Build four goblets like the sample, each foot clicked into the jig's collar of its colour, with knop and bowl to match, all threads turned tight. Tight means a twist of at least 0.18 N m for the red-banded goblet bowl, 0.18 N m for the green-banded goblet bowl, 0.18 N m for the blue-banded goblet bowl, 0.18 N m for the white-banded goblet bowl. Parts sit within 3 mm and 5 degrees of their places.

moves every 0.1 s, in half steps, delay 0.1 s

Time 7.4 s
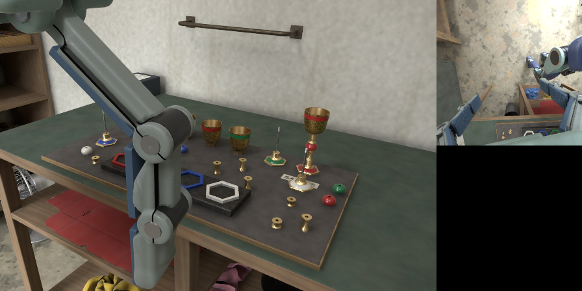C525 R481529286501600500404501530138e415419330

hold
B500498499
B499494495
B498488491
B497481486
B497476482
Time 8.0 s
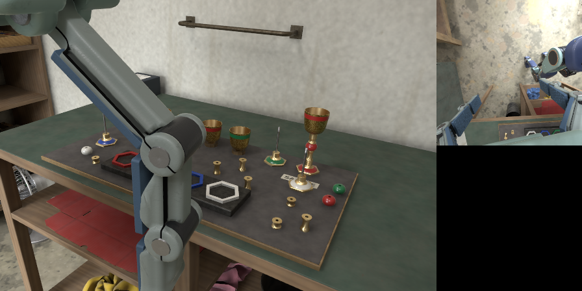C525 R483529281501600500405501532138e419419327

B496472479
B495468477
B495466475
B495465474
B495466475
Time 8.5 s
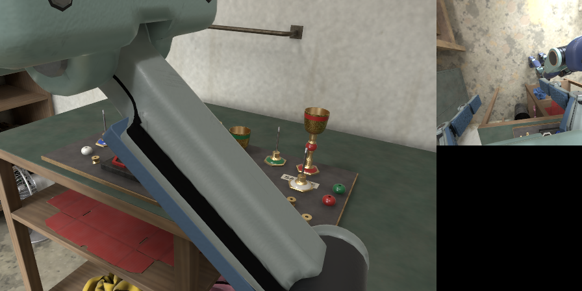C525 R494529265501600500408501540138e434419316

B494466475
B495468476
B496472479
B497477482
B497481486
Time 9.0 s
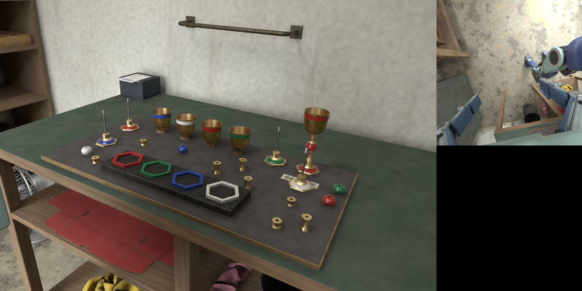C525 R503529248501600500412501548138e447419304

B498487490
B499493495
hold
hold
hold
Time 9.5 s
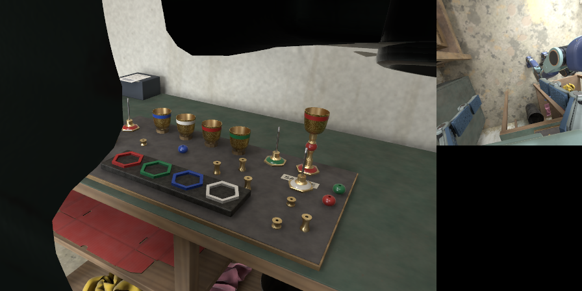C525 R504529244501600500413501550138e450419301

hold
R503490510500500500460
R506482524500500500460
R513492552500500500460
R523510578500500500460
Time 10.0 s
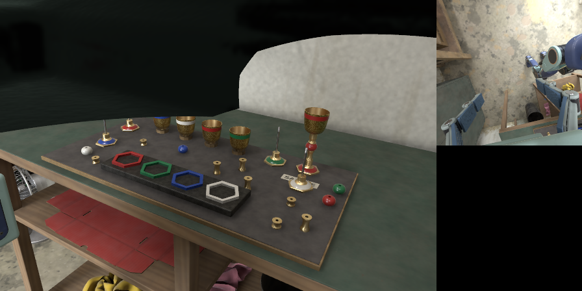C525 R506527250501600500413501550115e448418304

R528520596500500500460
R528524605500500500460
R528524610500500500460
R530524609501500502470
R530524609
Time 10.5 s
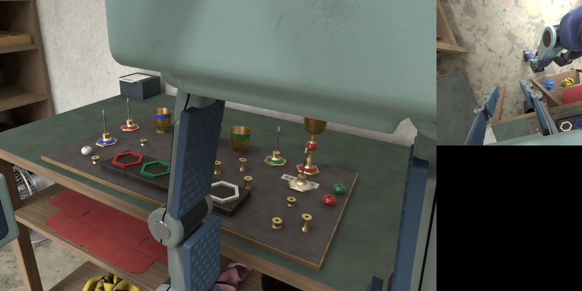C525 R513533277500600499413501550043e446417311

R531524606
R528524605
R529524607
R529524607
R531524606
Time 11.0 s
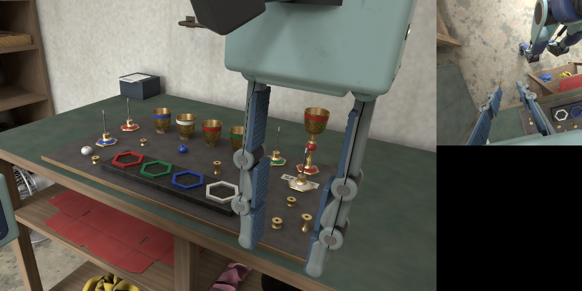C525 R521539306500600499413500550042e451418318

R532524608
R529524607
R528524605
R531522606
R531522606
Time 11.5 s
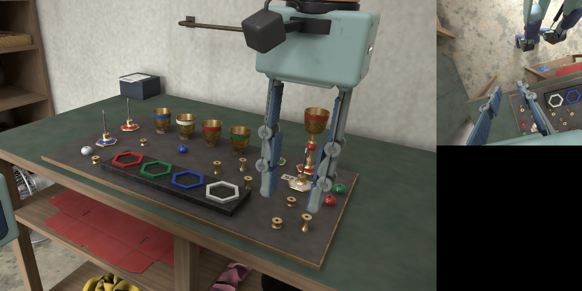C525 R529546336500600499413500550042e461422327

R528524605
R529524607
R531524606
R531524606
R530524604
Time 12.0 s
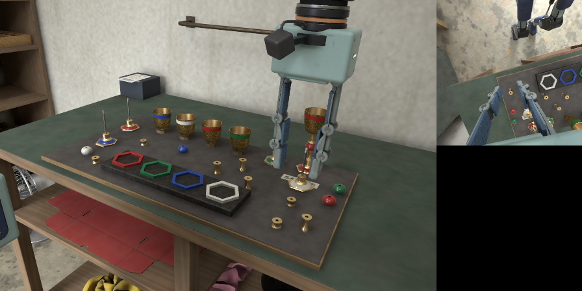C525 R537552365499600500413500550042e471431339

R530524604
R530524609
R531524606499500498500
R531524606
R527524599
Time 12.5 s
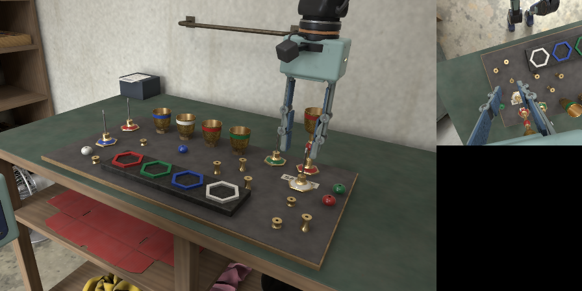C525 R545559394499600499413500550042e480445355

R523524583
R516524557
R509522529
R503512510
hold
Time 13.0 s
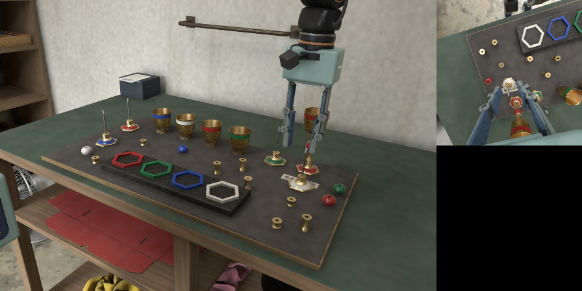C525 R549564407500600499413500550042e484456363

hold
hold
hold
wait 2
R510486506
R517476511
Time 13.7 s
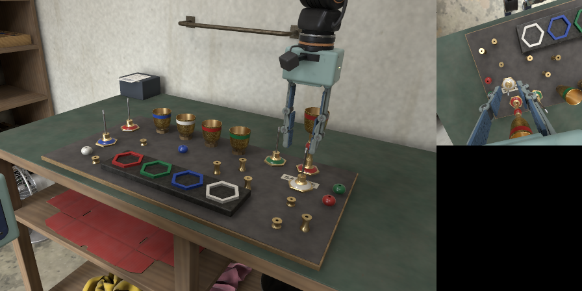C525 R549564407500600500413500550042e484456363

R521488514502500499500
R518506513
R512510510
hold
hold
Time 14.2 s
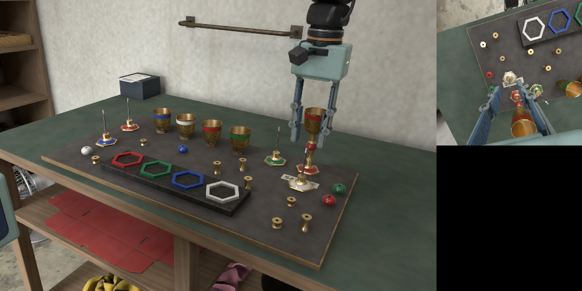C525 R553563410500600500413500550042e486459364

hold
hold
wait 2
R500516500
R500534500
R500560500
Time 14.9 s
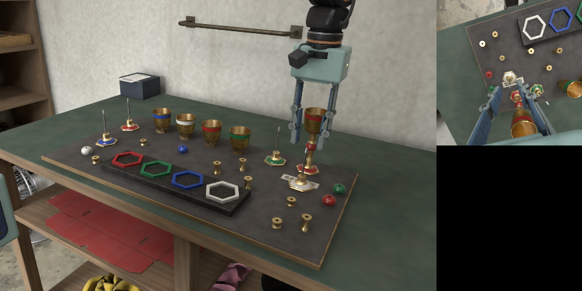C525 R553566410500600500413500550042e487461364

R500578500
R500580500
R500564500
R500542500
R500526500
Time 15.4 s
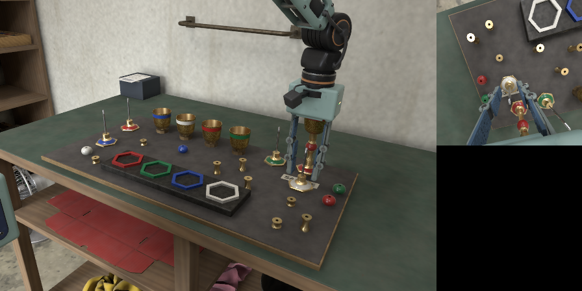C525 R553584410500600500413500550042e490470367

hold
R500502500
hold
hold
R500500500501500502460
R500500500501500502460
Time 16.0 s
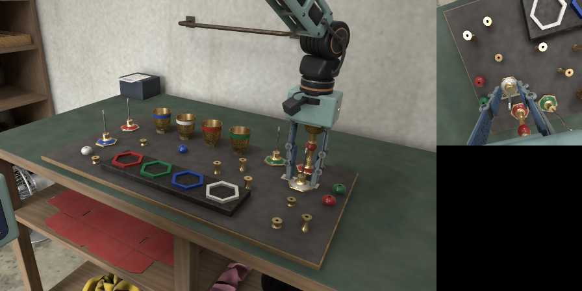C525 R553585410500600501413500550041e491471367

R500500500500500500461
hold
hold
hold
hold
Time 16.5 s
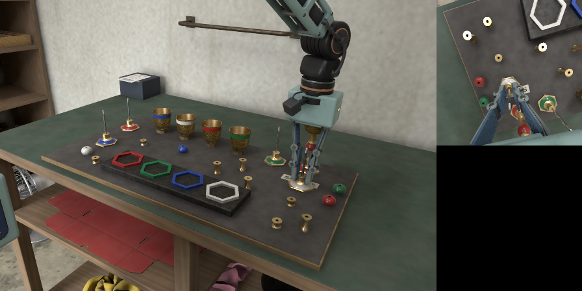C525 R553585410500600501413500550017e491471367

hold
R497484499
R487468496500498500500
R458458484
R427460473500498500500
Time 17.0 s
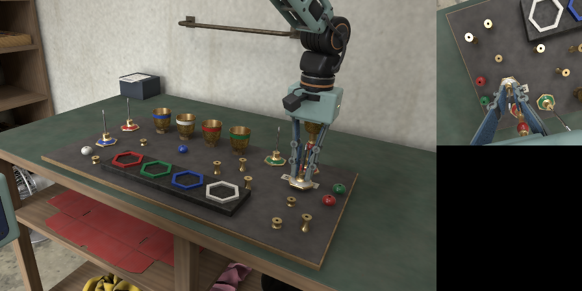C525 R551581410500600501413500549017e488464365

R410464466500496500500
R402470463499496503500
R396482462497496504500
R394494461497496504500
R404502462498496501500
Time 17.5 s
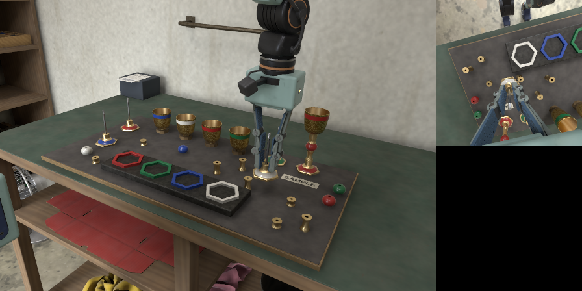C525 R526574400501600501411500546017e474442360

R416506469498496501500
R443512478
R469516489499498503500
R489512497
R497504499
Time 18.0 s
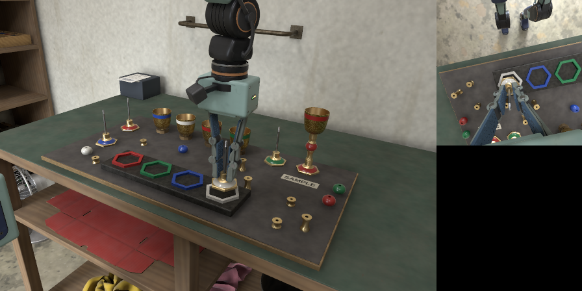C525 R509577394500600500410500544017e469438359

hold
hold
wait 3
R500506500
R500510500
R500512500
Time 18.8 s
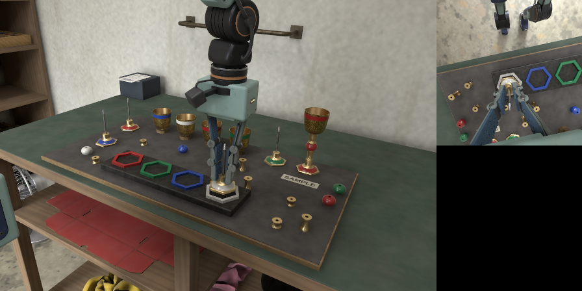C525 R509578394500600500410500544017e469438359

R500510500
R500508500
R500506500
hold
hold
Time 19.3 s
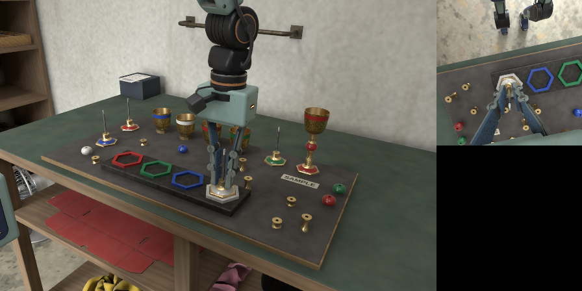C525 R509580394500600500410500544017e470440360

hold
R500508500
R500516500
R500522500
R500528500500500500500
R500532500
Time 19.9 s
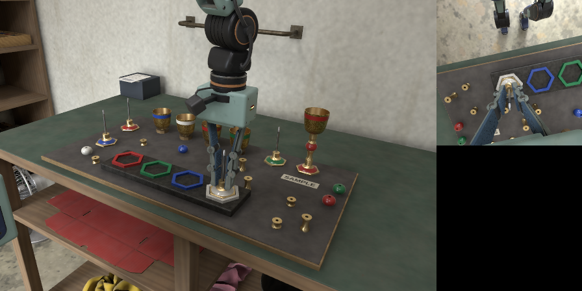C525 R509581394500600501410500544017e471440360

R502532499
hold
hold
hold
R500518500
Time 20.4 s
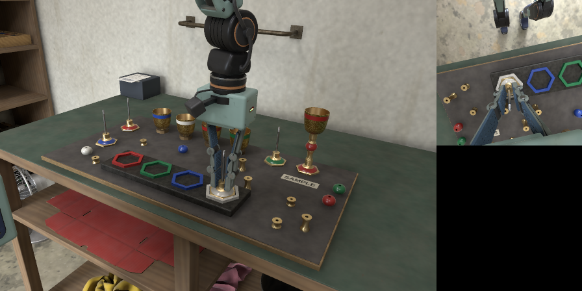C525 R509581394500600501410499544017e471440360

R500508500
R500502500
R502496499
hold
hold
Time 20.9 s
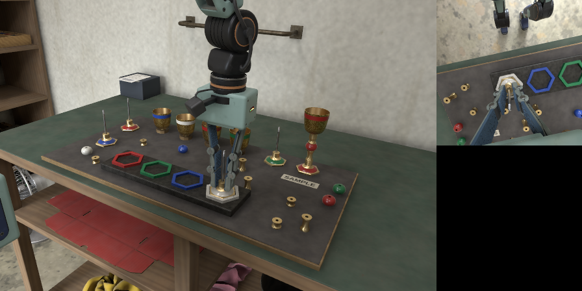C525 R509581394500600501410499544018e471440360

R500496500500500500518
hold
hold
hold
hold
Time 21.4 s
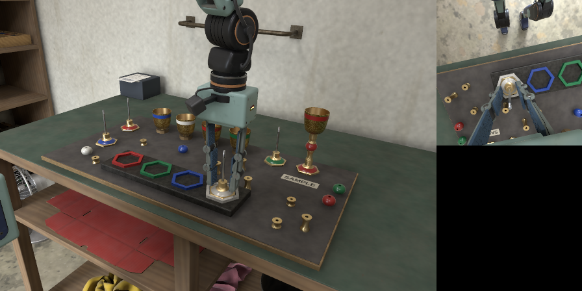C525 R509581394500600501410499544036e471440360

hold
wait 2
R505488504500502500506
R510476511500506500500
R523470531502516499500
R539470552504524498500
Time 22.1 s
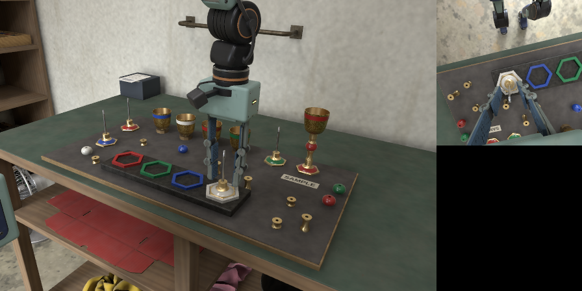C525 R512576398500600501413499549042e469439360

R549474564503530496500
R551474568503532496500
R551474568503534496500
R551474568505534497500
R552474570504534495500
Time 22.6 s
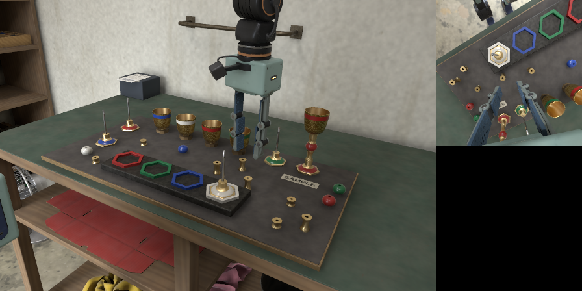C525 R525569416503600504431499573042e470445368

R552474570504534495500
R553474571503534494500
R550476566502532495500
R544480563503528496500
R539486552503524496500
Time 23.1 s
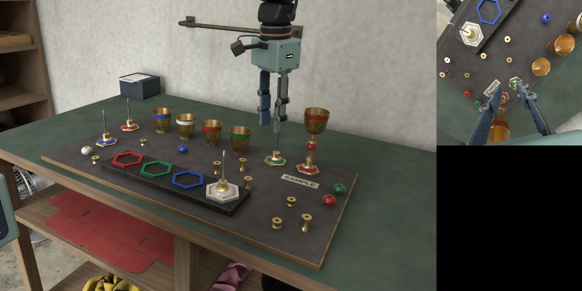C525 R539562434507600504457500590042e473458378

R527496535503516496500
R516506521503510496500
R507508510
hold
hold
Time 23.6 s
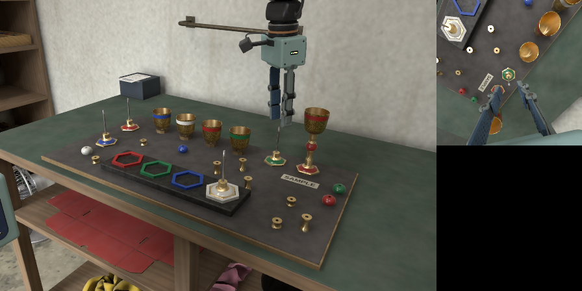C525 R543563439510599504465499594042e474464381

hold
hold
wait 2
R500514500
R500534500
R500562500
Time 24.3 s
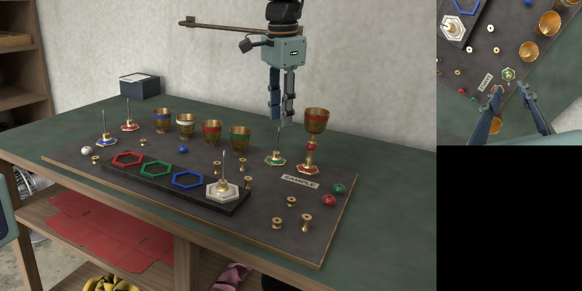C525 R543564439510599505465499594042e475466381

R503578501
R500578500
R500562500
R500544500
R502526499
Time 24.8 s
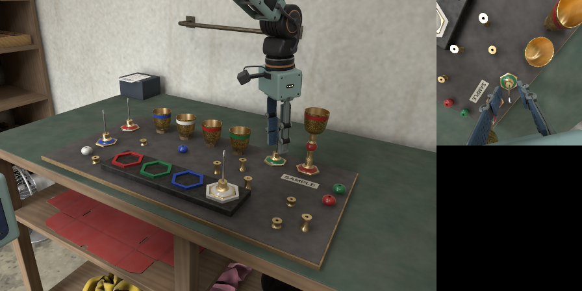C525 R543583439510599504465499594042e477475384

R500510500
hold
R500500500
hold
R500500500500500500460
R500500500500500500460
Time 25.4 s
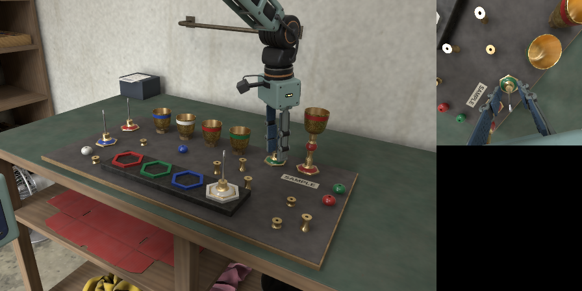C525 R543585439510599505465499594042e478476384

R500500500500500500461
hold
hold
hold
hold
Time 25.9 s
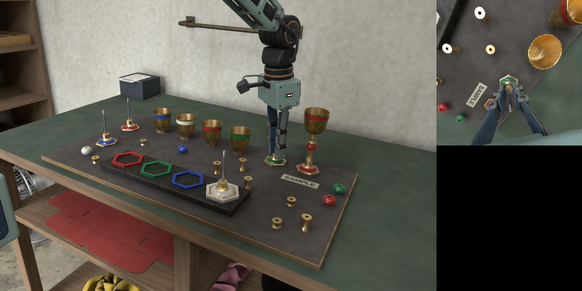C525 R543585439510599505465499594018e478476384

hold
R497486499
R489470497500502500500
R467456488500508500500
R440454480500516500500
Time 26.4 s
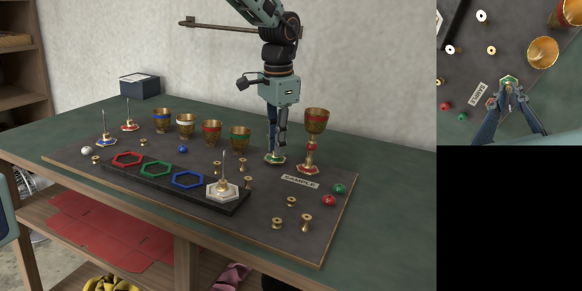C525 R541581439510599505466499594017e475469383

R420460472500520500500
R410472470498522501500
R404486467498524501500
R400494469498526501500
R401500466499526503500
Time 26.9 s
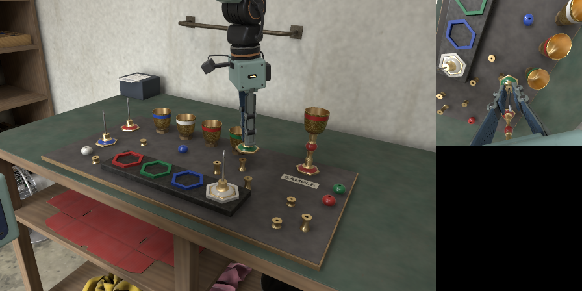C525 R518574431511599503485499599017e457449381

R401500466499524503500
R404500467498524501500
R402500468498524501500
R402500468498526501500
R405500469498524501500
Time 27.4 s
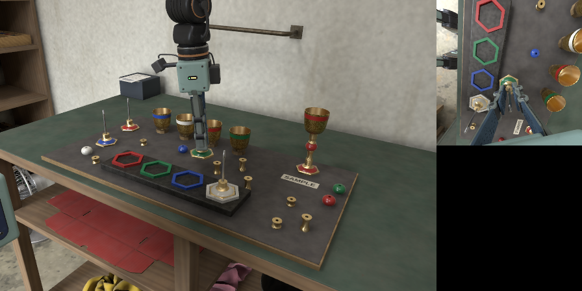C525 R492574422511599501508498600017e440439379

R413504471498522501500
R429506476498518501500
R453510484499512503500
R473514492499506503500
R489510497
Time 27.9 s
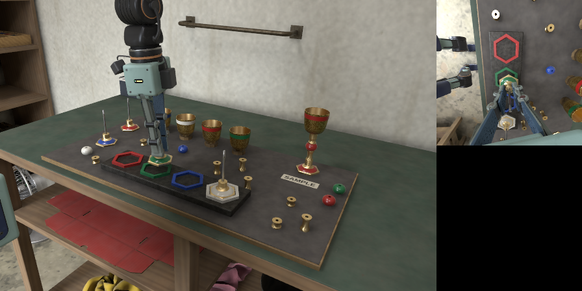C525 R473576416510599499525499597017e430436378

R497504499
R500500500500500500500
hold
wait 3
R500506500
R498512501
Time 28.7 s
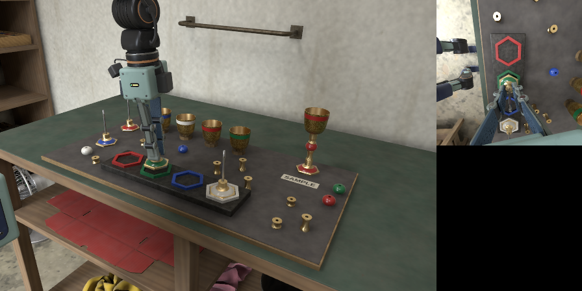C525 R472577415510600498525499597017e431437379

R498512501
R500508500
R500506500
R500506500
hold
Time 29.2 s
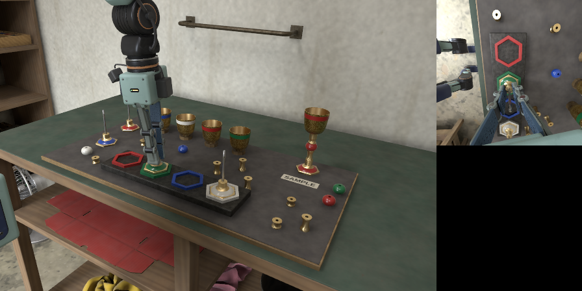C525 R472580416510600498525499597017e431438380

hold
hold
R500508500
R500518500
R500522500
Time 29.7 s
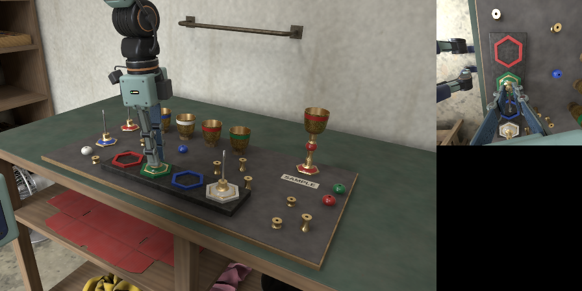C525 R472580416510599498525499597017e431439381

R500528500
R500532500
R500532500
R500530500
hold
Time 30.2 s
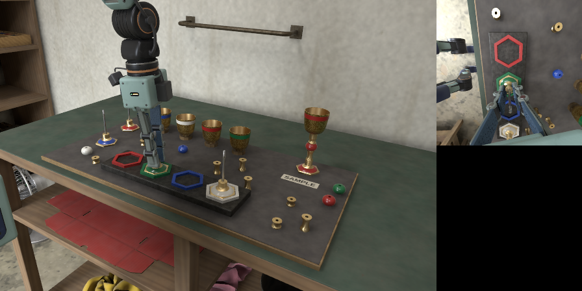C525 R472581415510600498525499597018e432439381

hold
R500516500
R500508500
R500502500
R500496500
hold
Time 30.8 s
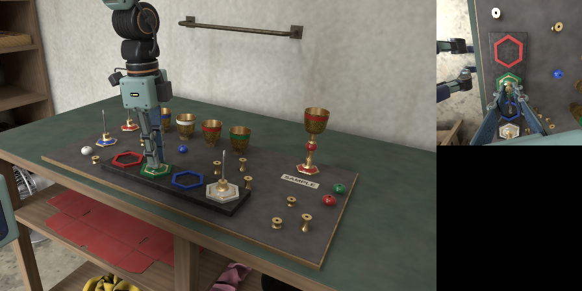C525 R472581415510600498525499597018e432439381

hold
R500496500500500500518
hold
hold
hold
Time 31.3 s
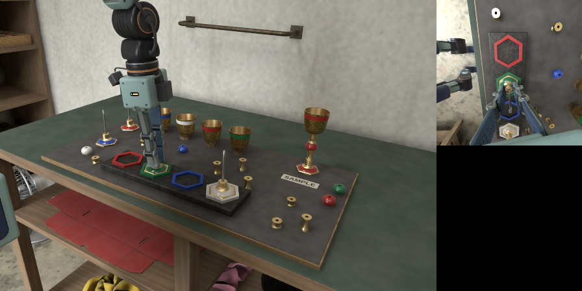C525 R472581415510600499525499597030e431439381

hold
hold
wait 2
R500486500500500500506
R497466504
R491438509500496500500
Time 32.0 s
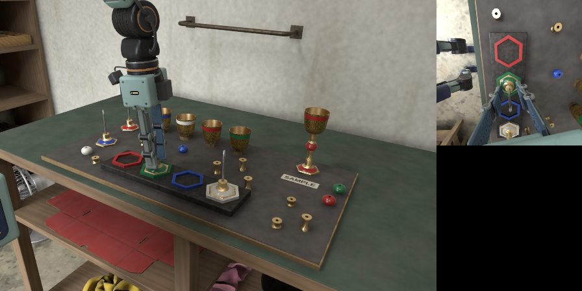C525 R472579416510600498525499597040e430437379

R487418514500494500500
R484412517501492502500
R478424523499490503500
R464454539499486503500
R446482556499478503500
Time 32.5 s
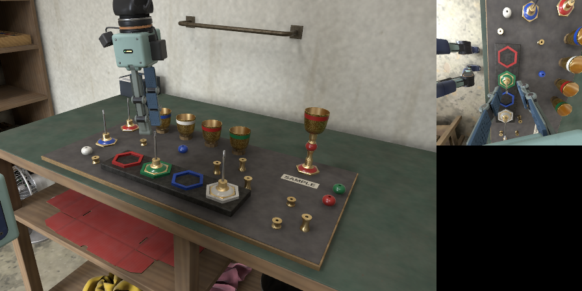C525 R468558420509600500518499598042e425428368

R434500568500472504500
R429506576500470504500
R427508576500468504500
R427508576501468506500
R428508574499470507500
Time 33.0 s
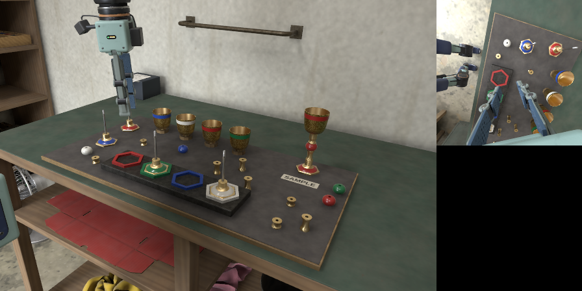C525 R449558439505600501491500600042e421434376

R428508574499470507500
R432508569500472504500
R445510558502476504500
R463514537502484504500
R481516519501492502500
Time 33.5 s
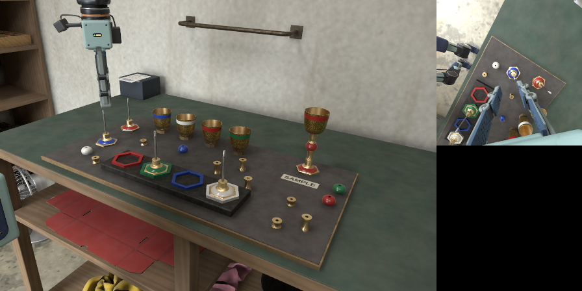C525 R432561457501600501467500594042e418443385

R495510507501496502500
R499504503
hold
hold
R500514500
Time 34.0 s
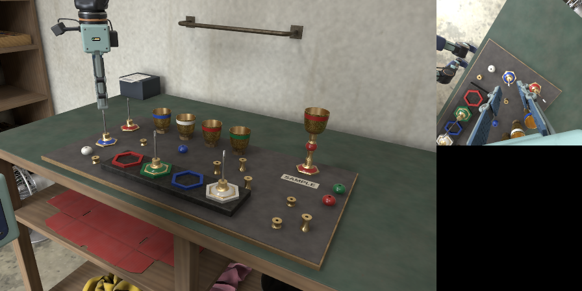C525 R430563458500600501464499593042e418444386

R500534500
R500562500
R500578500
R500576500
R500564500
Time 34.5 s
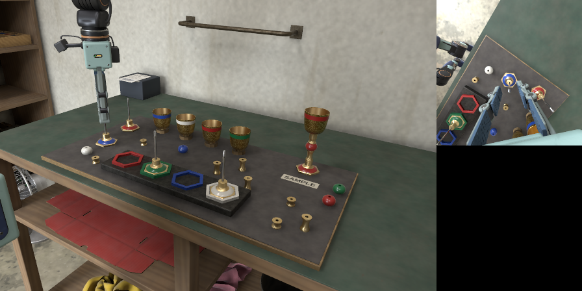C525 R430577458500600500464499593042e418452392

R500542500
R500526500
R500512500
hold
hold
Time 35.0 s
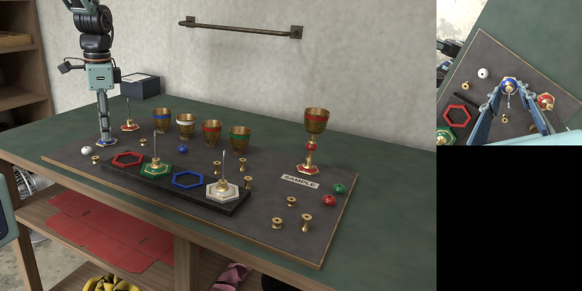C525 R430585459500600501464499593042e419455395

hold
R500500500500500500460
R500500500500500500460
R500500500500500500460
R500500500500500500465
hold
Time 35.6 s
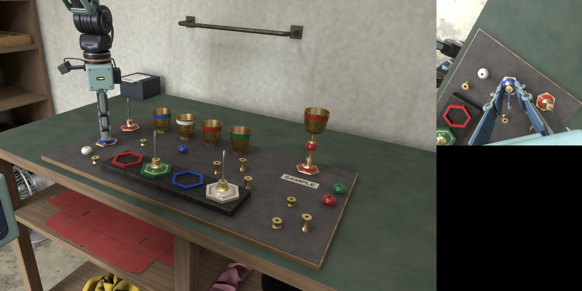C525 R430585458500600501464499593018e419455395

hold
hold
hold
hold
hold
R502484499
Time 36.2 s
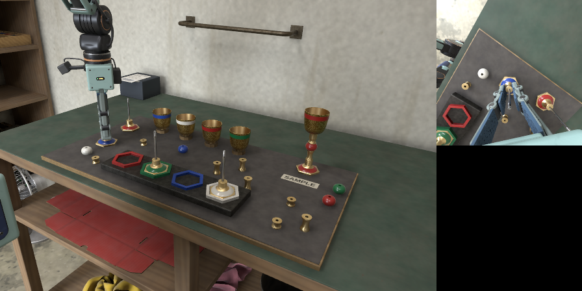C525 R430585458500600501464499593017e419455395

R508468494
R530452475
R551448455
R563446444
R567448438
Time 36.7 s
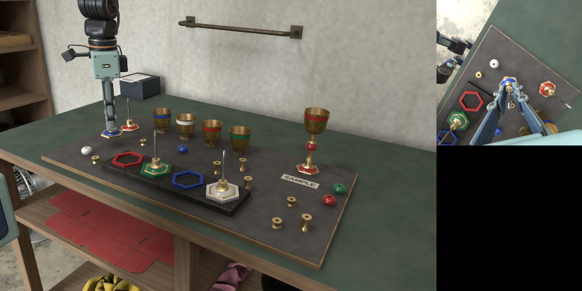C525 R440574450500600502464498593017e423444387

R570448436
R571450438
R570450439
R571450438
R572448435
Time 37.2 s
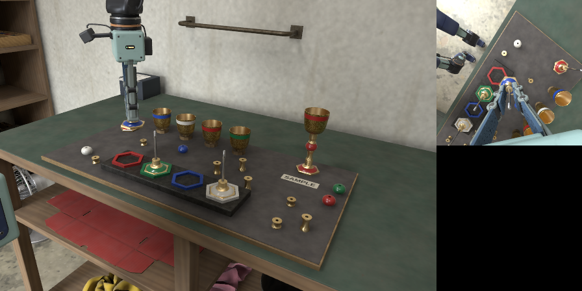C525 R459560433500600502464498593017e432432373

R573454437
R574466434
R576484433
R570506439
R560530446
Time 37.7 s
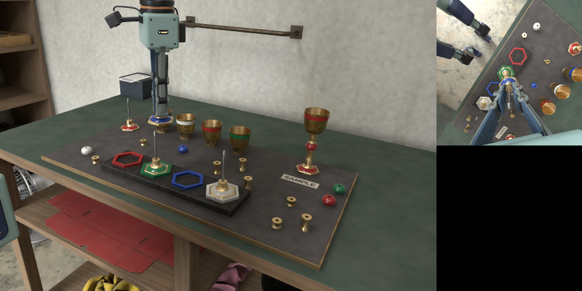C525 R479553416500600501464499593017e439426362

R549558456
R541578465
R534584471
R527574474
R518552482
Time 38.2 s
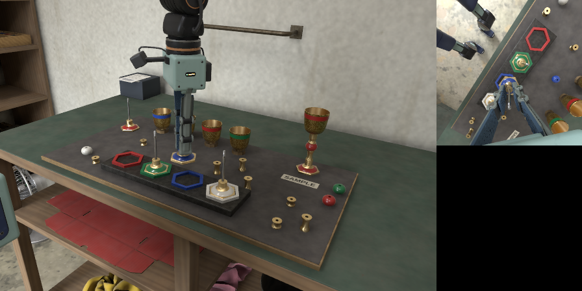C525 R490573406500600501464499593017e450434368

R509530491
R502512499
hold
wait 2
R500500500
hold
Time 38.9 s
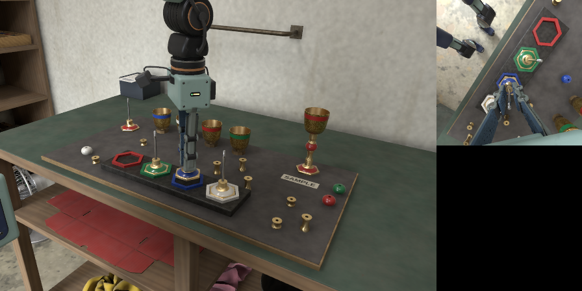C525 R491577405500600501464499593017e453436370

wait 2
R500504500
R500510500
R500512500
R500510500
R500508500
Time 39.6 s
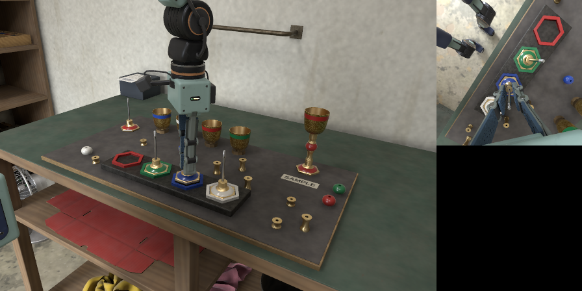C525 R491579405500600501464499593017e454437371

R500506500
hold
hold
hold
R500508500
R500516500
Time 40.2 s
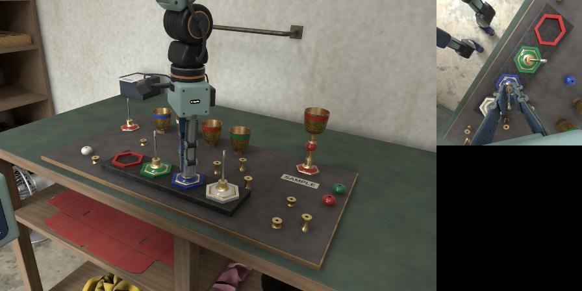C525 R491581405500600501464499593017e454438372

R500522500
R500528500
R500530500
R500534500
hold
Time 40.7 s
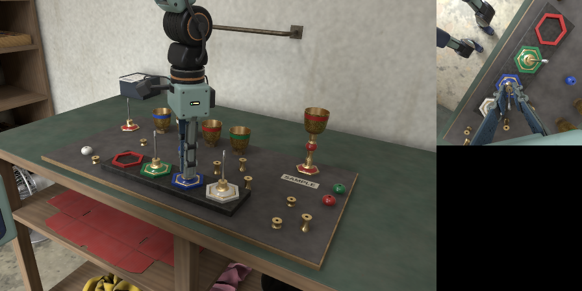C525 R491581405500600501464499593018e455439372

hold
hold
R500518500
R500508500
R500502500
R500496500
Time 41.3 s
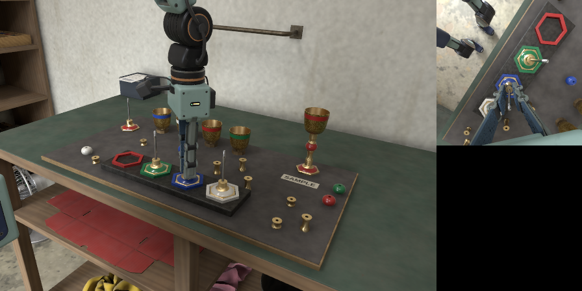C525 R491581405500600501464499593018e455438372

R500494500
hold
hold
R500496500500500500518
hold
hold
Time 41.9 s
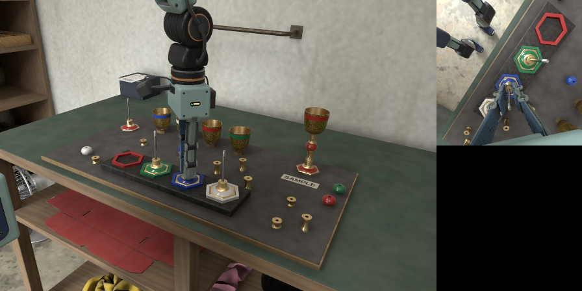C525 R491581405500600501464499593024e454438372

hold
hold
hold
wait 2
R500484500500500500506
R498464501
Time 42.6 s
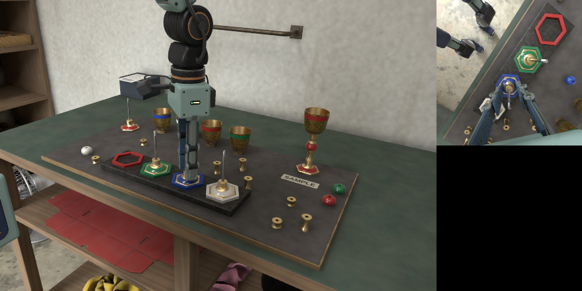C525 R491580405500600501464499593037e454437371

R497434506
R494414510
R490410516
R483424524498498501500
R470454547498496501500
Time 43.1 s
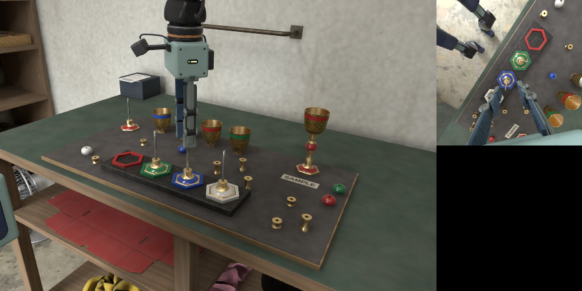C525 R488559409500600501464499593042e445428363

R458480567498496501500
R450500581500496500500
R444504588500494500500
R442506591500494500500
R442506591500494500500
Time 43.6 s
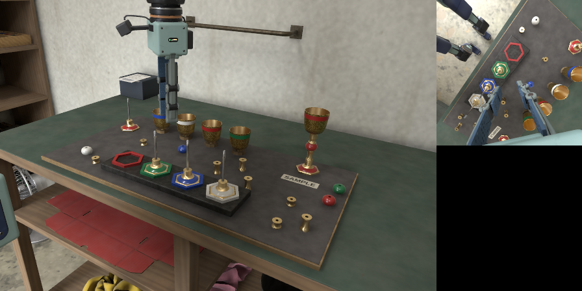C525 R475557430500600500459500591042e439432372

R444506590502494499500
R444504590502494499500
R442506591501494502500
R444506590501494502500
R444506590
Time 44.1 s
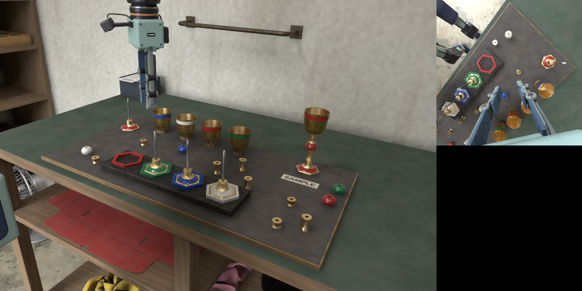C525 R459559455500600500454500589042e433443385

R442504591502496499500
R443506589502494499500
R444506588503494501500
R450508581503494501500
R456508571
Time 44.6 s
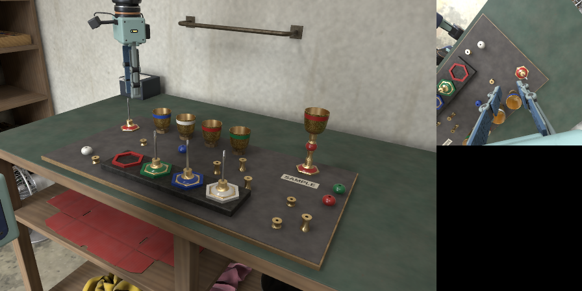C525 R444560478500600500450500587042e428460397

R470512547502498499500
R484516526502498499500
R496510509
R499502503
R500500500501500502500
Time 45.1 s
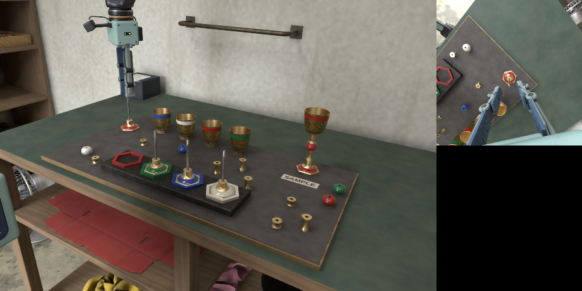C525 R440563485500600500449500586042e427468401

hold
R500502500
R500514500
R500532500
R501560502
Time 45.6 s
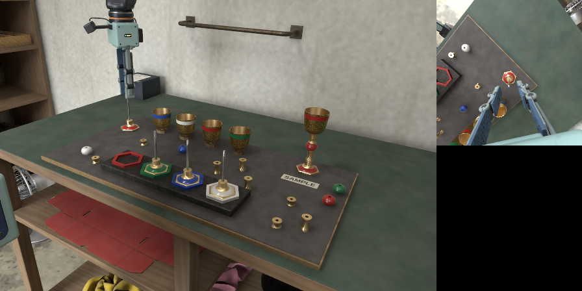C525 R440566485499600500449499586042e427470402

R501580502
R500578500
R500562500
R500542500
R500528500
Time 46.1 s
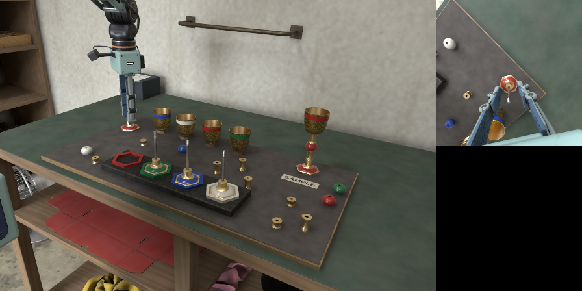C525 R440584485499600500449499586042e427479405

R500512500
hold
hold
R500500500500500500460
R500500500500500500460
R500500500500500500460
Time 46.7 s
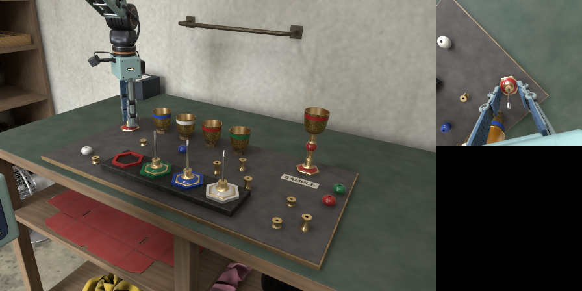C525 R440585485499600501449499586036e428480406

hold
hold
hold
hold
hold
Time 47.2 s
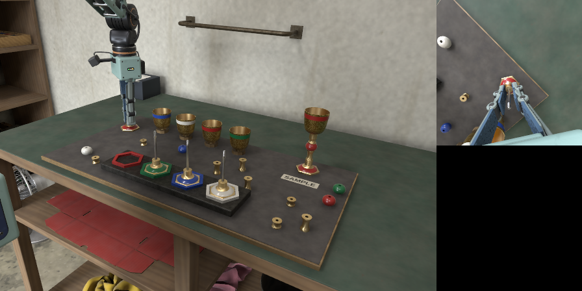C525 R440585485499600501449499586017e428480406

R501486497
R502474490500498500500
R507468467500490500500
R512472442500484500500
R519478420500480500500
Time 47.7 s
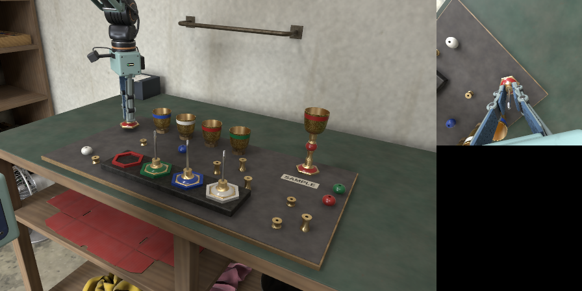C525 R441581481500600501445499584017e428468402

R522484407498476501500
R523486402497474499500
R525486401497474499500
R523486402498474501500
R523488402498474501500
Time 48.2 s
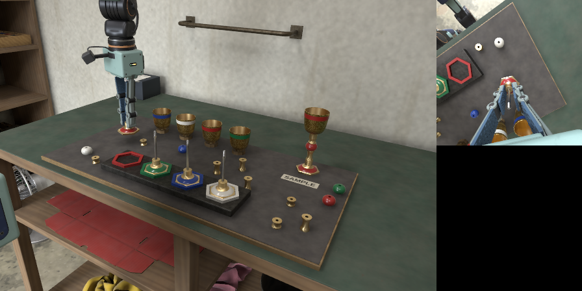C525 R447576456500600502428499569017e432447389

R521490403498474501500
R522494405497476499500
R521498415497478499500
R515502429498482501500
R511508451498488501500
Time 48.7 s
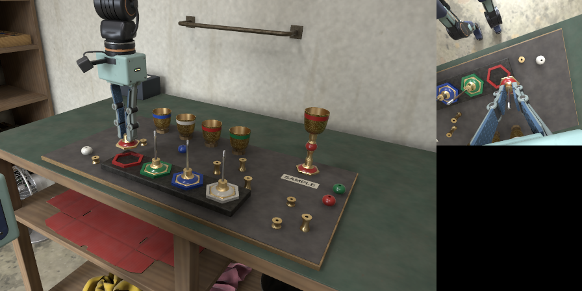C525 R452575431500600501414499551017e437436377

R505512475497494499500
R503510492
hold
hold
hold
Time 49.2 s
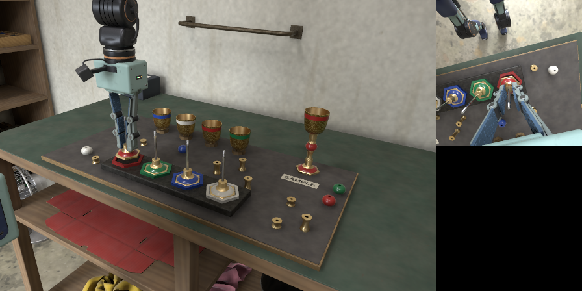C525 R454577426500600500412500547017e438436376

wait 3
R500504500
R500510500
R500512500
R498510501
R498506501
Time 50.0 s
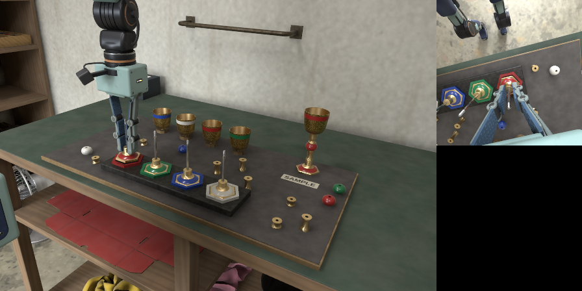C525 R454579426500600500412500547017e439438378

R500504500
hold
R500502500
R500500500
hold
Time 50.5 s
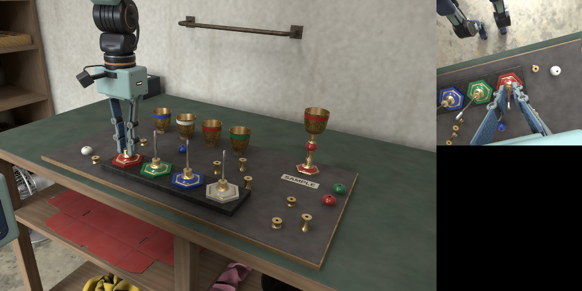C525 R454580426500600500412500547017e439438378

R500500500
R500508500
R500516500
R500522500
R500526500
R500528500
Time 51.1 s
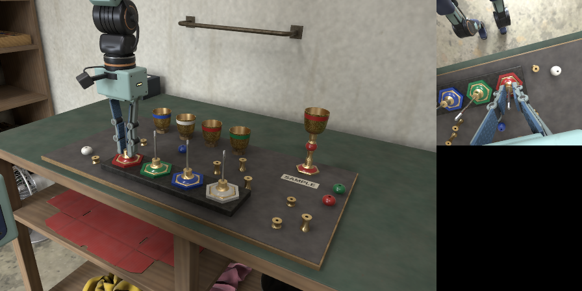C525 R453581426500600501412500547017e439439379

R500532500
hold
hold
hold
R500518500
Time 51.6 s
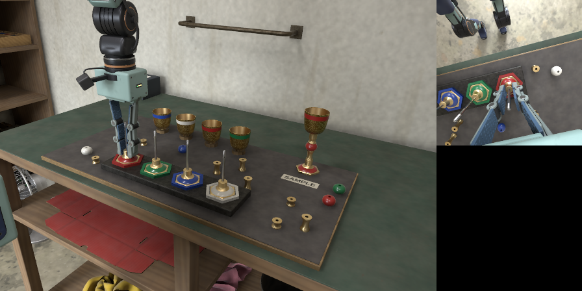C525 R454581426500600501412500547018e439439379

R500508500
R500502500
R500496500
hold
hold
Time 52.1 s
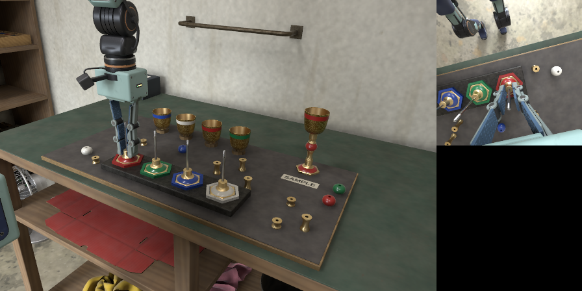C525 R454581426500600500412500547018e439439379

R500496500500500500518
hold
hold
hold
hold
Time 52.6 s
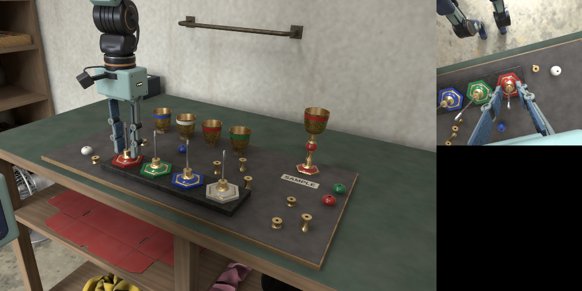C525 R454581426500600501412500547036e439438379

hold
R500484500
R502464499
R506436499
R512416501
R519410501
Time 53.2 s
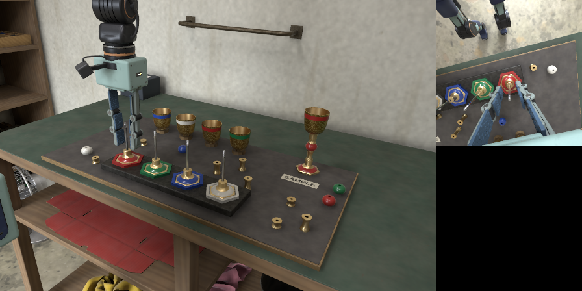C525 R454571426500600501412500547036e437432371

R530424500
R553456502
R577490500
R594518503
R601530504500502500500
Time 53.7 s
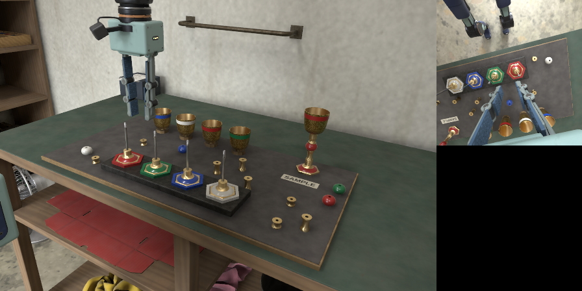C525 R468558426500600500412500547036e443430367

R602536501
R602534501
R600534502
R601534504502502499500
R603536503
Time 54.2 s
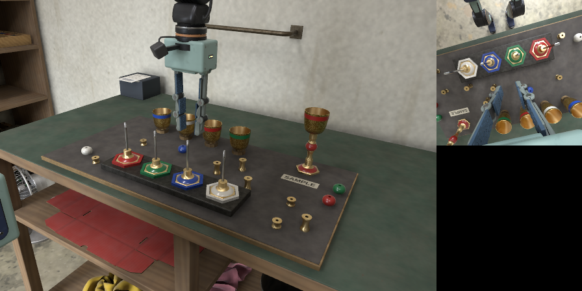C525 R496567427500600500412500548036e459442373

R600534502
R589532501
R575532501
R550528501
R525522500
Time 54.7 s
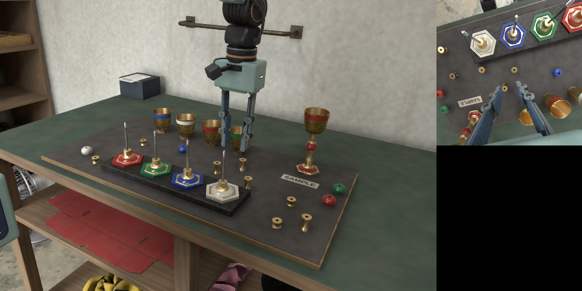C525 R520576427499600501413499549036e472455375

R507512501
R503504501
hold
hold
R500512500
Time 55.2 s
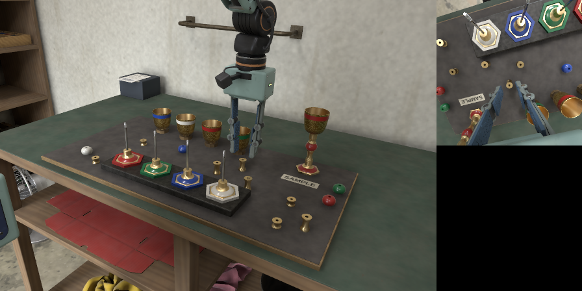C525 R522578428500600501413500549036e473456376

R500526500
R500538500
R498540501
R498534501
R500522500
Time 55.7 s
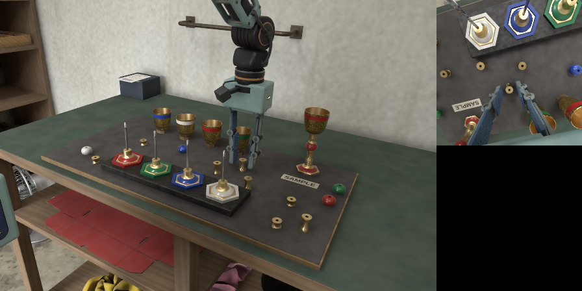C525 R521587428500600501413500549036e475461378

hold
R500502500
hold
R500500500
R500500500500502500464
hold
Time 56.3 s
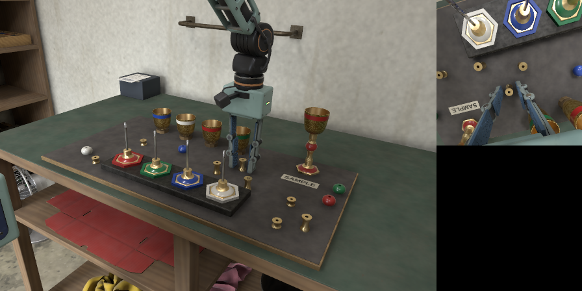C525 R521588428500600501413500549035e475462378

R500500500500500500500
hold
hold
hold
hold
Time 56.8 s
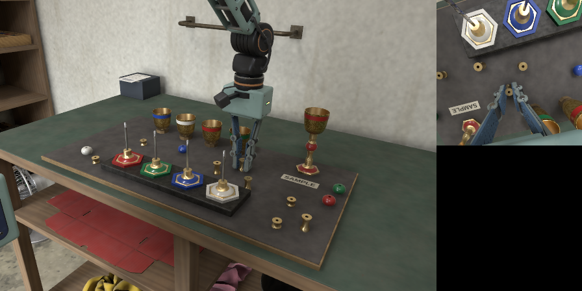C525 R521588428500600501413500549015e475462378

hold
R496482500
R487464500
R456452498
R427448498500500500500
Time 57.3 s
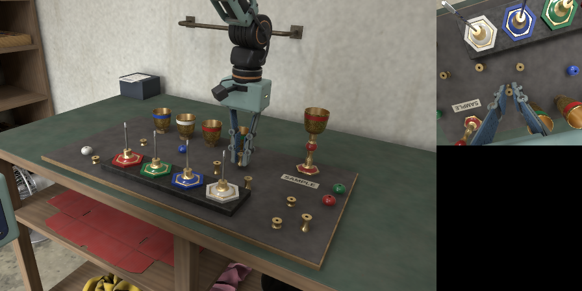C525 R517582427500600501413500549015e472456377

R406446497
R399450496500500500500
R397454497502500499500
R397456497
R397456497
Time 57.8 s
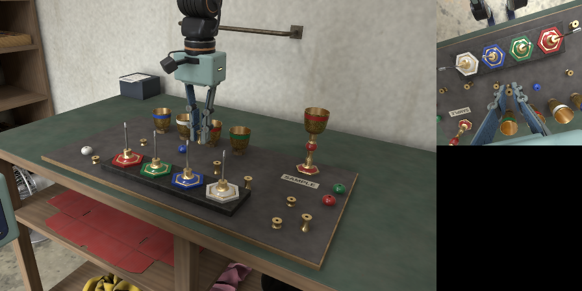C525 R490569427502600503413500549015e454438372

R394454497501500502500
R394454497
R397456497500500500500
R402466499500500500500
R413478498
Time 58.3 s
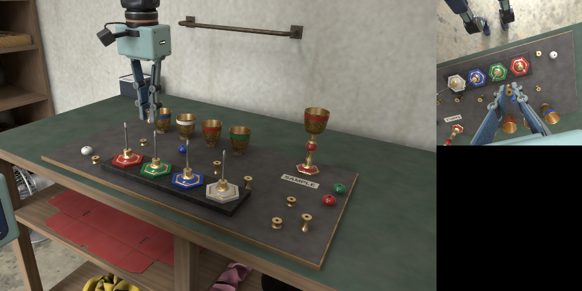C525 R462557426503600504413500549015e437427364

R440496498501500502500
R466508500
R487508500
R496504500
hold
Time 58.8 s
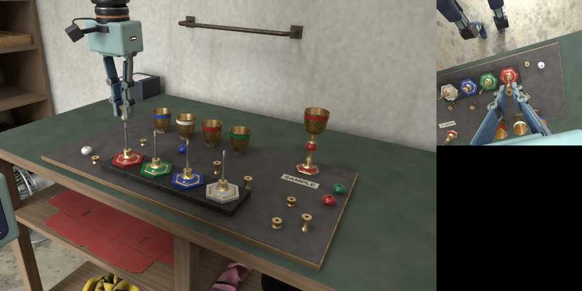C525 R453558426502600505413499549015e434426363

hold
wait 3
R502506499
R502512499
R500516500
R500516500
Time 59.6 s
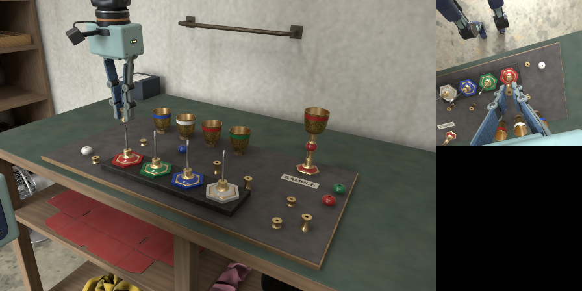C525 R453560426502600505413499549015e434427364

R500510500
hold
hold
R499504498
R499508498
R499512498
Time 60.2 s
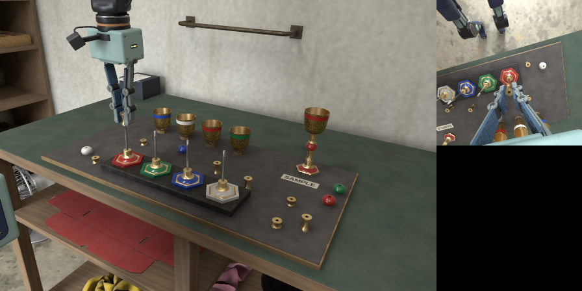C525 R453562426502600505413499549015e434427365

R500514500
R500512500
R500514500498500501500
R501532502495500503500
R501550502493500504500
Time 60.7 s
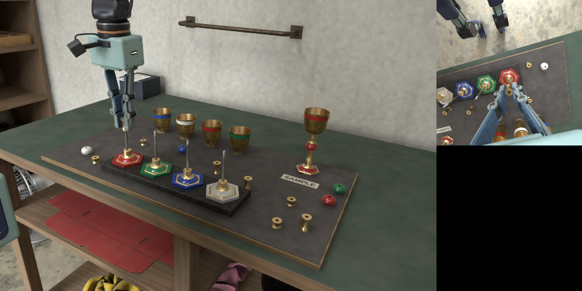C525 R453565426501600504413499549015e436430369

R501552502
R500540500
R500528500
R500518500
hold
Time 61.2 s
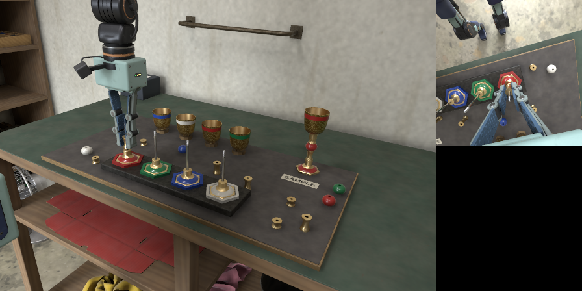C525 R454577426500600501413499549015e438436376

hold
hold
R500502500500498500514
hold
hold
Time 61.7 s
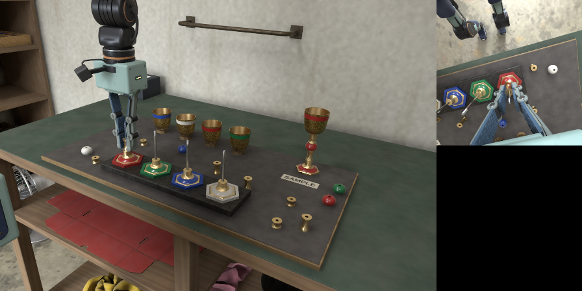C525 R454577426500600501413499549023e438436376

hold
hold
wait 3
R500482500500500500515
R500460500
R506432499
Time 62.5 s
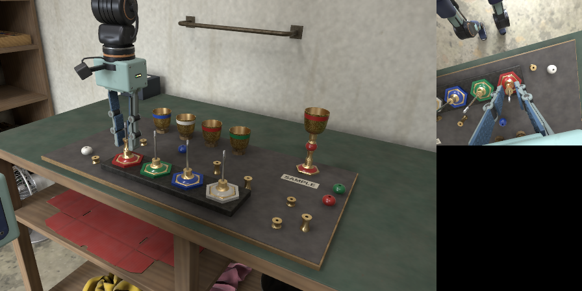C525 R454573426500600501413499549036e438434374

R516414496
R534422491
R552446484498502501500
R578478477
R601498472
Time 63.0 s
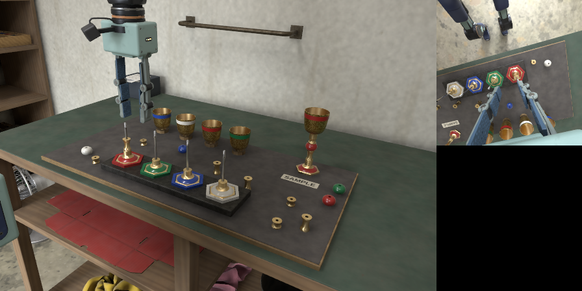C525 R465557423500600501413499549045e439427363

R608516468
R606522469
R604526470
R606526469
R606526469
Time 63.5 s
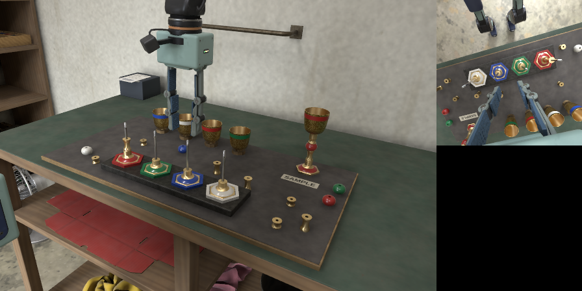C525 R494562414499600501413499549045e454432364

R605524472
R602524471e552534504
R604524470
R606524469
R608526468
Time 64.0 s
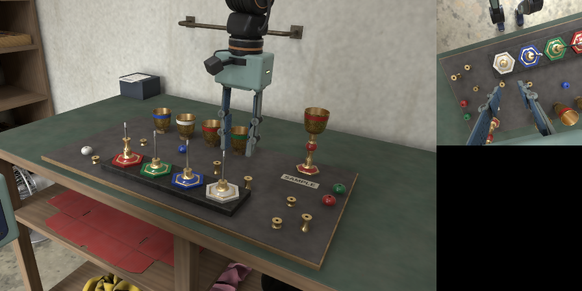C525 R523569406500600501413499549045e471443364

R604526470
R603524473
R606524469
R604526470
R594526473
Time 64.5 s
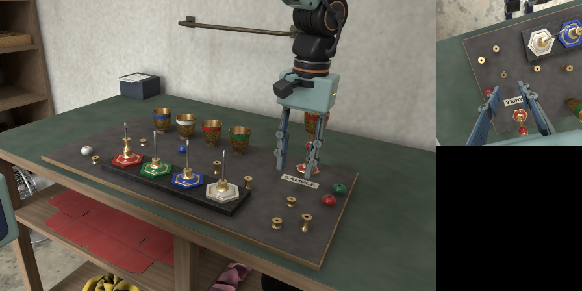C525 R551576398499600501413499549045e487458361

R583524477
R555522485
R528520492
R511512499
hold
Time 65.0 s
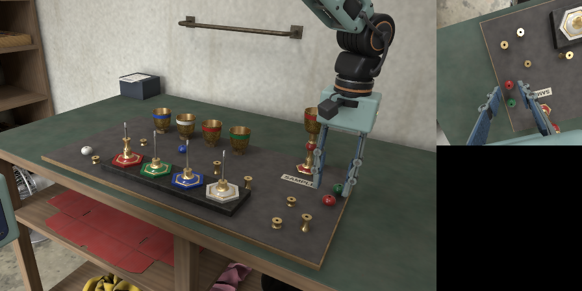C525 R564581394500600501413499549045e495470359

R500500500
hold
R500504500
R500518500
R500532500
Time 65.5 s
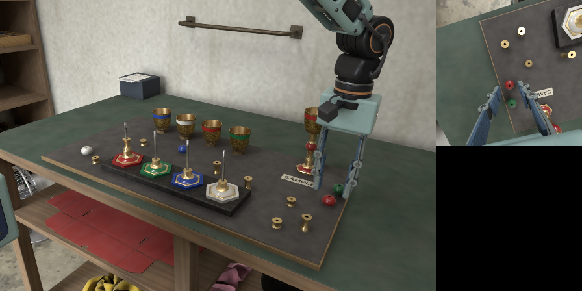C525 R564583394500600501413500549045e495471359

R498536501
R498530501
R501516502
hold
hold
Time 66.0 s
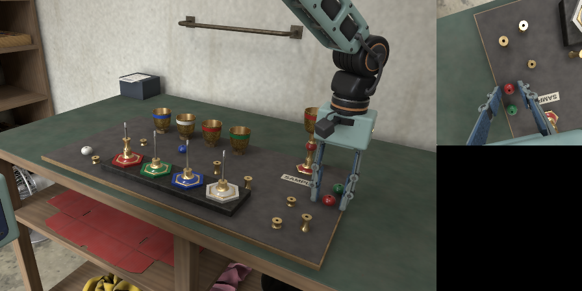C525 R564589395500600501413500549045e496475360

hold
R500500500500500500460
R500500500500500500460
R499500498500500500460
R499500498500500500462
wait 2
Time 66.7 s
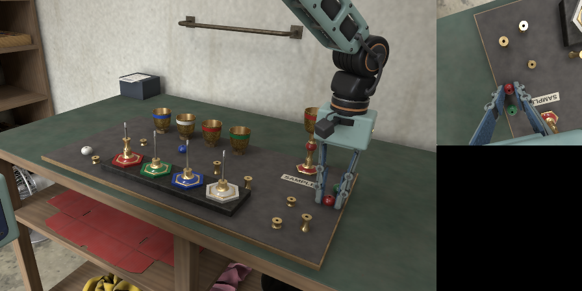C525 R564589394500600501413500549025e496474360

hold
hold
hold
hold
R496484502
R487468505
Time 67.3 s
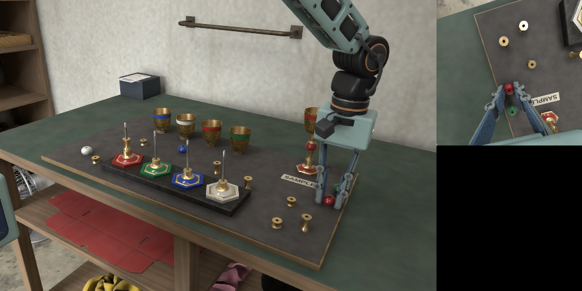C525 R564588394500600501413500549024e496473360

R457460513
R427462520
R409464525
R401466527500500500500
R399468528
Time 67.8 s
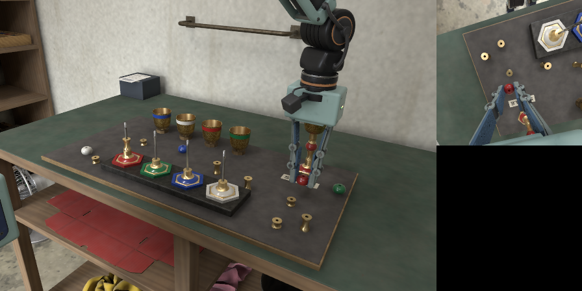C525 R545578400501600501413501549024e484455362

R396466530503500501500
R399468528
R399468528
R398468529
R398468529
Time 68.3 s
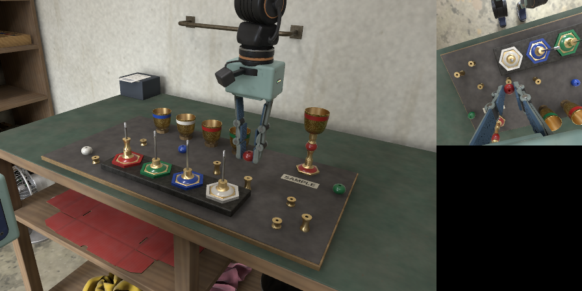C525 R517569408502600503413500549024e467440364

R398468529501498502500
R399468528
R399468528500500500500
R399466530
R399468530
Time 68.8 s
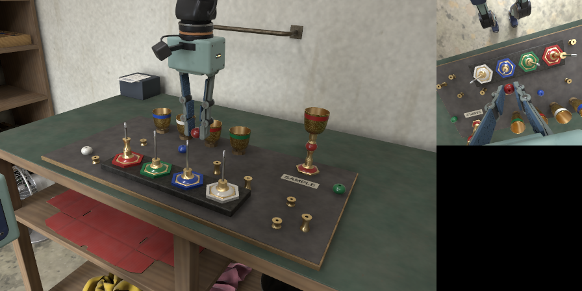C525 R489560416502600503413500549024e450430362

R401472527503500501500
R398480529
R398490529
R404498528
R416502526
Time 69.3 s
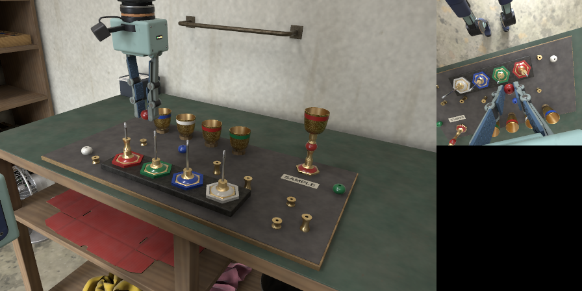C525 R462556423502600504413500549024e436425361

R443508516
R468514508
R488512502
R498504501502500499500
hold
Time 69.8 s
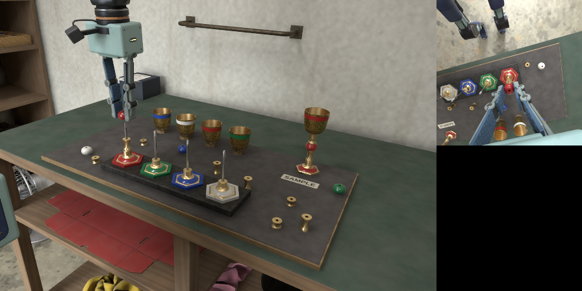C525 R453558425502600505413500549024e433426363

hold
R500500500
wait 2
R500506500
R500512500
R500516500
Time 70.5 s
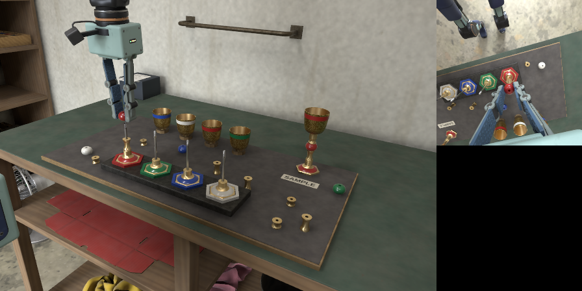C525 R453559426503600505413500549024e434426364

R500514500
R500508500
hold
R500500500
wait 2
R500504500
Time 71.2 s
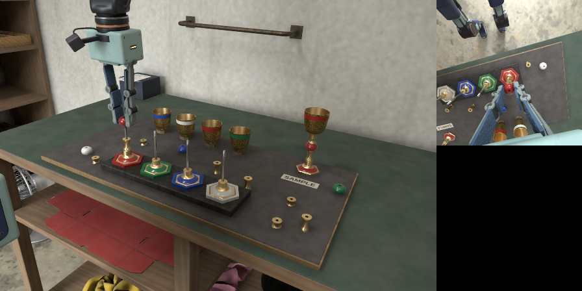C525 R453562426502600505413500549024e434427365

R499508498
R499512498
R499512498
R499512498498500501500
R500512500496500502500
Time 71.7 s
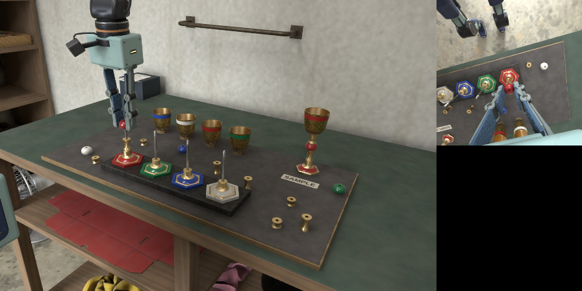C525 R453564426502600505413500549024e434428367

R500522500495500503500
R500532500493500504500
R500528500
R502516499
R502506499
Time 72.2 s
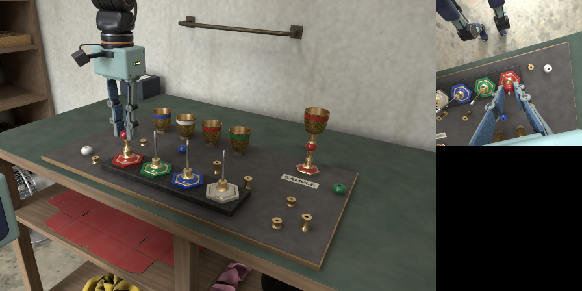C525 R453570426500600501413500549024e436432372

hold
hold
R500502500500500500515
hold
hold
hold
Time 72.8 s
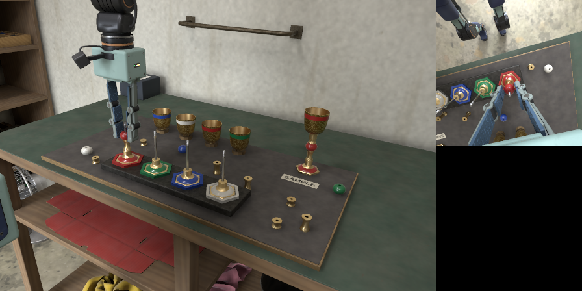C525 R453571426500600501413500549040e437433372

hold
hold
R500484500500500500496
R500468500
R496452502500506500500
R492444502500514500500
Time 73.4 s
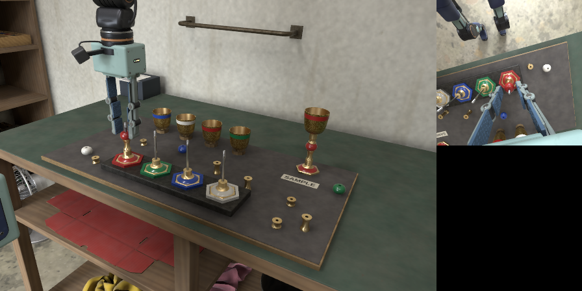C525 R453566426500600501413500549036e435430369

R484450504500522500500
R478466505498530501500
R476484506498534501500
R476496506500534500500
R475506504500536500500
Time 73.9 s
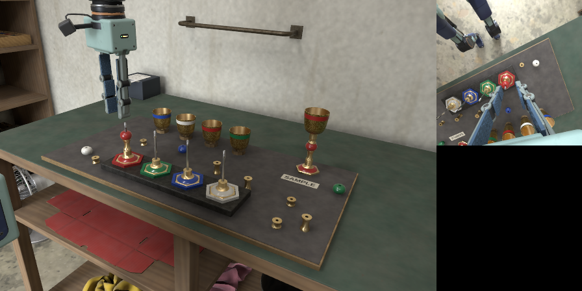C525 R448557427500600501428499569036e430426365

R476514506500536500500
R476526506500534500500
R478536505500532500500
R477540503500532500500
R478542505500532500500
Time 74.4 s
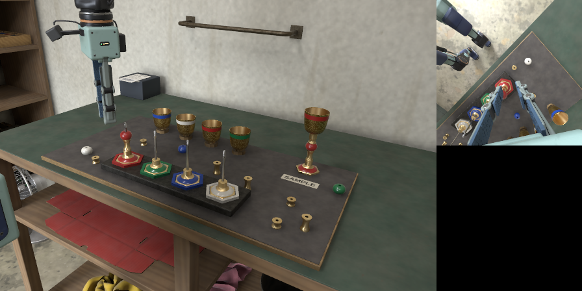C525 R442563428500600501454500589036e425430370

R478542505500532500500
R478540505501532502500
R478540505501532502500
R477540503502532499500
R479540504502528499500
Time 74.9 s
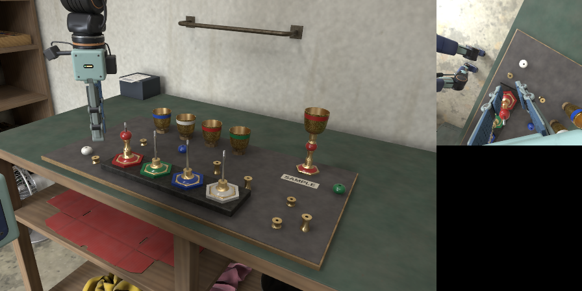C525 R436574430500600501483499599036e421436378

R483536502500524500500
R490530503500516500500
R495522503500508500500
R498512501
hold
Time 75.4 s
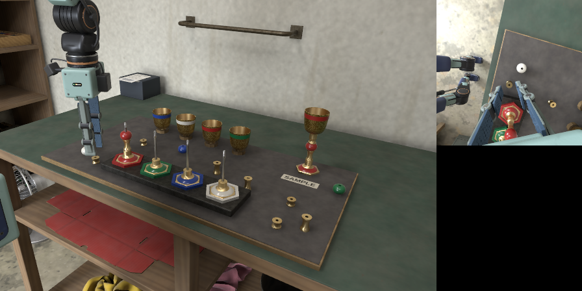C525 R432582430500600501499499600036e418440382

hold
R500514500
R500530500
R500532500
R500524500
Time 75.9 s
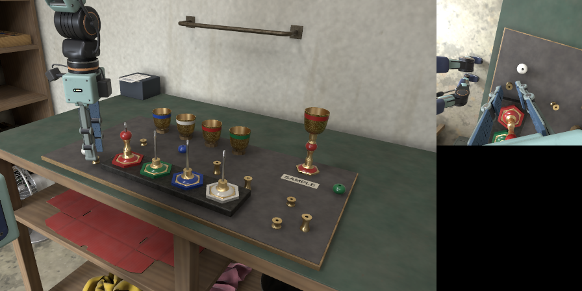C525 R432587430500600500499500600036e419443385

hold
R500504500
hold
hold
R501500502500500500464
hold
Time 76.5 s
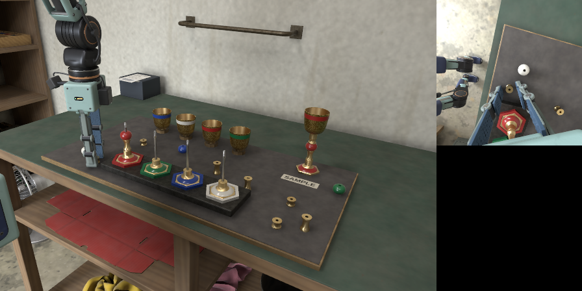C525 R432589430500600501499499600036e419444386

R500500500
hold
hold
hold
hold
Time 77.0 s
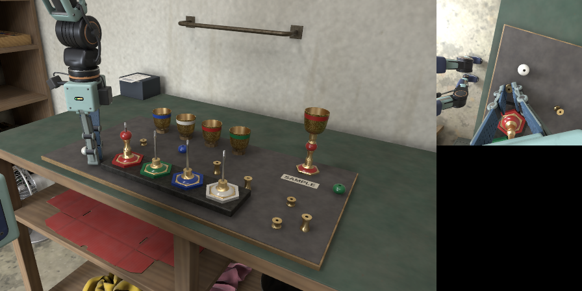C525 R432589430500600501499499600016e419444386

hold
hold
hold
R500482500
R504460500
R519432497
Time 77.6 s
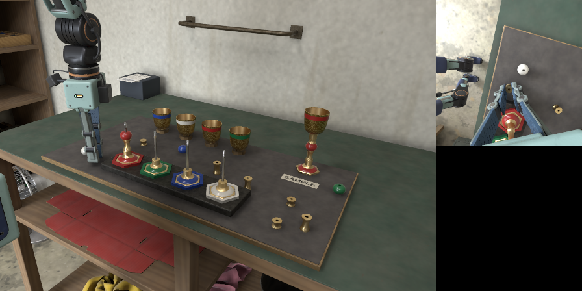C525 R433585430500600501499499600015e419441384

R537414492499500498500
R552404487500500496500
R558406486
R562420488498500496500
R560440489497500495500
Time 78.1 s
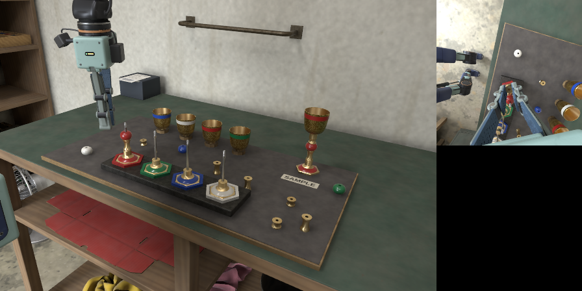C525 R446561427502600502499498600016e422429369

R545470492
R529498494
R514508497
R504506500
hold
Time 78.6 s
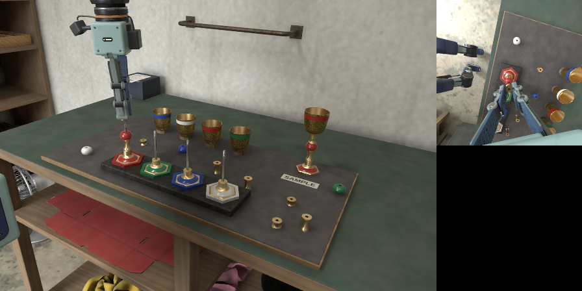C525 R453558426504600501499499600016e424428368

R500500500
hold
hold
hold
R500506500
R502512499
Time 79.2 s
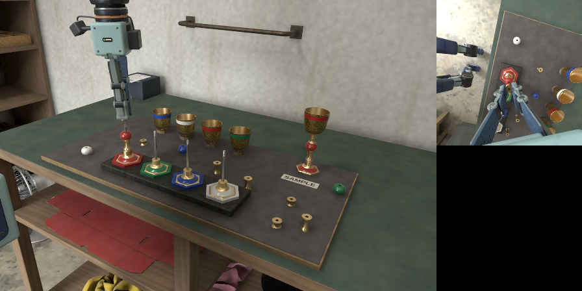C525 R453558426504600501499499600015e424428368

R502516499
R500516500
R500512500
hold
hold
R500504500
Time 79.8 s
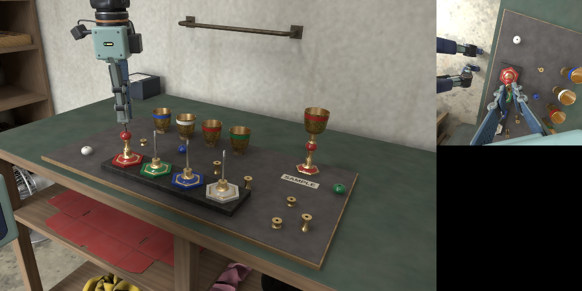C525 R454560426504600501499499600015e424428369

R500498500
R500492500
R498488501
R498490501
hold
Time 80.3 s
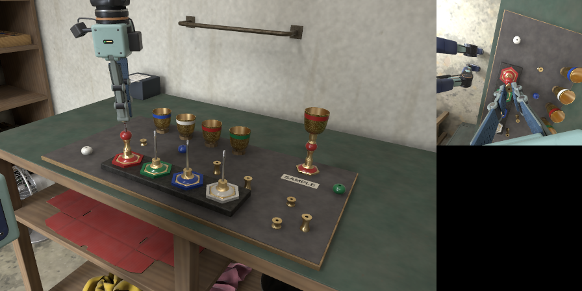C525 R454558426504600501499499600015e424428367

hold
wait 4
R500506500
R500510500
R500514500
R500514500
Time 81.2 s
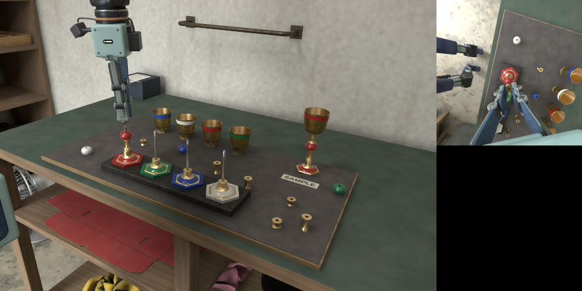C525 R454560426504600501499499600015e424429369

hold
hold
hold
R500504500
R497508499
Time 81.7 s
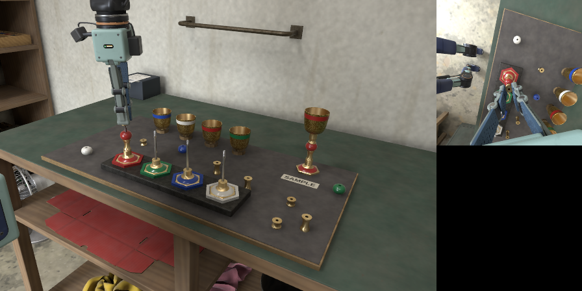C525 R454561426504600501499499600015e424429369

R497512499
R500514500
R502516499
R503520501501500502500
hold
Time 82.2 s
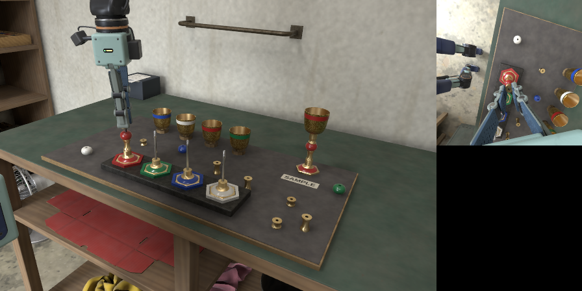C525 R453563426504600501499499600015e425430371

hold
R501520502498500501500
hold
hold
R501512502499500498500
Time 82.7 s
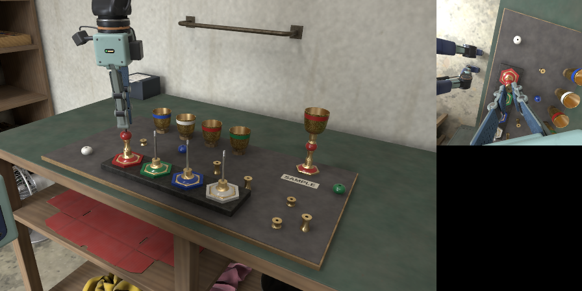C525 R453563426503600501499499600015e426430371

R501506502
R501500502501500497500
R501496502
R502494499
hold
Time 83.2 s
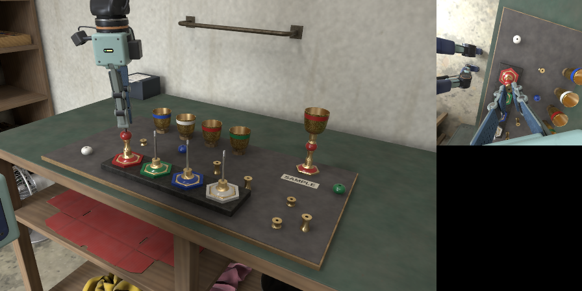C525 R454563426504600501499499600015e424429370

hold
hold
R498498501
R496498500
R497504499
R499510498
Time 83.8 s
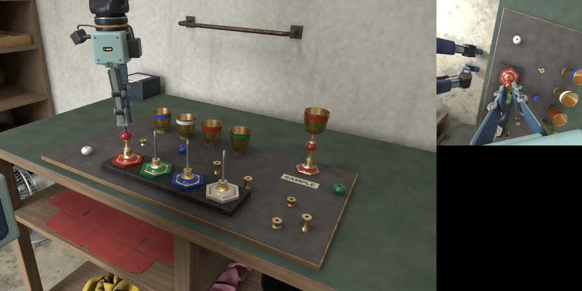C525 R453563426505600501499499600015e424429370

R498510501
R498504501
hold
hold
R499498498
R499494498
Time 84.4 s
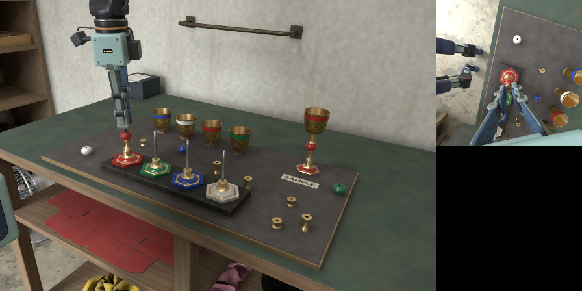C525 R453563426505600501499499600015e424430370

R499498498
R499506498
R499508498
hold
hold
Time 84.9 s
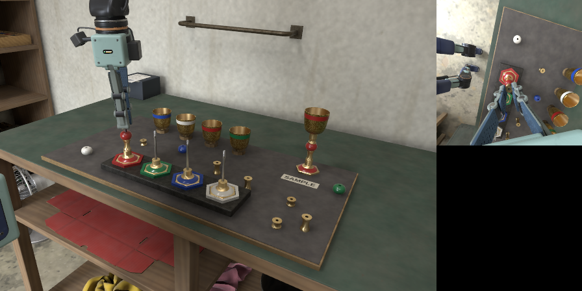C525 R453564426505600501499499600015e424430370

R500508500499500503500
R503516501
R503512501499500503500
hold
hold
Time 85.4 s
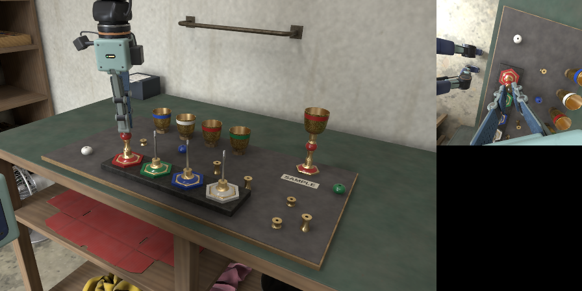C525 R454566426503600501499499600015e426431372

R500500500500500500515
hold
hold
hold
hold
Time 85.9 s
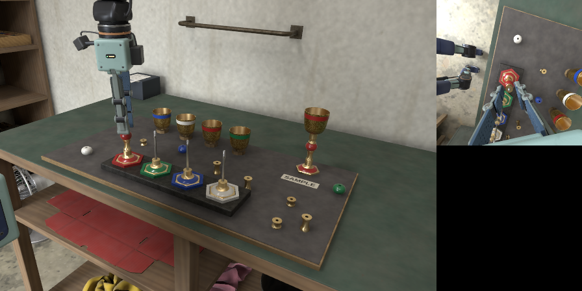C525 R454566426503600501499499600031e426431372

hold
R504484500500498500506
R515468499500496500500
R544460497500488500500
R576464494498478501500
R598480494499472503500
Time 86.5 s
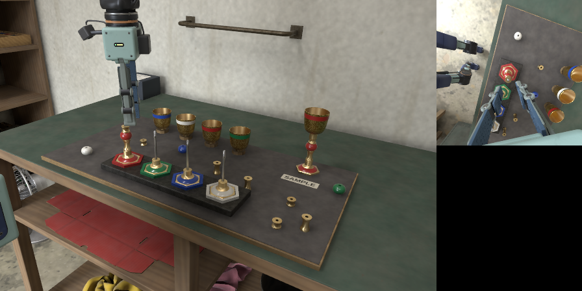C525 R463558425503600501490499599037e430429368

R607500494499470503500
R605526493498470501500
R597548495500472500500
R596558493500472500500
R594560494501474502500
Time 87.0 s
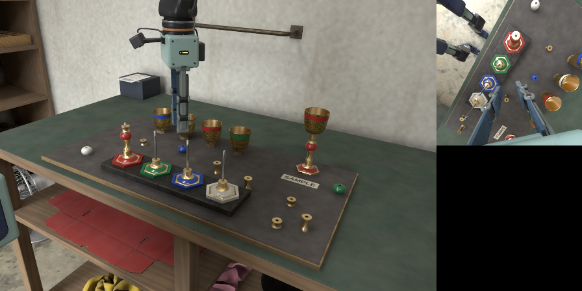C525 R490566423501600500463500593036e448437373

R585556494500476500500
R571552494502480499500
R546540498502486499500
R522528500502492499500
R507514501
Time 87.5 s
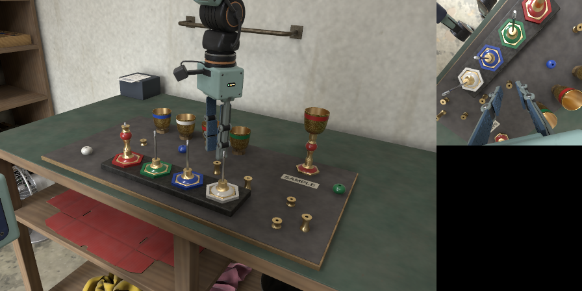C525 R506578423500600501449499586037e462447377

hold
hold
hold
hold
R500512500
R500526500
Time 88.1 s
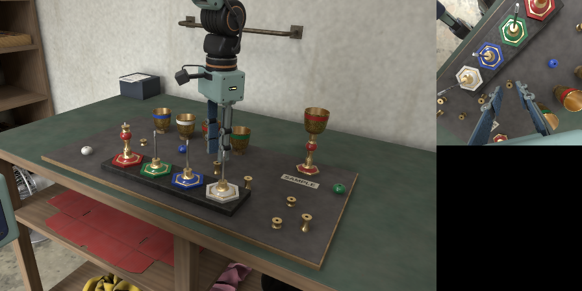C525 R506579422500600501449499586037e462448377

R498538501
R498540501
R499534498
R499522498
R500510500
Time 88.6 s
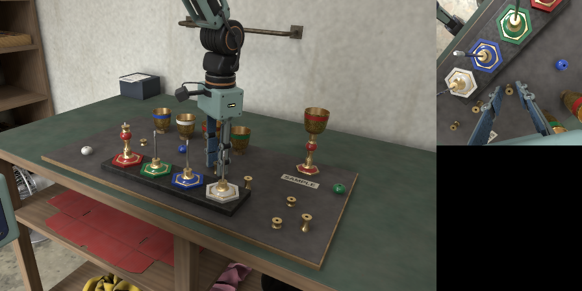C525 R506588422500600501449499586037e465453380

hold
hold
hold
R500500500500500500464
hold
hold
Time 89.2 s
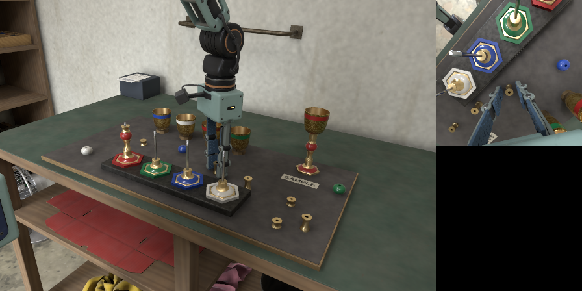C525 R506589422500600501449499586027e465453380

hold
hold
hold
hold
hold
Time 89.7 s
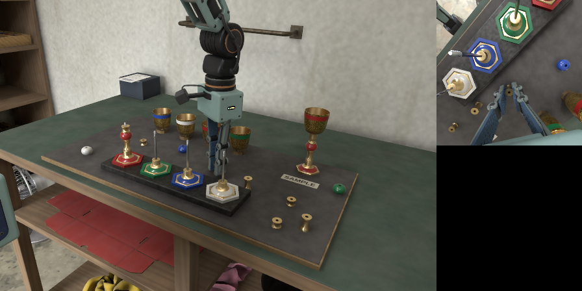C525 R506589422500600501449499586016e465453380

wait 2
R497484499
R490466498
R469444493
R444432489501500497500
R429426485
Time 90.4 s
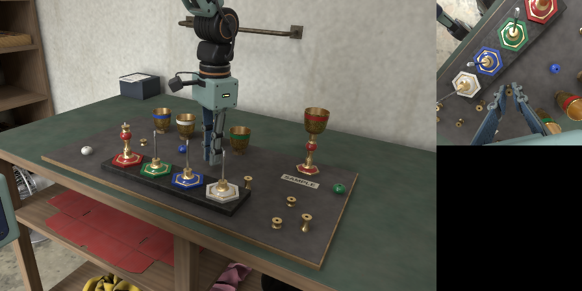C525 R500578421501600502449499586016e458444376

R424428484499500498500
R424430484499500498500
R422430484
R426440484500500500500
R436456486500500500500
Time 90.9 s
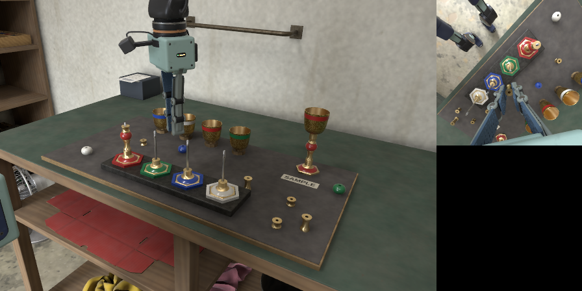C525 R479559417504600503449499586016e440428364

R454482490500500500500
R472504494
R488510499500500500500
hold
hold
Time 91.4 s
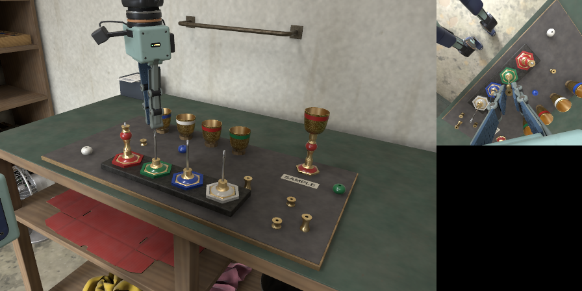C525 R472558415504600503449499586016e436425361

hold
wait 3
R500506500
R500512500
R500516500
R500514500
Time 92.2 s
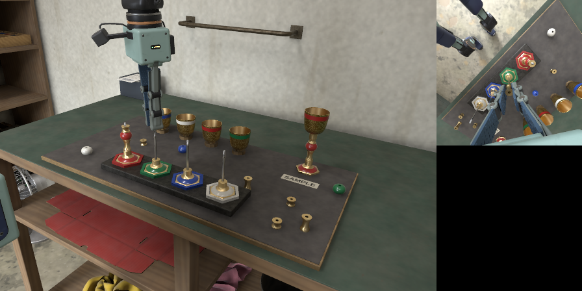C525 R472560415504600503449499586016e437426362

R500510500
hold
hold
hold
R500502500
R497508499
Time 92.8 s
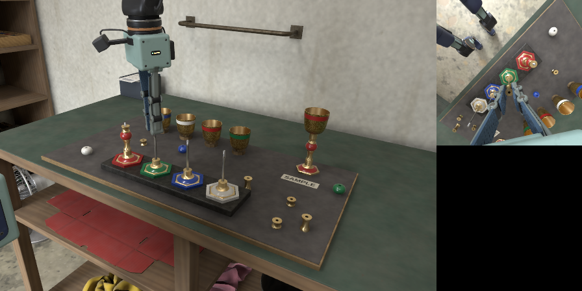C525 R472562415504600503449499586016e437427363

R497512499
R500514500
R500512500
R500514500498502501500
R500532500496502505500
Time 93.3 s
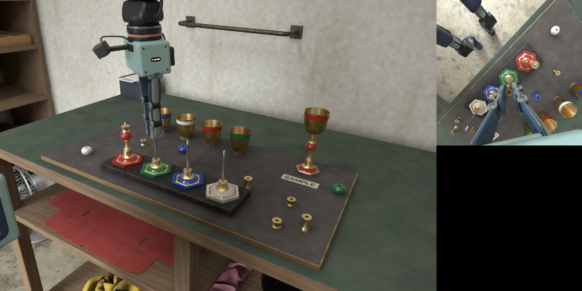C525 R472565415504600503449500586016e438428365

R503550501495500507500
R503552501
R500542500
R500528500
R500518500
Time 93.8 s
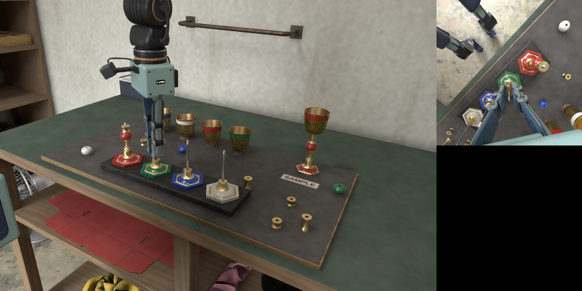C525 R472577415501600501449500586016e443435373

hold
hold
R500502500500500500514
hold
hold
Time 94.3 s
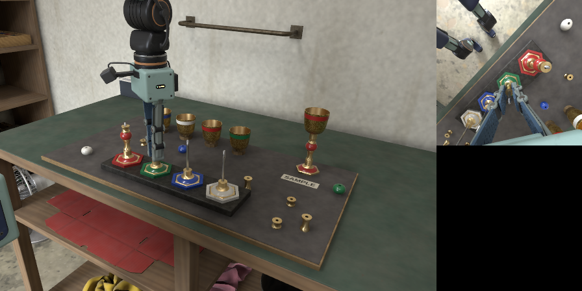C525 R472577415501600501449500586021e444435373

hold
hold
hold
R502482499500500500515
R504462500
R513434500500498500500
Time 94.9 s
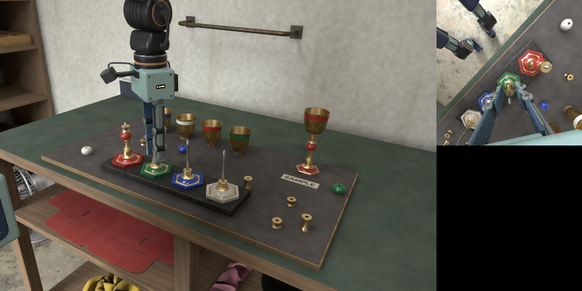C525 R472575415501600501449500586041e443433371

R526416498500496500500
R538420496500494500500
R551444494500492500500
R576472494502488499500
R597496492501486497500
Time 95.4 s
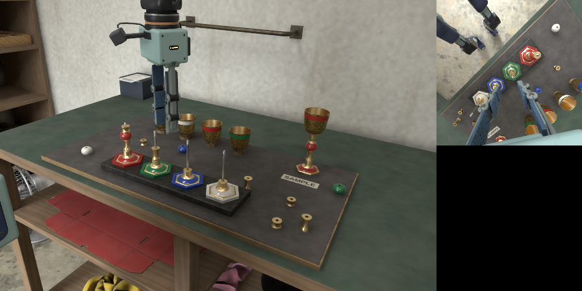C525 R482557414501600502444499583045e444427362

R607514489501484497500
R605524490501484497500
R607528489503484496500e558536517
R607530489503484496500
R607530489503484496500
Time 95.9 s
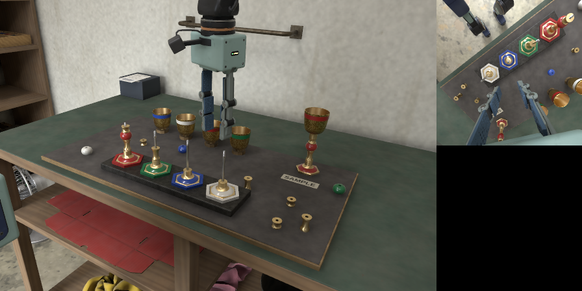C525 R511562412503600503433499574045e460437365

R607528489503486496500
R607528489503484496500
R606530492504484495500
R605528490504484495500
R604528491503484496500
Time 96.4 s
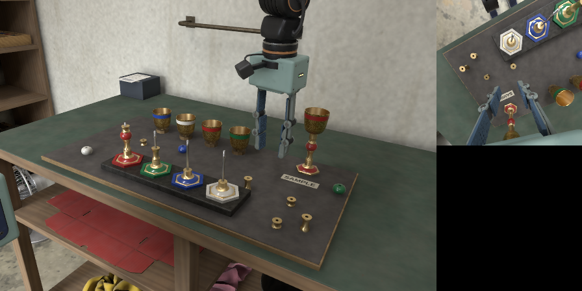C525 R540570409504600506423500563045e479451364

R606528492503484496500
R606530492505486497500
R595528491505486497500
R581526491503488496500
R555524496501492497500
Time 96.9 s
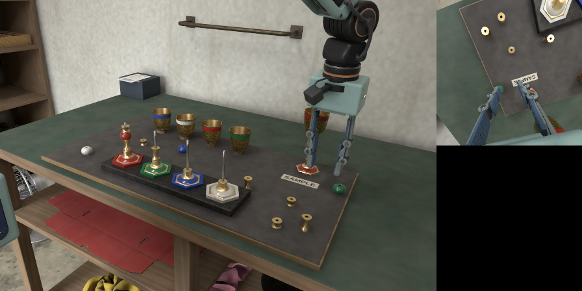C525 R567577406505599509414499551045e495473361

R527522500
R510512502
R503504501501500497500
hold
hold
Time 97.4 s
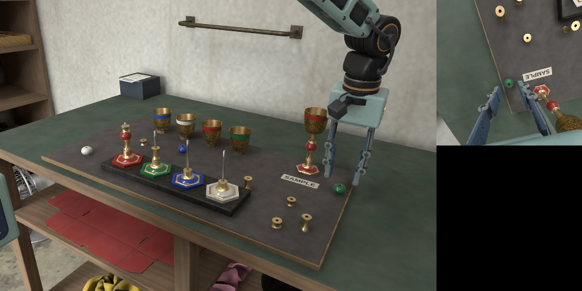C525 R573581406506599509413500549045e497478361

hold
hold
R501518502
R501534502
R500538500
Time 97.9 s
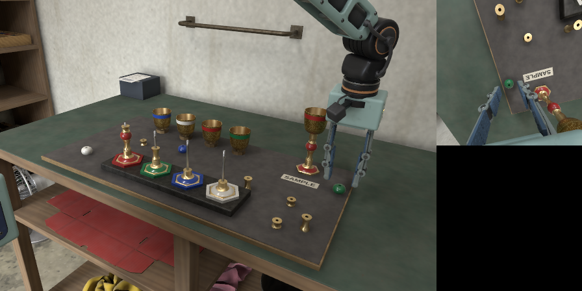C525 R573584406506599509413500549045e498480361

R500528500
R500516500
hold
hold
hold
R500500500500500500460
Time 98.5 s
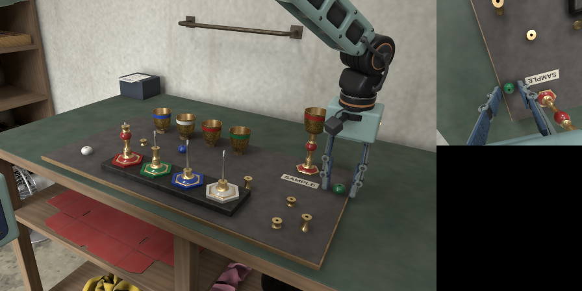C525 R573588406506599510413500549045e499483361

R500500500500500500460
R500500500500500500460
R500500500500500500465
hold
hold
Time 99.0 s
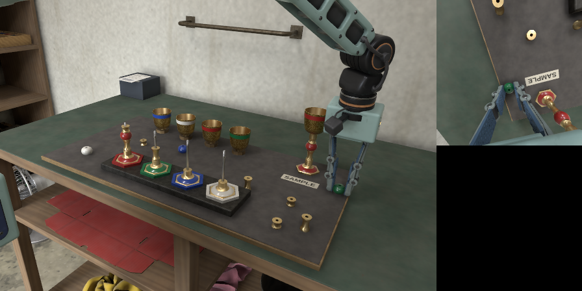C525 R573588406506599510413500549024e499483361

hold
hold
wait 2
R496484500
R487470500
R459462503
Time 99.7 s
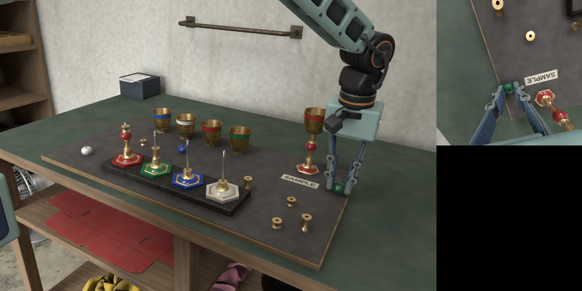C525 R572585406506599510413500549024e498479361

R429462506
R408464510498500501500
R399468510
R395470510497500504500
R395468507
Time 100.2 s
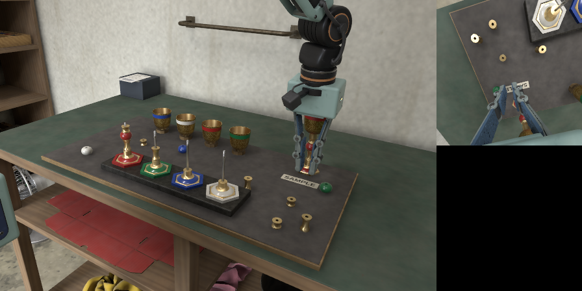C525 R548576408506599509413501549004e484455363

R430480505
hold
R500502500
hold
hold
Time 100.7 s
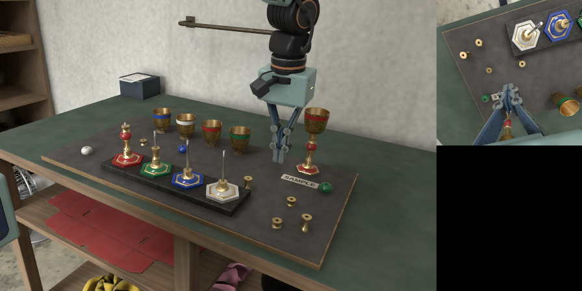C525 R539574409505599509413500549000e479450363

R506490499500500500540
R515484499498500501540
R537494497496500502540
R560512494495500503540
R578522493493500504500
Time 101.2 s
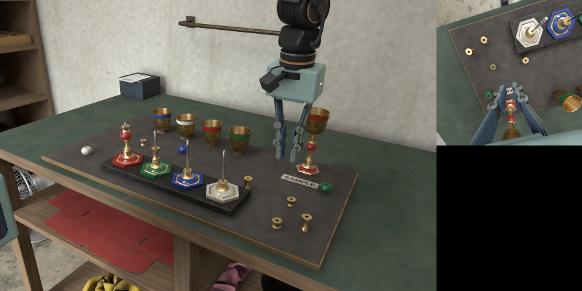C525 R547573408504600506413500549030e483455363

R585526494493500504500
R576530494493500504500
R564528493495500503500
R542524498
R522518500
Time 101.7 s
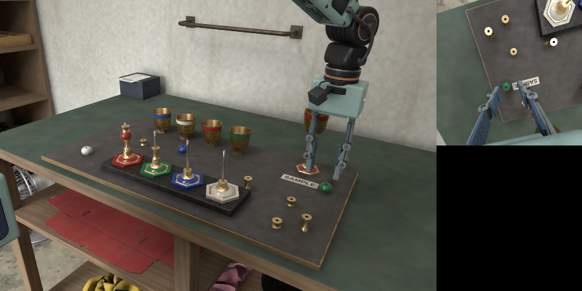C525 R565580407500600500413500549045e495477365

R507510501
hold
R500498500500500500500
hold
hold
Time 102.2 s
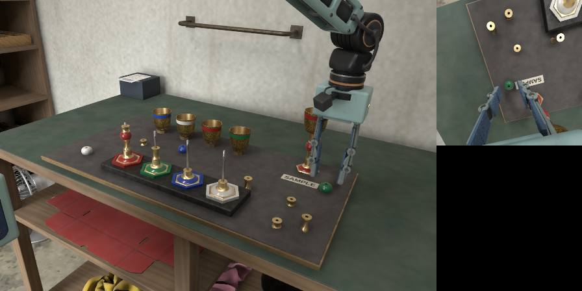C525 R566581407500600501413500549045e495479365

R501518502
R501536502
R500540500
R503528501
R500514500
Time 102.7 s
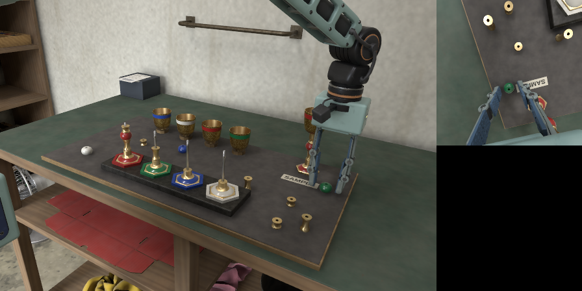C525 R566588407500600501413500549045e496484365

R500506500
hold
hold
R500500500500500500460
R500498500500500500460
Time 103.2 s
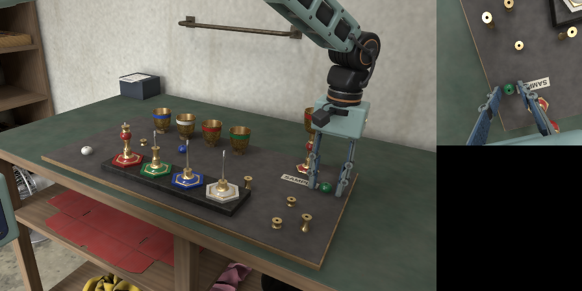C525 R566589407500600501413500549042e496484365

R500500500500500500460
R500500500500500500468
hold
hold
hold
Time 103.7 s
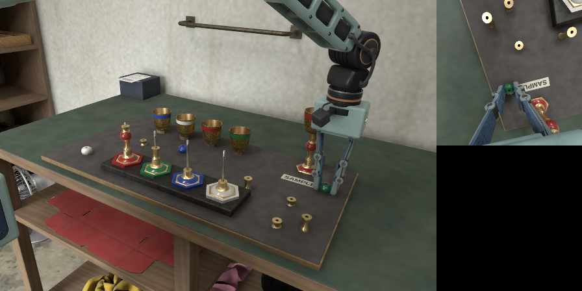C525 R566589407500600501413500549023e496484365

hold
R496484500
R485468501
R455458505
R422460507
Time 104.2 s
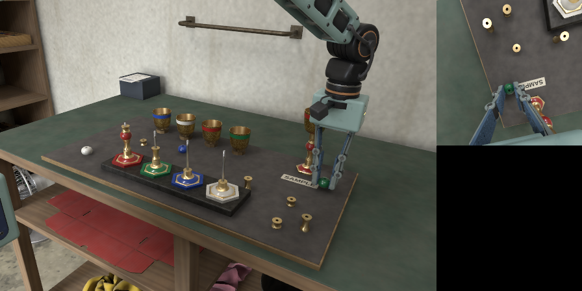C525 R562583407500600501413500549023e494475366

R401460509500500500500
R394462508500500500500
R393466506
R389466508501500502500
R392466509
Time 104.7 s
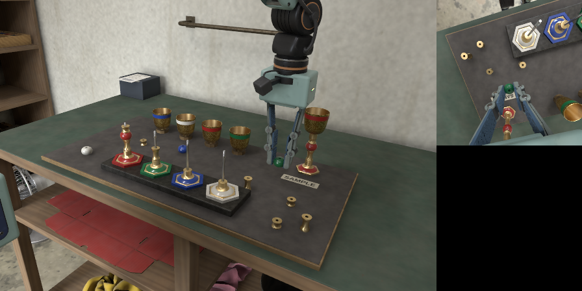C525 R534573410502600502413501549023e477450366

R390464510501500502500
R392464509
R390464510
R394466508500500500500
R392466509
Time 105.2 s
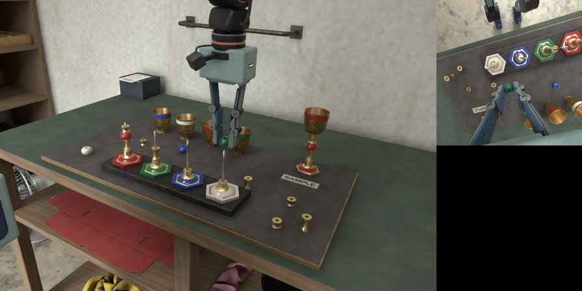C525 R504564412502600503413500549023e458434363

R390466510
R393466511501500502500
R404474510
R412482508
R437500506500498500500
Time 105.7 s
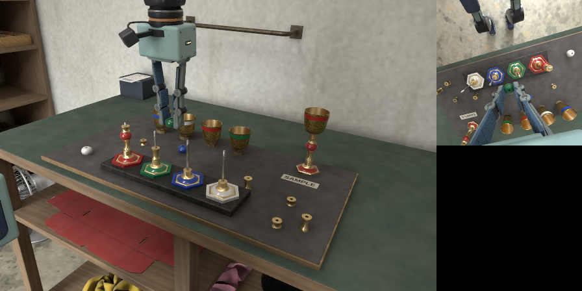C525 R476556415502600504413500549023e442425358

R468512503
R488510502501500502500
R496504500
hold
R500500500
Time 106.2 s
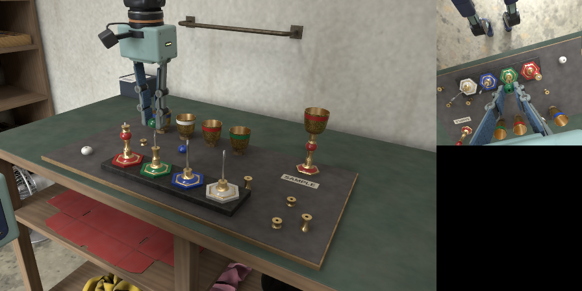C525 R472558415502600505413500549023e441425359

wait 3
R500506500
R500512500
R500516500
R500514500
R500508500
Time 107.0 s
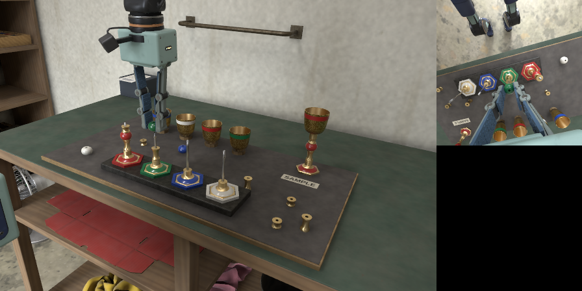C525 R472561415502600504413500549023e442426360

hold
R500500500
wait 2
R500504500
R499508498
R499512498
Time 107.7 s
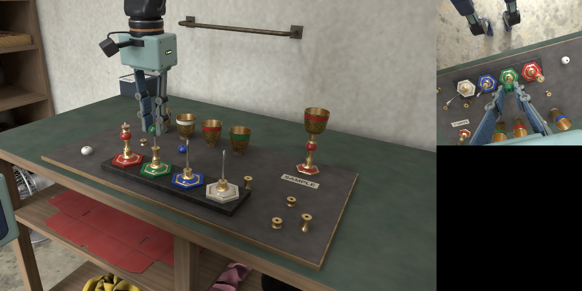C525 R472562415502600505413500549023e442426361

R500512500
R500512500
R500512500498500501500
R500520500495500503500
R501530502493500504500
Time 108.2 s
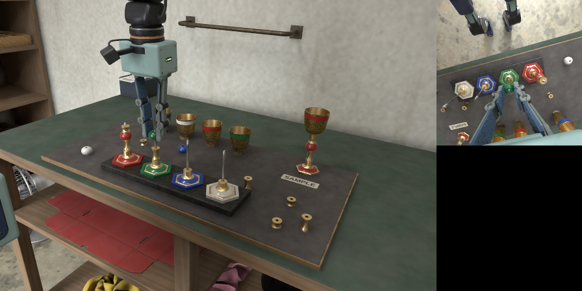C525 R472566415501600503413500549023e444429364

R501528502495500503500
R501518502
R500506500
hold
hold
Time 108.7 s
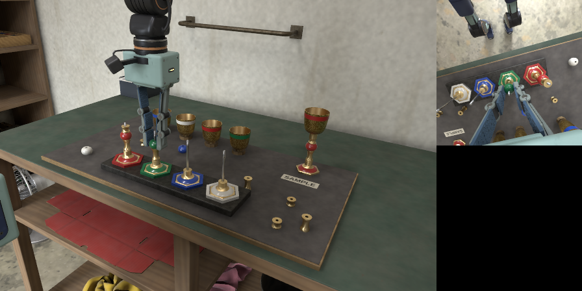C525 R472570416500600501413500549023e446431367

R500502500500500500516
hold
hold
hold
hold
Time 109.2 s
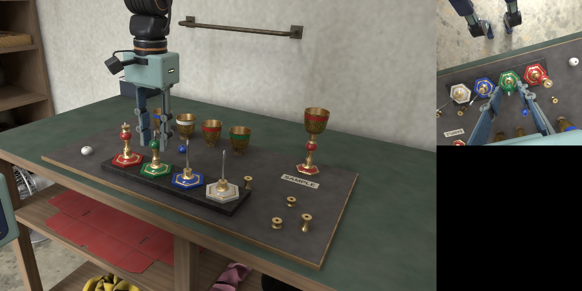C525 R472571416500600501413500549040e446431368

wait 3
R500486500500500500496
R499468503
R496446509
R491436521
R484456542
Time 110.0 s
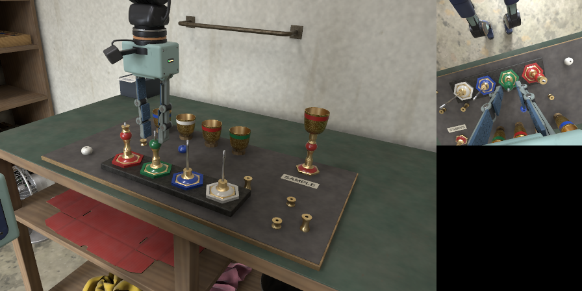C525 R471562417500600501413500549036e442427363

R476486562
R471522574
R471544578
R470554581
R469554579
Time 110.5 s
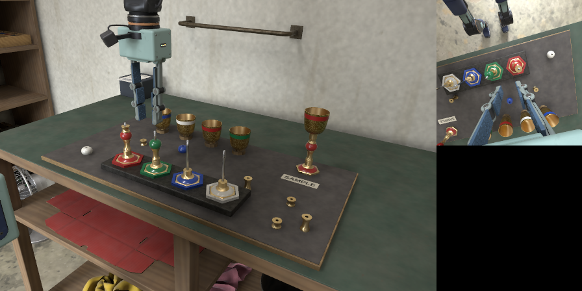C525 R465564435500600500413500549036e441436376

R467552580
R469552579
R474548568
R480544553
R486534534
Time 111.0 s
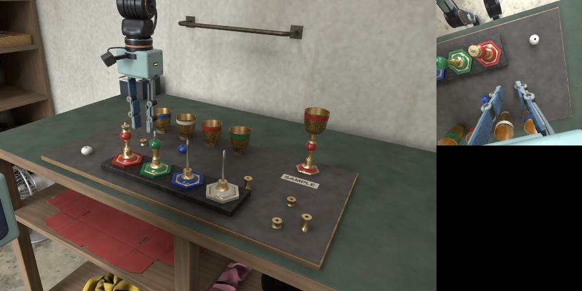C525 R457578455500600500413500549036e439452391

R495524516
R498512505
hold
hold
hold
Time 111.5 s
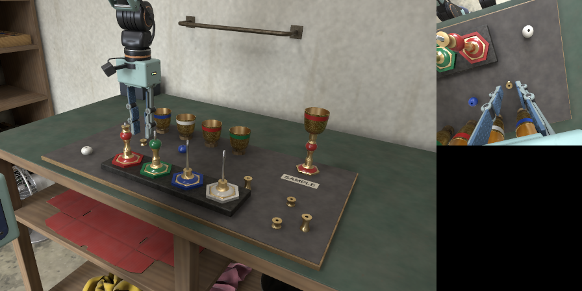C525 R455582458500600501413500549036e439455393

R502514499
R502530499
R500534500
R500524500
R500512500
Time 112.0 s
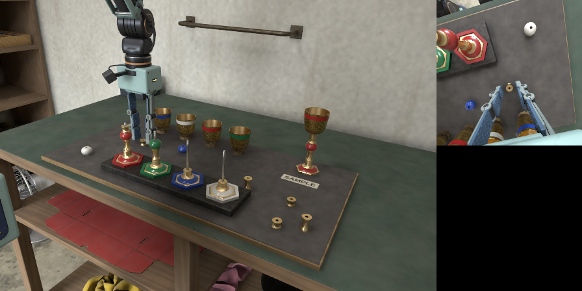C525 R455588458500600501413500549036e439459395

hold
hold
R500500500
R500500500500500500464
hold
R500500500
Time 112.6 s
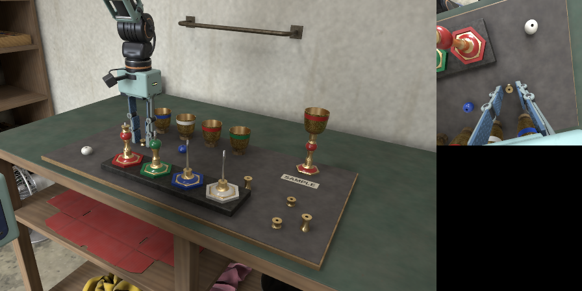C525 R455589458500600501413500549028e439459395

hold
hold
hold
hold
hold
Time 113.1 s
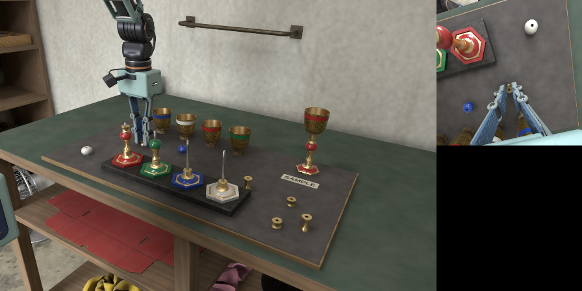C525 R455589458500600501413500549015e439459395

R501486497
R503468492
R513450468
R521442446
R527436432502500499500
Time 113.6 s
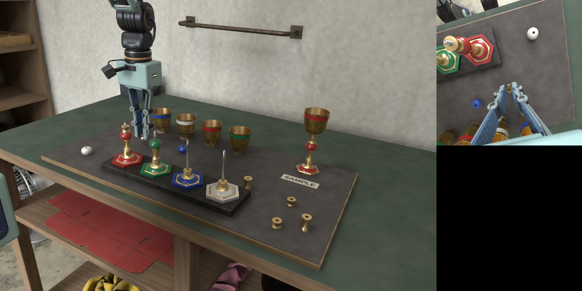C525 R458579452500600502413499549015e440450389

R528436424
R531438421500500500500
R531440421500502500500
R529440422
R529442422499500498500
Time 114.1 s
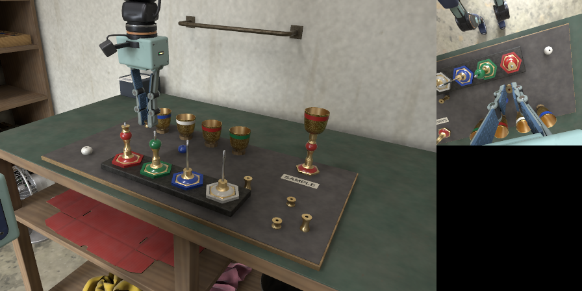C525 R466562430501600504413499549015e441431369

R529460426501500497500
R527478434
R518496452
R509508475
R504510491
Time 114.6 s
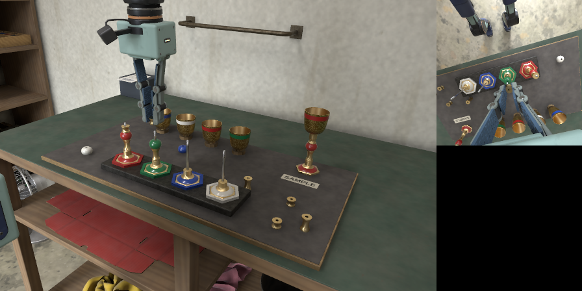C525 R472557416502600505413500549015e441425358

hold
hold
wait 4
R500508500
R500514500
R500516500
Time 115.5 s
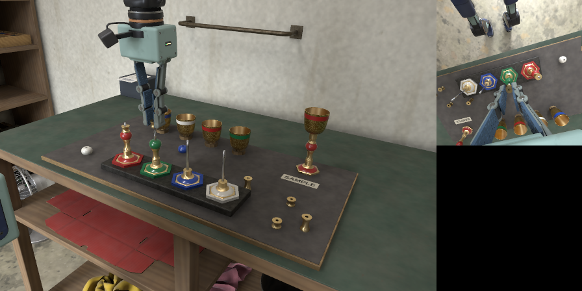C525 R472559415502600504413500549015e442426360

R500514500
R500510500
hold
hold
hold
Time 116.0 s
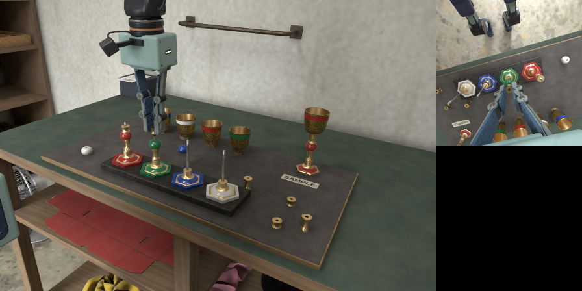C525 R472561415502600504413500549015e442426361

R499502498
R499508498
R499512498
R500514500
R500516500
R500516500498498501500
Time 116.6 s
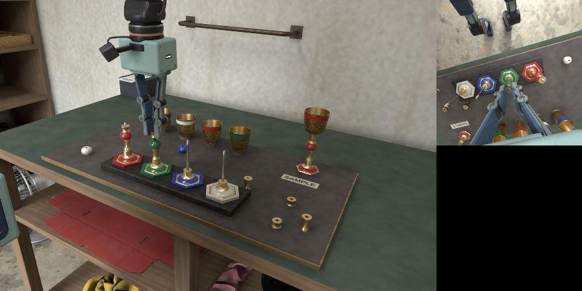C525 R472565415502600504413500549015e443428363

R500510500
R500504500498500501500
hold
hold
R500502500500500500515
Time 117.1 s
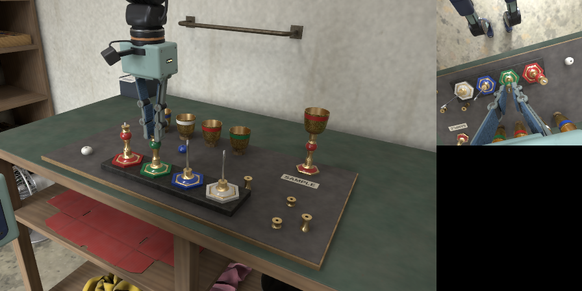C525 R472566415502600503413500549015e444428364

hold
hold
hold
hold
hold
R500486500500500500506
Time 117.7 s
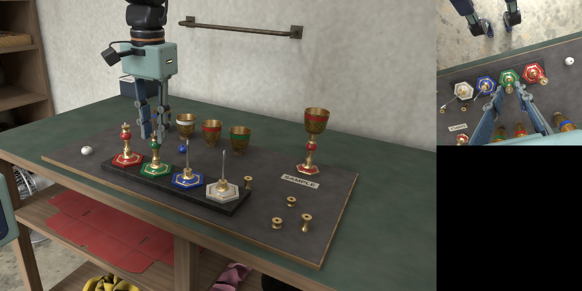C525 R472566415502600503413500549031e444429364

R504470500
R519458497
R537456492
R564470489
R586492487499500503500
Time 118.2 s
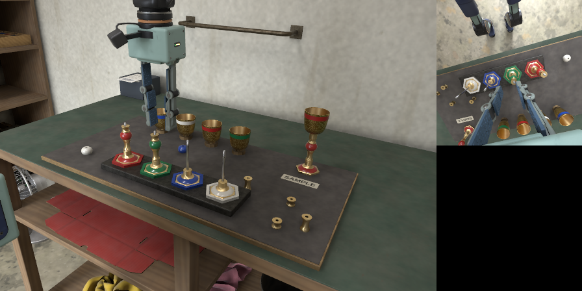C525 R480557414502600503413500549037e445426359

R594518485
R594534482498500501500
R586544484
R586548484
R586550484499500498500
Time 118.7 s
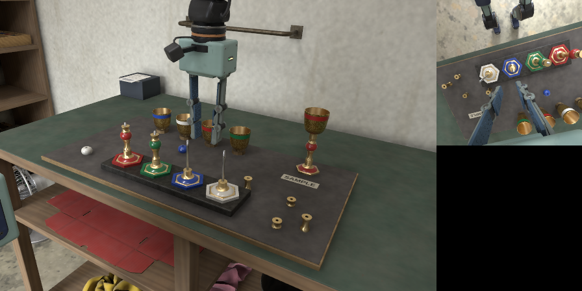C525 R505565409500600502413499549037e460435363

R585548485497500499500
R572546487
R560542489
R537532494
R519522497
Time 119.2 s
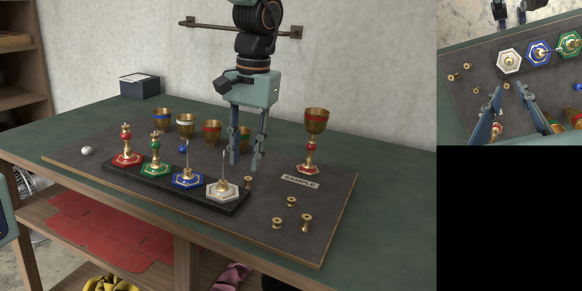C525 R522577406500600500413500549037e473446366

R506510499
hold
hold
hold
R500514500
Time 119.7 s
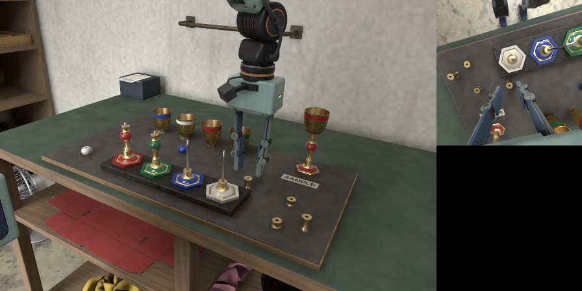C525 R523578406500600501413500549037e474447366

R500526500
R500538500
R500540500
R500534500
R500520500
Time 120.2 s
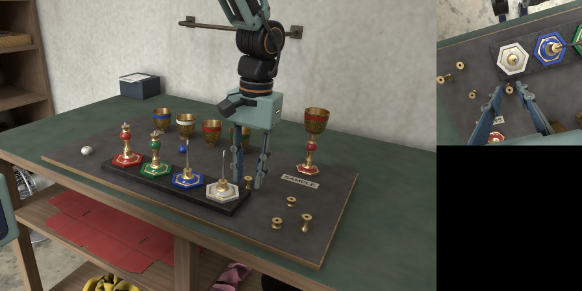C525 R523587406500600500413500549036e477452368

R500510500
hold
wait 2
R500500500500500500464
hold
hold
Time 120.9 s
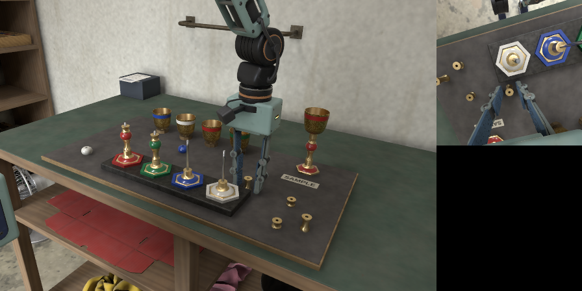C525 R523589406500600501413500549033e477453369

hold
hold
hold
hold
hold
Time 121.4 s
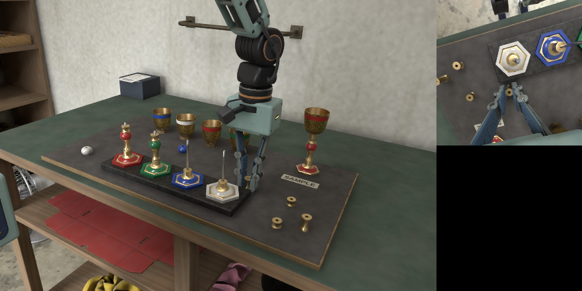C525 R523589406500600501413500549015e477453369

hold
hold
R500482500
R496462502
R482440500
R465426498
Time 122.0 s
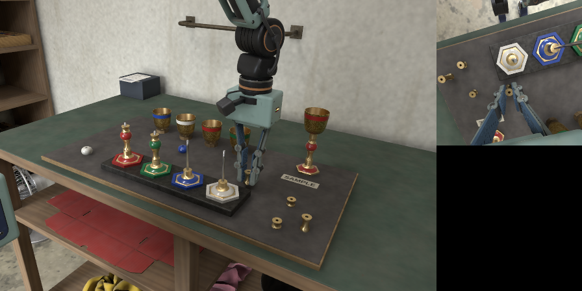C525 R522581406501600501413500549015e474448367

R444420497502500499500
R427422498
R419426497503500501500
R419430497503500501500
R422448498
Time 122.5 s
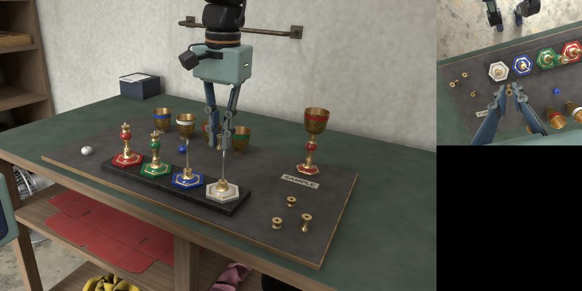C525 R503561405502600504413500549015e457430358

R427468498502500499500
R445492499
R468506499
R488510499
R497504499
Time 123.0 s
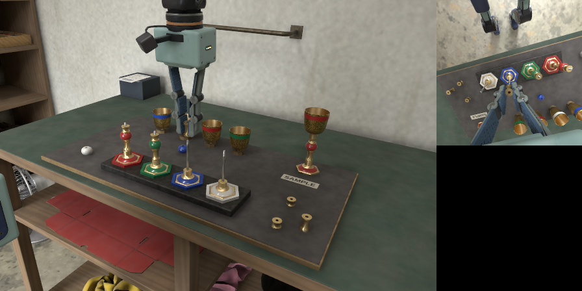C525 R491558405503600504413500549015e449425354

hold
hold
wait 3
R501506502
R501512502
R500516500
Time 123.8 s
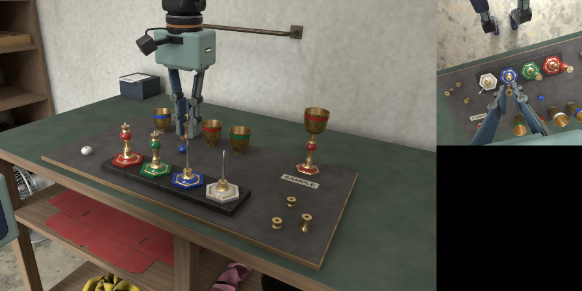C525 R491559405502600504413500549015e450426355

R499516498
hold
hold
R500500500
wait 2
R500504500
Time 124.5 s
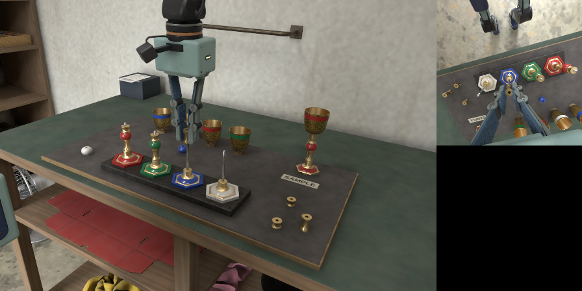C525 R491561405502600505413500549015e451427356

R499508498
R499512498
R500512500
R500512500
R500514500498500501500
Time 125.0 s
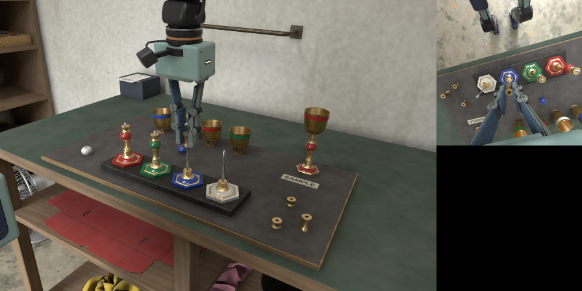C525 R491564405502600505413500549015e452428358

R501532502495500503500
R501550502493500504500
R501552502495500503500
R500540500
R500526500
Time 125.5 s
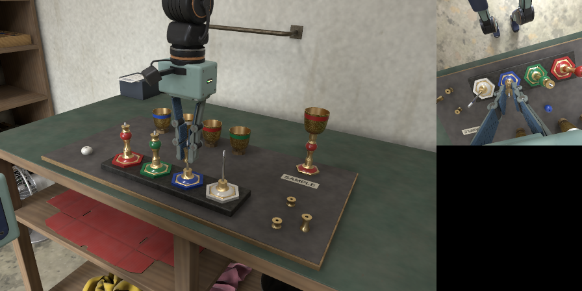C525 R491574405500600500413500549015e457435365

R500518500
R500508500
hold
hold
R500502500500500500514
hold
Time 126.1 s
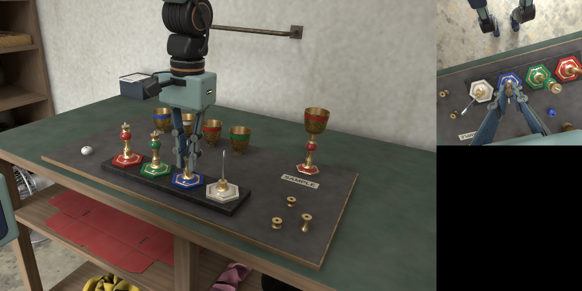C525 R491577405500600501413500549015e458436366

hold
hold
hold
hold
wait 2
R501484502500500500515
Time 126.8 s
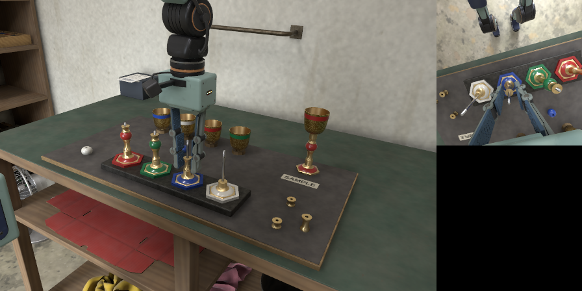C525 R491577405500600501413500549030e458436366

R500464504
R498438513
R496420522
R495424530
R493448535
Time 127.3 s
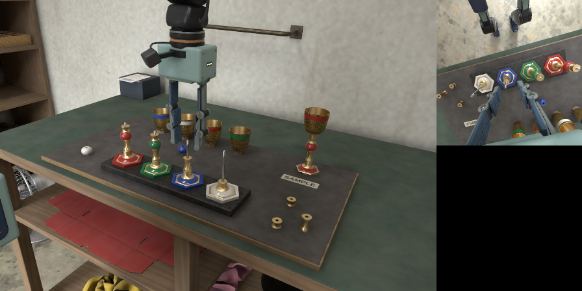C525 R490561409501600501413500549045e451429360

R492488554
R488522572
R485548584e504548568
R486554589
R485556592
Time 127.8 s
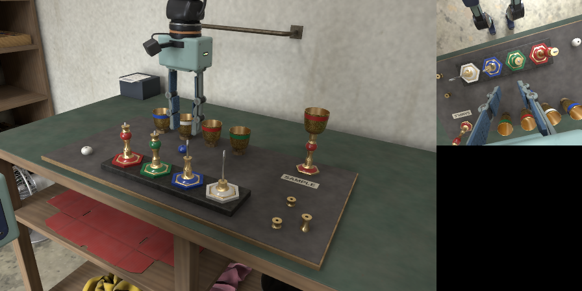C525 R487566428500600500413500549045e452438373

R486554589
R488552581
R488546567
R493536542
R498526522
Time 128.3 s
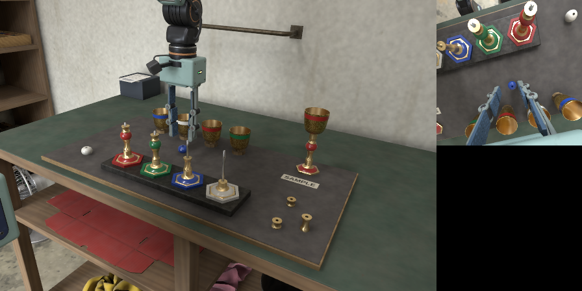C525 R483579448500600499413500549045e452454387

R500514509
hold
hold
hold
R502518499
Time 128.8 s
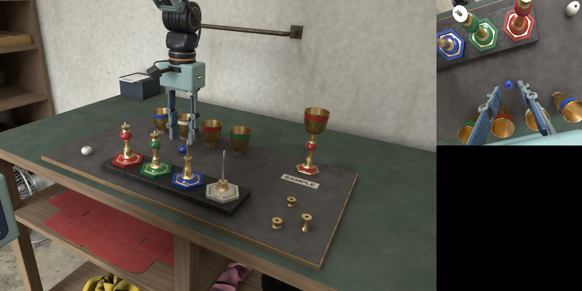C525 R483581449500600501413500549045e453455388

R500534500
R500538500
R500528500
R499514498
hold
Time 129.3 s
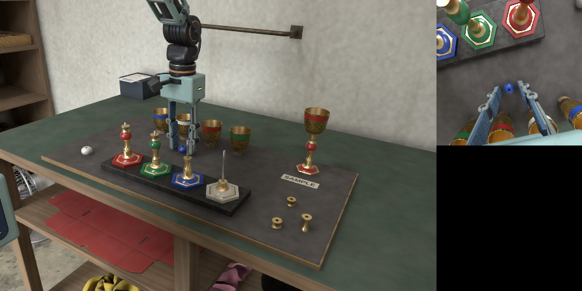C525 R483589449500600500413500549045e454460391

R500500500
hold
R500500500500500500460
R500500500500500500460
R500500500500500500460
R500500500500500500469
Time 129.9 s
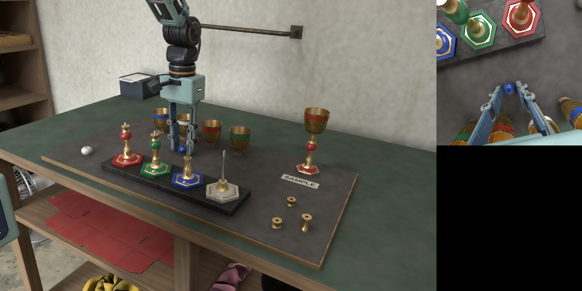C525 R483589449500600501413500549025e454460391

hold
hold
hold
hold
R501486497
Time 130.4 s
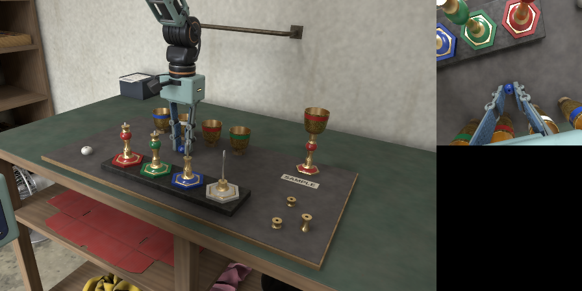C525 R483589449500600501413500549024e454460391

R503470492
R507452469
R509442443502500499500
R511436426
R512436419
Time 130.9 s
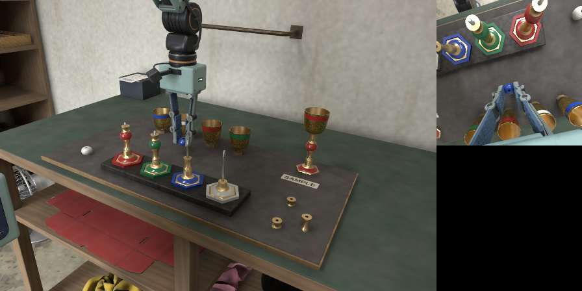C525 R485578440501600502413500549024e453446381

R514440418500500500500
R513440417
R513440417500500500500
R513444421500500500500
R512456424500500500500
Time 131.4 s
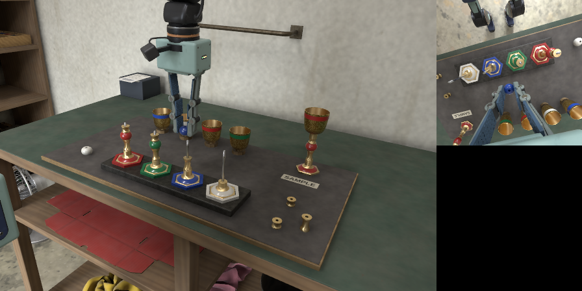C525 R488561418502600504413499549024e450429362

R510474434500500500500
R509494452
R504508473
R502508490499500498500
R501504497
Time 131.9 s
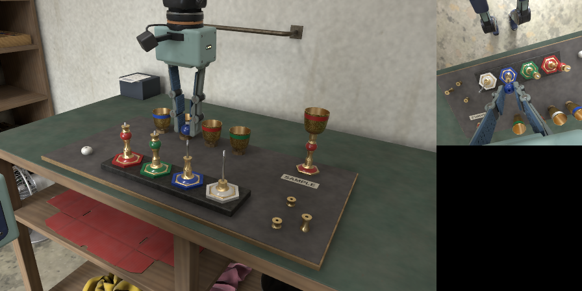C525 R491558405502600504413499549024e449425355

hold
hold
hold
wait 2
R500506500
R500512500
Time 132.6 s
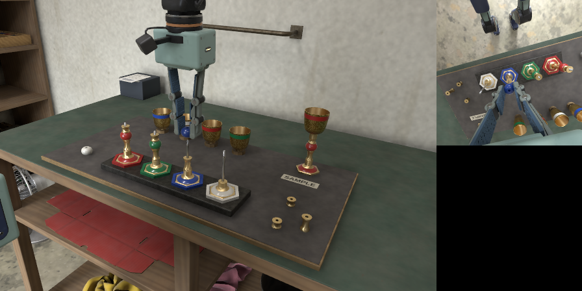C525 R491558405503600504413500549024e449426355

R500516500
R500514500
R500508500
hold
hold
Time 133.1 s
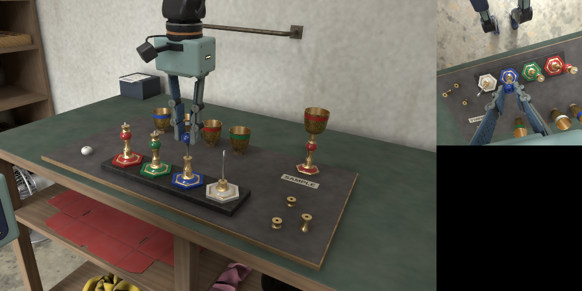C525 R491561405503600504413500549023e450427357

R499504498
R499508498
R499512498
R500514500
R500512500
R500512500498500501500
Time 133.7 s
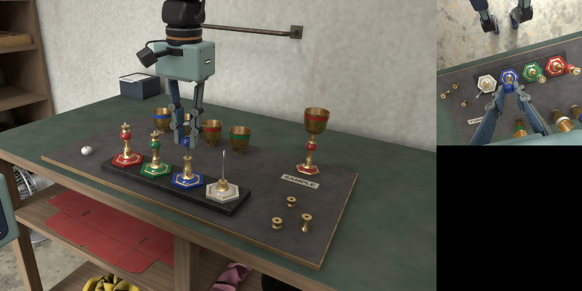C525 R491564405503600504413500549023e451428358

R501520502495500503500
R501530502493500504500
R501528502
R500516500498500501500
R500506500
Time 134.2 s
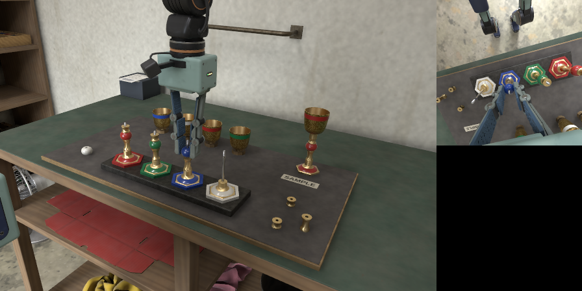C525 R491570405500600500413500549023e454432363

hold
hold
R500502500500500500516
hold
hold
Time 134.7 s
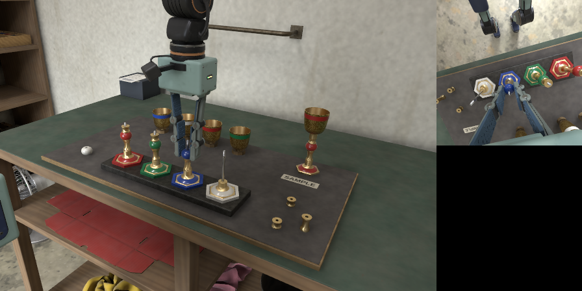C525 R491571405500600500413500549033e455432363

hold
hold
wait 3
R500482500500500500496
R503462501
R516442496
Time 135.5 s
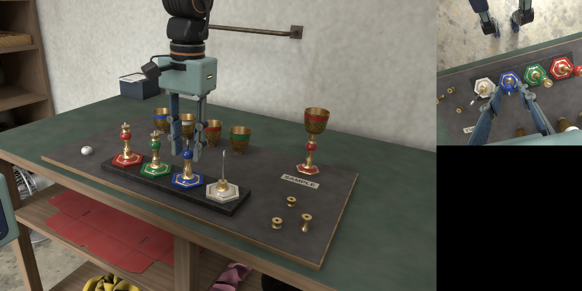C525 R491568405500600500413500549036e453430361

R534434491
R562452485
R586482480
R597516479
R599536478
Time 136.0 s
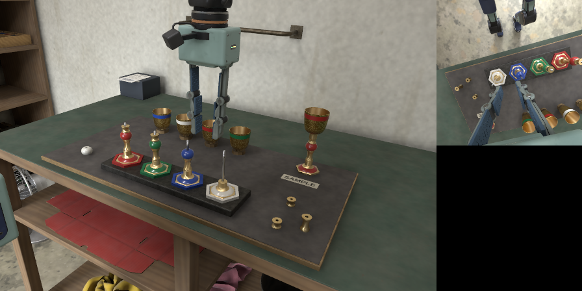C525 R506557401500600500413500549036e459431357

R593548479
R593556479
R591560480
R591562480
R579556483
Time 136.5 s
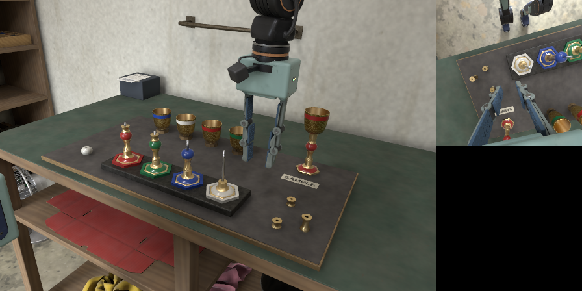C525 R532571396499600500413499549036e478446360

R569550484
R543538491
R522528495
R508516498
R502504499
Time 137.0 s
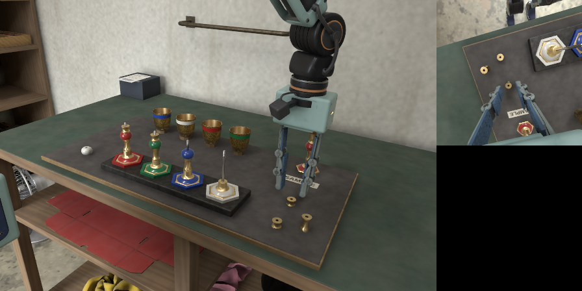C525 R545582393500600500413500549036e486456360

hold
hold
R500516500
R500530500
R501532502
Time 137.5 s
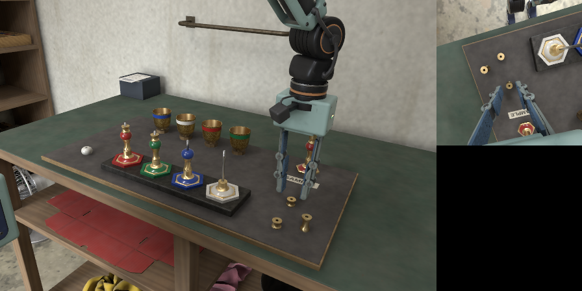C525 R544584393500600500413500549036e487457361

R500524500
R500512500
hold
R500500500
hold
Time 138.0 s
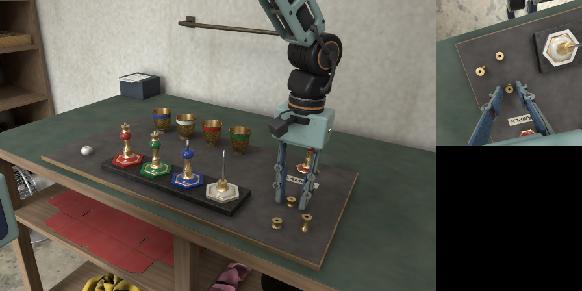C525 R545589393500600500413500549036e488459361

R500500500502500499464
hold
hold
hold
hold
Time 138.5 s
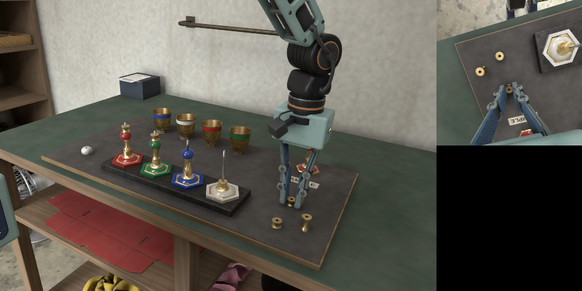C525 R545589393501600501413500549017e488459361

hold
hold
hold
R498486501
R492470502
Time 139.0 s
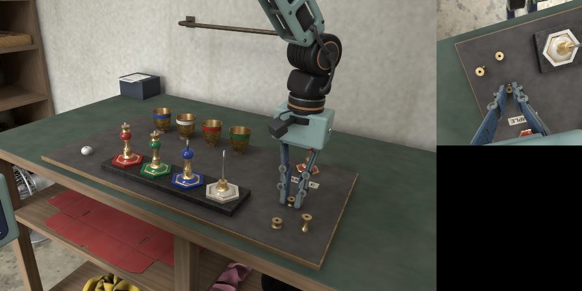C525 R544588393501600501413500549016e487458361

R470452507
R446440513
R430434517500500500500
R421436517501500502500
R419440518503500501500
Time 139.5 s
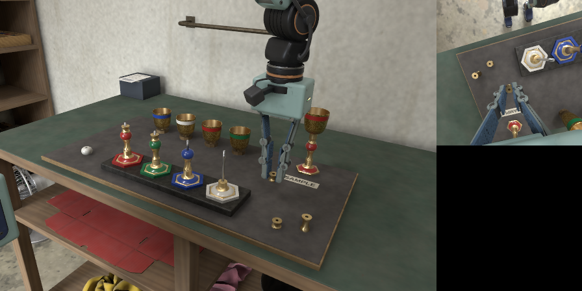C525 R530572396501600502413500549016e475443359

R421440517
R420438519
R418442520501500502500
R414460520503500501500
R409474520
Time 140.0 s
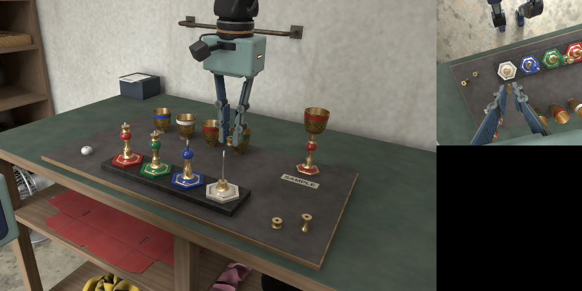C525 R507557401502600504413500549016e457429355

R415488519502500499500
R427498516
R453508509
R474514507
hold
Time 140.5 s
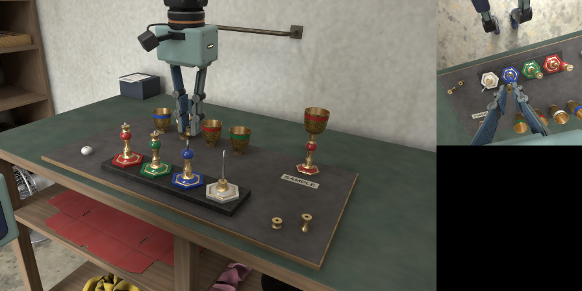C525 R491557405503600505413500549016e449425354

R498504501
hold
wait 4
R500506500
R500512500
R500516500
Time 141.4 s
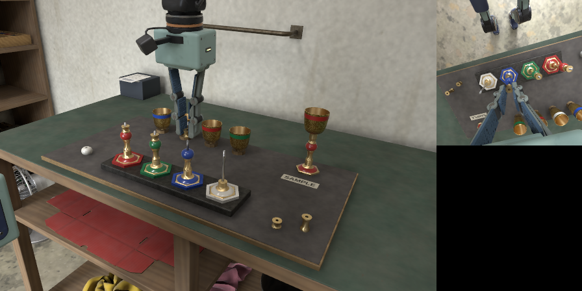C525 R491559405502600505413500549016e450426355

R500514500
R500510500
hold
hold
hold
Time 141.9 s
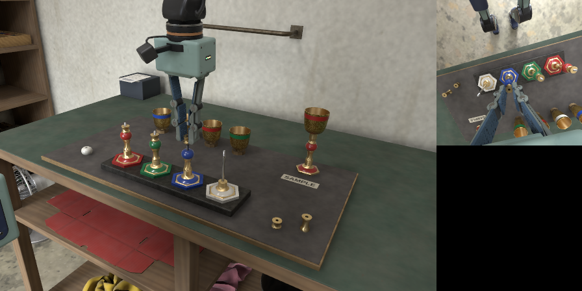C525 R491561405502600505413500549016e451427356

R497502499
R497508499
R499512498
R500514500
R500516500
R501516502498500501500
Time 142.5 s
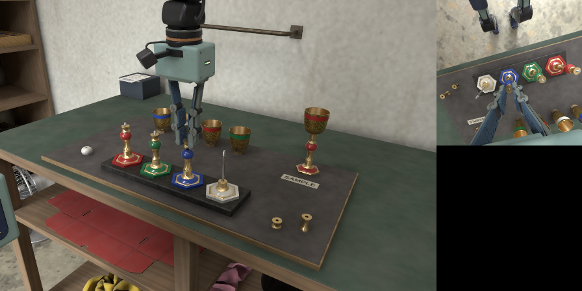C525 R491565405503600505413500549016e452428358

R501510502
R500504500498500501500
hold
R500502500
R500502500500500500513
hold
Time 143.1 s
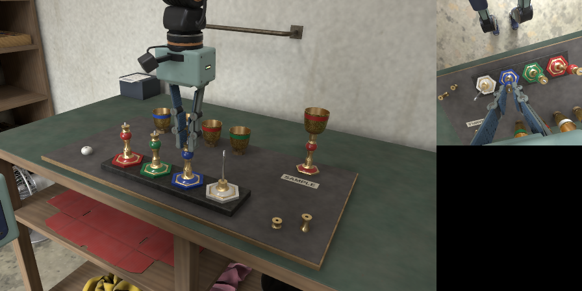C525 R491566405502600504413500549016e453429359

hold
hold
hold
hold
R500484500500500500507
R504470498
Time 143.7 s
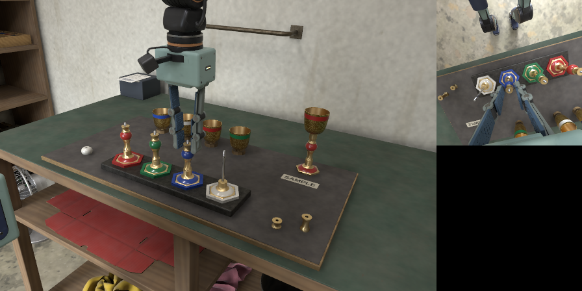C525 R491566405502600504413500549030e452428358

R518458491500502500500
R535458481
R560470468498506501500
R581488456498508501500
R589500451499508503500
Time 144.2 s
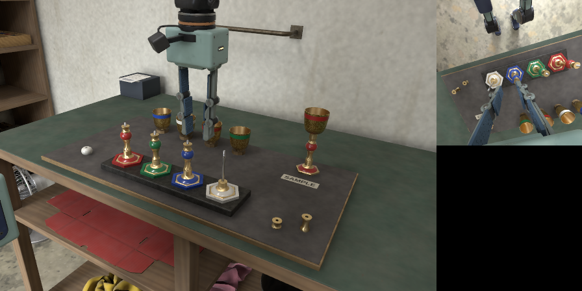C525 R500556400502600503414500552037e454427353

R591504450498508501500
R586514453498508501500
R582528455500508500500
R582542455499506498500
R579548457497506499500
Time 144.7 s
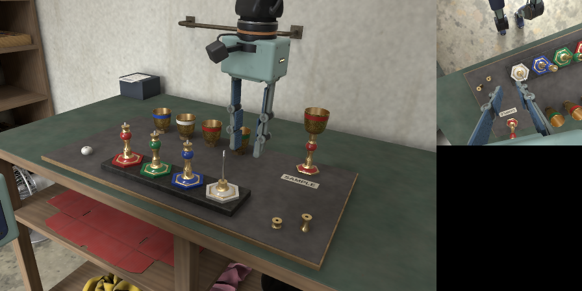C525 R524561386500600502418499558037e469434352

R575552458497506499500
R575552458499508498500
R568548462
R556542469500504500500
R535534481500504500500
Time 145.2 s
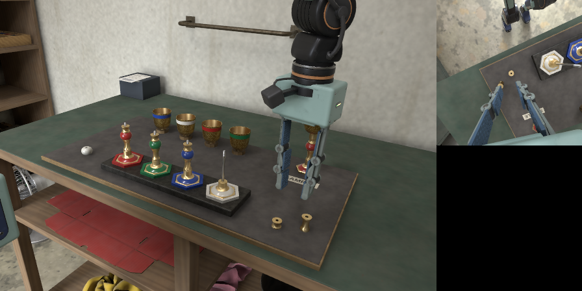C525 R544574376500600501422499562037e484447351

R518524491
R505512497
hold
hold
hold
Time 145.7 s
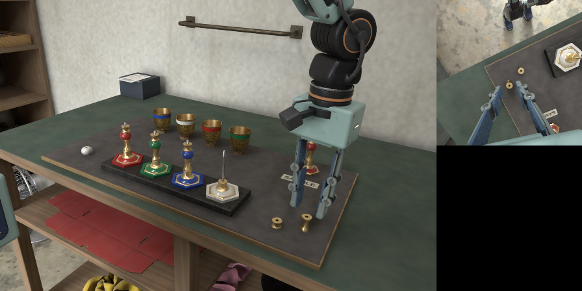C525 R548579374500600501423499563037e487450351

R500512500
R500526500
R501538502
R501540502
R500532500
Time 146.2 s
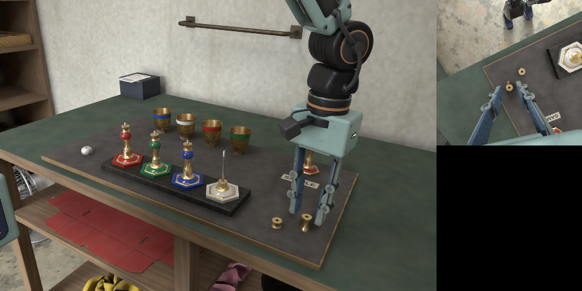C525 R548585374500600501423499563037e489454352

R500520500
hold
R500502500
hold
hold
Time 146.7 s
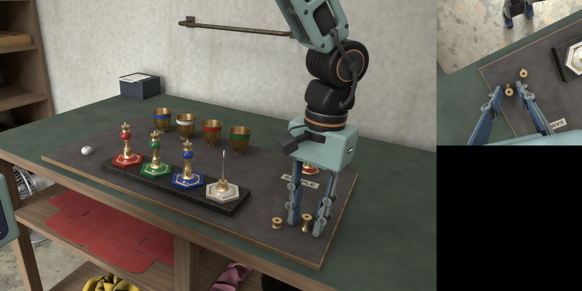C525 R548588374500600501423500563037e490455352

R500500500500500500464
hold
hold
hold
hold
hold
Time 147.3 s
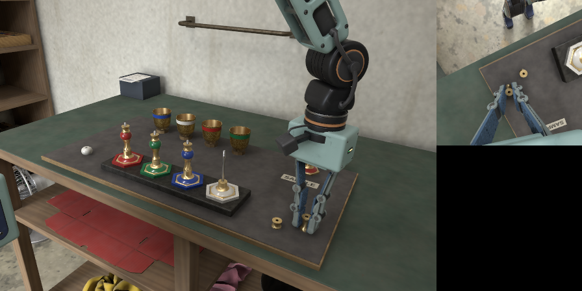C525 R548588374500600501423499563016e490455352

hold
hold
R498486501
R493470504
R473452514
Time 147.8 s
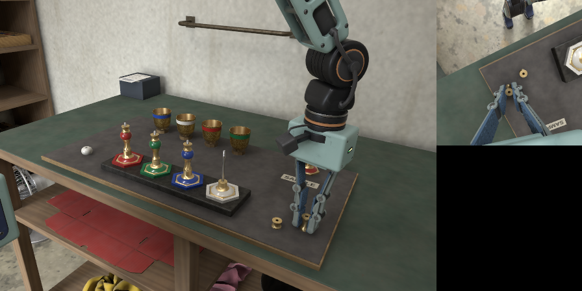C525 R547586374500600501423500563016e489453352

R450444526500500500500
R437438535501500497500e438440515
R430438539
R430440539502500499500
R429440537
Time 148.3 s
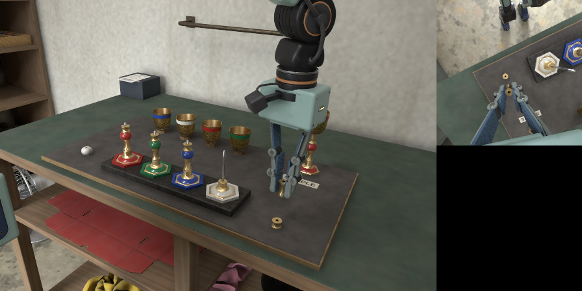C525 R533571382502600502423501563016e473438354

R427440538503500501500
R428442540
R434456537
R442474531500500500500
R460496523502500499500
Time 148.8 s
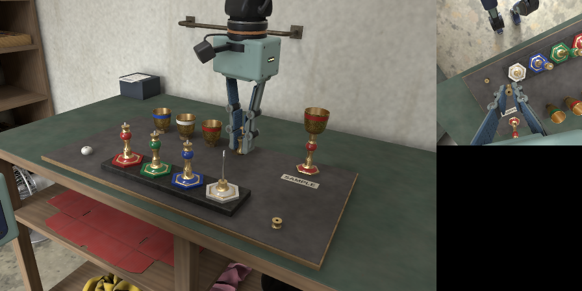C525 R514557392503600503423500563016e457428353

R477508512
R491508505
hold
R500500500
hold
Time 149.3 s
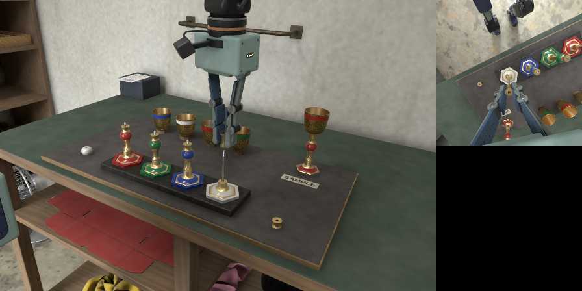C525 R509558394503600504423500563016e456427353

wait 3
R500506500
R500514500
R500516500
R500514500
R500508500
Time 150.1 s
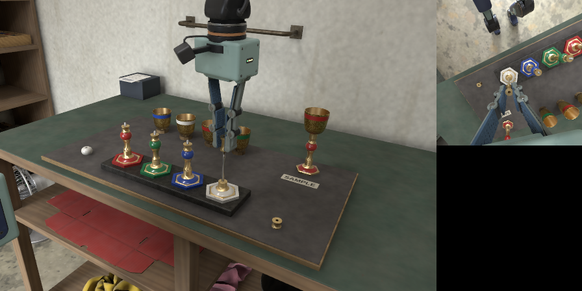C525 R509560394503600504423500563016e457429355

hold
hold
R500504500
R499508498
R499512498
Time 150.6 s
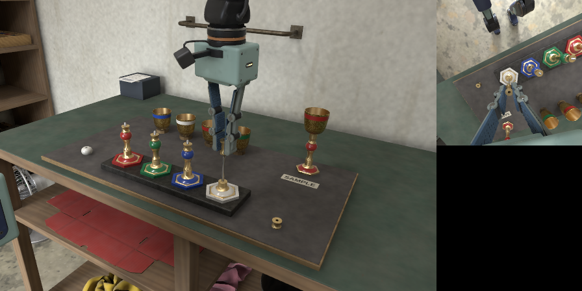C525 R509562394503600504423500563016e458429355

R500514500
R500514500
R500514500498500501500
R501530502496500505500
R503550501494500505500
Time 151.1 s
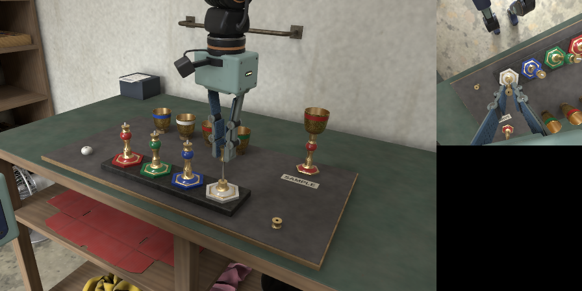C525 R509567394502600503423500563016e461432358

R503554501
R501542502
R500526500500500500500
R500516500
R500508500
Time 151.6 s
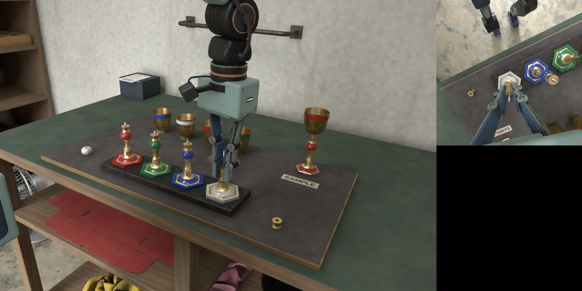C525 R510577395500600501423499563016e466438362

hold
hold
R500502500500500500514
hold
hold
hold
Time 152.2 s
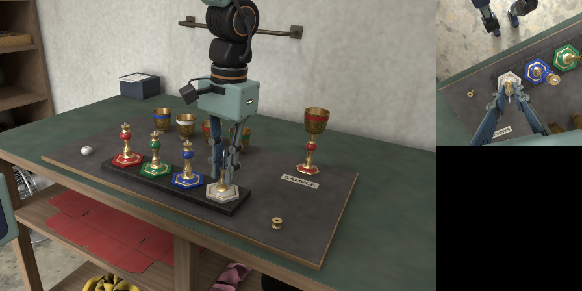C525 R510577395500600501423499564030e466438362

hold
hold
R500484500500500500515
R498466501
R495436503
R489418506
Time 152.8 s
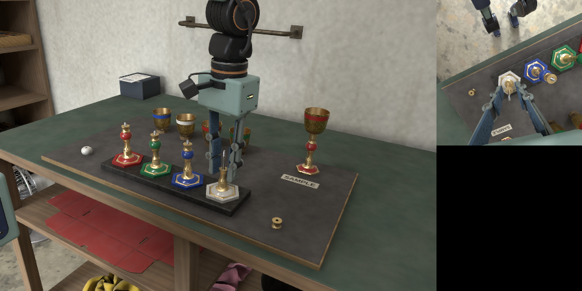C525 R509572395500600501423499563043e462434360

R477422512500498500500
R461442520
R439466534498496501500
R421488543498494501500
R411500549500494500500
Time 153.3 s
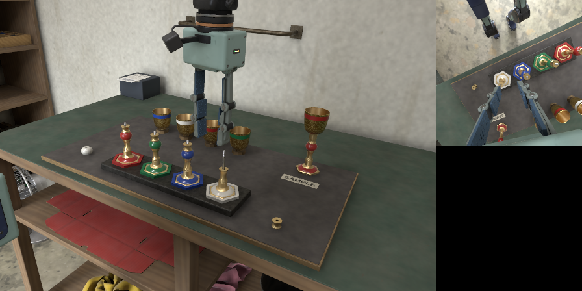C525 R498556401500600501421500562045e451426356

R407500551500496500500
R404500550500494500500
R407500551500494500500
R407500551501494502500
R409500550501494502500
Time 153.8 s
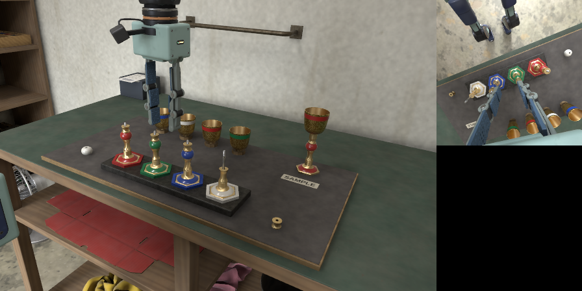C525 R473557414501600501418500557045e440425360

R409500550
R407502551500496500500
R411502549500494500500
R412508548501494502500
R418532543501494502500
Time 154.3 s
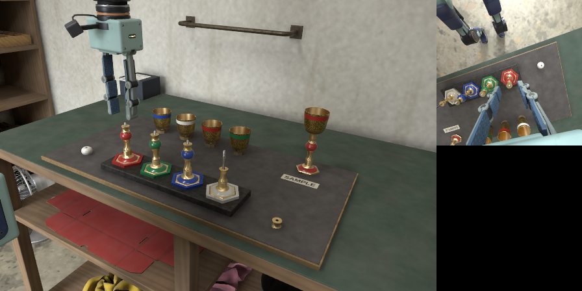C525 R448557428501600501415500553045e431427366

R426554539
R432568538500496500500
R437570535500496500500
R442568532501496502500
R452560525
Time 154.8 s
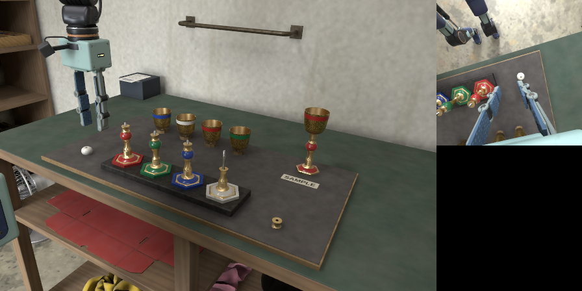C525 R429573438500600500413500550045e424438381

R470544516503498501500
R484528508
R496512502
R500504500
hold
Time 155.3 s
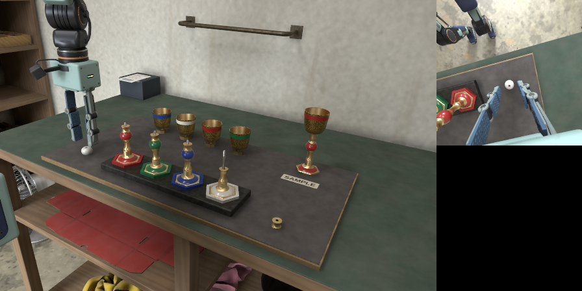C525 R423581441500600501413500549045e422443386

hold
R500518500
R500534500
R500536500
R500528500
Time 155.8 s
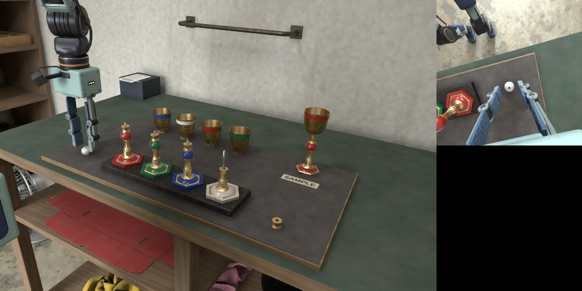C525 R423587441500600501413499549045e422446389

R500514500
R500506500
hold
hold
R500500500500500500460
R500500500500500500460
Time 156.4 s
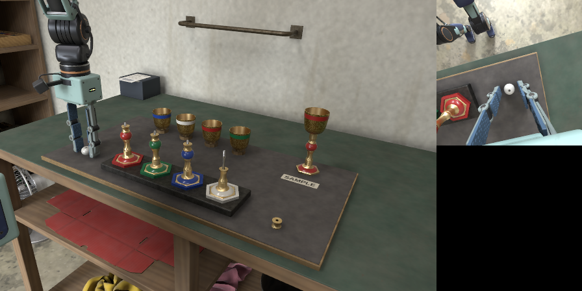C525 R423589441500600501413499549045e422448390

R500500500500500500460
R500500500500500500464
hold
hold
hold
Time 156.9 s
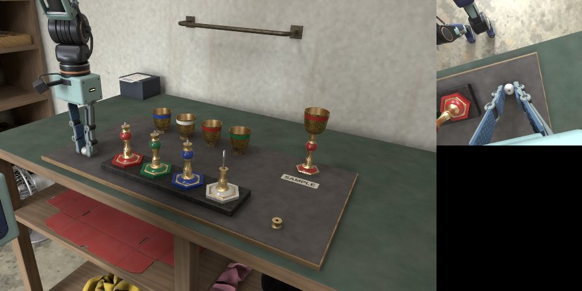C525 R423589441500600501413499549024e422448390

hold
R504482498
R509462495
R530440484
R550426471
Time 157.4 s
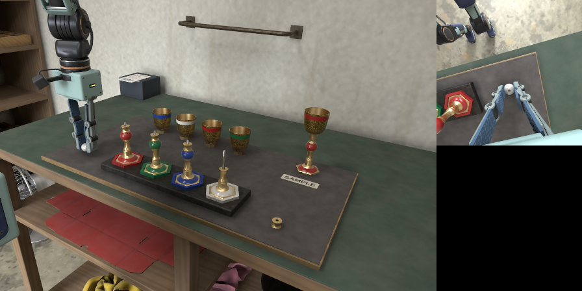C525 R424583440500600501413499549024e424442385

R563418465500500500500
R566418463
R568420462499500498500
R573426462
R579448457
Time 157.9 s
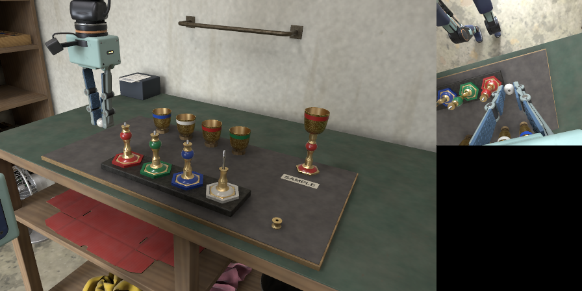C525 R442562431500600502413499549024e431428367

R589472451500500500500
R595490448502500499500
R598496446
R597498447
R599498448
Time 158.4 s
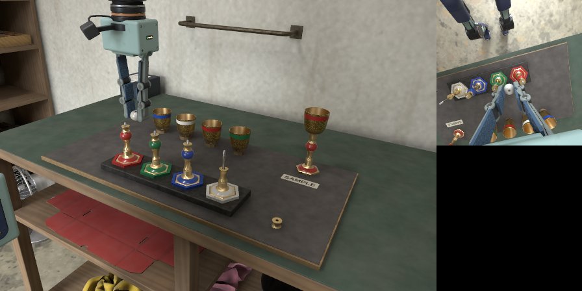C525 R467556417500600503413499549024e440424358

R600500445501500497500
R598500446
R598498446
R597498449501500497500
R589502451
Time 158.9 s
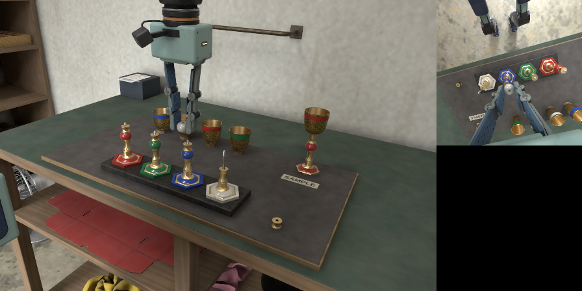C525 R494556403502600504413500549024e451425353

R577504457
R553508472
R530514484
R511512494
hold
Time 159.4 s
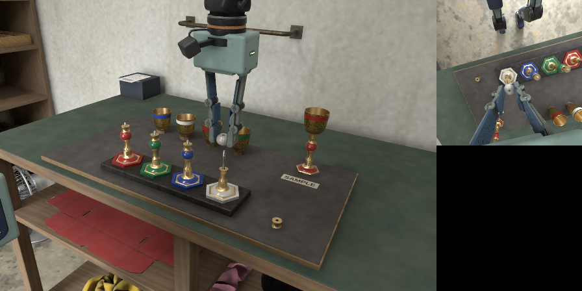C525 R509558394502600504413500549024e458428352

hold
hold
hold
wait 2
R500506500
R500512500
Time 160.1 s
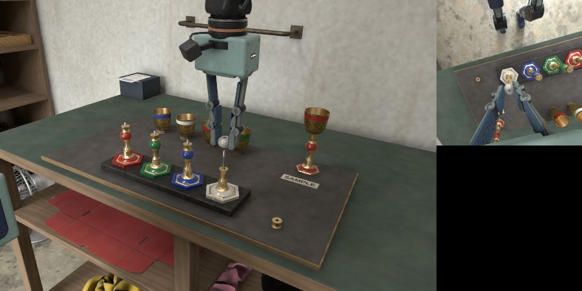C525 R509559394503600504413500549024e458428352

R500516500
R499514498
R499508498
R500502500502500499500
hold
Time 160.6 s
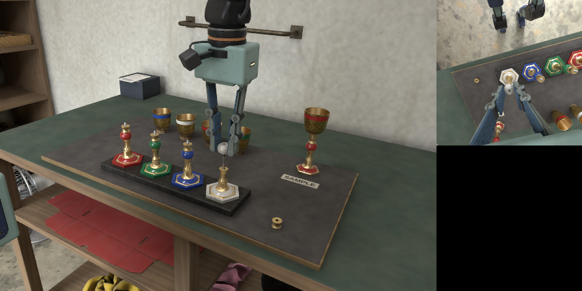C525 R509562394503600504413500549024e459429353

hold
R500504500
R499508498
R499512498
R499514498
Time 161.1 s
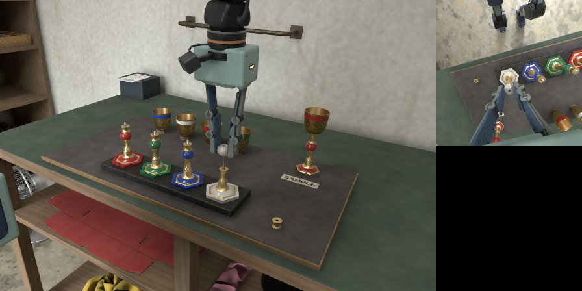C525 R509563394503600505413500549024e460429353

R500512500
R500512500497500504500
R500520500496500505500
R501530502493500504500
R501528502
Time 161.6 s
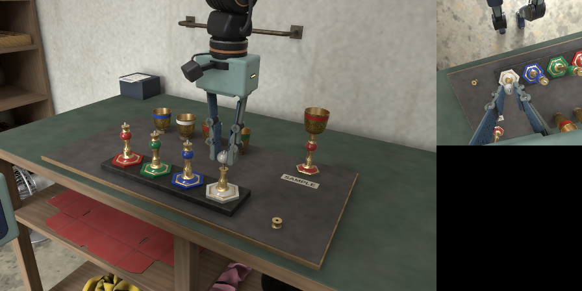C525 R509568394500600502413500549024e463433357

R500518500
R500506500
hold
hold
R500500500500500500515
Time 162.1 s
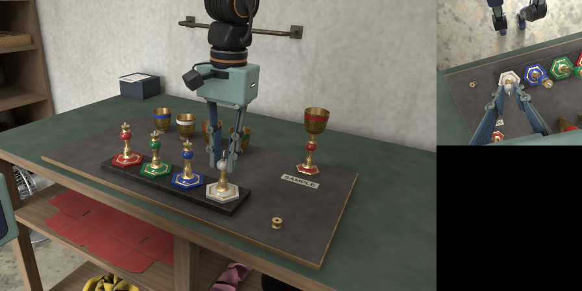C525 R509570394500600501413500549024e464434358

hold
hold
hold
hold
hold
R500486500500500500497
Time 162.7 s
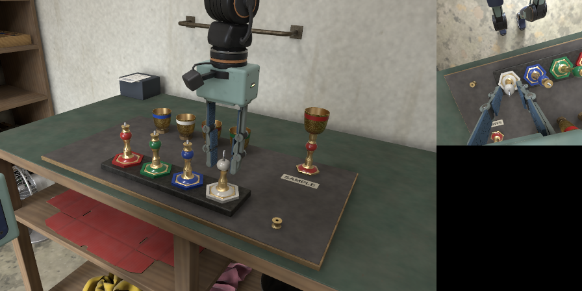C525 R509570394500600501413500549039e464434358

R502470499
R508446494
R519434485
R537454472
R552488461
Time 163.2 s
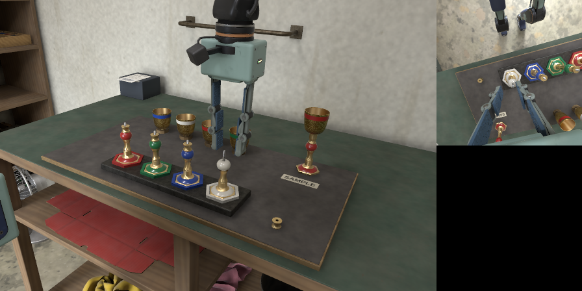C525 R514558391501600501413500549036e461429352

R556528457
R556558455
R556572457
R555574458
R549566463
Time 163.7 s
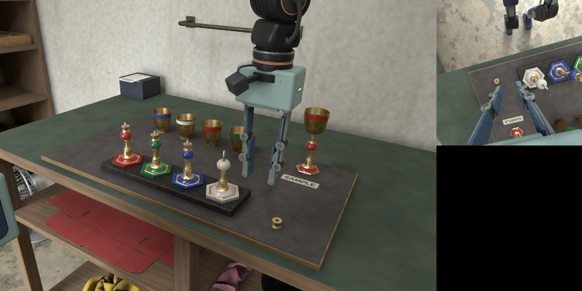C525 R529572379500600501413499549036e475438352

R539556471
R522542482e524530508
R511528490
R503512496
hold
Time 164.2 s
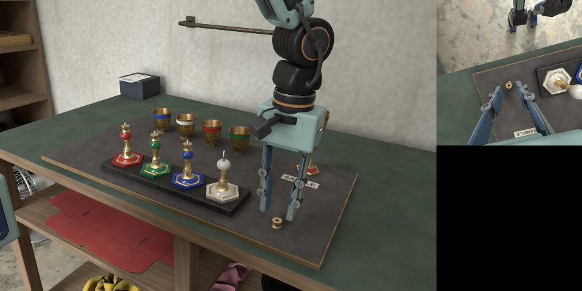C525 R535582375500600501413500549036e482445352

R500500500
hold
R500502500
R500516500
R500530500
R500532500
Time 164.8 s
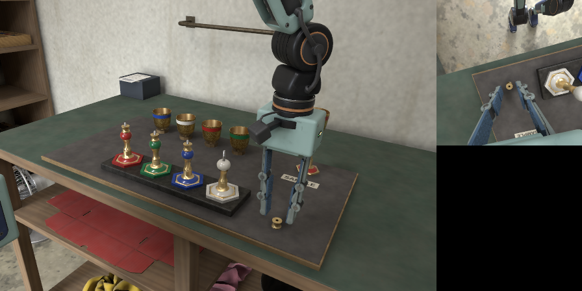C525 R535585375500600501413500549036e483447353

R500524500
R500512500
R498504501
hold
hold
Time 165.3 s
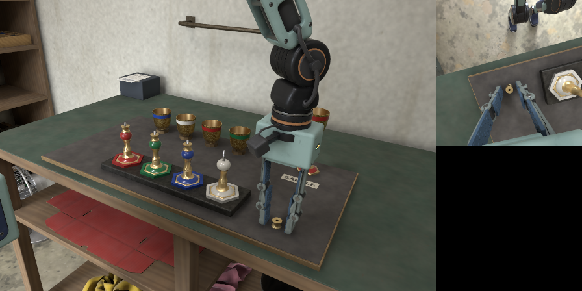C525 R535589375500600501413500549036e485449354

R500500500500500500464
hold
hold
hold
hold
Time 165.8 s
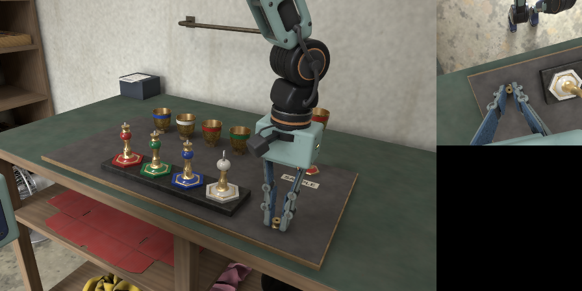C525 R535589375501600501413500549017e485449354

hold
hold
hold
R498484501
R494466505
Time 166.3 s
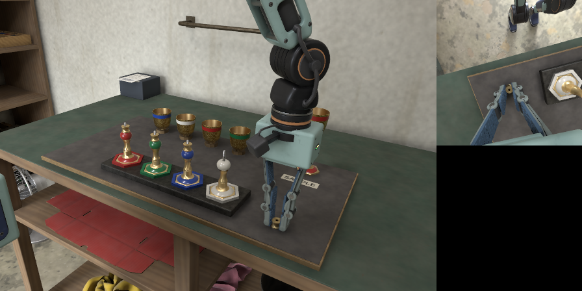C525 R535588375501600501413500549016e484448353

R478446518
R461432529
R451422539502500499500
R445422542
R444424543502500499500
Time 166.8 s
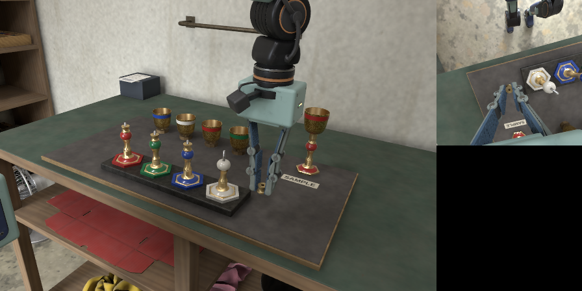C525 R524570383502600502413500549016e470436353

R444426543502500499500
R445442542503500501500
R449464540503500501500
R461490529503500501500
R477504517
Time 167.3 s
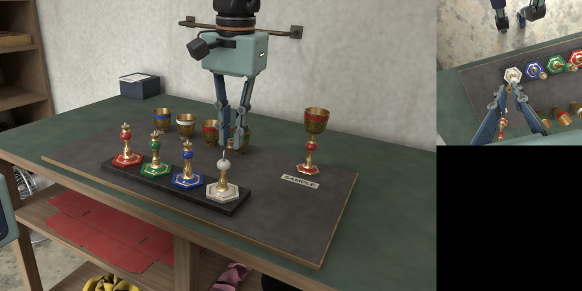C525 R510557393503600504413500549016e457427352

R492508506
hold
hold
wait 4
R500508500
R500514500
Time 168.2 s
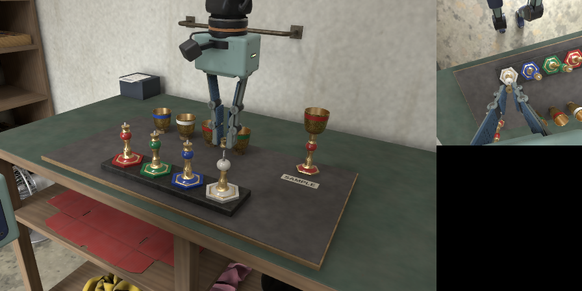C525 R509558394502600505413500549016e457428352

R500516500
R500514500
R500510500
hold
hold
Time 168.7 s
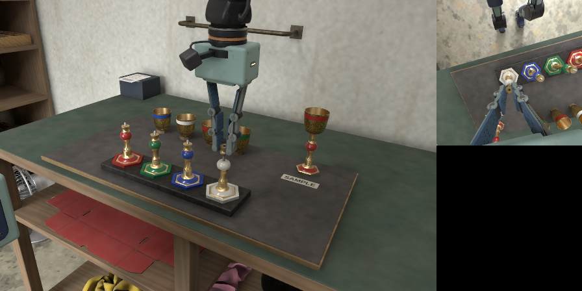C525 R509562394502600505413500549016e459429354

hold
R499502498
R499508498
R499512498
R500514500
R500516500498500501500
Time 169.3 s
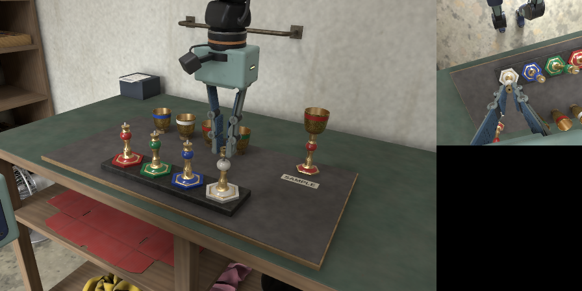C525 R509563394502600505413500549016e460430354

R500516500
R500510500498500501500
hold
R500502500
hold
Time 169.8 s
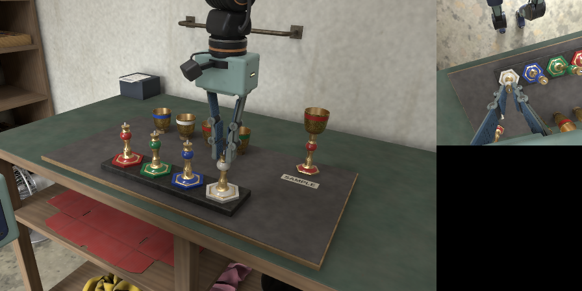C525 R509566394502600504413500549016e461431356

R500502500500500500514
hold
hold
hold
hold
hold
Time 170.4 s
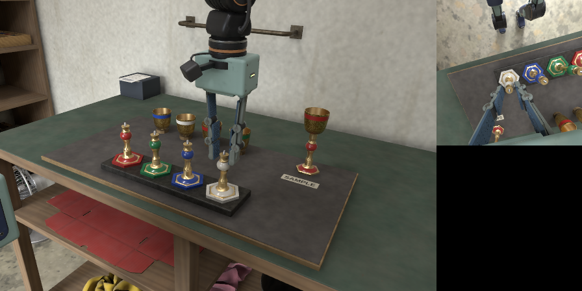C525 R509566394502600504413500549030e461431356

R501490506500492500539
R503482514499484498500
R508484537497476499500
R512494562498468501500
R515504580498464501500
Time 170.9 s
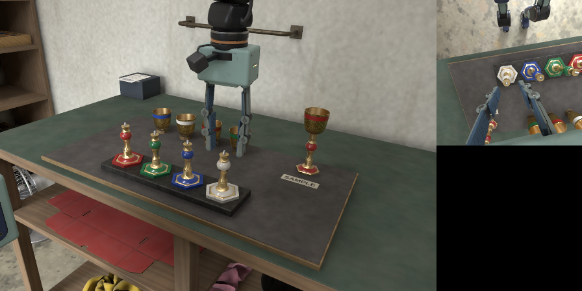C525 R511563402501600503406500533064e462433358

R518506590500464500500
R517508593499464498500
R519508592499464498500
R519508592500464500500
R517508593500464500500
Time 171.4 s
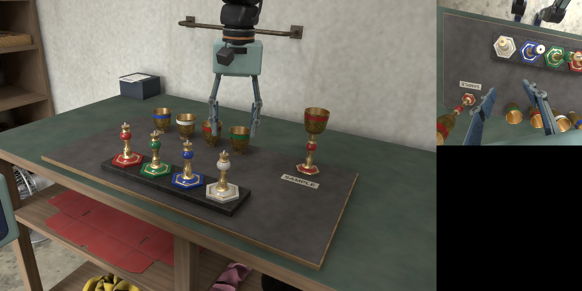C525 R516565427500600501400500500069e469446370

R519508592500466500500
R516508591500466500500
R517510579500464500500
R512512566502466499500
R510514540502472499500
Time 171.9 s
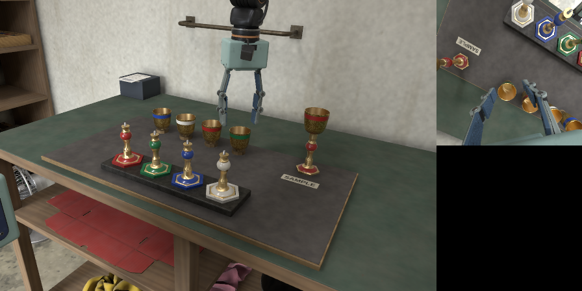C525 R520568448500600500405500467069e474465381

R505514522502480499500
R504510507502490499500
R501502502
hold
hold
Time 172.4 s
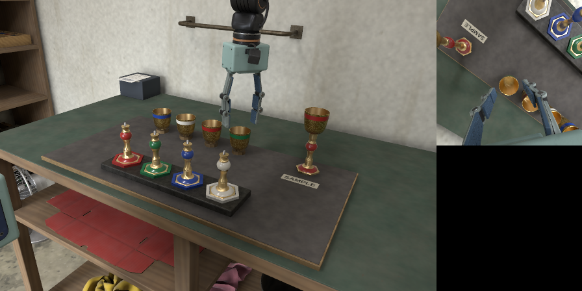C525 R520570451500600501409500458069e475468383

R500510500
R502522499
R500534500
R500536500
R500530500
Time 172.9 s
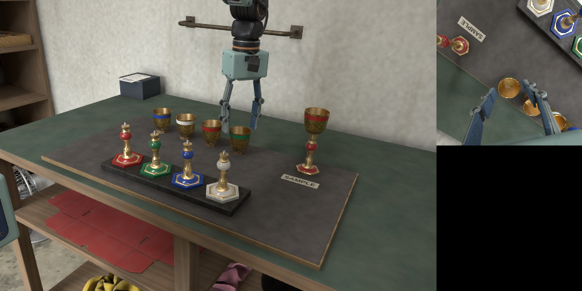C525 R520576451500600501409500459069e475471384

R500518500
R500508500
hold
hold
hold
R500500500500500500471
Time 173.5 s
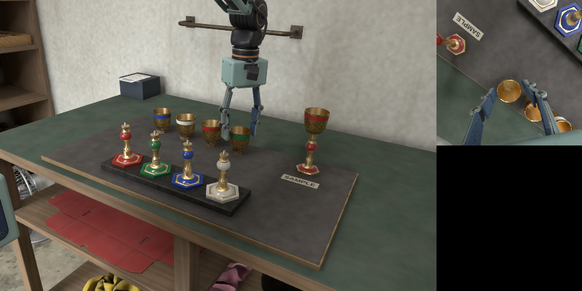C525 R520578451500600501409500459069e476473384

hold
hold
hold
hold
hold
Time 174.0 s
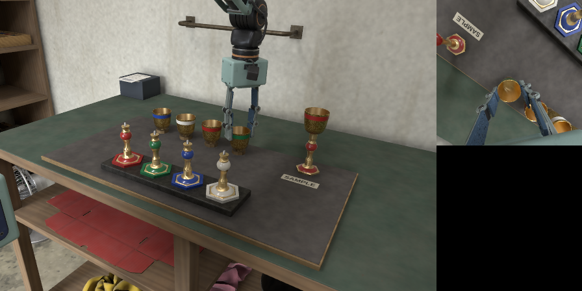C525 R520578451500600501409500459050e476473384

hold
hold
R500492500500492500500
R500484500500484500500
R496470497500474500500
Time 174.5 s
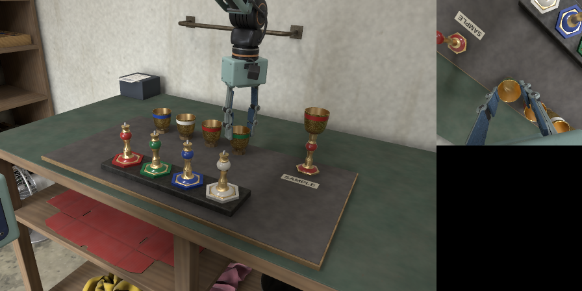C525 R520577451500600501411500454050e476472384

R489462492500466500500
R474460480500464500500
R462464470498464501500
R453468466498464501500
R451468462498464501500
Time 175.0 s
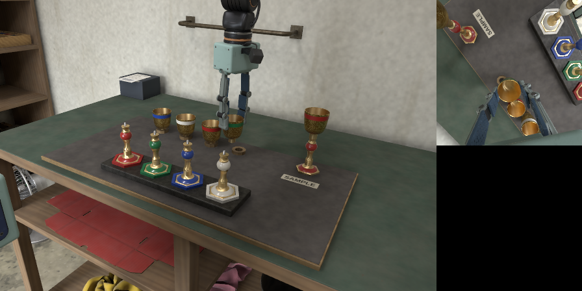C525 R513567446500600501431501427050e473458377

R447468460500464500500
R447468460498464501500
R448468462498466501500
R450468461498466501500
R448468462499464503500
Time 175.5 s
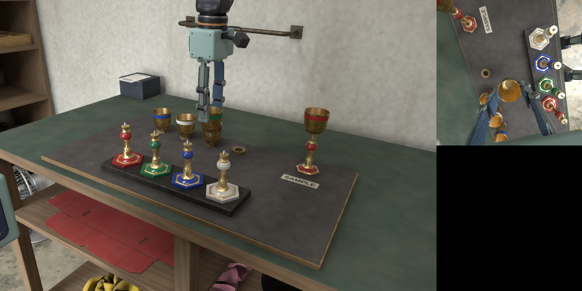C525 R499559435501600501459501409050e467442367

R448470462499464503500
R448470462498464501500
R447468463498464501500
R448468462498464501500
R451470462498464501500
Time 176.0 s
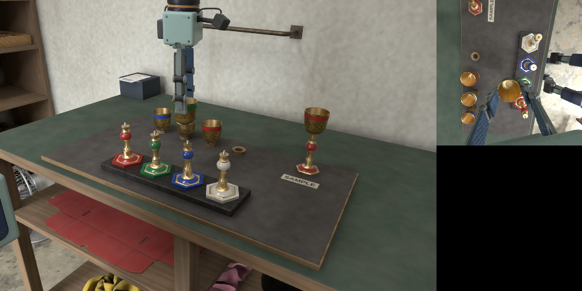C525 R485550425501600500492500400050e459431356

R451472462499464503500
R453478466499464503500
R461490473500464500500
R471502479500466500500
R482508487498472501500
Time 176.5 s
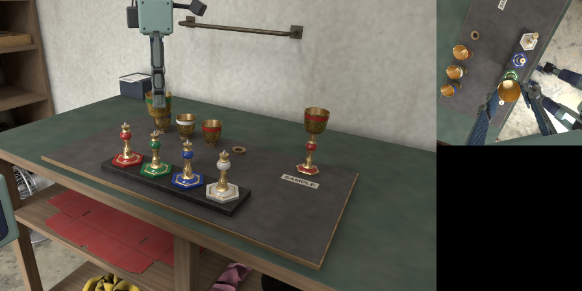C525 R473546416501600501526500403050e453424348

R492508493498480501500
hold
R500502500501498502500
hold
R500500500500500500500
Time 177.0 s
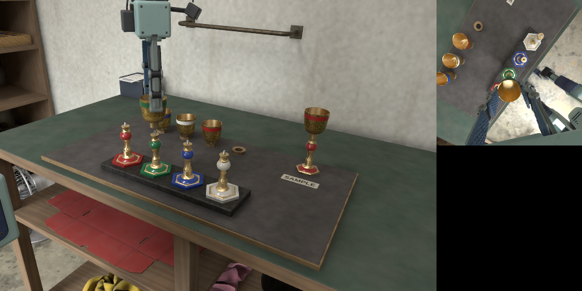C525 R472548415500600500535500406050e454424348

hold
hold
hold
R500506500
R500512500
R500514500
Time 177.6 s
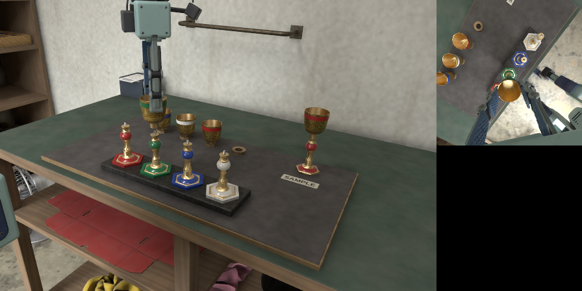C525 R472548415500600500535500406050e454425348

R500512500
R500510500
R500510500
hold
hold
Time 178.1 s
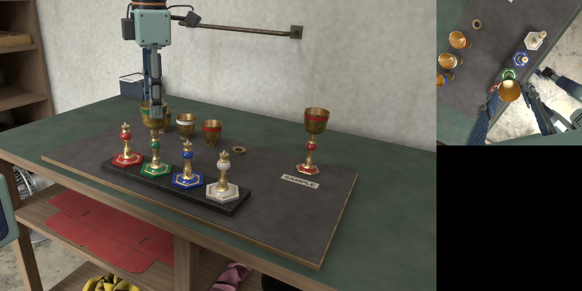C525 R472551415500600500535500406050e455426349

R500502500502530499508
R500502500502566499500
R500502500500590500500
R500500500500604500500
R500500500500612500500
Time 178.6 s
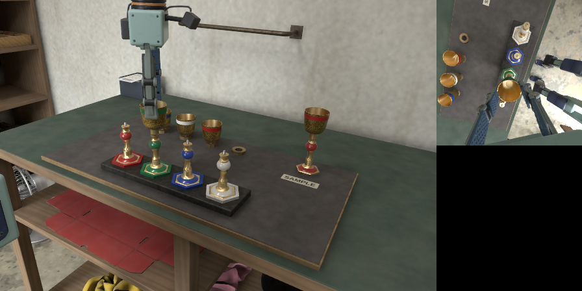C525 R472551415500600500484500401051e451425351

R500500500500612500500
R500500500499612498500
R500500500499612498500
R500500500500610500500
R500500500500610500500
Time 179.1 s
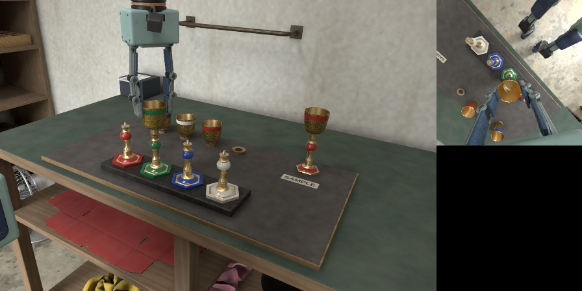C525 R472551415500600500407500464051e445424354

R500500500500612500500
R500500500500614500500
R500500500500612500500
R500500500500612500500
R500500500500610500500
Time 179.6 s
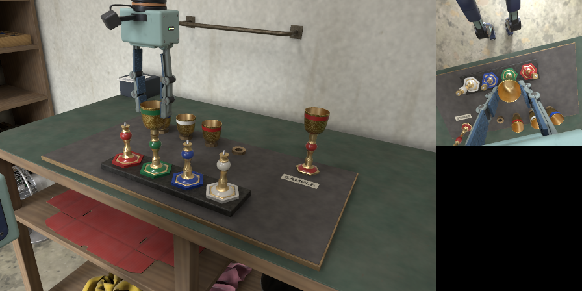C525 R472551415500600501422499563051e440424357

R500500500500612500500
R500500500500614500500
R500500500500612500500
R500500500500612500500
R500500500500612500500
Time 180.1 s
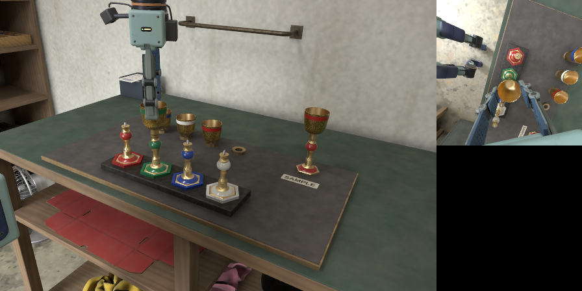C525 R472551415500600501515499599051e434424360

R500500500500612500500
R500500500500610500500
R500500500500596500500
R500500500500578500500
R500500500500546500500
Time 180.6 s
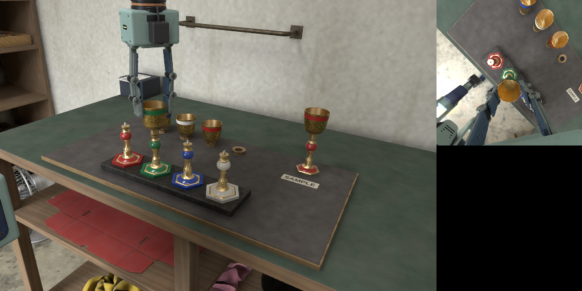C525 R472551415500600501590499543051e429425363

hold
R500500500500502500500
hold
hold
R500500500500500500510
R500500500500494500500
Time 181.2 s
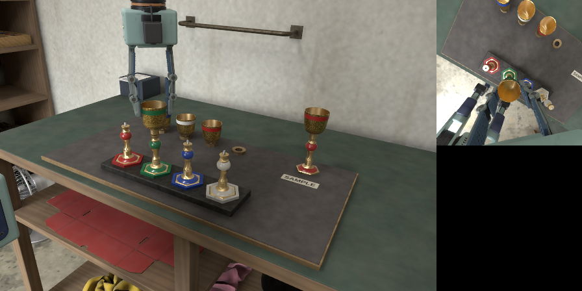C525 R472552415500600501595499531051e428425363

R500498500500464500500
R500498500500432500500
R500500500500408500500
R500502500500394500500
R500500500500388500500
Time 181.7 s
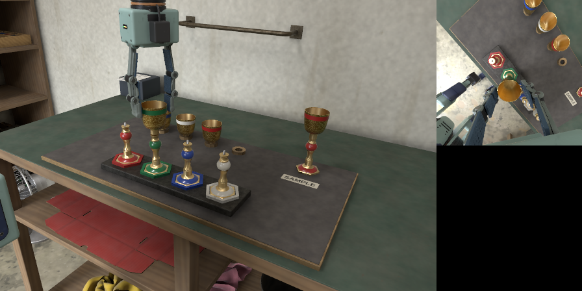C525 R472551415500600501565499576061e432424361

R500500500500390500500
R500500500500390500500
R500500500500390500500
R500498500500390500500
R500500500500388500500
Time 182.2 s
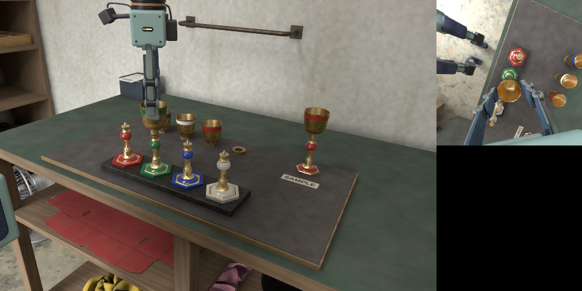C525 R472551415500600501467499594061e438424357

R500500500498388501500
R500500500498390501500
R500500500500388500500
R500502500500388500500
R500500500500388500500
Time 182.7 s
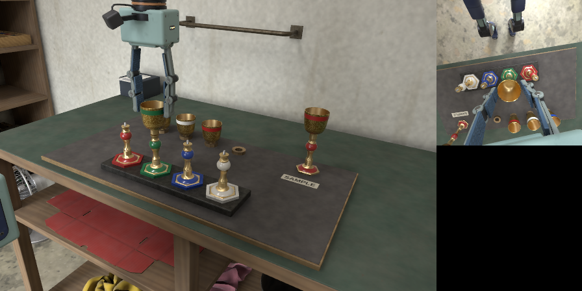C525 R472551415500600501402500519061e444424355

R500500500500388500500
R500500500500388500500
R500500500500388500500
R500500500500388500500
R500500500500388500500
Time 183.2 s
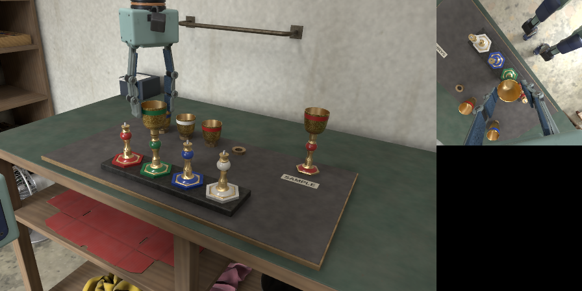C525 R472551416501600501434501425061e449424352

R500500500498388501500
R500500500498386501500
R500502500501388502500
R500502500501390502500
R502500499500388500500
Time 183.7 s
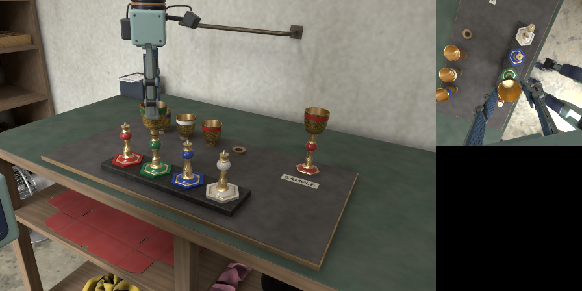C525 R472551416500600500533500405061e456426349

R500500500500390500500
R499500498500400500500
R500500500500416500500
R500500500500450500500
hold
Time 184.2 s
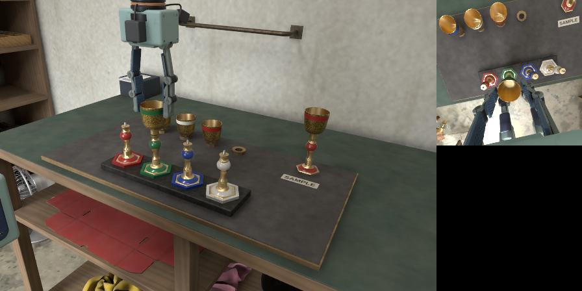C525 R472551415501600500594500466061e462428346

R500500500500498500500
hold
R500500500500500500488
hold
R500500500500506500500e512504496
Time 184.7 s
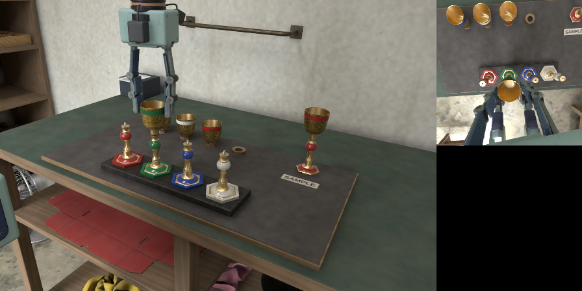C525 R472551415501600500595499469051e462428346

R500500500500536500500e510502497
R500500500501568502500
R500500500500592500500
R500500500500606500500
R500500500500612500500
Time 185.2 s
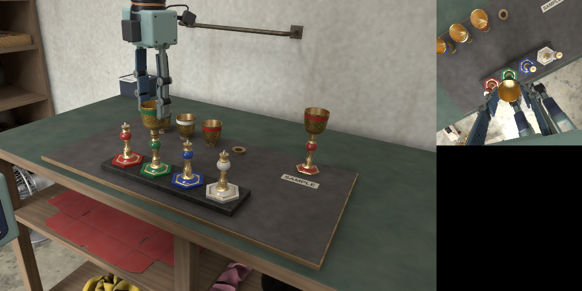C525 R472551415500600500557500418051e459427348

R500500500500612500500
R500500500500612500500
R500500500499614498500
R500500500499612498500
R500500500500610500500
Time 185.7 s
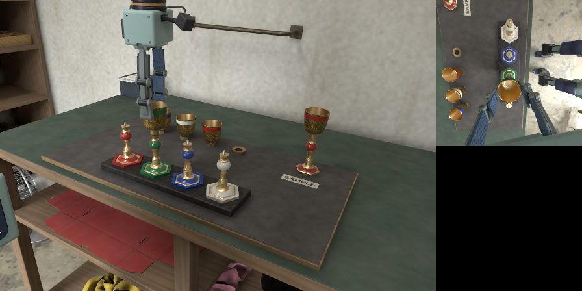C525 R472551415500600500457500410051e452425351

R500500500500612500500
R500500500500610500500
R500500500500610500500
R500500500500612500500
R500500500500612500500
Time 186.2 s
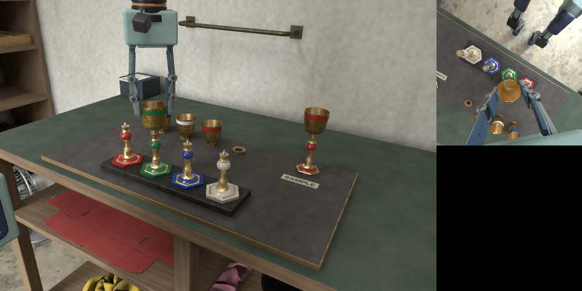C525 R472551416500600501400500492051e446424354

R500500500500610500500
R500500500500610500500
R500500500498610501500
R500500500498610501500
R500500500500612500500
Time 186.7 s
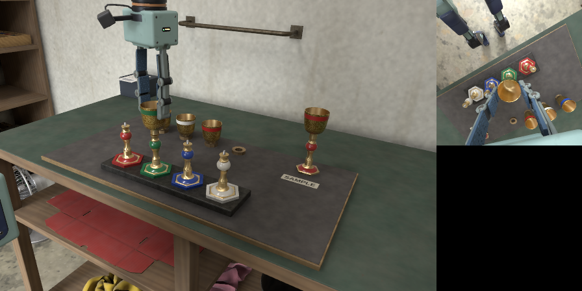C525 R472552416500600501443499582051e441424357

R500500500499612498500
R500500500499612498500
R500500500500612500500
R500500500500610500500
R500500500500610500500
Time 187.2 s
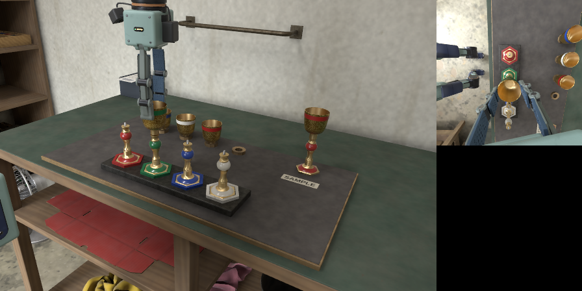C525 R472552415500600501543499590051e435424360

R500500500500608500500
R500500500500602500500
R500500500499586498500
R500500500499548498500
R501500502500516500500
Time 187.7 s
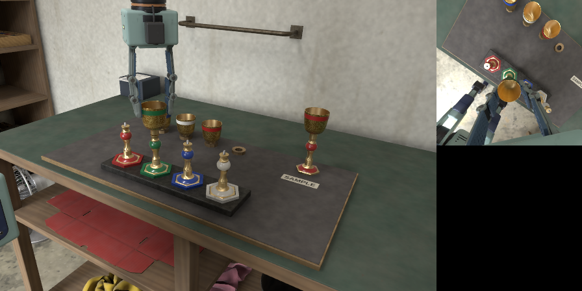C525 R472552415500600501595499533051e430425363

hold
R500500500500500500500
hold
R500500500500500500510
hold
R500500500500494500500
R500500500500464500500
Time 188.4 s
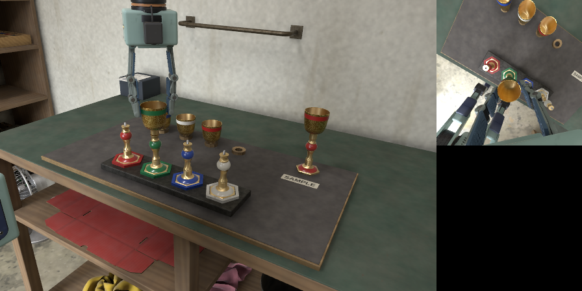C525 R472552415500600501595500532061e430425363

R500500500500432500500
R500500500500408500500
R500500500500394500500
R500500500500388500500
R500498500500388500500
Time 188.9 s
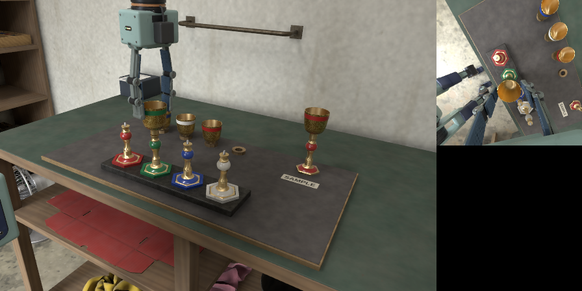C525 R472552415500600501547499588061e435424360

R500498500500390500500
R500500500500388500500
R500500500500388500500
R500500500500388500500
R500500500498390501500
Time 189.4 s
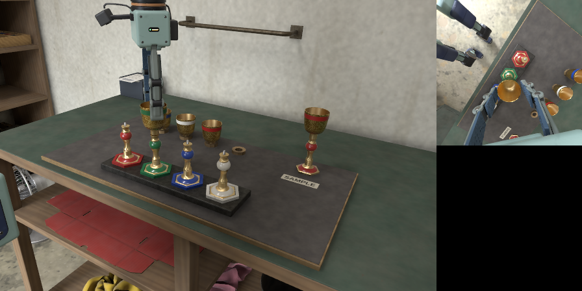C525 R472551416500600501447499585061e440424357

R500502500498390501500
R500502500500390500500
R499500498500388500500
R499498498500386500500
R500500500500390500500
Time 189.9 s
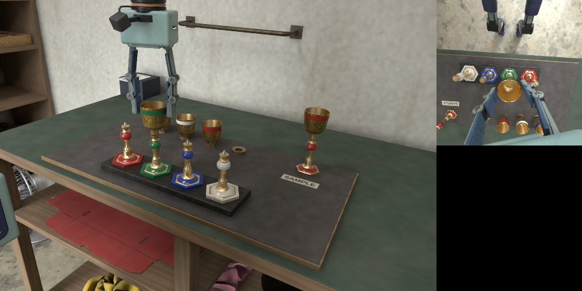C525 R472551415500600500400500497061e446424354

R500500500500388500500
R500500500498388501500
R500500500498390501500
R501502502501390502500
R500502500501388502500
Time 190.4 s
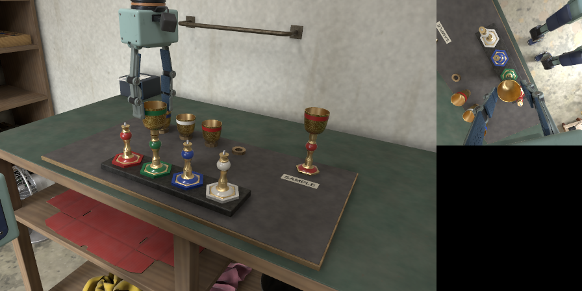C525 R472551416500600500453500412061e452425351

R500500500500390500500
R500500500500388500500
R500500500500390500500
R502500499500388500500
R500500500500388500500
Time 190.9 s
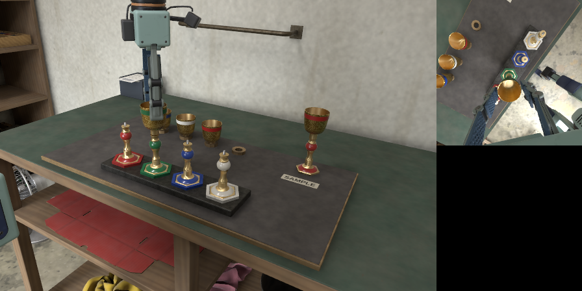C525 R472551416501600500552500415061e459427348

R500500500500400500500
R500500500500416500500
R500500500501450502500
hold
hold
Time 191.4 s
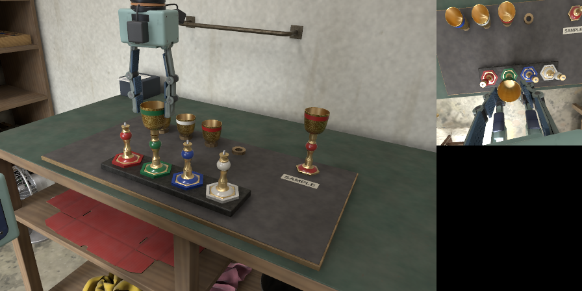C525 R472551415500600501595500470061e464428345

hold
R500500500500502500488
R500500500500506500500
R500500500500532500500
R500500500500564500500
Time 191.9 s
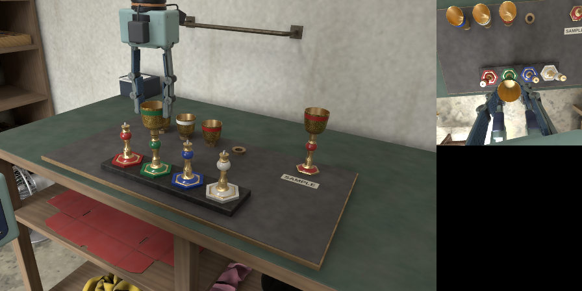C525 R472551415500600501592500460051e463428346

R500500500499590498500
R500500500499604498500
R500500500500612500500
R500500500500612500500
R500500500500610500500
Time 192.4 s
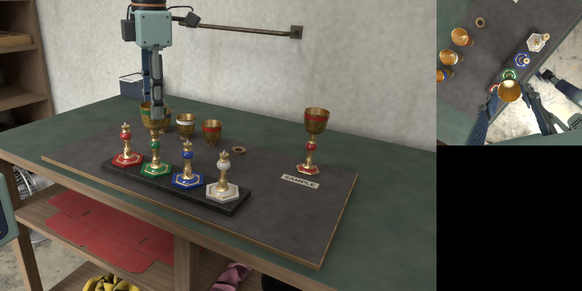C525 R472552415500600501521501402051e456426349

R500500500500612500500
R500500500500612500500
R500500500499610498500
R500500500497612499500
R500500500500614500500
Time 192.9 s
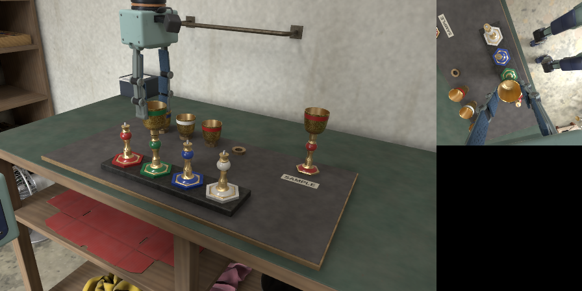C525 R472552415500600500426500433051e449424353

R500500500500612500500
R500500500500612500500
R500500500500612500500
R500500500500612500500
R500500500500612500500
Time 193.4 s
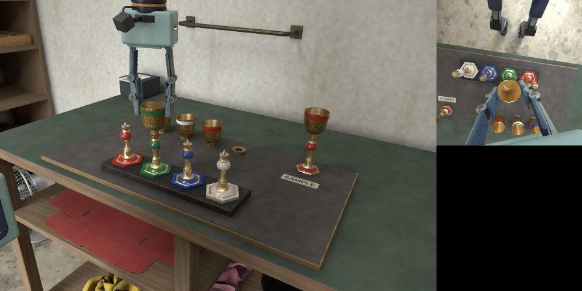C525 R472552415500600501405500530051e444424355

R500500500500612500500
R500500500500612500500
R500500500500614500500
R500500500500612500500
R500500500500610500500
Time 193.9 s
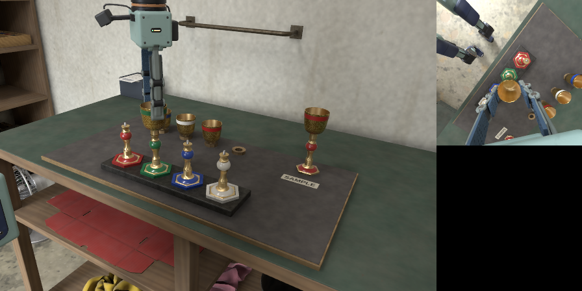C525 R472552415500600501479499598051e438424358

R500500500500610500500
R500500500500612500500
R500500500500612500500
R500500500500608500500
R500500500500596500500
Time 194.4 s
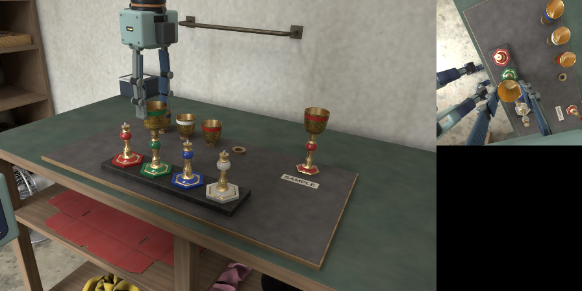C525 R472552415500600501573499568051e432424361

R500500500500580500500
R500500500498548501500
hold
R500500500500502500500
hold
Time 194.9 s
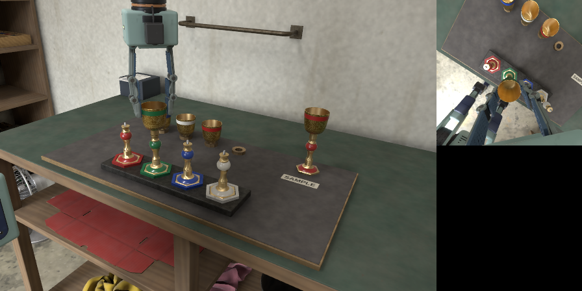C525 R472552415500600501594500535051e430425363

hold
R500500500500500500510
R500500500500494500500
R500500500500464500500
R500500500500432500500
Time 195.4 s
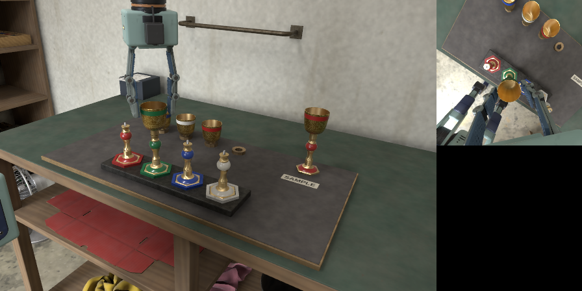C525 R472552415500600501589500546061e431425362

R502500499500408500500
R500500500500394500500
R500500500500390500500
R500500500500390500500
R500500500500390500500
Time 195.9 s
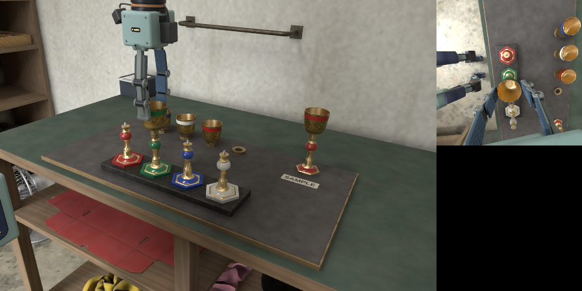C525 R472552415500600501514499599061e436424359

R500498500500388500500
R500498500500390500500
R500500500500390500500
R500502500500388500500
R500500500498388501500
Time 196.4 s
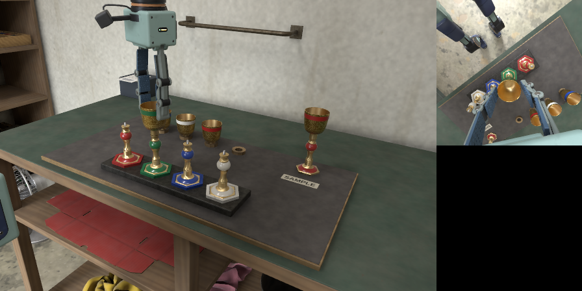C525 R472552416500600501421500562061e442424356

R500500500498388501500
R500500500500388500500
R500500500500388500500
R500500500500390500500
R500502500500388500500
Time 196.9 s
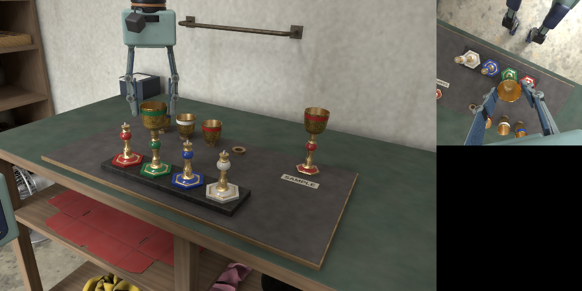C525 R472552416500600500407501463061e447424354

R500500500500388500500
R500500500500388500500
R500500500498390501500
R500500500498388501500
R500500500501388502500
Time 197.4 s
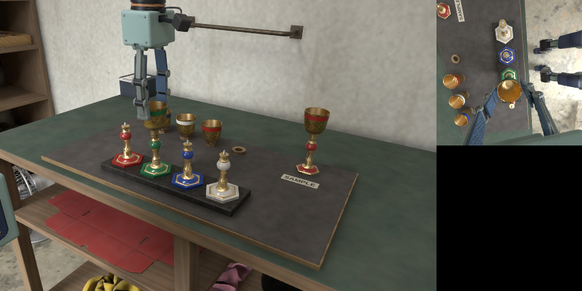C525 R472552416501600500486500401061e454425351

R499500498501390502500
R499500498500388500500
R500502500500388500500
R500502500500388500500e536514483
R501500502500400500500
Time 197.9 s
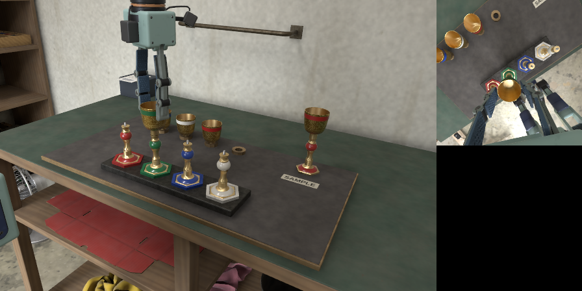C525 R472552415501600500578500438061e461427347

R500500500500414500500
R500500500500448500500e526508489
hold
hold
hold
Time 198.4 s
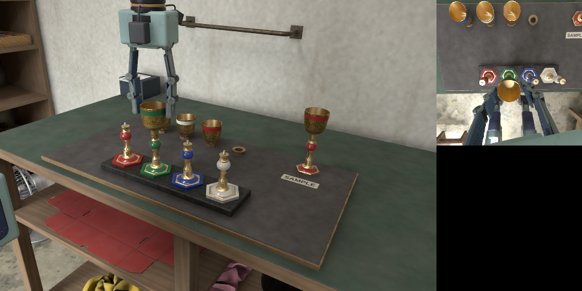C525 R472552415501600500597499474061e466429345

R500500500500502500488
R501500502500506500500e509504495
R501500502500524500500e511506494
R500500500501546502500
R500500500500576500500
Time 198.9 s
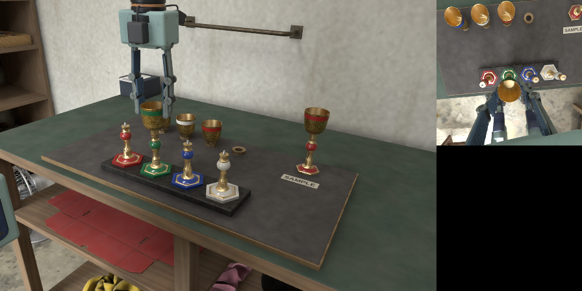C525 R472552416500600501590500457051e467430344

R500500500500600500500
R500500500500610500500e459482517
R500500500500610500500
R500500500500612500500
R500500500500608500500
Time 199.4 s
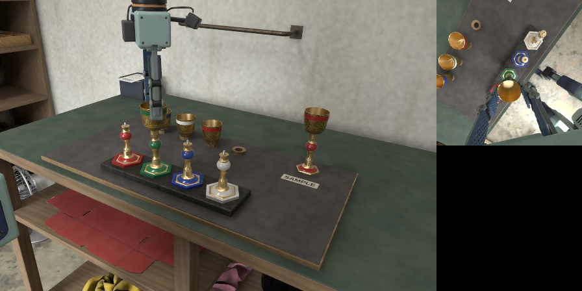C525 R472552415500600501514501401051e458426348

R500500500499610498500
R500500500499612498500
R498500501500612500500
R498500501500610500500
R500500500500610500500
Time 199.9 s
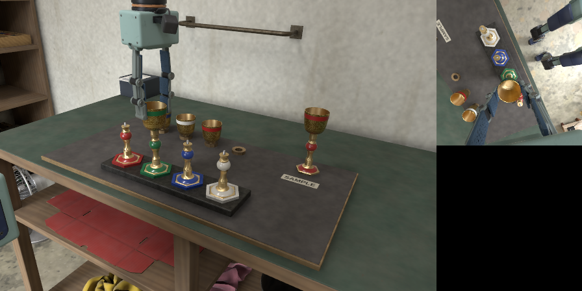C525 R472552415500600501421500438051e451425352

R500500500500610500500
R500500500500610500500
R501500502500610500500
R501500502500610500500
R501500502500610500500
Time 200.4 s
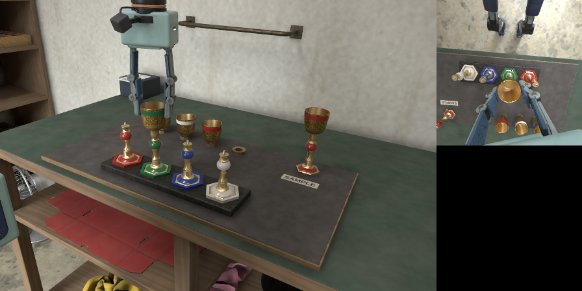C525 R472552415500600501406500535051e445424355

R501500502500612500500
R501500502500610500500
R501500502500612500500
R501500502500612500500
R501500502500612500500
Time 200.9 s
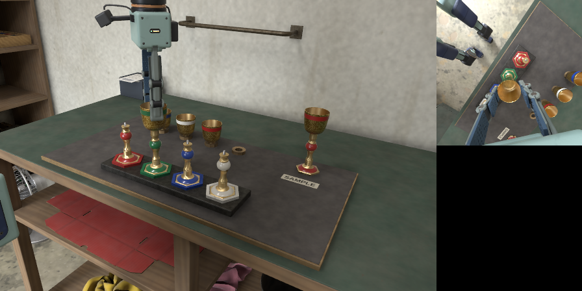C525 R472552415500600501484499599051e439424358

R500500500500606500500
R500500500500590500500
R500500500500562500500
R500500500500534500500
hold
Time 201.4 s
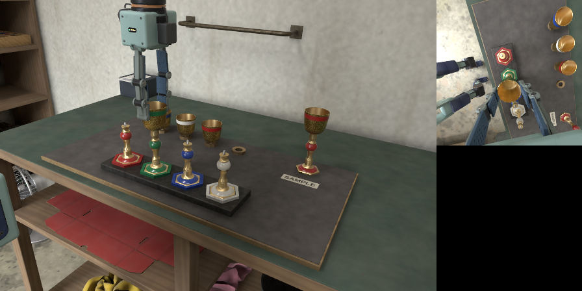C525 R472552415500600501551499586051e435424360

R500500500500502500500
hold
hold
R500500500500498500510
R500500500500494500500
R500500500500476500500
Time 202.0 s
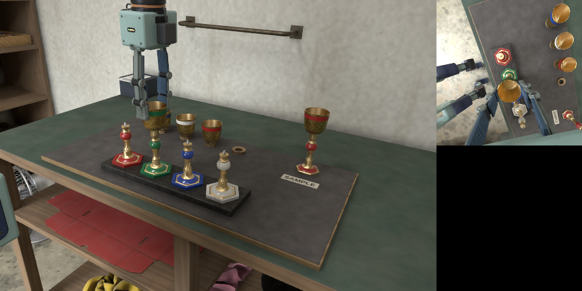C525 R472552416500600501551499586053e435424360

R500500500500452500500
R500500500500424500500
R502500499500400500500
R502498499500392500500
R500498500500388500500
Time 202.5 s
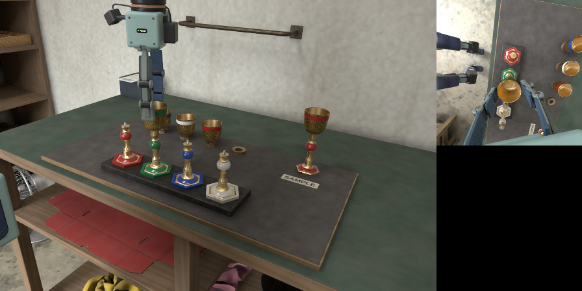C525 R472552415500600501489499599061e439424357

R500500500500388500500
R500502500500388500500
R500502500500388500500
R500500500500388500500
R500500500500388500500
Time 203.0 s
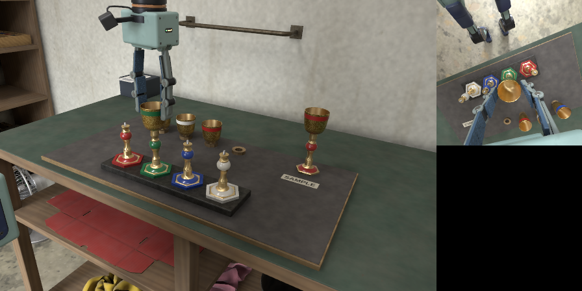C525 R472552416500600501408500540061e445424355

R500500500500390500500
R500500500500388500500
R500500500500388500500
R500500500500390500500
R500500500500390500500
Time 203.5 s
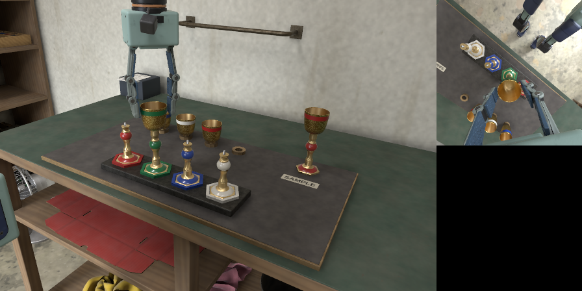C525 R472552416500600501420500440061e451425352

R500500500500390500500
R500500500500388500500
R500500500500388500500e533508485
R500500500500390500500
R500502500500388500500
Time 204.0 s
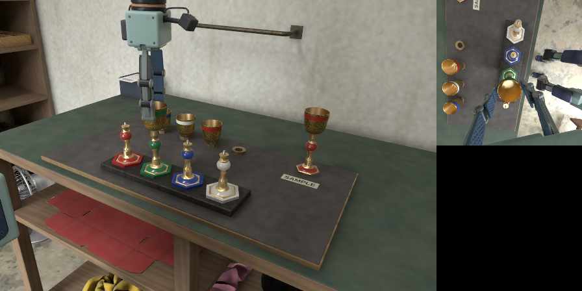C525 R472552416500600500511500401061e458426348

R500502500500388500500
R499500498500388500500
R500500500500392500500
R500500500500412500500
R500500500500438500500e530514489
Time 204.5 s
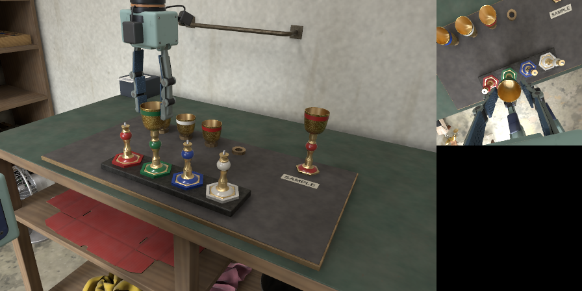C525 R472552416501600501590499457061e466429345

R500500500500466500500
hold
hold
hold
R500500500500502500488
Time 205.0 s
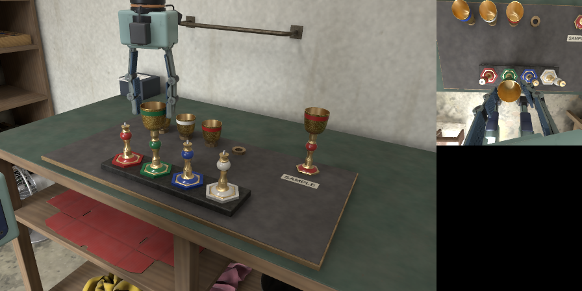C525 R472552416501600501598499478061e469431344

R500500500500506500500
R500500500500524500500
R500500500500548500500
R500500500500578500500
R500500500500602500500
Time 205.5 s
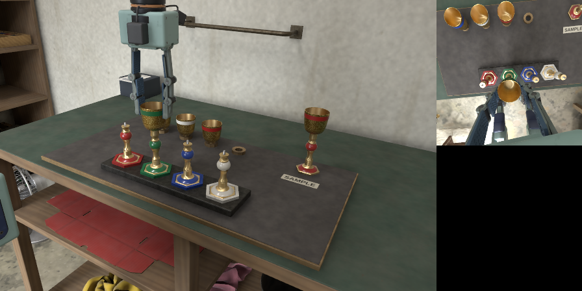C525 R472552416501600501589500454051e466429345

R500500500500610500500
R500500500500612500500
R500500500500612500500
R500500500500610500500
R500500500500610500500
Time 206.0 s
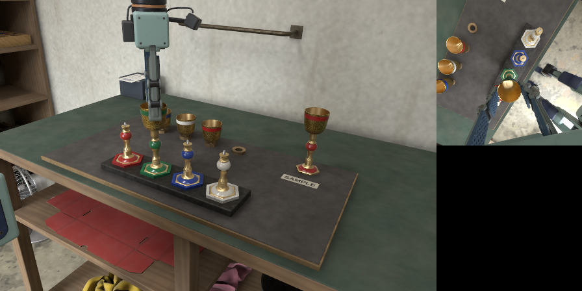C525 R472552415500600501506501400051e458426349

R500500500499612498500
R500500500499610498500
R500500500500610500500
R500500500500612500500
R500500500500612500500
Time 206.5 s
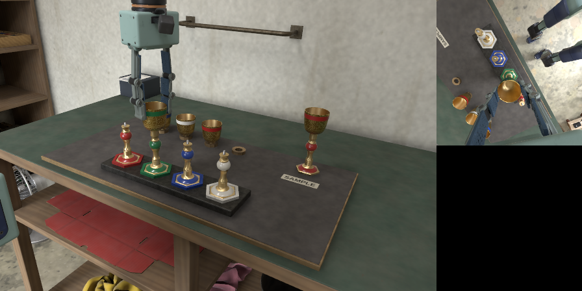C525 R472552415500600501417500444051e451425352

R500500500500612500500
R500500500500612500500
R500500500500612500500
R500500500500610500500
R501500502500590500500
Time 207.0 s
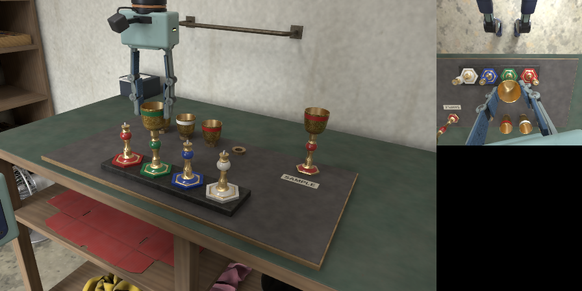C525 R472552415500600501410499544051e444424355

R501500502500564500500
R500500500500536500500
hold
hold
R501500502500516500500
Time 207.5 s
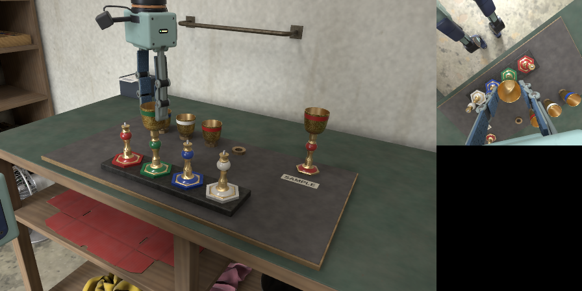C525 R472552415500600501435499576051e443424356

R501500502500538500500
R500500500500558500500
R500500500500572500500
R500500500500578500500
R500500500500580500500
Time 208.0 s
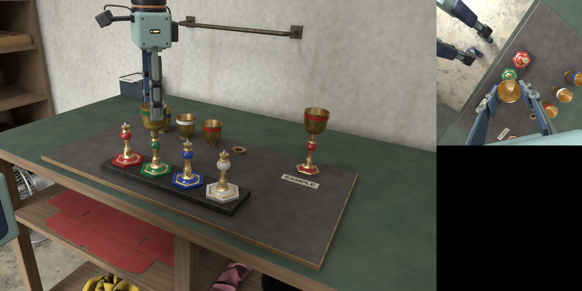C525 R472552415500600501477499597051e440424358

R501500502500580500500
R500500500500580500500
R500500500500566500500
R500500500500550500500
R500498500500528500506
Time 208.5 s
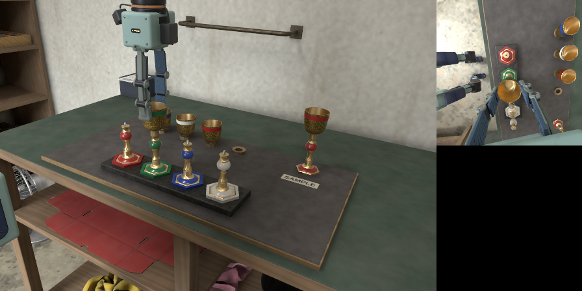C525 R472552415500600501542499591052e436424359

hold
hold
hold
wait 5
R502498499500502500514
hold
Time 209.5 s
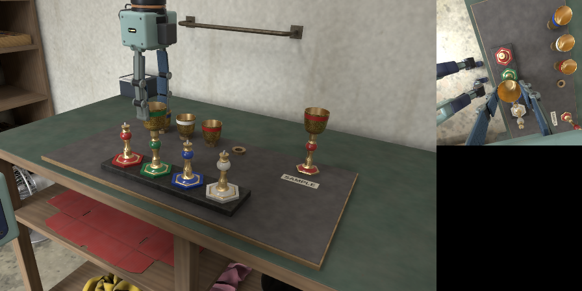C525 R472552415500600501548499587052e436424359

R500498500
hold
hold
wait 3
R500502500
hold
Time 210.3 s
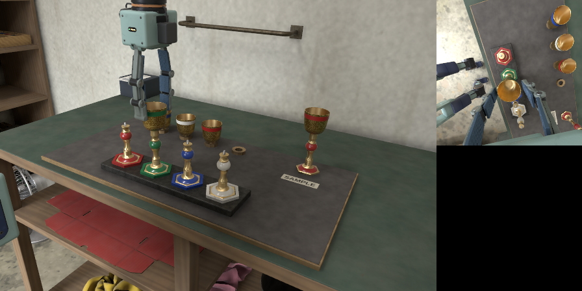C525 R472552415500600501549499587066e436424359

hold
hold
R500490500500492500503
R500478500500484500500
R502462504500474500500
R508458511500466500500
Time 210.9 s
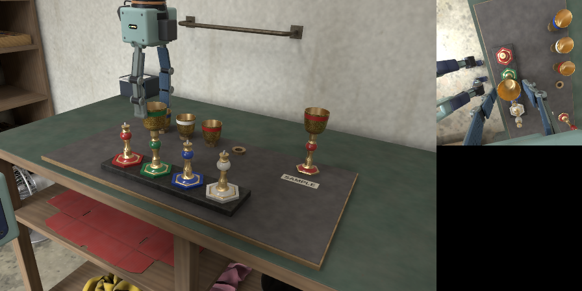C525 R472549416500600501542499591069e436423357

R518468531500462500500
R530484550498464501500
R541498565497464499500
R545504569500464500500
R546518571502462499500
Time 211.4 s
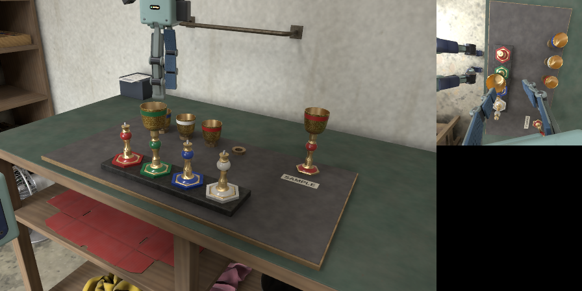C525 R480543427500600500508500600069e442428365

R543532565502464499500
R541544565502464499500
R540550563502464499500
R539552561502462499500
R539552561502462499500
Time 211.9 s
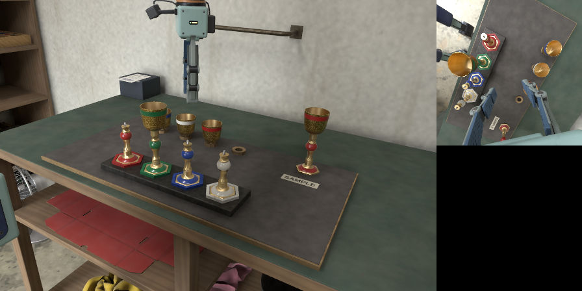C525 R491553445500600500474500597069e453444379

R538550559502464499500
R537550557502464499500
R531546547502464499500
R524540537502464499500
R514530522502470499500
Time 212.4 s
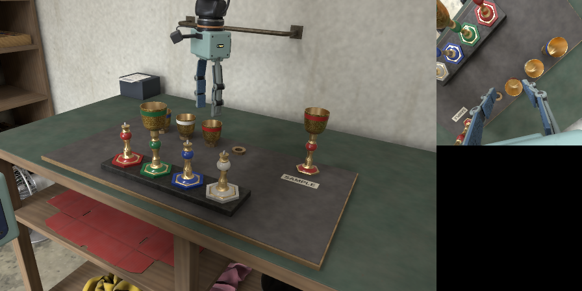C525 R500566459500600500442500582069e462464389

R506520511502480499500
R502508504502490499500
hold
hold
R498510501
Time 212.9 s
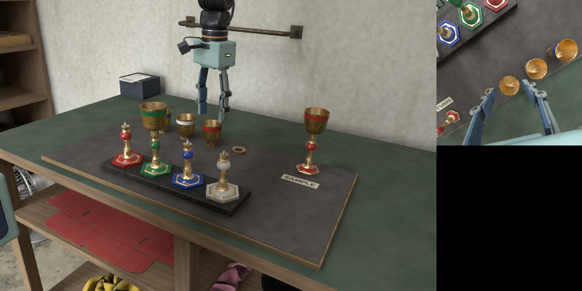C525 R502570462500600501432500573069e463466390

R498522501
R500534500
R500536500
R500530500
R500518500
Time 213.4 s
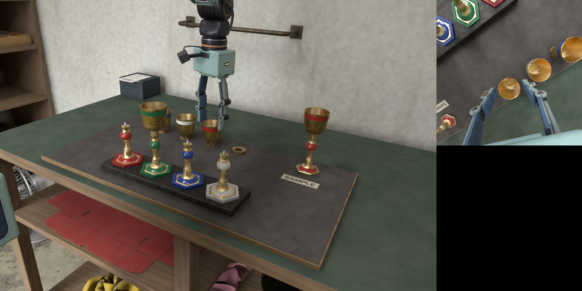C525 R502577462500600501432500574069e464470391

R500508500
hold
hold
hold
R500500500500500500471
hold
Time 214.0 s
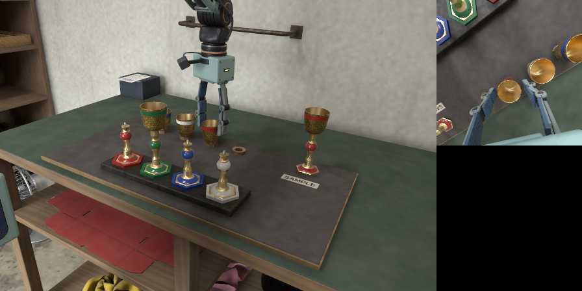C525 R502579462500600501432500574069e464471391

hold
hold
hold
hold
hold
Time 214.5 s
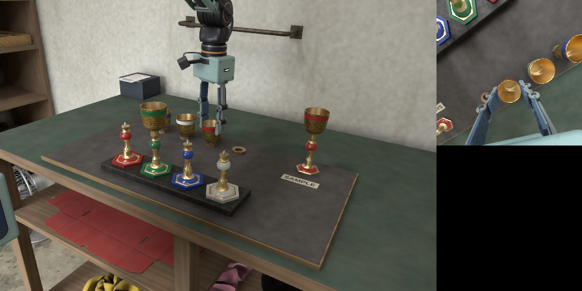C525 R502579462500600501432500574050e464471391

hold
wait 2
R500492500500492500500
R500484500500482500500
R495470496500474500500
R488462490500468500500
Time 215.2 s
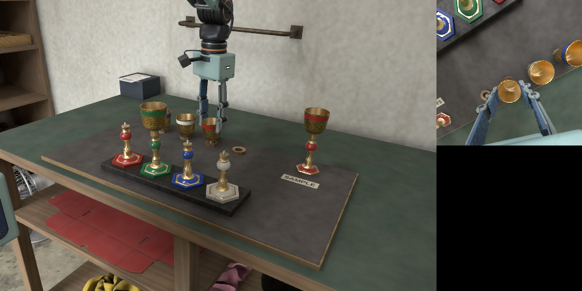C525 R501575461500600501424500565050e464468390

R475460482500464500500
R463464472498464501500
R455466465498464501500e491442466
R451466462500466500500
R448468462500466500500
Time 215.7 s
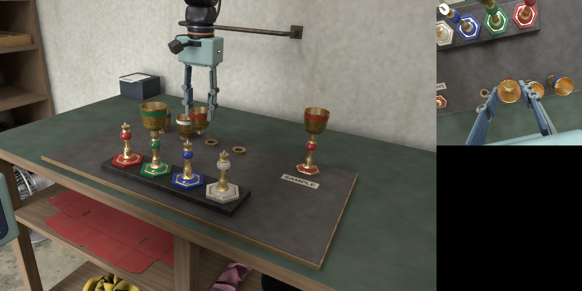C525 R491566454501600501407500536050e461453382

R448468462498464501500
R448468462498464501500
R450468461498464501500
R448468462499464503500
R448468462498464501500
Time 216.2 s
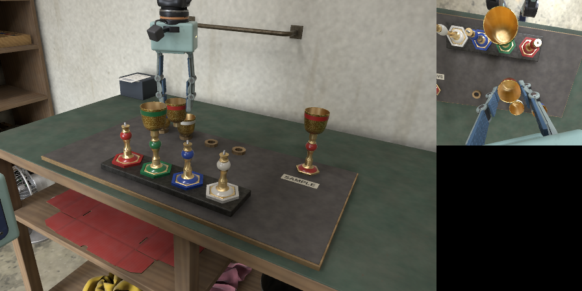C525 R477557443500600501400500503050e456439372

R448468462498464501500
R448468462498464501500
R451468462498466501500
R449470463498466501500
R450474465498464501500
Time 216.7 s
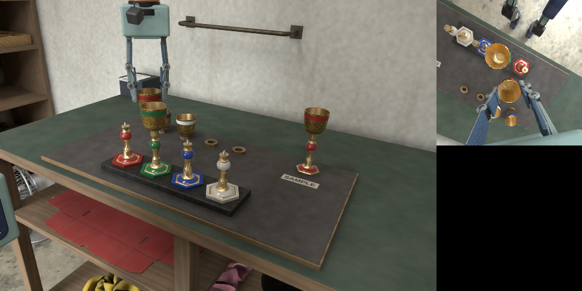C525 R463549433500600501405501470050e449429361

R453480466498464501500
R462492470498464501500
R473504478500466500500
R482510487501472502500
R489510492499480503500
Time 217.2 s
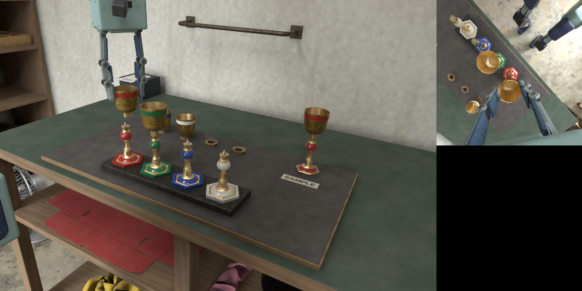C525 R454547426500600501419501442050e446425356

R496506497498490501500
hold
hold
hold
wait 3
R500504500
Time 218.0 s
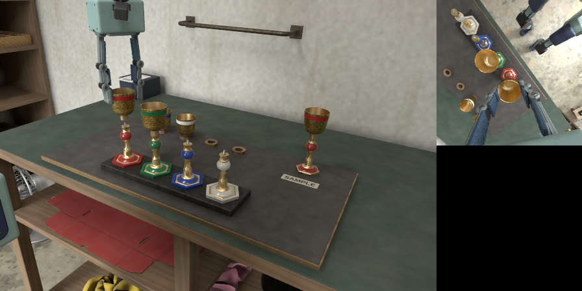C525 R453548426500600500421500438050e446425356

R500510500
R500514500
R500512500
R500512500
R500510500
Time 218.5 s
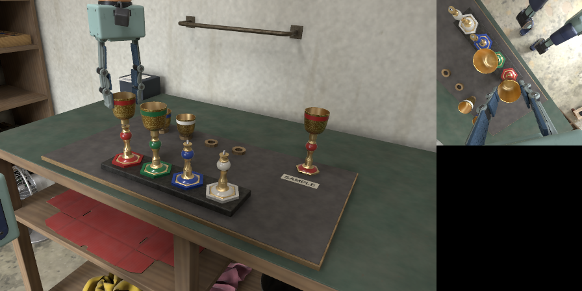C525 R454551426500600500421500438050e447426358

R500506500
hold
hold
R500504500500532500508
R500504500500568500500
R500502500500592500500
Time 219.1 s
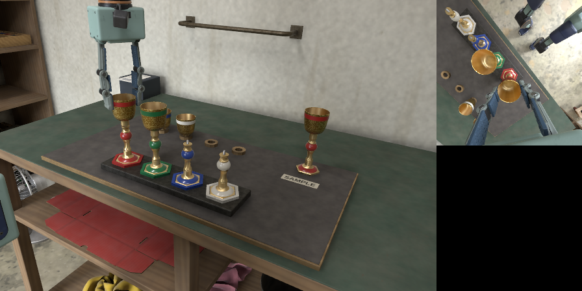C525 R453551426500600500412500452050e446426358

R500502500500604500500
R500502500500614500500
R500502500500614500500
R500502500500612500500
R500502500500612500500
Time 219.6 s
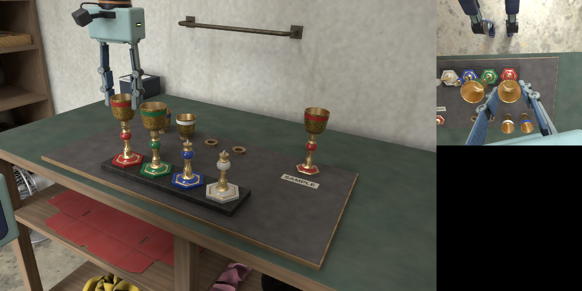C525 R453551426500600501412499547051e439425360

R501502502500612500500
R501502502500612500500
R500502500500612500500
R500502500500612500500
R500502500500612500500
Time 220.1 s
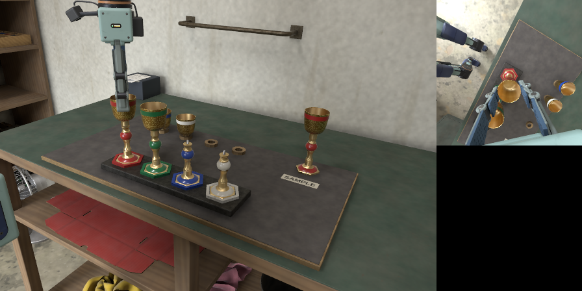C525 R453552426500600501497499600051e432425362

R502502499500608500500
R502502499500600500500
R500502500500580500500
R500502500500548500500
hold
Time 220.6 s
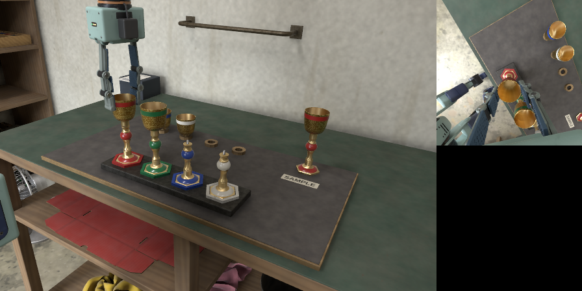C525 R453552426500600501574499567051e427425363

hold
hold
R500502500500498500510
R500502500500492500500
R500500500500464500500
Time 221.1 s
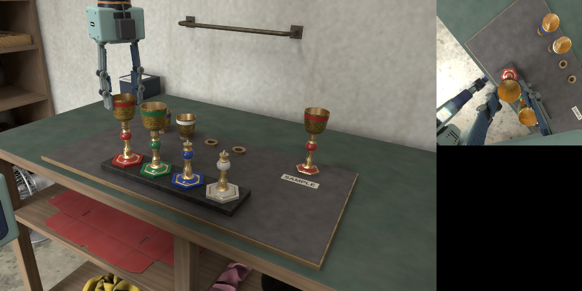C525 R453552426500600501575499566060e427425363

R501498502500432500500
R503498501500406500500
R500500500500394500500
R500500500500390500500
R500500500500388500500
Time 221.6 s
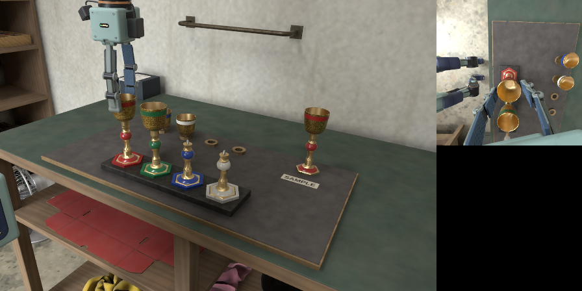C525 R453552426500600501500499600061e432425362

R500500500500390500500
R500500500500388500500
R500500500500388500500
R500500500500388500500
R500500500500390500500e532502492
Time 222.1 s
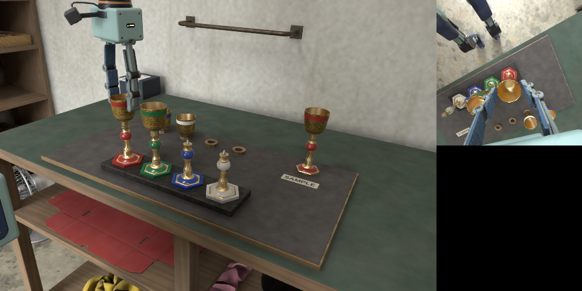C525 R454552426500600501414499551061e439425360

R500502500500388500500
R500502500500390500500
R499500498500390500500
R499500498500388500500
R500500500500388500500
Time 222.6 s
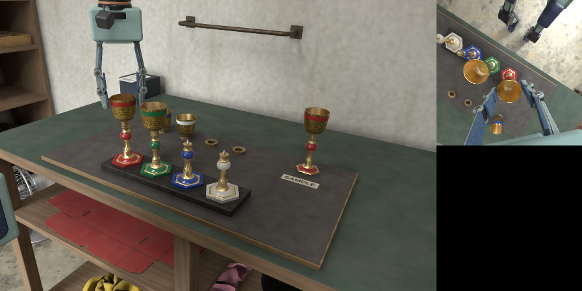C525 R453552426500600501413500451061e446426358

R500500500500388500500
R500500500500388500500
R500500500500390500500
R501500502500388500500
R500500500500388500500
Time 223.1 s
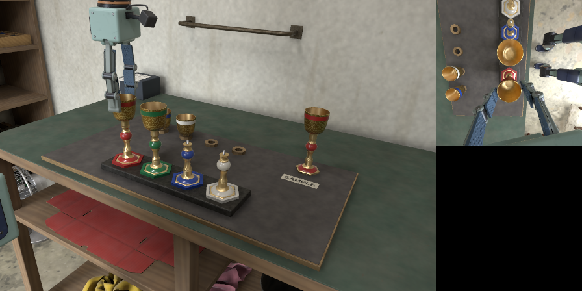C525 R453552426500600501499501400061e454428356

R500500500500388500500
R500502500500388500500
R500502500500388500500
R500500500500388500500
R500500500500390500500
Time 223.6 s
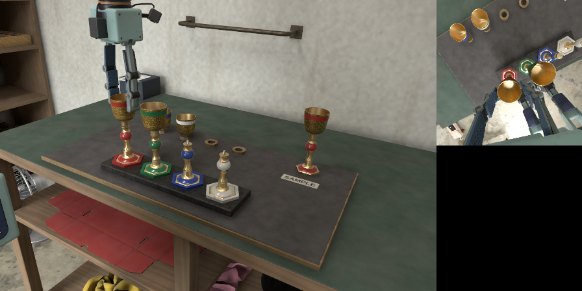C525 R453552426500600501586500449061e464431354

R500500500500400500500
R500500500500416500500e543524491
R500500500500450500500
R502502499500484500500
hold
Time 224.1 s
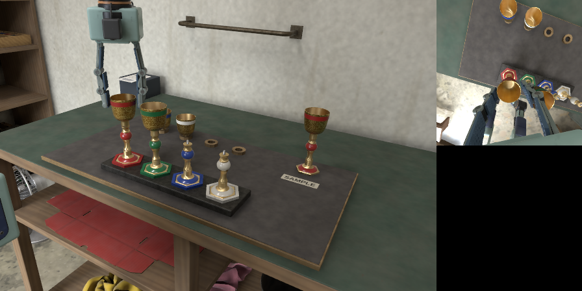C525 R454552426501600501600499508061e471436352

hold
R500500500500502500488
R498498501500506500500
R498498501500524500500
R500500500500546500500
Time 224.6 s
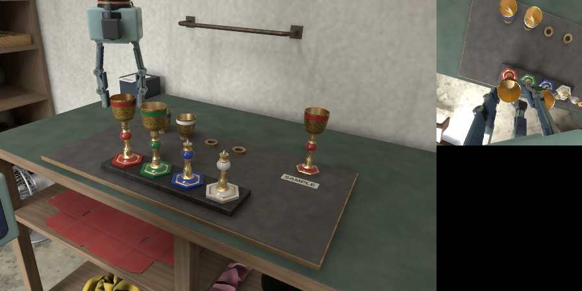C525 R453552426501600501600499500061e470435353

R500500500500576500500
R500500500500600500500
R500500500500608500500
R500500500500612500500
R500500500500612500495
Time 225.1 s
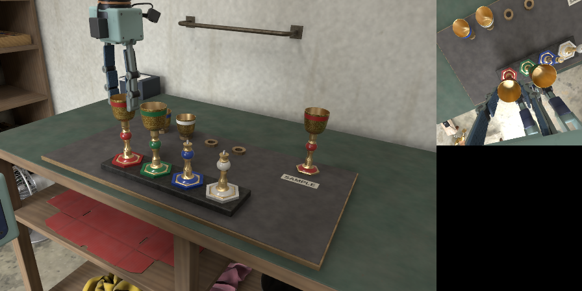C525 R453552426500600500563500422053e461431355

R500500500502610499500
R500500500502612499500
R500500500500612500500
R500500500500610500500
R500500500500610500500
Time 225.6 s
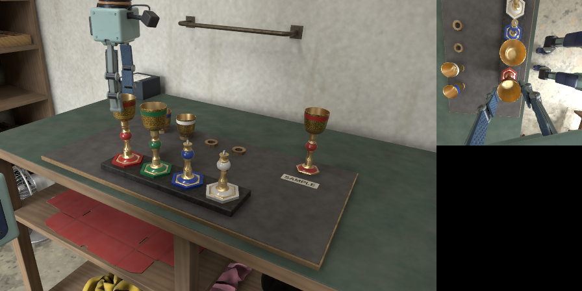C525 R453552426500600500465500406053e452427357

R500500500500612500500
R500500500500612500500
R500500500500612500500
R500500500499610498500
R500500500500610500500
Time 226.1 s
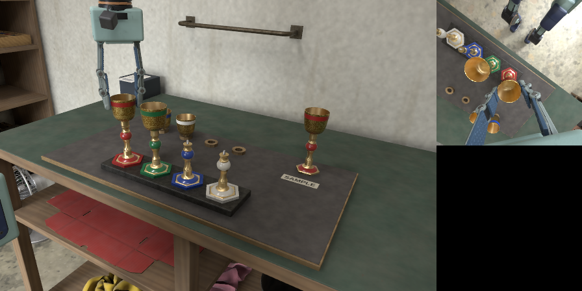C525 R453552426500600501401500484053e444426359

R500500500500610500500
R500500500500612500500
R500500500500610500500
R500500500500612500500e482500505
R500500500500614500500
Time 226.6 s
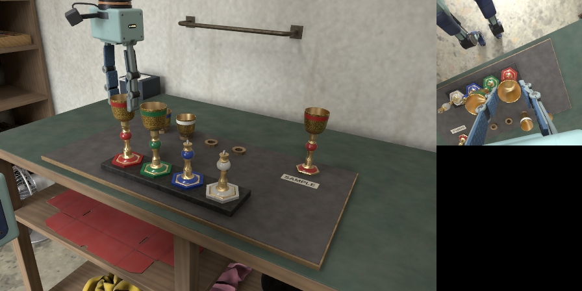C525 R453552426500600501436499577053e438425360

R500500500500612500500
R500500500500612500500
R500500500500612500500
R500500500500610500500
R500500500500610500500
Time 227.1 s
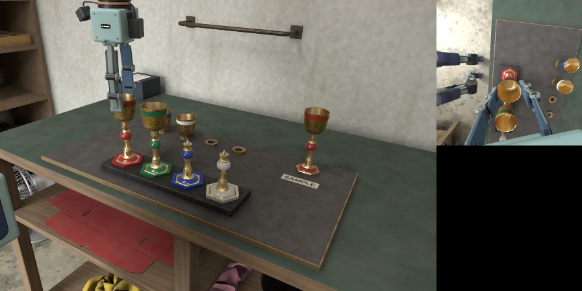C525 R453552426500600501534499594053e431425362

R500500500500612500500
R500500500500612500500
R500500500500608500500
R500500500500588500500
R501500502500564500500
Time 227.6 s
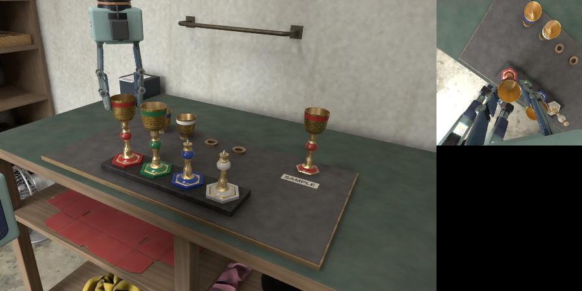C525 R453552426500600501597499525053e425426364

R501500502500534500500
R500500500500512500500
hold
hold
R501500502500500500510
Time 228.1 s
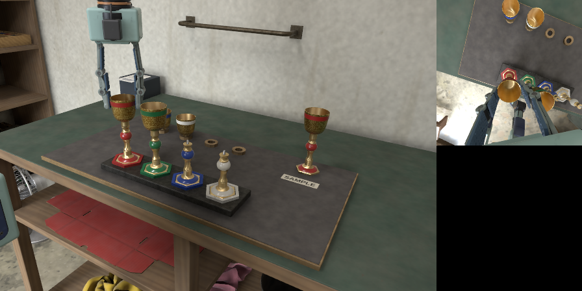C525 R453552426501600501600499509053e424426365

R501500502500494500509
R500500500500476500500
R499500498500452500500
R499500498500422500500
R502500499500400500500
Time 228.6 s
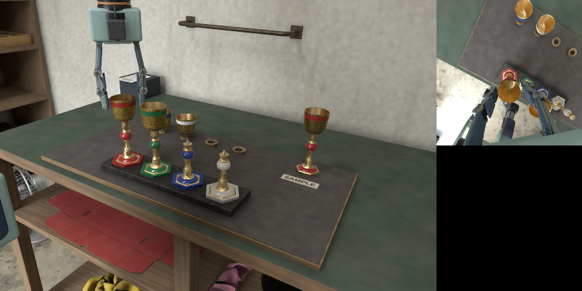C525 R453552426501600501590499543062e426425364

R500500500500390500500
R500500500500386500500
R500500500500388500500
R500500500500388500500
R500500500500390500500
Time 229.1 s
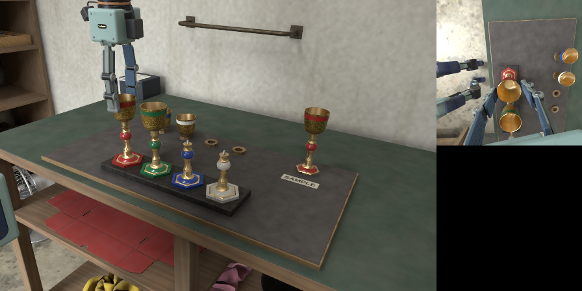C525 R454552426500600502509498600062e433425362

R500500500500388500500
R500500500500388500500
R500500500500390500500
R500500500500390500500
R500500500499386498500e530504493
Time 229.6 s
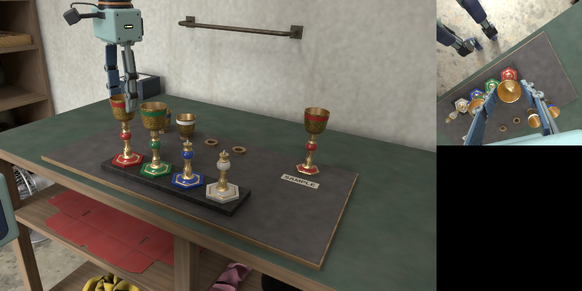C525 R454552426500600502418499558062e439425360

R500500500499388498500
R500500500500388500500
R500500500498388501500
R500500500498390501500
R500500500500388500500
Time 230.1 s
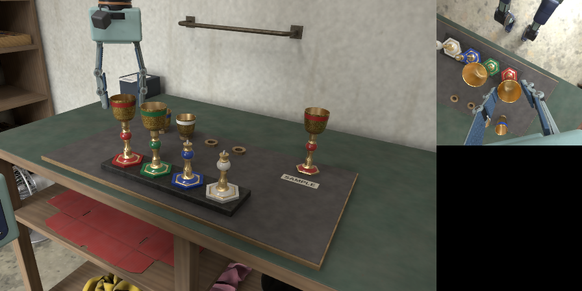C525 R454552426500600500410500457062e447426358

R499502498500390500500
R499502498500388500500
R500500500500388500500
R500500500500386500500
R500500500500388500500
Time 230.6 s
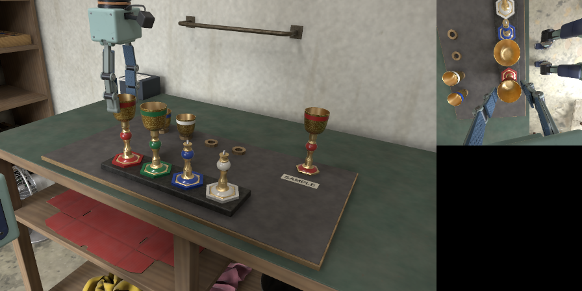C525 R453552426500600501492501400062e454428356

R500500500500390500500
R500500500500390500500
R500500500500388500500
R500500500500390500500
R500502500500390500500e547524491
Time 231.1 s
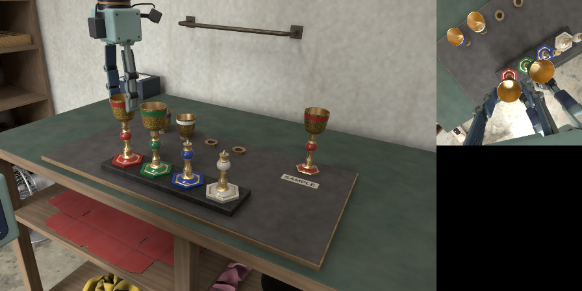C525 R454552426501600501582500442062e463432354

R500502500500392500500
R501500502500412500500
R500500500500438500500
R500500500500464500500
hold
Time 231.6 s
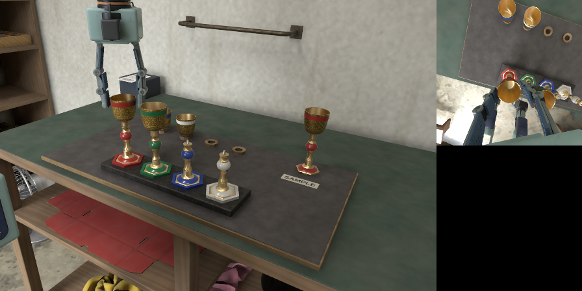C525 R454552426501600501600499510062e472436352

hold
R498500501500502500487
R500500500500506500500
R500500500500524500500
R500500500500548500500
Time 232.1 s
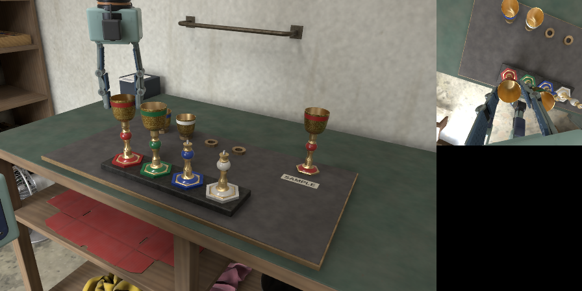C525 R454552426501600501600499502053e471436352

R500500500500576500500
R500500500500600500500
R500500500500610500500
R500500500500612500500
R500500500500612500500
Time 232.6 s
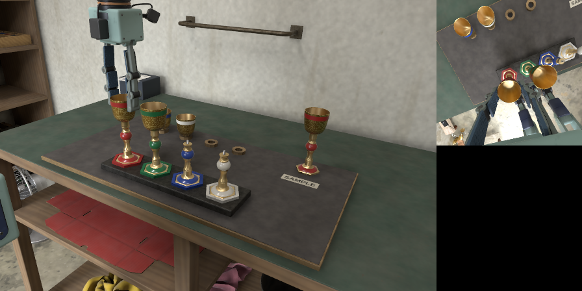C525 R454552426500600501565500424053e462431354

R500500500500610500500
R500500500500612500500
R500500500500610500500
R500500500500612500500
R500500500500610500500
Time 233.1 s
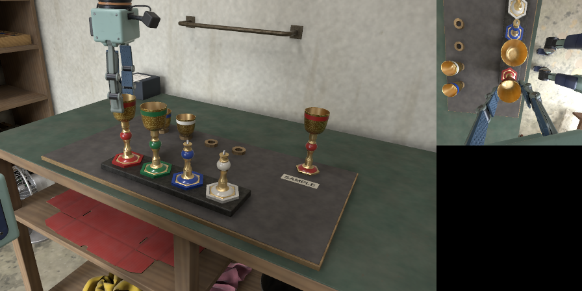C525 R454552426500600501467500405053e453428357

R500500500500612500500
R500500500499610498500
R500500500499610498500
R500500500500612500500
R500500500500610500500
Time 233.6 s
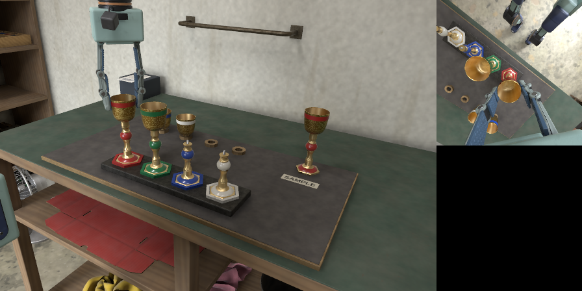C525 R453552426500600501402500481053e445426358

R500500500500610500500
R500500500500610500500
R500500500500612500500
R500500500500612500500
R500500500500612500500
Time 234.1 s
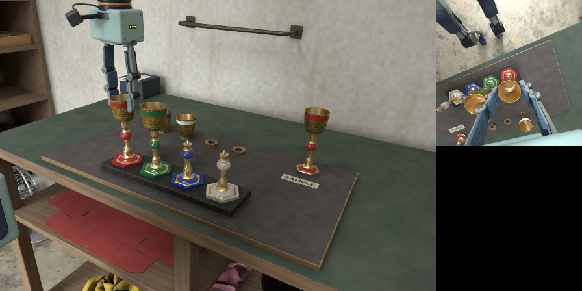C525 R453552426500600501433499575053e438425360

R500500500500612500500
R500500500500610500500
R500500500500612500500
R500500500500612500500
R500500500500612500500
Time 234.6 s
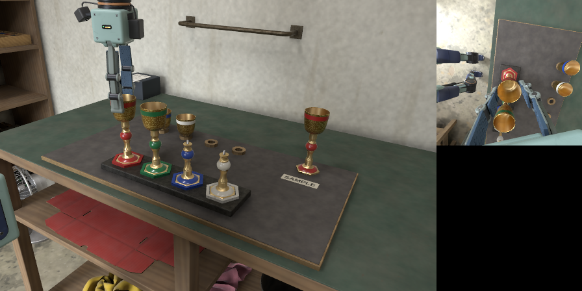C525 R453552426500600501531499595053e431425362

R500500500500608500500
R500500500500588500500e487500505
R500500500500562500500
R500500500500534500500
R500500500500512500500
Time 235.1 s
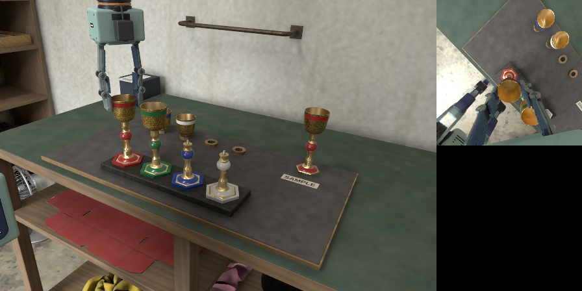C525 R453552426500600501585499553053e427425364

hold
hold
R500500500500500500510
R500500500500496500508
R500500500500476500500
R500498500500452500500
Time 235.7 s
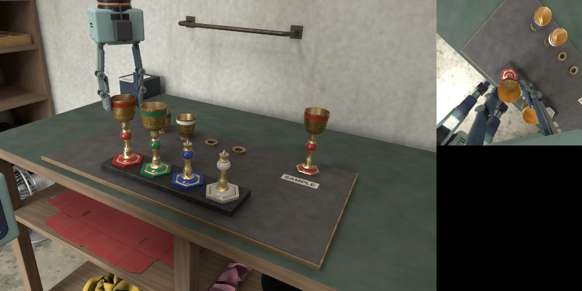C525 R453552426500600501584499555061e428425363

R500498500500424500500
R500500500500402500500
R501502502500390500500
R500500500500388500500
R500500500500388500500
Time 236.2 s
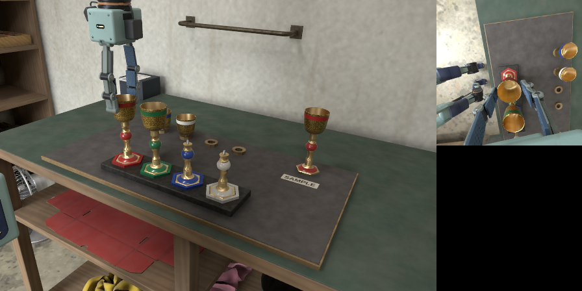C525 R453552426500600501516499599061e433425362

R500500500500390500500
R500500500500390500500
R500500500500390500500
R499500498500390500500
R500500500500388500500
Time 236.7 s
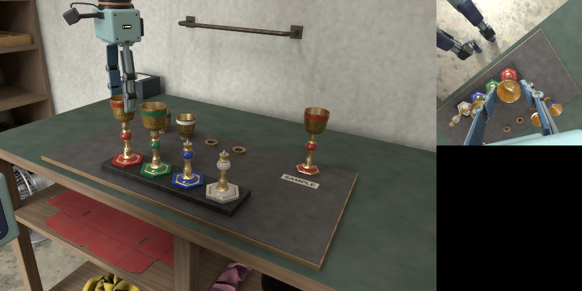C525 R453552426500600501423499564061e439425360

R500500500500388500500
R500500500500388500500
R500500500500390500500
R500500500500388500500
R502502499500390500500
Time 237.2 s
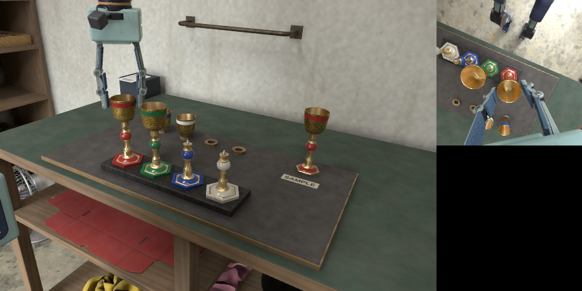C525 R453552426500600501406500466061e446426358

R500502500500388500500e534508491
R500500500500390500500
R500500500500390500500
R500500500500390500500
R500500500500388500500
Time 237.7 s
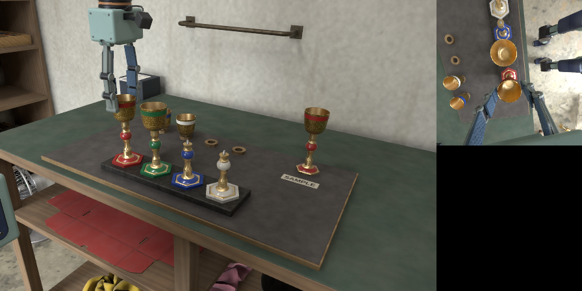C525 R453552426500600500482500402061e455428356

R500500500500388500500
R500502500500388500500
R500500500500390500500
R500500500500388500500
R500500500500388500500
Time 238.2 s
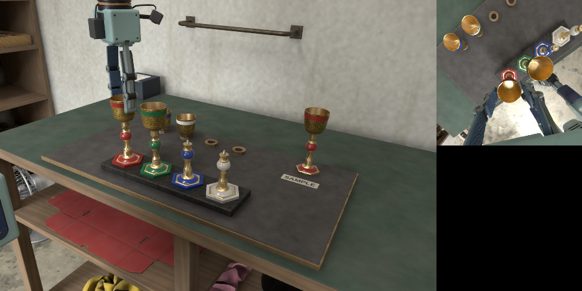C525 R453552426500600501577500436061e464432354

R500502500500394500500
R500500500500414500500e538522491
R500500500500436500500e538524491
R500500500500466500500
hold
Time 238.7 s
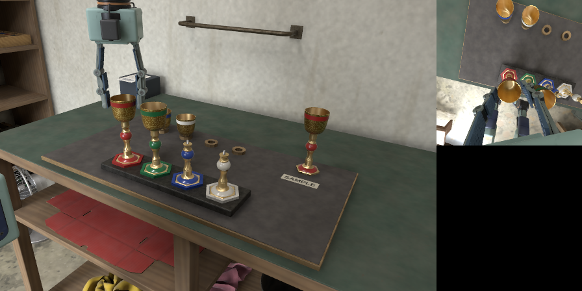C525 R454552426501600501600499509061e473437352

hold
hold
R500500500500500500488
R500500500500506500500
R500500500500536500500
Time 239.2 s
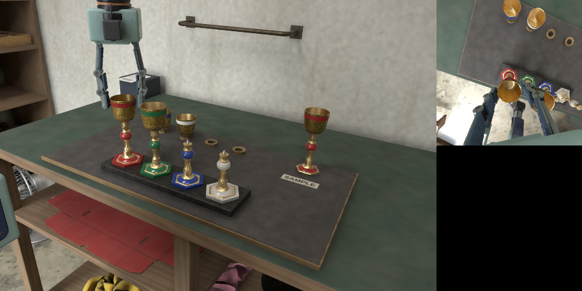C525 R453552426501600501600499509055e473437352

R500500500501568502500
R500500500500592500500
R500500500500606500500
R500500500500612500500
R500500500500612500500
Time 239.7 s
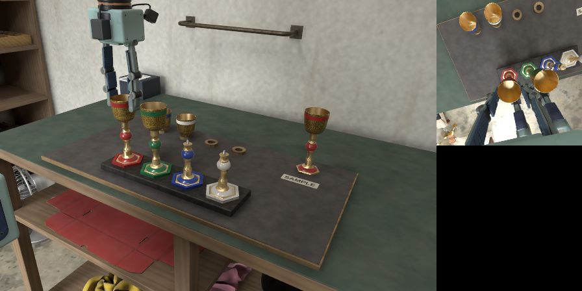C525 R454552426500600501573500432051e464432354

R500500500500612500500
R500500500500610500500
R500500500500610500500
R500500500499610498500
R500500500499614498500
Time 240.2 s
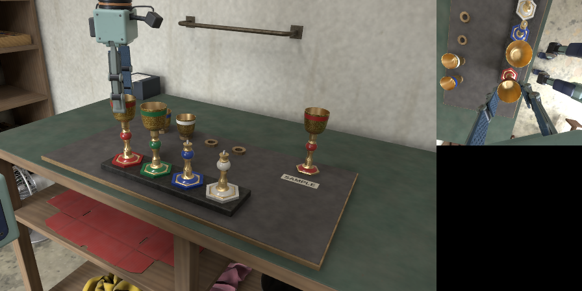C525 R454552426500600501478501402051e454428356

R500500500500612500500
R500500500500610500500
R500500500500610500500
R500500500500610500500
R500500500500612500500
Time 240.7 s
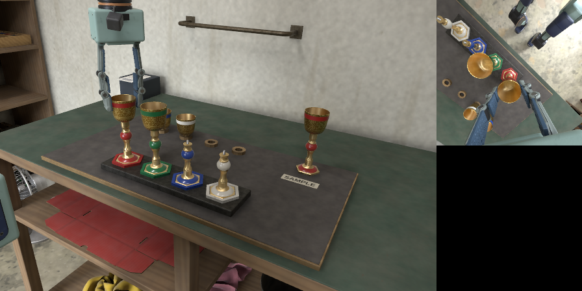C525 R453552426500600501405500470051e446426358

R500500500500612500500
R501500502500612500500
R501500502500612500500
R501500502500610500500
R501500502500610500500e484498504
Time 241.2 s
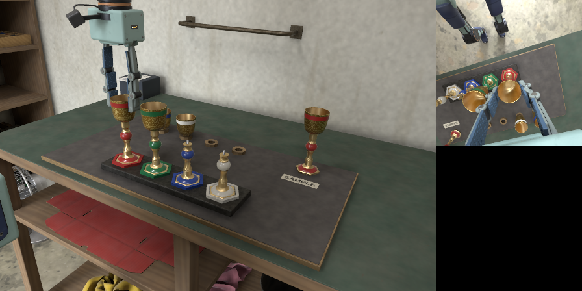C525 R453552426500600501427499568051e439425360

R501500502500610500500
R501500502500612500500
R500500500500612500500
R500500500500612500500
R500500500500610500500
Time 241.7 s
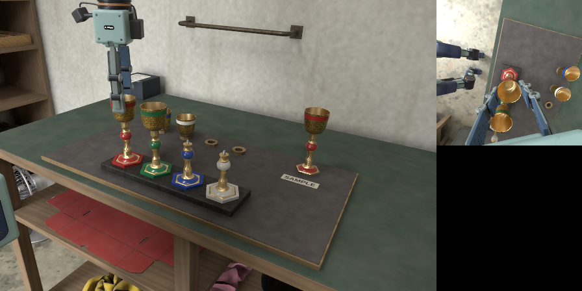C525 R453552426500600501522499598051e433425362

R500500500500600500500
R500500500500582500500
R500500500500548500500
R500500500500518500500
hold
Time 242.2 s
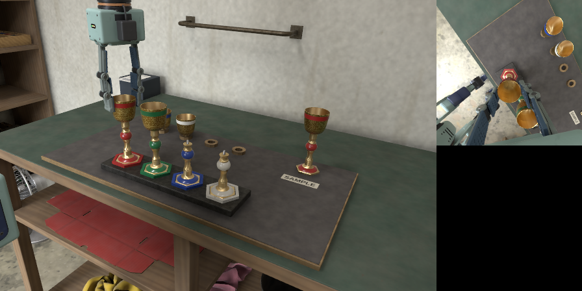C525 R453552426500600501573499568051e429425363

hold
R500500500500498500510
R500500500500494500500
R500500500500474500500
R502500499500446500500
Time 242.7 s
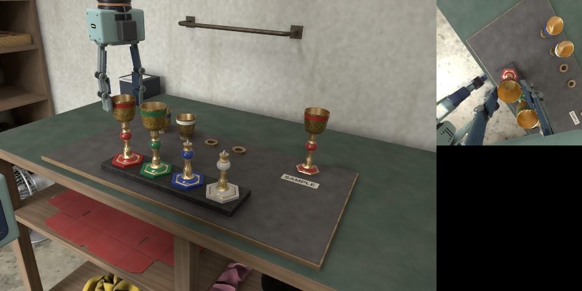C525 R453552426500600501568499574062e430425363

R502500499500418500500
R500500500500398500500
R500500500500388500500
R500500500500388500500
R500500500500388500500
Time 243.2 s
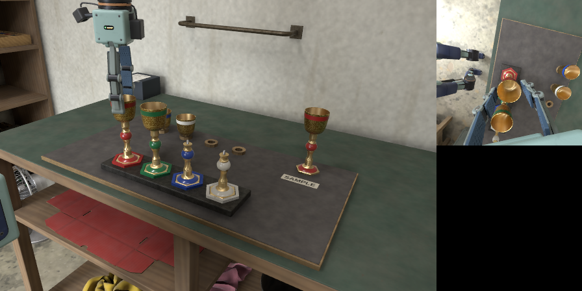C525 R454552426500600501482499598062e435425361

R500500500500390500500
R500500500500388500500
R500500500500388500500
R500500500500388500500
R500500500500390500500
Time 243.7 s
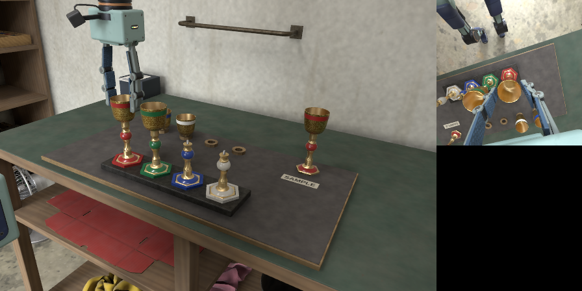C525 R454552426500600501406499534062e442426359

R500500500500390500500
R500500500500388500500e532504492
R500500500500386500500
R500500500500390500500
R500500500500390500500
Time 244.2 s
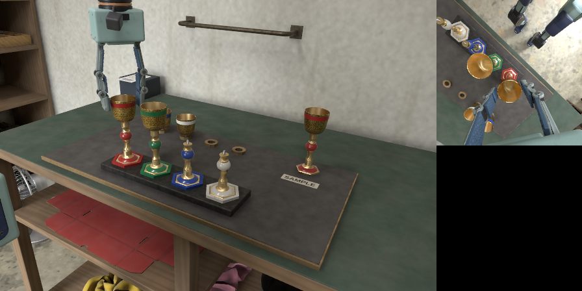C525 R454552426500600501423500436062e449427358

R500500500500388500500
R500502500500388500500
R500502500500388500500
R500500500500390500500
R499500498500388500500
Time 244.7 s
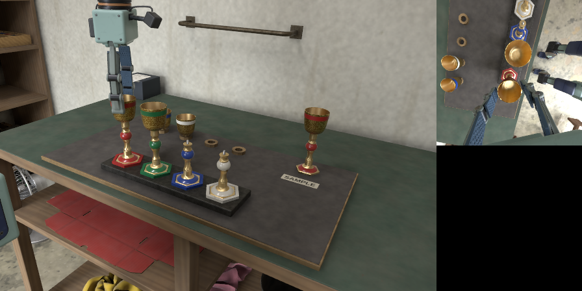C525 R454552426500600501518501402062e458429356

R500500500500390500500
R500500500500392500500e543520491
R501500502500408500500
R500502500500430500500
R498500501500462500500
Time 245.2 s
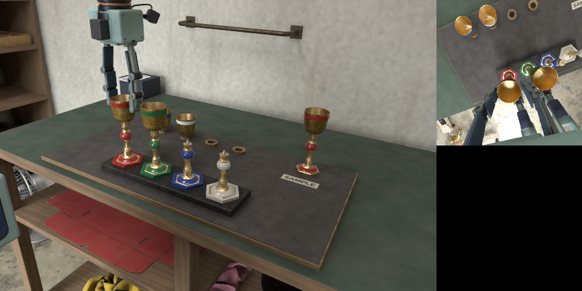C525 R454552426501600501587500451062e467434354

R499500498500486500500
hold
hold
R500500500500502500488
R500500500500506500500
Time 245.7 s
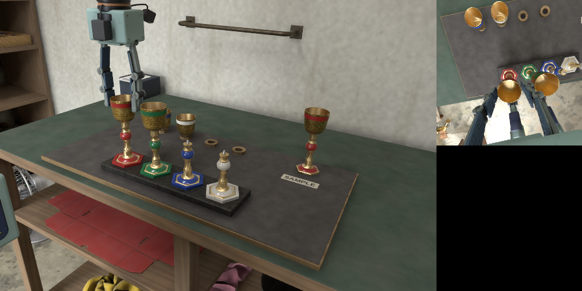C525 R453552426501600501590500457062e467434353

R500500500500524500500
R501500502500548500500
R500500500500578500500
R500500500500600500500
R500500500500608500500
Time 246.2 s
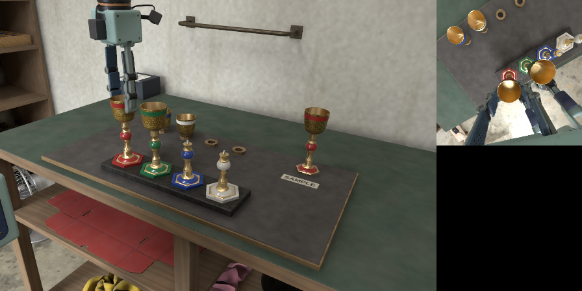C525 R453552426500600501555500416051e462431355

R500500500500612500500
R500500500500614500500
R500500500500614500500
R500500500500610500500
R500500500500612500500
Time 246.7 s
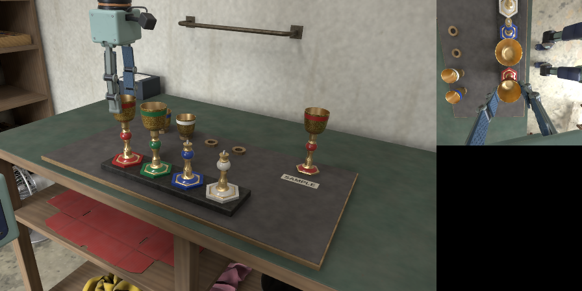C525 R453553426500600501455501411051e452428357

R500500500500612500500
R500500500500610500500
R500500500498610501500
R500500500498614501500
R500500500500612500500
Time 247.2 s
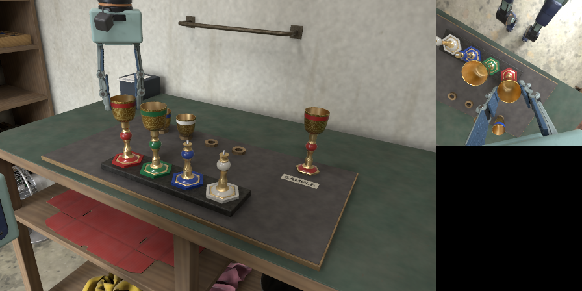C525 R453553426499600501400500495051e444426359

R500500500500612500500
R500498500500612500500
R500498500500612500500
R500498500500612500500
R500498500500608500500
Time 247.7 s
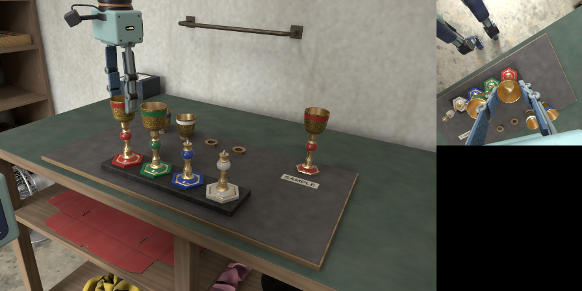C525 R453553426500600501445499584051e437425361

R500498500500590500500
R500498500500566500500
R500498500500534500500
hold
hold
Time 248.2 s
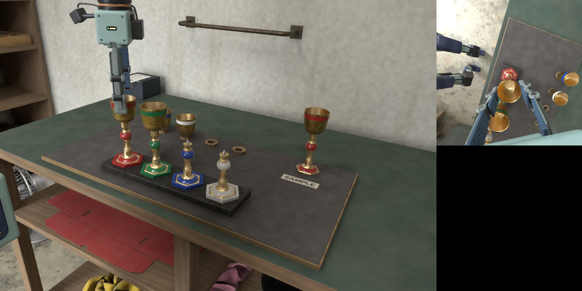C525 R453553426500600501492499600051e434425362

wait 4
R500496500
hold
hold
R501496502500518500500
R501496502500538500500
R500496500500558500500
R500496500500572500500e492500502
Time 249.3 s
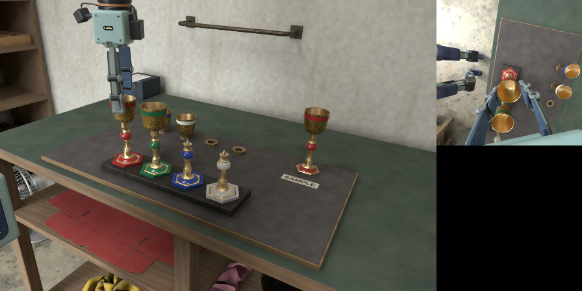C525 R453553426500600501518499598051e433425362

R500496500500580500500
R501496502500582500500
R501498502500580500500
R501498502500576500500
R501498502500566500500
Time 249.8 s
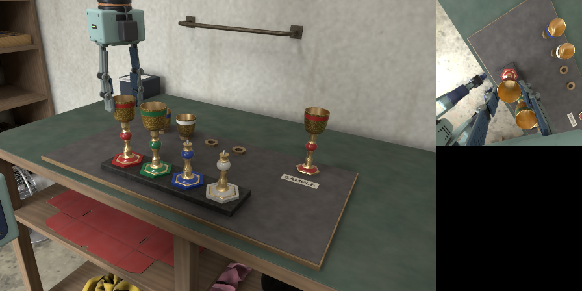C525 R453553426500600501579499561052e429425363

R501498502500550500497
R500498500500528500505
hold
hold
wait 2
R502498499500504500514
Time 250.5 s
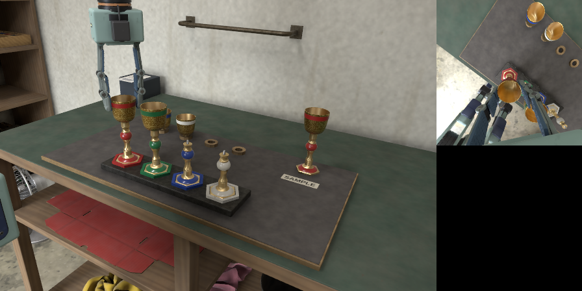C525 R453553426500600501590500543052e427426364

hold
hold
hold
hold
hold
hold
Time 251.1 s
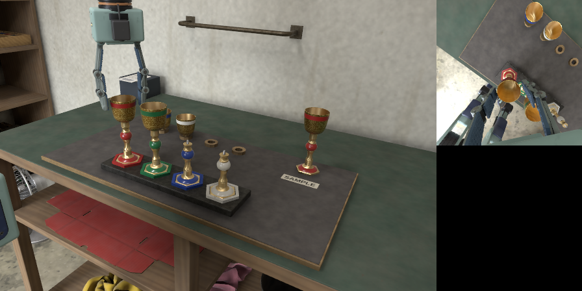C525 R454552426500600501591500541066e427425364

hold
R500502500
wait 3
R500490500500492500503
R500476500500482500500
R502462504502474499500
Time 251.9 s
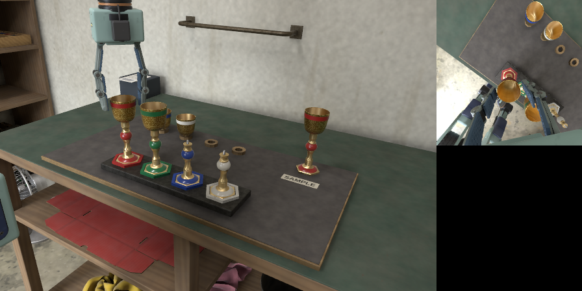C525 R454551426500600501589500545069e427425362

R507456510500468500500
R518468529500464500500
R530484550500462500500
R541496565498462501500
R546502571500462500500
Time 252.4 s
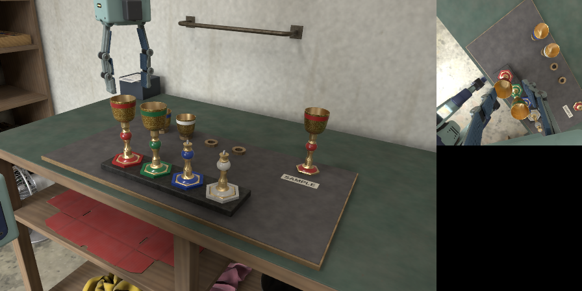C525 R458543434500600501571499571069e431427366

R546518571500462500500
R544532567502464499500
R541544565502464499500
R540548563502464499500
R540552563502464499500
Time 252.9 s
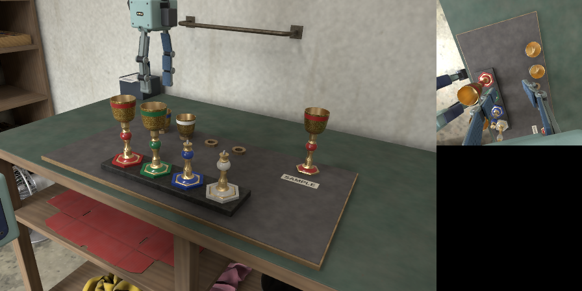C525 R470550452500600500542500591069e441442381

R540554563502462499500
R539552561502462499500
R537550557502464499500
R531544547502464499500
R523540535502464499500
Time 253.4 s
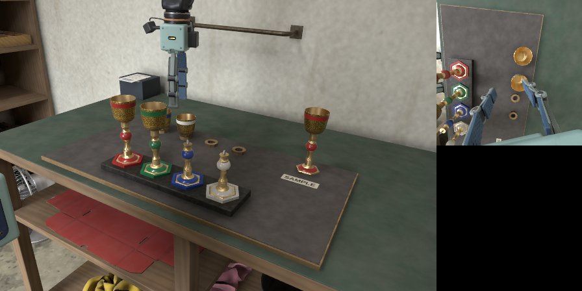C525 R481564468500600500509500600069e451462394

R514530522502472499500
R506520512503480501500
R501508506503488501500
R501502502502496499500
hold
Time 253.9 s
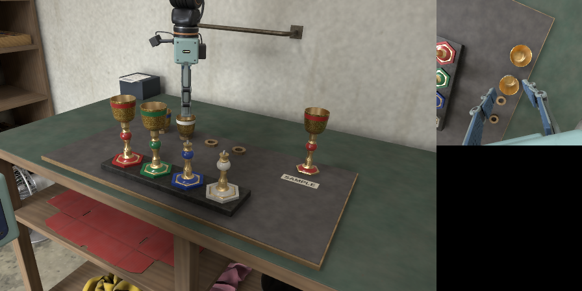C525 R483570472500600501488499599069e453468396

hold
R500510500
R500520500
R500532500
R500536500
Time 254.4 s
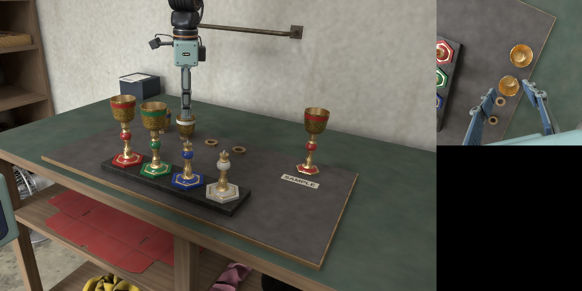C525 R483573472500600501488499599069e453470396

R500530500
R499518498
hold
hold
hold
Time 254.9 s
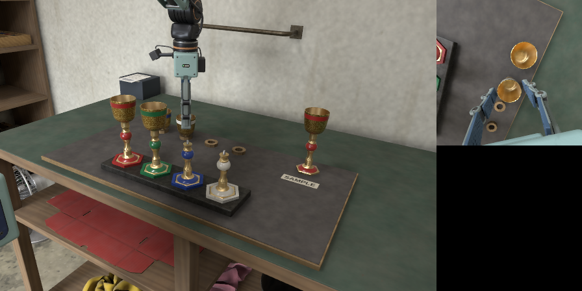C525 R483578472500600501488499599069e454472397

hold
R500500500500502500471
hold
hold
hold
hold
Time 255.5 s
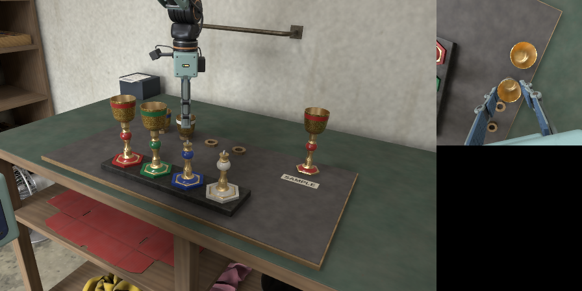C525 R483578472500600501489499599051e453472397

hold
hold
hold
R500492500500492500500
R502484499500482500500
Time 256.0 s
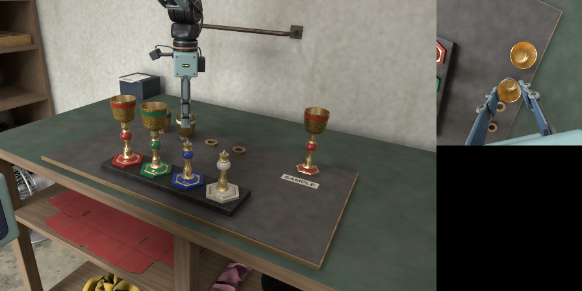C525 R483578472500600501489499599050e454472397

R503470494500474500500
R505462484500468500500
R510462468498466501500
R516470449498464501500
R521474437498464501500
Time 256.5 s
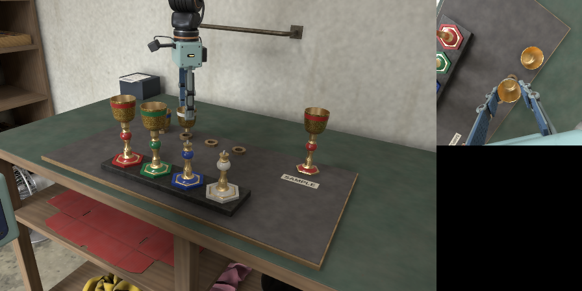C525 R485570467500600501462499592050e456462391

R522474434498464501500
R523476432498464501500
R523476432500466500500
R521474433500466500500
R521474433498464501500
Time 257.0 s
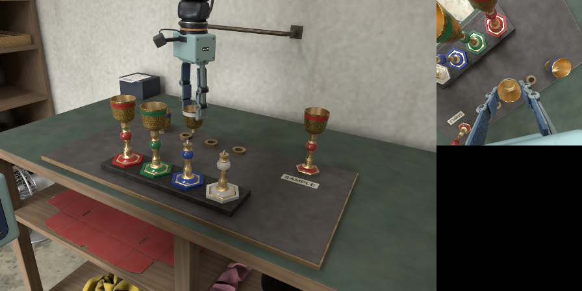C525 R491564449500600501433499575050e460447378

R524476433498464501500
R522476434498466501500e518466448
R524476433498466501500
R524476433498464501500
R523476432498464501500
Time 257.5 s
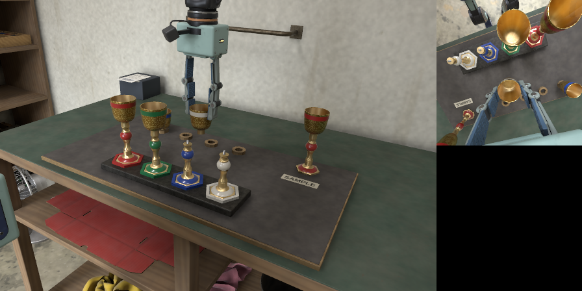C525 R497557431500600501412500548050e464438364

R521474433500464500500
R521476433500464500500
R522476434498466501500
R524476433498466501500
R522476434498464501500
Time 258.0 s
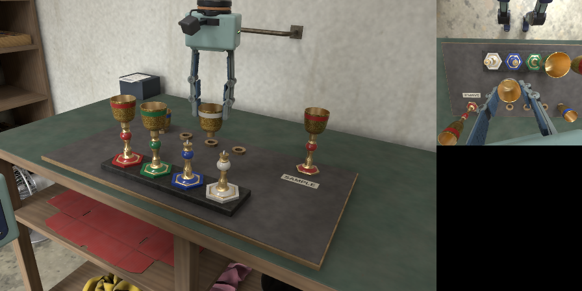C525 R503550413500600501401500517050e464430350

R520478435498464501500
R519482441500464500500
R517490450500464500500
R512500462498466501500
R509508477498472501500
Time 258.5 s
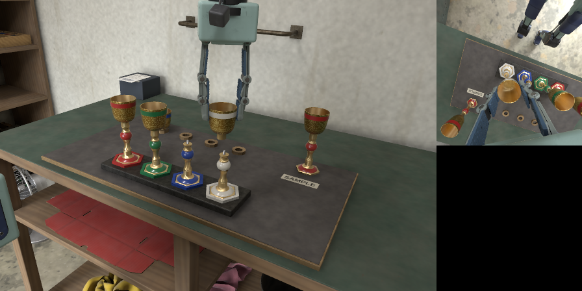C525 R509546397500600501402500482050e463426340

R503510489500480500500
R502506495499490498500
hold
hold
hold
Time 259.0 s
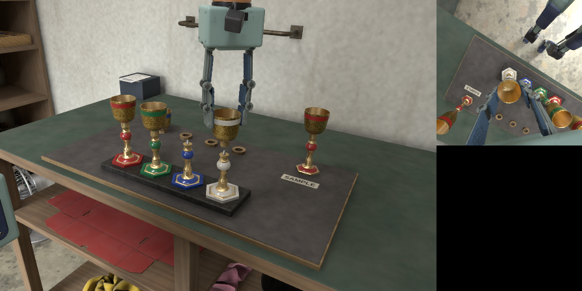C525 R509548394501600500404500470050e464426339

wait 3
R500506500
R500512500
R500512500
R500510500503500501500
R500512500
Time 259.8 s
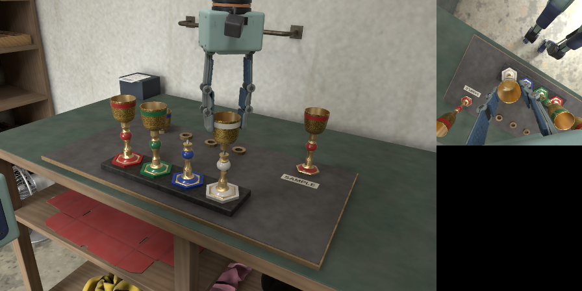C525 R509550394500600500404500470050e465427340

R500510500500500500500
R500506500
hold
hold
hold
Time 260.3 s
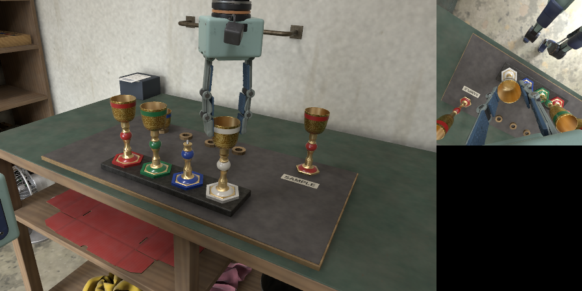C525 R509552394500600500404500470050e466428340

R500502500
R500504500
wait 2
R500504500500524500509
R500502500500554500500
R500502500500580500500
R500502500500600500500
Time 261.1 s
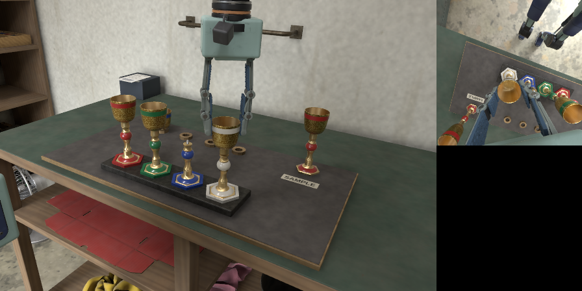C525 R509552394500600500400500506051e464427342

R500502500500610500500
R500502500500610500500
R500502500500610500500
R500502500500612500500
R500502500500614500500
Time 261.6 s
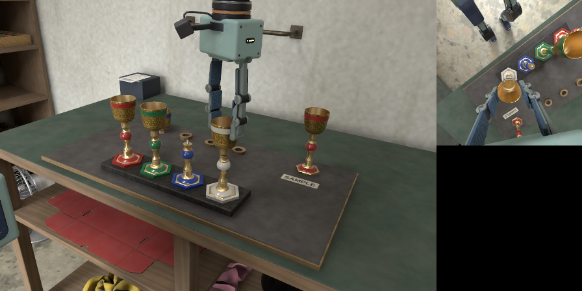C525 R509552394500600501454499589051e459427348

R500502500500614500500e488500515
R500502500500612500500
R500502500500612500500
R500502500500612500500
R500502500500612500500
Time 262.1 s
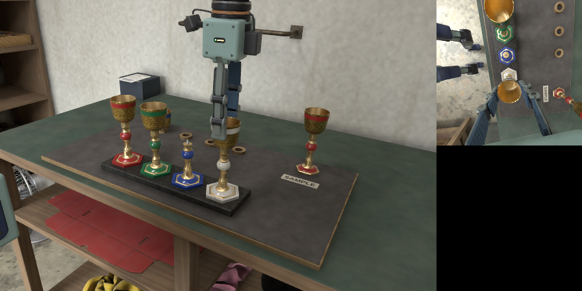C525 R509552395500600501554499584051e455427353

R500502500500612500500
R500502500500606500500
R500502500500590500500
R500502500500566500500
R500502500500536500500
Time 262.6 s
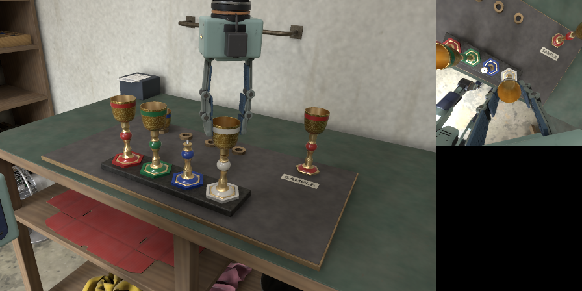C525 R509552395501600501599499512051e451427358

hold
R500502500500502500500
hold
R500502500498500501510
hold
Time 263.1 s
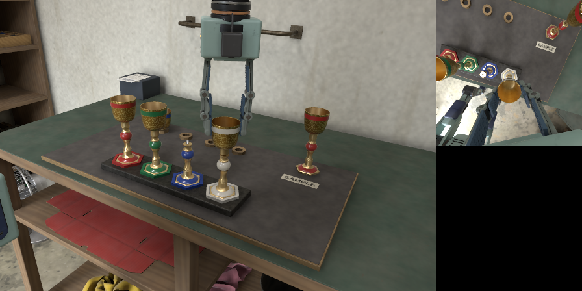C525 R509552395500600501600499506052e450428358

R500500500500492500500
R500498500502464499500
R500498500500432500500
R502500499500406500500
R500500500500394500500
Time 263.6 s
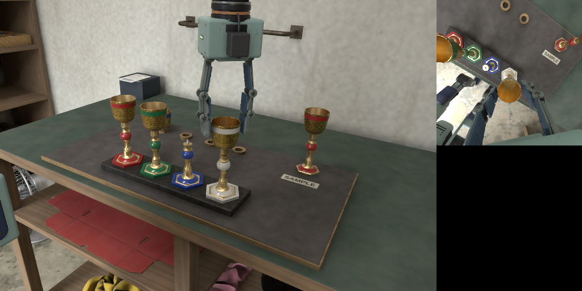C525 R509552395500600501587499549061e452427356

R500500500500390500500
R500500500500390500500
R500500500500390500500
R500500500500386500500
R500500500500388500500
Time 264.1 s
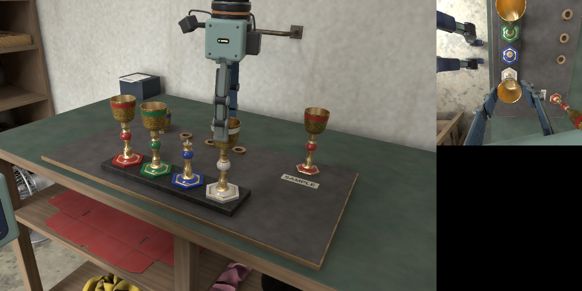C525 R509552394501600501501499600061e457427350

R500500500500390500500e523500475
R500500500500390500500
R500500500500386500500
R500500500498390501500
R500500500498388501500
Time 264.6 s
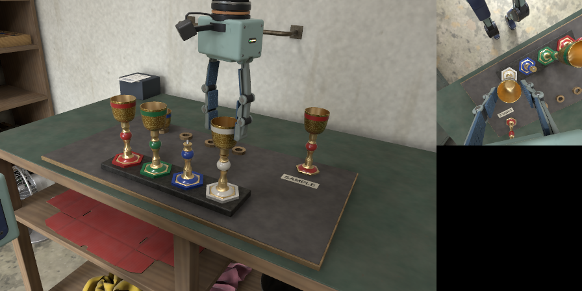C525 R509552394501600500414500552061e462427345

R500500500501388502500
R500500500501388502500
R500500500500388500500
R500502500500388500500
R499502498500390500500
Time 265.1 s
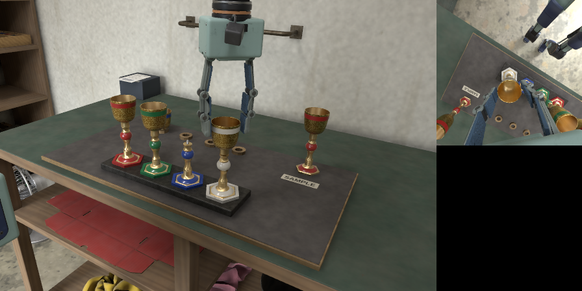C525 R509552395500600500412500452061e467428339

R500500500500388500500
R500500500500388500500
R500500500500390500500
R500500500500388500500e527514470
R498500501500388500500
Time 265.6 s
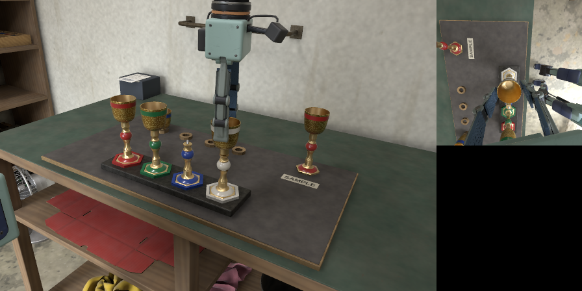C525 R509552395501600500499500400061e473431333

R500500500500390500500
R500500500500390500500
R500500500500400500500
R500500500500416500500
R500500500500450500500
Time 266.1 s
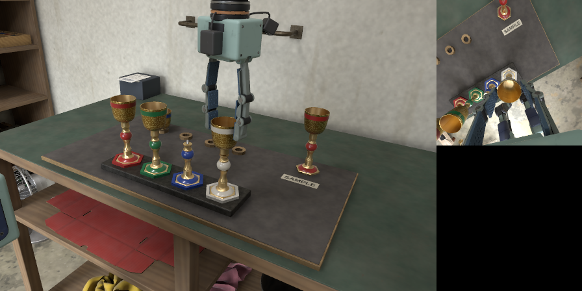C525 R509552395501600501580499440061e479434326

hold
hold
hold
R500500500500500500488
R500500500500506500500
R500500500500536500500
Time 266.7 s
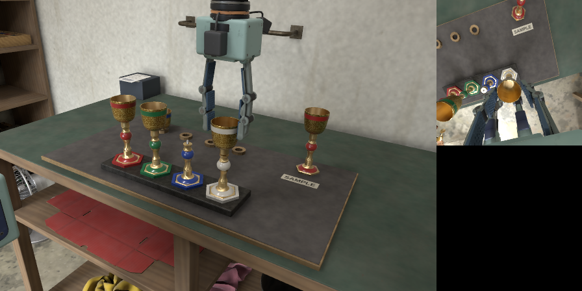C525 R509552394501600501584499446059e480435325

R500502500500568500500
R500502500500590500500
R500502500500606500500
R500502500500610500500
R500500500500612500500
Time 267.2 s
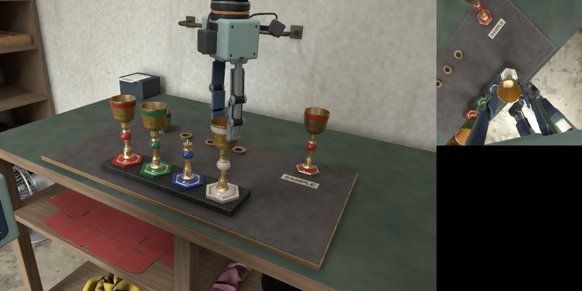C525 R509552394501600500525500403051e474431332

R500500500500612500500
R500500500500612500500
R500500500500610500500
R500500500500612500500
R500500500500612500500
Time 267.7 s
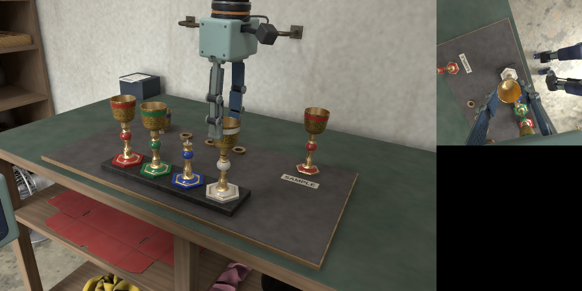C525 R509552395500600501429501429051e468428338

R500500500500612500500
R500500500500610500500
R500500500500610500500
R500500500498612501500
R500500500498612501500e488498515
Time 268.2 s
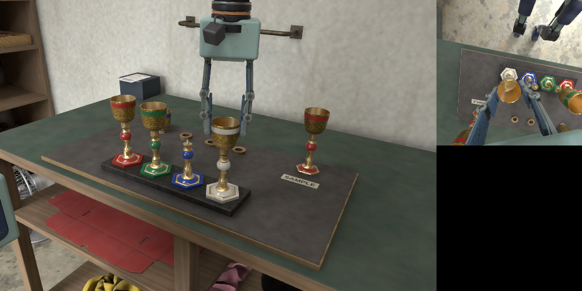C525 R509552395500600501403500526051e462427344

R500500500500612500500
R500500500500612500500
R500500500500612500500
R500500500500612500500
R500500500500612500500
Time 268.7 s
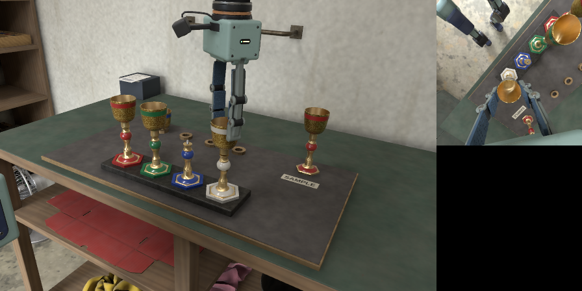C525 R509552395500600501474499597051e458427349

R500500500500610500500
R500500500500612500500
R500500500499612498500
R500500500499612498500
R500500500500610500500
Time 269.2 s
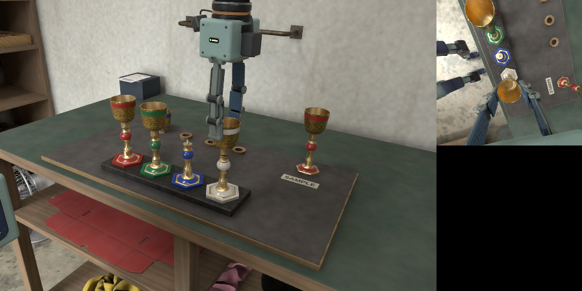C525 R509552394501600501571499571051e453427355

R500500500500600500500
R500500500500582500500
R500500500500550500500
hold
R500500500500502500500
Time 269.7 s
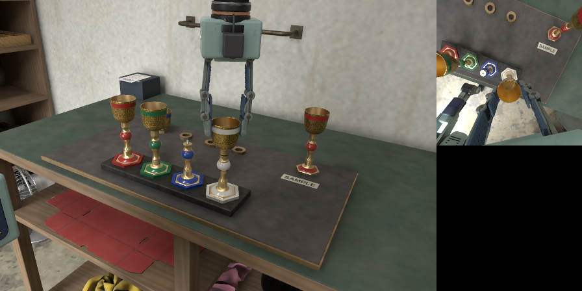C525 R509552394501600501600499508051e450428358

hold
R500500500500500500510
hold
R500500500500494500500
R500500500500464500500
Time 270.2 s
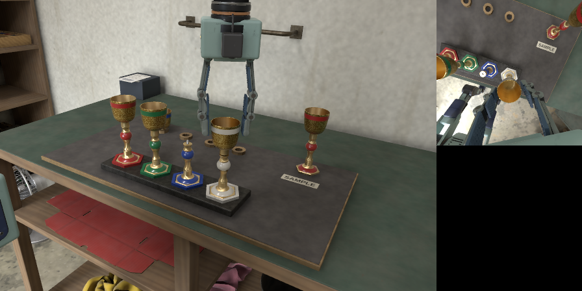C525 R509552394501600501600499509061e450428358

R500500500500430500500
R500500500500408500500
R500500500500394500500
R500500500500388500500
R500500500500388500500e523498475
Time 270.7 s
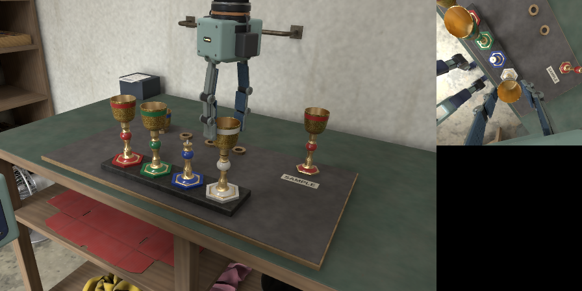C525 R509552394501600501559499581061e454427354

R500500500500388500500
R500500500500388500500
R500500500500390500500
R500500500500388500500
R500500500500388500500
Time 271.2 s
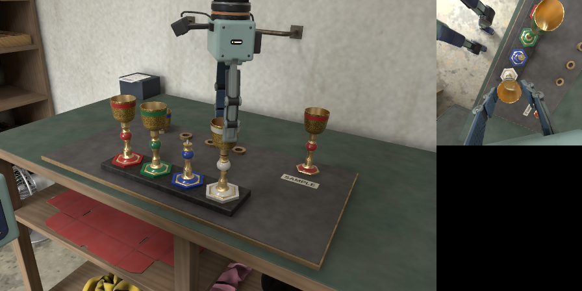C525 R509552395501600501460499592061e459427348

R500500500498388501500
R500500500498390501500
R500500500500388500500
R500500500500388500500
R500500500500388500500
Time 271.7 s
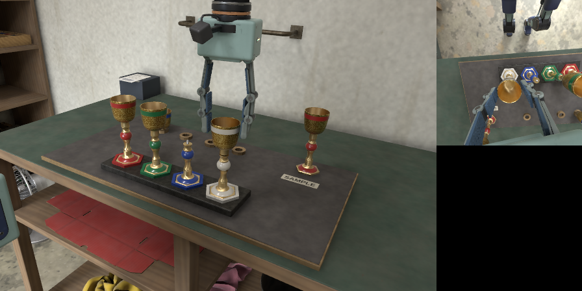C525 R509552394501600500401501510061e464427343

R500500500501390502500
R499500498500388500500e525508474
R500500500500388500500
R500502500500390500500
R500500500500390500500
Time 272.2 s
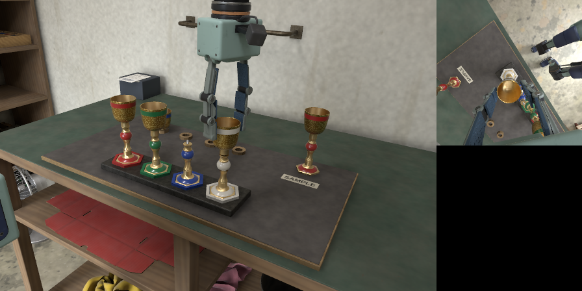C525 R510552395501600500441501419061e470429336

R500500500500390500500
R500500500500388500500
R500502500500388500500
R500502500500388500500
R500500500500390500500
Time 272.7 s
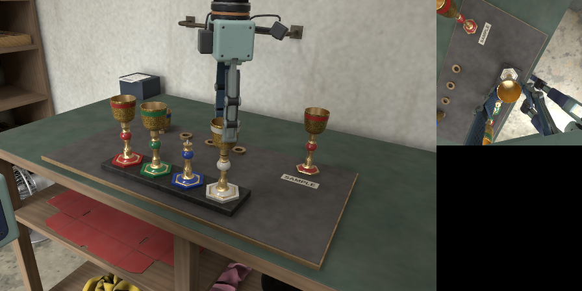C525 R509552395501600501541500409061e476432330

R500500500500400500500
R500500500500414500500
R500500500500450500500
hold
hold
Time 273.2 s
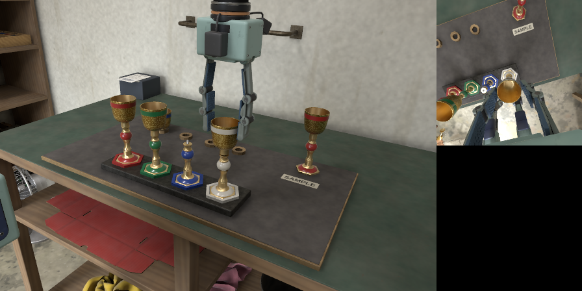C525 R509552394501600501585499448061e480435326

hold
R500500500500502500488
R500500500500506500500
R500500500500536500500
R500500500500570500500
R500500500500592500500
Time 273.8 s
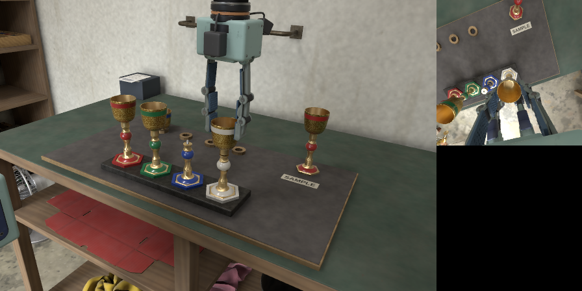C525 R509552394501600501574500433051e478433328

R500500500500606500500
R500500500500610500500
R500500500500612500500
R500500500500610500500e482490521
R500500500500612500500
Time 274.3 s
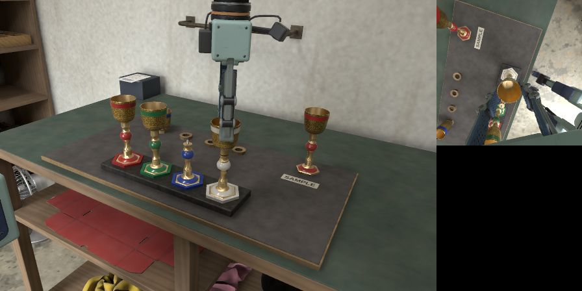C525 R509552395501600501484501401051e472430334

R500500500500612500500
R500500500498612501500
R500500500498612501500
R500500500500612500500
R500500500500612500500
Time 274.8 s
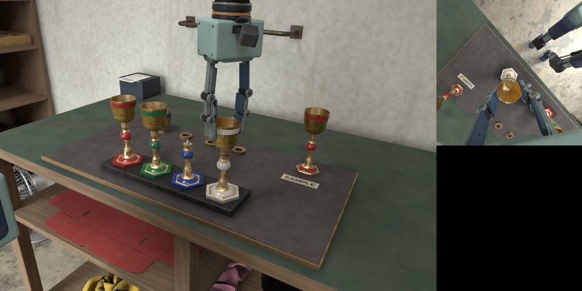C525 R509552395500600500407500464051e466428341

R500500500500614500500
R500500500500612500500
R500500500500612500500
R500500500500612500500
R500500500498610501500
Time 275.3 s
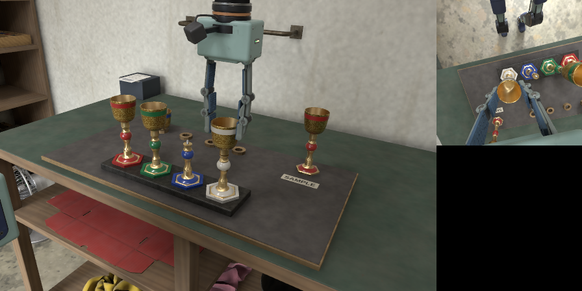C525 R509553395500600501422499563051e461427346

R500500500498612501500
R500500500500612500500
R500500500499612498500
R500500500499610498500e485500515
R500500500500610500500
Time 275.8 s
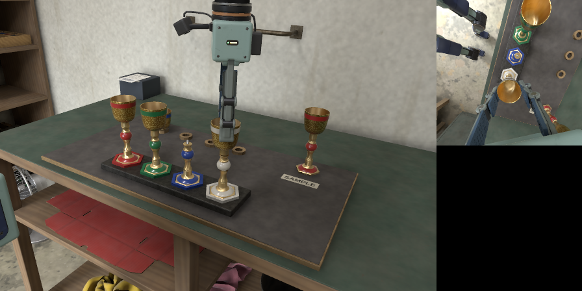C525 R509553395501600501515499599051e456427352

R500500500500614500500
R500500500500612500500
R500500500500610500500
R500500500500600500500
R500500500500584500500
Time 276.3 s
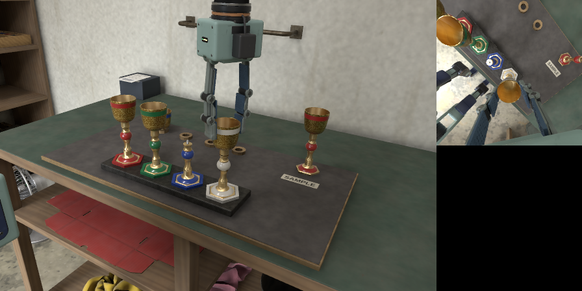C525 R509553394501600501593499537051e452427357

R500500500500550500500
hold
hold
hold
R500498500500500500510
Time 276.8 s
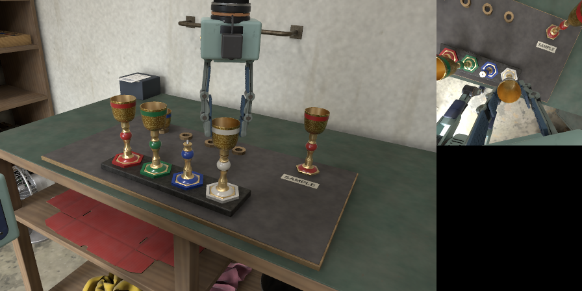C525 R509553394501600501600499507051e450428358

R500500500500494500500
R500500500500464500500
R500500500500430500500
R502498499500408500500
R500498500500396500500
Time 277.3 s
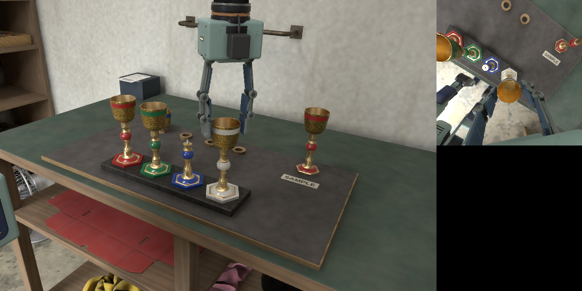C525 R509553394501600501587499550061e453427356

R500500500500390500500
R500500500500390500500
R500500500500388500500
R500500500500386500500
R500500500500386500500
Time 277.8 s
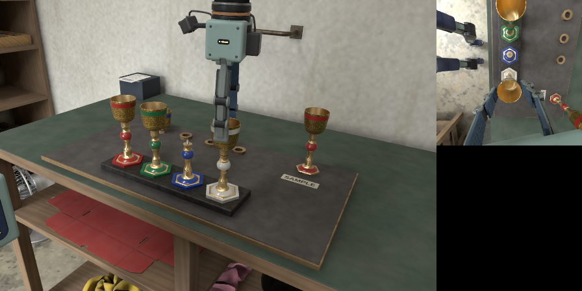C525 R509553395500600501501499600061e457427350

R500500500500390500500
R500500500500390500500
R500500500500390500500e522502477
R500500500500388500500
R499500498500388500500
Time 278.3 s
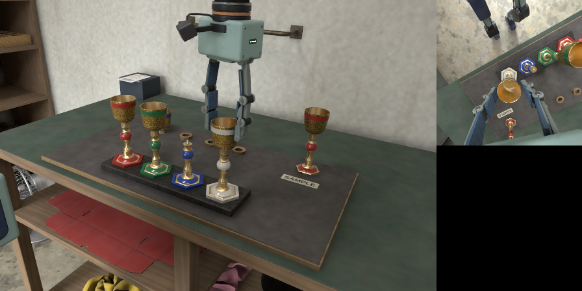C525 R509552395500600501414500551061e462427345

R500500500500388500500
R500502500500388500500
R500502500500388500500
R500500500500390500500
R500500500500390500500
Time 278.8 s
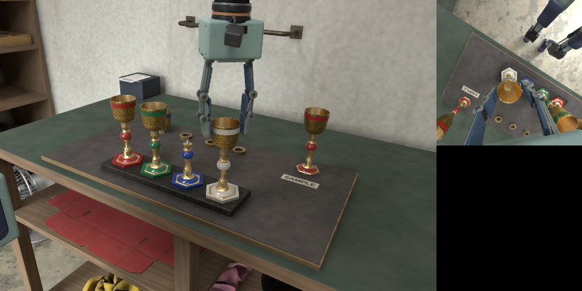C525 R509552395500600501413500451061e467428339

R500500500500388500500
R500500500500388500500e526510473
R500500500500388500500
R500500500500390500500
R500502500500388500500
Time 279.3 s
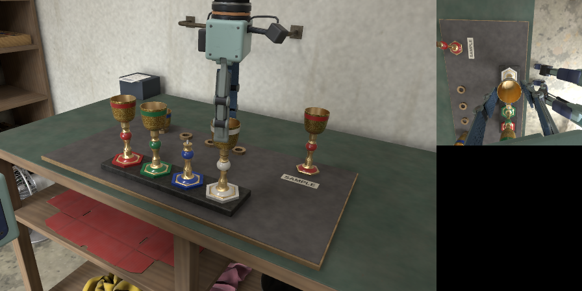C525 R509552395501600500499500400061e474431333

R500502500500388500500
R500500500500390500500
R500500500500400500500
R500500500500416500500
R500500500500450500500
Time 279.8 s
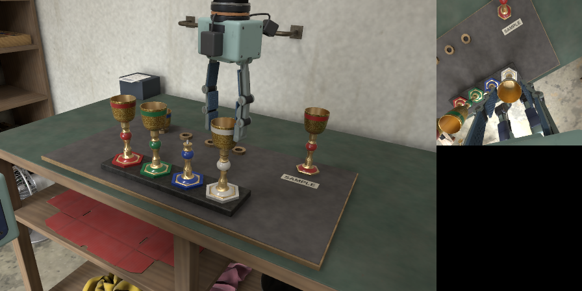C525 R510552395501600500581499441061e480435326

hold
R500500500500498500500
hold
R500500500500500500488
hold
R500500500500508500500
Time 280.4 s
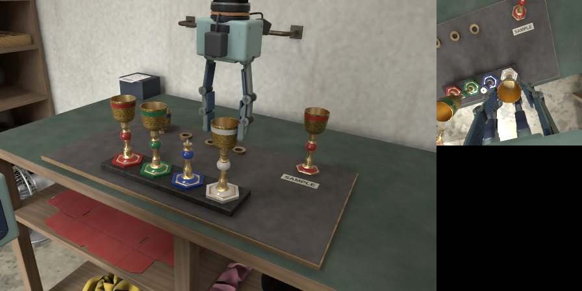C525 R509552395501600500585499447056e480435326

R500500500500536500500
R500500500500568500500
R500500500500594500500
R500500500500606500500
R500500500500610500500
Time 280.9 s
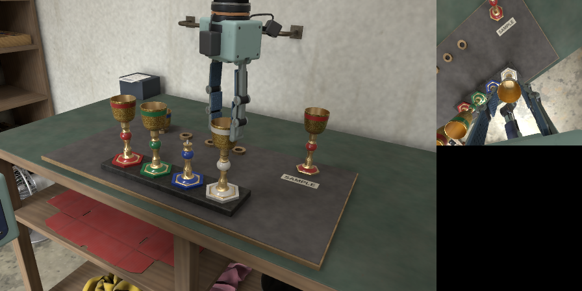C525 R509552395501600500544500410051e476432331

R500500500500610500500
R500500500500610500500
R500500500500612500500
R500500500499612498500
R500500500499612498500e481494519
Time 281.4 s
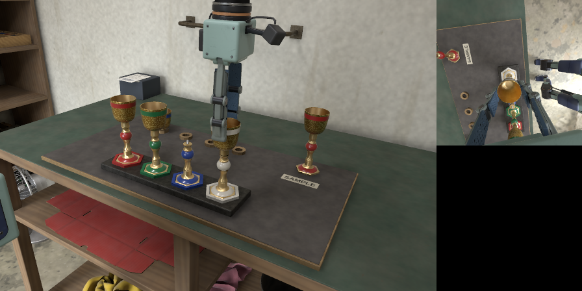C525 R509553395500600501445501416051e469429338

R500500500500612500500
R500500500500612500500
R500500500500612500500
R500500500500612500500
R500500500500612500500
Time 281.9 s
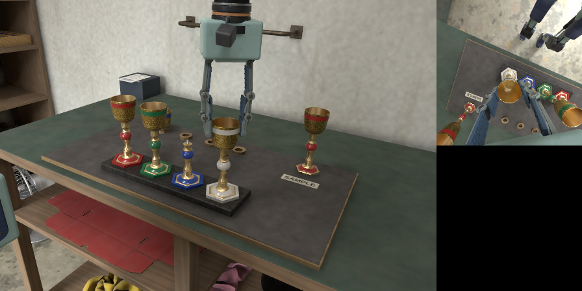C525 R509553394500600501400500506051e464427343

R500500500500610500500
R500500500500612500500
R500500500500612500500
R500500500500610500500
R500500500500612500500
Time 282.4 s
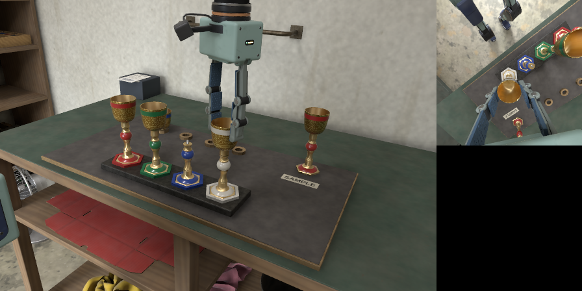C525 R509553395500600501454499589051e459427348

R500500500500614500500
R500500500500614500500
R500500500500612500500
R500500500500610500500
R500500500500612500500
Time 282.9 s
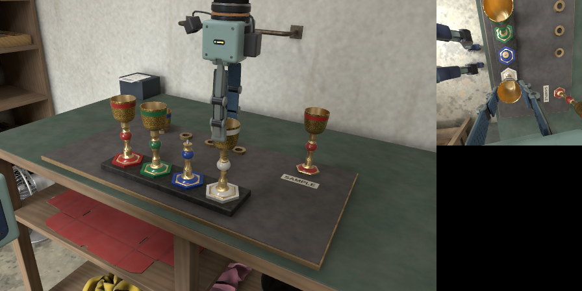C525 R509553395501600501554499584051e454427354

R502500499500610500500e486502516
R500500500500602500500
R500500500500584500500
R500500500500550500500
hold
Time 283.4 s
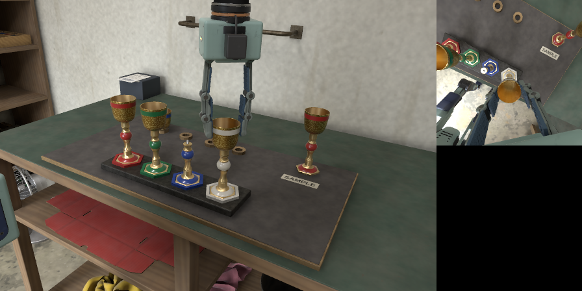C525 R509553395501600501600499510051e450428358

hold
hold
R500500500500498500510
R500500500500492500500
R500500500500464500500
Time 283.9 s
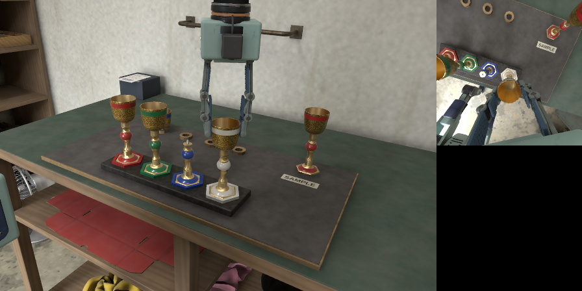C525 R509553395501600501600499508057e451428358

R500500500500432500500
R502500499500408500500
R500500500500394500500
R500500500500392500500
R500500500500388500500
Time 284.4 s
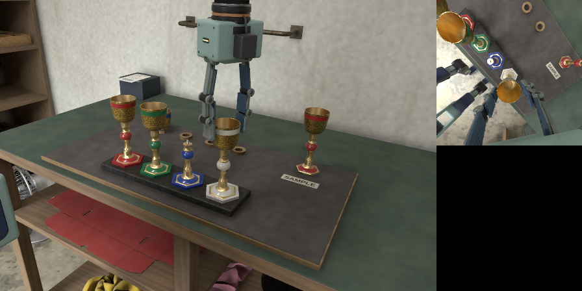C525 R509553395501600501567499574061e454427354

R500498500500388500500
R500498500500390500500
R500500500500388500500
R500502500500390500500
R500500500500388500500
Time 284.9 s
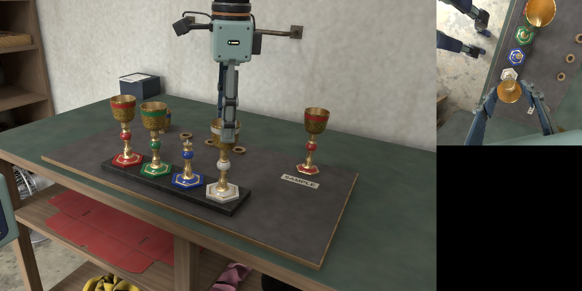C525 R509553395501600501470499595061e459427348

R499500498500388500500
R499500498500388500500e524502476
R500500500498388501500
R500500500500388500500
R500502500500390500500
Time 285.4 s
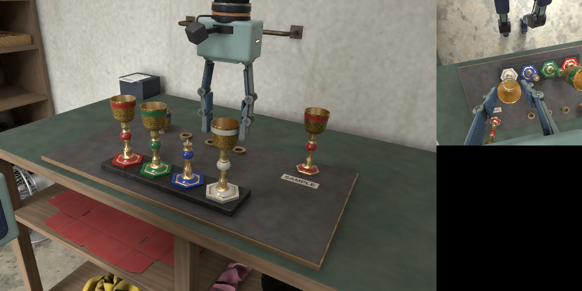C525 R509553395500600500402500522061e464427343

R500500500500388500500
R501500502500390500500
R500500500500388500500
R499500498500388500500
R500500500500388500500
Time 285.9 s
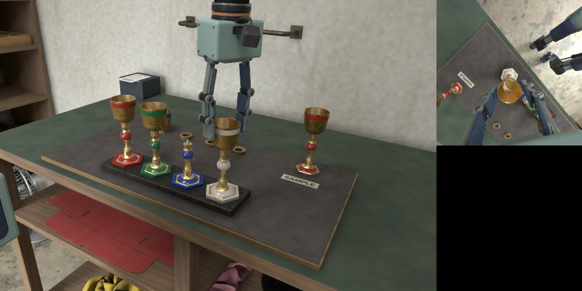C525 R509553395501600500432501426061e469429337

R500502500500388500500e528514472
R500500500500388500500
R500500500500390500500
R498500501500390500500
R500502500500390500500
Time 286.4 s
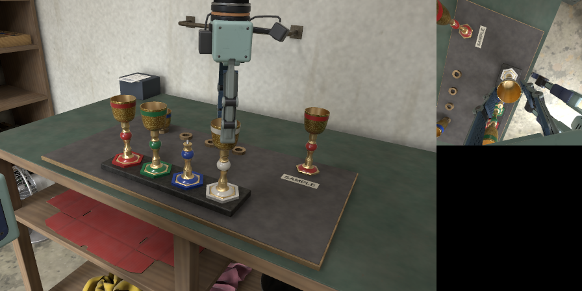C525 R509553395501600500530500404061e476432330

R502500499498398501500
R500500500498416501500
R500500500500452500500
hold
R500500500
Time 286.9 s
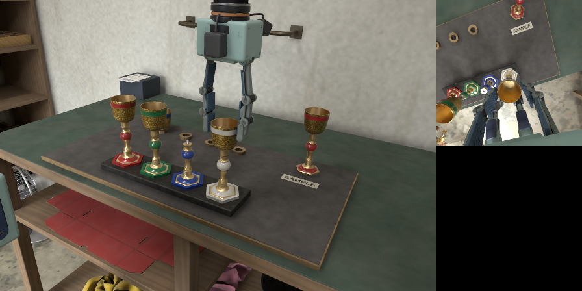C525 R509553394501600500585499447061e480435326

R499500503500500500500
R501500502500500500488
R500500500
R500500500500506500500
R500500500500524500500
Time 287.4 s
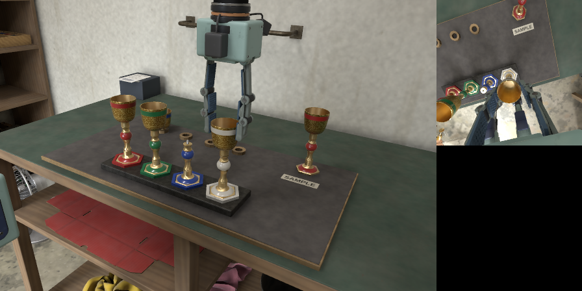C525 R509553395501600500585499447051e480435326

R500500500500546500500
R500500500500574500500
R500500500500596500500
R500500500500606500500
R500500500500608500500
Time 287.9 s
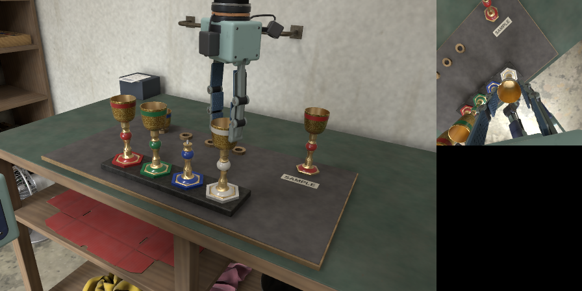C525 R509553395501600500538500407051e475432331

R500500500500608500500
R500500500500608500500
R500500500499610498500
R500500500499608498500
R500500500500608500500
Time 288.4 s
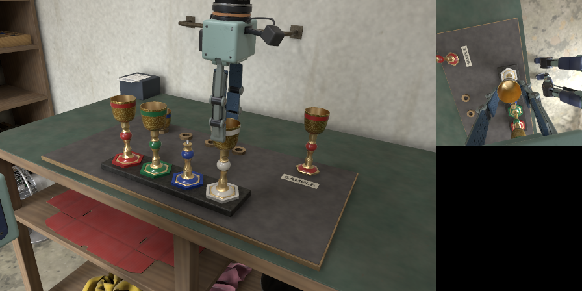C525 R509553394500600500442500419051e469429338

R500500500500608500500
R500500500500608500500
R500500500500606500500
R500500500500608500500
R500500500498608501500e486498516
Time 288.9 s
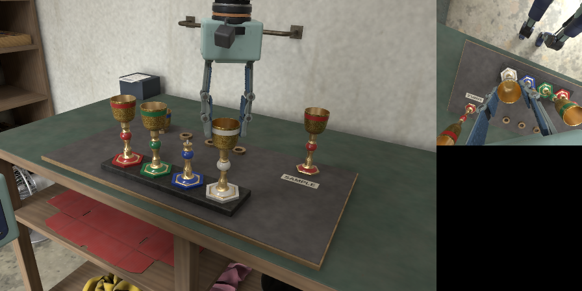C525 R509553394500600501400500507051e464427343

R500500500498606501500
R500500500500606500500
R500500500499608498500
R500500500500610500500
R500500500500608500500
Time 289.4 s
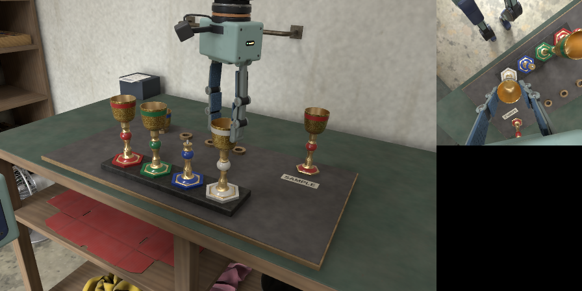C525 R509553395500600501452499588051e459427348

R500500500500604500500
R500500500500584500500
R500500500500562500500
R502500499500534500500
hold
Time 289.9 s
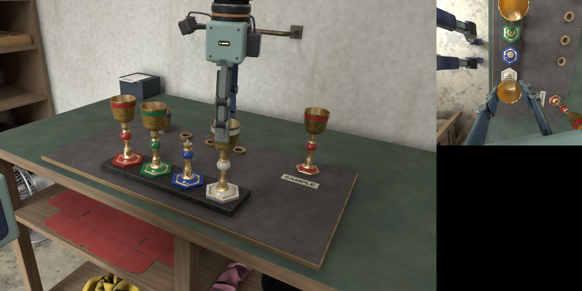C525 R509553395500600501528499596051e456427352

hold
R500500500500518500500
R500500500500538500500
R500500500500558500500
R500500500500572500500
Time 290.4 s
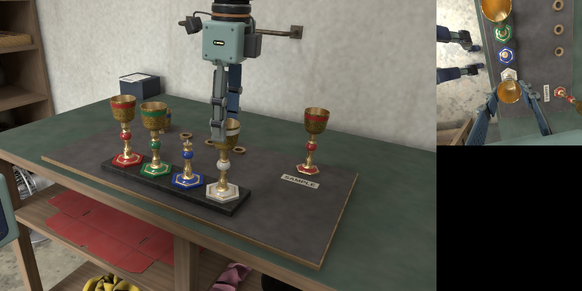C525 R509553395500600501546499589051e455427353

R500500500500580500500
R500500500500584500500
R500498500500584500505e490502512
R500498500500580500500
R502500499500566500500
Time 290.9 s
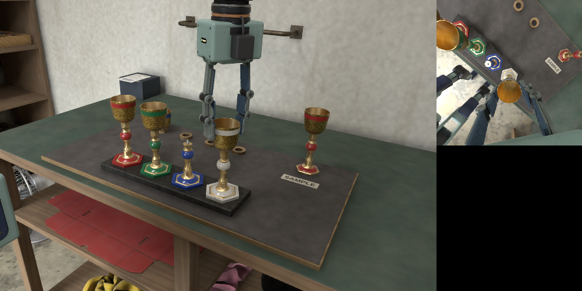C525 R509553395501600501594499535052e452428357

R500500500500548500500
R501500502500528500500
hold
hold
hold
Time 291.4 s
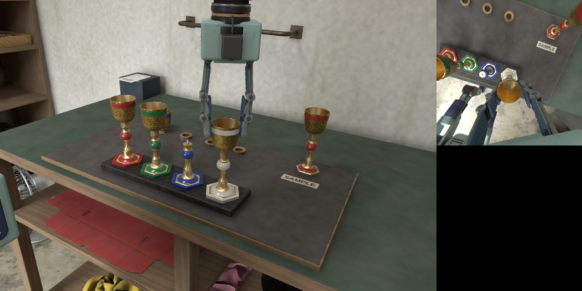C525 R509553395501600501600499507052e451428359

hold
R500500500500502500514
hold
R500500500
hold
hold
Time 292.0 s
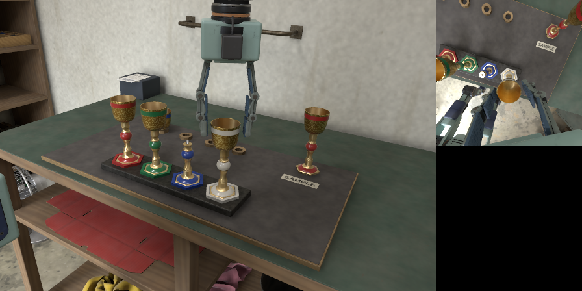C525 R509553395501600501600499506066e451428359

hold
R500488500500494500503
R498472501500484500500
R497458506500474500500
R493454513500468500500
R481468537500464500500
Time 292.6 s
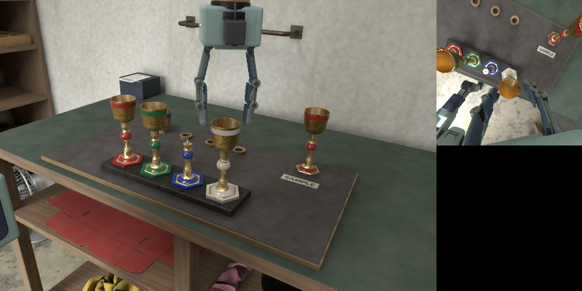C525 R509545396501600501597499523069e448425355

R471486560500464500500
R461506577498464501500
R459518582500464500500
R458524583500464500500
R459524582500464500500
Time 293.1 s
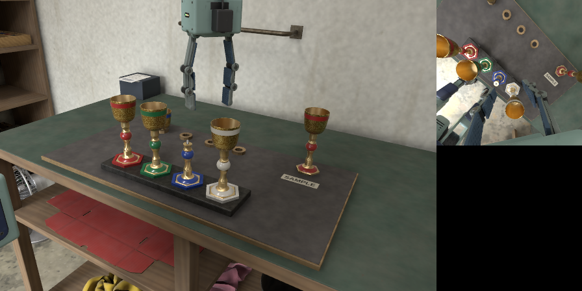C525 R499546416501600500584499554069e447429362

R458526583500464500500
R456526584502464499500
R458526583502464499500
R458526583501464502500
R459526582501466502500
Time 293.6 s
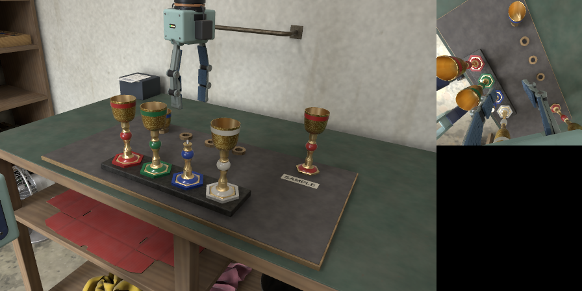C525 R487553438500600500561500579069e447438375

R459526582502466499500
R459526580502464499500
R458528583502464499500
R459526582502464499500
R459526582503464501500
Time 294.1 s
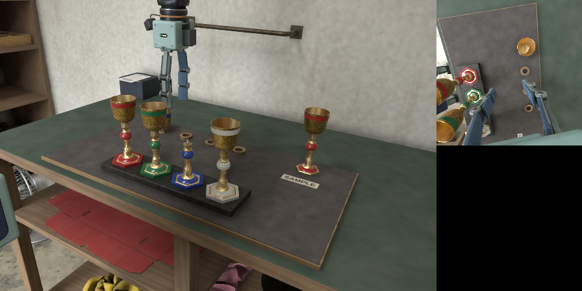C525 R476560461501600500531500595069e446451388

R458526583501464502500
R459528582500464500500
R465526570502466499500
R471524556503466501500
R483520536503472501500
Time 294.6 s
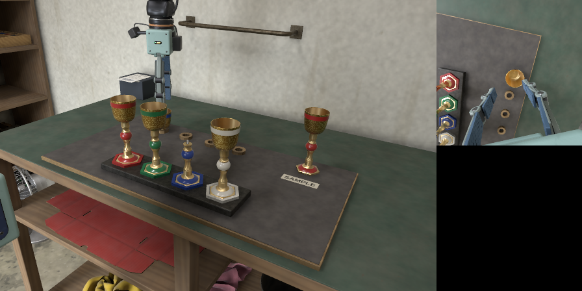C525 R466567480500600500498500600069e444470399

R491518518502480499500
R497510506502490499500
hold
hold
hold
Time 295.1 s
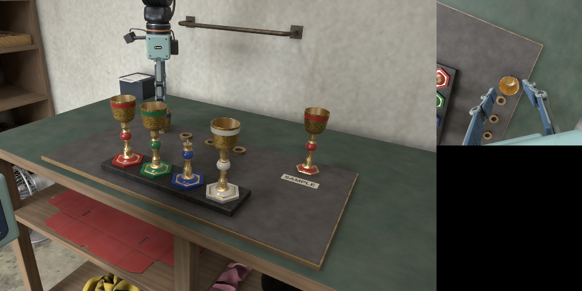C525 R465570483500600501489499599069e444473401

hold
R500512500
R500522500
R500534500
R500536500
R500530500
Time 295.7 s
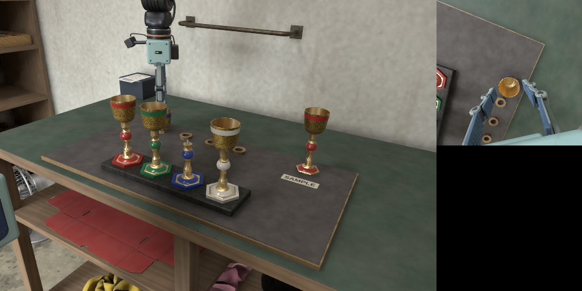C525 R465575483500600501489499599069e444477402

R500518500
R500508500
hold
hold
hold
hold
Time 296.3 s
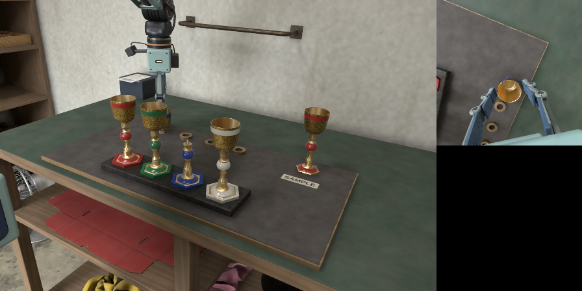C525 R465579483500600501489499599069e444478402

R500500500500498500471
hold
hold
hold
hold
hold
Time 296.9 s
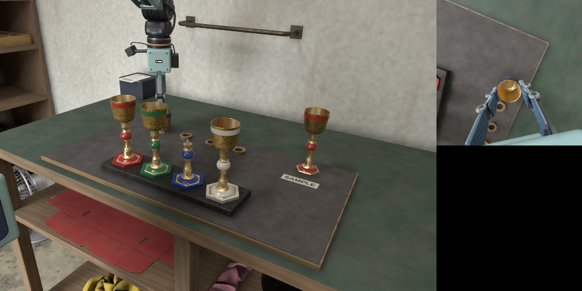C525 R465579483500600501488499599051e444478402

hold
hold
hold
hold
R500492500500494500500
R501480497500484500500
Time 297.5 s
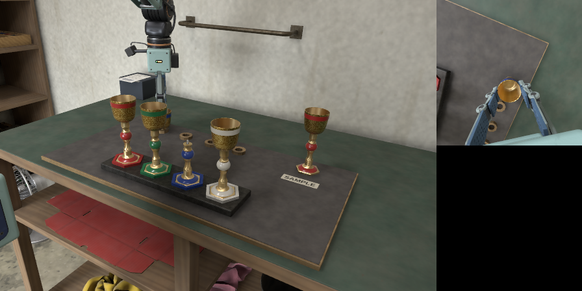C525 R465578483500600501487499599050e444478402

R503464489500474500500
R507456478500468500500
R514452461498466501500
R520456442498464501500
R524458433498464501500e528424449
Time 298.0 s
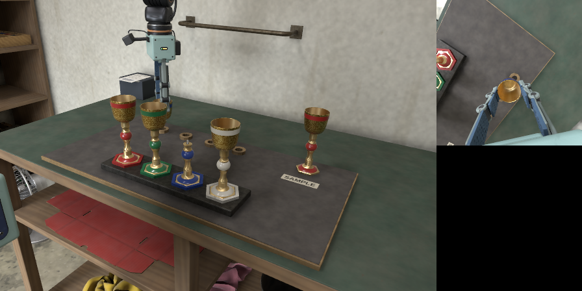C525 R467567474500600501459499591050e447463395

R523458432498464501500
R523460432498464501500
R521460433498466501500
R522458434498466501500
R522458434498464501500
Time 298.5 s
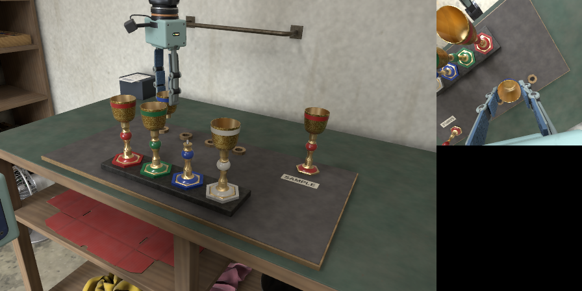C525 R474556456500600501431499572050e453445380

R522460434498464501500
R522460434498464501500
R524460433498466501500
R523460432498464501500
R523460432500464500500
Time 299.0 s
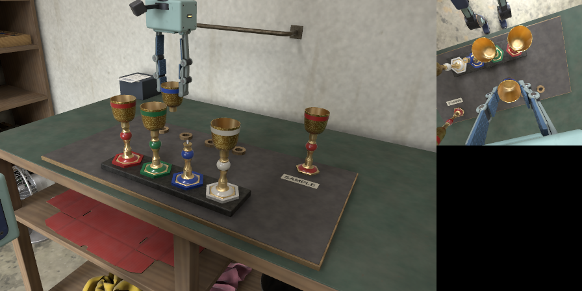C525 R480545438500600501411499545050e455433365

R521460433500464500500
R522462434498466501500
R524466433498464501500
R522484434498464501500
R520506435498464501500
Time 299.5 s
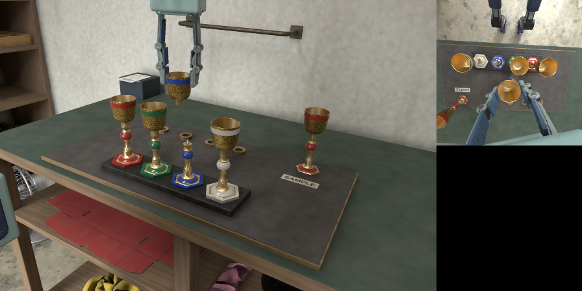C525 R486537420500600501401500513050e453425349

R520526440500466500500
R520536442499464498500
R516538453499464498500
R510536468500466500500
R504526482498472501500
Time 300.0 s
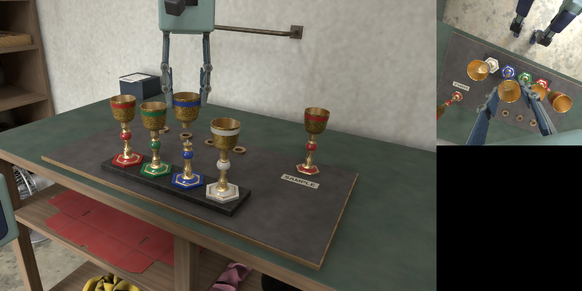C525 R490546406500600501402500480050e456424344

R503516492500480500500
R501508497500490500500
hold
hold
hold
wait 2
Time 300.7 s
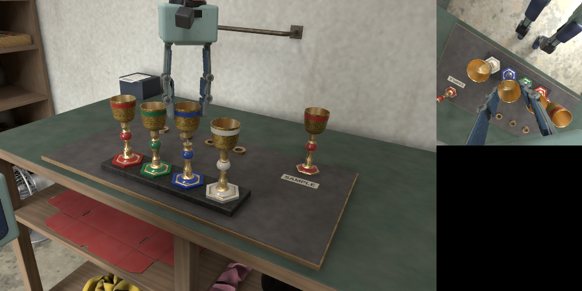C525 R491548405500600500404500471050e457424344

hold
R503506501
R503510501
R500512500
R499512498
R500512500
R500510500
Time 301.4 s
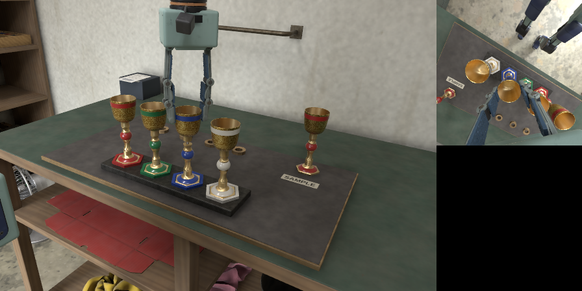C525 R491551405500600500404500471050e458425345

R500506500
hold
hold
R500504500500520500508
R500502500500546500500
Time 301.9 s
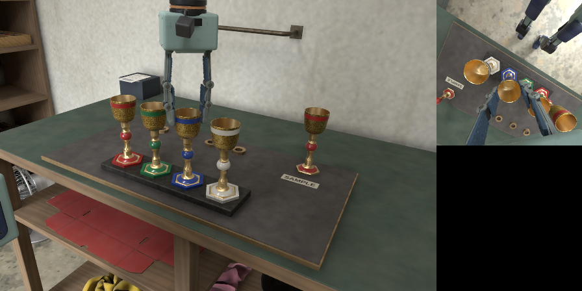C525 R491551405500600501403500476050e458425346

R500502500500574500500
R500502500500596500500
R500502500500606500500
R500502500500606500500
R501502502500606500500
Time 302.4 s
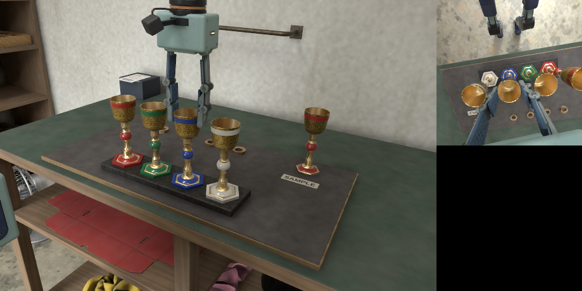C525 R491551405500600501418499557051e453424349

R501502502500608500500
R500502500500608500500
R500502500500608500500
R500502500500606500500
R500502500500606500500
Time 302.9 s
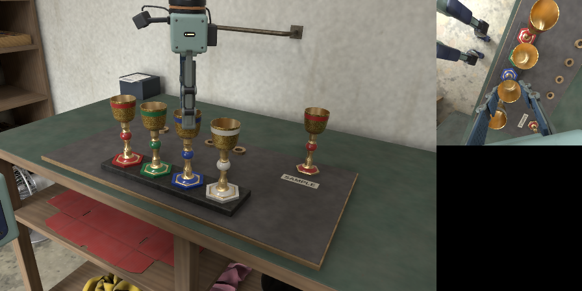C525 R491551405500600501503499600051e448424353

R501502502500608500500
R501502502500606500500e489502513
R500502500500606500500
R500502500500602500500
R500502500500584500500
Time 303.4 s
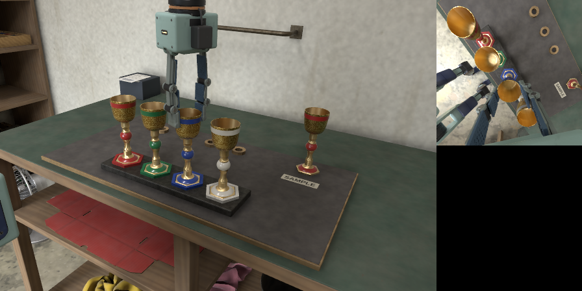C525 R491552405501600501585499553051e444424357

R500502500500562500500
R500502500500532500500
hold
R501502502500502500500
hold
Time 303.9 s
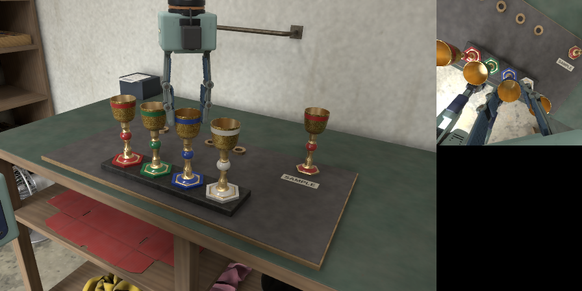C525 R491552405501600501597499526051e442425358

hold
R500502500500498500510
R500502500500492500500
R500500500500464500500
R500500500500432500500
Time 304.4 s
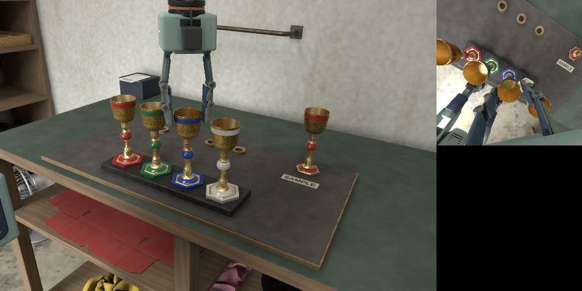C525 R491552405501600501593499536061e443425358

R502500499500406500500
R500500500500394500500
R500498500500390500500
R500498500500390500500
R500500500500388500500
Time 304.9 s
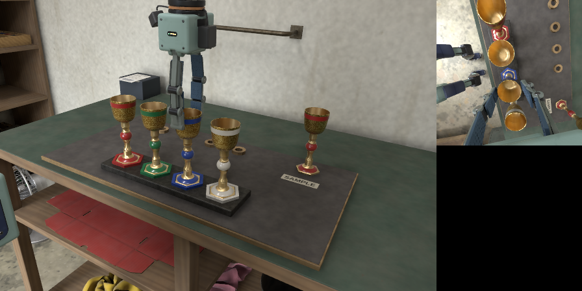C525 R491552405501600501524499597061e447424354

R500500500500386500500
R500500500500390500500
R500500500500388500500
R500500500498388501500
R500500500498390501500
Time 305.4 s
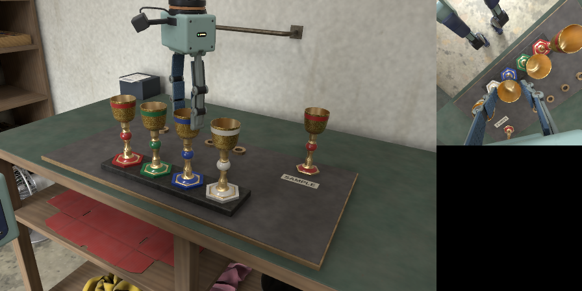C525 R491552405500600501427500568061e452424350

R500500500500390500500
R500500500500386500500e526504480
R500502500500388500500
R501502502500388500500
R500500500500390500500
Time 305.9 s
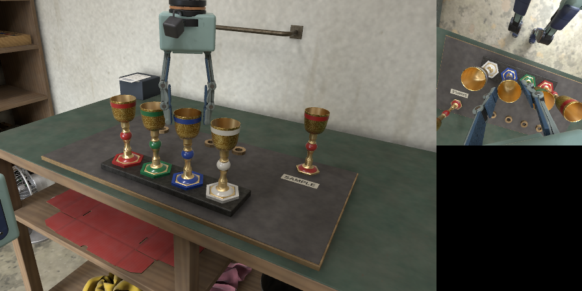C525 R491552405500600500404500471061e459426345

R500500500500390500500
R500500500500390500500
R500500500500390500500
R500500500500390500500
R500500500500388500500
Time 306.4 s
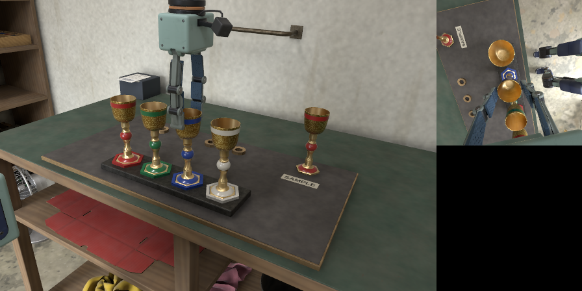C525 R491552405501600500476501403061e464427341

R500500500500388500500
R500500500500390500500
R500500500500390500500
R500502500500390500500
R500502500500400500500
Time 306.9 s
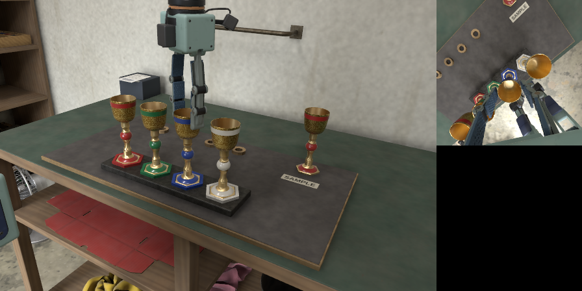C525 R491552405501600501572500431061e472430335

R500500500498416501500e539524475
R500500500498450501500
hold
hold
hold
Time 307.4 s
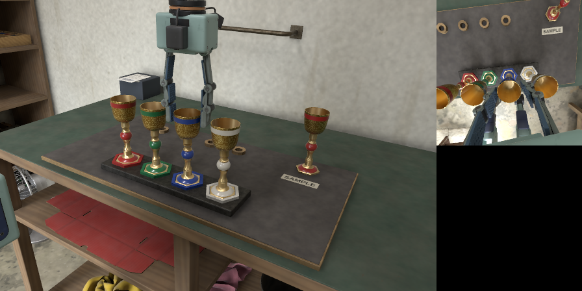C525 R491552405501600500594499465061e477434332

R500500500502502499488
R500500500500506500500
R499500498500534500500
R500500500500566500500
R500500500500590500500
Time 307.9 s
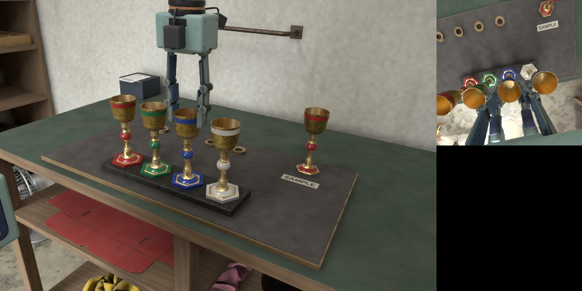C525 R491552405501600501582500442051e475432334

R500500500500604500500
R500500500500610500500
R500500500500612500500
R500500500500612500500
R500500500500612500500
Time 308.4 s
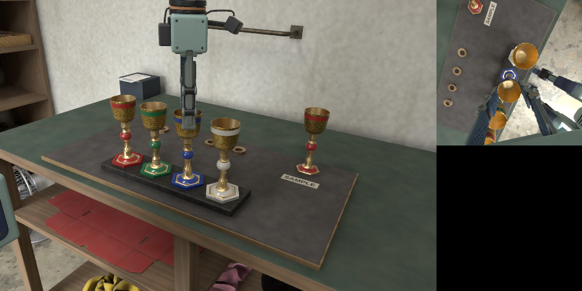C525 R491552405500600500495500400051e467428339

R500500500500612500500
R500500500500614500500
R500500500499612498500
R500500500499610498500
R500500500500612500500
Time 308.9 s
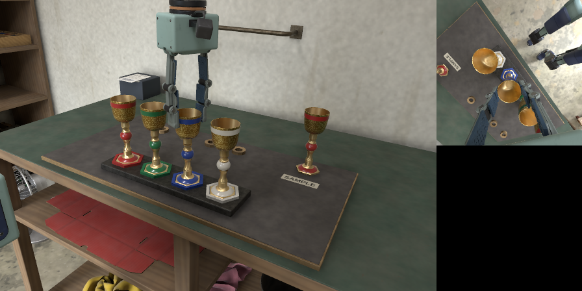C525 R491552405500600501411501455051e459426345

R500500500500612500500
R500500500500610500500
R501500502500610500500e486498512
R501500502500610500500
R501500502500612500500
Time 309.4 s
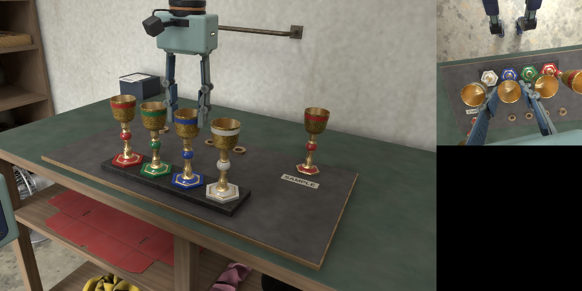C525 R491552405500600501416500555051e454425348

R501500502500612500500
R501500502500610500500
R501500502500612500500
R503500501500612500500
R502500499500612500500
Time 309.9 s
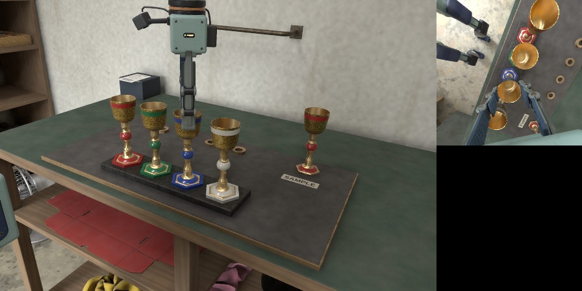C525 R491552405500600501505499600051e449425353

R502500499500614500500
R502500499500610500500
R502500499500608500500
R502500499500600500500
R502500499500582500500
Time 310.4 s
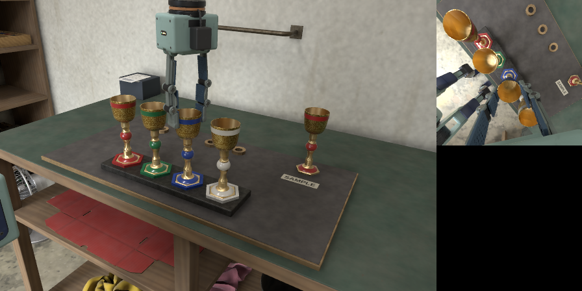C525 R491552405500600501587499548051e444425357

R502500499500548500500
hold
hold
hold
R502500499500498500510
R502500499500492500500
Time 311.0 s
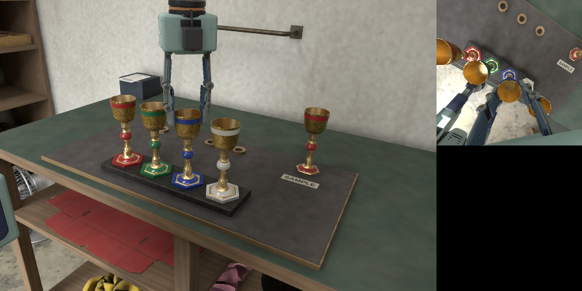C525 R491552405500600501596499529051e443425358

R502500499500464500500
R498500501500432500500
R498500501500408500500
R499500498500394500500e524498481
R500500500500388500500
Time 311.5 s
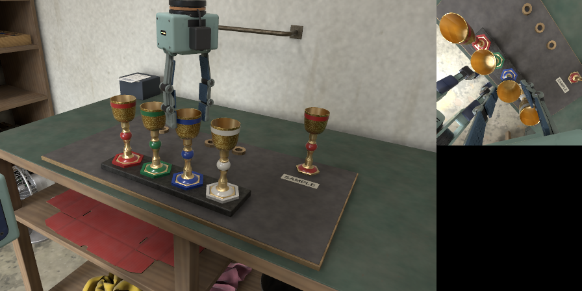C525 R491552405500600501567499574061e446425355

R500500500500388500500
R498500501500390500500
R500500500500390500500
R502500499500386500500
R500500500500386500500
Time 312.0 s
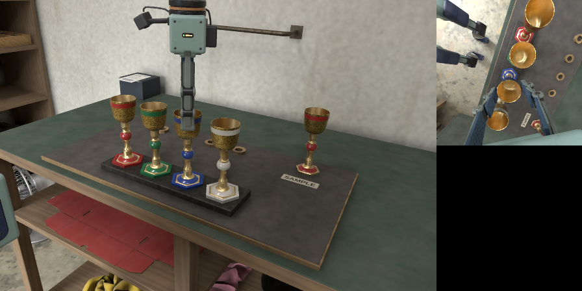C525 R491552405500600501469499595061e451425351

R500500500500388500500
R500500500500390500500
R500500500500390500500
R500500500500388500500
R500500500500388500500
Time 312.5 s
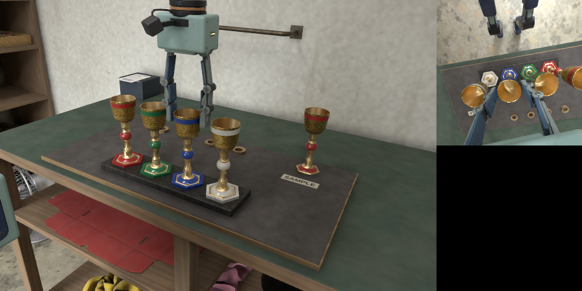C525 R491552405500600501402500521061e456425347

R500500500500390500500e528506481
R500500500500390500500
R500500500500390500500
R500502500500388500500
R500502500500388500500
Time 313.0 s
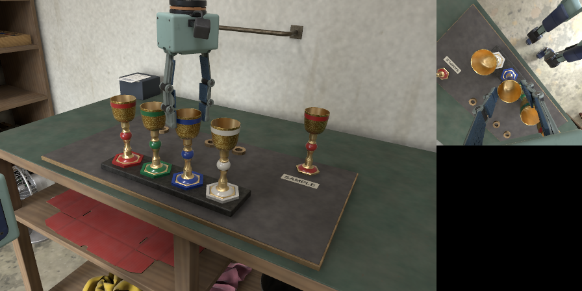C525 R491552405500600500433500425061e463427342

R500500500500390500500
R499500498500388500500
R499500498500390500500
R500500500500388500500
R501500502500386500500
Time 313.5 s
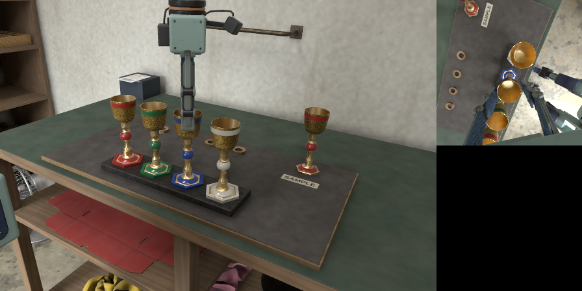C525 R491552405501600500531500405061e470430337

R500500500500392500500
R500500500500400500500
R500502500500416500500e539524475
R500502500500448500500
hold
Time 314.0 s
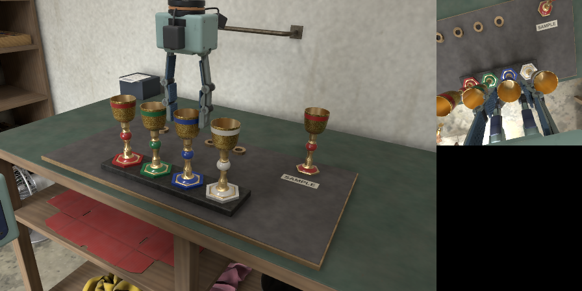C525 R491552405501600501593499465061e479434331

hold
hold
R500500500500502500488
R500498500500504500500
R498498501500524500500
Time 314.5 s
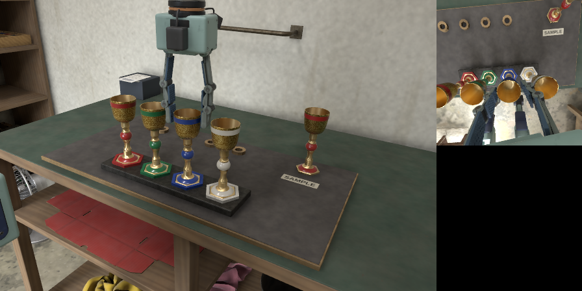C525 R491552405501600501594499467058e478434331

R500500500500548500500
R500500500501576502500
R500500500500600500500
R500500500500608500500
R500500500500612500500
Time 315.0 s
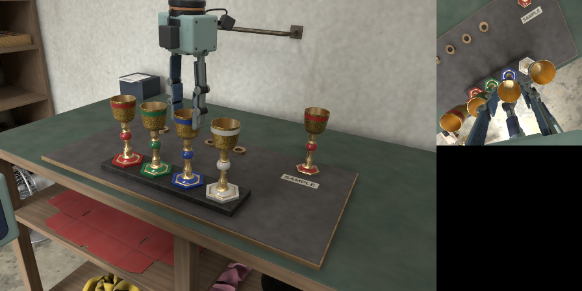C525 R491552405501600501556500417051e472430336

R500500500500612500500
R500500500500612500500
R500500500500610500500
R500500500500610500500
R500500500498612501500
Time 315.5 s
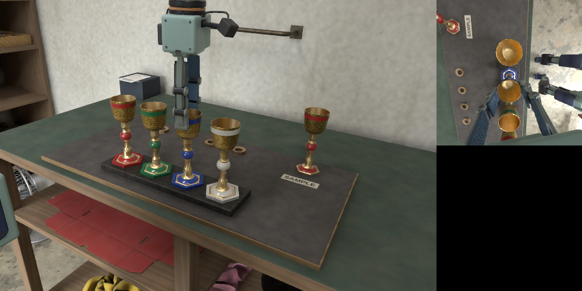C525 R491552405500600501456501410051e464427341

R500500500498610501500
R500500500500612500500
R500500500499610498500e482496514
R500500500498610501500
R500500500500612500500
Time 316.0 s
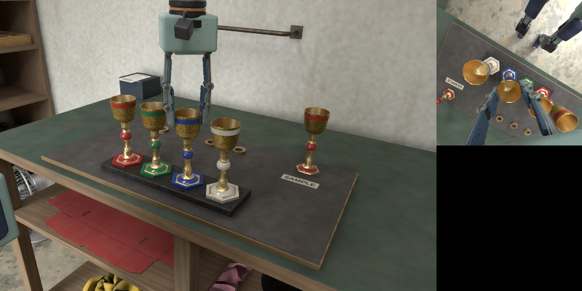C525 R491552405500600501400500492051e458426346

R500500500500614500500
R500500500500612500500
R500500500500610500500
R500500500500610500500
R500500500500612500500
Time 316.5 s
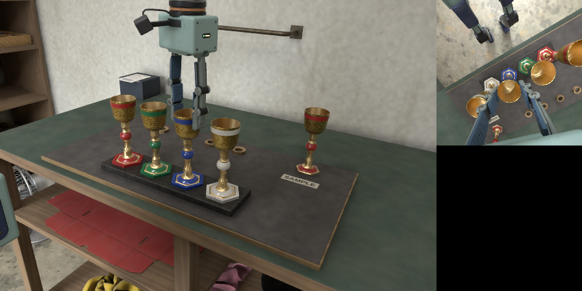C525 R491552405500600501444499583051e452425350

R500500500500610500500
R500500500500610500500
R500500500500612500500
R500500500500612500500
R500500500500612500500
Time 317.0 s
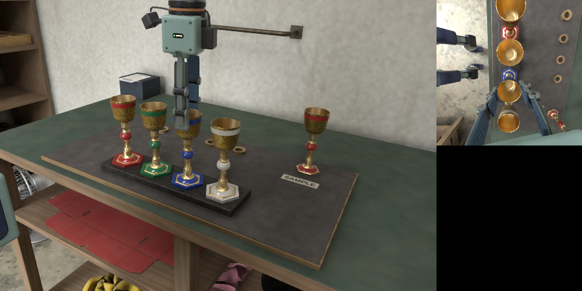C525 R491552405501600501543499590051e447424354

R500500500500610500500
R500500500500610500500
R500500500500610500500e486502512
R500500500500610500500
R500500500500588500500
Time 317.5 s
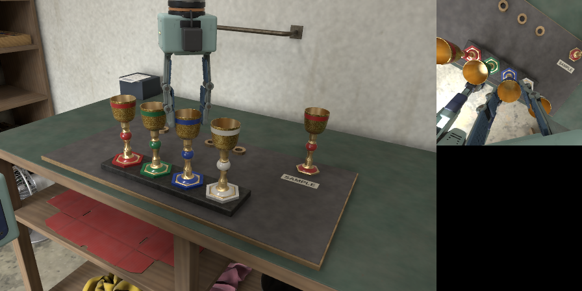C525 R491552405501600501600499509051e442425358

R500500500500564500500
R500500500500534500500
hold
hold
R500500500500498500510
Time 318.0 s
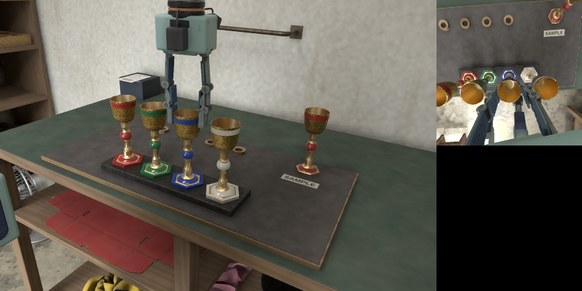C525 R491552405501600501595499469051e440425360

R500500500500494500500
R500500500500476500500
R500500500500452500500
R500500500500422500500
R502500499500400500500
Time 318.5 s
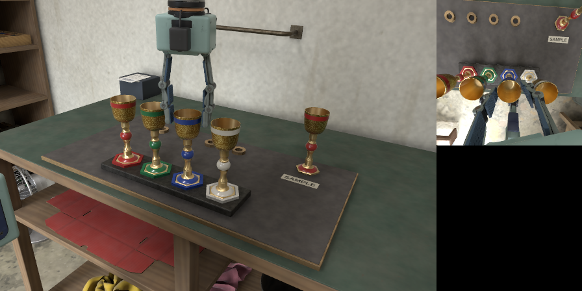C525 R491552405501600501600499495061e442425358

R500500500498392501500
R500500500498390501500
R500500500500390500500
R500498500500388500500
R500500500500388500500
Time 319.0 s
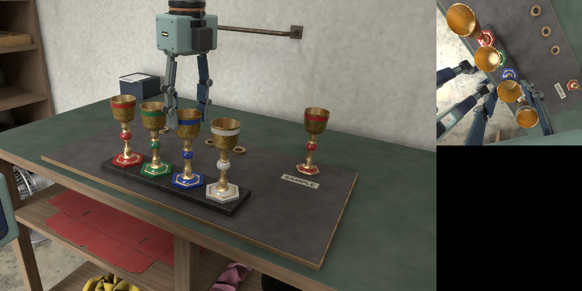C525 R491552405501600501556499583061e447424354

R500500500501388502500
R500500500501388502500
R500500500500390500500
R500500500500388500500
R500500500500388500500e525502483
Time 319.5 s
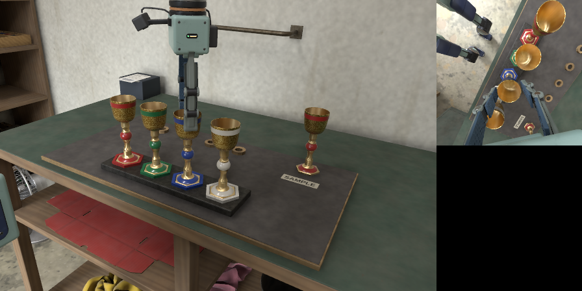C525 R491552405500600501457499590061e452425350

R500500500500388500500
R500500500500390500500
R500500500500388500500
R500500500500388500500
R500500500500390500500
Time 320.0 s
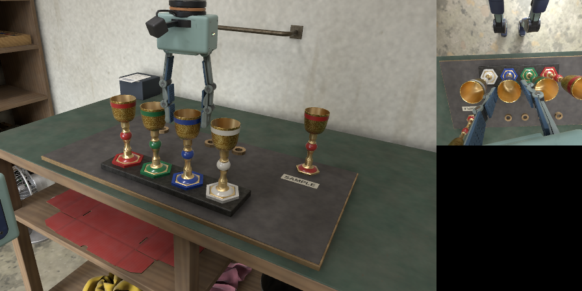C525 R491552405500600501400500508061e458425346

R500500500500388500500
R500500500500386500500
R500502500500388500500e530510480
R500502500500390500500
R500500500500388500500
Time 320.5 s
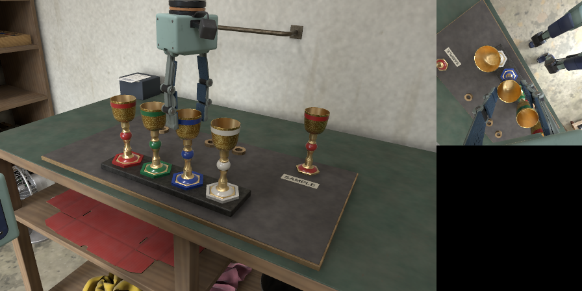C525 R491552405500600500443501418061e465427341

R500500500500388500500
R500500500500388500500
R500500500500390500500
R500500500500388500500
R500502500500390500500
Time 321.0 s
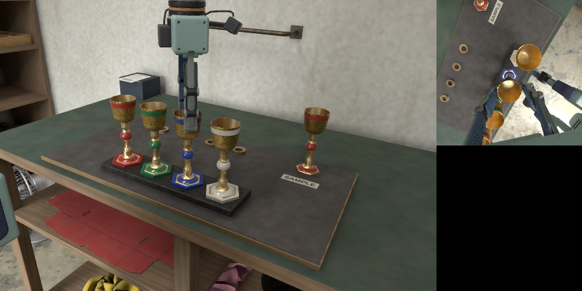C525 R491552405501600500543500410061e473431336

R500500500500392500500
R500500500500412500500
R500500500500436500500e534524478
R500502500500466500500
hold
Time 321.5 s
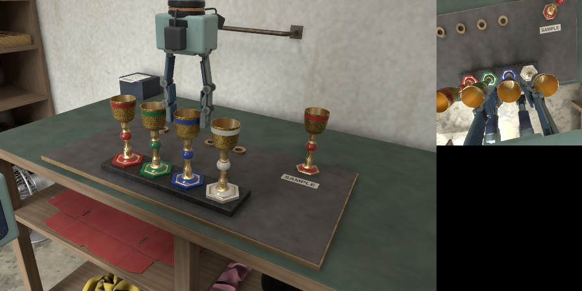C525 R491552405501600501595499468061e480436330

hold
hold
hold
R500498500500500500488
R500498500500506500500
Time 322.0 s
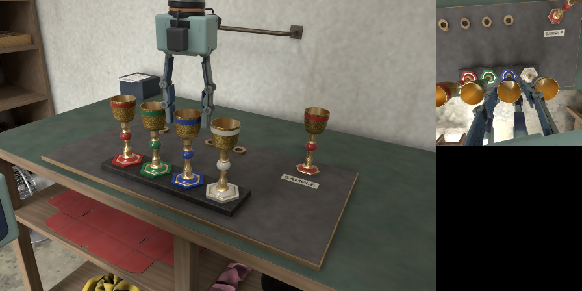C525 R491552405501600501595499469058e480436330

R500500500500534500500
R500500500500566500500
R500500500500592500500
R500500500500604500500
R500500500500610500500
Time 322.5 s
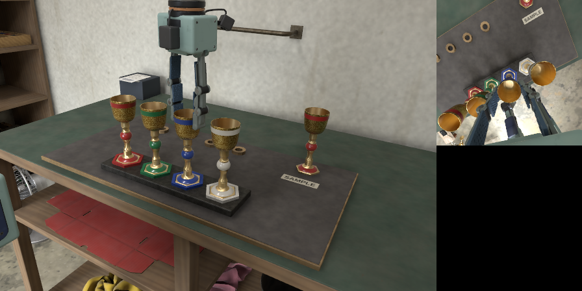C525 R491552405501600501559500419051e474432334

R500500500500612500500
R500500500500612500500
R500500500500612500500
R500500500500612500500
R500500500500612500500
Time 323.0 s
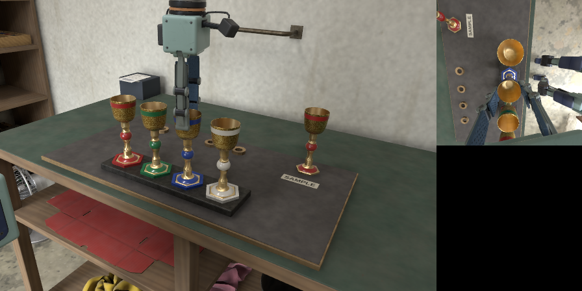C525 R491552405500600501458501409051e466428340

R500500500500610500500
R500500500500610500500
R500500500498612501500
R500500500498612501500
R500500500500612500500e482496514
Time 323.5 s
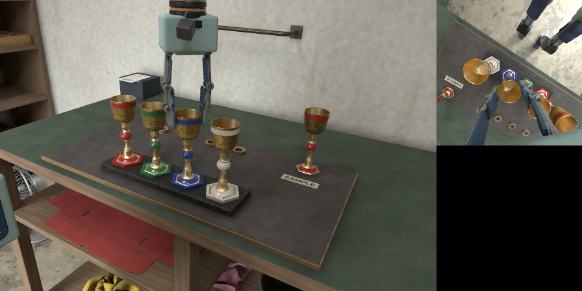C525 R491552405500600501401500490051e459426345

R500500500500612500500
R500500500500610500500
R500500500500612500500
R500500500500612500500
R500500500500610500500
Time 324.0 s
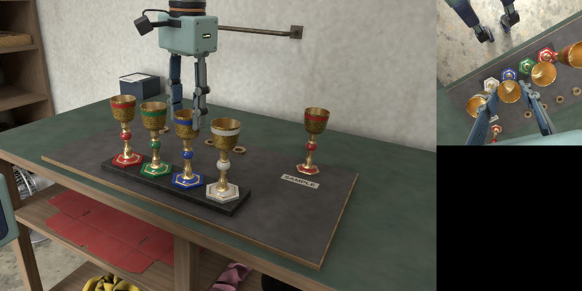C525 R491552405500600501441499581051e454425349

R500500500500612500500
R500500500500612500500
R500500500500614500500
R502500499500612500500
R502500499500612500500
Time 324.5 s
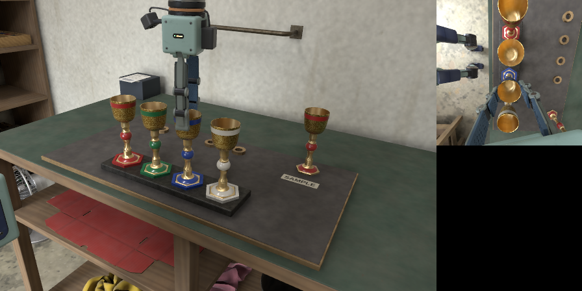C525 R491552405501600501541499591051e448424354

R500500500500608500500
R500500500500598500500e489502510
R500500500500582500500
R502500499500548500500
R500500500500516500500
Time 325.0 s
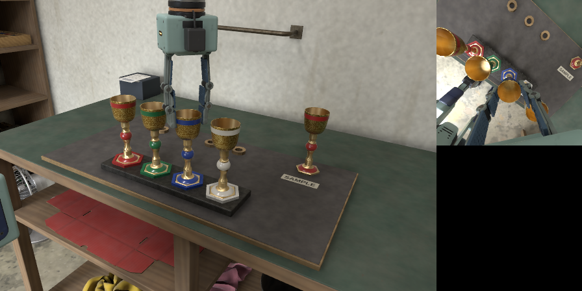C525 R491552405501600501594499535051e445425356

hold
R500500500500500500500
hold
R502500499500500500510
hold
R500500500500492500500
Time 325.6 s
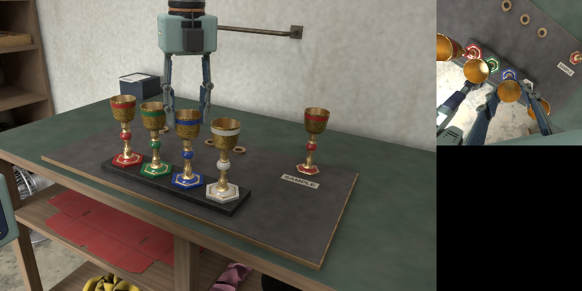C525 R491552405501600501594499534059e445425356

R498500501500464500500
R500500500500432500500
R502500499500408500500
R500500500500396500500
R500500500500390500500
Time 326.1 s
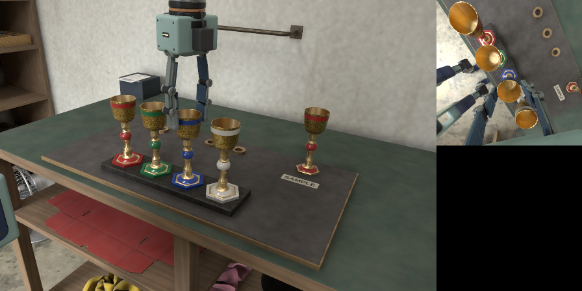C525 R491552405501600501554499584061e448425354

R500500500500388500500
R500500500500388500500
R500500500500388500500
R500500500500390500500
R500500500500388500500
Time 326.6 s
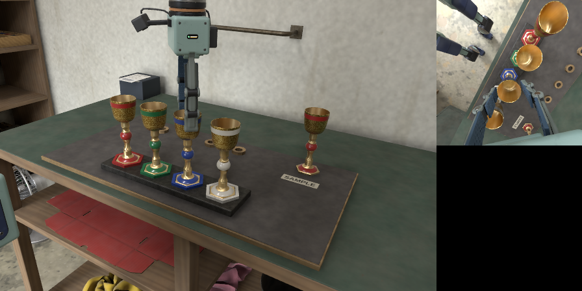C525 R491552405500600501455499589061e453425350

R500500500500388500500
R500500500500388500500e526504482
R500500500500390500500
R500500500500388500500
R500500500500386500500
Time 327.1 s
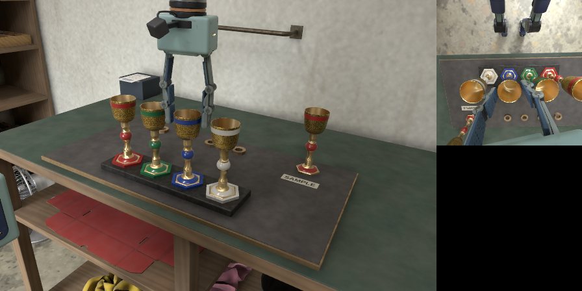C525 R491552405500600501400500505061e459426345

R500500500500388500500
R500502500500388500500
R500502500500390500500
R500500500500390500500
R500500500500388500500
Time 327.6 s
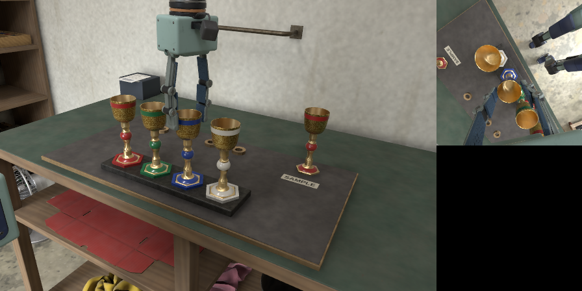C525 R491552405500600500445500416061e465427341

R500500500500388500500e531512477
R500500500500388500500
R500500500500388500500
R500500500500388500500
R500500500500388500500
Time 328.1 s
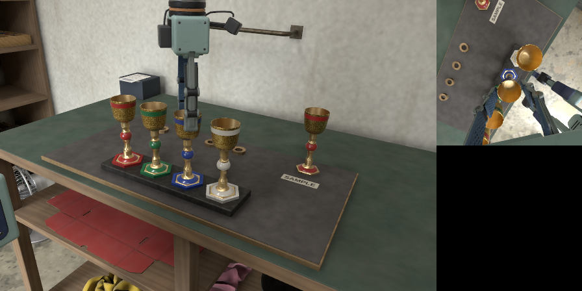C525 R491552405501600500545500411061e473431335

R500500500500390500500
R500502500500402500500
R500502500500414500500
R500500500500450500500
R500500500501482502500
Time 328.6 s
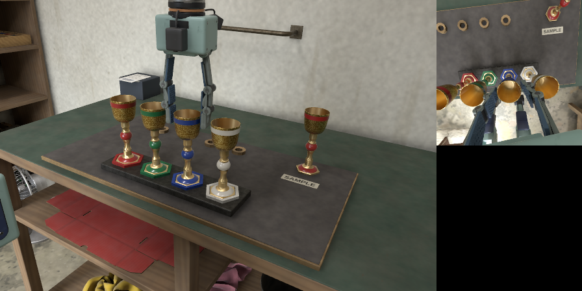C525 R491552405501600501596499471061e480436331

hold
hold
R500500500500502500488
R500500500500506500500
R500500500500524500500e496496502
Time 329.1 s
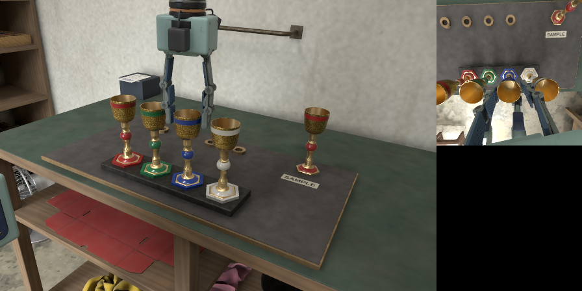C525 R491552405500600501596500471052e480436330

R500500500500546500500
R500500500500574500500
R500500500500598500500
R500500500500608500500
R500500500497608499500
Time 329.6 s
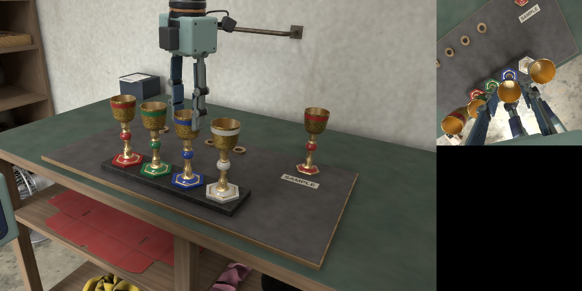C525 R491552405500600501552501414051e474431335

R500500500497608499500
R500498500500610500500
R500498500500608500500
R500498500499610498500
R500498500499610498500
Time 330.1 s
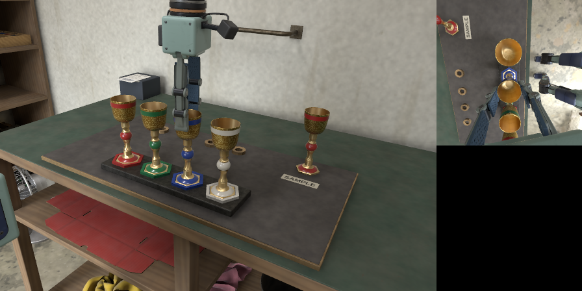C525 R491553405500600501455501411051e466428341

R500498500500610500500
R500498500500610500500
R500498500500610500500
R500498500500610500500e483496511
R500498500500608500500
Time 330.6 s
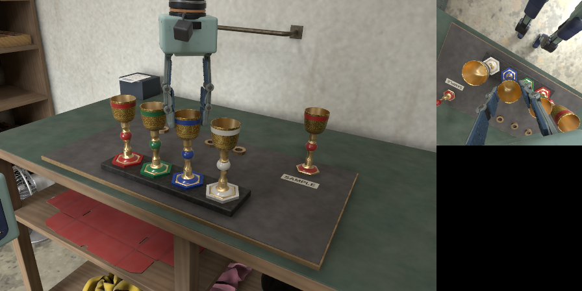C525 R491553405500600501400500492051e459426345

R500498500500610500500
R500498500500608500500
R500498500500608500500
R500498500500604500500
R500498500500588500500
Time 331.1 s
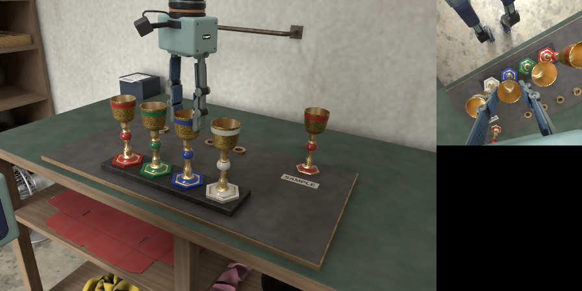C525 R491553405500600501441499581051e454425349

R500498500500562500500
R500498500500532500500
R500498500500510500500
hold
R500498500500500500500
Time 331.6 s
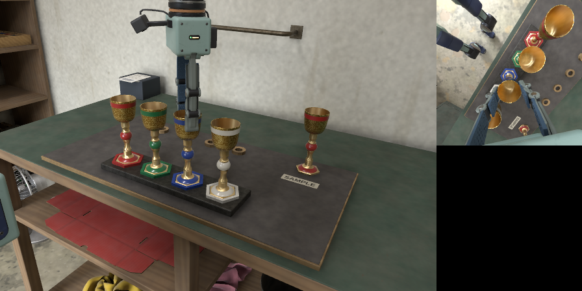C525 R491553405500600501467499594051e452425351

R500498500500504500500
R500498500500518500500
R500498500500536500500
R500498500500556500500
R500498500500572500500
R500498500500580500500
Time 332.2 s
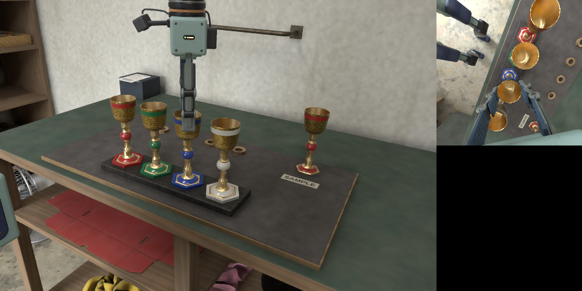C525 R491553405500600501499499600051e450425352

R500498500500580500500
R500498500500580500500
R502498499500578500500
R502498499500566500500
R500498500500550500500
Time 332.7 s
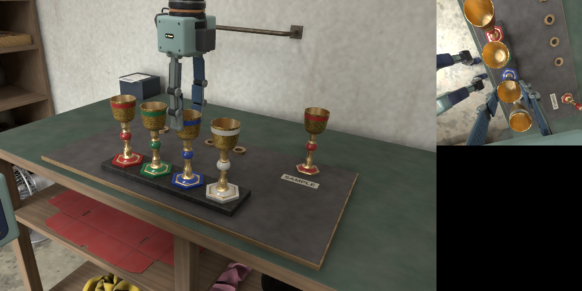C525 R491553405500600501565499576052e447425355

R500498500500528500500
R498498501500512500506
hold
hold
hold
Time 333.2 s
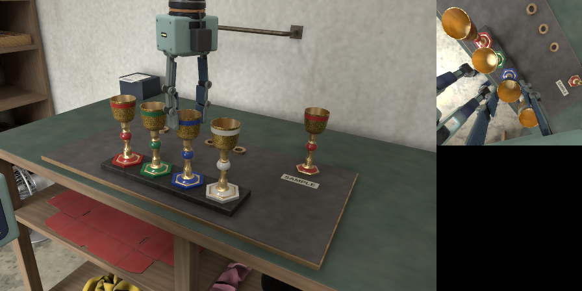C525 R491553405500600501577499564052e446425356

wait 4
R500496500
hold
hold
R500496500500502500514
hold
hold
R500502500500500500500
R500502500
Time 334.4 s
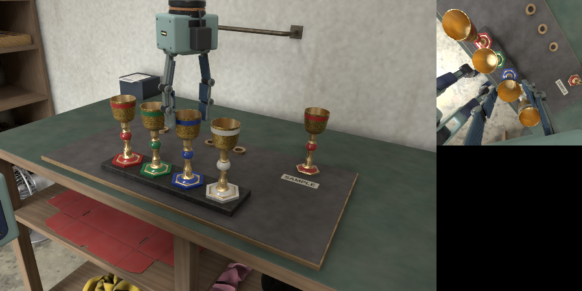C525 R491552405500600501578499563066e446425356

hold
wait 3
R500502500
hold
hold
hold
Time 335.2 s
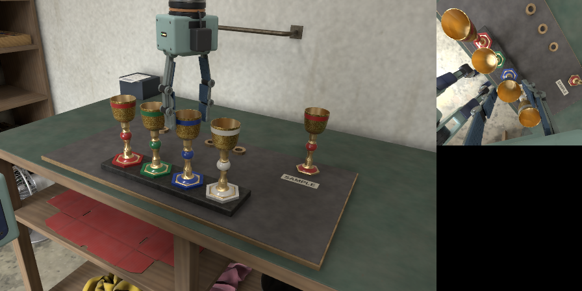C525 R491553405500600501577499563066e446425356

R500484500
R500466500
R500440500
R500422500
R500422500
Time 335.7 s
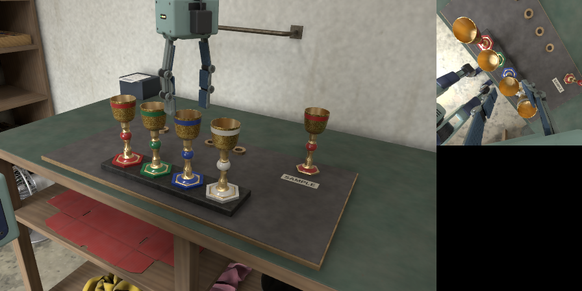C525 R491541405501600501577499563066e442421350

R500436500
R500458500
R500476500
R501488502
hold
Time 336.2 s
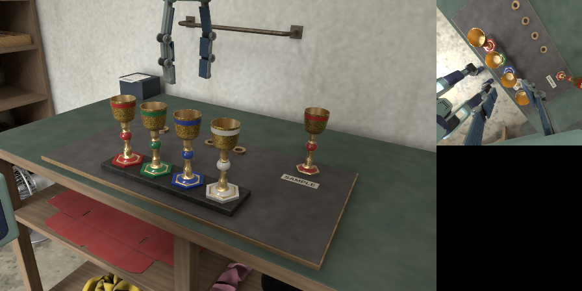C525 R491530405501600501577499563066e439419346

hold
hold
hold
hold
hold
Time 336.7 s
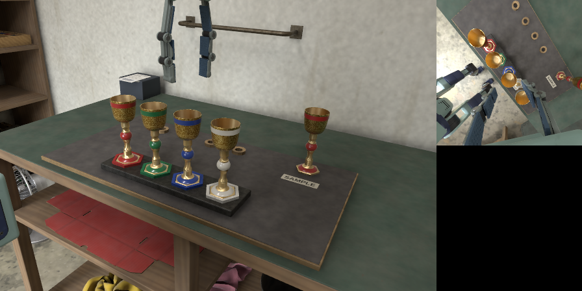C525 R491530405501600501577499563066e439419346

hold
hold
hold
hold
hold
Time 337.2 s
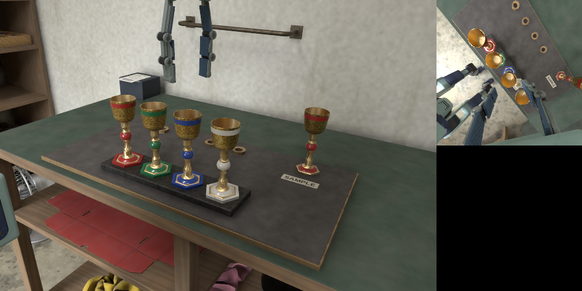C525 R491530405501600501577499563066e439419346

done
